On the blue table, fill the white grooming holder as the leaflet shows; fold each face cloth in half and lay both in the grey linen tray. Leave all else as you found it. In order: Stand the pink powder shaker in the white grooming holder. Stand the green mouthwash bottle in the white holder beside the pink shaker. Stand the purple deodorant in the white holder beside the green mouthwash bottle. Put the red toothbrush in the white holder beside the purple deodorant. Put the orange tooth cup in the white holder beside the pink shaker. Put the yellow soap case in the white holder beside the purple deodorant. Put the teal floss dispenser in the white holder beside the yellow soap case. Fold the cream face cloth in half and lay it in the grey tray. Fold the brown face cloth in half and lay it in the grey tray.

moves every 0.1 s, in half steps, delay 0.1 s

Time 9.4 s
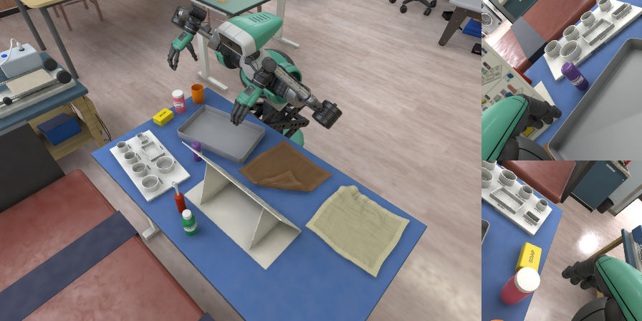C549 R433692561500600500422500438096t515488623i521606624m504606625r487607622l472604602e420679647 L501704487500600500579501562096t515512623i521394624m504394625r487393622l472396602e586708490

hold
R501492503 L502492501
R503478503499500502500e495496490 L503478503499500502500e500484500
R507460504e496484488 L505460504e505466504
R507446504e499470489 L505446504497500501500e504452506
R505440504e505464491 L505440504e497448503
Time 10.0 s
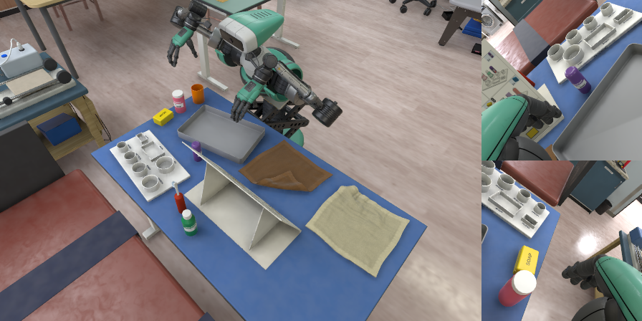C549 R433686561500600499422499438096t515488623i521606624m504606625r487607622l472604602e419678646 L501698487499600499579502562096t515512623i521394624m504394625r487393622l472396602e586705490

R502450501500500500500e506466494 L501450503e497456503
R498464499e506470500 L500464500500500500500e502462505
R498472499e505472504 L498472499e506466506
R500464500e507468504 L500464500e504464506
R502466501e508466503 L502464501e504464506
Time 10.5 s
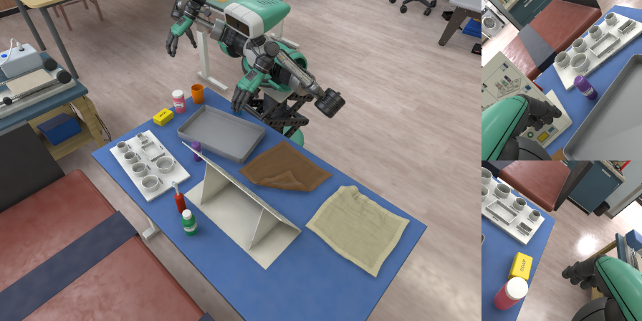C549 R433675562500600499422499438096t515488623i521606624m504606625r487607622l472604602e421669645 L502687487498600499579502562096t515512623i521394624m504394625r487393622l472396602e586694491

R500466500e507466504 L502466501e506462506
R500464500e509462505 L498464499e504458506
R498460499e509462503 L497462501e502456505
R498464499e508466503 L498464499e501462504
R499466497e508466503 L498466499e501464504
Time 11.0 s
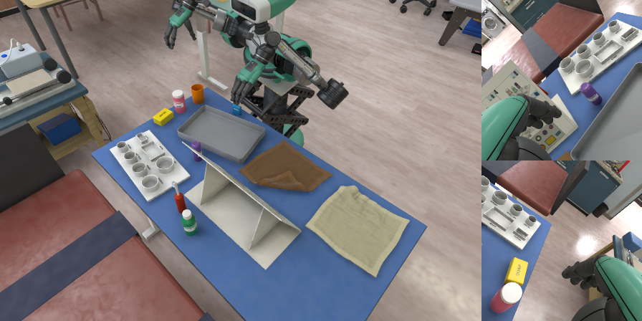C549 R433666562500600499422499438096t515488623i521606624m504606625r487607622l472604602e423660646 L502679487498600499579502562096t515512623i521394624m504394625r487393622l472396602e587684492

R497466497500500500500e508464503 L497466497501500498500e497464503
R497474497e507468504 L498472499e502464507
R496486499501500498500 L496486499
R496500499
L499506497
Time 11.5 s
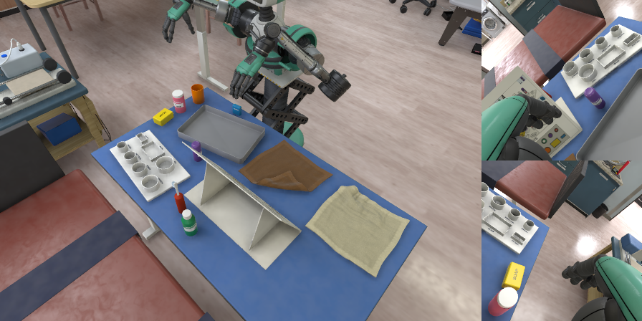C549 R433660561500600500422500438096t515488623i521606624m504606625r487607622l472604602e425652647 L501672487499600499579501562096t515512623i521394624m504394625r487393622l472396602e587675493

hold
hold
L503494503500500500500
L501496503
Rr500499500
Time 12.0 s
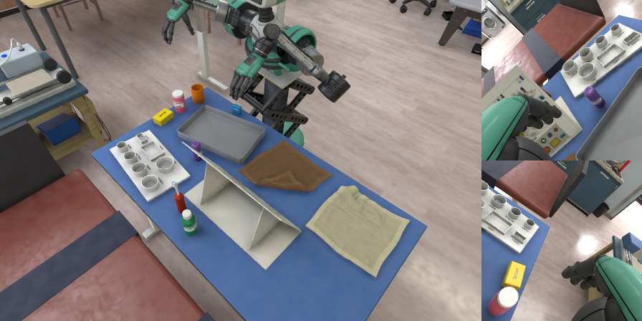C549 R432660561501600500422500438096t515488623i521606624m504606625r487607622l472604602e425653646 L501672487499600499579501562096t515512623i521394624m504394625r487393622l472396602e587676493

Ri501500500m501500500r500480501l501492504
Ri502500500m502500500r501448487l503463506
Rr502437457l507439486
Ri502500500r502457447l506445457
Rr502485460l504473453
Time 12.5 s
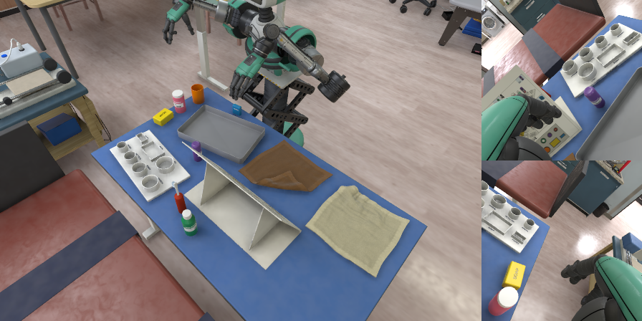C549 R432660561501600500422500438096t515488623i523605624m506606625r489545595l476553601e425653646 L501672487500600499579501562096t515512623i521394624m504394625r487393622l472396602e587676493

Rr501498486l501496471
Rr500500498l500501491
Rr500500497l501500497
R503500499501500498500r500500498
R508506494498498495500r500500498l500500499
R517512489496494488500r500500498
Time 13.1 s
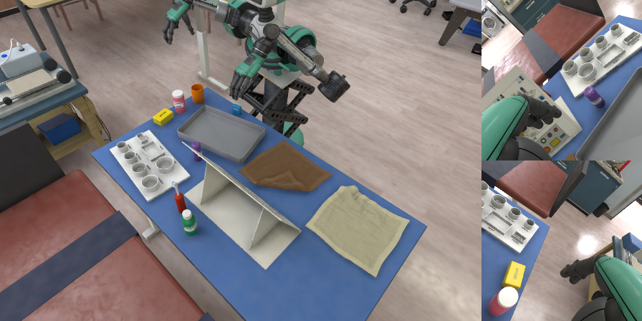C549 R433660561501600500422501438096t515488623i524605624m506606625r490540568l479539560e425653646 L501672487500600499579501562096t515512623i521394624m504394625r487393622l472396602e587676493

R527520484494490481500
R539524479493488472500e494518500
R549526475491486465500e494520500 Le500502500
R560524474488484456500e492526504
R571526472486482449500e491534501
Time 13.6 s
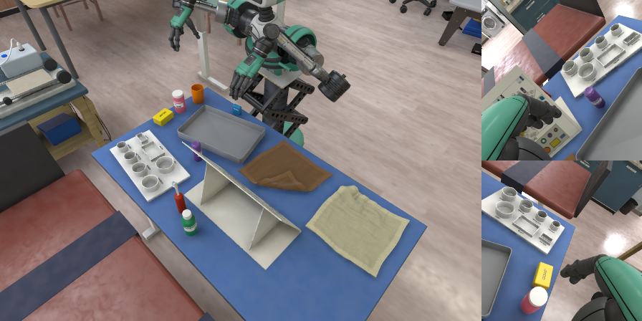C549 R441665556520598496428511431096t515488623i524605624m506606625r490540566l479539560e424657646 L501672486499600499579501562096t515512623i521394624m504394625r487393622l472396602e587676493

R579518472485482440500e491538501
R588504473484484431500e491544501
R593490477483488420500e491552501
R589472480482490409500e492556504
R579452485485494402500e493558508
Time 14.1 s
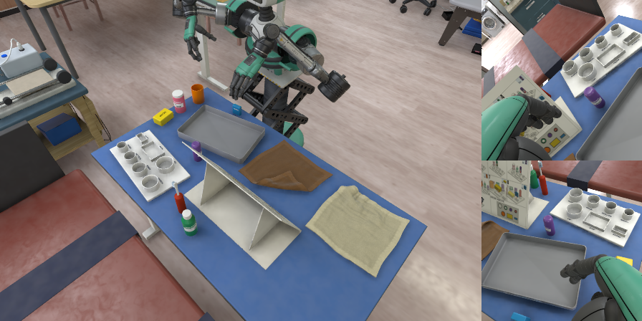C549 R460668550562578491448532421096t515488623i524605624m506606625r490540566l479539560e421666645 L501672487500600499579501562096t515512623i521394624m504394625r487393622l472396602e587676493

R561432487488500394500e496560511
R536416489490504387500e498564512
R504402489495508378500e501566515
R467398486502514370500e504570512
R427400477513518363500e508566513
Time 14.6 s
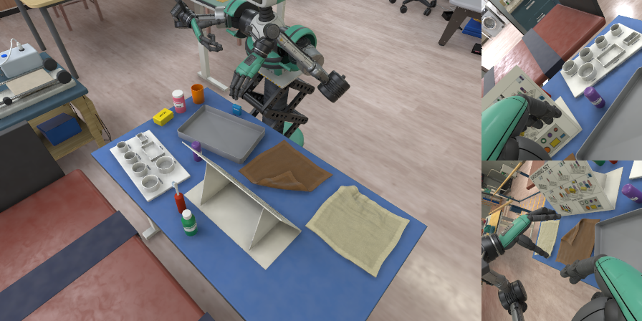C549 R477650546599500487489552416096t515488623i524605624m506606625r490540566l479539560e421681648 L501672487500600499579501562096t515512623i521394624m504394625r487393622l472396602e587676493

R397412467524518356500e509558510
R383428458536512354500
R386450450542504352500
R395470447546496353500
R408496447546490355500
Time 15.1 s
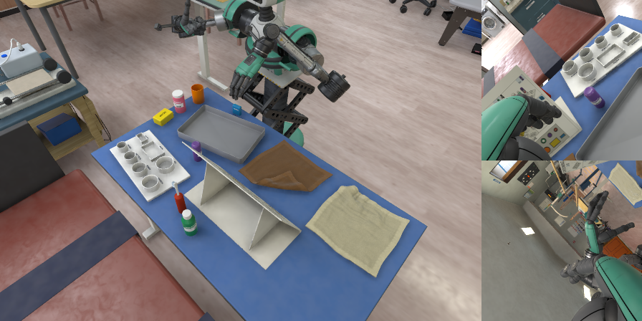C549 R451624536527412462550547427096t515488623i524605624m506606625r490540566l479539560e422693648 L501672487500600499579501562096t515512623i521394624m504394625r487393622l472396602e587676493

R419520451541486356500
R431546453539484355500e504514470
R442564455536486354500e504508470
R452574460532490357500e505502466
R464576464530498364500e506502458
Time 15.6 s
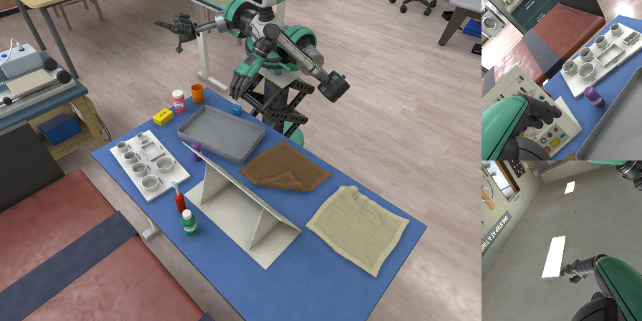C549 R428632522441459431580482442096t515488623i524605624m506606625r490540566l479539560e423696642 L501672487500600499579501562096t515512623i521394624m504394625r487393622l472396602e587676493

R474578470531502373500e508500452
R488572475530506381500e508496446
R503568480531510390500e511490444
R519566488533510399500
R534560495536510409500
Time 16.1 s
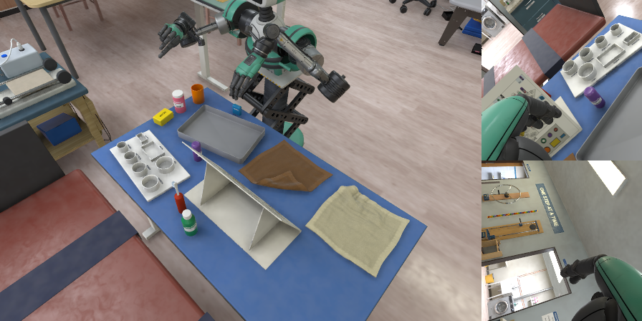C549 R422655515443548434529436429096t515488623i524605624m506606625r490540566l479539560e425696631 L501672487500600499579501562096t515512623i521394624m504394625r487393622l472396602e587676493

R543556504537510416500
R545552516540510427500
R536552531542514438500e503480480
R515552548544518452500e494474500
R486552565543524466500e483468524
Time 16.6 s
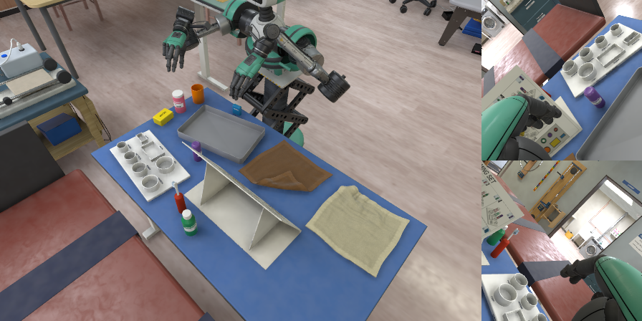C549 R434671518488592462482460410096t515488623i524605624m506606625r490540566l479539560e428693621 L501672486500600499579501562096t515512623i521394624m504394625r487393622l472396602e587676493

R462546574541528480500e480466540
R453536570532526492500e481468544
R456526561524522498500e484474541
R464522549520516498500e488482534
R472516539515514499500e493486527
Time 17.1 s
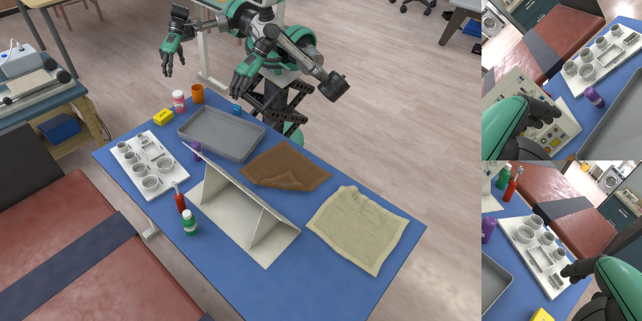C549 R426682536499600492458492410096t515488623i524605624m506606625r490540566l479539560e424686629 L501672487500600499579501562096t515512623i521394624m504394625r487393622l472396602e587676493

R480508527509510499500e495488520
R490504516504506499500
R496502507
R497500501502500501500
hold
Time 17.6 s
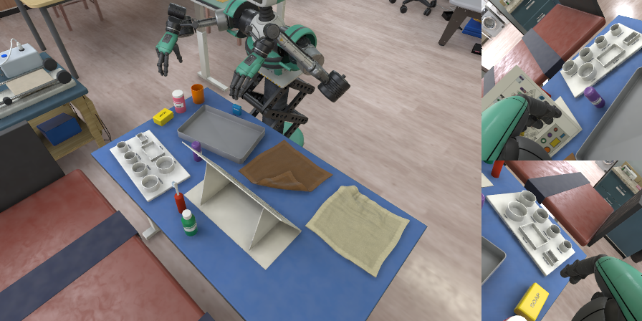C549 R422685542500600500451500413096t515488623i524605624m506606625r490540566l479539560e423683634 L501672487500600499579501562096t515512623i521394624m504394625r487393622l472396602e587676493

hold
hold
Rt500505501i500492501m500495500 L483496494498500506500
R502502501t500510501m500489500 L465494486492500510500
R500518500t500508501i500493501m500488500 L443492476488500517500
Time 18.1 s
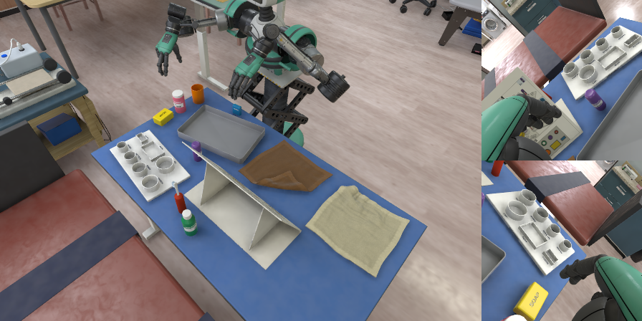C549 R422685542500600500451500413096t515490624i524601625m506604625r490540566l479539560e423683633 L499671486497600498579503562096t515512623i521394624m504394625r487393622l472396602e586676493

R500538500t500506500i500495500m500495500 L426490468485500520500
R500562500t500502500i500499500 L413488464481500525500
R502578501t500511501i500495500m500496500r500500499l500500499 L407486462478500526500
R500582500t500502500i500499500m500498500r500501500l501500500 L409488462480500527500
R502572501t500508501i500496501m500496500r500500499l500500499 L417488465481500525500
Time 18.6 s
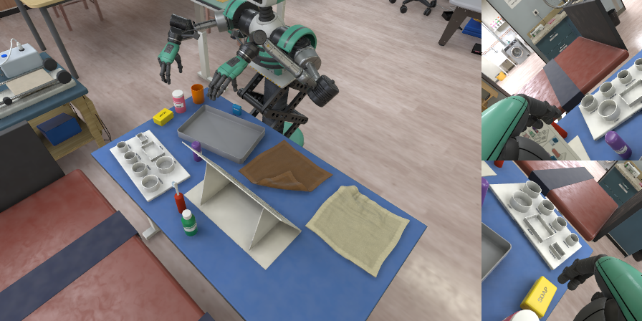C549 R422696542500600500451500413081t515500624i524595626m506595625r490540566l479539559e423689637 L481669478481597485576524560096t515512623i521394624m504394625r487393622l472396602e576679490

R500556500t500496500i500501500m500501500r500500501l500500501 L433490473485500520500
R502538501 L450492479488500515500
R502518501 L472496488492500510500
hold
L500498500
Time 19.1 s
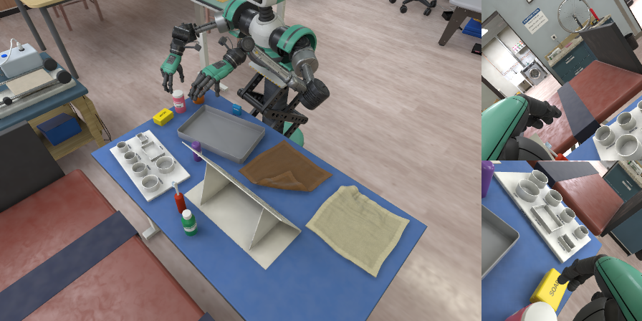C549 R422709542500600500451500413079t515500625i524594626m506594625r490540566l479539560e424696640 L465667470467591474571542556096t515512623i521394624m504394625r487393622l472396602e568682489

hold
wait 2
R499510502i500498500m500497500
R499524502t500502500i500496500m500495500
R499542502
R501554503t500502500i500497500e502518518
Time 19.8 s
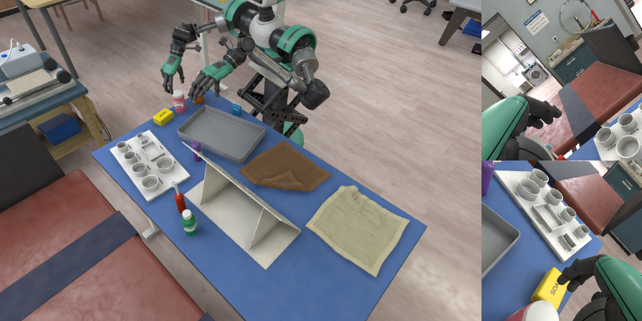C549 R422710542500600500451500413078t515500625i524593626m506592625r490540566l479539560e424697641 L465667470467591474571542556096t515512623i521394624m504394625r487393622l472396602e568682489

R501558503t500502500
R500556500
R500540500t500502500
R500526500t500500499m500498500
Rt500511500i499494500m500493499r500500498l500500498
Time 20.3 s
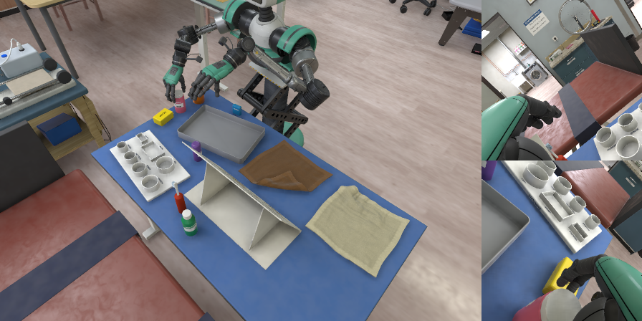C549 R422724542500600500451500413071t515503625i524589626m506589625r490540566l479539560e425702644 L465667470467591474571542556096t515512623i521394624m504394625r487393622l472396602e568683489

Rt500501500i500499500m501500500r500500499l500500499
hold
Rr500500501
Rm500502500l501500501
Rt500502500i500496500m500495500
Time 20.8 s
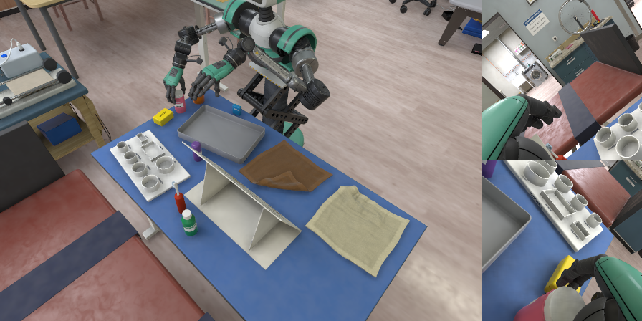C549 R422725542500600500451500413068t515505625i524588626m507588625r490540566l478539559e425702645 L465667470467591474571542556096t515512623i521394624m504394625r487393622l472396602e568683489

hold
hold
Rt500503500i500496500m500495500
Ri500496500m500495500
Ri500495500m500495500
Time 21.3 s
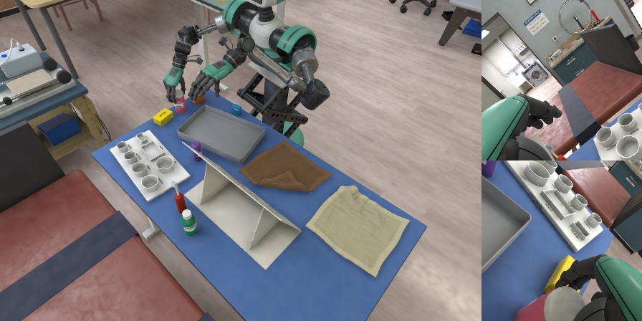C549 R422725542500600500451500413059t515508625i524583626m507582625r490540566l479539560e425702645 L465667470467591474571542556096t515512623i521394624m504394625r487393622l472396602e568683489

Rt500503500i500495500m500495500
Ri500495500m500495500
Rt500503500i500495500m499500500
Rt500503500i500494500m500501500
Ri500498499m500498499
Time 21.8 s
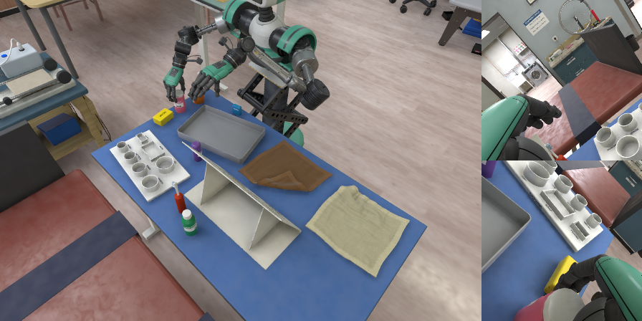C549 R422725542500600500451500413051t515511625i524576626m506577626r490540566l479539560e425702645 L465667470467591474571542556096t515512623i521394624m504394625r487393622l472396602e568683489

Rt500509499i499496499m500494499r500501498l500500498
Rt501516498i499493499m500491498r500500497l500500497
Rt501518498i499491499m500491498
Rt501518498i499489499m500490498r500500497l501500497
Rt501518497i499489498m500489498r500500497
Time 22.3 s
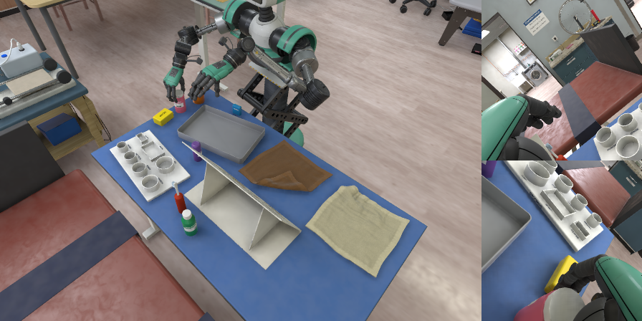C549 R422725542500600500451500413048t515513625i524576626m506576625r490540563l479539557e425702645 L465667470467591474571542556096t515512623i521394624m504394625r487393622l472396602e568683489

Rr500500497l501501498
Rm500490498r500500497l500500498
hold
R499496502i499491498r500501497l500500498
R499480504
R491462508498502499500
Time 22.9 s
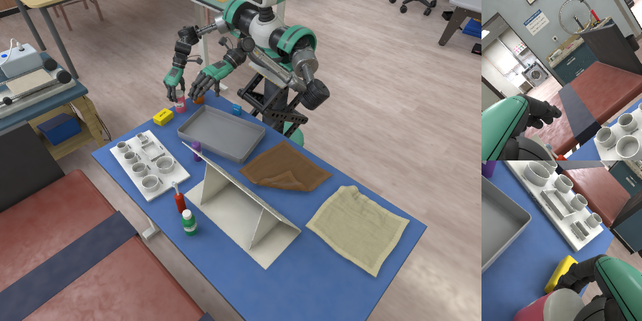C549 R422725542500600500451500413048t515512624i524574625m507575626r491540559l479539553e425702645 L465667470467591474571542556096t515512623i521394624m504394625r487393622l472396602e568683489

R466454524498506499500r499501498l500501499
R438460544500510500500
R418468561500514500500
R411470567500516500500r500502499l500501499
R409472568500516500500e497476552
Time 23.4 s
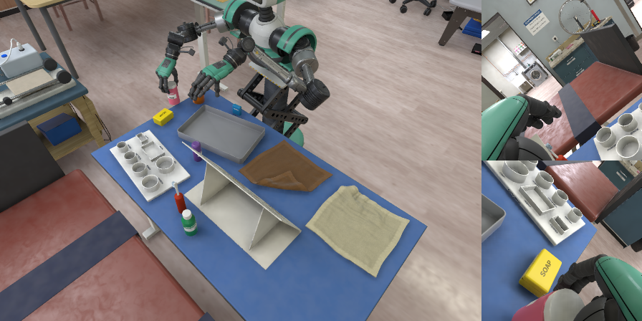C549 R412716550500600500446500416048t515512624i524574625m507575626r490541556l479541552e424699650 L465667470467591474571542556096t515512623i521394624m504394625r487393622l472396602e568683489

R411470567502516501500e499474546
R410470566502516501500e501476540
R410470566500516500500
R410472566500516500500
R410470566499516502500
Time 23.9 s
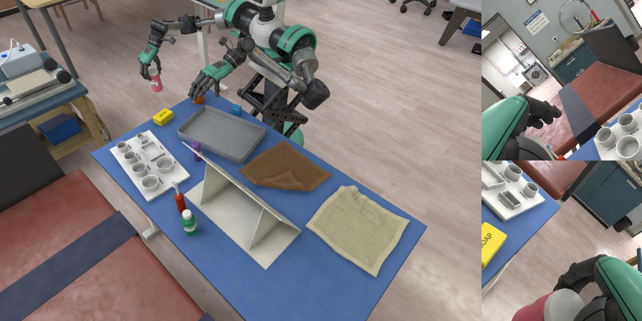C549 R389709566501600500435500424048t515512624i524574625m507575626r490543556l478541551e423693661 L465667470467591474571542556096t515512623i521394624m504394625r487393622l472396602e568682489

R410470566499516502500
R411472567500516500500
R417474562502516501500
R424474556501514503500
R440480545499510502500
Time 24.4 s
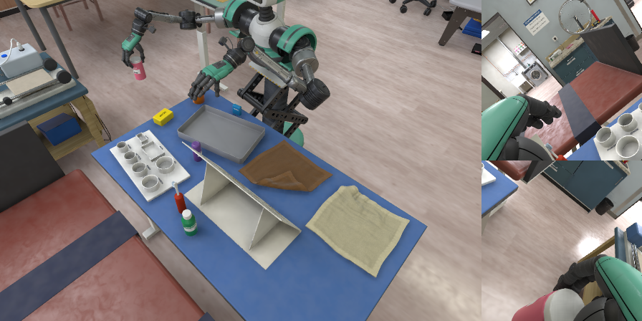C549 R366703582501600500425500434048t515512624i524574625m507575626r490543556l478541551e423689665 L465667470467591474571542556096t515512623i521394624m504394625r487393622l472396602e568682489

R457484532500508500500
R479492518
R492494506
hold
hold
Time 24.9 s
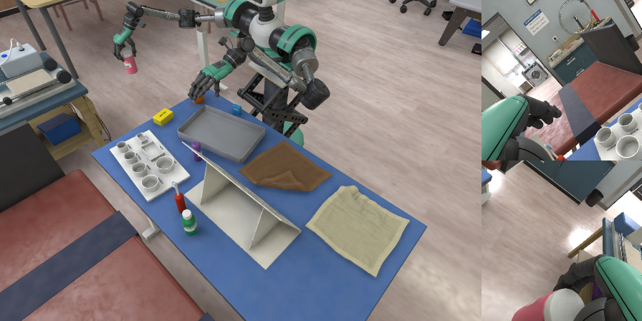C549 R356700590501600500421500438048t515512624i524574625m507575626r490543556l478541551e423687664 L465667470467591474571542556096t515512623i521394624m504394625r487393622l472396602e568682489

hold
B501501502
R502498501 B505503509
B511506520
B517510531
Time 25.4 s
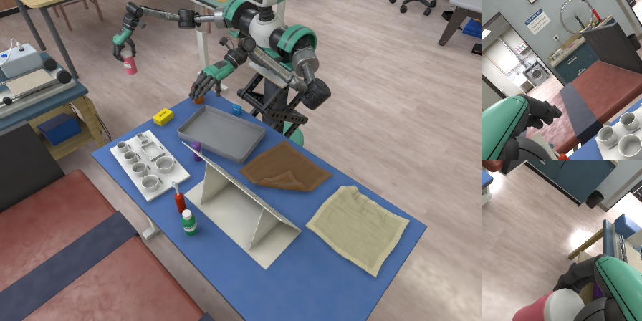C549 R356700586500600500422500437048t515512624i524574625m507575626r490543556l478541551e422687663 L467666469467591473570542557096t515512623i521394624m504394625r487393622l472396602e569682489

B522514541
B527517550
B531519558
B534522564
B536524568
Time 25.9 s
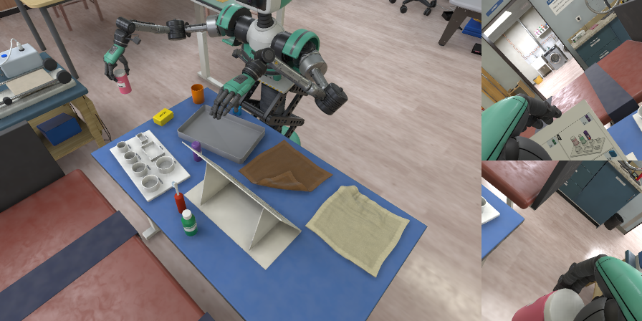C549 R359700542500600500434500425048t515512624i524574625m507575626r490543556l478541551e413687632 L487666444472591469560542568096t515512623i521394624m504394625r487393622l472396602e583682482

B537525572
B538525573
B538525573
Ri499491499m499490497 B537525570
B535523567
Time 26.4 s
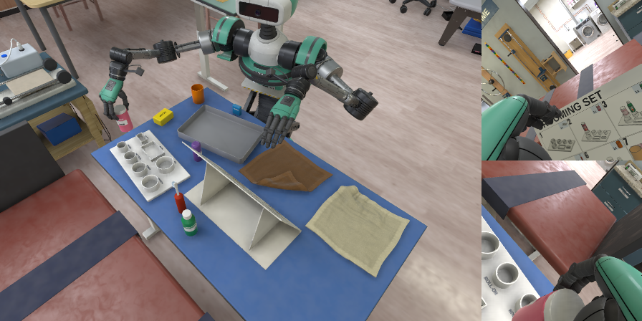C549 R376700483500600500452500412048t515512624i524574625m507575626r490543556l478541551e407687578 L522667416480591463543542580096t515512623i521394624m504394625r487393622l472396602e610682474

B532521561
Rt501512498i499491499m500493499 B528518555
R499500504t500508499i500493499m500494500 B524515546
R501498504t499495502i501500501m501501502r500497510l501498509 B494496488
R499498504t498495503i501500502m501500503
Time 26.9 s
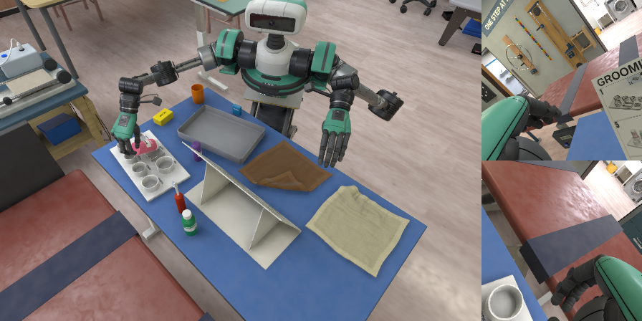C549 R404700431500600500472500404012t517535621i523561624m506561623r490543556l478541551e413687533 L561667397488591460525542587096t515512623i521394624m504394625r487393622l472396602e633682473

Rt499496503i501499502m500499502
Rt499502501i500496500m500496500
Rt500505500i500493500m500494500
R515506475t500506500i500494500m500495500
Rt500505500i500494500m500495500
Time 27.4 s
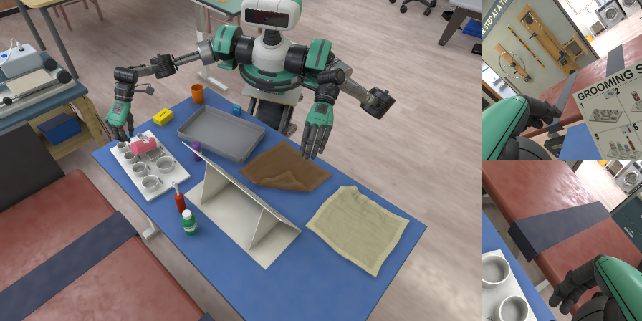C549 R393700447500600500466500406011t515532624i524558626m506558625r490540566l479539560e410687546 L548667403485591461531542585096t515512623i521394624m504394625r487393622l472396602e626682473

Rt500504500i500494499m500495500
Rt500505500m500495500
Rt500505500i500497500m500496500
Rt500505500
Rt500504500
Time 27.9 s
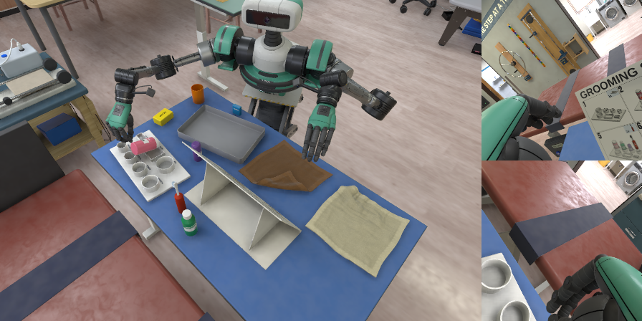C549 R394700446500600500466500406000t515539625i524551626m506551625r490540566l479539560e411687545 L549666402485591460531542585096t515512623i521394624m504394625r487393622l472396602e627682473

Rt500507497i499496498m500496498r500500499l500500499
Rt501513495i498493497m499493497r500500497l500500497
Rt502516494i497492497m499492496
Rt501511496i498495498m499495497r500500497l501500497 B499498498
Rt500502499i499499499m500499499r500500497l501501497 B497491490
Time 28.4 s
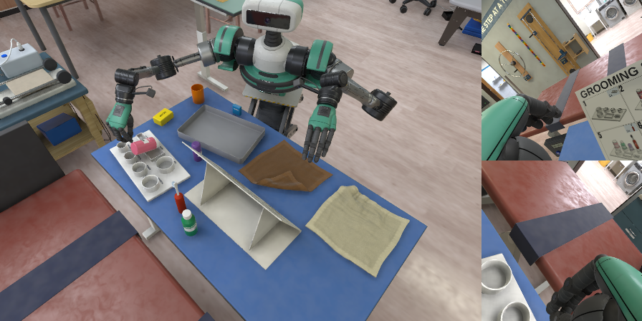C549 R394700446500600500466500406000t515543624i523550625m506549625r490540563l479539557e411687544 L549666402485591460531542585096t515512623i521394624m504394625r487393622l472396602e627682473

Ri500498499 B494478478
Rr500501498l500500498 B490465466
Ri500498500m500499500l500500499 B488456459
B487455457
Ri499498499m500498499 B489460461
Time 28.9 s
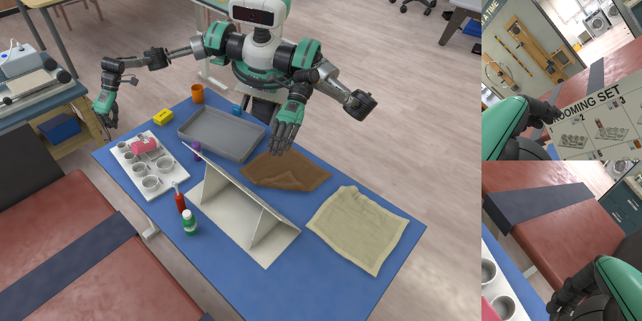C549 R370700469500600500457500410000t515542624i524550626m506550625r490541560l479540554e399687562 L520667411481591462539542582096t515512623i521394624m504394625r487393622l472396602e609682473

Rm500498499 B492472471
R510494495l500500501 B496486485
hold
hold
hold
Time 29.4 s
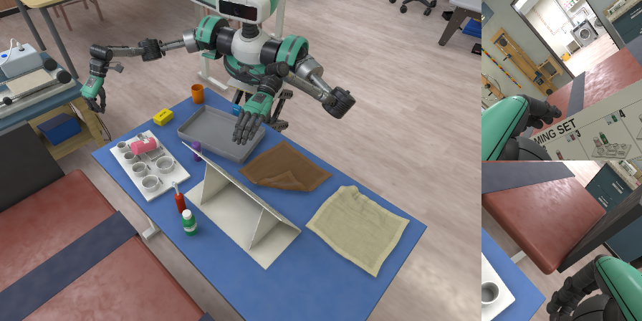C549 R356700487500600500451500413000t515541624i524550625m506550625r490541560l479540555e389687582 L502666418479591463544542579096t515512623i521394624m504394625r487393622l472396602e590682475

hold
hold
hold
hold
hold
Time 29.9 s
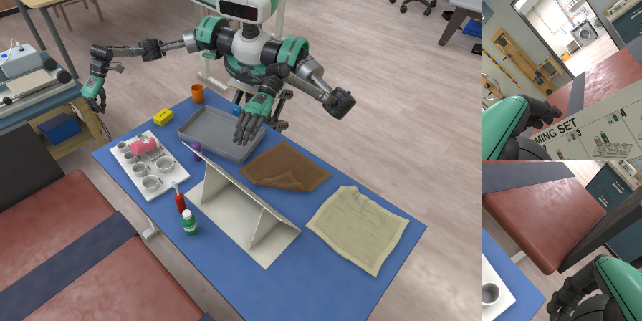C549 R356700487500600500451500413000t515541624i524550625m506550625r490541560l479540555e389687581 L502666418479591463545542579096t515512623i521394624m504394625r487393622l472396602e590682475

hold
hold
R509502499499494504500t500501500i500501500m500501500r500500501
R520504498499488510500t500487502i503514503m501515503r500500502l500500501
R533508497497480516500t500468502i502533502m501531502r500498503l501499503
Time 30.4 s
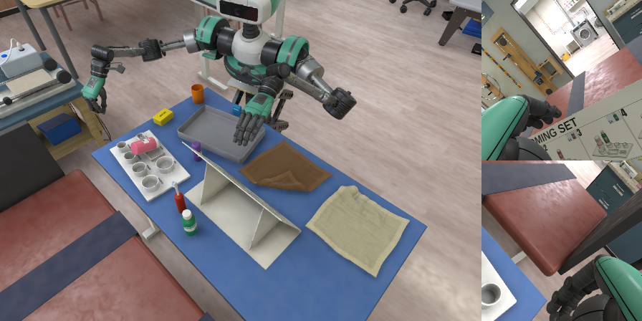C549 R357700487499600500453499412000t515541624i524551625m506551625r490541560l479540555e389687582 L502667418479591463544542579096t515512623i521394624m504394625r487393622l472396602e590682475

R542512495495474520500t500460500i500538500m500540500r500498503
R548514495495470521500i498525499m499529498r500499503l501499503
R553516495495468521500i498516498m499516498l500500502
R553516495494468523500
R553516495496468524500r500501501
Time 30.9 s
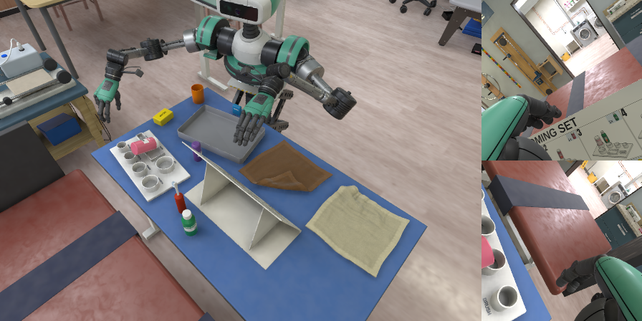C549 R368703485482598493476489404076t515501624i524591626m506593626r490539565l479539559e389690589 L502667418479591463544542579096t515512623i521394624m504394625r487393622l472396602e590682475

R553516495496468524500
R553516495494466523500r500501501
R553516495494466523500
R550516496494468523500
R551516494496468524500
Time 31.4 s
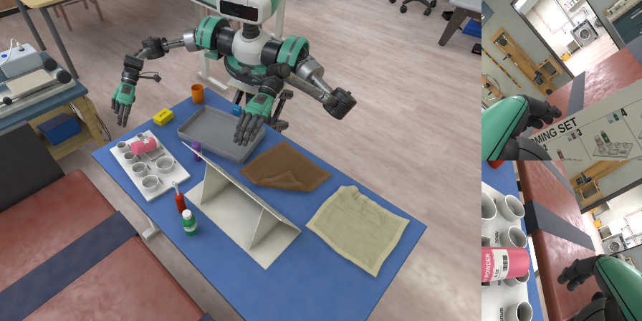C549 R380707484465592481507482402079t515500624i524594626m506594625r490540566l479539559e389692596 L502667418479591463544542579096t515512623i521394624m504394625r487393622l472396602e590682475

R550518496496468524500
R553518495494466523500
R552518497494466523500
R550516496494468523500
R550516496496468524500
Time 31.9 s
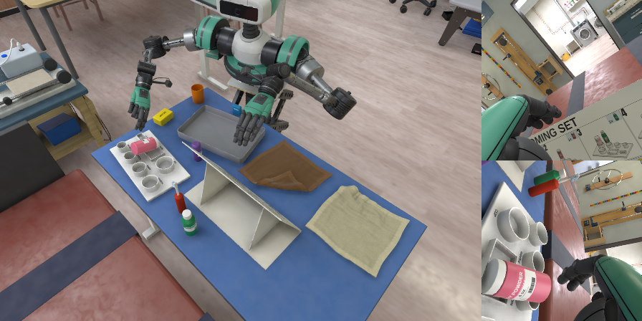C549 R391711482455583467535482408079t515500624i524594626m506594625r490540566l479539559e389693600 L502667418479591463544542579096t515512623i521394624m504394625r487393622l472396602e590682475

R550518496496468524500
R548518495497468522500
R542516495495472520500
R537514496496474518500
R528510499495482513500
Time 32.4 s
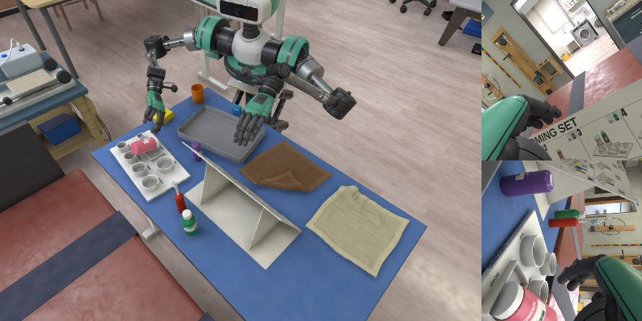C549 R404715480451571449563489423079t515500624i524594626m506594625r490540566l479539559e390694602 L502667418479591463544542579096t515512623i521394624m504394625r487393622l472396602e590682475

R517504500497488509500
R509502499499494504500
hold
hold
hold
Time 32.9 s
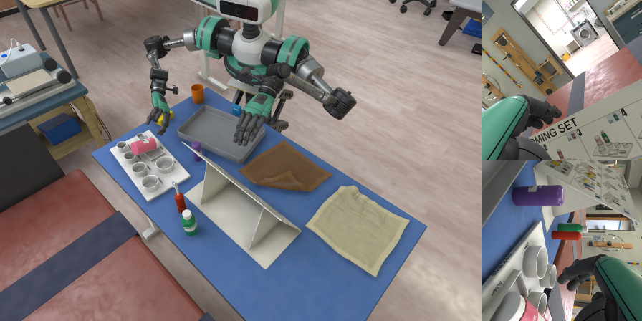C549 R407716480451567444570491429079t515500624i524594626m506594625r490540566l479539559e390695602 L502667418479591463544542579096t515512623i521394624m504394625r487393622l472396602e590682475

R494512498500496500500t500504500i500497500m500497500
R487526494499494502500
R480542489499492502500t500503500i500497500
R476548483499490502500t500506501i500499500m500498500
R474550476t500501500i500499500m500499500e501510485
R477546473t500499500
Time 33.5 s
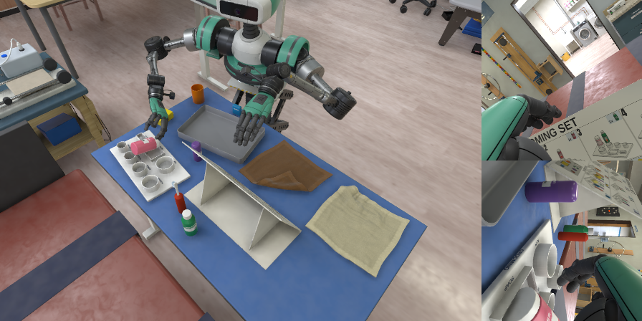C549 R404723477453567442573492432072t515504624i524591626m506591625r490540566l479539559e390696602 L502667418479591463544542579096t515512623i521394624m504394625r487393622l472396602e590682475

R483534477
R488522485
R496510494
hold
hold
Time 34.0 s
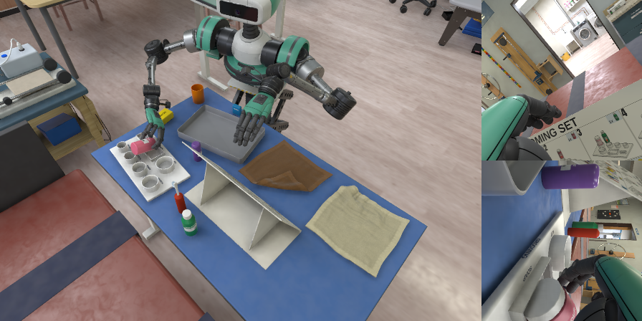C549 R400731472454566441574492433072t515503624i524590626m506590625r490540566l479539559e391699599 L502667418479591463544542579096t515512623i521394624m504394625r487393622l472396602e590682475

hold
Rt500503500i500499500m500497500
Rt500505500i500497500m500495500
Rt500505500i500497500m500495500
Rt500505500i500497500m500495500
Rt500505500i500496500m500495500
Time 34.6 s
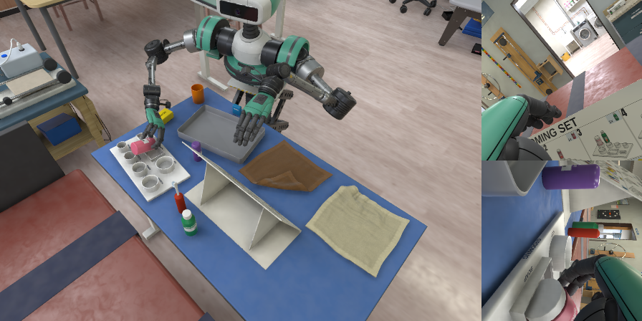C549 R400731473454566441574492433064t515508624i524588626m506585626r490540566l479539559e391699599 L502667418479591463544542579096t515512623i521394624m504394625r487393622l472396602e590682475

Rm500495500
Rt500504500i500496500m500495500
Rt500504500i500496500m500495500
Rt500504500i500496500m500499500
Rt500504500i500496500
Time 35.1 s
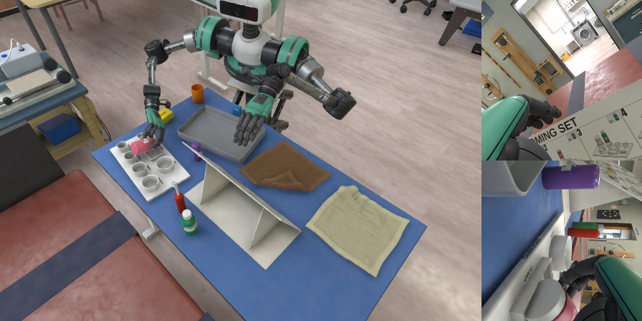C549 R400731473454566441574492433052t515514624i524582626m506579626r490540566l479539559e391699599 L502667418479591463544542579096t515512623i521394624m504394625r487393622l472396602e590682475

Rt500499500i500495500
Rt500501500i500499500m500498500
Rt501509499i500496499m500494498r500500499l500500499
Rt501519497i499492499m500490498r500500497l500500497
Rt502524495i499489498m500489497
Rr500500497
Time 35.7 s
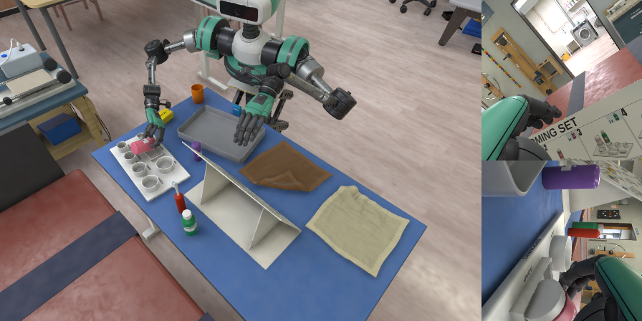C549 R400731473454566441574492433049t515516624i524580625m506578625r490540565l479539558e391699599 L502667418479591463544542579096t515512623i521394624m504394625r487393622l472396602e590682475

Rt502523495i499487498m500487497r500500497l501501498
R500500500l501501498
Rr500500497l501501498
Rr500500497l500500498
R500488500
R500468500501500498500r499501497l500500498
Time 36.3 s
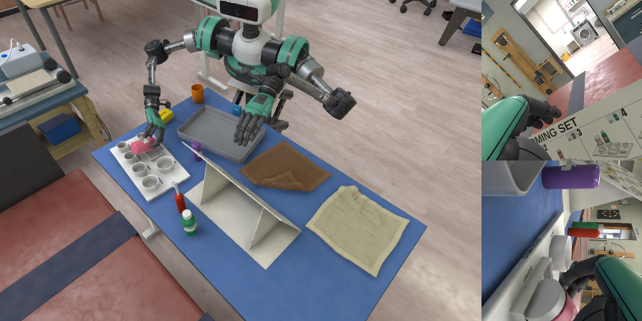C549 R400731473454566441574492433047t515517624i524579625m506578625r491540559l479540554e391699599 L502667418479591463544542579096t515512623i521394624m504394625r487393622l472396602e590682475

R500452494501504492500
R501448484501508479500
R505456474502512471500t500523495m499489497r500501499l500501499
R504468470503516465500
R504480470504516463500
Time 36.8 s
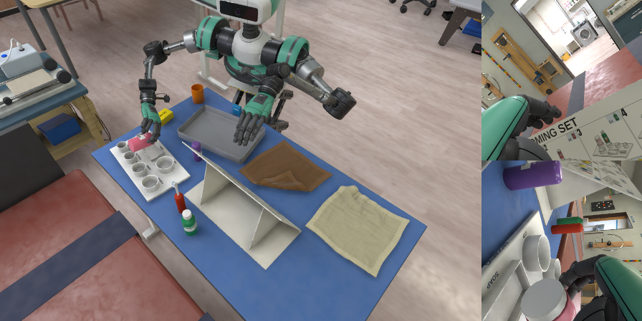C549 R401721469461574445568483429047t516516624i524579625m506577625r490541557l478541552e390698595 L502666418479591463544542579096t515512623i521394624m504394625r487393622l472396602e590682475

R502484469503516465500r500502499l500501499
R502484469503516465500
R504484470503518465500
R504484470504518463500
R502486469503516465500
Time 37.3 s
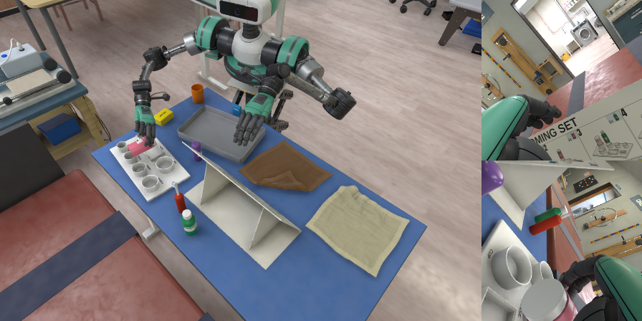C549 R402718462478586453549468419047t516516624i524579625m506577625r490543556l478542551e392700586 L502667418479591463544542579096t515512623i521394624m504394625r487393622l472396602e590682475

R502488469503516465500
R502488471503516465500
R502488471504518463500
R502488471504518463500
R502490471503518465500
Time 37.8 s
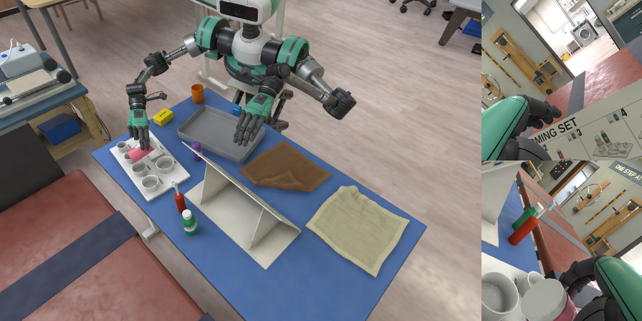C549 R403716454500591459525460412047t515516624i524579625m506577625r490543556l478542551e394702577 L502667418479591463544542579096t515512623i521394624m504394625r487393622l472396602e590682475

R502490471503516465500
R502490471503516465500
R502490469502516465500e510498472
R502492471502518465500
R503494472503518465500
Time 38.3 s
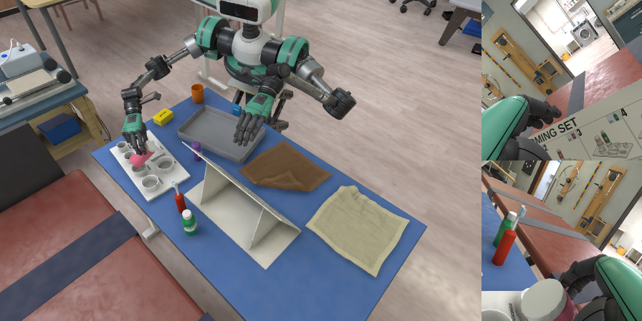C549 R405714446523589460499459409047t515516624i524579625m506577625r490543556l478542551e397703569 L502667418479591463544542579096t515512623i521394624m504394625r487393622l472396602e590682475

R503494472504516463500
R502494471504516463500
R501496473504516463500
R503496472503516465500
R503498472503518465500
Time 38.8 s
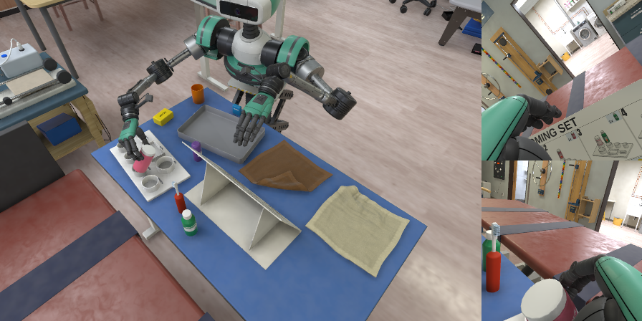C549 R406713439544580459474468409047t515516624i524579625m506577625r490543556l478542551e400704562 L502667418479591463544542579096t515512623i521394624m504394625r487393622l472396602e590682475

R503498472503518465500
R503498473503516465500
R503498473503516465500
R503500472504516463500
R503502472504518463500
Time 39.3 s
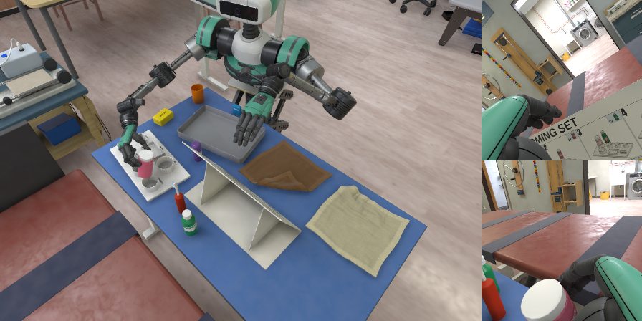C549 R408712431560565454453483413047t515516624i524579625m506577625r490543556l478542551e404704556 L502667418479591463544542579096t515512623i521394624m504394625r487393622l472396602e590682475

R503504473505516468500
R503506480503514473500
R503506484501510479500
R501510492501506485500
R501508496
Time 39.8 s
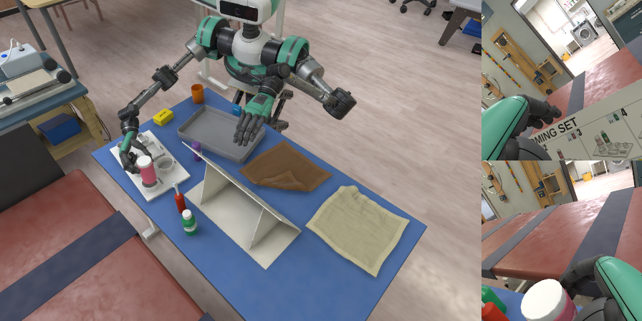C549 R409713426569551449441498419047t514516624i524579625m506577625r490543556l478542551e408705552 L502667418479591463544542579096t515512623i521394624m504394625r487393622l472396602e590682475

R500504500501502498500
hold
hold
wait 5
R500498500
R496500499
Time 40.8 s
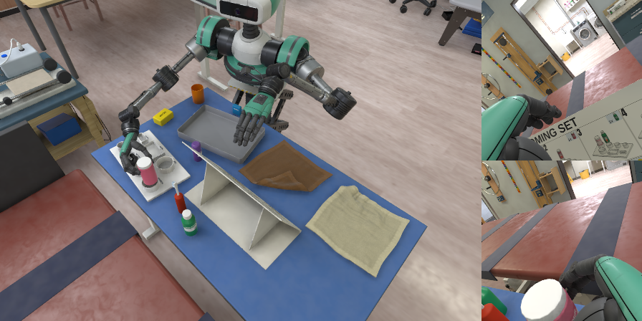C549 R409714425570550448441500420047t514516624i524579625m506578625r490543556l478542551e409706551 L502667418479591463544542579096t515512623i521394624m504394625r487393622l472396602e590682475

R495504496
R494506498
R498508499
R499510502
R502510501
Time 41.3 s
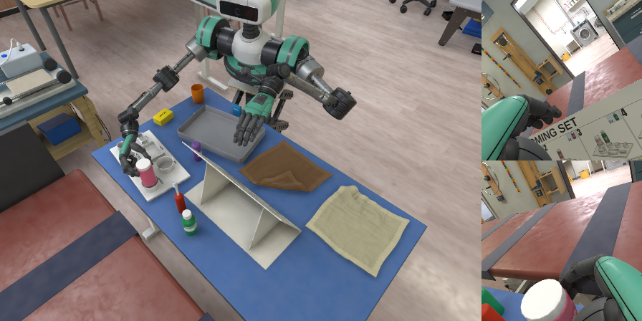C549 R408716425570550448441500420047t514516624i524579625m506578625r490543556l478542551e409706551 L502667418479591463544542579096t515512623i521394624m504394625r487393622l472396602e590682475

R500510500
R500510500
R499510502
R501510503
R502510501
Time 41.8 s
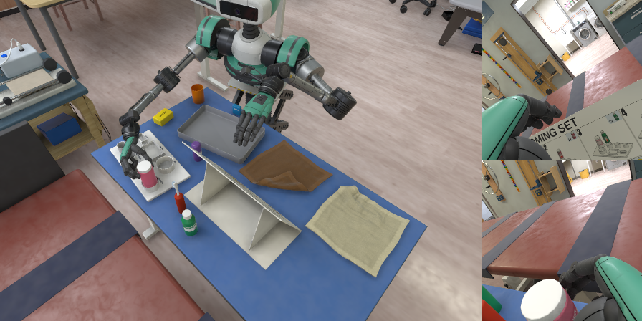C549 R408719425570550448441500420047t514516624i524579625m506578625r490543556l478542551e410707551 L502667418479591463544542579096t515512623i521394624m504394625r487393622l472396602e590682475

R502510501
R500510500
R499512502
R499512502
R499510502
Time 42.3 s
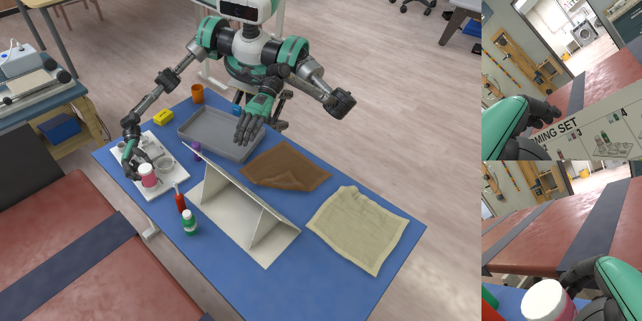C549 R408722425570550448441500420047t514516624i524579625m506578625r490543556l478542551e411708551 L502667418479591463544542579096t515512623i521394624m504394625r487393622l472396602e590682475

R500510500
R500510500
R500498500
hold
hold
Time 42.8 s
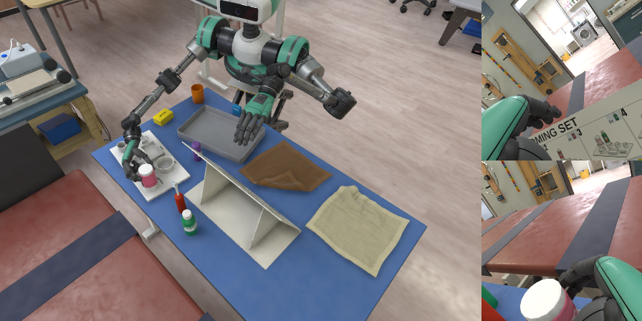C549 R408723425570550448441499420047t515516624i524579625m506577625r490543556l478542551e411709551 L502667418479591463544542579096t515512623i521394624m504394625r487393622l472396602e590682475

hold
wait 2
Ri499489499m501489498
R499500502t501511499i499495500m500495499
Rt500499500i500501500m499500500
Rm499501500
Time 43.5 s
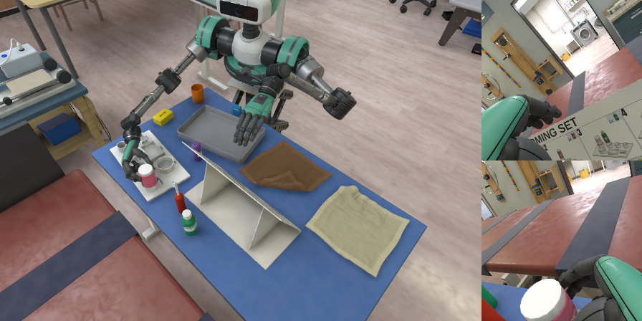C549 R408723425570550448441499420048t515516624i524580626m506578625r490543556l478542551e411709551 L502667418479591463544542579096t515512623i521394624m504394625r487393622l472396602e590682475

Rt500499500i500502500m500502500
Rt500499500i500502500m500502500
Rt500497500i500503500m500503500
Rt500491500i500508500m500508500r500499502l500499501
Rt500489500i500511500m501511500r500498506l501498505
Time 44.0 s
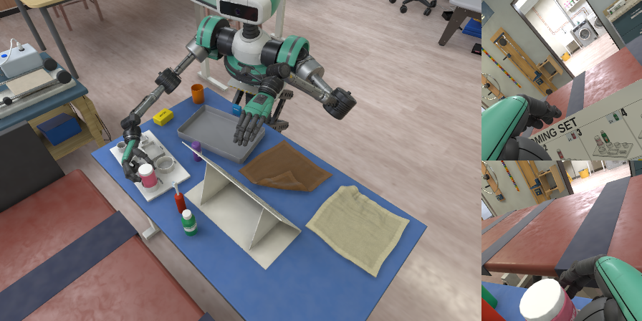C549 R408723425570550448441500420055t515512624i524583625m506581625r490543556l478542551e411709551 L502667418479591463544542579096t515512623i521394624m504394625r487393622l472396602e590682475

Ri500507500r500498504l500498504
Rr500498507l501498506
hold
Rr500499505l501499504
hold
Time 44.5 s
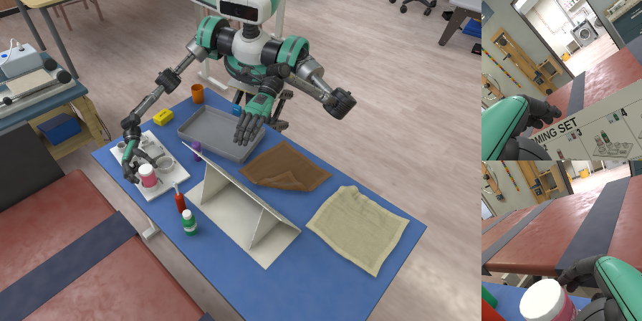C549 R408723425570550448441500420074t515502624i524591625m506591625r490540564l479539558e411709551 L502667418479591463544542579096t515512623i521394624m504394625r487393622l472396602e590682475

hold
R502486501
R500466500
R488444511502500501500
R471436528506502502500
R449440550509506505500
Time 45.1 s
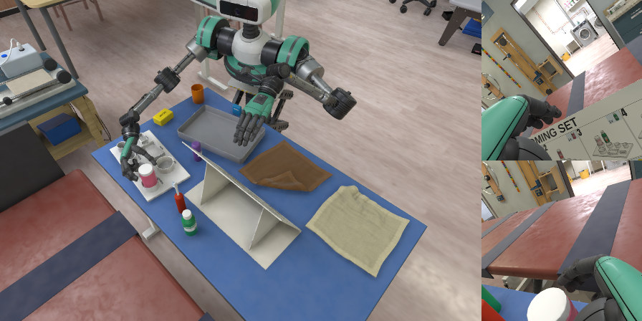C549 R407718425570550448441500420075t515502624i524591625m506591625r490540566l479539559e410707551 L502667418479591463544542579096t515512623i521394624m504394625r487393622l472396602e590682475

R432454568513508506500
R423466577514508507500
R420470578514506507500
R421470576514506507500e463472551
R421468576514508507500e466468550
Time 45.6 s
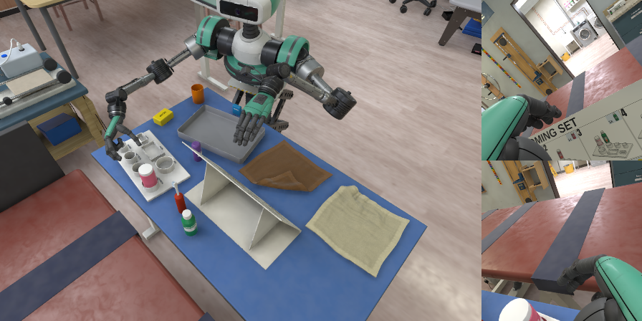C549 R391707441563559450436504424075t515502624i524591625m506591625r490540566l479539559e400702562 L502667418479591463544542579096t515512623i521394624m504394625r487393622l472396602e590682475

R421468576514508507500
R421470576514508507500
R421470576514508507500
R421470576514508509500
R421470576514506509500
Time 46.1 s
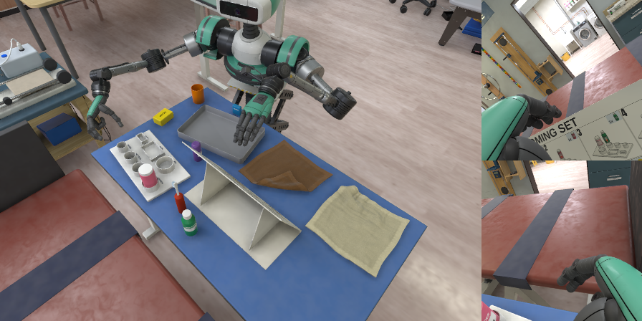C549 R370700460556569453430509430075t515502624i524591625m506591625r490540566l479539559e393695573 L502667418479591463544542579096t515512623i521394624m504394625r487393622l472396602e590682475

R421470576514508507500
R420470578514508507500
R422470579514508507500
R423470577514508507500
R421470576514508507500e495458509
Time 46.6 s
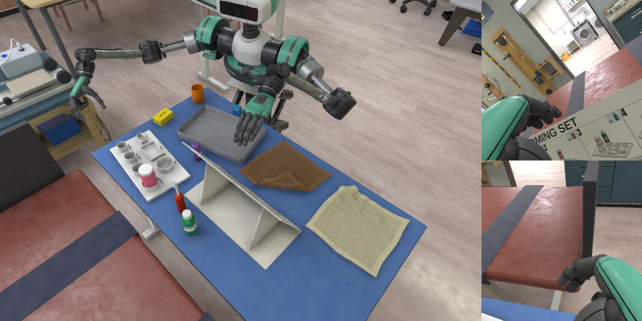C549 R350693479548577459424512436075t515502624i524591625m506591625r490540566l479539559e389687579 L502667418479591463544542579096t515512623i521394624m504394625r487393622l472396602e590682475

R425472571514508509500e496456505
R430474569514508509500
R443478556511506506500
R455484544509504505500
R473490524
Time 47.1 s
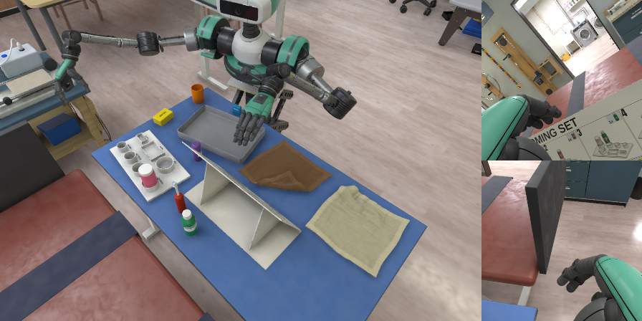C549 R331687497541584465420514442075t515502624i524591625m506591625r490540566l479539559e389677580 L502666418479591463544542579096t515512623i521394624m504394625r487393622l472396602e590682475

R488496511503502503500
hold
hold
B500500501
B501502507
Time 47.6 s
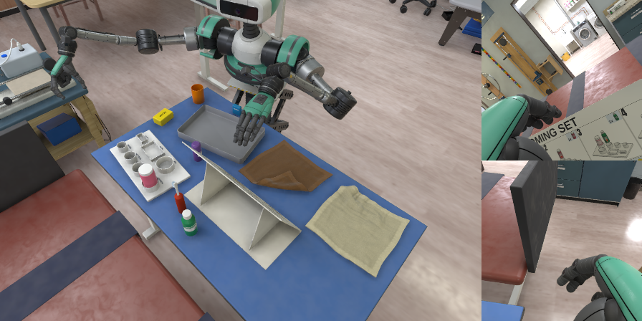C549 R327686500538586466419514444075t515502624i524591625m506591625r490540566l479539559e389675579 L502667418479591463544542579096t515512623i521394624m504394625r487393622l472396602e590682475

B503505518
R503498499 B505509532
B506512545
B507515556
B509518565
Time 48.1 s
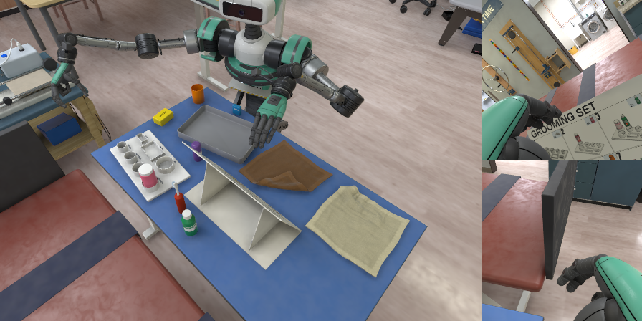C549 R336686483541586469423514437075t515502624i524591625m506591625r490540566l479539559e392675566 L516666415482591462538542582096t515512623i521394624m504394625r487393622l472396602e600682478

B510520573
B511521579
B510522583
B511523584
B510523583
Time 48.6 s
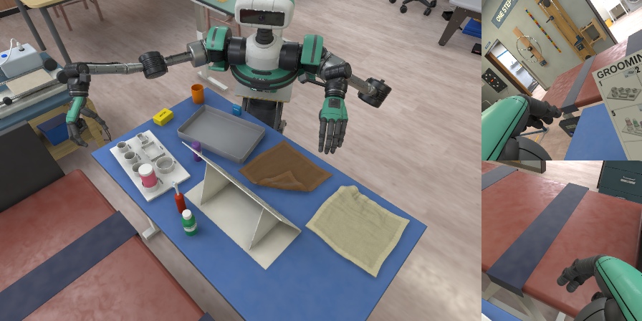C549 R374686431547586481442514420075t515502624i524591625m506591625r490540566l479539559e407675526 L566667411492591459516542589096t515512623i521394624m504394625r487393622l472396602e631682494

B511522580
B510520575
B509518567
B507515558
B506513547
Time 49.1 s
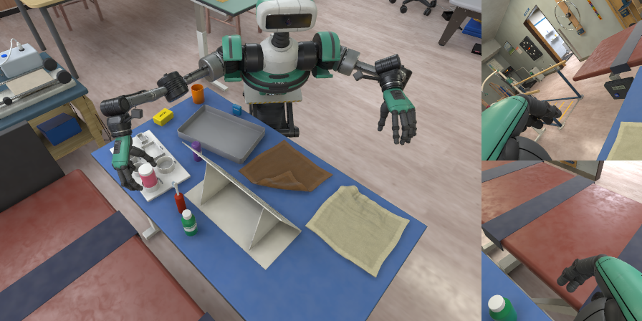C549 R428686389551586494465514407075t515502624i524591625m506591625r490540566l479539559e434675489 L618667421503591458492542590096t515512623i521394624m504394625r487393622l472396602e658682518

B505509535
B504506522
hold
R496500501501500498500
hold
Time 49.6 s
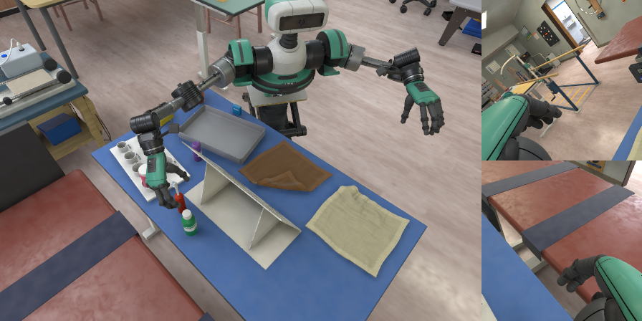C549 R453686377551586500476514404075t515502624i524591625m506591625r490540566l479539559e447675477 L638667429508591459482542589096t515512623i521394624m504394625r487393622l472396602e667682530

R499498502
hold
hold
hold
hold
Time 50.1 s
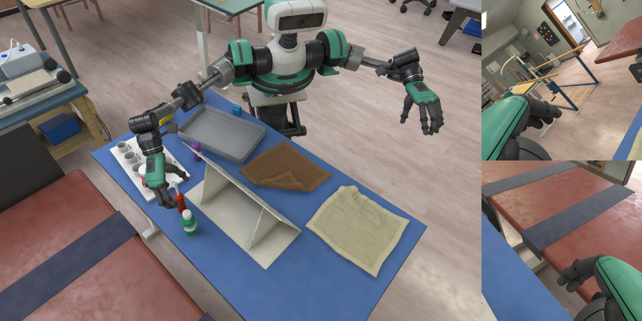C549 R452685377552586500475515404075t515502624i524591625m506591625r490540566l479539559e447675477 L638667429508591459482542589096t515512623i521394624m504394625r487393622l472396602e667682530

hold
hold
R500502500t500501500
R500514500t500505500i500495500m500495500
R500530500
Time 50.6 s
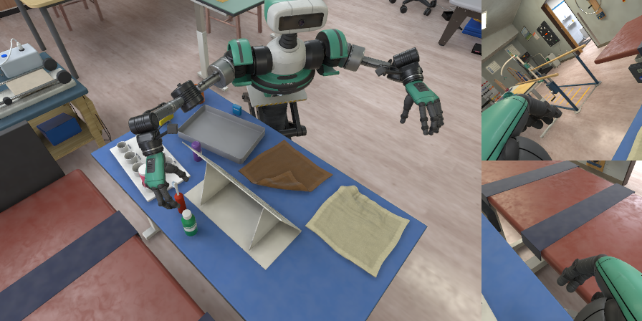C549 R452686377552586500475515404074t515502624i524591625m506591625r490540566l479539559e447675477 L638667429508591459482542589096t515512623i521394624m504394625r487393622l472396602e667682530

R499550502t500505500i500495500m500495500
R497564501t500505500i500495500m500495500
R497566501t500505500i500495500m500495500
R500560500498500499500t500501500i500499500m500499500
R500546500t500506500i500497500m500497500r500500499
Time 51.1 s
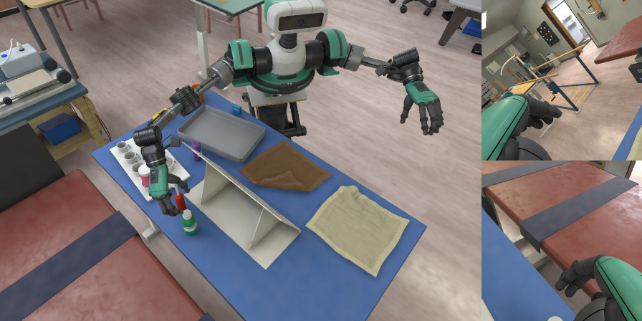C549 R452699377552586500476515404058t515510624i524583625m506583625r490540566l479539559e444682479 L638667429508591459482542589096t515512623i521394624m504394625r487393622l472396602e667682530

R500530500t500501500i500499500m500499500r499500500
R500512500t500506500i500497500m500496500
Rt500499500i501500500m500500499r500500501
Ri500501500m500501500
Rt500498500i500501500m500501500
hold
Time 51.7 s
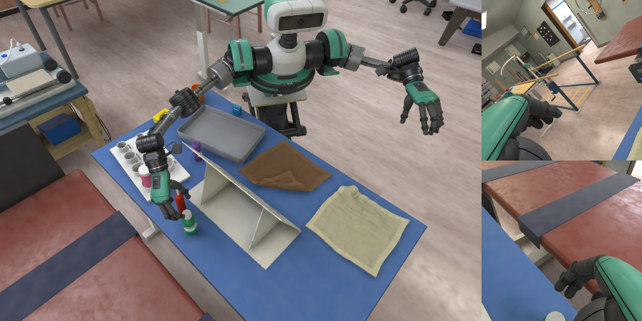C549 R452705377552586499475514404054t515513624i524581625m506581625r490540566l479539559e443686481 L638667429508591459482542589096t515512623i521394624m504394625r487393622l472396602e667682530

R500506500t500505500i500495500m500495500
R500520500t500506500i500497500m500497500r500500499
R500536500t500502500i500498500
R500550500t500503500i500498500m500498500
R500548500t501511498i499494499m500494498r500501498l500501498
R499536502t500503500i500498500m500498500r500501500l500501500
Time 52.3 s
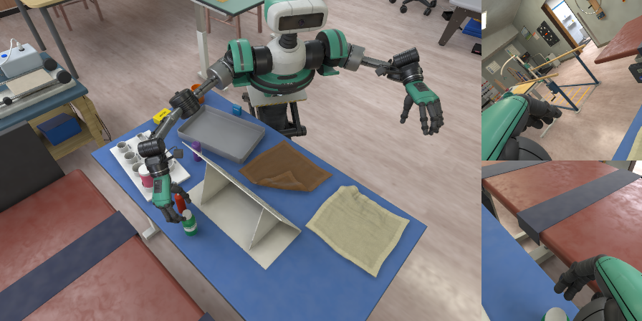C549 R452711377552586499476514404047t515516624i524578625m506578625r490540566l479539559e442688482 L638667429508591459482542589096t515512623i521394624m504394625r487393622l472396602e667682530

R499518502t500498500r500500501l500500501
Rm500502501
hold
hold
Rt500503500i500497500m500497500
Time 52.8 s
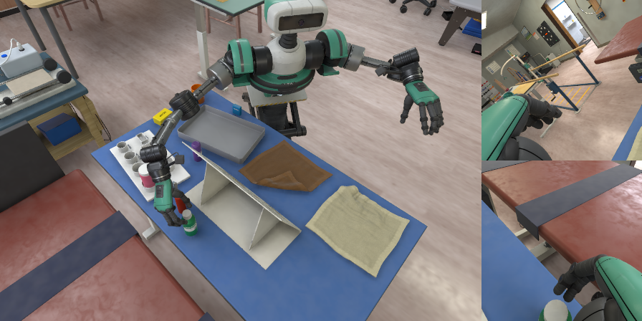C549 R452716377552586499475514404044t515517624i524576625m506576625r490540566l479539560e442691483 L638667429508591459482542589096t515512623i521394624m504394625r487393622l472396602e667682530

Rt500505500i500495500m500495500
Rt500505500i500495500m500495500
Rt500504500i500495500m500495500
Rt500504500i500495500m500495500
R500500500i500495500m500495500
Rt500504500i500495500m500495500
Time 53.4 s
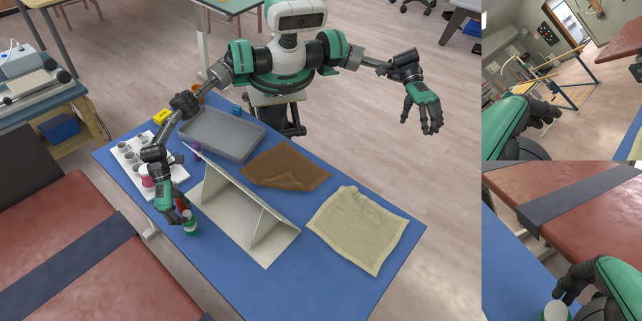C549 R452716377552586499475514404031t515523624i524569625m506569625r490540566l479539560e442691483 L638667429508591459482542589096t515512623i521394624m504394625r487393622l472396602e667682530

Rt500504500i500495500m500495500
Rt500501500i500494500m500500499
Rt500504499i500498499m500498499
Rt501513497i499495498m500495498r500500498l500501498
Rt502521494i498492497m499491497r500500497l501500497
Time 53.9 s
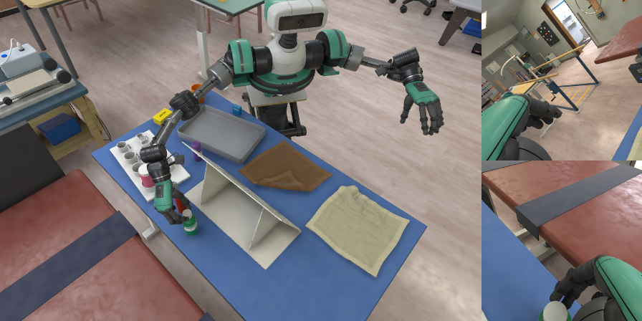C549 R452716377552586499475514404025t515525625i524564626m506566625r490540566l479539560e442691483 L638667429508591459482542589096t515512623i521394624m504394625r487393622l472396602e667682530

Rt502522494i498490497m499490497
Ri498489497r500500497l501501497
Rr500500497l501500497
Rm500490496
Rr500500497l500500498
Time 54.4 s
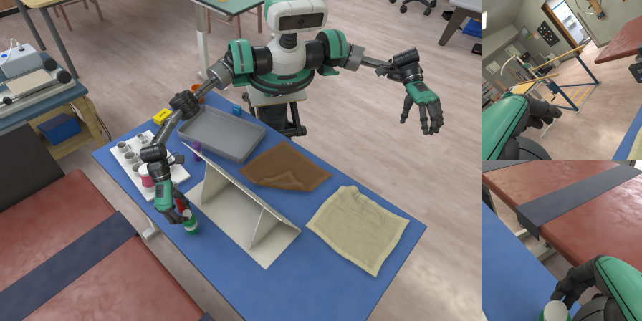C549 R452716377552586499475514404022t516527624i523564625m506564625r490540562l479540556e442691483 L638667429508591459482542589096t515512623i521394624m504394625r487393622l472396602e667682530

hold
Rr500500497l500500498
R500498500
R500482500t501521494r500501498l500501498
R503460499
R511434499
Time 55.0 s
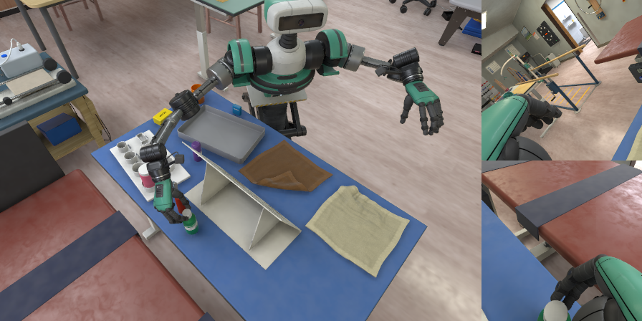C549 R452715377552586499475514404022t515527624i523564626m506564625r491540558l479540552e442690483 L638667429508591459482542589096t515512623i521394624m504394625r487393622l472396602e667682530

R519416500499498502500r499501499l500501499
R528404499e513458481
R530398498500496500500
R530398498498496499500r500502499
R530398498498496499500
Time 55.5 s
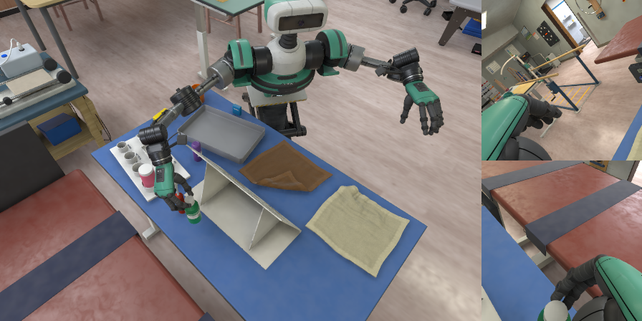C549 R458693376551586500477514404022t515527624i523564626m506564625r490541556l478541551e445682479 L638667429508591459482542589096t515512623i521394624m504394625r487393622l472396602e667682530

R530398498
R532398498500496500500
R530404498
R528414499
R522432499499498502500
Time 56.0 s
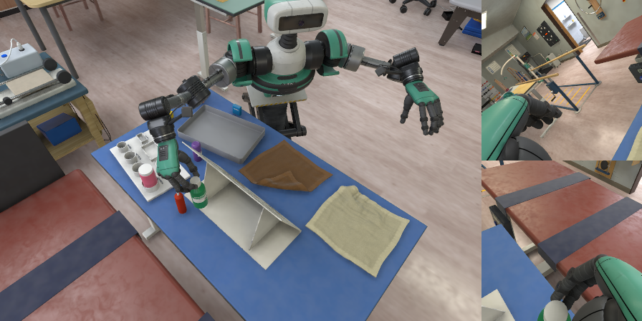C549 R465669376551586501480513403022t515527624i523564626m506564625r490543556l478541551e455667472 L638667429508591459482542589096t515512623i521394624m504394625r487393622l472396602e667682530

R515450501
R508472501
hold
hold
hold
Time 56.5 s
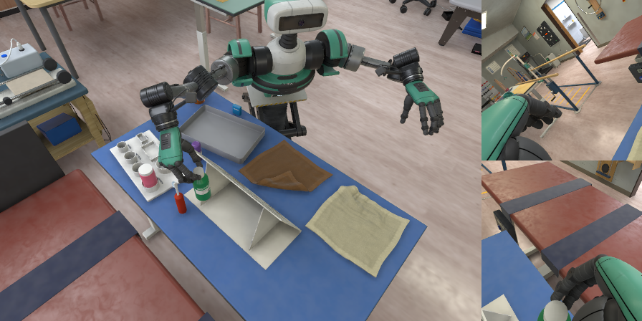C549 R468660376550586501481513403022t515527624i523564626m506564625r490543556l478541551e462657471 L638667429508591459482542589096t515512623i521394624m504394625r487393622l472396602e667682530

hold
B498498496
B492493485
B484485469
B475477453
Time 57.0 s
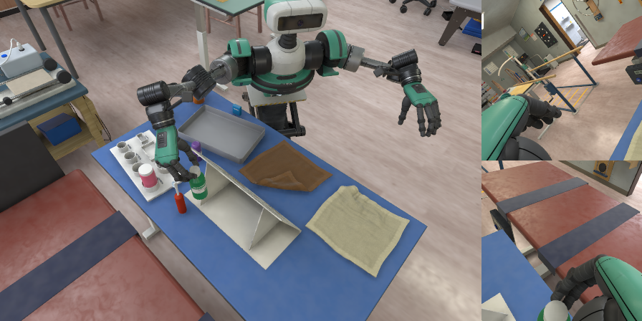C549 R463660378550587500478513403022t515527624i523564626m506564625r490543556l478541551e459657473 L634667427506591459484542589096t515512623i521394624m504394625r487393622l472396602e665682529

B467471439
B461467430
B459465424
B459465424
B461467427
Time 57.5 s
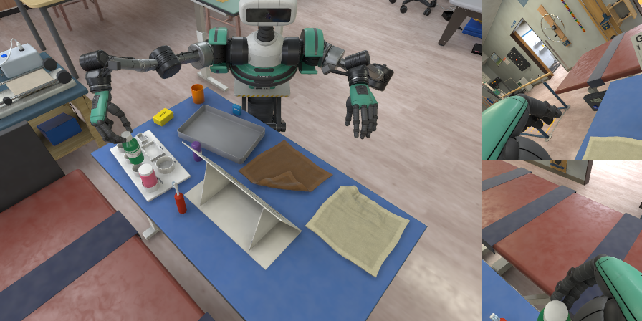C549 R403660417549586489457513411022t515527624i523564626m506564625r490543556l478541551e425657506 L581666426498591458505542591096t515512623i521394624m504394625r487393622l472396602e639682518

Rt500520494m500489496 B465470435
B471475446
B479481461
B489489478
hold
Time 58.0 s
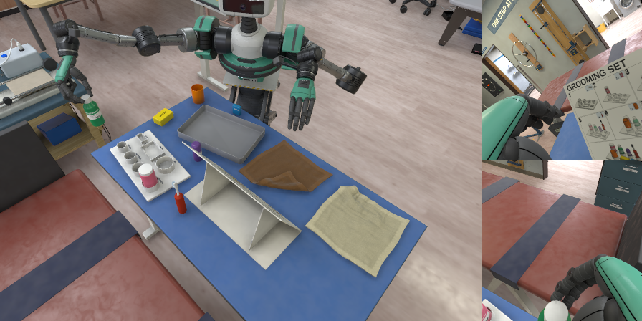C549 R362660459547586479441513420022t514527624i523564626m506565625r490543556l478541551e399657546 L539666435490591459522542588096t515512623i521394624m504394625r487393622l472396602e610682512

hold
hold
hold
hold
Rt502520494m499489495
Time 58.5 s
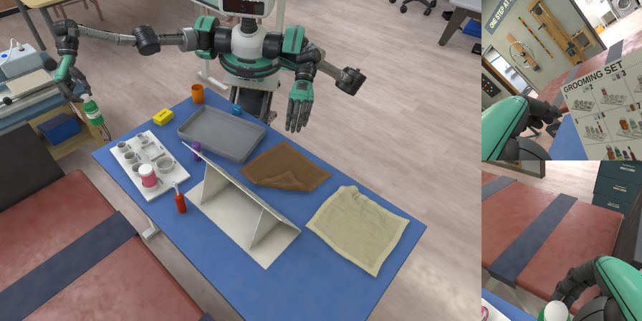C549 R363660458546586479440513421022t514527624i523564626m506565625r490543556l478541551e398657548 L539667433489591459522542588096t515512623i521394624m504394625r487393622l472396602e609682512

hold
hold
hold
hold
R510512495
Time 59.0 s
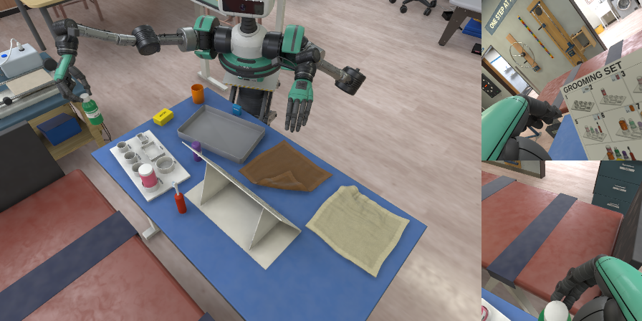C549 R362660459546586479440513421022t514527624i523564626m505564625r490543556l478541551e398657548 L538667434489591459522542588096t515512623i521394624m504394625r487393622l472396602e609682512

R524528487500498500500
R539550478500494500500
R550560473497494501500
R557572469497492501500
R560574468497492501500
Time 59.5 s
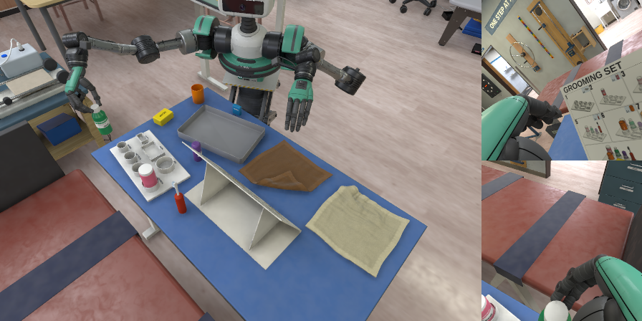C549 R370671454546587480443512419022t514527624i523564626m505564625r490543556l478541551e394668549 L538667434489591459522542588096t515512623i521394624m504394625r487393622l472396602e609682512

R563576465500492500500
R563578465500492500500
R563578465500492500500
R560576466497494501500
R552566471497494501500e504534499
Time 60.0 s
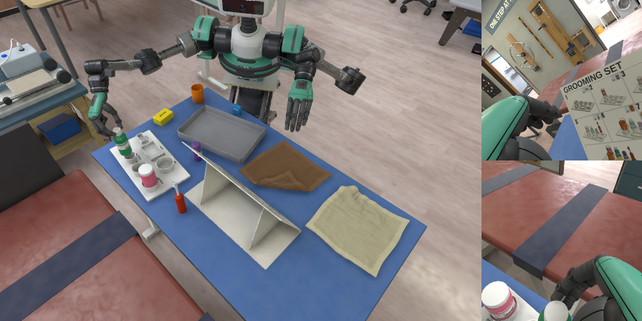C549 R386691446547587483448511415022t514527624i523564626m505564625r490543556l478541551e394683550 L538667434489591459522542588096t515512623i521394624m504394625r487393622l472396602e609682512

R539556478e504524501
R521540488
R510526497500498500500
R500514500
R500502500
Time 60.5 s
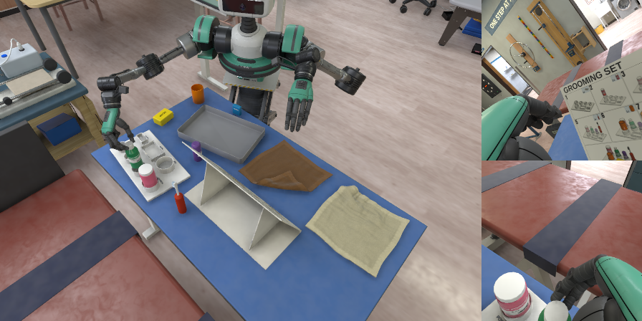C549 R393702442547587484451510413022t514527624i523564626m505564625r490543556l478541551e395689550 L538667434489591459522542588096t515512623i521394624m504394625r487393622l472396602e609682512

hold
hold
R499498502t503520494m500489495
R501500503
R504502499
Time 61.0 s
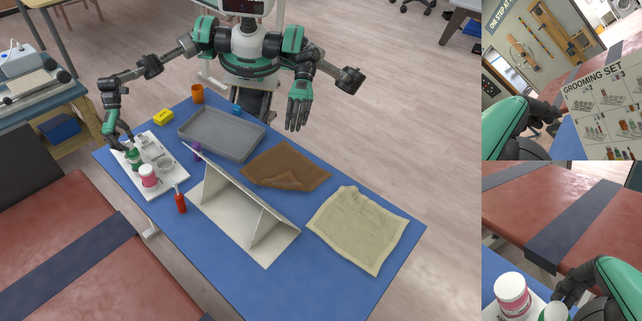C549 R393703442547587484451510413022t515527624i523564626m505564625r490543556l478541551e395689550 L538667434489591459522542588096t515512623i521394624m504394625r487393622l472396602e609682512

R507506498
R507508498
R504508499
R502508501
R499508502
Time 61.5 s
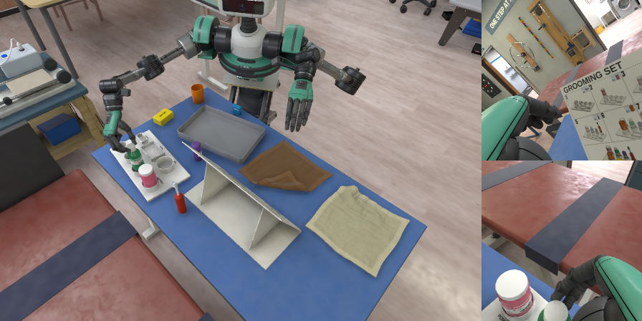C549 R394705441547587484451510413022t515527624i523564626m506564625r490543556l478541551e395690550 L538667434489591459522542588096t515512623i521394624m504394625r487393622l472396602e609682512

R499510502
R499510502
R500512500
R500512500
R500510500
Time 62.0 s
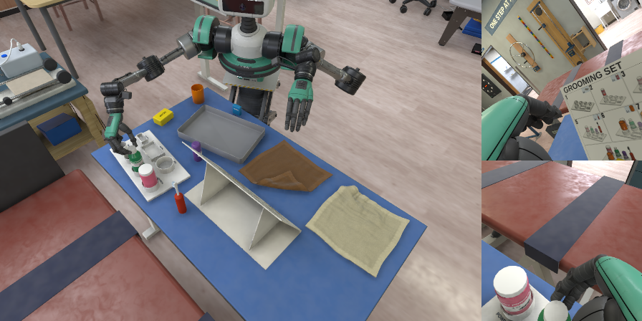C549 R394708441547587484451510413022t515527624i523564626m506564625r490543556l478541551e395692551 L538667434489591459522542588096t515512623i521394624m504394625r487393622l472396602e609682512

R501510503
R499510502
R499510502
R500510500
R502510501
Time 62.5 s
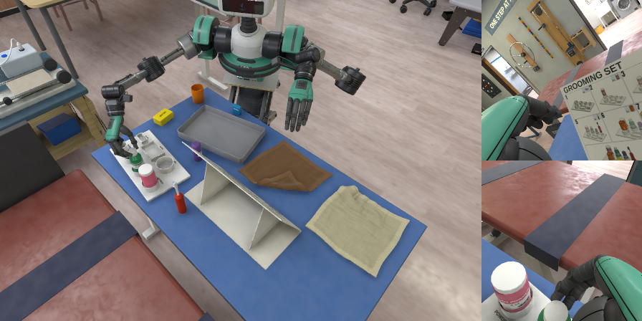C549 R394711442547587484451510413022t515527624i523564626m506564625r490543556l478541551e394693551 L538667434489591459522542588096t515512623i521394624m504394625r487393622l472396602e609682512

R502510501t501520494
R499510502
R499510502
R499510502
R500498500
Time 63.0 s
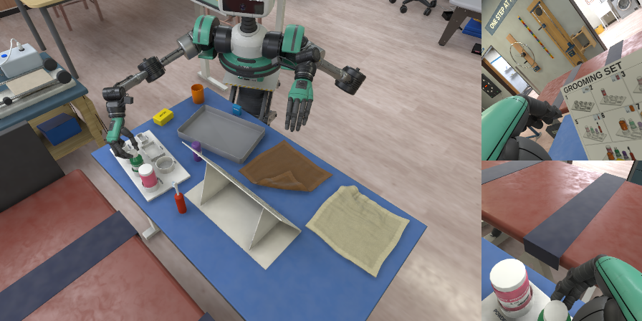C549 R394713442547587483451509413022t515527624i523564626m506564625r490543556l478541551e394694552 L538666434489591459522542588096t515512623i521394624m504394625r487393622l472396602e609682512

R500498500
hold
hold
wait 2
Rt500512497i499494498m500493497
Rt500502500i500499500m500499500
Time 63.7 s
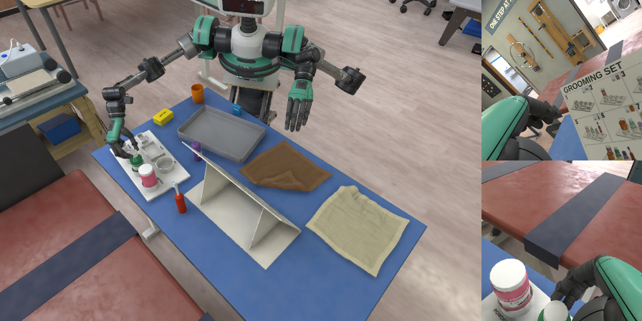C549 R394713441547587484451510413022t515527624i523564626m506564625r490543556l478541551e395694551 L538667434489591459522542588096t515512623i521394624m504394625r487393622l472396602e609682512

Rt500499500i500501500m500501500
Rt500499500i500501500m500502500
Rt500498500i500502500m500502500
Rt500498500i500502500m500503500
Rt500493500i500509500m500507500r500498502l500499501
Rt500489500i500513500m500512500r500499504l500499503
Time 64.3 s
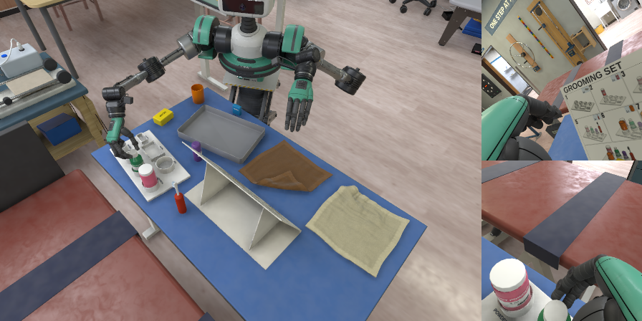C549 R394713442547587484451510413029t515524625i523568626m506568625r490543556l478541551e395694551 L538667434489591459522542588096t515512623i521394624m504394625r487393622l472396602e609682512

Rt500485499i500516499m500516500r500497505l501498507
Rr500499506
Rt500493500i500506500l500500503
Rt500498500m501503500r500500504l500500502
Rl500500502
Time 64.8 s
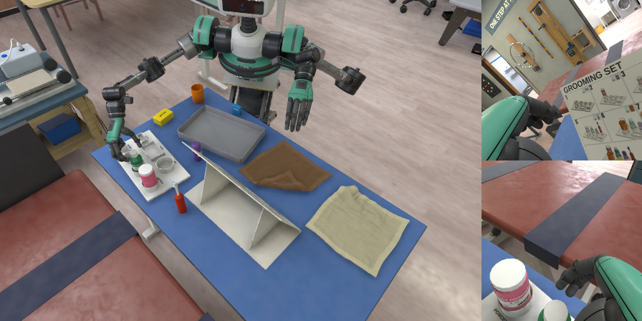C549 R394713442547587484451510413062t515508624i524585625m506585625r490540563l479540557e395694551 L538667434489591459522542588096t515512623i521394624m504394625r487393622l472396602e609682512

Rr500500502
hold
Rr500500501
R502492501
R501474503
R513452505499498502500
R538438513501490509500
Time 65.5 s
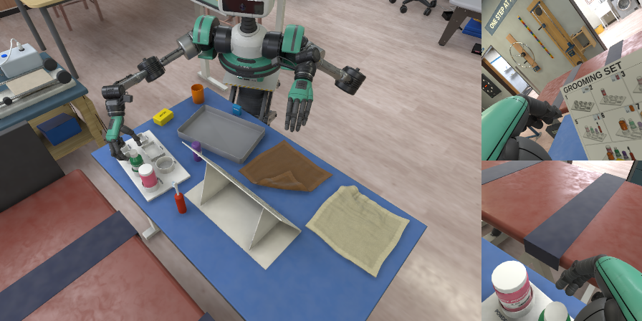C549 R394710442547587484451510413062t515508624i524585626m507586625r490540566l479539559e395693551 L538667434489591459522542588096t515512623i521394624m504394625r487393622l472396602e609682512

R569440522500482517500
R591448529502476524500
R603464533502474526500
R607478533504472527500
R609490533504470527500
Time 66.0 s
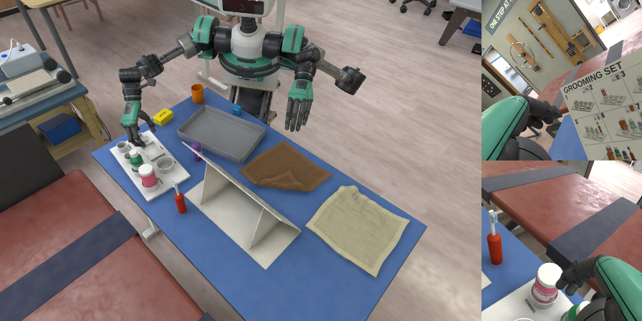C549 R411698448535593490463504407062t515508624i524585626m507586625r490540566l479539559e394690551 L538667434489591459522542588096t515512623i521394624m504394625r487393622l472396602e609682512

R611502534504470527500e506494489
R608514535502470526500
R604530536502472526500
R596542533502474524500
R582550526504478520500
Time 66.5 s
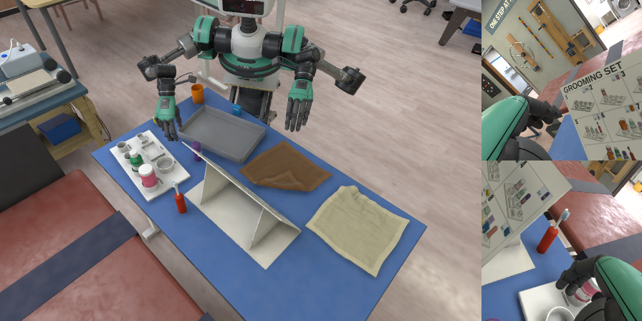C549 R439701458511599498489499401062t515508624i524585626m507586625r490540566l479539559e395690549 L538667434489591459522542588096t515512623i521394624m504394625r487393622l472396602e608682512

R563548520503484516500
R544536515501488511500
R526522509500492506500
R511510504
R504504501
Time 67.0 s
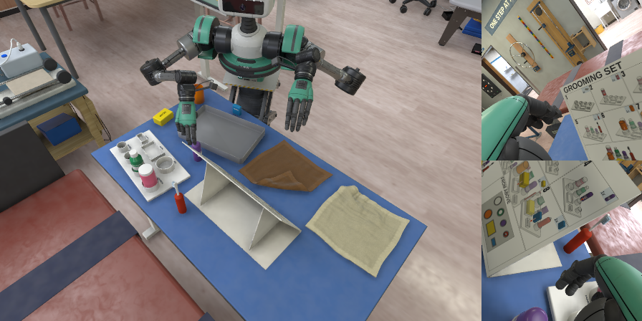C549 R451710462500600500501500400062t515508624i524585626m507586625r490540566l479539559e398694546 L538667434489591459522542588096t515512623i521394624m504394625r487393622l472396602e608682512

hold
hold
R500510500t500503500m500498500
R500524500t500505500i500496499m500495500
R500540500
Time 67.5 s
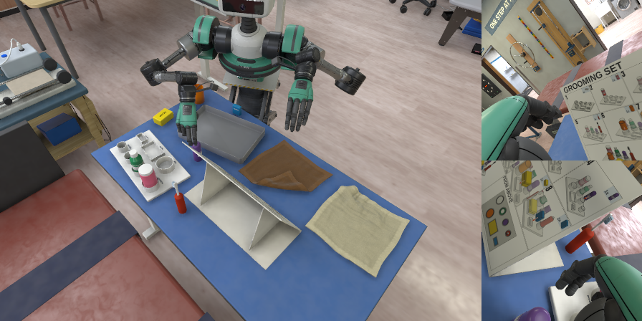C549 R451712462500600500501500400061t515510624i524585626m507585625r490540566l479539559e399694546 L538667434489591459522542588096t515512623i521394624m504394625r487393622l472396602e608682512

R498550499i500496500
R500556500t500506500m500498500r500500499
R500552500t500500501m499500500r499500500
R499538502t500499500
R499524502r500500501e497502508
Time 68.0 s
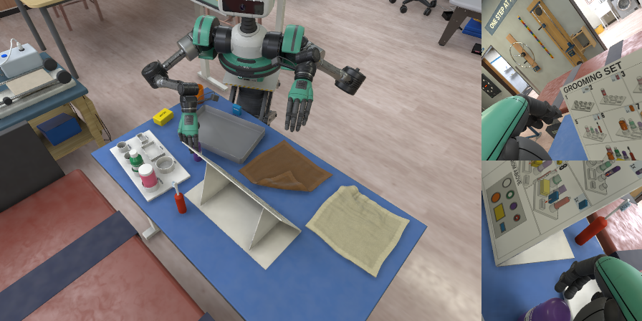C549 R451724462500600500501500400051t515515625i523581626m506581625r490540566l479539559e398700549 L538667434489591459522542588096t515512623i521394624m504394625r487393622l472396602e609682512

R500510500
Rm501500500
hold
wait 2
Rt500505500i500495500m500495500
hold
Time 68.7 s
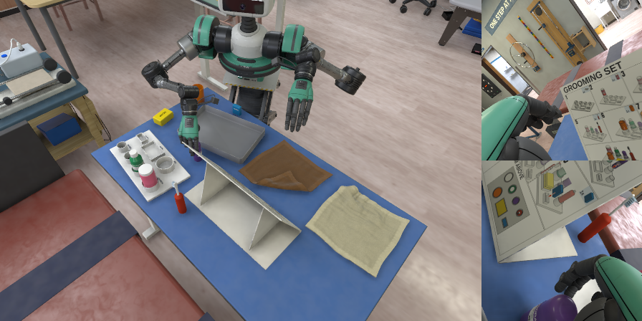C549 R451727462500600500501500400053t515513624i523580626m507581625r490540566l479539559e398700550 L538667434489591459522542588096t515512623i521394624m504394625r487393622l472396602e609682512

Ri500495500m500495500
Rt500504500i500495500m500495500
Rt500504500i500495500m500495500
Ri500494500m500495500
Rt500503500i500494500m500495500
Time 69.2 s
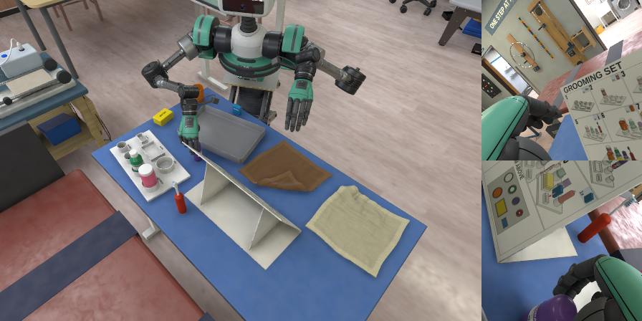C549 R451727462500600500501500400039t515519624i523573626m507573625r490540566l479539559e398700550 L538667434489591459522542588096t515512623i521394624m504394625r487393622l472396602e609682512

Rt500504500i500494500m500495500
Rt500499500i500499500m500495500
Rm500495500
Rt500505499i500496499m500499499r500500499
Rt501512498i499493498m500498498r500500497l500500498
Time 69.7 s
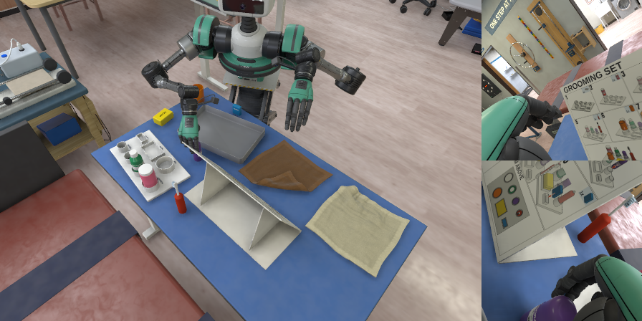C549 R451727462500600500501500400034t515519624i524568626m507567626r490540566l479539559e398700550 L538667434489591459522542588096t515512623i521394624m504394625r487393622l472396602e609682512

Rt501513498l501500497
Rm499497499r500500497
Rr500500497l501501497
Rm500496499r500500497
Rr500500497l500500498
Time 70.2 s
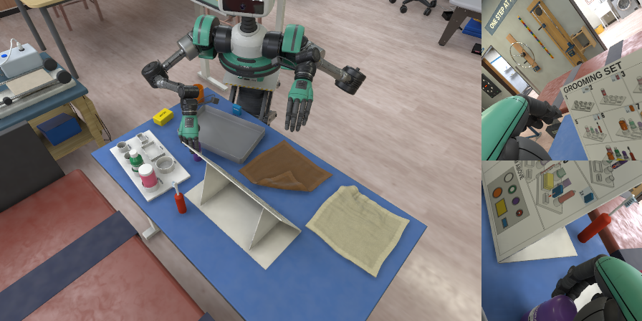C549 R451727462500600500501500400031t515521624i523568625m506567625r490540563l479540556e398700550 L538667434489591459522542588096t515512623i521394624m504394625r487393622l472396602e609682512

Rr500500497l500500498
hold
R499496502i500493499r500501497l500501498
R497480503t501511498l500501498
R490460505500502500500
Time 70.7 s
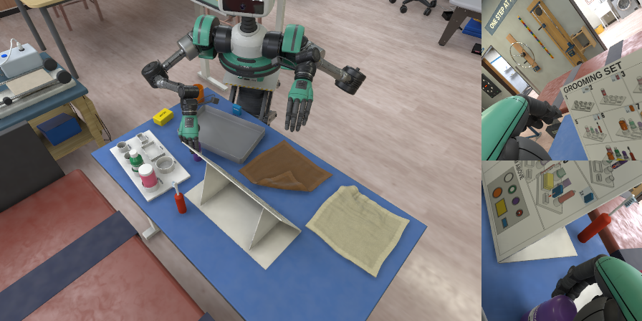C549 R451727462500600500501500400031t515521624i524568625m507567625r490540559l479540553e398700550 L538667434489591459522542588096t515512623i521394624m504394625r487393622l472396602e609682512

R463448515500504500500t501512498i499493498r500501499l500501499
R435450528500506500500m499495499l500501499
R413452538501508498500r499501499
R403454541501510498500t502513497r499501499
R396456532500512500500r499502499
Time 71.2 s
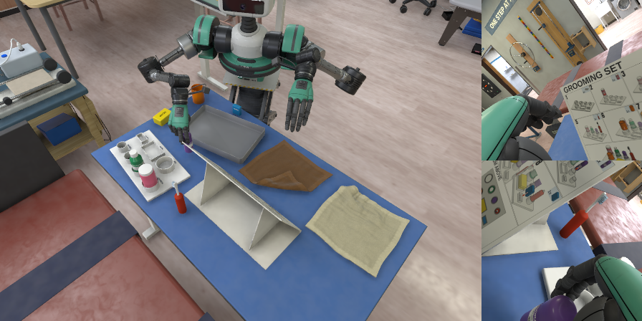C549 R440716466501600500497500400031t515521624i524567625m506567625r490541557l478542551e392696556 L538667434489591459522542588096t515512623i521394624m504394625r487393622l472396602e609682512

R394462521500512500500i499492498
R389472502502512501500e477476536
R389484485503512499500t502514497m500495498e487480521
R388492470500512500500i498492498
R391496460500512500500
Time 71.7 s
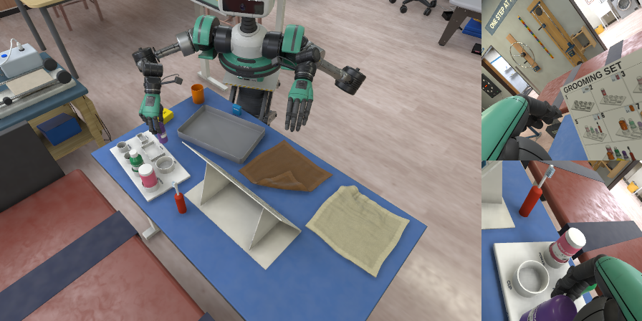C549 R413708469501600500487501401031t515522624i524567625m506567625r490543556l478542551e385690567 L538667434489591459522542588096t515512623i521394624m504394625r487393622l472396602e609682512

R392502459500512500500i498491498
R396504458500512500500
R411514465499510502500
R431522472499508502500
R461526484
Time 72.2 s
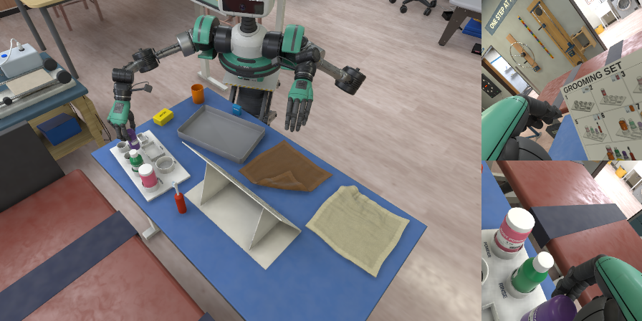C549 R387709459502600501477501403031t515522624i523567626m506567625r490543556l478542551e387689562 L538667434489591459522542588096t515512623i521394624m504394625r487393622l472396602e609682512

R483522494
R496514499
R500504500
hold
R502500501500502500500
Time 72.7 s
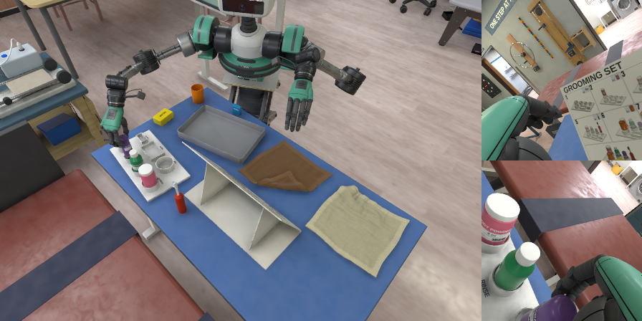C549 R381713457502600500475501403031t515522624i523567626m506567625r490543556l478542551e388690561 L538667434489591459522542588096t515512623i521394624m504394625r487393622l472396602e609682512

hold
hold
Rt500514497
R501500498
R499504496
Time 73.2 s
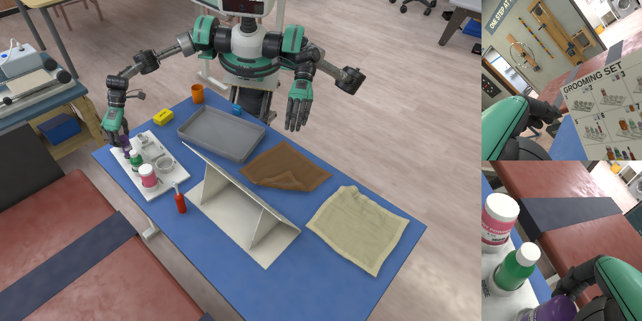C549 R382713457502600500474501403031t515522624i523567626m506567625r490543556l478542551e388690561 L538667434489591459522542588096t515512623i521394624m504394625r487393622l472396602e609682512

R500508494498500499500
R499508496
R500508500
R499508502
R499512502
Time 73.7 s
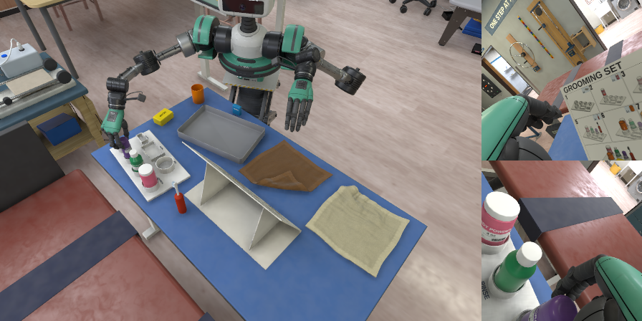C549 R381715456502600500474500403031t514522624i523567626m506567625r490543556l478542551e388691561 L538667434489591459522542588096t515512623i521394624m504394625r487393622l472396602e609682512

R500512500
R500512500
R500512500
R500512500
R500510500t503514497
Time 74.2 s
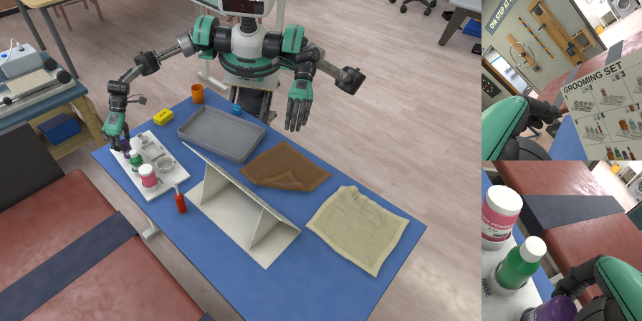C549 R381719456502600500474500403031t514522624i523567626m506567625r490543556l478542551e388692562 L538667434489591459522542588096t515512623i521394624m504394625r487393622l472396602e609682512

R500510500
R501512503
R501512503
R500510500
R500510500
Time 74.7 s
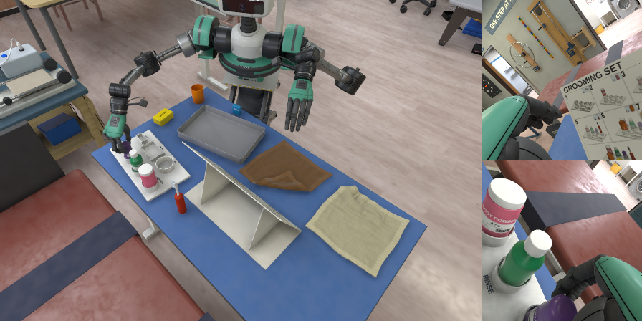C549 R381722456502600500474500403031t515522624i523567626m506567625r490543556l478542551e388693562 L538667434489591459522542588096t515512623i521394624m504394625r487393622l472396602e609682512

R500512500
R500512500
R500512500
R500498500
hold
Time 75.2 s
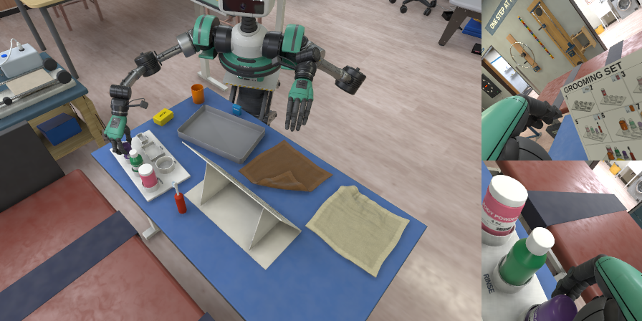C549 R381723456502600499474499403031t515522624i523567626m506567625r490543556l478542551e388694563 L539666434489591459522542588096t515512623i521394624m504394625r487393622l472396602e609682512

hold
Rt500514497
hold
hold
Rt501508499i500495499m500497499
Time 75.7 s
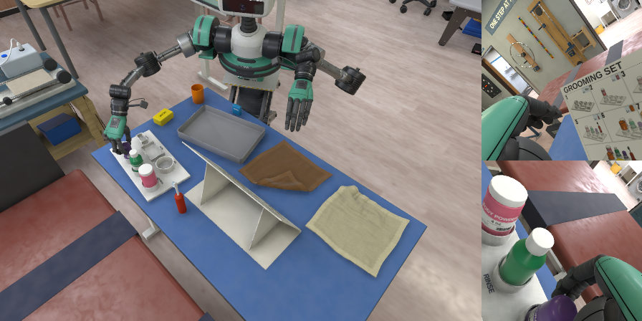C549 R381723456502600499474500403031t514522624i523567626m506567625r490543556l478542551e388694562 L538667434489591459522542588096t515512623i521394624m504394625r487393622l472396602e609682512

Rt501501500i500499500m500499500
Rt501499500i500501500m500501500
Rt501499500i500502500m500502500
Rt500498500i500503500m500503500
Rt500498500i500503500m500503500
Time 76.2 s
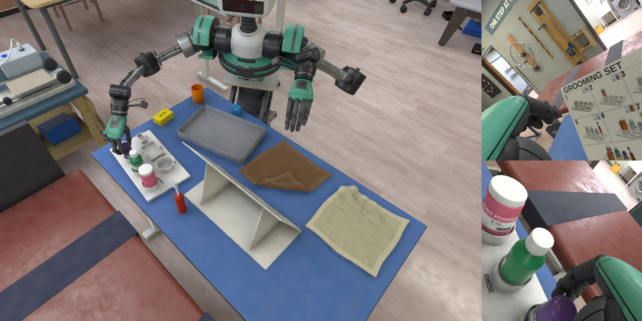C549 R381723456502600499474500403034t515520624i524569626m506569625r490543556l478542551e388694562 L538667434489591459522542588096t515512623i521394624m504394625r487393622l472396602e609682512

Rt500493500i500510500m500509500r500499502l500499501
Rt500490500i500513500m500513500r500498506l501498505
Rt500492500r500499504l500498504
Rt500497500r501497504l501498504
Rr501498504l500499504
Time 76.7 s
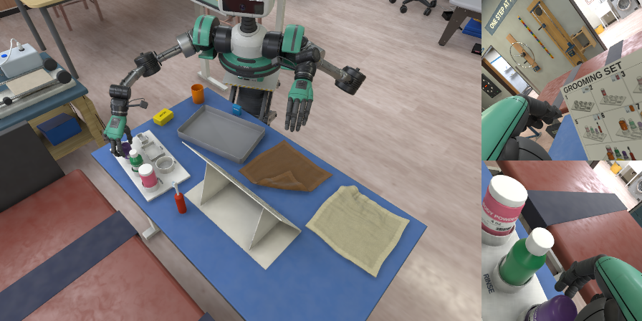C549 R381723456502600499474500403057t515510624i524583626m506582625r490541560l478540555e388694562 L538667434489591459522542588096t515512623i521394624m504394625r487393622l472396602e609682512

Rl501499504
Rr500500502l500500503
Rr499500502
R499490502l500500501
R499472502r500501501
R496450501498498495500r500501501
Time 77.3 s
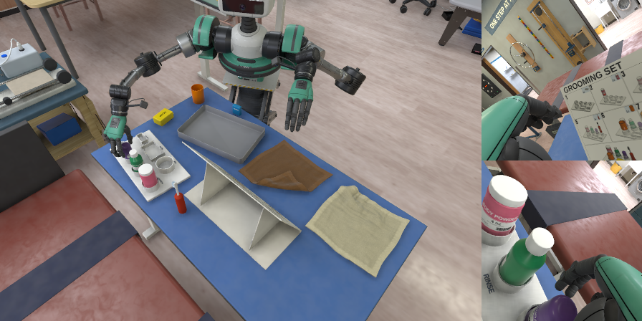C549 R381722456502600500474500403058t515511624i524583626m506583625r490539565l478539559e388694562 L538667434489591459522542588096t515512623i521394624m504394625r487393622l472396602e609682512

R487434502494498487500
R476432502488498479500
R469440504483496471500
R465450505481496468500
R463456504480496466500
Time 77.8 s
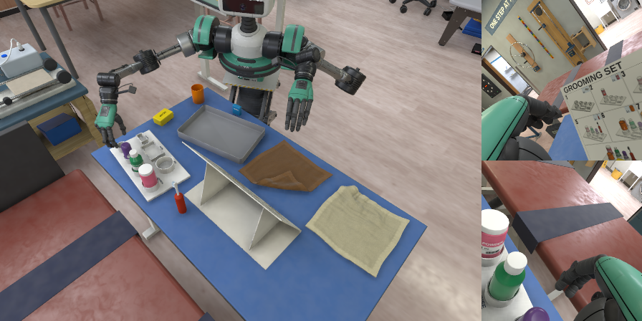C549 R378708456515599493476496403058t515511624i524583626m506583625r490540566l478539560e387690562 L538667434489591459522542588096t515512623i521394624m504394625r487393622l472396602e609682512

R465458503480496466500
R465462503482496466500
R467462503481496468500
R470466502483496471500
R472470503485498476500
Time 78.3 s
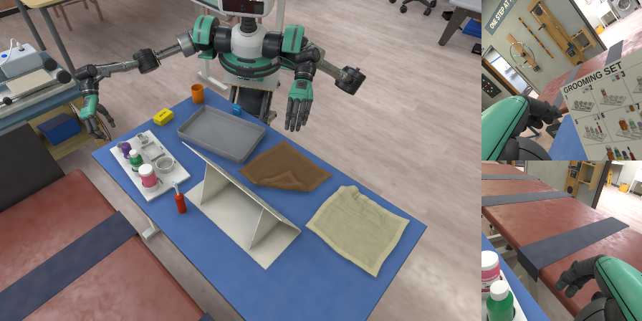C549 R370697456543588478477488403058t515511624i524583626m506583625r490540566l478539560e388689561 L538667434489591459522542588096t515512623i521394624m504394625r487393622l472396602e609682512

R478476501490498480500
R487484502492498487500
hold
hold
hold
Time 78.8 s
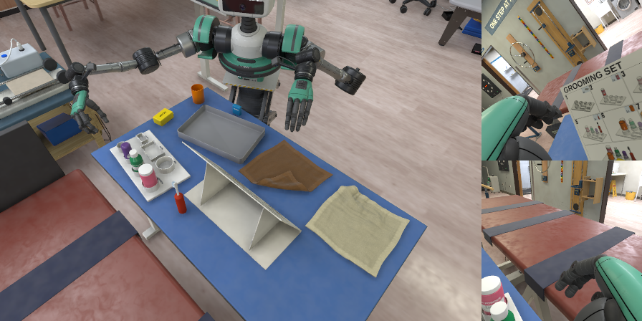C549 R366692456556578472477482404058t515511624i524583626m506583625r490540566l478539560e389687557 L538667434489591459522542588096t515512623i521394624m504394625r487393622l472396602e609682512

hold
B504504507
B511512519
B520522534
R510500491502500501500 B526529545
B530534553
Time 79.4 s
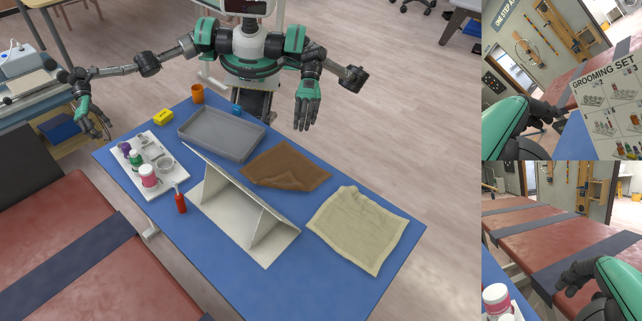C549 R375692446558577474481482404058t515511624i524583626m506583625r490540566l478539560e394687547 L548666432492590458518543589096t515512623i521394624m504394625r487393622l472396602e615682512

B531536556
B529534552
R499496504 B525528544
B518519532
B510510518
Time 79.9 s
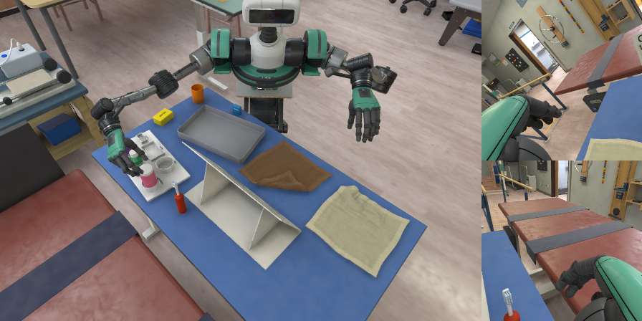C549 R419692406561578486499483401058t515511624i524583626m506583625r490540566l478539560e418687510 L592667422498591458502542591096t515512623i521394624m504394625r487393622l472396602e642682514

hold
hold
hold
hold
hold
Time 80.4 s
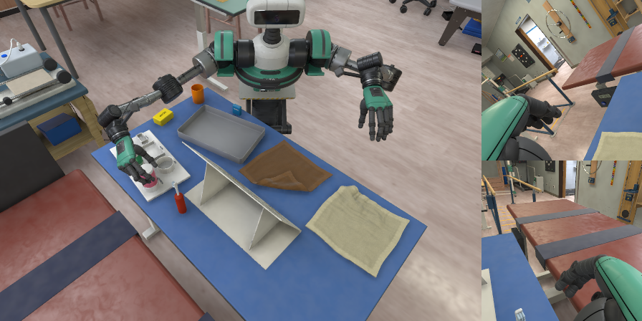C549 R425692401562578487501482402058t515511624i524583626m506583625r490540566l478539560e423686504 L598666423500591458499542591096t515512623i521394624m504394625r487393622l472396602e646682516

hold
hold
hold
hold
hold
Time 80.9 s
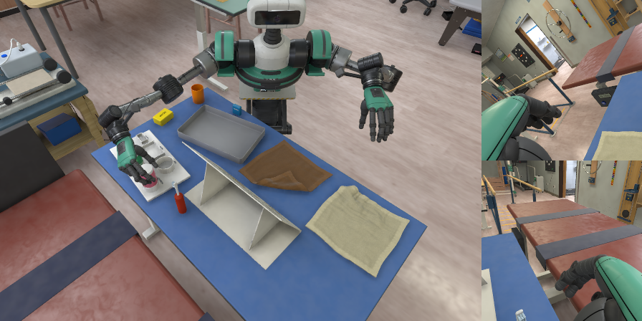C549 R426692400562578487502483402058t515511624i524583626m506583625r490540566l478539560e423687504 L598666422500591458499542591096t515512623i521394624m504394625r487393622l472396602e647682516

R502512501t500502500i500498499m500498500
R504528501t500505500i500499500
R503542503t500501500i500499500
R503546503i500499500
R504540501
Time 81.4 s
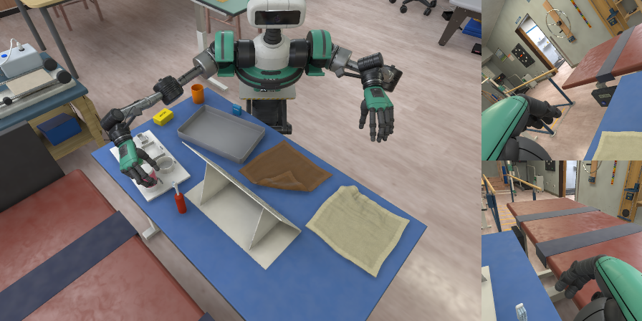C549 R427697400561578487502483402053t515514624i524582626m506581625r490540566l478539560e422689505 L598667422500591458499542591096t515512623i521394624m504394625r487393622l472396602e647682516

R504528501
hold
R499504502
hold
hold
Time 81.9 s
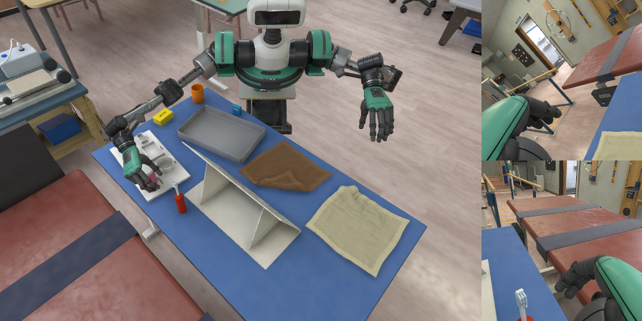C549 R427703401562578487502483402054t515512624i524581625m506581625r490540566l478539560e422693507 L598667422500591458499542591096t515512623i521394624m504394625r487393622l472396602e647682516

hold
R507510498t500505500i500495500m500495500
R516524497i500498500m500498500
R525542494t500502500
R532550494t500501500i500499500m500499500
R537554491t501506499i500496499m500496499r500500499l501500499
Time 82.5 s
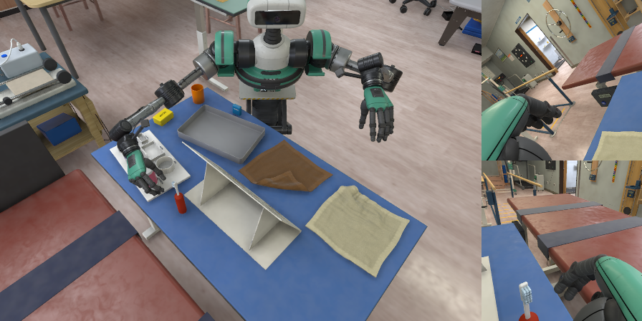C549 R430709400562578487502483402048t515516624i524579625m506579625r490540566l478539560e422696507 L598667422500591458499542591096t515512623i521394624m504394625r487393622l472396602e647682516

R541554491t500501500i500499500m500499500r500500501l501500500
R541552491t500506500i500497500m500497500r500500499l500500499
R539548492t500498501i500500501m500500501r500500501l500500501
R529534495
R518520498t500497500i500501500
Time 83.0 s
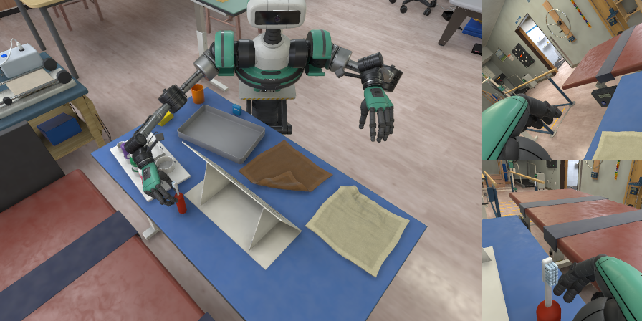C549 R440722398562578487502483402041t515519625i524576626m506576625r490540566l479539560e424703509 L598667422500591458499542591096t515512623i521394624m504394625r487393622l472396602e647682516

R506508500
hold
Rl500500499
R500498500
hold
Rt500505500i500495500m500494500
hold
Rt500505500i500495500m500494500
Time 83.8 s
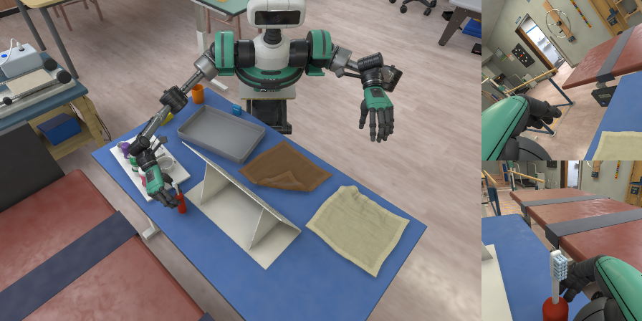C549 R442723398562578487502483402043t515518624i524576625m506575626r490540566l478539559e425705509 L598667422500591458499542591096t515512623i521394624m504394625r487393622l472396602e647682516

Rt500504500i500495500m500494500
Rt500504500i500495500m500494500
Rt500504500i500495500m500494500
Rt500504500i500499500m500494500
Rt500503499i500498499m500498499
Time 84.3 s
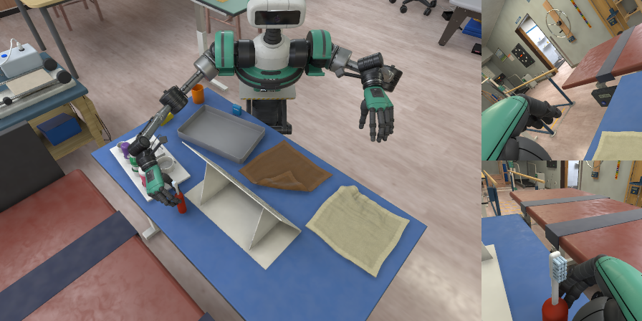C549 R442723398562578487502483402028t515524625i524568626m506565626r490540566l478539559e425705509 L598667422500591458499542591096t515512623i521394624m504394625r487393622l472396602e647682516

Rt501512497i499494498m500495497r500500498l501501499
Rt501520494i499490497m500492495r500500497l501500497
Rt502522494i499490498m500490496
Ri499490498r500500497l501500497
Rr500500497
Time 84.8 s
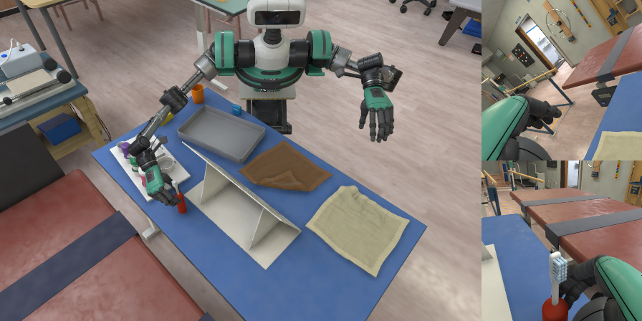C549 R442723398562578487502483402025t515526624i524567625m506564625r490540564l479539557e425705509 L598667422500591458499542591096t515512623i521394624m504394625r487393622l472396602e647682516

Ri498489497l501500498
Rm499490496r500500497l500500498
R500496500
R500480500r500500497l500500498
R500458500
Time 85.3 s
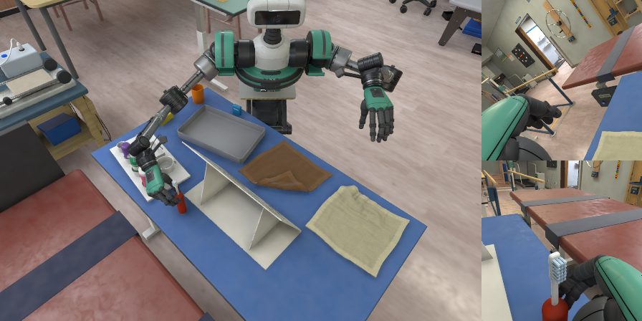C549 R442723398562578487502483402025t515526624i524567625m506564625r490540560l479539554e425704509 L598667422500591458499542591096t515512623i521394624m504394625r487393622l472396602e647682516

R499430502e489470496
R501412503r500501498l500501499
R502396501
R502392501
R500390500r499501499l500501499
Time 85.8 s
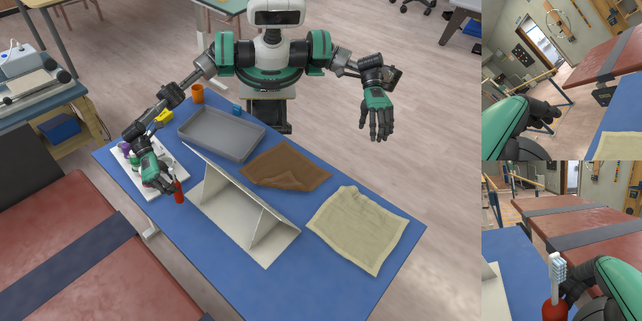C549 R442704398561578487501483402025t515526624i524567625m506564625r490540557l479540552e423698507 L598666422500591458499542591096t515512623i521394624m504394625r487393622l472396602e647682515

R499392502
R499396502
R502406501r500502499l500501500
R502424501
R500444500
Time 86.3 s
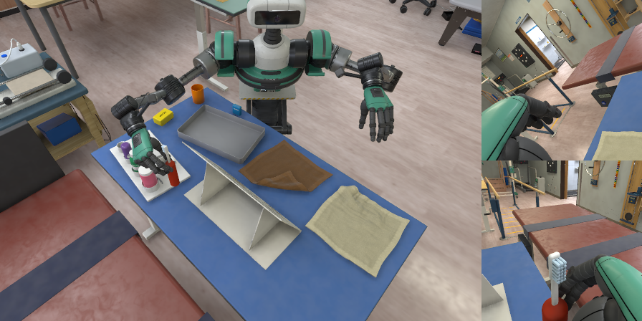C549 R442679398562578487502483402025t515526624i524567625m506564625r490542556l478542551e425685501 L598667422500591458499542591096t515512623i521394624m504394625r487393622l472396602e647682515

R499470502
hold
hold
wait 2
R500498500 B500500498
B500500491
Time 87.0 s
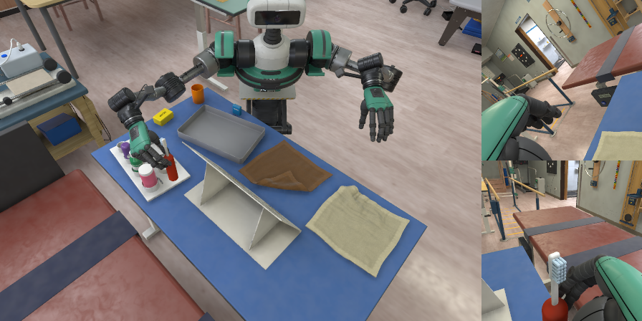C549 R442673398561578487502483402025t515526624i524567625m506564625r490543556l478542551e427681499 L598667422500591458499542591096t515512623i521394624m504394625r487393622l472396602e647682515

B500501482
B501502471
B501502461
B501502451
B501502443
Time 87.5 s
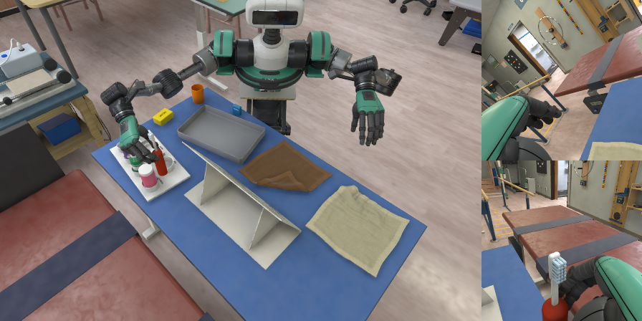C549 R430673404560578483494483402025t515526624i524567625m506564625r490543556l478542551e422681507 L588667417497591458506542590096t515512623i521394624m504394625r487393622l472396602e643682507

B502503436
B502503429
B502503423
B502503418
B502504415
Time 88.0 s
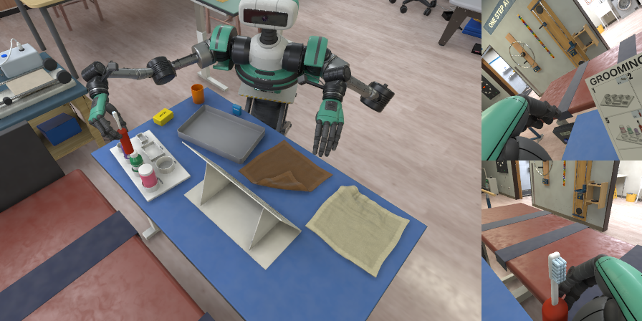C549 R395673430555578470472483406025t515526624i524567625m506564625r490543556l478542551e411681532 L552667407487591460526542587096t515512623i521394624m504394625r487393622l472396602e626682482

B502504413
B502504412
R502498501 B503503412
B502503413
B502503417
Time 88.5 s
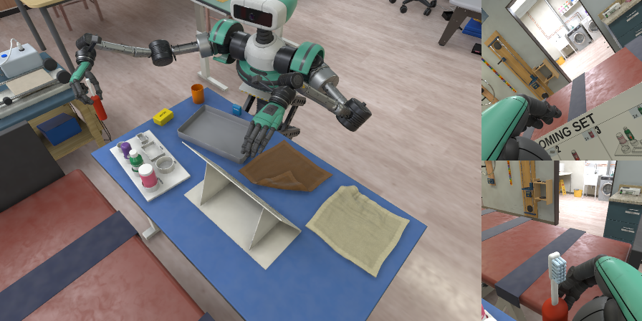C549 R360673476543578455445483418025t515526624i524567625m506564625r490543556l478542551e406681568 L503667407476591465551542575096t515512623i521394624m504394625r487393622l472396602e596682457

B502504421
B502504426
B502503432
B501502440
B501502448
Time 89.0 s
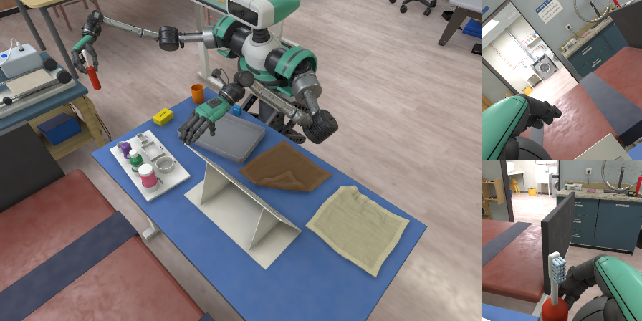C549 R342673524530578445425483436025t515526624i524567625m506564625r490543556l478542551e410681601 L461667419468591473569542559096t515512623i521394624m504394625r487393622l472396602e564682442

B501502457
B501501467
Rt501521494m500491497 B501501477
B500501487
hold
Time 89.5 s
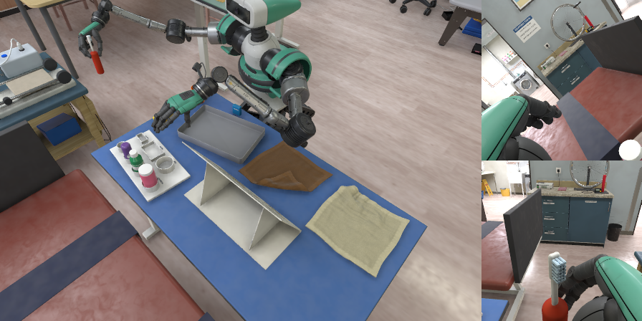C549 R338673549522578441417483446025t515526624i524567625m506564625r490543556l478542551e416681617 L442667430464591478576542549096t515512623i521394624m504394625r487393622l472396602e546682438

hold
hold
hold
hold
R502490501 L502492501
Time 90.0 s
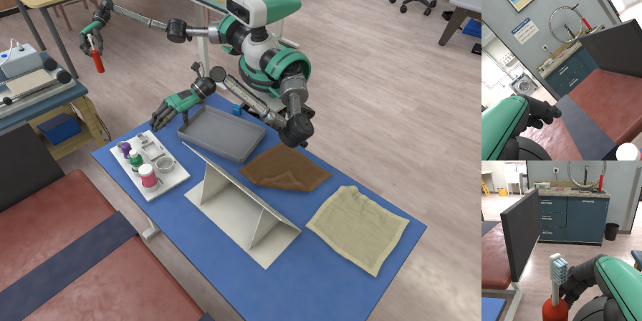C549 R338673552521578441417483448025t514526624i524566625m506564626r490543556l478542551e417681617 L440667431464591478577542548096t515512623i521394624m504394625r487393622l472396602e545682438

R504472501499500502500e503484484 L504474501499500502500e485502507
R506452502e507466473 L505454504e478494514
R506440502e512446466 L505442504e475484519
R504448501t504521494e511440468 L503448503e476478519
R500458500e512442470 L498456499e476480519
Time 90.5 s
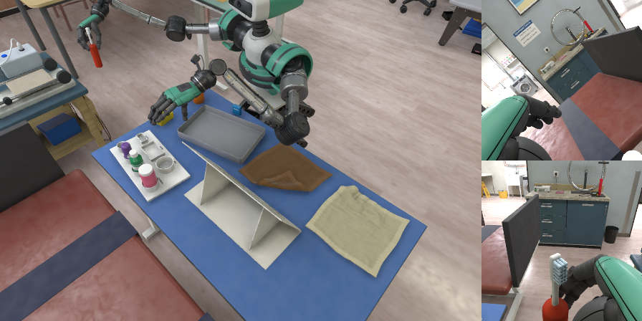C549 R338665552520578440417482448025t514526624i524566625m506564626r490543556l478542551e418675613 L440659431463590478577543548096t515512623i521394624m504394625r487393622l472396602e541681440

R497476497501500498500e512450477 L494474498e483486519
R495496496e507474481 L495494496e484504516
Re502492488 L496504499501500498500e489510509
L498506499e490510503
hold
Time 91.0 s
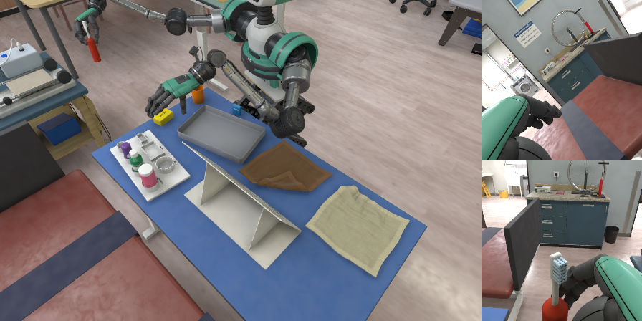C549 R338660552521578441417483448025t515526624i524566625m506564626r490543556l478542551e420666608 L440654431464591479577542548096t515512623i521394624m504394625r487393622l472396602e537679444

hold
hold
R509506486
R514518467
R521532444
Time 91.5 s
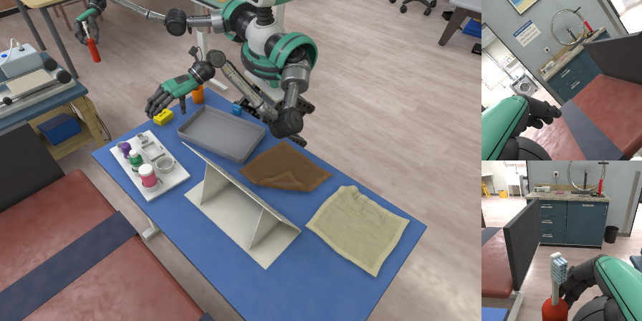C549 R338660551521578441417482448025t515526624i524566625m506564626r490543556l478542551e420667608 L440653431464591479577542548096t515512623i521394624m504394625r487393622l472396602e536679444

R526536431
R532544420501502498500
R536548415
R536550413 L502498501
R536550413
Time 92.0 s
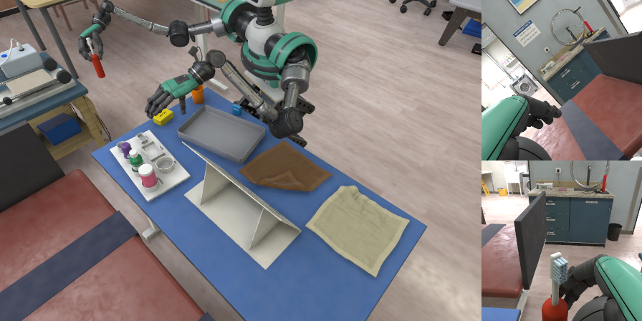C549 R345671534521578441416483448025t515526624i524566625m506564626r490543556l478542551e422679603 L440653431464591478577542548096t515512623i521394624m504394625r487393622l472396602e536679444

R534548412
R534550412
R534550412500502500500
R536550413
R536550413
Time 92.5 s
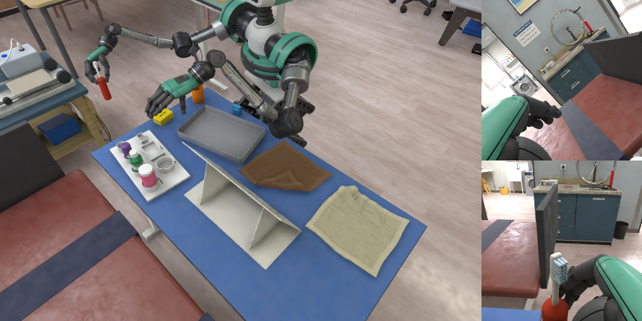C549 R353684512521578441416483449025t515526624i524566625m506564626r490543556l478542551e426689595 L440653431464591478577542548096t515512623i521394624m504394625r487393622l472396602e536679444

R536548413
R534550412
R536550413500502500500e516508461
R536550413e511500468
R535548417e512496466
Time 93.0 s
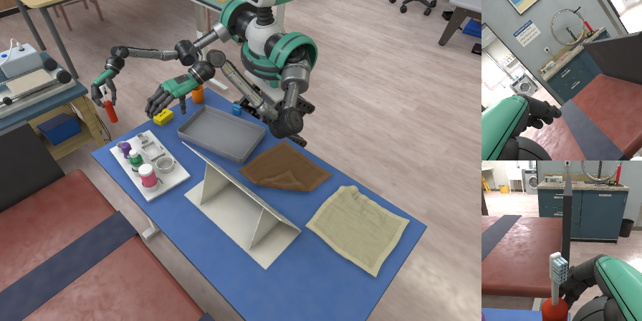C549 R362697490521578441415484449025t515526624i524567625m506564626r490543556l478542551e431693585 L440653431464591478577542548096t515512623i521394624m504394625r487393622l472396602e536679444

R528544429e512496464
R521538444e514498467
R513530468
R506522487
R500512500
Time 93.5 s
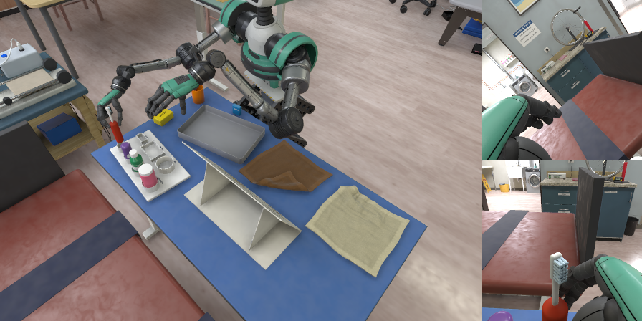C549 R369708474520578441415484450025t515526624i524566625m506564626r490543556l478542551e434692577 L440653431464591479577542548096t515512623i521394624m504394625r487393622l472396602e536679444

R499504502
hold
hold
R500500500
R499504497503502499500
R499508496
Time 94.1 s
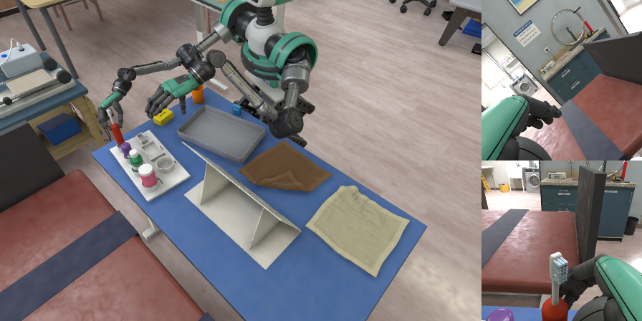C549 R369709474520578441415484450025t515526624i524566625m506564626r490543556l478542551e435693577 L440653431464591479577542548096t515512623i521394624m504394625r487393622l472396602e536679444

R499508496502500501500
R501508498
R500508500
R502510501
R502512501
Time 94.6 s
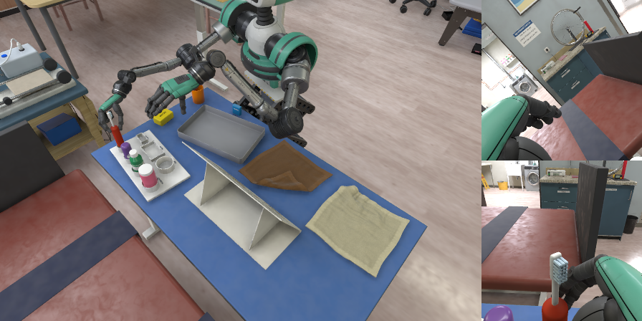C549 R369712473520579442415484450025t515526624i524566625m506564626r490543556l478542551e435693576 L440653431464591479577542548096t515512623i521394624m504394625r487393622l472396602e536679444

R502510501
R500510500
R500510500
R500510500
R501510503
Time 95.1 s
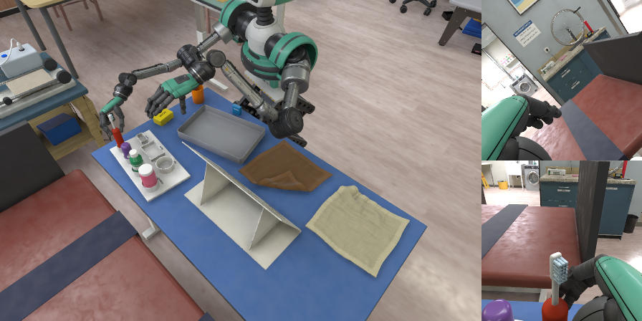C549 R369715473520579442415484450025t515526624i524566625m506564626r490543556l478542551e436694576 L440653431464591479577542548096t515512623i521394624m504394625r487393622l472396602e536679444

R502510501
R499512502
R500512500
R500512500
R502510501
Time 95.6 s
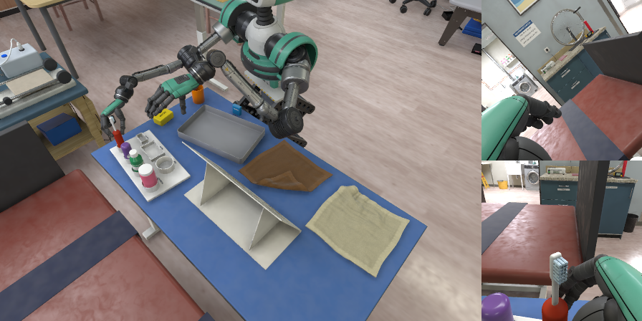C549 R369718473520579442415485450025t515526624i524566625m506564626r490543556l478542551e436694576 L440653431464591479577542548096t515512623i521394624m504394625r487393622l472396602e536679444

R502510501
R499510502
hold
R500498500
hold
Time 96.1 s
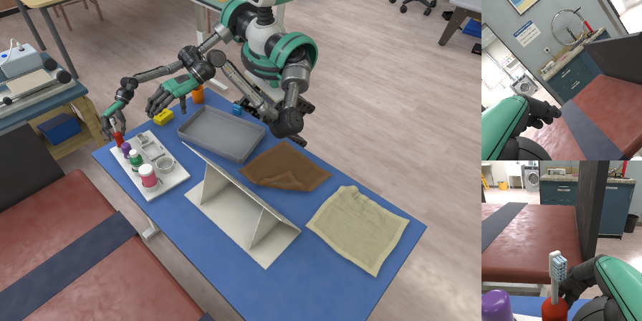C549 R369720473520578441415484450024t516526624i524567625m506564625r490543556l478542551e436695576 L440653431464591478577542548096t515512623i521394624m504394625r487393622l472396602e536679444

hold
Rt501521494
hold
hold
hold
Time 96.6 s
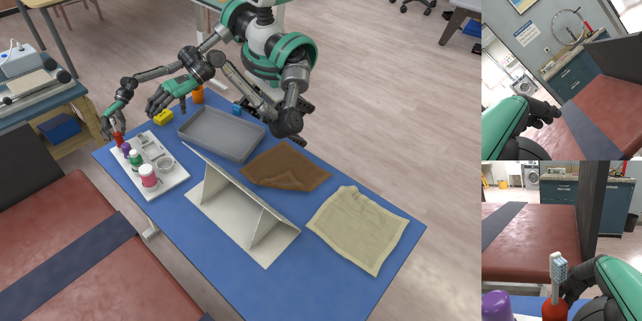C549 R369719473520579442415484450024t516526624i524567625m506564626r490543556l478542551e436695576 L440653431464591478577542548096t515512623i521394624m504394625r487393622l472396602e536679444

Li501500500r500505501
Lm501500500r500528499l501515506
Li502500500m502500500r501560478l505546502
Li502500500r502559452l507563478
Lr503535447l506548454
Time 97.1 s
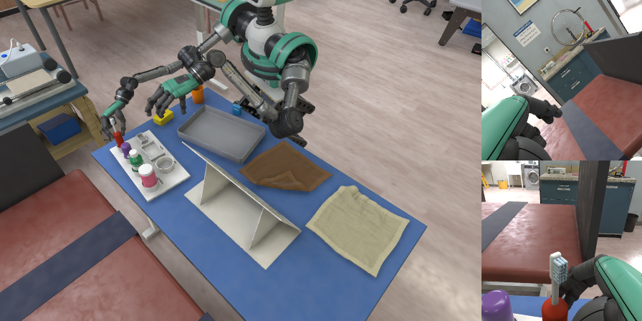C549 R369719473520579442415484450024t515526624i524567625m506564626r490543556l478542551e436695576 L440653431464591479577542548096t515512623i523395624m505394625r486440612l474427609e536679444

Lr502509466l503521458
Ll500501478
Ll500498494
Rt501513497i499494498m500495498 Lr500500499l500499497
Rt500502500i500499500m500499500 Ll501500498
Rt500499500i500501500m500501500
Rt500499500i500501500m500501500
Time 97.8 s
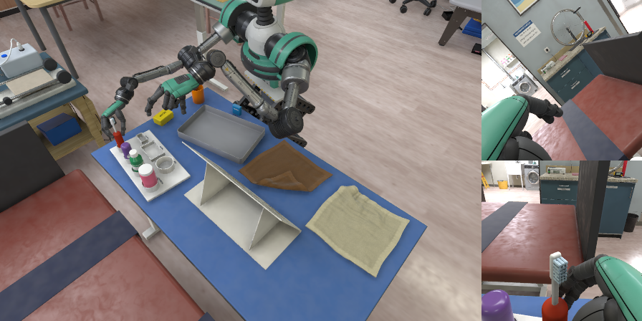C549 R369719473520579442415484450027t516525625i524567625m506565626r490543556l478542551e436695576 L440653431464591478577542548096t515512623i524395624m506394625r490460567l478461560e536679444

Rt500498500i500502500m500502500
Rt500498500i500502500m500503500
Rt500493500i500507500m500510500r500499502l500499502
Rt500490500i500510500m500513500r500499504
Rt500493500r500497505l501498505
Rr500499506l501499503
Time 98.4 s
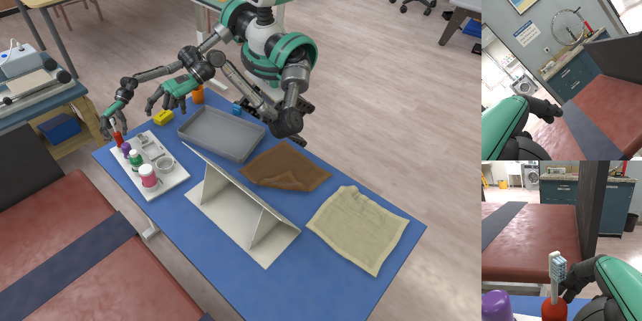C549 R369720473520579442415484450046t515516625i524577626m506576626r490542559l478541553e436695576 L440653431464591479577542548096t515512623i524395624m506394625r490460567l479461560e536679444

hold
Rr500501504l501499503
Rr500500502
Rr500500502
R500494506l500500502
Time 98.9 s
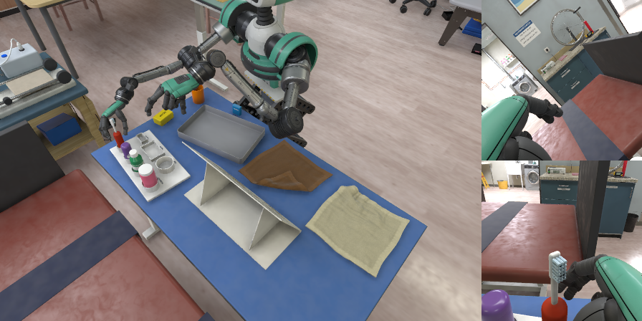C549 R369720473520579442415484450050t515514625i524579626m506580626r490541565l479539558e436695576 L440653431464591479577542548096t515512623i524395624m506394625r490460567l479461560e536679444

R496478518
R489460532
R486438546502500501500
R488426559503502503500
R492418571508502509500
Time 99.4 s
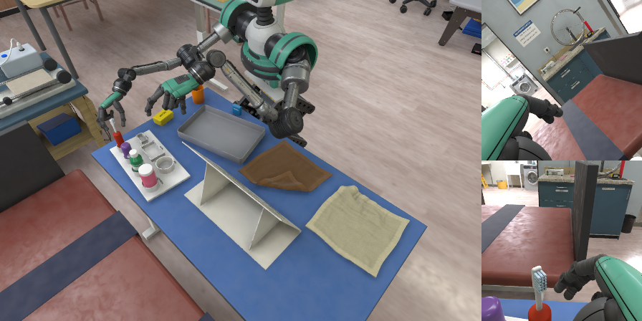C549 R367711480519579442415485450050t515514625i524579626m506580626r490541566l479539559e434695580 L440653431464591479577542548096t515512623i524395624m506394625r490460567l479461560e536679444

R498420580510504514500
R503420584512506519500
R509424585516506520500
R509422585518506521500
R509422585516506520500
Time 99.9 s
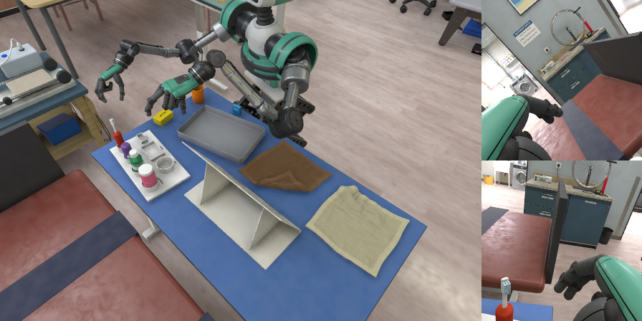C549 R366691500505586450415477452050t515514625i524579625m506580626r490541566l479539559e430696595 L440653431464591479577542548096t515512623i524395624m506394625r490460567l479461560e536679444

R509424585516506520500
R508424587516506520500
R508422587517506523500
R508422587517506523500
R509424585518506521500e488464553
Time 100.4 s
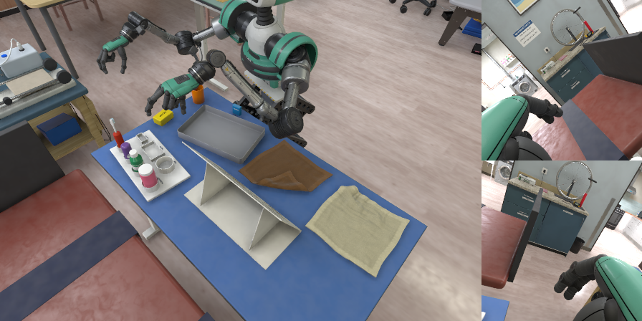C549 R367673522485591462418467454050t515514625i524579625m506580626r490541566l479539559e426692608 L440653431464591479577542548096t515512623i524395624m506394625r490460567l479461560e536679444

R507426583516506520500
R506428580514506520500
R507438572513504517500
R506450557512504515500
R504466537509504510500
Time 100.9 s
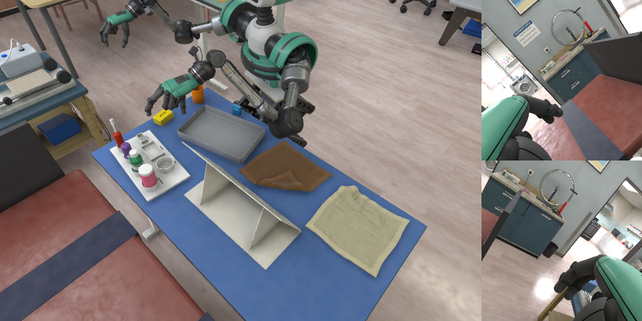C549 R368656542467591475422459453050t515514625i524579625m506580626r490541566l479539559e424684620 L440653431464591479577542548096t515512623i524395624m506394625r490460567l479461560e536679444

R502482520
hold
hold
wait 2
L502506520501504498500t500496501i500507501m500504500
L503516541503508497500t500495501i500508501m500505500
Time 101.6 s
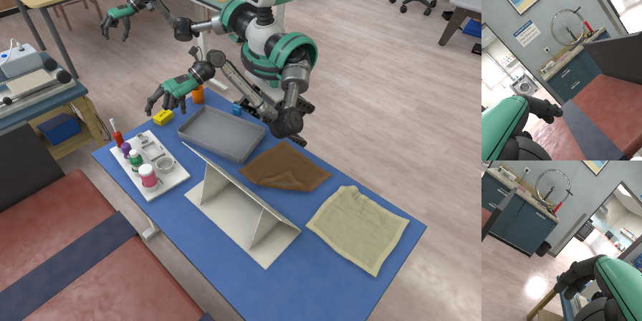C549 R368653546464591478422458453050t515514625i524579626m506580626r490541566l479539559e424681622 L440653431464591478577542548096t515512623i524395624m506394625r490460567l479461560e536679444

L503528566504512493500t500496501i500507501m500505500
L503534584507516492500t500494501m500505500
L502540598507518492500t500498500m501500500
L503542602507520492500t500489502i500504501m500504501r500499498l500500499
L504544605508520490500t500499500i500500499m500502500r500500499
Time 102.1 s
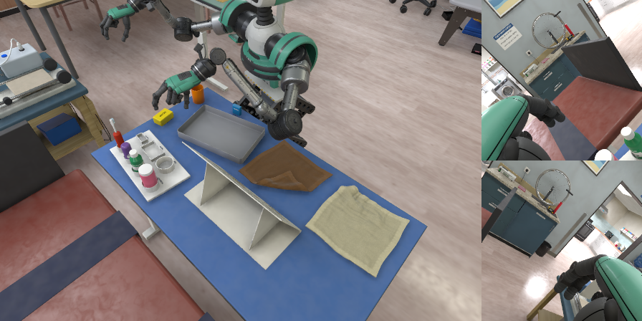C549 R368653546464591478422458453050t515514625i524579626m506580626r490541566l479539559e424681622 L440660447467593486584536541088t515505625i524403626m506400625r490460567l479461560e536683446

L504542605510520489500t500492501i500503500m500505500r500500499
L503544607510520489500t500484501i500507501m500509500r500500497l500500498
L503544607508522490500t500502499i500498500m501500500r500500501l500500501
L503544607508522490500m500498500l500500501
L504544605508520490500r500500502
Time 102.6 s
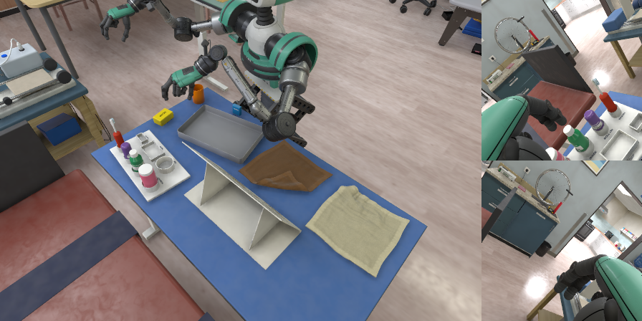C549 R368653546464591478422458453050t515514625i524579626m506580626r490541566l479539559e424681622 L441671474473596497592527527068t515492626i524409626m506408626r490460564l478461558e531688449

L504544605510520491500t500505499
L504542605508520490500
L503542607508520490500
L503544607508520490500
L503546607510520491500e466520531
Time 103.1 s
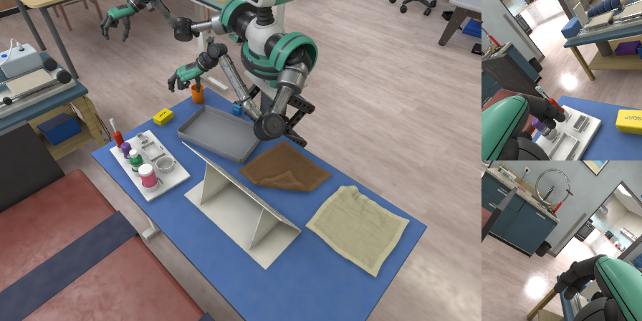C549 R368653546464591478422458453050t515514625i524579626m506580626r490541566l479539559e424681622 L442682501482598507598517512084t515503624i524403625m506404626r490460566l478461560e522694455

L504544605510522491500
L502544604509520492500
L502548604507520492500
L503552602507520492500
L503554601508520490500
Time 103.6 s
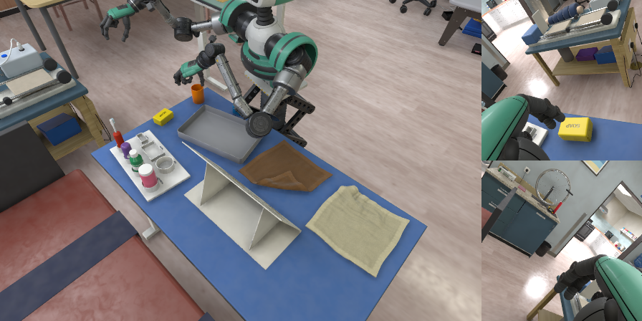C549 R368653546464591478422458453050t515514625i524579625m506580626r490541566l479539559e424681622 L442694528492598516599509496084t515503624i524403625m506404626r490460566l478461560e513699464

L503554601510518491500
L502554598507518492500
L503550590506518494500
L504544575506514494500
L503532554506510496500
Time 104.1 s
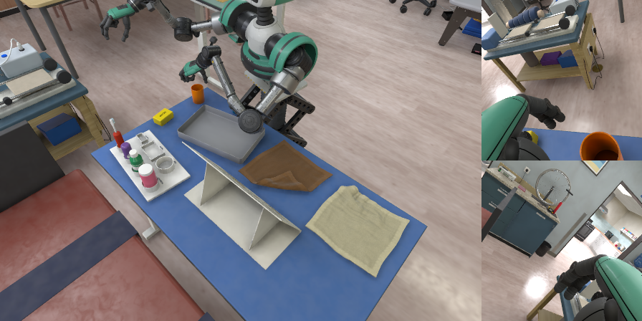C549 R368653546464591478422458453050t515514625i524579626m506580626r490541566l479539559e424681622 L443708553503597523598502480084t515503624i524403625m506404626r490460566l478461560e507706476

L502520537503506497500
L500510517
L500502506
hold
hold
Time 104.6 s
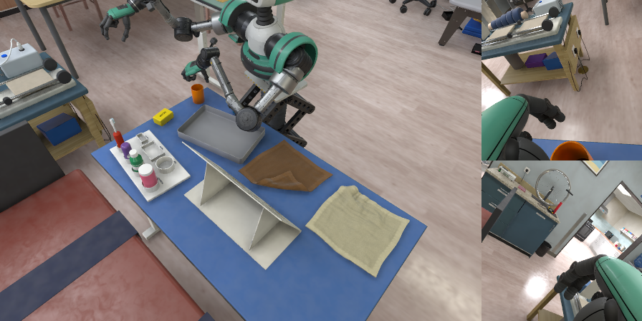C549 R368653546464591478422458453050t515514625i524579626m506580626r490541566l479539559e424682622 L443713562506597525597500475084t515503624i524403625m506404626r490460566l478461560e505708481

hold
L497508497t500496500i500502500m500502500
L493520496i500505500m500505500
L491536495t500496500
L493546496t500495501i500502500m500502500
L497550497t500487501i500505501m500505500r500500498l501500498
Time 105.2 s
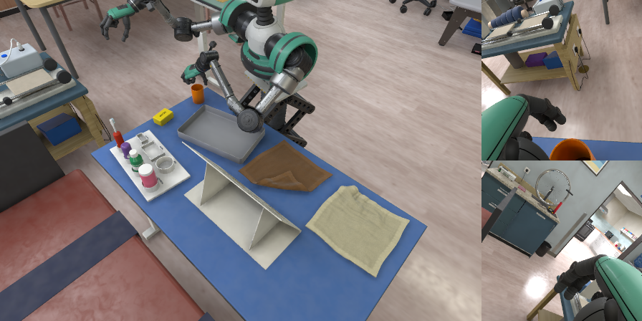C549 R368653546464591478422458453050t515514625i524579626m506580626r490541566l479539559e424682622 L442718561506597525597500475076t515499624i524408625m506408626r490460566l478461560e507709480

L499546497t499500500i500501500m500500499r500499500l501500500
L500534500m500499500r500500501
L502520501t500507499m500498500r500500501l500500501
L500508500
hold
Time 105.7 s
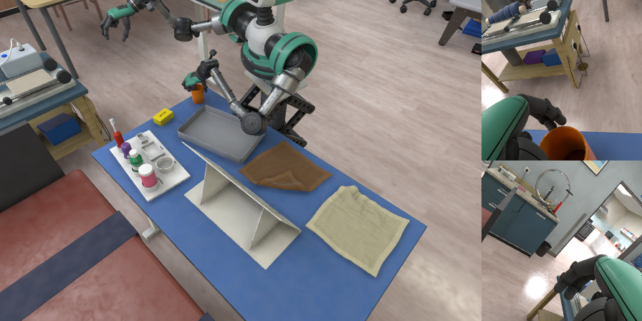C549 R368653546464591478422458453050t515514625i524579625m506580626r490541566l479539559e424682622 L441727560506597525597500475074t515497624i524409626m506408625r490460566l479461560e511712480

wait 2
Lt500494500i500504500m500505500
hold
Lt500494500i500504500m500505500
Lt500495500i500504500m500505500
Lt500495500i500505500m500505500
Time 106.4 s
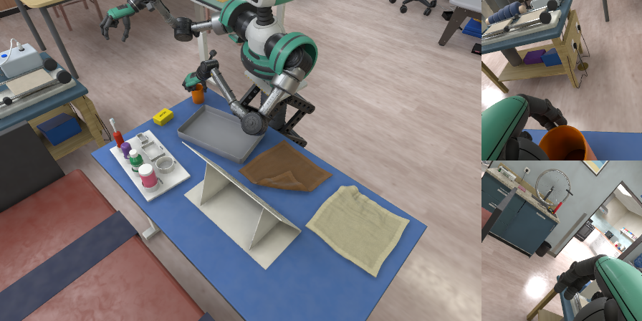C549 R368653546464591478422458453050t515514625i524579625m506580626r490541566l479539559e424682622 L441727560506597525597500475066t515493624i524412625m506412625r490460566l479461560e511712480

Lt500495500m500505500
Lt500495500i500505500m500505500
Lt500501500i500505500m501500500
Li500505500
L502500501500502500500t500497500i500501500m500502500
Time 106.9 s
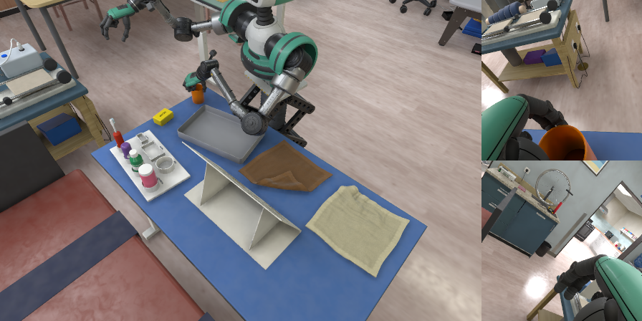C549 R368653546464591478422458453050t515514625i524579625m506580626r490541566l479539559e424682622 L441727560506597525597500475057t515490624i524419626m507417626r490460566l479461560e511712480

Lt500490500i500502500m499505499r500500498l500500498
L500500500t501484499i500504500m499507499r500500497l501500497
Lt501484498i499506499m500507498r500500497
Lt501484498i499507499m500508498r500500497l501499497
Lr500500497
Lr500500497l500500498
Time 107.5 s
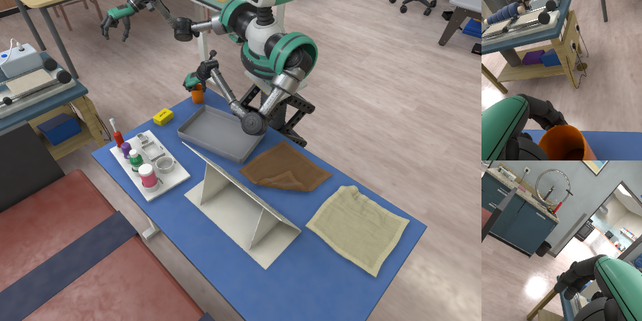C549 R368653546464591478422458453050t515514625i524579625m506580626r490541566l479539559e424682622 L441727560506597525597500474053t516488624i524419625m506418625r490460563l479461557e511712480

Lr500500497l500500498
L500496500
L501480498r500499497l500499498
L499462489500498500500
L493450464500492500500
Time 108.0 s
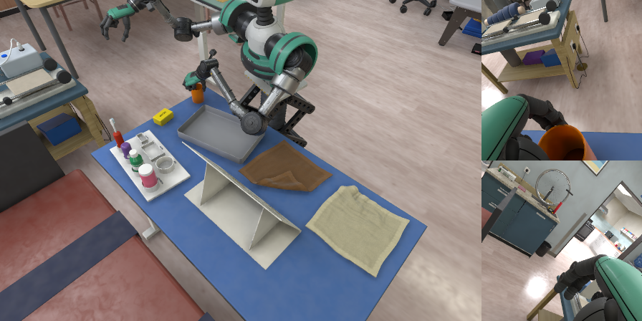C549 R368653546464591478422458453050t515514625i524579626m506580626r490541566l479539559e424682622 L441725560507597525597500474053t516488624i524420625m506418625r490460558l479460553e511712480

L486448436500486500500t500485499r499499499l500499498
L481450413500482500500e513474456
L483452403500482500500e518474453
L480458398500480500500t500485498m500508499r500499499e522476455
L480466398500480500500
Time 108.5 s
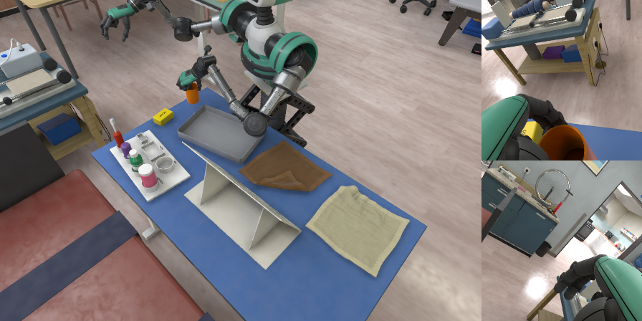C549 R368653546464591478422458453050t515514625i524579626m506580626r490541566l479539559e424681622 L438712542503597526599500487054t515488625i523420625m506418625r490458557l478459551e512707472

L479474395500478500500
L480482392500478500500
L478490391500478500500
L478496391498478499500
L478500391498478499500
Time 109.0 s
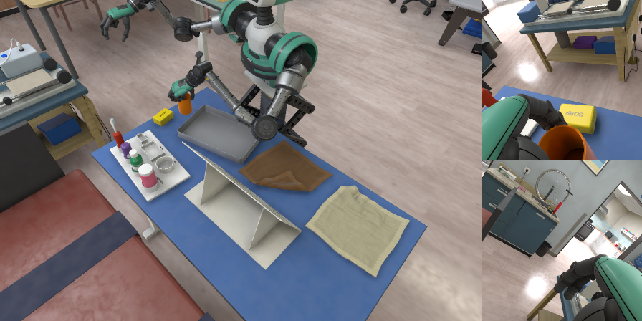C549 R368653546464591478422458453050t515514625i524579626m506580626r490541566l479539559e424681622 L433708518499596526600500504053t515488624i523420625m506418625r490458556l478459551e520703463

L480500392500478500500
L480500392500478500500
L480500392500478500500
L478500391498478499500
L478500391497478501500
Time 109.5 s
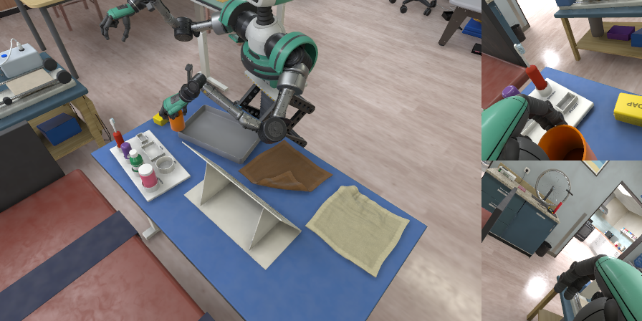C549 R368653546464591478422458453050t515514625i524579625m506580626r490541566l479539559e424681622 L428708487494596526597500524053t515488624i523420625m506418625r490458556l478459551e526700457

L478502391497478501500
L480504392499478502500
L480506392500478500500
L479508394498478499500
L483508408498480499500
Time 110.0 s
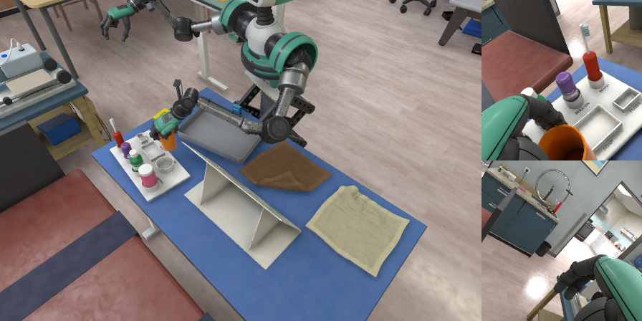C549 R368653546464591478422458453050t515514625i524579625m506580626r490541566l479539559e424681622 L423709460489597524591500542053t515488624i523420625m506418625r490458556l478459551e528697454

L487510428497484501500
L493514458
L498518482
L499512497500498500500
hold
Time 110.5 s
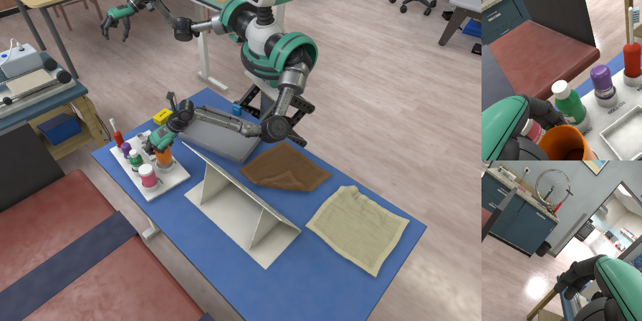C549 R368653546464591478422458453050t515514625i524579625m506580626r490541566l479539559e424681622 L420712447487597522587500550053t515488624i523420625m506418625r490458556l478459551e528696454

hold
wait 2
L500500500
L499504497
L497506497
L495508496
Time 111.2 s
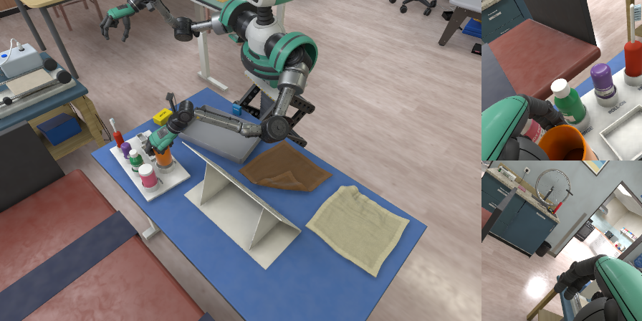C549 R368653546464591478422458453050t515514625i524579625m506580626r490541566l479539559e424681622 L420713447487597522586500551053t515488624i523420625m506418625r490458556l478459551e527696454

L495508496498500499500
L499508497
L500508500e503498497
L502510501
L500512500
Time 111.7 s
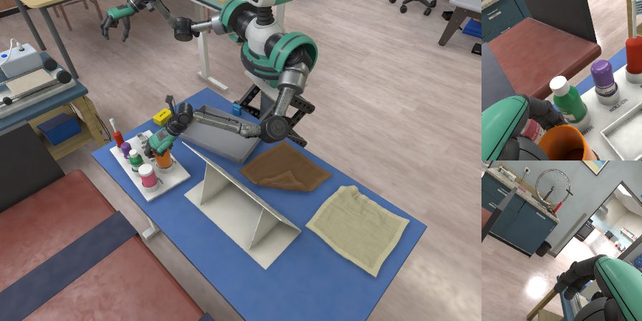C549 R368653546464591478422458453050t515514625i524579625m506580626r490541566l479539559e424681622 L419716446487597521586500551053t515488624i524420625m506418625r490458556l478459551e527696454

L500512500
L500512500
L502510501
L502512501
L500510500
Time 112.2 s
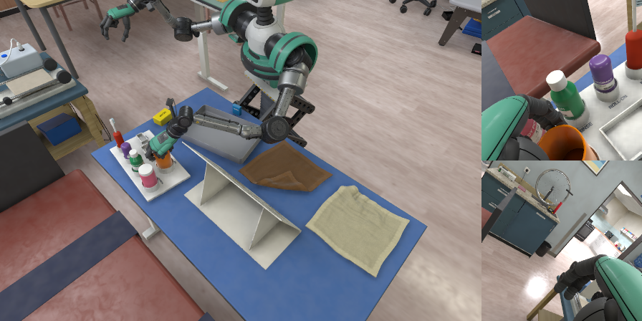C549 R368653546464591478422458453050t515514625i524579625m506580626r490541566l479539559e424681622 L419719446487597521586500551053t515488624i523420625m506418625r490458556l478459551e528697454

L500512500
L500510500
L502512501
L502510501
L502512501
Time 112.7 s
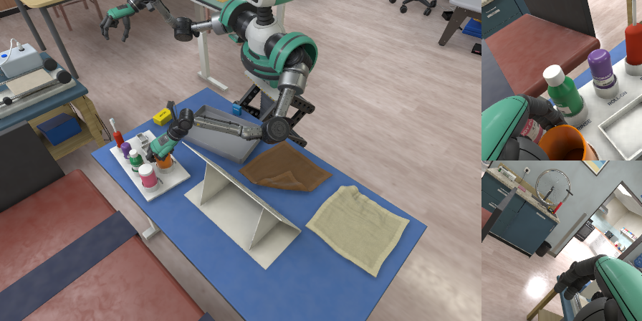C549 R368653546464591478422458453050t515514625i524579626m506580626r490541566l479539559e424681622 L419722446487597521586500551053t515488624i523420625m506418625r490458556l478459551e528698455

L500510500
L500512500
L500498500
hold
hold
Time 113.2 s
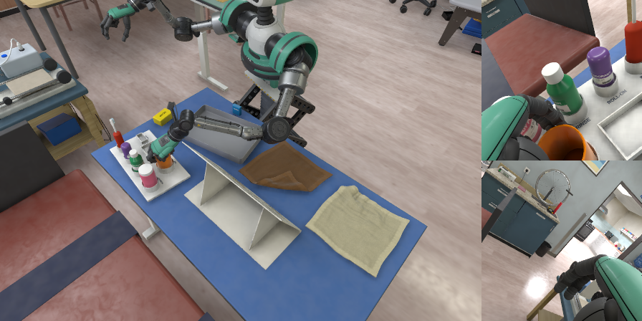C549 R369653546464591478422458453050t515514625i524579625m506580626r490541566l479539559e424681622 L419723446487597521586500551053t515488624i524420625m506418625r490458556l478459551e529699455

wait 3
L500500500t500491499i499504499m500505499
Lt500498500i500501500m500501500
Lt500501500i500499500m500499500
Lt500501500i500498500m500498500
Lt500502500i500498500m500498500
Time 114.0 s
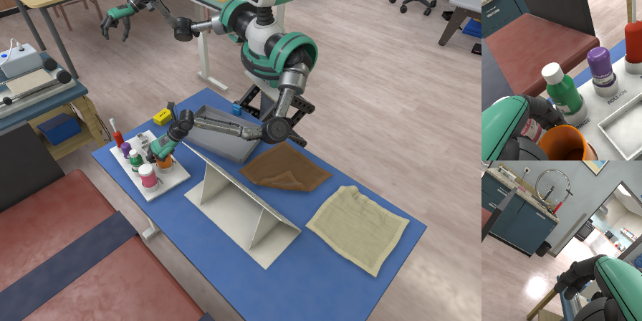C549 R368653546464591478422458453050t515514625i524579626m506580626r490541566l479539559e424681622 L419723446487597521586500551057t515490624i523418625m506416625r490458556l478459551e529699455

Lt500502500i500497500m500497500
Lt500507500i500493500m500493500r500501502l500501501
Lt500511500i500488500m500489500r500501504l500501503
Ll501503504
Lm500495500r500501506l501501506
Lm500499500l500500504
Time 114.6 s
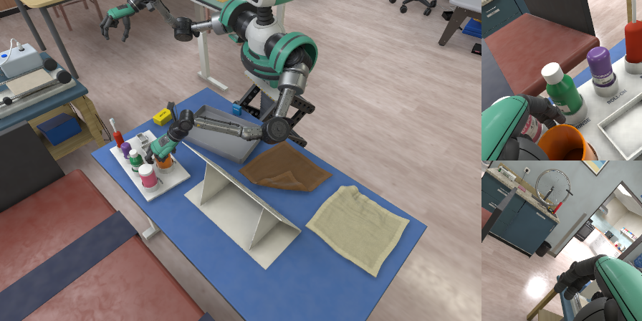C549 R368653546464591478422458453050t515514625i524579625m506580626r490541566l479539559e424681622 L419723446487597521586500551080t515500624i524406625m506405625r490459560l479461554e529699455

Lr500501504l500500503
Lr500500502l500500502
Lr500500502
L500492500
L499474502500502500500l501500501
L497454514499506502500
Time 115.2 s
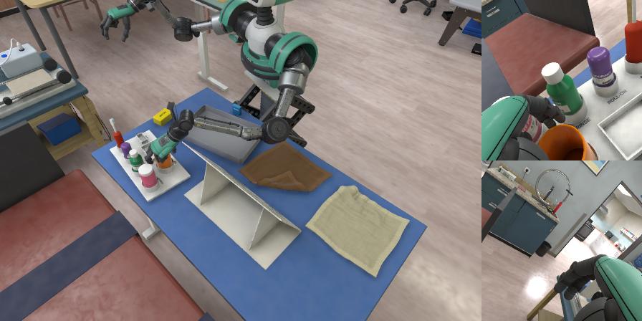C549 R368653546464591478422458453050t515514625i524579626m506580626r490541566l479539559e424681622 L419723446487597521586500551081t515502624i524405625m506405625r490460565l478461559e529699455

L494440536497514501500
L490446560495524502500
L486462578492532504500
L485484588492536504500
L484492590492536504500
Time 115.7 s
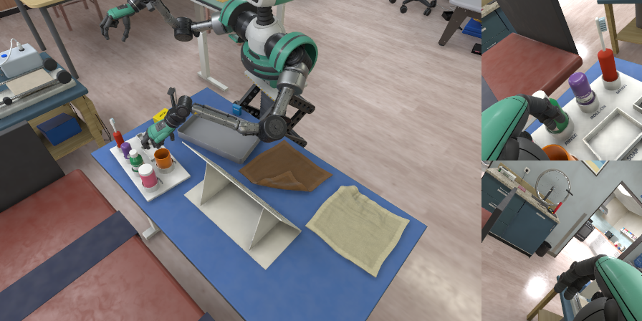C549 R368653546464591478422458453050t515514625i524579626m506580626r490541566l479539559e424681622 L417711456489597520593503537081t515502624i524405625m506405625r490460566l479461560e525696455

L483498592494536504500
L485500592494538506500
L485500592492538506500
L485500592492538506500
L483498592492536504500
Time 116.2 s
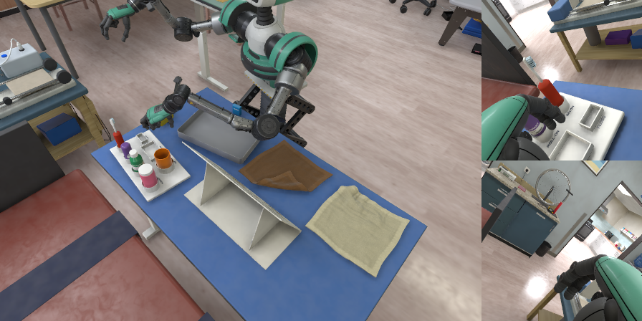C549 R368653546464591478422458453050t515514625i524579625m506580626r490541566l479539559e424681622 L413711479491598516599509506081t515502624i524405625m506405625r490460566l479461560e519698459

L483502592492536504500
L483504592492536504500e467496522
L486512590492538506500
L486522590492538506500
L486534590494538506500
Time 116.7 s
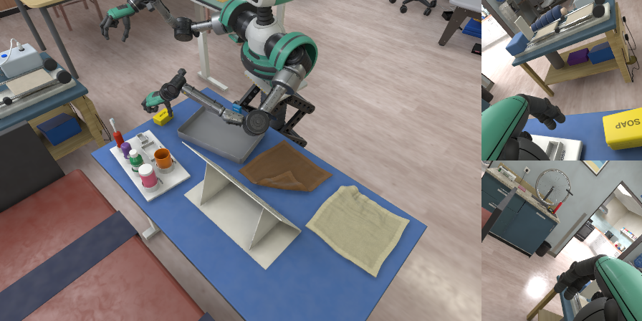C549 R368653546464591478422458453050t515514625i524579625m506580626r490541566l479539559e424681622 L409712502492599511596511473081t515502624i524405625m506405625r490460566l479461560e510697465

L485542588494534504500
L488546578494530504500
L491540564494526504500
L493530544495518502500
L495518526497512501500
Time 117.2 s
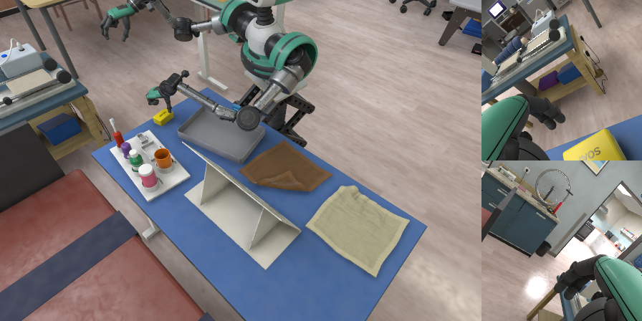C549 R368653546464591478422458453050t515514625i524579625m506580626r490541566l479539559e424681622 L405722522491599508584512446081t515502624i524405625m506405625r490460566l479461560e504700474

L498508512
hold
L502500501
hold
Lt500498500i500502500m500501500
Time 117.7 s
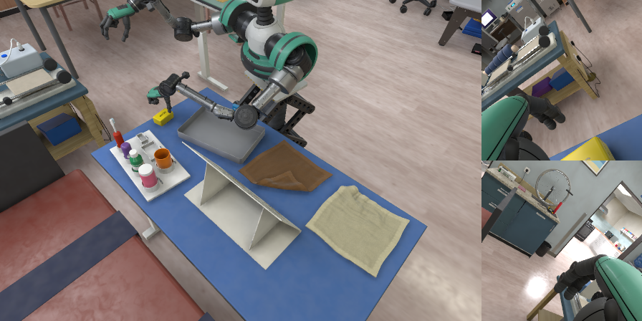C549 R368653546464591478422458453050t515514625i524579625m506580626r490541566l479539559e424681622 L404724526491599507580512442081t515502624i524405625m506405625r490460566l479461560e502700476

L499508496500498500500
L496522492500496500500t500493501i500504501m500503500r500500499l500500499
L496540492t500497500i500503500m500503500r500500501l499500500
L498552495500498500500t500496500i500503500m500502500r499500500l499500500
L499546497t500501500i500499500r500500501l500500501
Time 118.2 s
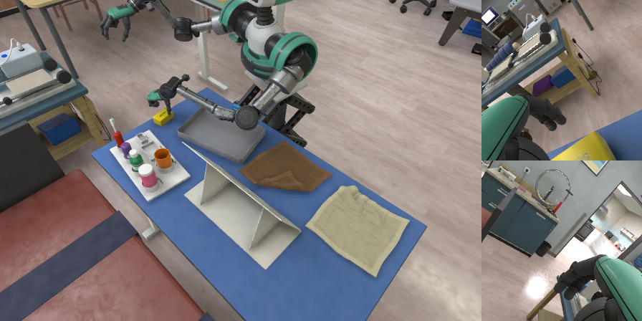C549 R368653546464591478422458453050t515514625i524579625m506580626r490541566l479539559e424681622 L404728524491599507582512443074t515497625i524409626m506407625r490460566l479461559e503702476

L501532498t500501500i501500500m500501500
L500514500i501500500l501500500
Li500501500
hold
hold
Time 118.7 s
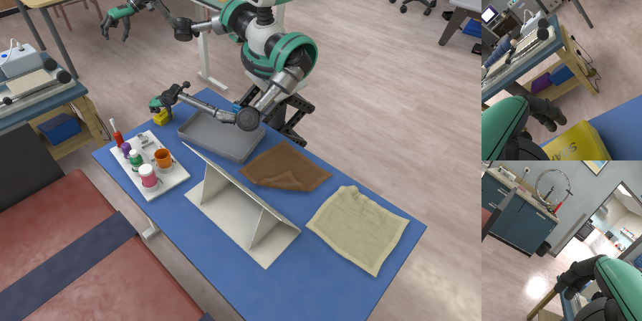C549 R368653546464591478422458453050t515514625i524579626m506580626r490541566l479539559e424681622 L403736524490599507582512444073t515497625i524409625m506409625r490460566l479461560e504704477

Lt500497500i500504500m500504500
Lt500496500m500505500
Li500504500m500505500
Lt500496500i500504500m500505500
Lt500496500i500505500m500505500
Lm500505500
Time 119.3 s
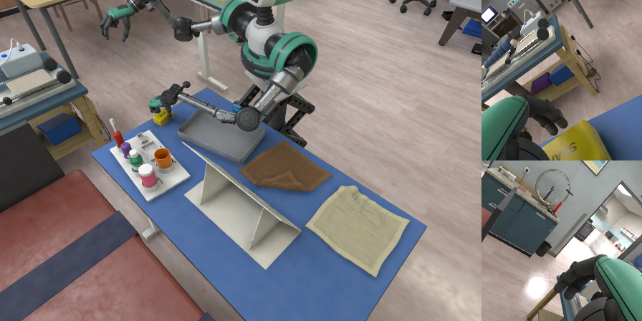C549 R368653546464591478422458453050t515514625i524579626m506580626r490541566l479539559e424681622 L403736524490599507582512444062t515493625i524415626m506415625r490460566l479461560e504704477

Lt500496500i500505500m500505500
Lt500496500i500505500m500505500
Lt500496500i500505500m500505500
Lt500501500i500505500m500505500
Lt500498500i500501500m500501500
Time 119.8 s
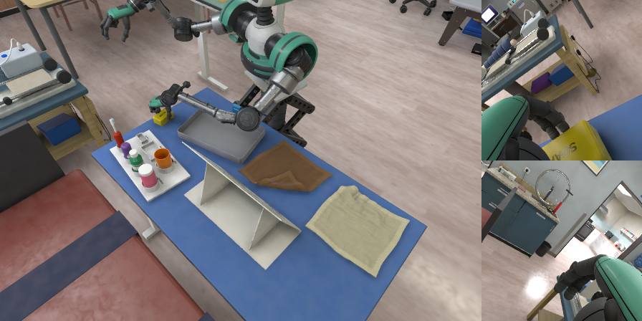C549 R368653546464591478422458453050t515514625i524579626m506580626r490541566l479539559e424681622 L403736524490599507582512444052t515489625i524421626m506422626r490460566l479461560e504704477

Lt500490499i499503499m500504498r500500498l500500499
Lt501482498i499505499m500506498r500500497l500500497
Lt501481498i499507499m500507498l501500497
Lt501481498i500510499m500510498r500500497
Lr500500497l501499497
hold
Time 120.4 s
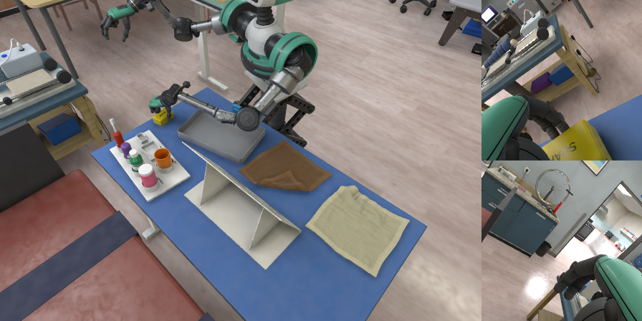C549 R368653546464591478422458453050t515514625i524579625m506580626r490541566l479539559e424681622 L403736524491599507582512444049t515487625i524422625m506422625r490460563l479461557e504704477

Lr500500497
Lr500500497l500500498
hold
L501484498500498500500r500499497l500500498
L500466494500494500500
L499458478499486502500
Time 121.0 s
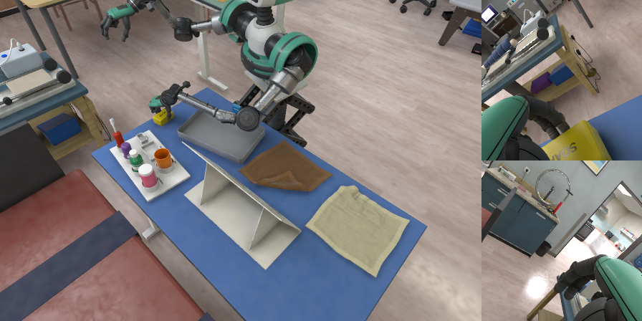C549 R368653546464591478422458453050t515514625i524579625m506580626r490541566l479539559e424681622 L404735524491599507582512444049t515488625i524423625m507423625r491460558l479460553e504704477

L498462463499476502500t502481497i499509499r499499499l500499499
L499472449500468500500
L498476444500464500500
L497480442500462500500r500498499l500499499
L496480444500462500500e511492480
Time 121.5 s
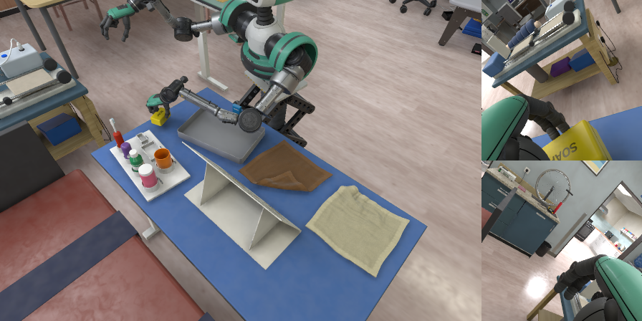C549 R368653546464591478422458453050t515514625i524579625m506580626r490541566l479539559e424681622 L403727514489599505592512462049t516488625i524423625m507423625r490459557l478459551e507703473

L496480444500462500500
L496482444500462500500
L497484442500462500500
L499488442500462500500
L499490442498464499500
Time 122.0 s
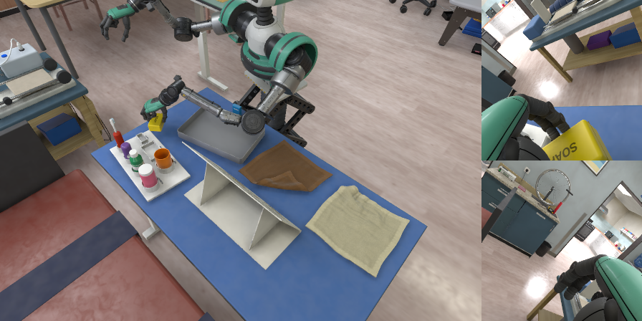C549 R368653546464591478422458453050t515514625i524579626m506580626r490541566l479539559e424681622 L402723500488599502599512495049t516488625i524423626m507423625r490457556l478458551e509701469

L497490442498464499500
L497492442497462501500
L496494444499462502500
L496496444500462500500
L496496444500462500500
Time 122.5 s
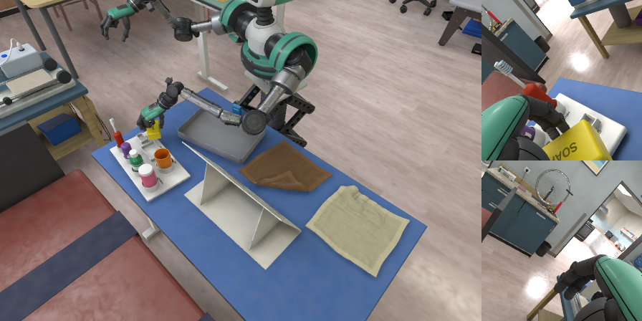C549 R368653546464591478422458453050t515514625i524579626m506580626r490541566l479539559e424681622 L401722485488599497596512527049t516488625i524423626m507423625r490457556l478458551e509701469

L497500442498462499500
L496502444498464499500
L498506451498468499500
L497508459499472502500
L499514472500480500500
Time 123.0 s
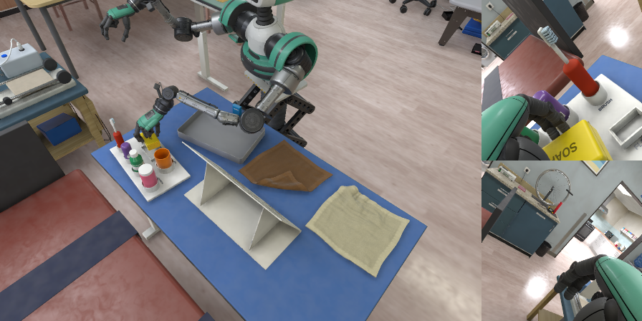C549 R368653546464591478422458453050t515514625i524579625m506580626r490541566l479539559e424681622 L401722471490599494583512555049t516488625i524423626m507423625r490457556l478458551e507700470

L499514485500490500500
L502510494
hold
L502498501
hold
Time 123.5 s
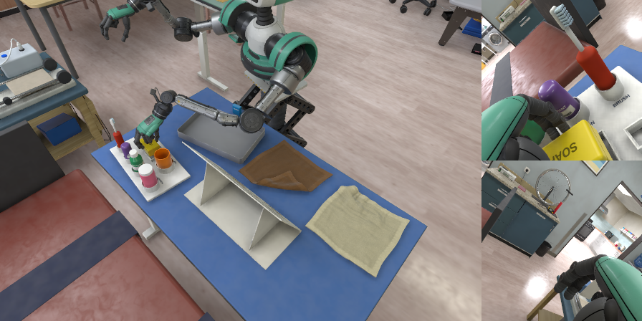C549 R368653546464591478422458453050t515514625i524579626m506580626r490541566l479539559e424681622 L401725467491599493577512563049t516488625i524423626m507423625r490457556l478458551e507700470

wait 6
L503502503
L505506504t500481497
L504510501
L502508501
L500510500e503498497
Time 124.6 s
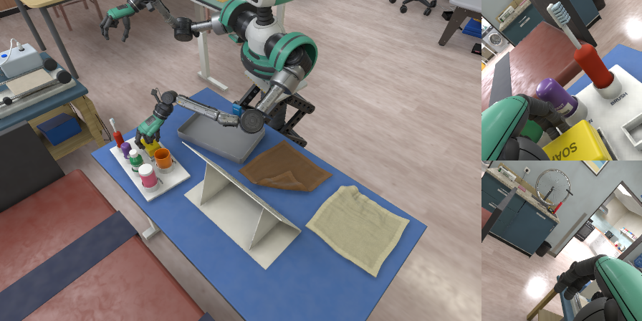C549 R368653546464591478422458453050t515514625i524579625m506580626r490541566l479539559e424681622 L401726467490599493577512562049t515488625i524423626m507423625r490457556l478458551e507701471

L502510501
L501510498
L502510501
L500510500
L500510500
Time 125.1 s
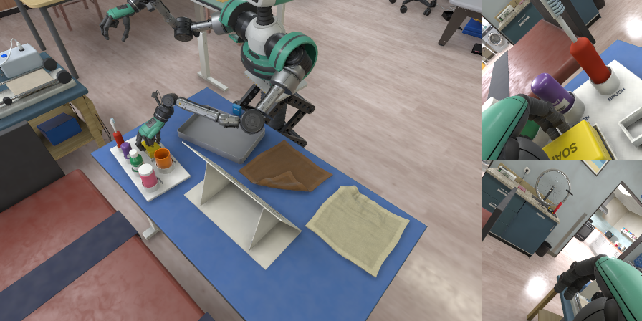C549 R368653546464591478422458453050t515514625i524579625m506580626r490541566l479539559e424681622 L401730467491599493577512562049t515488624i524423626m506423625r490457556l478458551e508701470

L500510500
L502510501
L502510501
L502508501
L500498500
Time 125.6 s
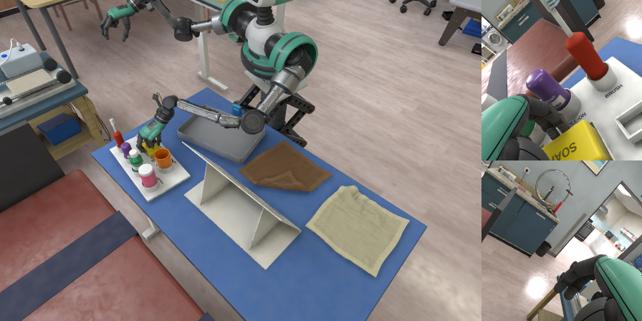C549 R368653546464591478422458453050t515514625i524579625m506580626r490541566l479539559e424681622 L401732467490599493577512562049t515488624i524423626m506423625r490457556l478458551e508702471

hold
hold
hold
hold
hold
Lt501489499i499505499m500505499
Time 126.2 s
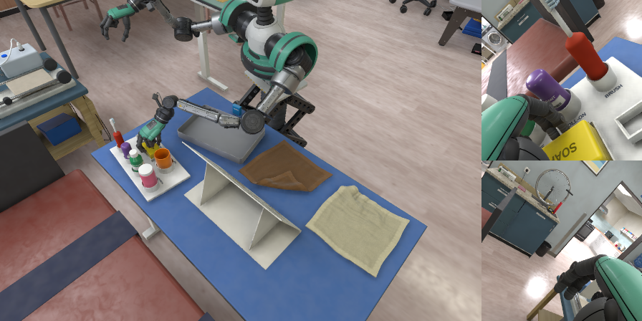C549 R368653546464591478422458453050t515514625i524579625m506580626r490541566l479539559e424681622 L401732467491599493577512562050t515488624i524423625m507423625r490457556l478458551e508702471

Lt500498500i500501500m500501500
Lt500501500i500499500m500499500
Lt500501500i500499500m500499500
Lt500502500i500498500m500498500
Lt500502500i500497500m500497500
Lt500507500i500492500m500492500r500502502l500501502
Lt500509500i500488500m500488500r500501504l500501503
Lt500506500r500503504l501502506
Lr500501506l500501504
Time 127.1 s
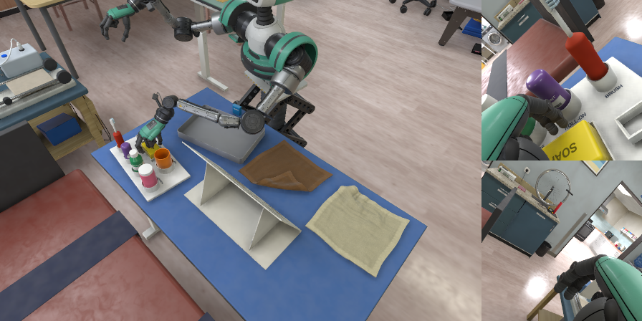C549 R368653546464591478422458453050t515514625i524579625m506580626r490541566l479539559e424681622 L401732467490599493577512562070t515497624i524411626m507412626r490458559l478459553e508702471

Lr500501503
Lr500500502l500500502
Lr500500502
hold
L500494500r500500502l501500502
L502476501r500500502
L506460508500502500500
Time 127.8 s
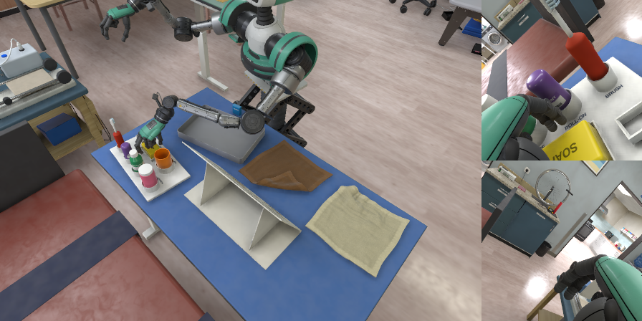C549 R368653546464591478422458453050t515514625i524579625m506580626r490541566l479539559e424681622 L401732467491599493577512562075t515498624i524408626m507408626r490460564l478460558e508702471

L519448524501504498500l500501501
L534448543501506496500
L547452561504508495500
L552460569504510493500
L553466567504510493500
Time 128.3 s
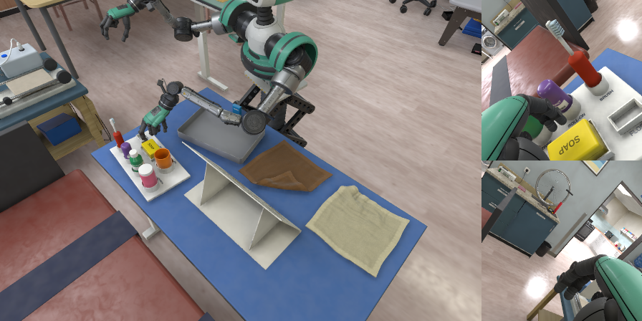C549 R368653546464591478422458453050t515514625i524579626m506580626r490541566l479539559e424681622 L408719476492600495580510559075t515498624i524408626m507408626r490460566l478461560e509701469

L546468558502508494500e504500495
L538476545502506494500
L525484532
L513492517503502497500
hold
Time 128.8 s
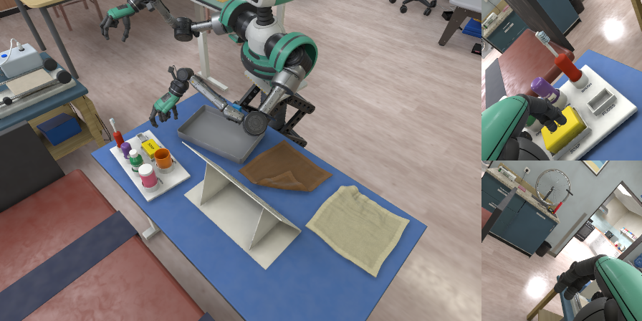C549 R368653546464591478422458453050t515514625i524579625m506580626r490541566l479539559e424682622 L417713488495600497583506555075t515498624i524408626m507408626r490460566l478461560e510702468

hold
hold
B499499501
B494497507
B486492515
B476486525
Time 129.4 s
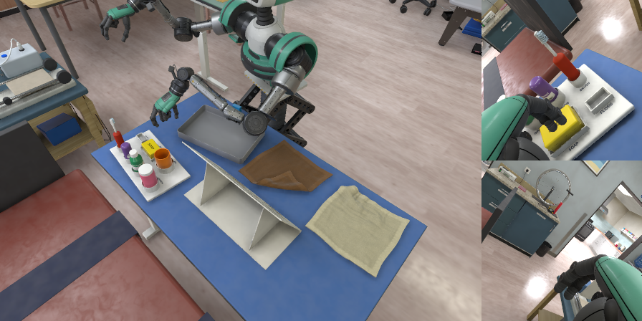C549 R369653545465591478423458452050t515514625i524579625m506580626r490541566l479539559e424682622 L418713488496600498583505555075t515498624i524408626m507408626r490460566l478461560e511702469

B468481534
B461477542
B456473548
B451470553
B448467557
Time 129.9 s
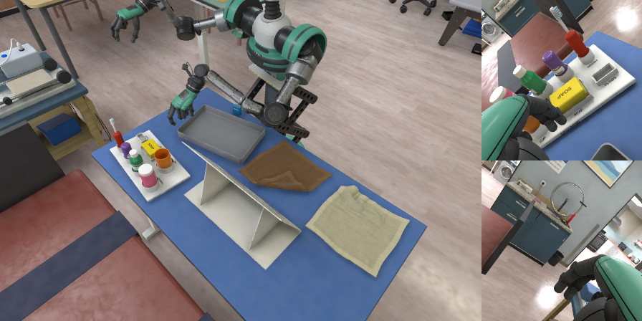C549 R381653543467591474429458443050t515514625i524579625m506580626r490541566l479539559e427681625 L437713492496600497576505565075t515498624i524408626m507408626r490460566l478461560e532702484

B447466560
B447466560
B448467558
B450469555
B454471551
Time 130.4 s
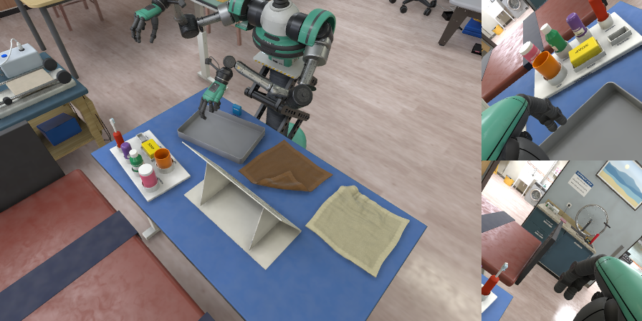C549 R402653541473591468442458430050t515514625i524579625m506580626r490541566l479539559e430681631 L467713503497600496562505579075t515498624i524408626m507408626r490460566l478461560e561702514

B459475545
B465479537
B473485529
B482490520
B491495510
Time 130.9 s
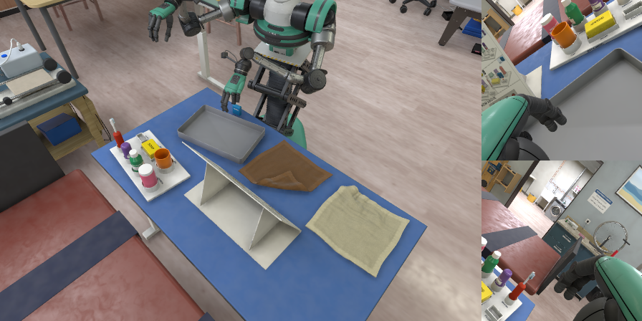C549 R417652543478591464453458423050t515514625i524579626m506580626r490541566l479539559e431682636 L487713515497600496549505587075t515498624i524408626m507408626r490460566l478461560e578702539

hold
hold
hold
hold
hold
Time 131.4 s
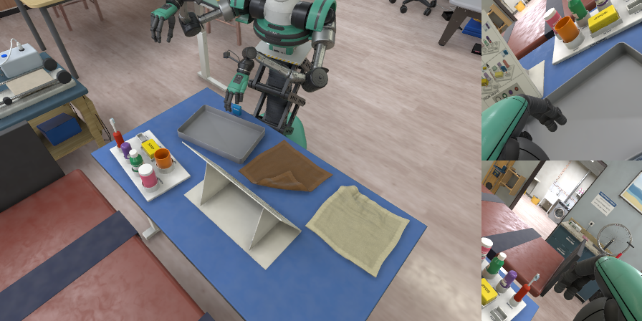C549 R418653542479591464454458422050t515514625i524579625m506580626r490541566l479539559e431682636 L489713515498600496548505588075t515498624i524408626m507408626r490460566l478461560e580702542

L504504514t500496500i500503500m500504500
L505512529503502499500t500490500i500509500m500509500
L507520547503504497500t500488500i500511500m500512500
L510524558505506498500t500489500i500511500m500512500
L511524561505506498500t500498500i499500500m500502500
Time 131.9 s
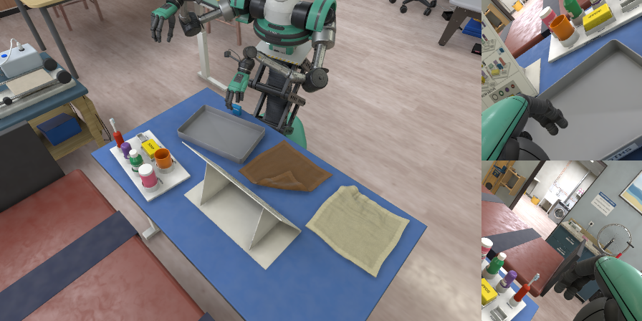C549 R418653543479591464454458422050t515514625i524579626m506580626r490541566l479539559e431682636 L490715521498600497549503587059t515490624i524416626m507416626r490460566l478461560e581704543

L509522554503506497500t500493500i499503500m500504499r500500499l500499499
L507516541503504499500t500498500i500504500m500502500r500500501l501500500
L505512529503502499500t500497500i500505500
Lt500497500i500502500m500503500r500500501
L500502506t501489498i500504499m500506498r500500497l500500498
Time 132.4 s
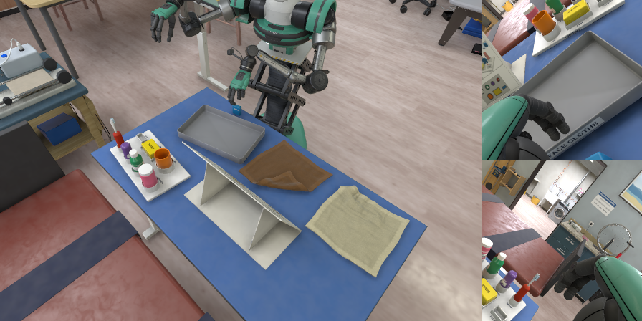C549 R418653543479591464454458422050t515514625i524579625m506580626r490541566l479539559e431682636 L492720532500600500552501585044t515483624i524423626m507423626r490460566l479461560e582708546

Lt500499500i500501500m500500499r500500499l499500500
Lt500503500m500498500l500499500
Ll500500501
Li500499500r500500501
Lt500501500
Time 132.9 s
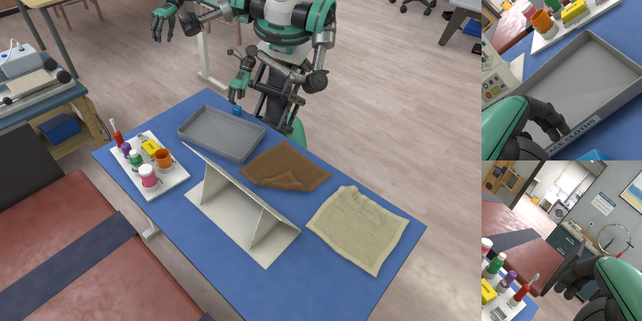C549 R418653543479591464454458422050t515514625i524579626m506580626r490541566l479539559e431682636 L492721533500600500552500585042t515481624i523425626m507424625r490460565l479461559e582709547

L501500498
hold
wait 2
L500512506500504500500t500499500i500501500
L499528510500506500500t500494500i500503500m500502500r500500499l500500499
L499548510500506500500t500498500r499500500l501500500
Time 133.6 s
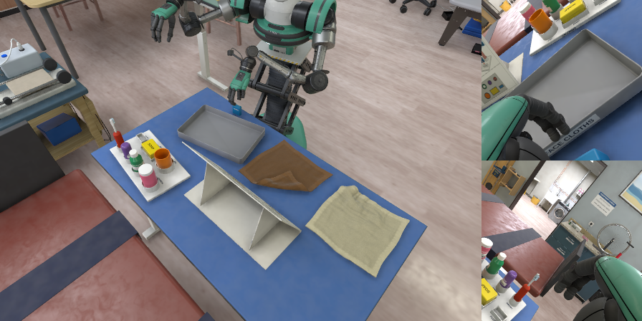C549 R418653543479591464454458422050t515514625i524579626m506580626r490541566l479539559e431681636 L492722534500600500554500584043t515482624i523424626m507424625r490460566l479461560e583709547

L500556506500504500500t500497500
L501550504t500491498i500505499m500505499r500499498l500500498
L499532502t500501500i500501500m500501500r500500501l500500501
L500514500t500502500i500499500r500500501l500500501
Lt500505501l500500501
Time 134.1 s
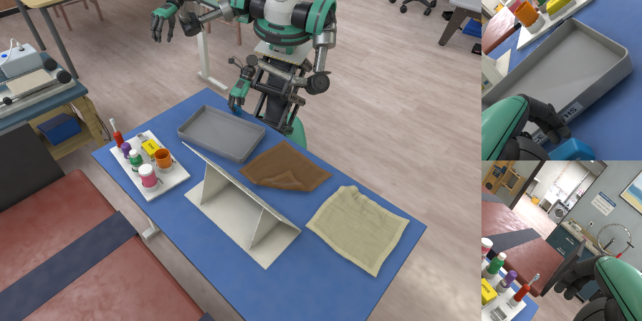C549 R418653543479591464454458422050t515514625i524579625m506580626r490541566l479539559e431682636 L491733535500600500556500583032t515476624i524429625m507428625r490460565l479461559e586713549

Li500499500
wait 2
Lt500495500i500505500m500504500
hold
Lt500495500i500505500m500504500
Lt500496500i500505500m500504500
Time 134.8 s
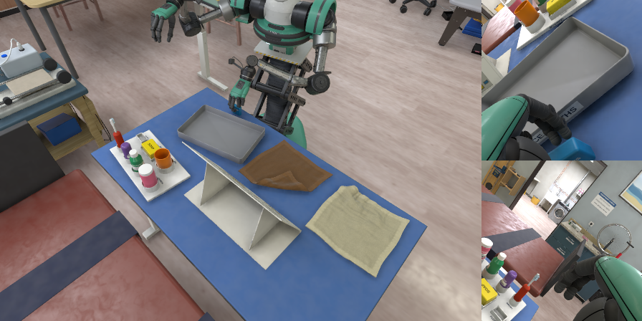C549 R418653543479591464454458422050t515514625i524579625m506580626r490541566l479539559e431682636 L492733535500600500556500583029t515475624i524431625m507430625r490460566l478461560e586713550

Lt500496500i500505500m500504500
Lt500496500i500505500m500504500
Lt500496500i500505500m500504500
Lt500496500i500505500m500504500
Lt500496500i500506500m500504500
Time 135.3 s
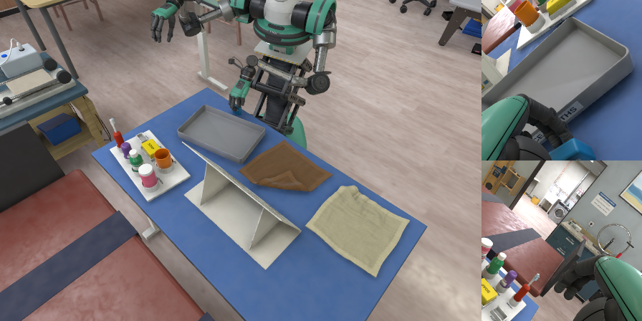C549 R418653543479591464454458422050t515514625i524579625m506580626r490541566l479539559e431682636 L491733535500600500556500583018t515470624i524438626m507436625r490460566l478461560e586713550

Lt500501500i500500499m500504501
Lt500497499i500503499m500501500
Lt501490497i499505498m500502498r500500498l501500499
Lt501484495i499507498m499504497r500500497l501500497
Lt501484495i498508497m499505497
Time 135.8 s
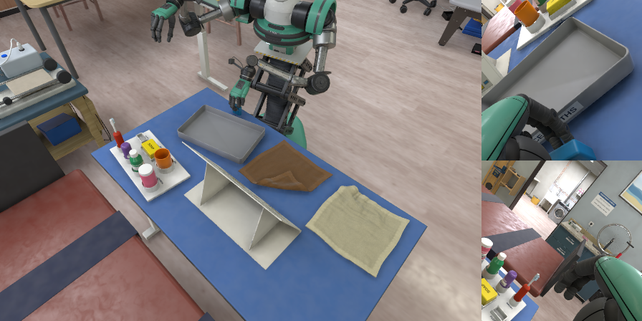C549 R418653543479591464454458422050t515514625i524579625m506580626r490541566l479539559e431682636 L491733535500600500556500583016t515470624i524440625m507438625r490460565l479461559e586713550

Lm499506498r500500497
Lt502486496r500500497l501499497
Li499508498
Lr500500497
Lr500499497l500500498
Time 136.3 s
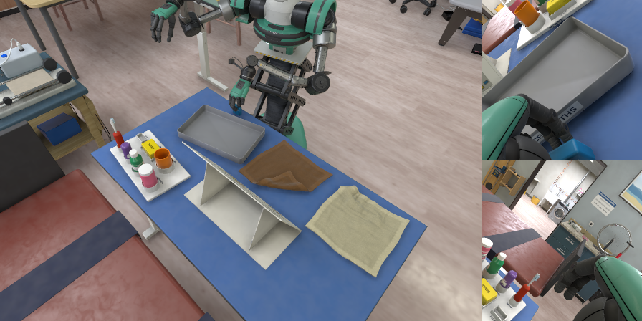C549 R418653543479591464454458422050t515514625i524579625m506580626r490541566l479539559e431682636 L491733535500600500556500583015t515469624i524440625m506438625r490460561l479460555e586713550

L500496500e500494494
L500482500r500499497l500500498
L499462496
L498440482500498500500
L495428465500496500500r500499499l500499499
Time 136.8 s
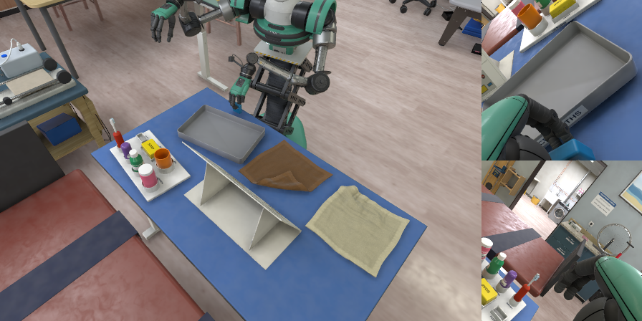C549 R418653543479591464454458422050t515514625i524579625m506580626r490541566l479539559e431682636 L491729534500600500556500583015t515469624i524440626m506438625r490459557l479460552e586711548

L492426442500492500500
L489434427500490500500
L488446413500488500500r500499499l500499499
L488460407498486499500
L488472407498486499500e481462481
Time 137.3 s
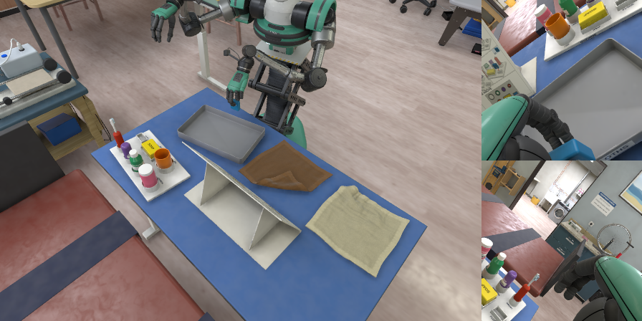C549 R418653543479591464454458422050t515514625i524579626m506580626r490541566l479539559e431682636 L489713517500600501549499587015t515469624i524440626m506438625r490458556l478459551e579703543

L489478416497488501500
L492484430497490501500
L494488449
L496494473499496502500
hold
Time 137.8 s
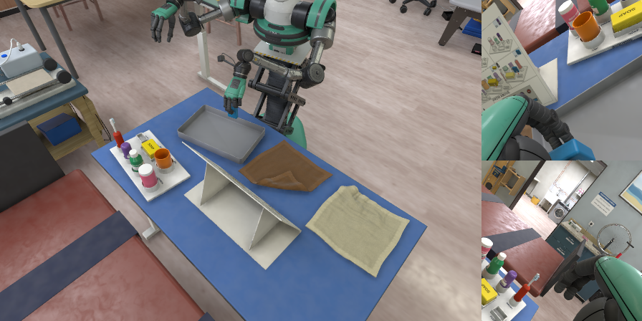C549 R418653543479591464454458422050t515514625i524579625m506580626r490541566l479539559e431682636 L487708500500600500542500591015t515469624i524440626m506438625r490458556l478458551e574695540

hold
L502498501498500499500
hold
B502500498
B505501493
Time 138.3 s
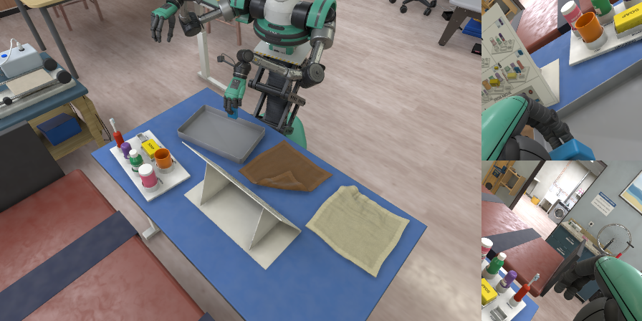C549 R418653543479591464454458422050t515514625i524579626m506580626r490541566l479539559e431682636 L487708499500600499541501591015t515469624i524440626m506438625r490458556l478458551e574695540

B511503485
B517505477
L499502497 B523506469
B527506462
B532507456
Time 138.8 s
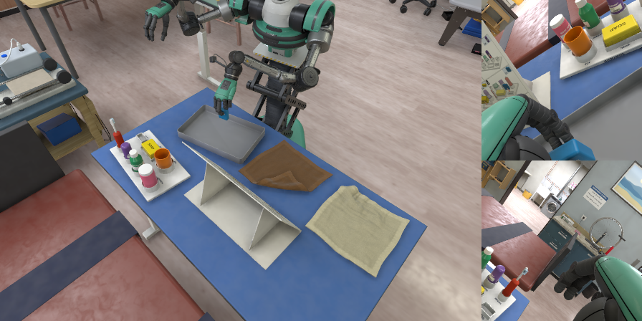C549 R410653545476591465449458425050t515514625i524579625m506580626r490541566l479539559e429682637 L475708497500600499547501588015t515469624i524440626m506438625r490458556l478458551e566695532

B535508451
B538509448
B540509445
B541509444
B541508444
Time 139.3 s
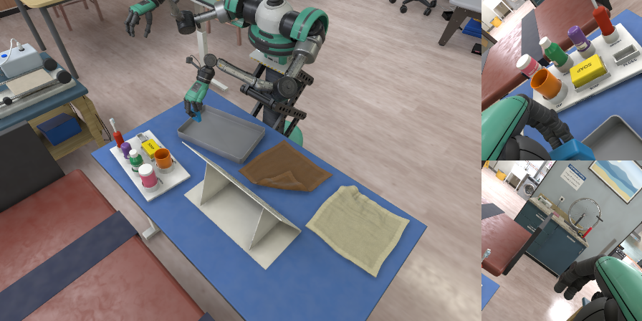C549 R389653554471591470436458435050t515514625i524579625m506580626r490541566l479539559e425682641 L445708495500600499562501578015t515469624i524440626m506438625r490458556l478458551e542695515

B539508445
B538508448
B534508452
L502498501 B531507457
B526506463
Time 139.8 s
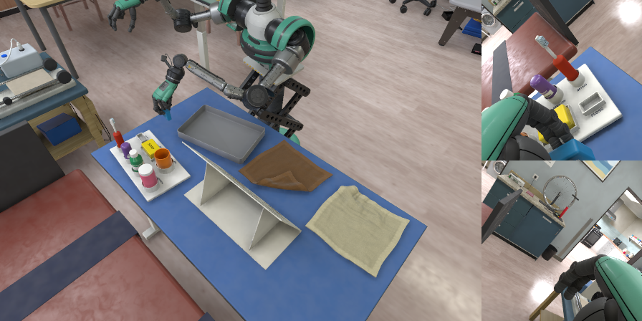C549 R369653567466591476426458448050t515514625i524579626m506580626r490541566l479539559e420682647 L413708499500600500575500566015t515469624i524440626m506438625r490458556l478458551e511695501

B522505470
B516504478
B510503486
hold
hold
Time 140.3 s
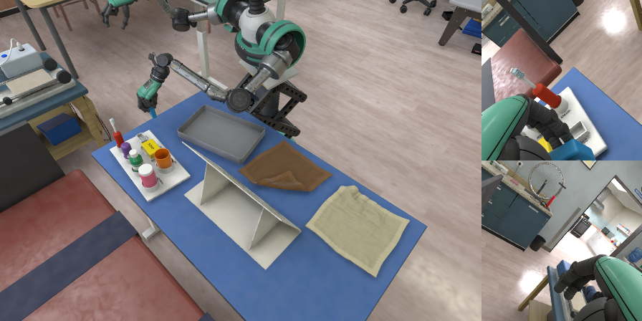C549 R360653574464591479421458454050t515514625i524579625m506580626r490541566l479539559e418682650 L399709503500600500581500559015t515469624i524440626m506438625r490458556l478458551e495695496

hold
hold
hold
hold
hold
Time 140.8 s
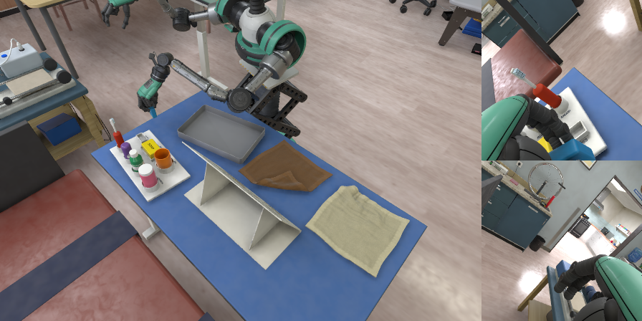C549 R361653575464591479421458454050t515514625i524579625m506580626r490541566l479539559e418682650 L400708503500600500581501559015t515469624i524440626m506438625r490458556l478458551e495695495

hold
L493506489500498500500
L483514477500496500500
L471524462500494500500
L463530453500492500500t503486496i498509497m500506497r499499500
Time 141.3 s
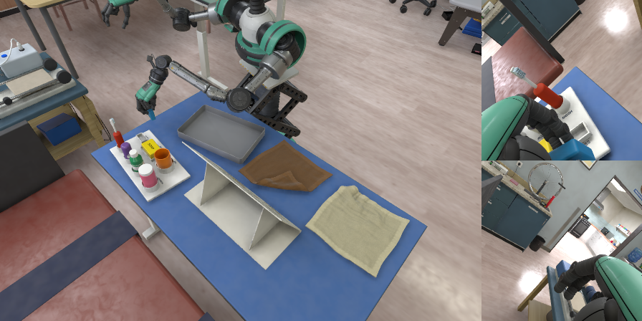C549 R361653575464591479421458454050t515514625i524579626m506580626r490541566l479539559e418682650 L397710500500600500579500561015t515469624i524440626m506438625r490458556l478458551e494695496

L458536443500490500500
L456538443499490502500
L463536449499492502500
L473532463499494502500
L486526480499496502500
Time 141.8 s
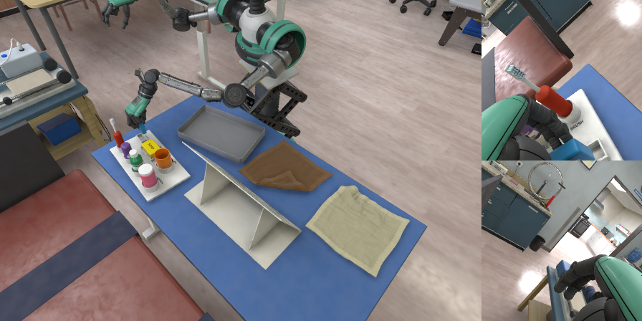C549 R361653575464591479421458454050t515514625i524579625m506580626r490541566l479539559e418682650 L388719487500600500575500566014t516469624i523440626m506439624r490457556l478458551e490691499

L494520494
L498510499
hold
Lt501486496m500505498
hold
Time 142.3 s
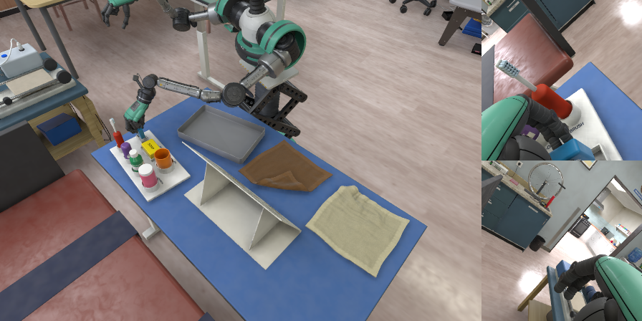C549 R361653575464591479421458454050t515514625i524579625m506580626r490541566l479539559e418682650 L386723486500600500574500567014t516469624i523440626m506439624r490457556l478458551e489691500

hold
L499502502
L499504504500504500500
L497506508500506500500
L498508506500506500500
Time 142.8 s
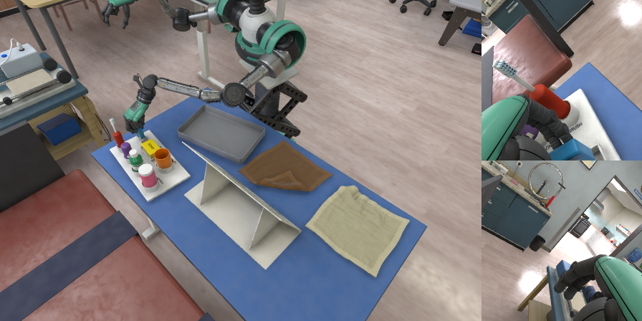C549 R361653575464591479421458454050t515514625i524579626m506580626r490541566l479539559e418682650 L386723486500600500575500566014t515469624i523440626m506439624r490457556l478458551e489692500

L499510504
L499510502
L500510500
L500510500
L500512500
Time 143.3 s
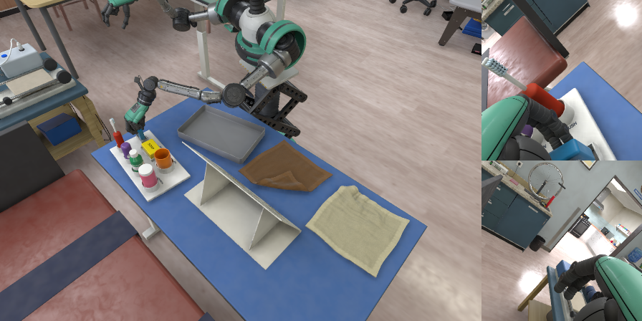C549 R361653575464591479421458454050t515514625i524579625m506580626r490541566l479539559e418682650 L386726487500600500576500565014t515469624i523440626m506439624r490457556l478458551e489692501

L500512500
L500512500
L500510500
L500510500
L502510501
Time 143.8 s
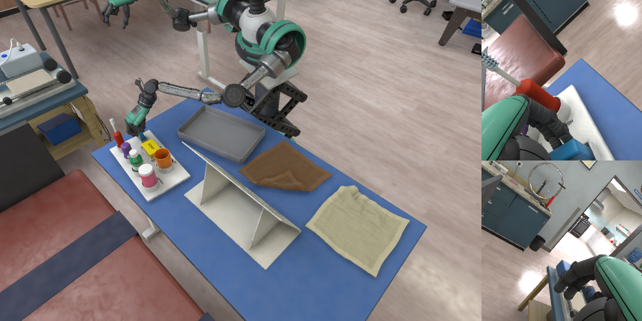C549 R361653575464591479421458454050t515514625i524579626m506580626r490541566l479539559e418682650 L385729487500600500576500565014t515469624i523440626m506439624r490457556l478458551e489693501

L502512501
hold
L500500500
hold
L500500500
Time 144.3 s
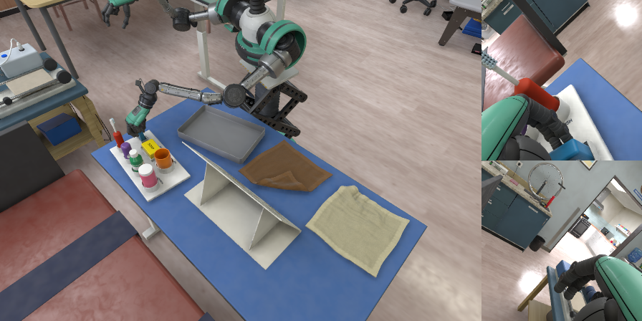C549 R361653575464591479422458454050t515514625i524579625m506580626r490541566l479539559e418682650 L385730487499600500576501565014t515469624i523440626m506439624r490457556l478458551e489694501

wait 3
Rt500497500i500503500m500503500 Lt500490498i500506498m500503499
Lt500497500i500502500m500501500
Lt500501500i500499500m500499500
Lt500501500i499498500m500499500
Lt500502500i499498500m500498500
Lt500502500i500497500m500497500
Lt500506500i500492500m500494500r500501502l500501501
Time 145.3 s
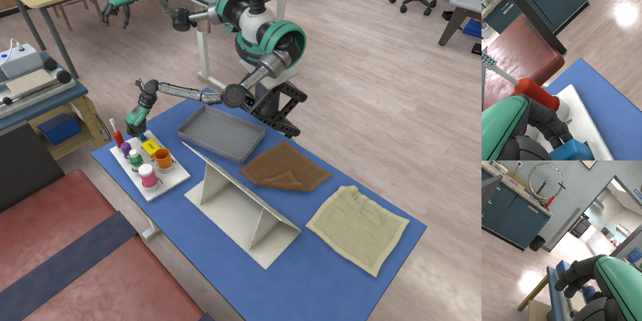C549 R361653575464591479421458454056t515512625i524582625m506582626r490541566l479539559e418682650 L385730487500600500576500565018t515471625i523438626m506437625r490457556l478458551e489694501

Lt500511499i501487499m500488500r500503503l500501504
Lt501515500i500484500m500484501r500502506l501502506
Lt501512500i500487500r500500505l501500504
Li500492500r500500503l501500502
Lt500503500m500497500r500500502l500500502
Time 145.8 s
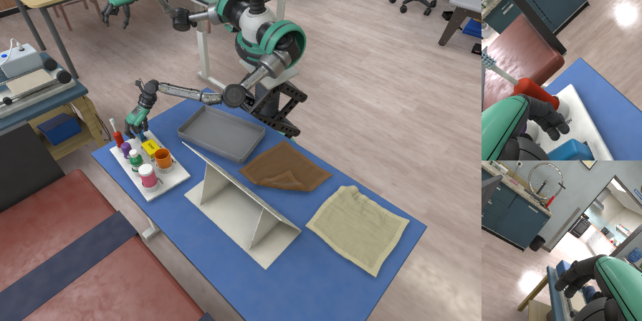C549 R361653575464591479421458454056t515512625i524582625m506582626r490541566l479539559e418682650 L385730487500600500576500565050t515486624i523421626m506420626r490459561l478460556e489694501

Lr500500502
Lr500500502
Lr500500502l501500501
Ll501500501
R503500497 L500496500
R513508486501502498500 L502482501r500501501l500501501
R526518473502502494500 L502466501
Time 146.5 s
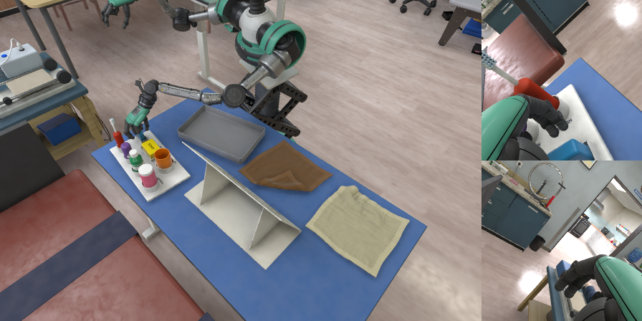C549 R361653574464591479421458454056t515512625i524582625m506582626r490541566l479539559e418682650 L385730487500600500576500565056t515489624i523417625m506418626r490459565l479460559e489694501

R541528455505504491500 L501446498
R551536444506506489500 L503434497500502500500
R559540432506508489500 L518430491500506500500
R564544431505508487500 L536438481500508500500
R565544427505506487500 L554452472501512498500
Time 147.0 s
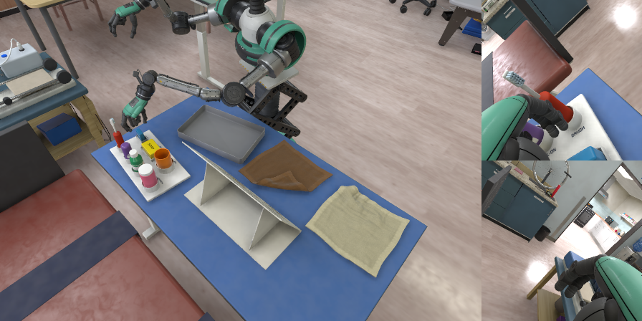C549 R371660564470594483417465457056t515512625i524582625m506582626r490541566l479539559e417683642 L387717486499600500577501563056t515489624i523417625m506418626r490460566l478461559e489690499

R565546427505506485500 L566464468501516498500
R565546429507506486500 L571470467501518498500
R565546429506508487500 L571470465501516498500
R565544429506508487500 L571470465501516498500
R565544429506508487500e512502434 L571470465501516498500e559500457
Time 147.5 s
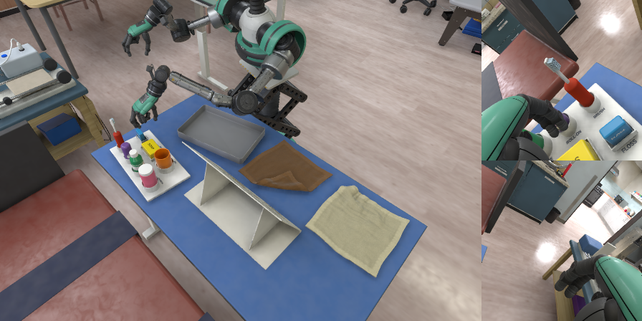C549 R388672546480597490411478460056t515512625i524582625m506582626r490541566l479539559e418686626 L402707479500600500585501553056t515489624i523417625m506418626r490460566l478461559e501693488

R564546431505506487500 L569470465501518498500
R564546431505506487500 L569470465503518499500
R565546429505506485500e520494437 L569470466503516499500
R563544428506508487500e510474446 L569470466500516500500
R559542434506508487500e505462455 L566472468500516500500
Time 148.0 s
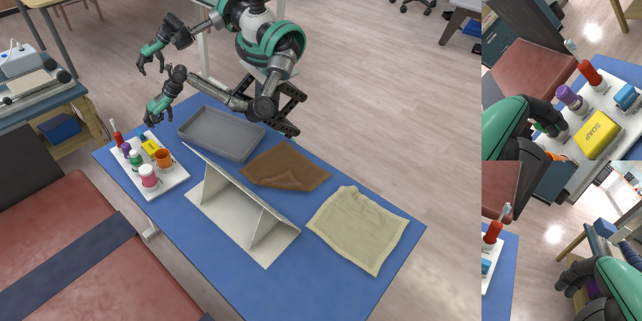C549 R405684529491599495407490465056t515512625i524582625m506582626r490541566l479539560e423686609 L420699470500600500591500540056t515489624i523417625m506418626r490460566l478461559e516693479

R554538442504506489500e507466462 L558474471501514498500
R543528455503504491500e506470470 L546478478501510498500
R529520470502502494500e505476479 L532484486501508498500
R514512484501502496500e501486490 L517494493
hold
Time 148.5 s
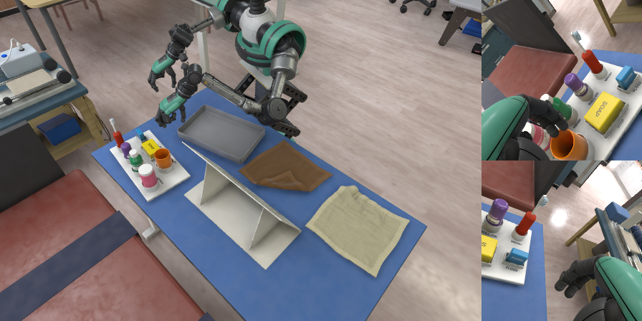C549 R417693516499600500405499470056t515512625i524582625m506582626r490541566l479539560e424678600 L433694464500600500595500530056t515489624i523417625m506418626r490460566l478461559e527692474

hold
R499498502
hold
B499502501
B496507504
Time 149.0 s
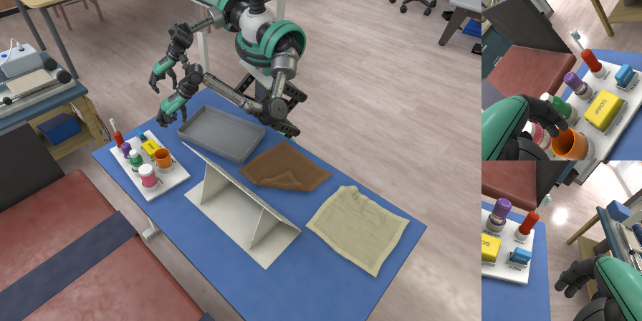C549 R418693515500600500405500470056t515512625i524582625m506582626r490541566l479539560e424677600 L434693463500600500596500530056t515489624i523417625m506418626r490460566l478461559e527692474

B492514509
B488522514
B485529518
B481535521
B478539524
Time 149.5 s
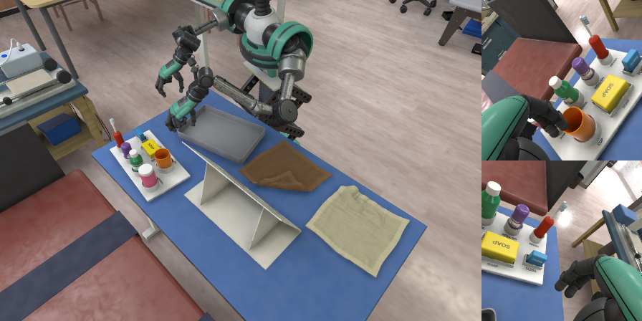C549 R428693507500600500406500467056t515512625i524582625m506582626r490541566l479539560e432678592 L446693456501600500594500533056t515489624i523417625m506418626r490460566l478461559e539692470

B476542527
B475545529
B473547530
B473548530
B474547529
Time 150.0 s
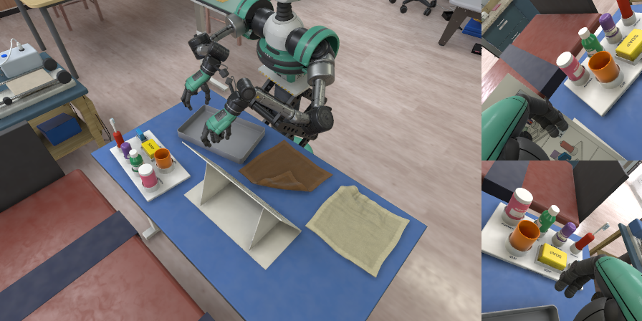C549 R458693486500600500409500458056t515512625i524582625m506582626r490541566l479539560e454678571 L481693437500600500591500542056t515489624i523417625m506418626r490460566l478461559e572692460

B475544528
B477541525
B479536523
B483531519
B486525516
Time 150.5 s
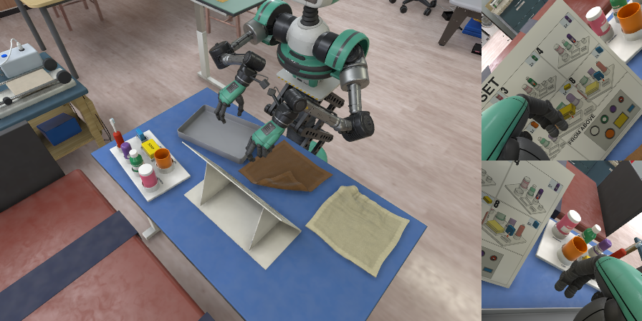C549 R491693468499600500413500450056t515512625i524582625m506582626r490541566l479539560e478677552 L518693422500600500587500550056t515489624i523417625m506418626r490460566l478461559e606692453

B490519512
B494511507
B498505503
B499506503
B497513508
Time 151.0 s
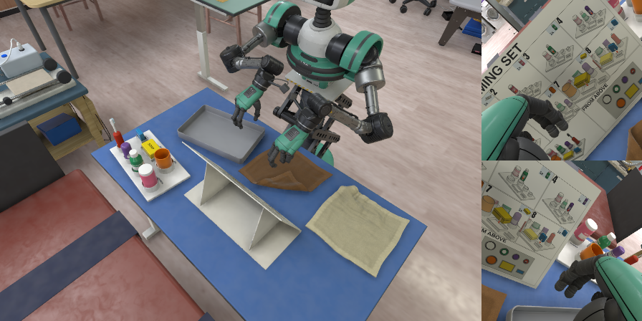C549 R504693462499600500415500447056t515512625i524582625m506582626r490541566l479539560e488677546 L533693416500600500585500553056t515489624i523417625m506418626r490460566l478461559e619692451

B494523513
B492531517
B491539521
B489544525
B488549527
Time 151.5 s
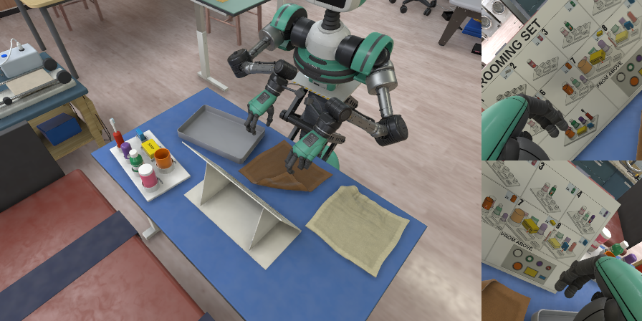C549 R518693453500600500418500443056t515512625i524582625m506582626r490541566l479539560e499678535 L549693408500600500582500557056t515489624i523417625m506418626r490460566l478461559e635692446

B487551529
B486554530
B486554531
B486554530
B487551529
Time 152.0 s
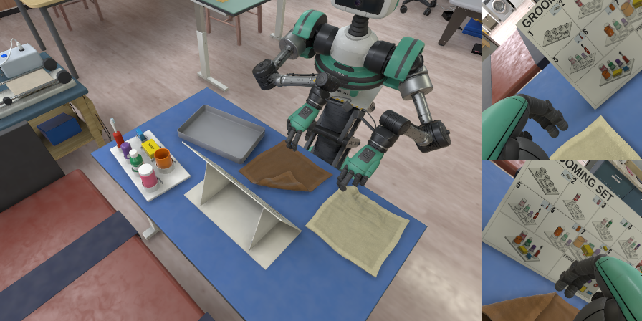C549 R554693433500600500424500435056t515512625i524582625m506582626r490541566l479539560e526678513 L589693392500600500576500565056t515489624i523417625m506418626r490460566l478461559e670692439

B488547527
B490541524
B491535520
B493529516
B495521511
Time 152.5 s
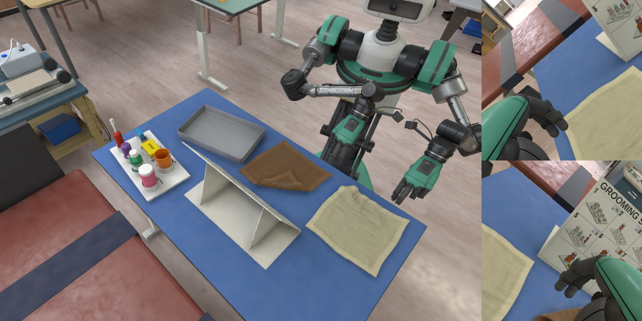C549 R586693419499600500430500428056t515512625i524582625m506582626r490541566l479539560e552677497 L625693381500600500570500571056t515489624i523417625m506418626r490460566l478461559e702692435

B497512507
hold
hold
hold
hold
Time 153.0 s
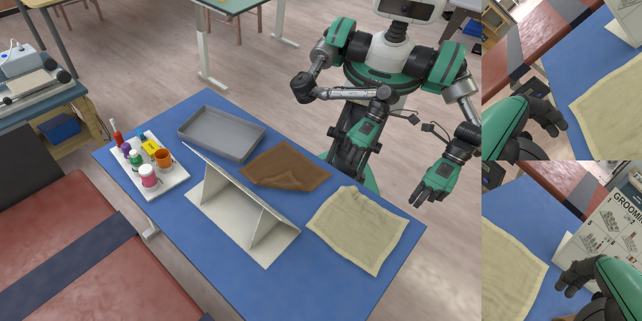C549 R595693416499600500432500427056t515512625i524582625m506582626r490541566l479539560e558677493 L634693379500600500568500573056t515489624i523417625m506418626r490460566l478461559e710692435

hold
R503516499e492498504 L503516499
R499532497e487494506 L499532497
R496550494e484494509 L499548497
R496552492e486496510 L498550495
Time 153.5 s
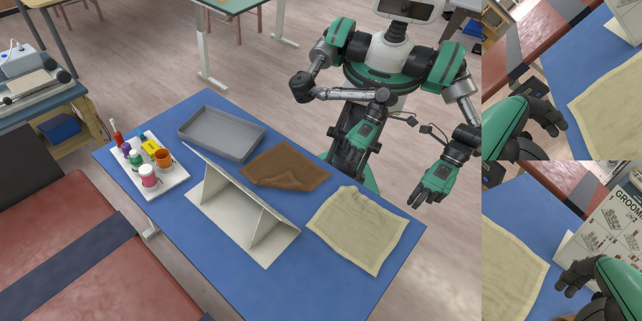C549 R595696416499600500432500427056t515512625i524582625m506582626r490541566l479539560e557677493 L634696379500600500568500573056t515489624i523417625m506418626r490460566l478461559e710693436

R499546496500498500500e489498507 L499544496499498502500
R501530498e490494505 L501532498
R500514500
L500504500
R500500500
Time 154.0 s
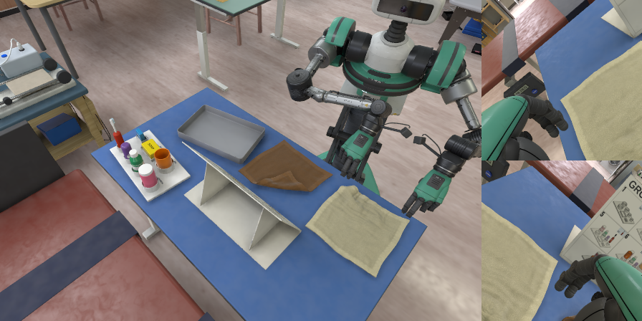C549 R594706415499600500432500426056t515512625i524582625m506582626r490541566l479539560e554676495 L634706378500600500568500574056t515489624i523417625m506418626r490460566l478461559e712696438

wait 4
L499498502
hold
L499498502
hold
hold
R492512491 L491514490500502500500
R482528479500502500500 L479530480
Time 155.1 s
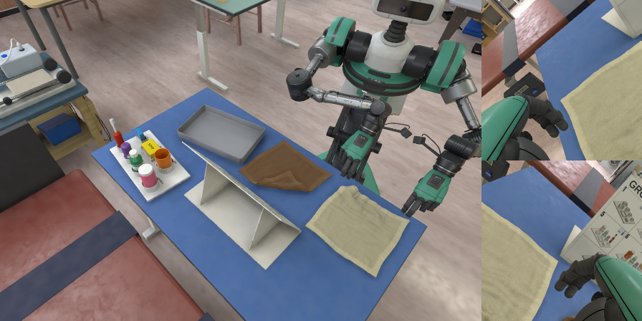C549 R594706415499600500432500426056t515512625i524582625m506582626r490541566l479539560e554676495 L634706378500600500568500574056t515489624i523417625m506418626r490460566l478461559e712696438

R471550467 L467548467
R464560458500502500500 L459558459500502500500
R461566455500502500500 L454564455
R461566455498504499500 L456566455500502500500
R466570459 L459568459498502499500
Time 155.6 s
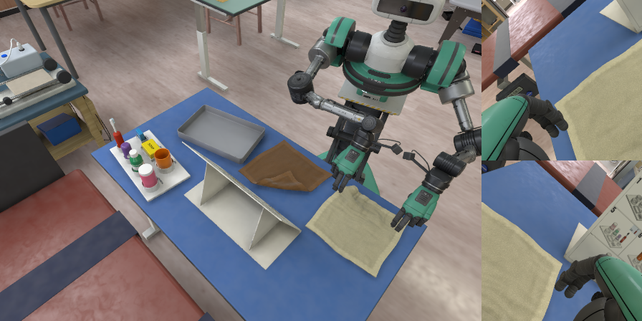C549 R587717406499600501431500427056t515512625i524582625m506582626r490541566l479539560e556680495 L626717370500600501569500572056t515489624i523417625m506418626r490460566l478461559e704699437

R470572464 L464572464
R481572476e516518497 L476572477497502501500
R491564489 L489564488
R499546497 L497548497
R500530500500502500500 L500530500
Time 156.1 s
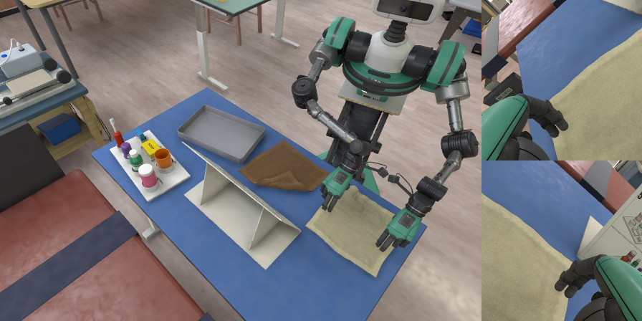C549 R581735399500600500430500428056t515512625i524582625m506582626r490541566l479539560e561685494 L618735362500600501570500571056t515489624i523417625m506418626r490460566l478461559e695701438

L502514501
hold
L500498500
hold
R499500502
L500500500
R500504500 L500502500
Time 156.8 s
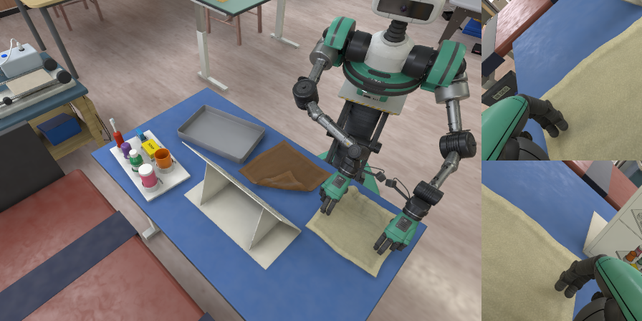C549 R581739399500600500430500429056t515512625i524582625m506582626r490541566l479539560e561686494 L618739362500600500570500571056t515489624i523417625m506418626r490460566l478461559e694702438

R500506500 L500506500
R502506501 L499506502
R502506501 L499506502
R500506500 L500506500
R499506502 L500508500
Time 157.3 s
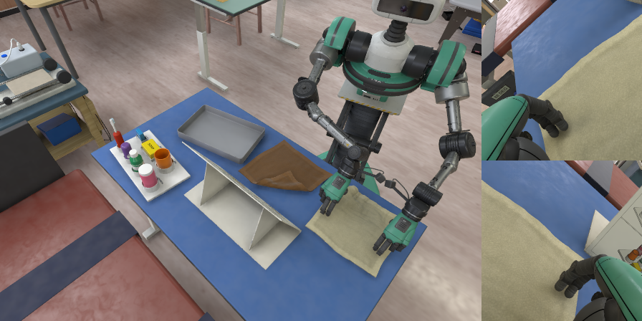C549 R581740399500600500430500429056t515512625i524582625m506582626r490541566l479539560e562687494 L618740362500600500570500571056t515489624i523417625m506418626r490460566l478461559e694703439

R499506502 L500508500
R500506500
hold
Rm500500499 Li501500500
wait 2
L502508501m500499500
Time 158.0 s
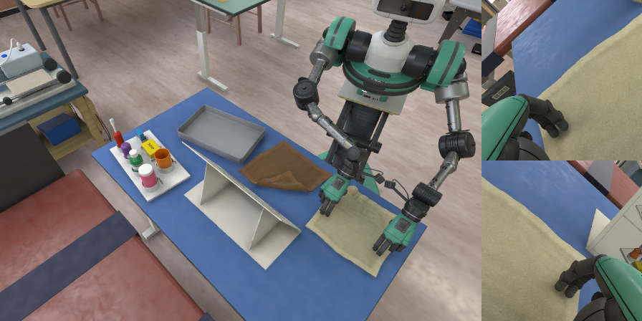C549 R581741399500600500430500429056t515511625i524582625m506583625r490541566l479539560e562688494 L618741362499600499570501571056t515489624i524418625m507418625r490460566l478461559e694703439

R500502500
R500504500
R500506500t499500500
Ri499500500
Rm500499501
R500506500
Lm499500500
Rt500499499m500499500
Lt499500500
L500508500
Rt500503500i500498500m500497500 Lt500497500i500503500m500502500
R500506500t500506501i500495500m500495500 Lt500495500i500505500m500505500
hold
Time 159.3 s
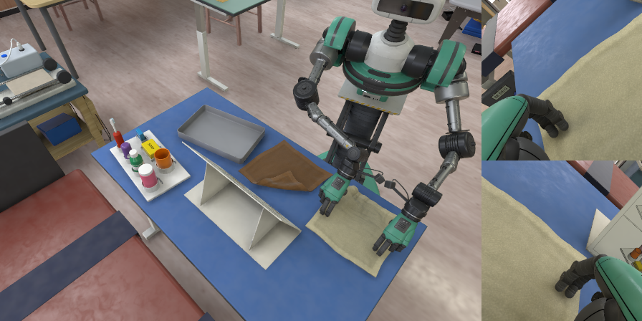C549 R581742399500600500430500429056t515512624i523582625m506582625r490541566l479539560e562688494 L618741362499600500570501571056t515489624i524418625m506418625r490460566l478461559e694703439

Ri500495500m500495500 Li500505500
Rt500505500i500495500m500495500 Li500505500m500505500
R500508500i500495500m500495500 L502510501t500495500i500505500
Ri500494500m500494500 Li500505500m500505500
Ri500494500m500499500 Li500505500m500505500
Rt500505500i500494500 Li500505500m500505500
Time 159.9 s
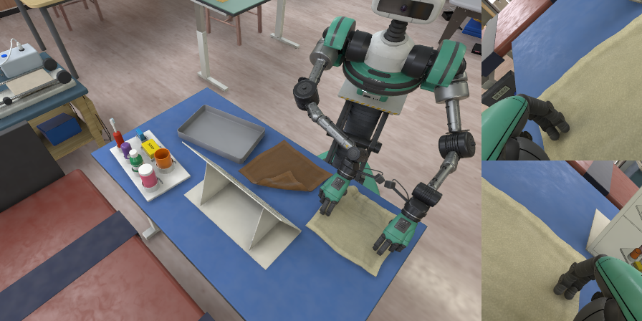C549 R581742399500600500430500429050t515513625i524576626m506580626r490541566l479539560e562688494 L618741362499600499570501571051t515488625i524421626m506422625r490460566l478461559e694703439

Ri500493500 Lt500499500i500506500m500505500
R502506501t500505500i500493500 Lm500505500
Rt500506500i500492500 Li500506500m500506500
R500508500i500497499 Lt500499500i499507500m500506500
Rt500506500
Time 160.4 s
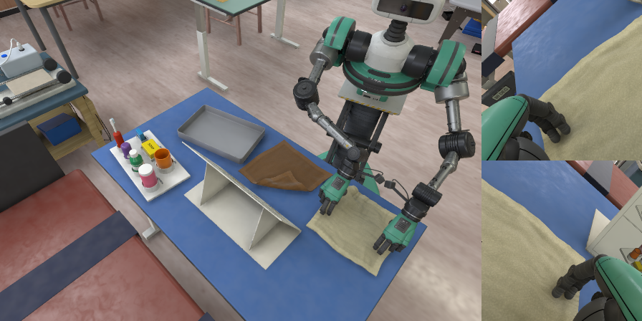C549 R581741399500600500430500429046t515515625i524572627m506580626r490541566l479539560e562688494 L618741362499600499570501571049t515489625i524424626m506426626r490460566l478461559e694703439

Rt500506500 L503510503i500508499m500507499
R502506501t500507499 Li500509499m500507499
Rt500502499 Li500509499m500507499
R500508500t501511498i499494499m500494499l500500499 L502510501m500506500
Rt502518496i499489498m500490498r500500497l500500497 Li499502500m500506500
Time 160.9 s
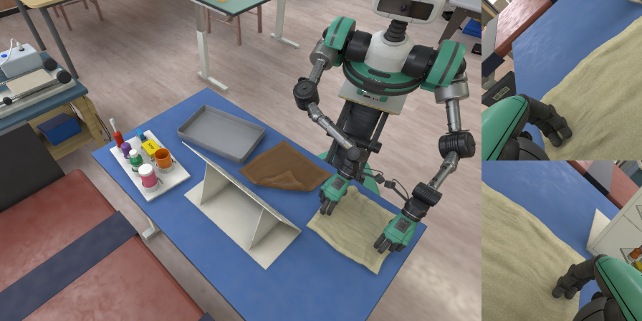C549 R581742399500600500430500429043t515519625i524572626m506581626r490541566l479539560e562688494 L618741362499600499570501571042t515488625i524430626m506432626r490460566l478461559e694703439

Rt502525494i498487497m500487497l501500497 Lm500506500
Rt502520495i499488497r500500497 Lm500504499
Rt501513496i499490497m500491498r500500497l501501498 Lt501489499i499507498m500506497r500500499
Rt500507498i499491498m500494499l501500498 Lt502480497i499512497m500510496r500500497l501499498
R501504503i499491498m500495499r500500497l500500498 Lt502473495i498515496m499512495
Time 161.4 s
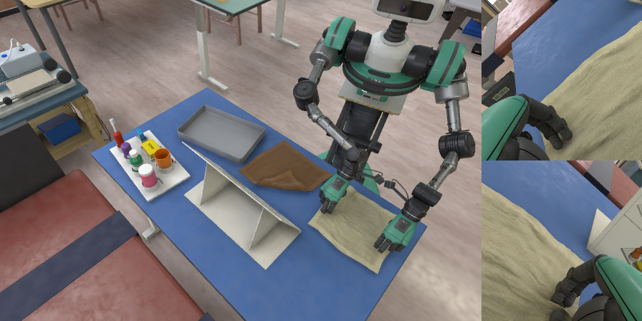C549 R581742398500600500430500429008t517542619i523561624m506568623r490541562l479539556e562688494 L618741362499600499570501571039t514488625i524432626m506436626r490460566l478461559e694703439

R501506503t500506499i499491498m500496500r500500497l500500498 Lt502477495i498514496m499510496r500500497l501499497
Rt500507498i499490497m500496499l500500498 Lt501483496i499511497m499508498r500500497
R502508501i499489498m500496500r500501497l500501498 Li499509498m500507499l501500498
Rt500508497i498488497m500495499l500501498 L502506501t500491498i499509498m500507498r500500497l500500498
Rt500509497 L502508501t501490497i499509498m500509497l500500498
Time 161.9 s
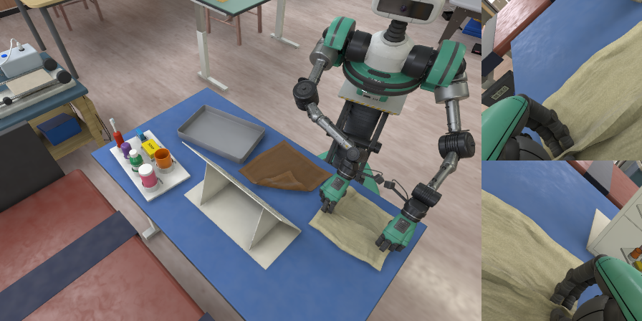C549 R581742398500600500430500429003t517543620i523559624m506563622r490541558l479540553e562688494 L618741362499600500570501571004t516465621i523445623m505447623r490460561l479460556e694703439

Rt500510496i498488496m500495498r499501499l500501499 L502510501t501488496i499511497m500510497r500499497l500500498
R503508503t501511496 Lt501487496m499511497l500499498
Ri499487496m499495499r499501499l500501499 Lt500486496i498511497m499511496r500499498l500499498
Rr500501499 Lt500484495i497511496m499511495r500499498l500499498
R504508501t500512496m499495499 Li497512496m499512495
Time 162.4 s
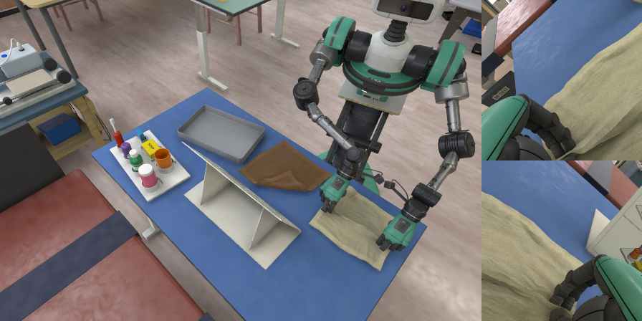C549 R581742398500600499430499429002t517543621i524558625m506561623r490542556l478541551e562688494 L618741362499600499570501571002t517466622i524448624m506449624r490459558l478459553e694703439

Rt500513495i497487495m500495498 Lt501482494r500499499l500499499
Li498513496m497512495r500498499
Rt500513495i497486495m500495498 Lt501481494
R504508501 Li497512495m500512494
R504506501 L503510503t500480493i496512495
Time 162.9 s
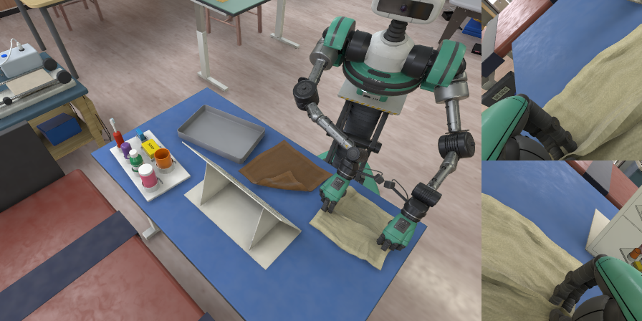C549 R581742398500600499430499429001t517543621i524558626m506559623r490543556l478542551e562688494 L617741362499600499570501571001t517467623i524450625m504452625r490457556l478458551e694703439

R504498501t500514494i497485495 L503502503t500479493m501512494
R504486501m500494498 L504490501
R504462499 L503464503503500499500
R503438499 L501438503t500478492i495513494
R500416500499498502500t501515494i498485495 L497412501497500501500
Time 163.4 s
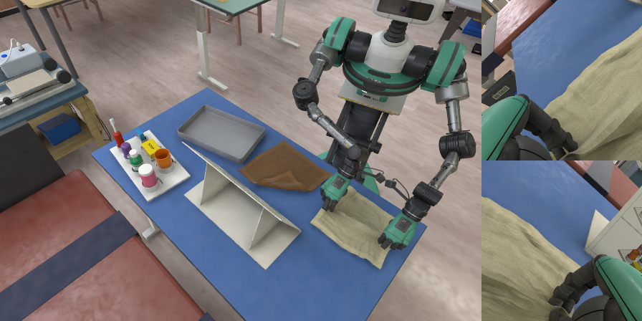C549 R581739398500600500430500429000t517542622i524557626m506558623r490543556l478542551e562687494 L618738362500600500570500571001t518467624i525450626m506452626r490457556l478458551e694702438

R496408499496498505500 L496404499497500503500
R497404497494500506500t501516494m500494498e487458494 L495398496494500506500i497514494
R492406497493500508500 L492400497491500508500
R485406501490498509500t501517493i495486494 L484406509490498509500
R473412510490494509500m500494497 L472414526490494509500
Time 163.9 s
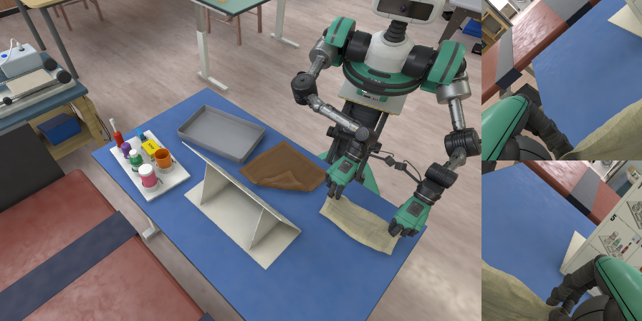C549 R580717398496600496430495429000t517542622i526555626m506557623r490543556l478542551e559678493 L617715362496600496570506571001t517467624i517451625m507452626r490457556l478458551e695696435

R454432529491490508500i495485494m500493497 L457438551493488508500
R438456546496486505500t501517493e429488554 L444460570496484505500
R426478555497484501500 L439482580497482501500
R423488558500482500500 L440488583498482499500
R423492558500480500500 L442492584500482500500
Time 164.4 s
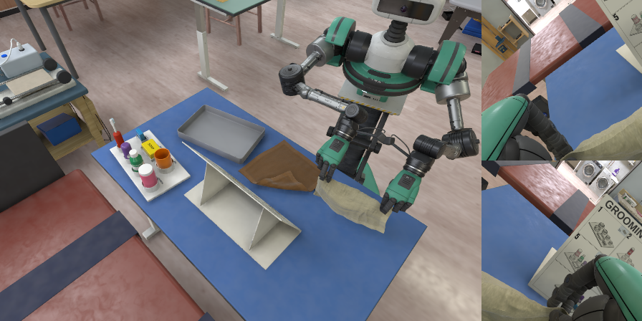C549 R568702405491599490438486423000t517543622i525556627m506557624r490543556l478542551e545674502 L606701374491599490562513578001t517467624i517451625m506452626r490457556l478458551e691696435

R424492561500480500500 L442490584500482500500
R424492561500482500500e445498587 L442490584500482500500e449500508
R422492560500482500500e452494589 L442490584500482500500e444496508
R423490558500482500500e459492589 L442490584500482500500e439494513
R423492558500480500500 L440492583500482500500e433494517
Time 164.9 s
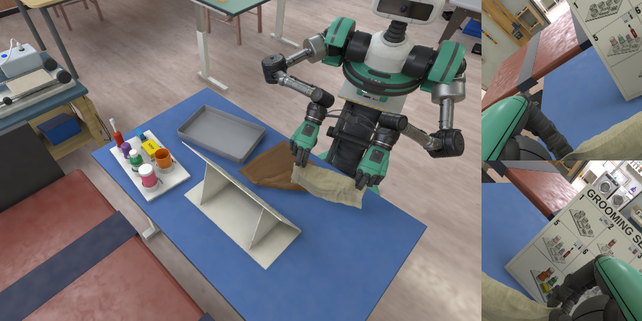C549 R549700420493599488451486414000t517543623i525556627m506557624r490543556l478542551e530674523 L591699394493599488548514586001t517467624i517451625m506452626r490457556l478458551e679698437

R422492560500480500500 L440490583500482500500e435480510
R422492560500482500500i496484494 L442492582500482500500e443462499
R425492559500482500500 L445490580500482500500e447444494
R431490554499484502500 L447490575500484500500e448438497
R443494544500486500500 L458492560500488500500e455446501
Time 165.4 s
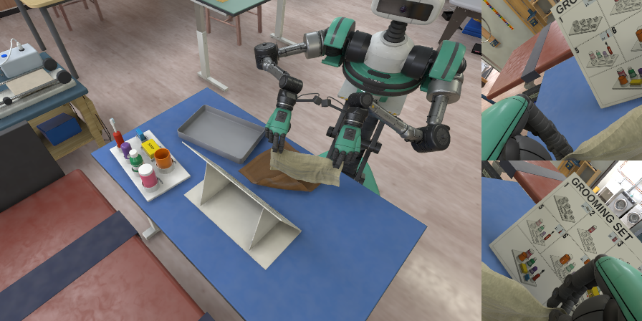C549 R530698434495599486466485407000t517543623i525556627m506557624r490543556l478542551e523672545 L576697415495599486534514593001t517467624i517451625m506452626r490457556l478458551e664691438

R459496533500490500500 L471496543500490500500e467460503
R478498516 L486498523e482478502
hold
hold
hold
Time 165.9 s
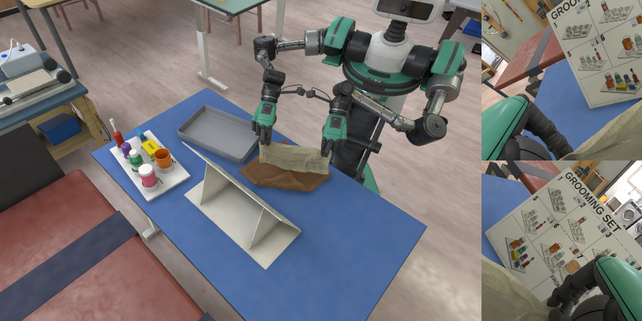C549 R520697441495599486473485405000t517543623i525556627m506557624r490543556l478542551e523670554 L569695425496599486527515595001t517467624i517451625m506452626r490457556l478458551e657682438

hold
B500498499
B498492495
B496483490
B494473484
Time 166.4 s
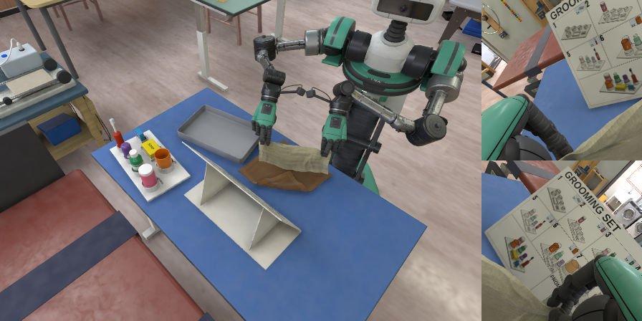C549 R520697441495599486472485405000t517543623i525556627m506557624r490543556l478542551e522670555 L569695425496599486528514595001t517467624i517451625m506452626r490457556l478458551e655682439

B493465479
B491458474
B489453471
Rt501518492 B488449468
B488447467
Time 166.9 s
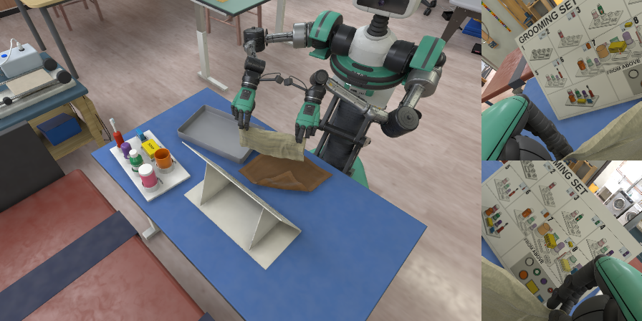C549 R499697464494599486465485407000t517543623i525556627m506557624r490543556l478542551e510670577 L547696444495599487535514593001t517467624i517451625m506452626r490457556l478458551e635682451

B488446467
B488447468
B488450469
L503498499 B490455472
B491462476
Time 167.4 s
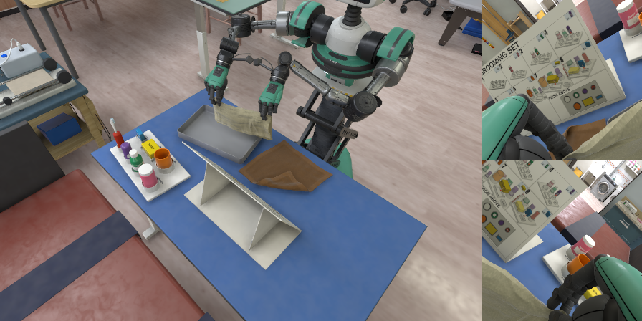C549 R472697501493599487455485412000t517543623i525556627m506557624r490543556l478542551e496670611 L517696476494599487545514588001t517467624i517451625m506452626r490457556l478458551e605682472

B493469481
Rm499493497 B495477486
B498486491
R503498497
hold
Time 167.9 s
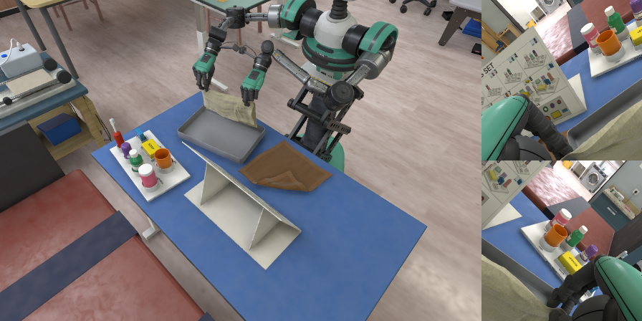C549 R460697522492599487450485415000t517543623i525556627m506557624r490543556l478542551e490670631 L503695494493599487550515585001t517467624i517451625m506453626r490457556l478458551e591682485

hold
hold
hold
hold
hold
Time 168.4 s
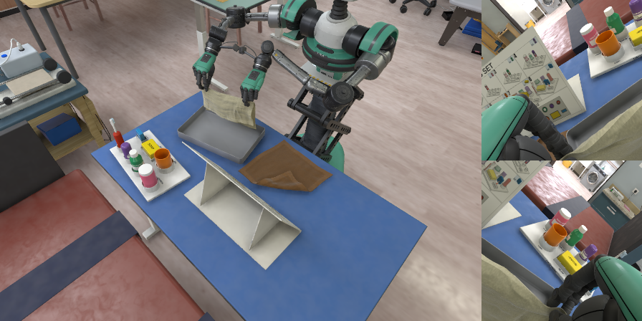C549 R460697522492599488450485415000t517543623i525556627m505557624r490543556l478542551e490670631 L503695494492599488551515585001t517467624i517451625m506453626r490457556l478458551e590682485

hold
hold
hold
hold
hold
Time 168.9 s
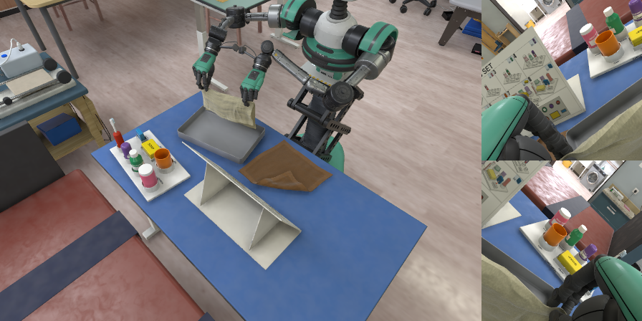C549 R459697522492599487450485415000t517543623i525556627m505557624r490543556l478542551e490670631 L502695494492599488551515585001t517467624i517451625m506453626r490457556l478458551e590682485

hold
hold
hold
R491498484497500501500 L491498484497500501500e503486492
R480498466494500504500 L481498464494500504500e505474485
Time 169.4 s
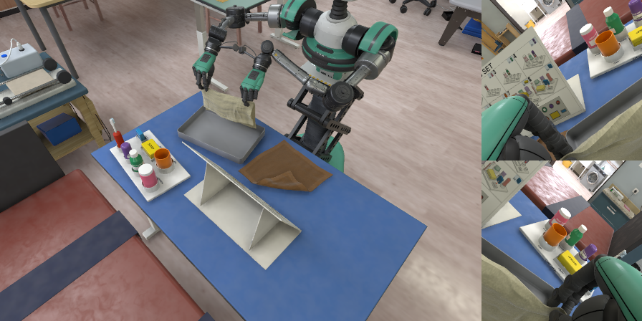C549 R459697522492599487450485415000t517543623i525556627m505557624r490543556l478542551e490670631 L502695494492599488551515585001t517467624i517451625m506453626r490457556l478458551e590682485

R468498445490500505500 L469498443489500507500e505472485
R463500435489500507500 L463498435489500507500
R459498429487500508500 L459498429487500508500
R459498429486502510500 L459496429487500508500
R459498429486502510500 L459496429486502510500
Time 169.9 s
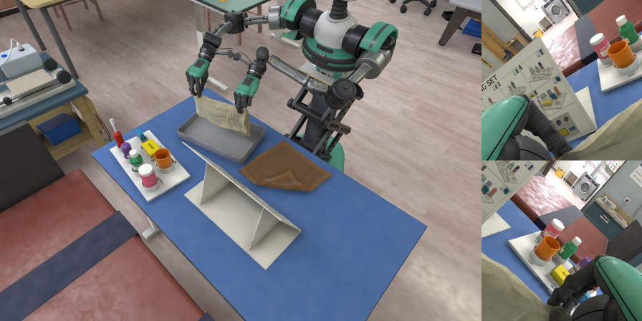C549 R452697509488597480451477416000t517543623i525556627m505557624r490543556l478542551e489673620 L495695481488597480550523584001t517467624i517451625m506452626r490457556l478458551e591677483

R461498429486500510500 L459496429486502510500
R459498429487500508500 L460500427486500510500
R460504431487500508500 L461504429487500508500e489488507
R465524441487502508500 L465522441489500507500e491496508
R474550457489502507500 L473546455489502507500e495512509
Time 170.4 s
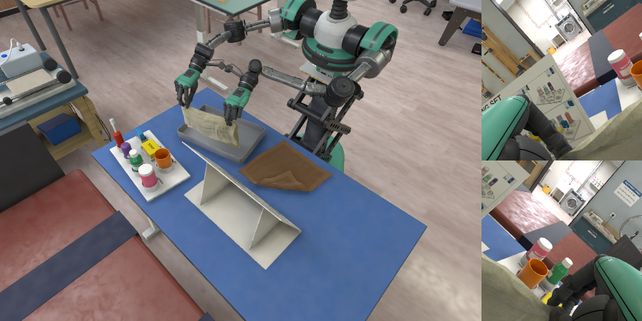C549 R442696491482593469452465420000t517543623i525556627m505557624r490543556l478542551e489676604 L484695462482593469548536580000t517467624i517451625m506452626r490457556l478458551e589675484

R486570478 L486570478e501530509
R498576495 L497578497e506534506
R511576518502500501500 L512576521503500499500e510538501
R521564537505500498500 L524566536505500498500e516536495
R531548553506500496500 L532550553508500496500
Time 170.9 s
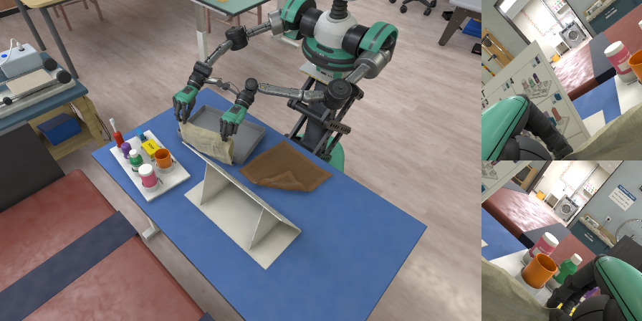C549 R439713486479592466452460422000t517543623i525556627m505557624r490543556l478542551e491682600 L481711457479592466548540578000t517467624i517451625m506452626r490457556l478458551e589681486

R538534562508500496500 L540536562508500496500
R542530567508500494500e497500571 L542530567508500494500
R540530567508500494500e499494570 L541532565508500494500
R539536564508500494500 L539536564508500494500
R540538562508500494500 L540538562508500494500
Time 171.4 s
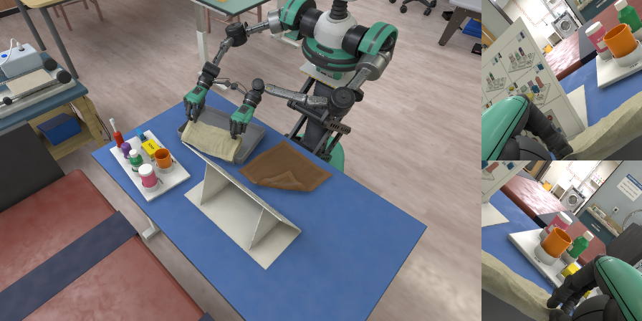C549 R448723501482594472451467420000t517543623i525556627m505557624r490543556l478542551e491684616 L491721473482594472549533581000t517467624i517451625m506452626r490457556l478458551e595689484

R540540562509500492500 L540540562508500494500e512524502
R538540562508498494500 L538540562508500494500e511522504
R536540557508498494500 L536542557508500494500e510522508
R532536549508500496500 L532538549508500494500e508522509
R524528536506500496500 L524528536
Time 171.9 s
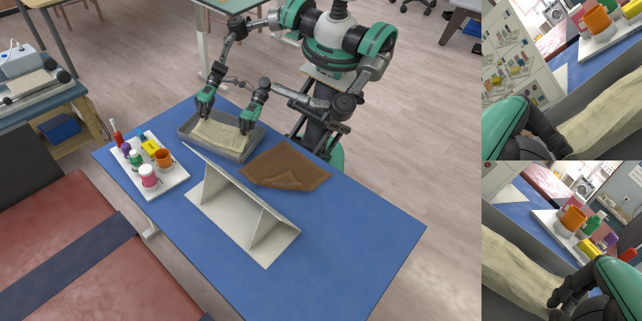C549 R457733516486597478450474417000t517543623i525556627m505557624r490543556l478542551e493684630 L500731488486597478550526582000t517467624i517451625m506452626r490457556l478458551e598695485

R515520524 L516518522503500497500
L507508511
R501502504503500499500
hold
L500500500
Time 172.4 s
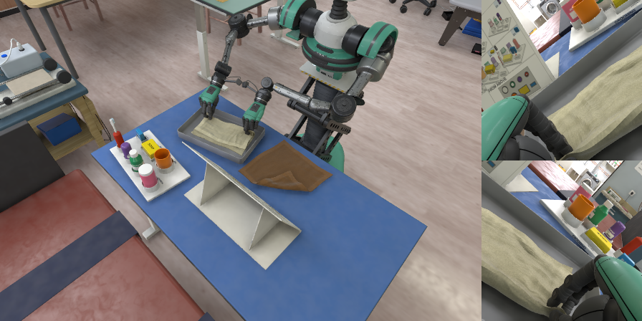C549 R461737522488597481450477417000t517543623i525556627m505557624r490543556l478542551e494683635 L503736494488597481551523583000t517467624i517451625m506452626r490457556l478458551e600698486

hold
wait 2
Rt500510496i497491496m500497498r500499502l500499501 Lt500485495i504508497m499504496r500501502l500501501
Rt499495500i499504499m501505500r500498507l501499503 Lt499498499i505496500m501489500r500501504l501502505
Rt499484502i499512499m501511501r500498506l501498507 Lt498506501i504484501m501482500r500502508
Rt499481502i500512499m501511502l501499505 Lt496509501i502482501m500481500r500501505
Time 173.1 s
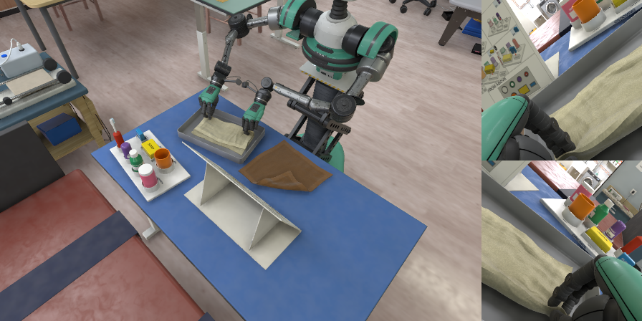C549 R461737522489598481450478417003t516541622i524558626m506559624r490541560l478541553e494683634 L503736494488597481551522583004t518467623i522448626m507446626r490458559l478460554e599698486

Ri500510499m500508501r500500502l500499503 Lt497510501i502483499l500500502
Rt500494500i500504499m500503500r500500502l500500502 Lt499504500i501493499m499495500r500500502l500500502
Rt500499500i500501500r500500502
Rr500500502l500500502 Li500501500l500500502
Rr500500502 Lr500500502
Ri500499500
Rl501500501 Lr500501501
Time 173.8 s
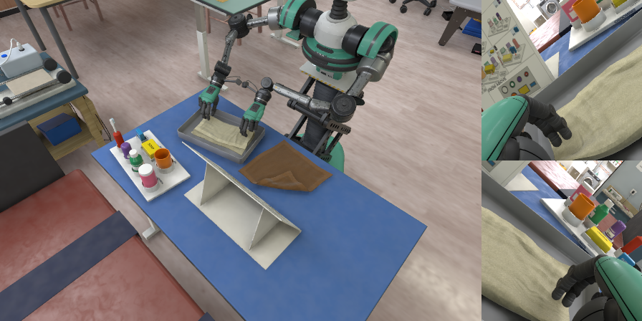C549 R461737522489598481450478417029t515525624i524569625m506569625r490540565l478539559e494683634 L503736494488597481551523583029t515475624i524431625m506431626r490459565l478460558e599698486

Ll501501501
hold
R502488501t500494500i500506500m500506500 L500488500t500506500i500494500m500494500
R502470501t500489500i500512500m500511500 L500468500t500511500i500488500m500488500
R503442497t500487500i500513500m500512500 L503440497t500513500i500487500m500487500
R508418494 L509418492t500509500
R530416481501504498500 L527418476503502499500e515468467
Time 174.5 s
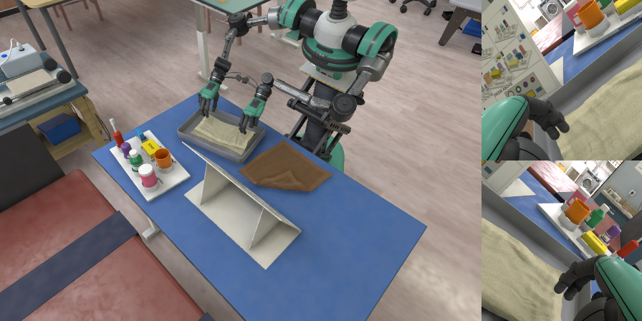C549 R461729522489598481450478417051t515514625i524580625m506580625r490541566l479539560e494681635 L504728493488597481551523583051t515486624i524420625m506419626r491460566l479461560e599696485

R559434463503506497500 L554436453504506495500
R585458444506508496500 L576460433506508494500
R595472438506510496500e487514426 L585476424506510494500
R596480436506512494500e491514416 L588482422506510494500
R597482438506510494500e495516410 L589484425506510494500
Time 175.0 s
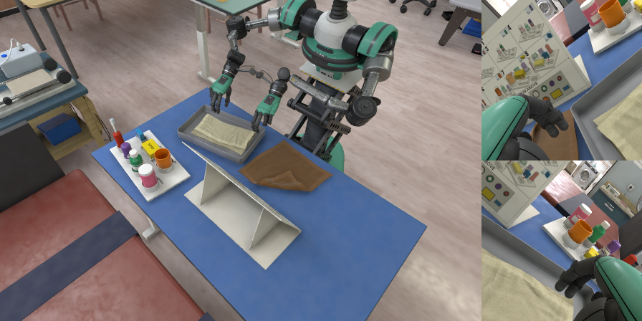C549 R478717511490598485444482419056t515511624i524582625m506582625r490541566l479539560e491682626 L520716480490598485557518581056t515489624i524418625m506417626r491460566l479461560e612691474

R598484436506510494500e501516399 L589484425508510494500
R598484436508510496500 L589486425508510494500
R598482436506510496500 L588482422506510494500
R597484438506510494500 L588484422506510494500
R597484438506510494500 L588484422506510494500e607458497
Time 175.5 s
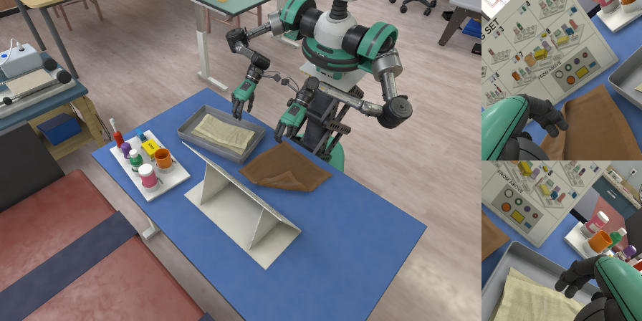C549 R503713496494599491436489424056t515511624i524582625m506582625r490541566l479539560e492685601 L542712461494599491564510576056t515489624i524418625m506417626r491460566l479461560e640687467

R597484438506510494500 L587484424506510494500
R597482438506510496500e545486393 L588482422506510496500
R597484438506510496500e553482395 L588486422508510494500
R590484442506510496500 L582484429508510496500
R578486451506508496500 L572488438506508496500
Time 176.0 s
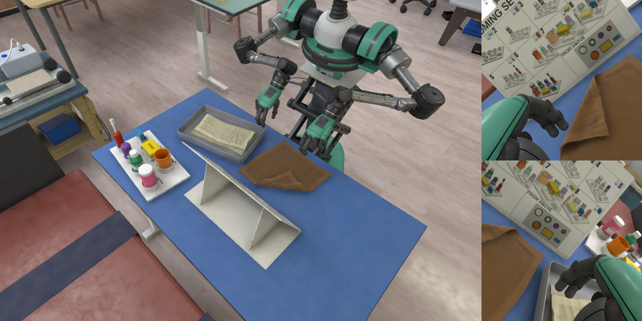C549 R527709481498600497429497430056t515511624i524582625m506582625r490541566l479539560e502683574 L564708443498600498571503570056t515489624i524418625m506417626r491460566l479461560e665676468

R559488463503506497500 L554490453503506497500
R541492474501504498500 L536492468
R522496486501502498500 L520494484501502498500
R508498494
hold
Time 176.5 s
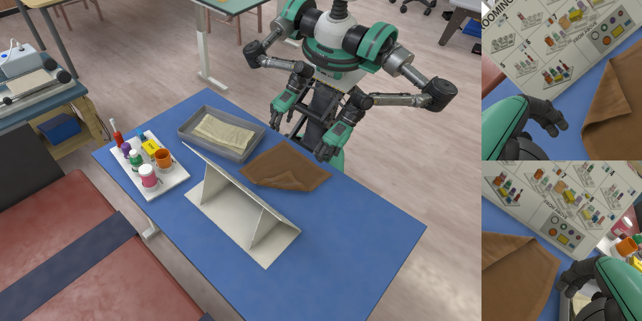C549 R539707474500600500426500433056t515511624i524582625m506582625r490541566l479539560e513681561 L575706434500600500574500567056t515489624i524418625m506417626r491460566l479461560e675670472

hold
L500500500
hold
hold
L500500500
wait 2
R484504505500498500500t500507500i500494500m500495500 L487506500500506500500t500494500i500506500m500505500
R465510509500494500500t500512500i500489500m500489500 L471514498500512500500i500510500
R439520513500488500500t500513500i500488500m500488500 L451524500500520500500t500494500i500505500m500505500
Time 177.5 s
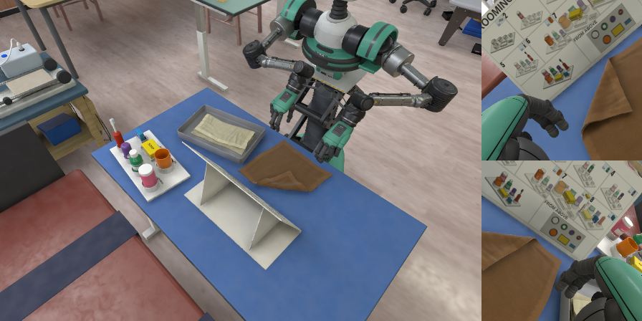C549 R538707474500600500426500432054t515512624i524581625m506581625r490541566l479539560e513681561 L575706433500600500575500566054t515488624i524419625m506418626r491460566l479461560e674671472

R421524515500484500500t500511500i500488500m500488500e457508553 L437530499500524500500t500496500i500505500m500506500
R409526519500482500500t500510500i500490500m500490500e453506562 L429534499500528500500t500496500m500506500
R406528521500482500500t500504499i500497500m500498500e457508563 L424536499500530500500
R406530523500482500500t500500499i500498500m500499500e463510564 L424536499499530502500t500497500i500502500m500502499
R406530521500482500500t500501500e468508561 L426536500499530502500t501490498i499505499m500505498r500500498l500500498
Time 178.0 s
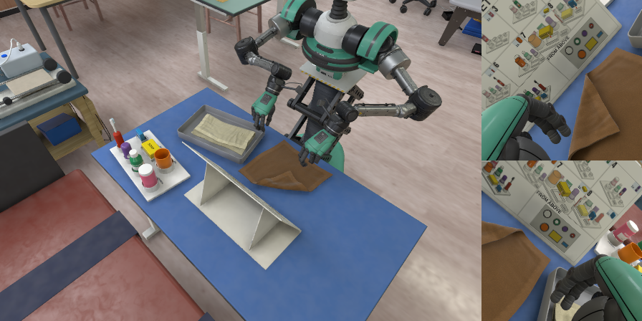C549 R519713478500600500436500423021t515529624i524564625m506565625r490541566l479539560e503683574 L559714433501600500587499549038t515480624i524427625m506427626r491460566l479461560e661679467

R413524519500482500500t500508499i499494499m500495499r500500499l500500499 L433532498499528502500t500499500i500501500m500501500r499500500l499500500
R424522518500484500500t500500501i500498500m500498500r500500501l500499500 L441530499500524500500i500499500m500499500l500500501
R442516514500490500500t500501500 L454522499499518502500m500497501r500500501l500500501
R461510508497494501500t501507498i500496499m500497499r500500499l500500499 L468514500497512501500
R482506504t500501500i500501500m500499500r500499500l500501500 L485506499
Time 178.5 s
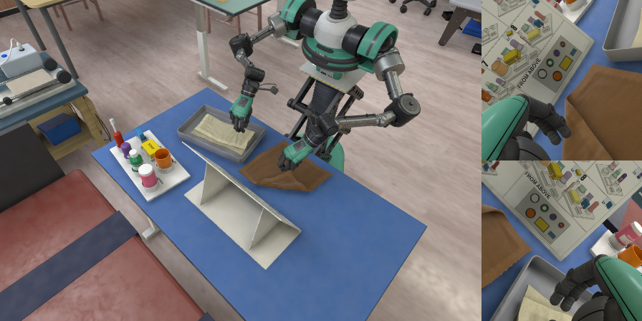C549 R499719482500600501447501415017t515531624i524562625m506563625r490540566l479539559e497685586 L543722432500600501596499528034t515478624i524428625m506428625r490460566l478461560e645684466

R495502502500498500500t500505499i500498499m500498499r500500499
Rt499496501i500503501m500501501r500500501l500500501
hold
hold
R500520500
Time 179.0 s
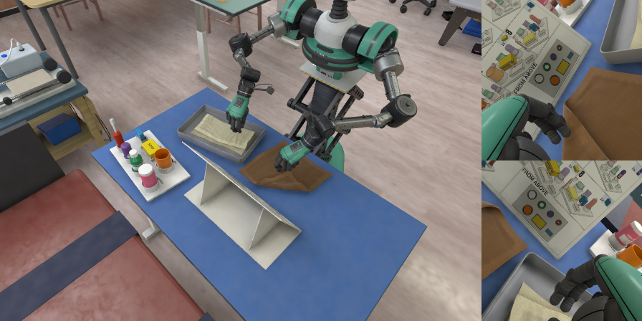C549 R496720482500600500448500414014t515533624i524562625m506562625r490540566l479539560e496685587 L541723432500600500597500526036t515479624i524428625m506428625r490460566l478461560e643685466

R500542500
R500562500
R500562500
R500552500
R502532501
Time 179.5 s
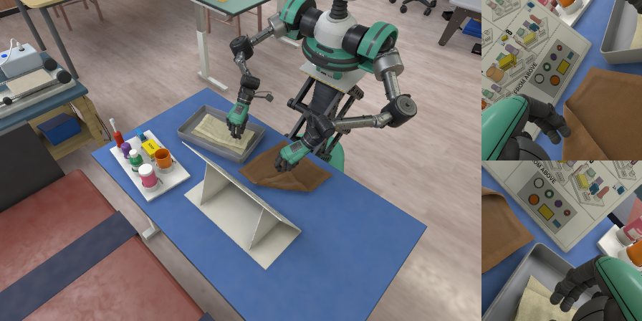C549 R496730482500600500448501414016t515532624i524562626m506562625r490540566l478539560e498689588 L541723432500600500597500526036t515479624i524428625m506428625r490460566l478461560e643685466

R502514501
hold
hold
hold
R500502500
R500506500
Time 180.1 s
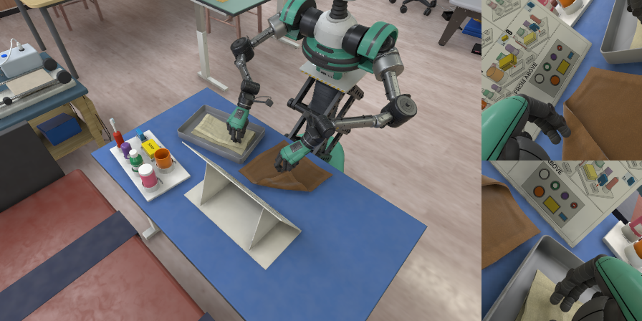C549 R496735482500600500448500414016t515532624i524562626m506562625r490540566l478539560e498691588 L541723432500600500597500526036t515479624i524428625m506428625r490460566l478461560e643685466

R500508500
R499510502
R499510502
R499512502
R500510500
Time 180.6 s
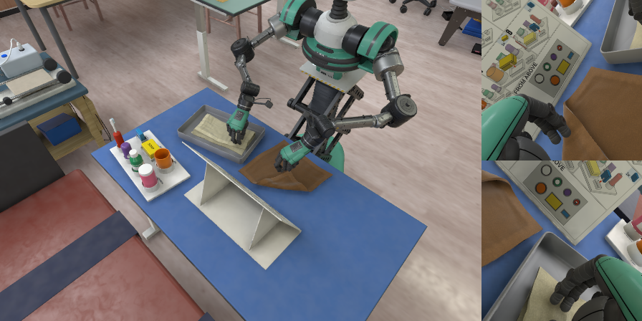C549 R496737482500600500448500414016t515532624i524562626m506562625r490540566l478539560e499692588 L541723432500600500597500526036t515479624i524428625m506428625r490460566l478461560e643685466

R500510500e498498499
R500510500
R500510500
R502510501
R500498500
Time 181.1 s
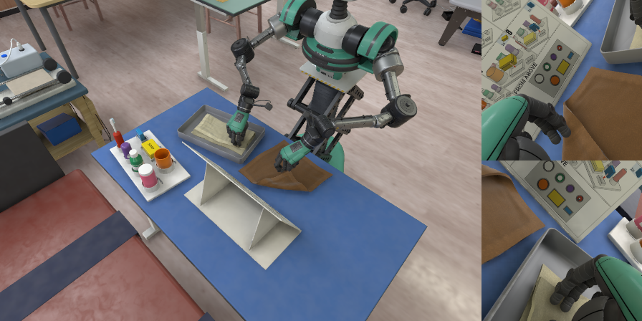C549 R496740482500600500448500414016t515531624i523562626m506562625r490540566l478539560e499692588 L541723432500600500597500526036t515479624i524428625m506428625r490460566l478461560e643685466

hold
hold
hold
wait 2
R498500495
R496500488
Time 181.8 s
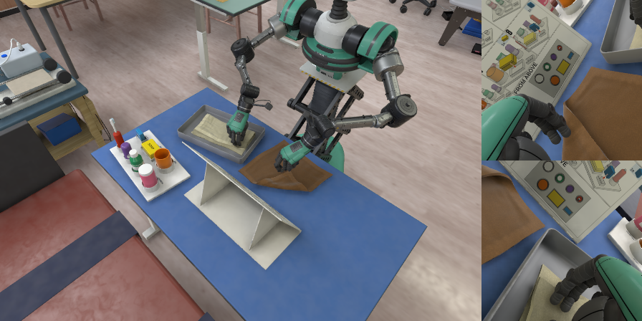C549 R496739482500600500448500414016t515531624i523562626m506562625r490540566l478539560e499692588 L541723432500600500597500526036t515479624i524428625m506428625r490460566l478461560e643685466

R493500483t500500501
R493500485
R494500487i501500499m500501500
R495500490t501500500
hold
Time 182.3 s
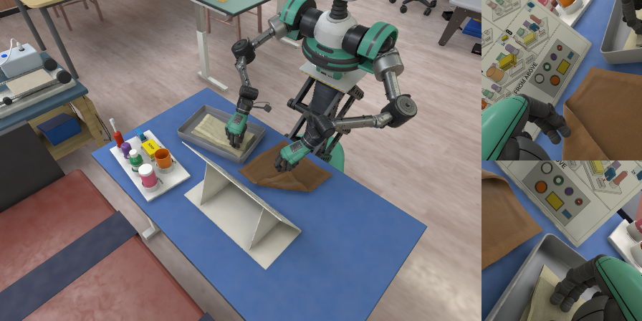C549 R495739479500600500448500414016t515531625i524562625m506562625r490540566l478539560e500692585 L541723432500600500597500526036t515479624i524428625m506428625r490460566l478461560e643685466

Rm500501501
Ri500500501
hold
hold
R500500500
Rt500500499i499501500
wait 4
R500490500t500494501i500507500m499508500 L500504500
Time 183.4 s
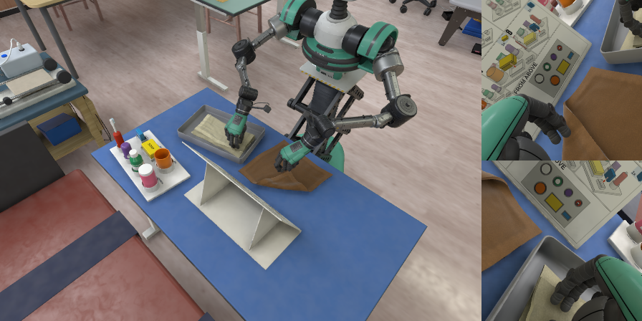C549 R494739478500600500448500414017t515531624i523563625m506562626r490540566l478539560e500692585 L541723432500600500597500526036t515479624i524428625m506428625r490460566l478461560e643685466

R500476500t500488501i500515500m499516500 L500508500
R500454500t500483501i500520500m499522499 L500516500
R502438501500502500500t500485500m500514499 L499522502
R511424506500506500500i500507500m501506500 L501528503
R524418510500512500500i500501500 L502530501
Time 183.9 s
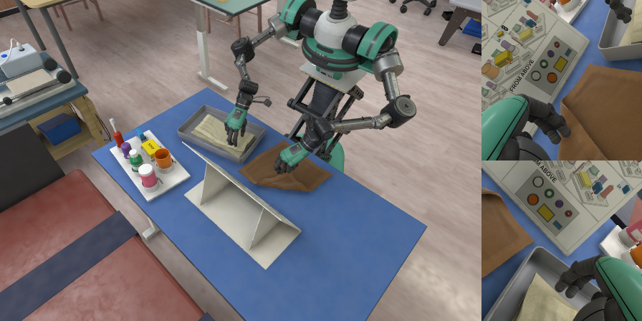C549 R495730478500600500448500415054t515514625i523582625m506583625r490540566l478539560e499689584 L541726432500600500597500526036t515479624i524428625m506428625r490460566l478461560e643686466

R535418516500518500500e492470493 L502530501
R542424519500522500500m500499500 L500530500
R542432521500522500500 L500528500
R537444517500518500500 L500524500
R528460512502514501500 L500518500
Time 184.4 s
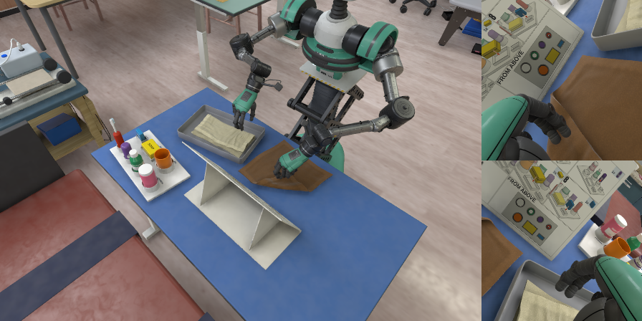C549 R503711483500600499435499424056t515511625i523582625m506582625r490540566l478539560e498683583 L541734432500600500597500526036t515479624i524428625m506428625r490460566l478461560e643688468

R518472508502508501500 L502512501
hold
R502496501500502500500
R500500500
hold
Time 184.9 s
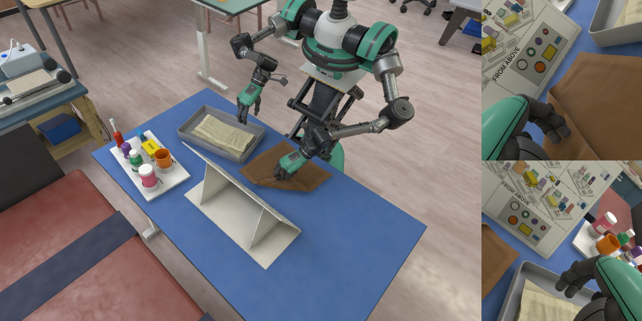C549 R506706484499600500430499428056t515511625i523582625m506582625r490540566l478539560e498681581 L541736432500600500597500526036t515479624i524428625m506428625r490460566l478461560e643689468

L500500500
L500502500
L499506502
L499510502
L500510500
L500510500
L500510500
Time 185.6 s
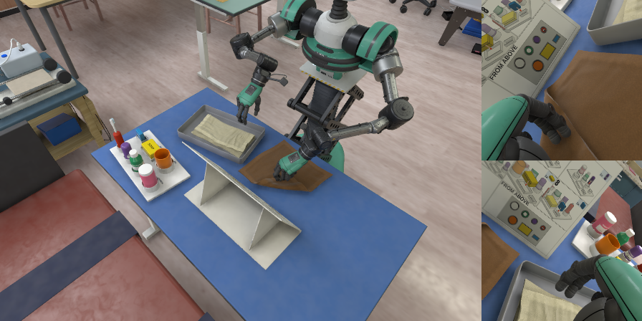C549 R506706484499600500430499428056t515511625i523582625m506582625r490540566l478539560e498681580 L541738432500600500597500526036t515479624i524428625m506428625r490460566l478461560e643690468

L500512500
L502510501
L500498500
hold
L500498500
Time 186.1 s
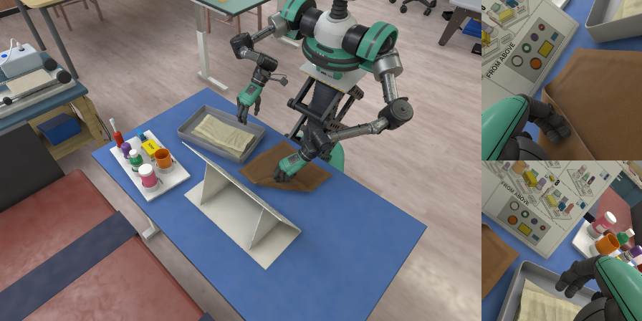C549 R506706484499600500430499428056t515511625i523582625m506582625r490540566l478539560e498681580 L541739432500600500597500526036t515479624i524428625m506428625r490460566l478461560e643691468

Li500499501
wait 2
Lt500497500i500503500m500503500
Lt500495500i500507500m500505500
hold
Lt500495500i500507499m500505500
Lt500496500i500507499m500505500
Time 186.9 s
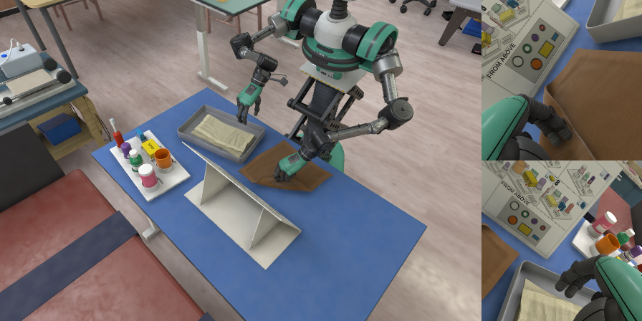C549 R506706484499600500430499428056t515511625i523582625m506582625r490540566l478539560e498681580 L541739432500600500597500526028t515475624i524433626m506431625r490460566l478461560e643691468

Lt500496500i500507500m500505500
Lt500496500i500505500m500505500
Lt500495500i500505500m500505500
Lt500495500i500506500m500505500
Lt500495500i500506500m500506500
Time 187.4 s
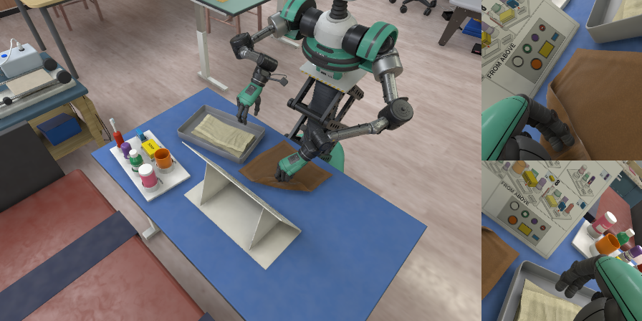C549 R506706484499600500430499428056t515511625i523582625m506582625r490540566l478539560e498681580 L541739432500600500597500526015t515470625i524441626m506438626r490460566l478461560e643691468

Lt500495500i500507500m500506500
Lt500494500i500507499m500506500
Lt500494500i500507499m500506500
Lt500494499i499506498m500506499
Lt500492499m500507499
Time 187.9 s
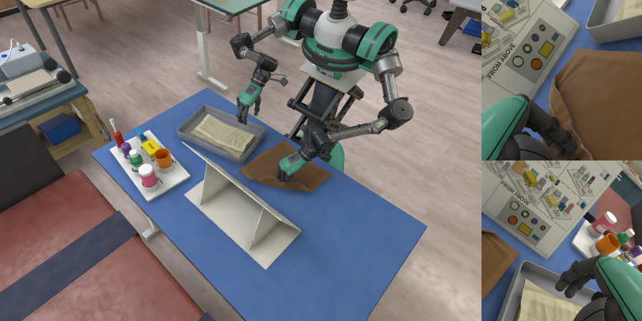C549 R506706484499600500430499428056t515511625i523582625m506582625r490540566l478539560e498681580 L541739432500600500597500526002t515464625i525449626m506445626r490460566l478461560e643691468

Lt500494498i499503499m500504498
Lt500488497i498505499m499506497r500500499l500500499
Lt501481494i498507497m499509495r500500497l501500497
Lt502479493i497510496m499510495
Lr500500497l501499497
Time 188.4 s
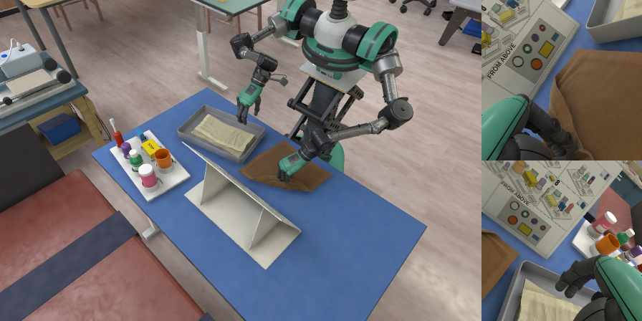C549 R506706484499600500430499428056t515511625i523582625m506582625r490540566l478539560e498681580 L541739432500600500597500526000t515464626i525450626m507447627r490460564l479461558e643690468

Lt501480493r500500497l501499497
Li495510496
Lr500500497l500500498
Lr500500497l500500498
L500498500l500500498
L501488498r500499498l500499498
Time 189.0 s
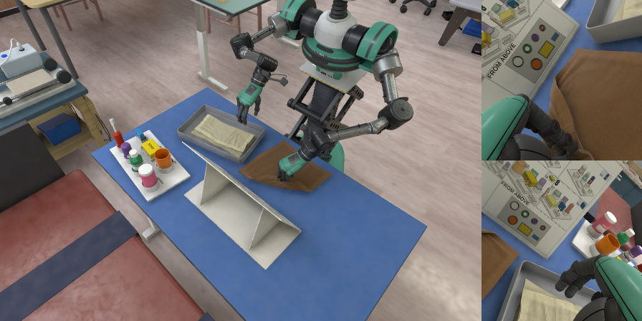C549 R506706484499600500430499428056t515511625i523582625m506582625r490540566l478539560e498681580 L541739432500600500597500526000t516464626i525450626m507447627r491460559l479460554e643690468

L498476493
L496458482r499499499
L491450465r499499499l500499499
L488456447
L487474432r500499499
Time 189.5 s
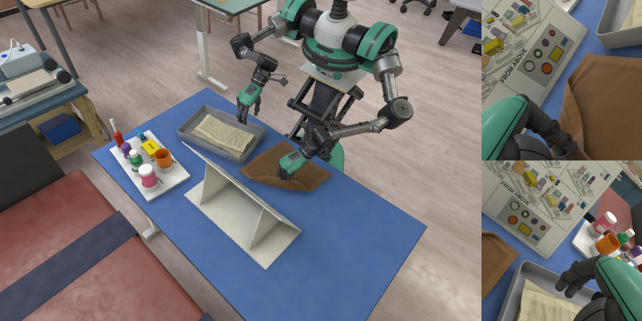C549 R506706484499600500430499428056t515511625i523582625m506582625r490540566l478539560e498681580 L541732429500600500597500526000t516464626i525450626m507447626r490459557l479459552e641688467

L487494426r500498499
L489512428
L490528435
L490536448
L493532464
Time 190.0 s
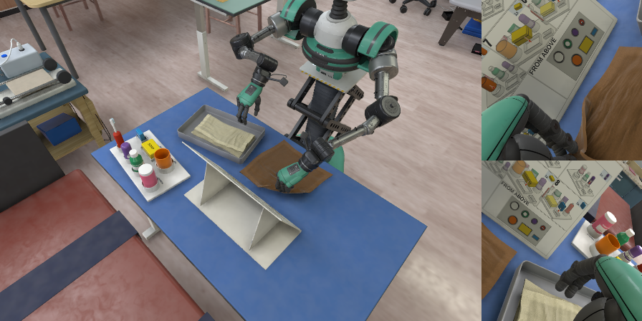C549 R506706484499600500430499428056t515511625i523582625m506582625r490540566l478539560e498681580 L538732412500600501597500526000t516464626i525450626m507447626r490457556l478458551e627685467

L496524480
hold
L501502498498500499500
hold
hold
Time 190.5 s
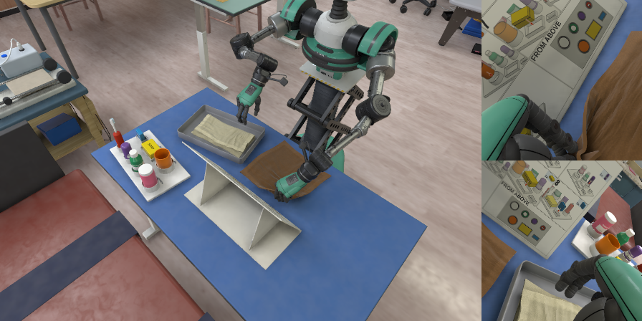C549 R506706484499600500430499428056t515511625i523582625m506582625r490540566l478539560e498681580 L537737407500600500597500526000t516464626i525450626m507447626r490457556l478458551e621685469

hold
Lt501484494i498506497m499506496r500500501l500500501
Lt500497497i499494500m500495498r500503503l501502503
Lt500509499i501485500m500486499r500503506l501503505
Lt499513500i500481501m500484500r500501505l500502504
Lt500514500i499484499m499487500r500500504l500501503
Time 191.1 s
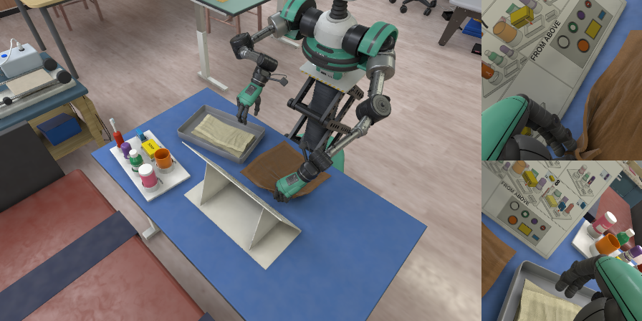C549 R506706484499600500430499428056t515511625i523582625m506582625r490540566l478539560e498681580 L537737407500600500597500526004t515463624i524445626m507442625r490460559l479460554e621685469

Lt500507500i499493499m500494500r500500502l500500502
Lt500502500m500499500r500500502
Lr500500502l501500502
Lr500500502
Lr500500502l500500502
hold
Lr500500501
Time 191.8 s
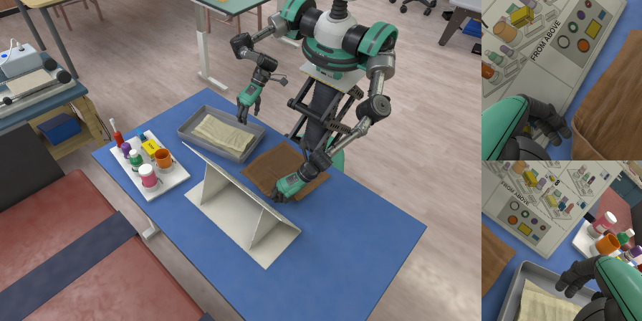C549 R506706484499600500430499428056t515511625i523582625m506582625r490540566l478539560e498681580 L537737407500600500597500526030t515476625i524430625m506431625r490460565l479461559e621685469

hold
R502500501 L500496500t500504500i500496501m500496500
R508500496 L500486500t500509500i500491501m500490500
R517500493500502500500 L502470501t500512500i500488500m500488500
R527498488 L504448501
R539498484500504500500 L514432507500496500500
R552500478500506500500 L536424525500486500500e579486480
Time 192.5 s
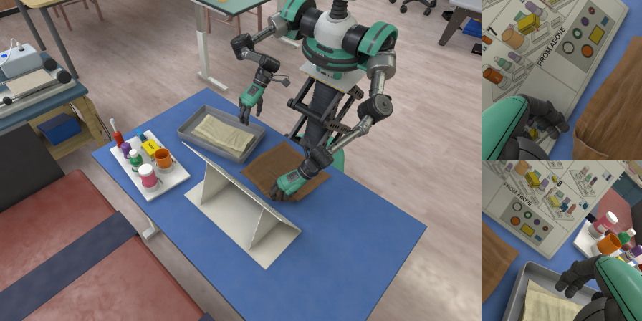C549 R509707483499600500430499429056t515511625i523582625m506582625r490540566l478539560e499682578 L537732407500600500597500526052t515487625i524419625m507419625r490460566l478461559e622684468

R560500474500506500500 L564430541500476500500
R565498472500506500500 L585442555502470501500
R565498472500506500500 L592450559502468501500
R564500473500506500500 L593454562502468501500
R558500473500506500500 L587458560503468499500
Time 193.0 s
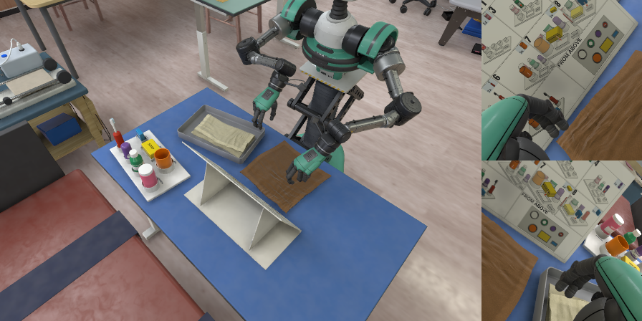C549 R524707476500600500426500433056t515511625i523582625m506582625r490540566l478539560e506682568 L552715417500600499590501544055t515488625i524418625m507418625r490460566l478461559e648681465

R552500478500506500500e531490464 L577462552503472499500
R543500481 L562470540503478499500
R530500487 L545478528503484499500
R518500491500502500500 L528486518503490499500
L512492508
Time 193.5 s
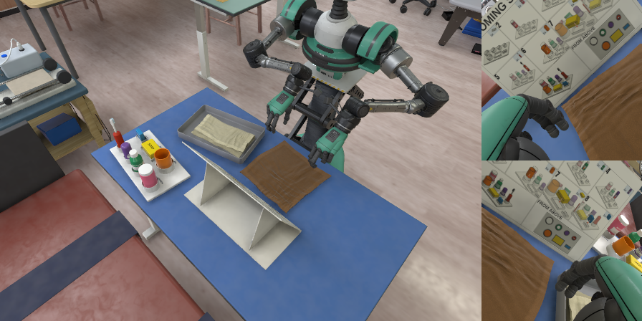C549 R536707471499600500424500435056t515511625i523582625m506582625r490540566l478539560e514680560 L570707428500600499578501563055t515488625i524418625m507418625r490460566l478461559e669674469

R503500499
L500500500
hold
hold
R493510496 L492510497
R482524490 L482524492
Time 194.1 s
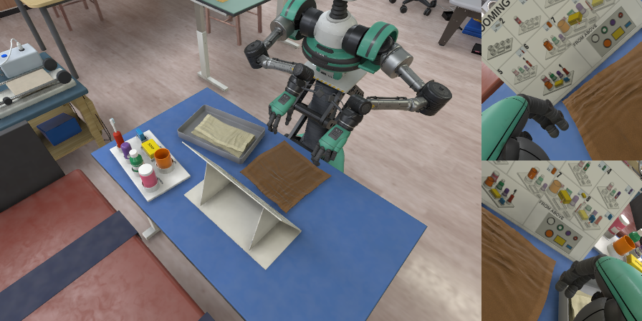C549 R537707471499600500423500436056t515511625i523582625m506582625r490540566l478539560e515680559 L572706429500600500577500564055t515488625i524418625m507418625r490460566l478461559e670673470

R470544481 L468544483
R462558474500502500500 L458556475500502500500
R460566469 L450566472
R458566469497502501500 L450566474
R461570472497502501500 L453570476497502501500e451526494
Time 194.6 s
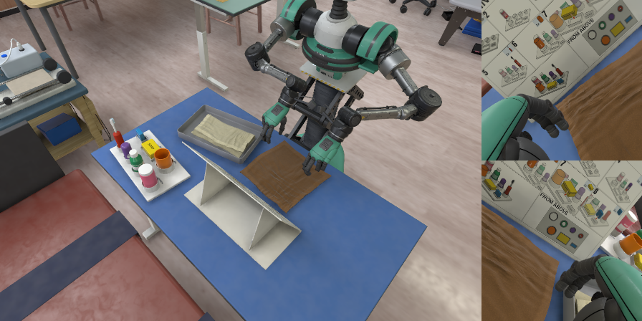C549 R530718466499600501423500437056t515511625i523582625m506582625r490540566l478539560e516684559 L563717425500600501578499563055t515488625i524418625m507418625r490460566l478461559e662679468

R464572477 L459570477
R476570483500502500500 L472570484
R488566492e511516499 L486566493500500500500
R497550497 L496552499
R500532500 L500532500
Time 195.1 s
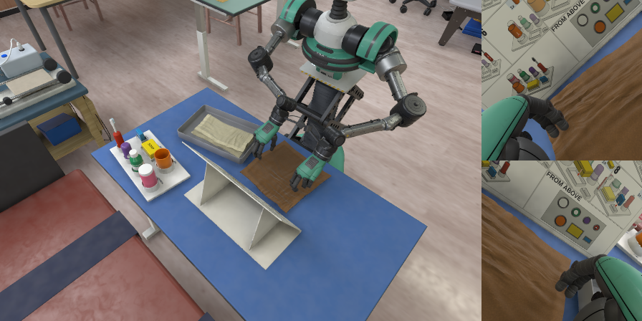C549 R523735460499600501422500438056t515511625i523582625m506582625r490540566l478539560e519688558 L555734420500600500578499562055t515488625i524418625m507418625r490460566l478461559e652686468

R499516502 L500516500
hold
R500500500
hold
hold
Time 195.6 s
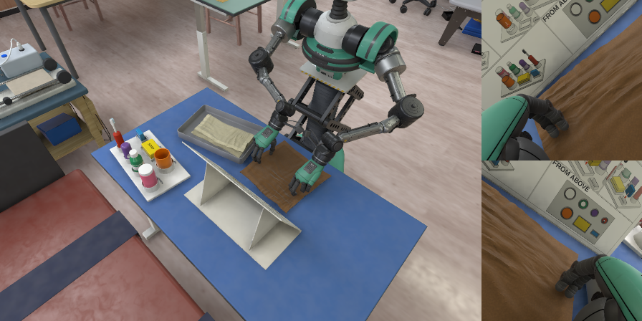C549 R522740460499600500422499438056t515511625i523582625m506582625r490540566l478539560e520690559 L554739420500600500578500562055t515488625i524418625m507418625r490460566l478461559e652688468

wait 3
L502498501
R500498500
hold
L499498502
hold
hold
R501502503 L500502500
R501504503 L500504500
R499506502 L500508500
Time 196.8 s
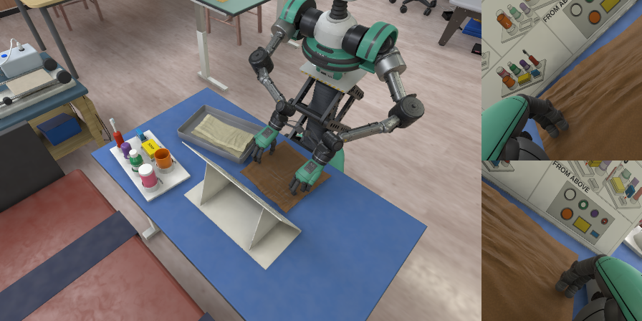C549 R522740460499600500422499438056t515511625i523582625m506582625r490540566l478539560e520690559 L554739420500600500578500562055t515488625i524418625m507418625r490460566l478461559e652688468

R498506499 L500506500
R500508500 L500508500
R502506501 L500506500
R502506501 L500508500m500499500
R500508500
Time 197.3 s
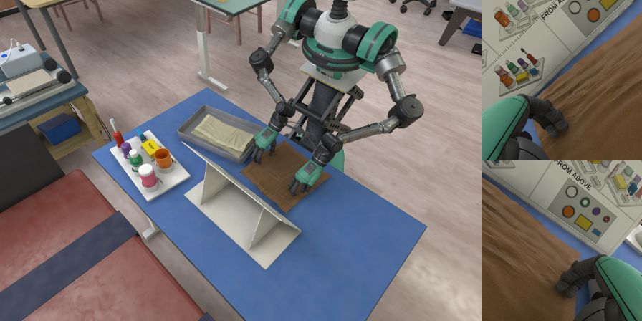C549 R522741460499600500422499438056t515512625i523582625m506582625r490540566l478539560e520690559 L554740420500600500578500562055t515489625i524418625m506418625r490460566l478461559e652688468

Ri501500500 Li499500500
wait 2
Rt500503500i500496500m500496500 Lt500496500i500504501m500503501
Rt500505500i500495500m500495500 L502508501t500495500i500505501m500504501
Li500505500m500505500
Ri500495500m500495500 Lt500495500i500505500m500505500
Ri500495500m500495500 Li500506500m500506500
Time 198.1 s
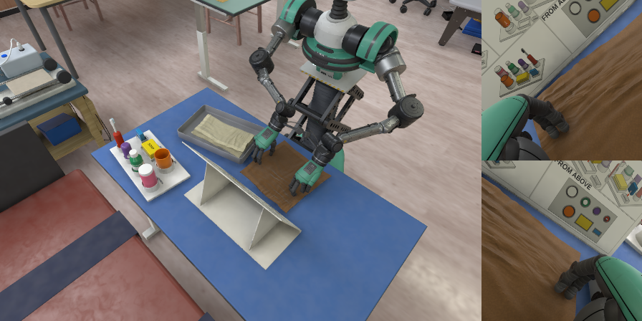C549 R522742460499600500422499438053t515512625i524580626m506580625r490540566l478539560e520690559 L554740420499600499578501562051t515486625i524420626m506419626r490460566l478461559e652688468

Ri500495500m500495500 Lt500495500m500501500
Rt500505500i500494500m500495500 Li500506500
Ri500494500m500494500 L502510501i500507499
Rt500501500i500494500 Lt500495500i500508499
Ri500493500m500494500 Li500502499
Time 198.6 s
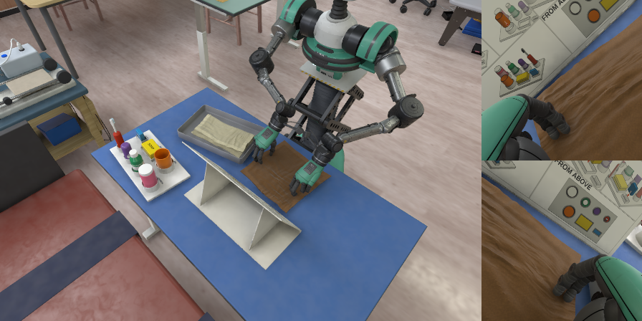C549 R522742460499600500422499438048t515512625i524574626m506575626r490540566l478539560e520690559 L554740420499600500578501562047t515484625i524423626m506421625r490460566l478461559e652688468

Ri500493500m500494500 Lt500494500
Ri500493499m500493499
Rt500501500i499492499m500493499 Lt500493499
Ri499492499m500493499 L500508500t501492498i499504499m500504499
Rm500494500 Lt501483496i499508499m500508498r500500497l501499498
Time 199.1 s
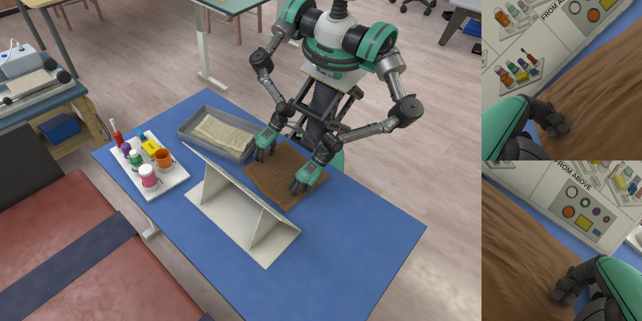C549 R522742460499600500422499438041t515512625i524566626m506569626r490540566l478539560e520690559 L554740420500600500578500562046t515483625i524424625m506420625r490460566l478461559e652688468

Ri500494500m500494500 Lt502477494i499512498m500512497
Ri500494500m500494500 Lt502480495i499511498r500500497l501499497
Ri500494500m500493499 Lt501486496i499511498m500508498r500500497
Ri500493499m500493499 L504506501i499510499m500506500r500500497l500500498
Ri500492499m500493499 L504508501t500495499i499509499m500506500r500500497l500500498
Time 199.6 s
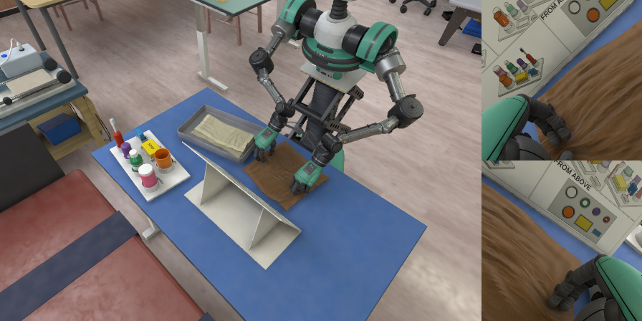C549 R522741460499600500422499438036t515511625i524559626m507563626r490540566l478539560e520690559 L554741420500600500578500562011t517459619i523433624m506432622r490460562l479460557e652688468

Ri499492499m500494499 Lt500496500i499508499m499505500r500500497l500500498
Ri499493500m500494500 Lt500495499i499509498m499505499l500499498
Ri499493499m500494500 Lt500494499i500510498m500505499r500499497l500499498
Ri499493498m499494500 L504510501i500510498m500505499l500499498
Rt500509499i499496498m499497498 Lt501493498i499510498m500505499l500499498
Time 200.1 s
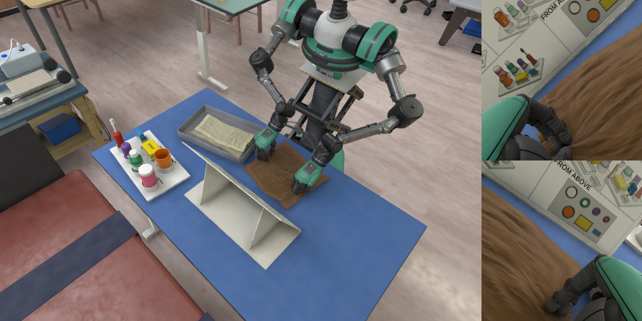C549 R522741460499600500422499438028t515511625i524552626m507556626r490540566l478539560e520690559 L554741420499600500578501562002t516455619i523438624m506438622r490459558l479459553e652688468

Rt501518498i498494498m499492496r500500498l500500498 L503510503501502498500t500492497i499510497m500506498r499499499
R501506503t502526496i497492497m499489494r500500497l501500497 Lt500491497i499511497
Rt502527494i497490496m499488494 Lr499499499l500500499
R498506499t502523495m499490496r500500497l501501497 Lm500506499r500498499
Rt502518495i498492496r500500497 Lt500490496i498512496m499507498
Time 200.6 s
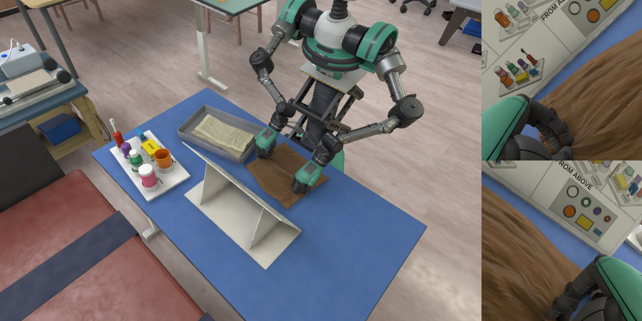C549 R523742460499600500422499438004t515527623i522544624m506546622r490540564l479539557e520691559 L554740420499600499578501562000t517455620i524439625m506440623r490458556l478458551e652688468

Rt502519495m500493498l500500498
Rt502520494m500492497r500500497l500500498
Ri496494497l500500498 Lm500507497
Rt502520494m500492496r500501497l500501498
R497500501i496493497l500501498 L502504501
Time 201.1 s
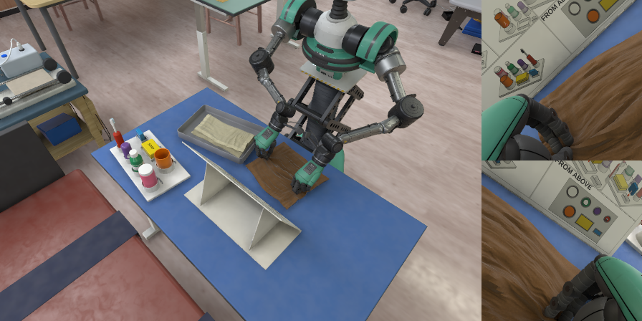C549 R523742460499600500422499438001t516528623i524544623m505543623r490540560l479540554e521691559 L554740420499600499578501562000t517455621i523439625m506440624r490457556l478458551e652688468

R497490501t502521494r500501498l500501498 L501496503t501489495
R498472499 L501474503i498512496
R501448498r499501499l500501499 L501450503
R501426498497500501500t502521493r499501499 L500424500
R498412499497500503500 L498410499499498502500t501488495
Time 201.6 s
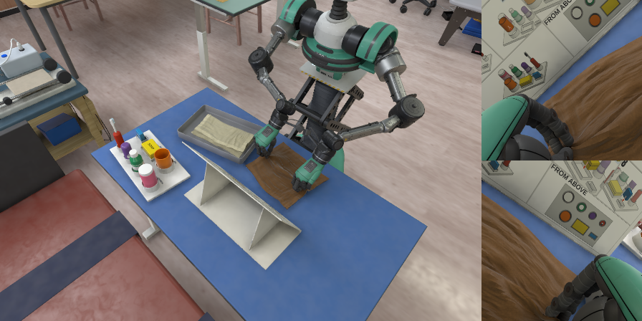C549 R522737460499600500422499438000t516529624i523544624m506544624r490541557l478541551e520689559 L554736420500600500579500562000t517455621i523440625m506442623r490457556l478458551e652687468

R497406497496500505500r500501499e487460495 L494402498496498505500i499512496
R495404496493500508500e487458494 L492402497493500508500
R489408501492500510500r500501499e483462500 L488404504492500512500
R482410509492498510500e478468509 L482410517492498512500m500506498
R466426524493496508500e464476526 L469428540493494508500
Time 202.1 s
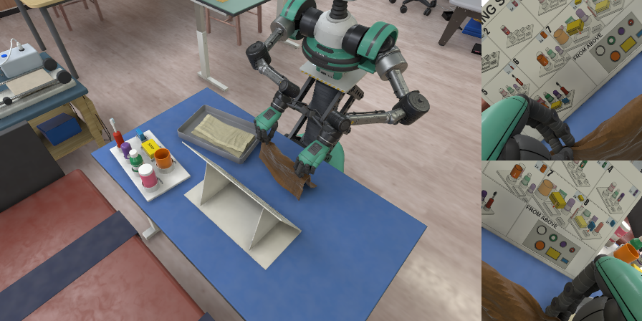C549 R521714459494600495422492438000t516529623i523544624m506544624r490542556l478542551e516680558 L553712420495600496578507562000t517456621i524441625m506442623r490457556l478458551e653681466

R450444542494492506500 L458450562494492504500
R437466559497490503500 L450474578497490503500t501487494m499507497
R435480566499490502500 L448484584499490502500
R434488568500490500500 L450490584500490500500
R435490566500488500500e449502580 L450492584500490500500e444504498
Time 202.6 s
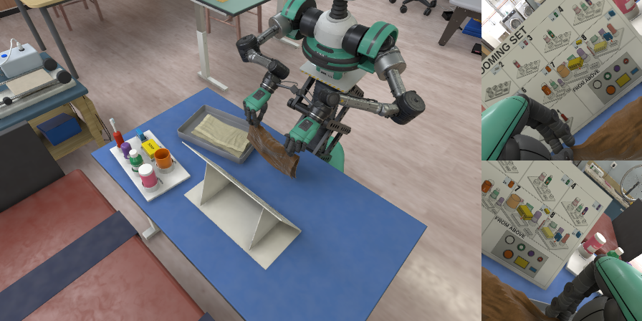C549 R509701470490599490427486434000t516529623i523544624m506544624r490543556l478542551e504678569 L542701434490599491573513567000t517456621i524441625m506443624r490457556l478458551e647680465

R433490566500488500500 L450492584500490500500e439502500
R434488568500488500500 L450490584500490500500t501486494i497511496e434502503
R434488568500490500500 L452490585500490500500
R434488568500490500500 L452490585498488499500
R434488568500490500500 L450490584498488499500
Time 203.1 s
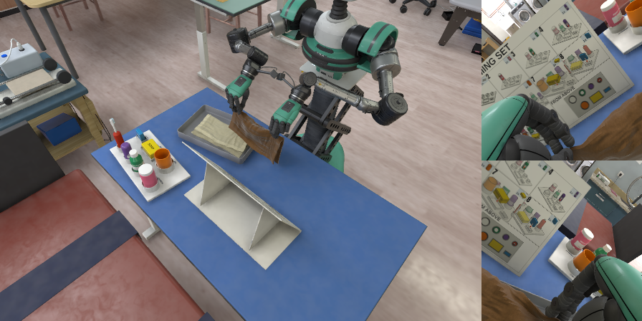C549 R492698486490599489434485427000t516529623i523545624m506544624r490543556l478542551e493678590 L530699455491599490567513573000t516456621i523441625m506443624r490457556l478458551e631682465

R434490568500488500500 L450490584500490500500
R432490568500488500500 L450492584500490500500
R435490566500490500500e492486578 L450490584499490502500e420490530
R434488568500490500500 L450492584499490502500
R434488568500490500500 L452488583499490502500
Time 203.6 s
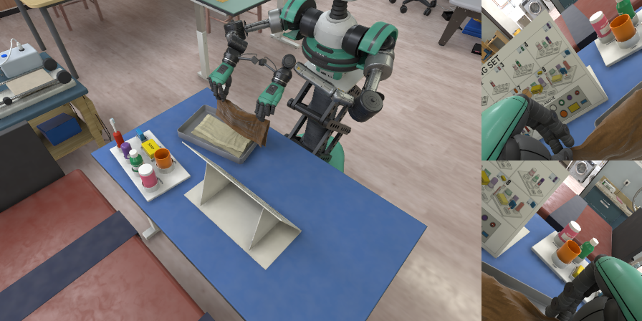C549 R475696503491599487441485421000t516529623i523545624m506544624r490543556l478542551e489677610 L517697476492599489559514580000t516456621i523441625m506443624r490457556l478458551e611682471

R438490563500490500500 L456492580500490500500e424486544
R444490557499490502500 L459492570498490499500e435468537
R458492543 L467494552500492500500e453462526
R471494530500496500500 L479494535e471470517
R487496514 L490496518500498500500e484484509
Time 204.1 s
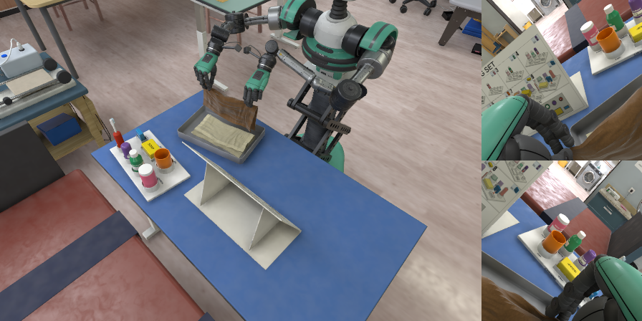C549 R461694517492599486448484416000t516529623i524545624m506544624r490543556l478542551e489674625 L506695494493599488552514584000t516456621i523442625m506443624r490457556l478458551e594676480

R496498505 L497498508e494494504
Le500498500
hold
hold
hold
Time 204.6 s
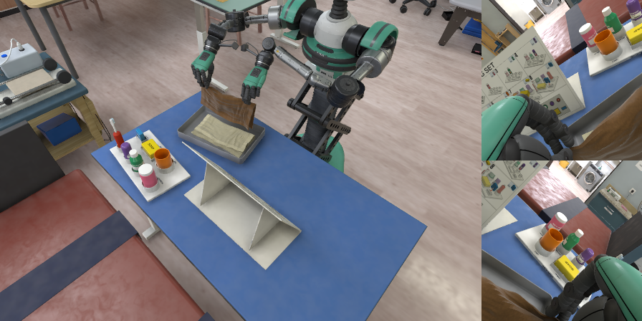C549 R459693519492599486448484416000t517529623i524545624m506544624r490543556l478542551e490674627 L505694497493599487551514585000t516456621i523442625m506443624r490457556l478458551e592673481

hold
hold
hold
hold
hold
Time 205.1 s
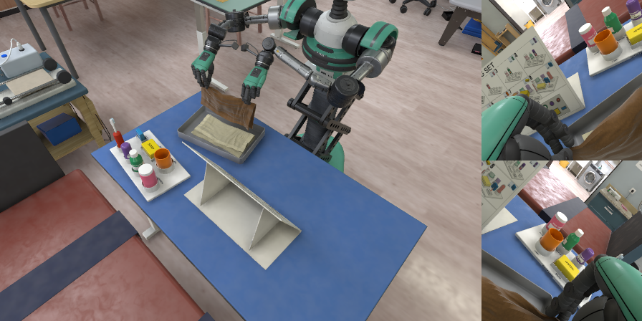C549 R459693519492599486448484416000t517529623i524545624m506544624r490543556l478542551e490674626 L505694497493599488551514585000t516456621i523442625m506443624r490457556l478458551e592673481

L500500500
hold
hold
hold
R490500486499498502500 L489500483497500503500e502486494
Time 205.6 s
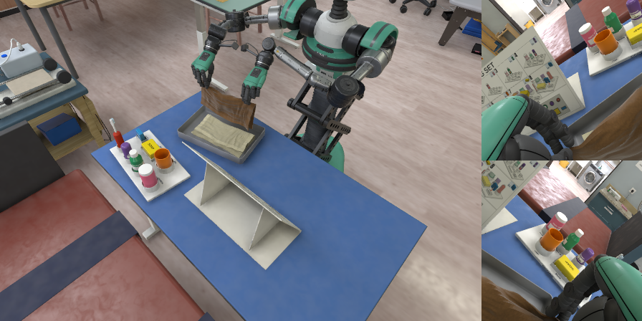C549 R459693519492599486448484416000t517529623i524545624m506544624r490543556l478542551e490674626 L505694497493599488551514585000t516456621i523442625m506443624r490457556l478458551e592674481

R477502469497500503500 L476500464494500504500e503474491
R466504450494500504500 L466500446494500504500e503474492
R461504440492500506500 L458500437494500506500
R458504437489500507500 L455498434491500508500
R458504439489502507500i496492496 L455498434489502507500
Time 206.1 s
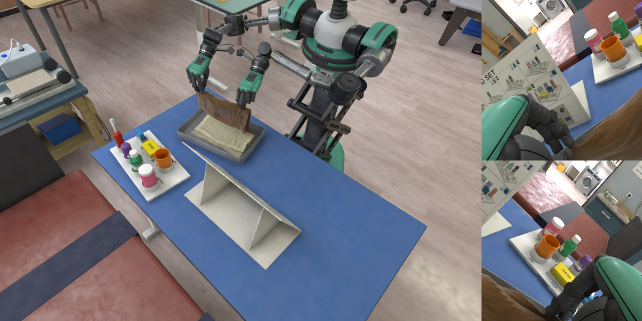C549 R453694510490598483449480416000t517529623i524545624m506544624r490543556l478542551e489675618 L498694487490598484551519584000t516456621i523442625m506443624r490457556l478458551e592669480

R458506439489502507500 L455498434489502507500i499512496
R458508439491502508500 L455502434489502507500
R463526447492500506500i498490495 L459518441491500508500i498512496
R472542459494500506500i499489495 L468536453494500506500m500507497e493508508
R487560483 L484558478t502485494e499520504
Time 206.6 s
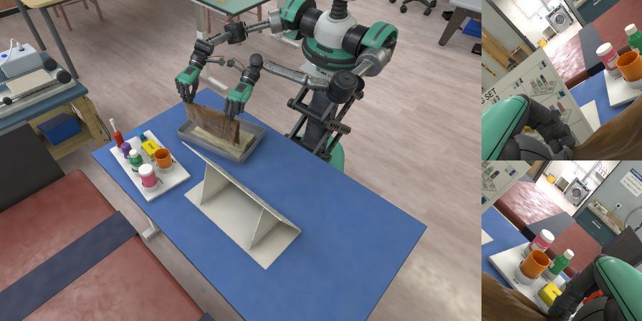C549 R443696495485596476450472418000t516530623i520546624m506544624r490543556l478542551e490678604 L487696471485596476550528582000t516456622i524443625m506443624r490457556l478458551e590669482

R501568503 L501570503t502485494e506530500
R513570524501500498500 L517574525500500500500e511538498
R521564532 L523566538503500499500i498512496m500508497e514534496
R527558543503500497500 L530558548t502485493e515532494
R532552549e501510558 L536550557503500499500t502484493e515528494
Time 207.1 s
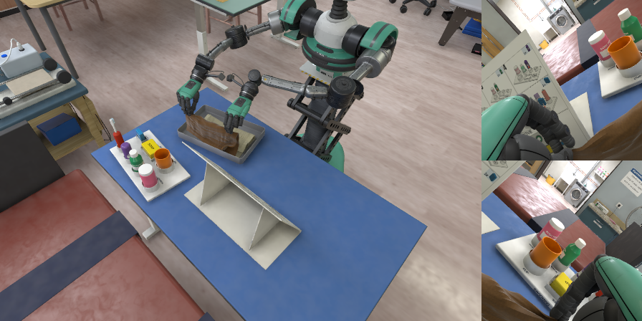C549 R443712496485596475450470419000t515530623i518546624m506544624r490543556l478542551e491684607 L487712471484596475550529581000t516456622i524442626m506443624r490457556l478458551e591676483

R533548552503500497500 L539546558503500497500i497512495m499508496
R533544552503500497500 L539544560505500498500
R535546552505500498500 L537544559506500496500
R533546552505500498500 L536544557506500496500
R532544549505500498500 L534544554
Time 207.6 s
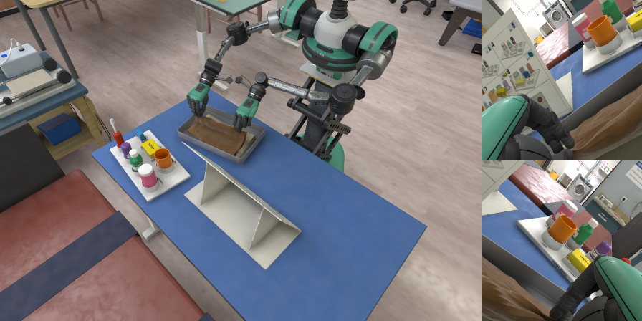C549 R450724507486596477449473418000t515530623i518546624m506544624r490543556l478542551e492686621 L495723484485596478550527582000t515456622i523443626m506443624r490457556l478458551e595683482

R529540546503500497500 L534542550503500497500e507520504
R522530535503500497500 L525530538503500499500e503512503
R514518522 L515520524503500499500
R508508509 L507510511
R501502503
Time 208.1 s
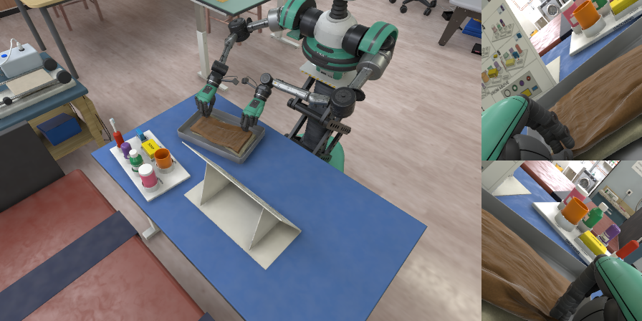C549 R457734518488597480449477417000t515530623i518546624m506544624r490543556l478542551e494687631 L503733497487597481551523583000t515456622i523443626m506443624r490457556l478458551e596688483

hold
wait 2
R500500500t502518494i502492496m499495496r500500501 Lt502486494i499510496m500506497r500501501l500500501
Rt501510498i504501500m501507500r500499504l500499501 Lt501499499i500502498m500499499r500502503l500500503
Rt500499500i504513501m501518502r500498508l500499504 Lt500513502i501492500m500491501r500501505l501502506
Rt499495501i503521501m500520502r500499506l501498505 Lt499519503i501487501m500488501r500502506l501502507
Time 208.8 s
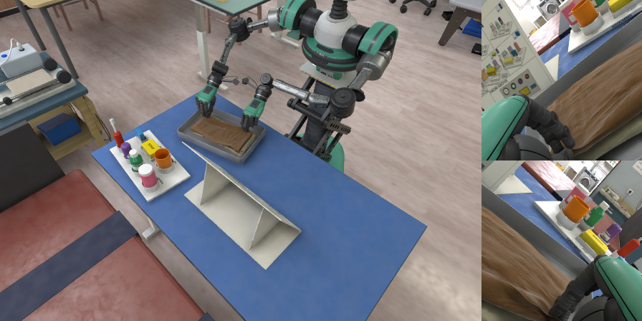C549 R457734519488597481448477417002t516530623i520547624m507546624r490542557l478542551e494687631 L503733497488597481551523583000t516455622i523445625m506443624r490458557l478458552e596688483

Rt498493502i503520501m500520501 Lt499519502r500501504
Rt499495501i502513500m499510500r500500502l500499502 Lt499510500i500494500r500500502l501501503
Ri501504500m499504500r500500502l500500502 Lt500503500r500500502
Rr500500502 Lr500500502l500500501
Rr500500502 Lr500500502l500500501
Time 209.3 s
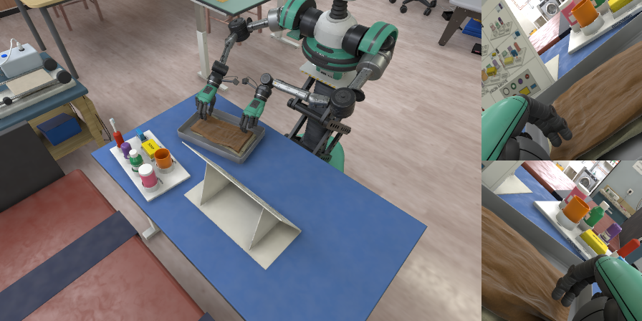C549 R457734519488597481448477417029t515525624i524569625m507569625r490541564l478540557e494687631 L503733497488597481551523583028t515475624i524432625m506431625r490459564l479461559e596688483

Rr500499501l500500502 Lr500500502
Rr500499501
Lr500501501
hold
Rl501499501
hold
R500498500 L500498500
R500492500 L500490500
R500480500 L500480500
R502462501 L500462500
R501442503 L502444501
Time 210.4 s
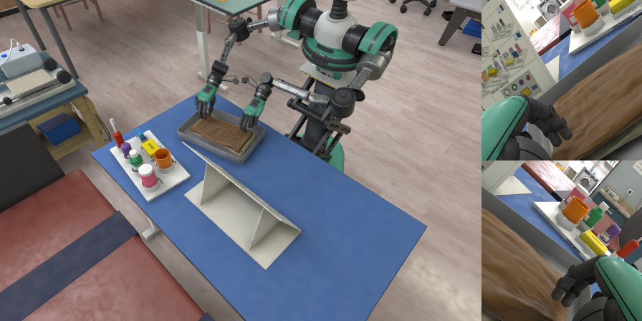C549 R457733519488597481449477417029t515525624i524569625m507569626r490540566l479539560e494686631 L503731497488597481551523583028t515474624i524432625m506431625r490460566l479461560e596688483

R504422506 L506424502
R508410513 L514410507e496462486
R514406528 L527406514e501460484
R518408540 L540410520e505464485
R523414550 L549414523e507470486
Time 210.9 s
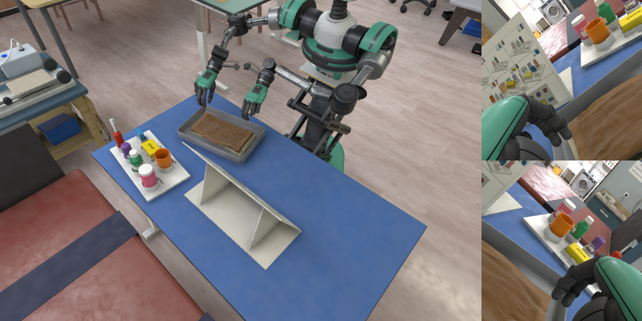C549 R459714521488597480449477417029t515525624i524569625m507569626r490540566l479539560e493680635 L506713498487597481551523583028t515474624i524432625m506431625r490460566l479461560e596681480

R526418553 L553418525e506472487
R524430548 L547428523e504468489
R519440538 L538440519e504454489
R514458528 L528460512e503456491
R509472518 L518474508e503466492
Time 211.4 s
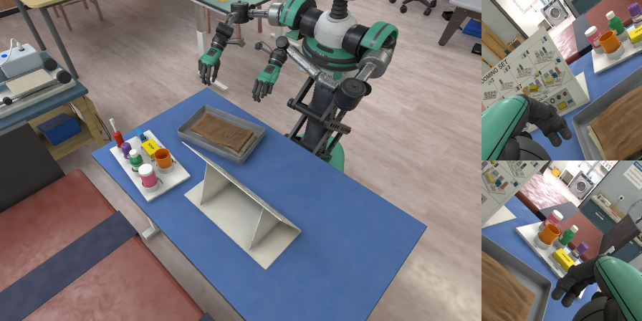C549 R464695533488597480449477417029t515525624i524569625m507569626r490540566l479539560e496670646 L518694504487597481551523583028t515474624i524432625m506431625r490460566l479461560e597672477

R503486510 L509488505e501484496
hold
hold
L500500500
hold
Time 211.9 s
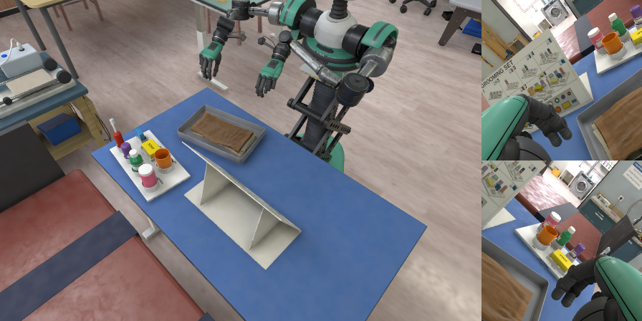C549 R465692536488597481449477417029t515525624i524569625m507569626r490540566l479539560e496668648 L520691505488597481551523583028t515474624i524432625m506431625r490460566l479461560e598668476

hold
hold
hold
hold
hold
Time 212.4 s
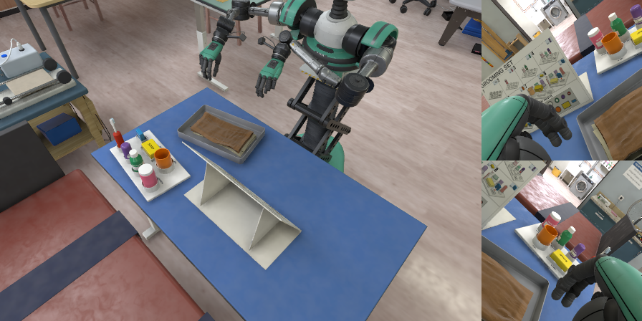C549 R465692536488597481449477417029t515525624i524569625m507569626r490540566l479539560e496668648 L520691505488597481551523583028t515474624i524432625m506431625r490460566l479461560e598668476

hold
hold
hold
hold
hold
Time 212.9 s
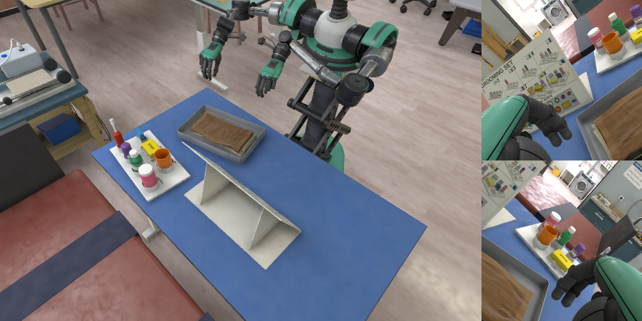C549 R465692536488597481449477417029t515525624i524569625m507569626r490540566l479539560e496668648 L520691505488597481551523583028t515474624i524432625m506431625r490460566l479461560e598668476

done
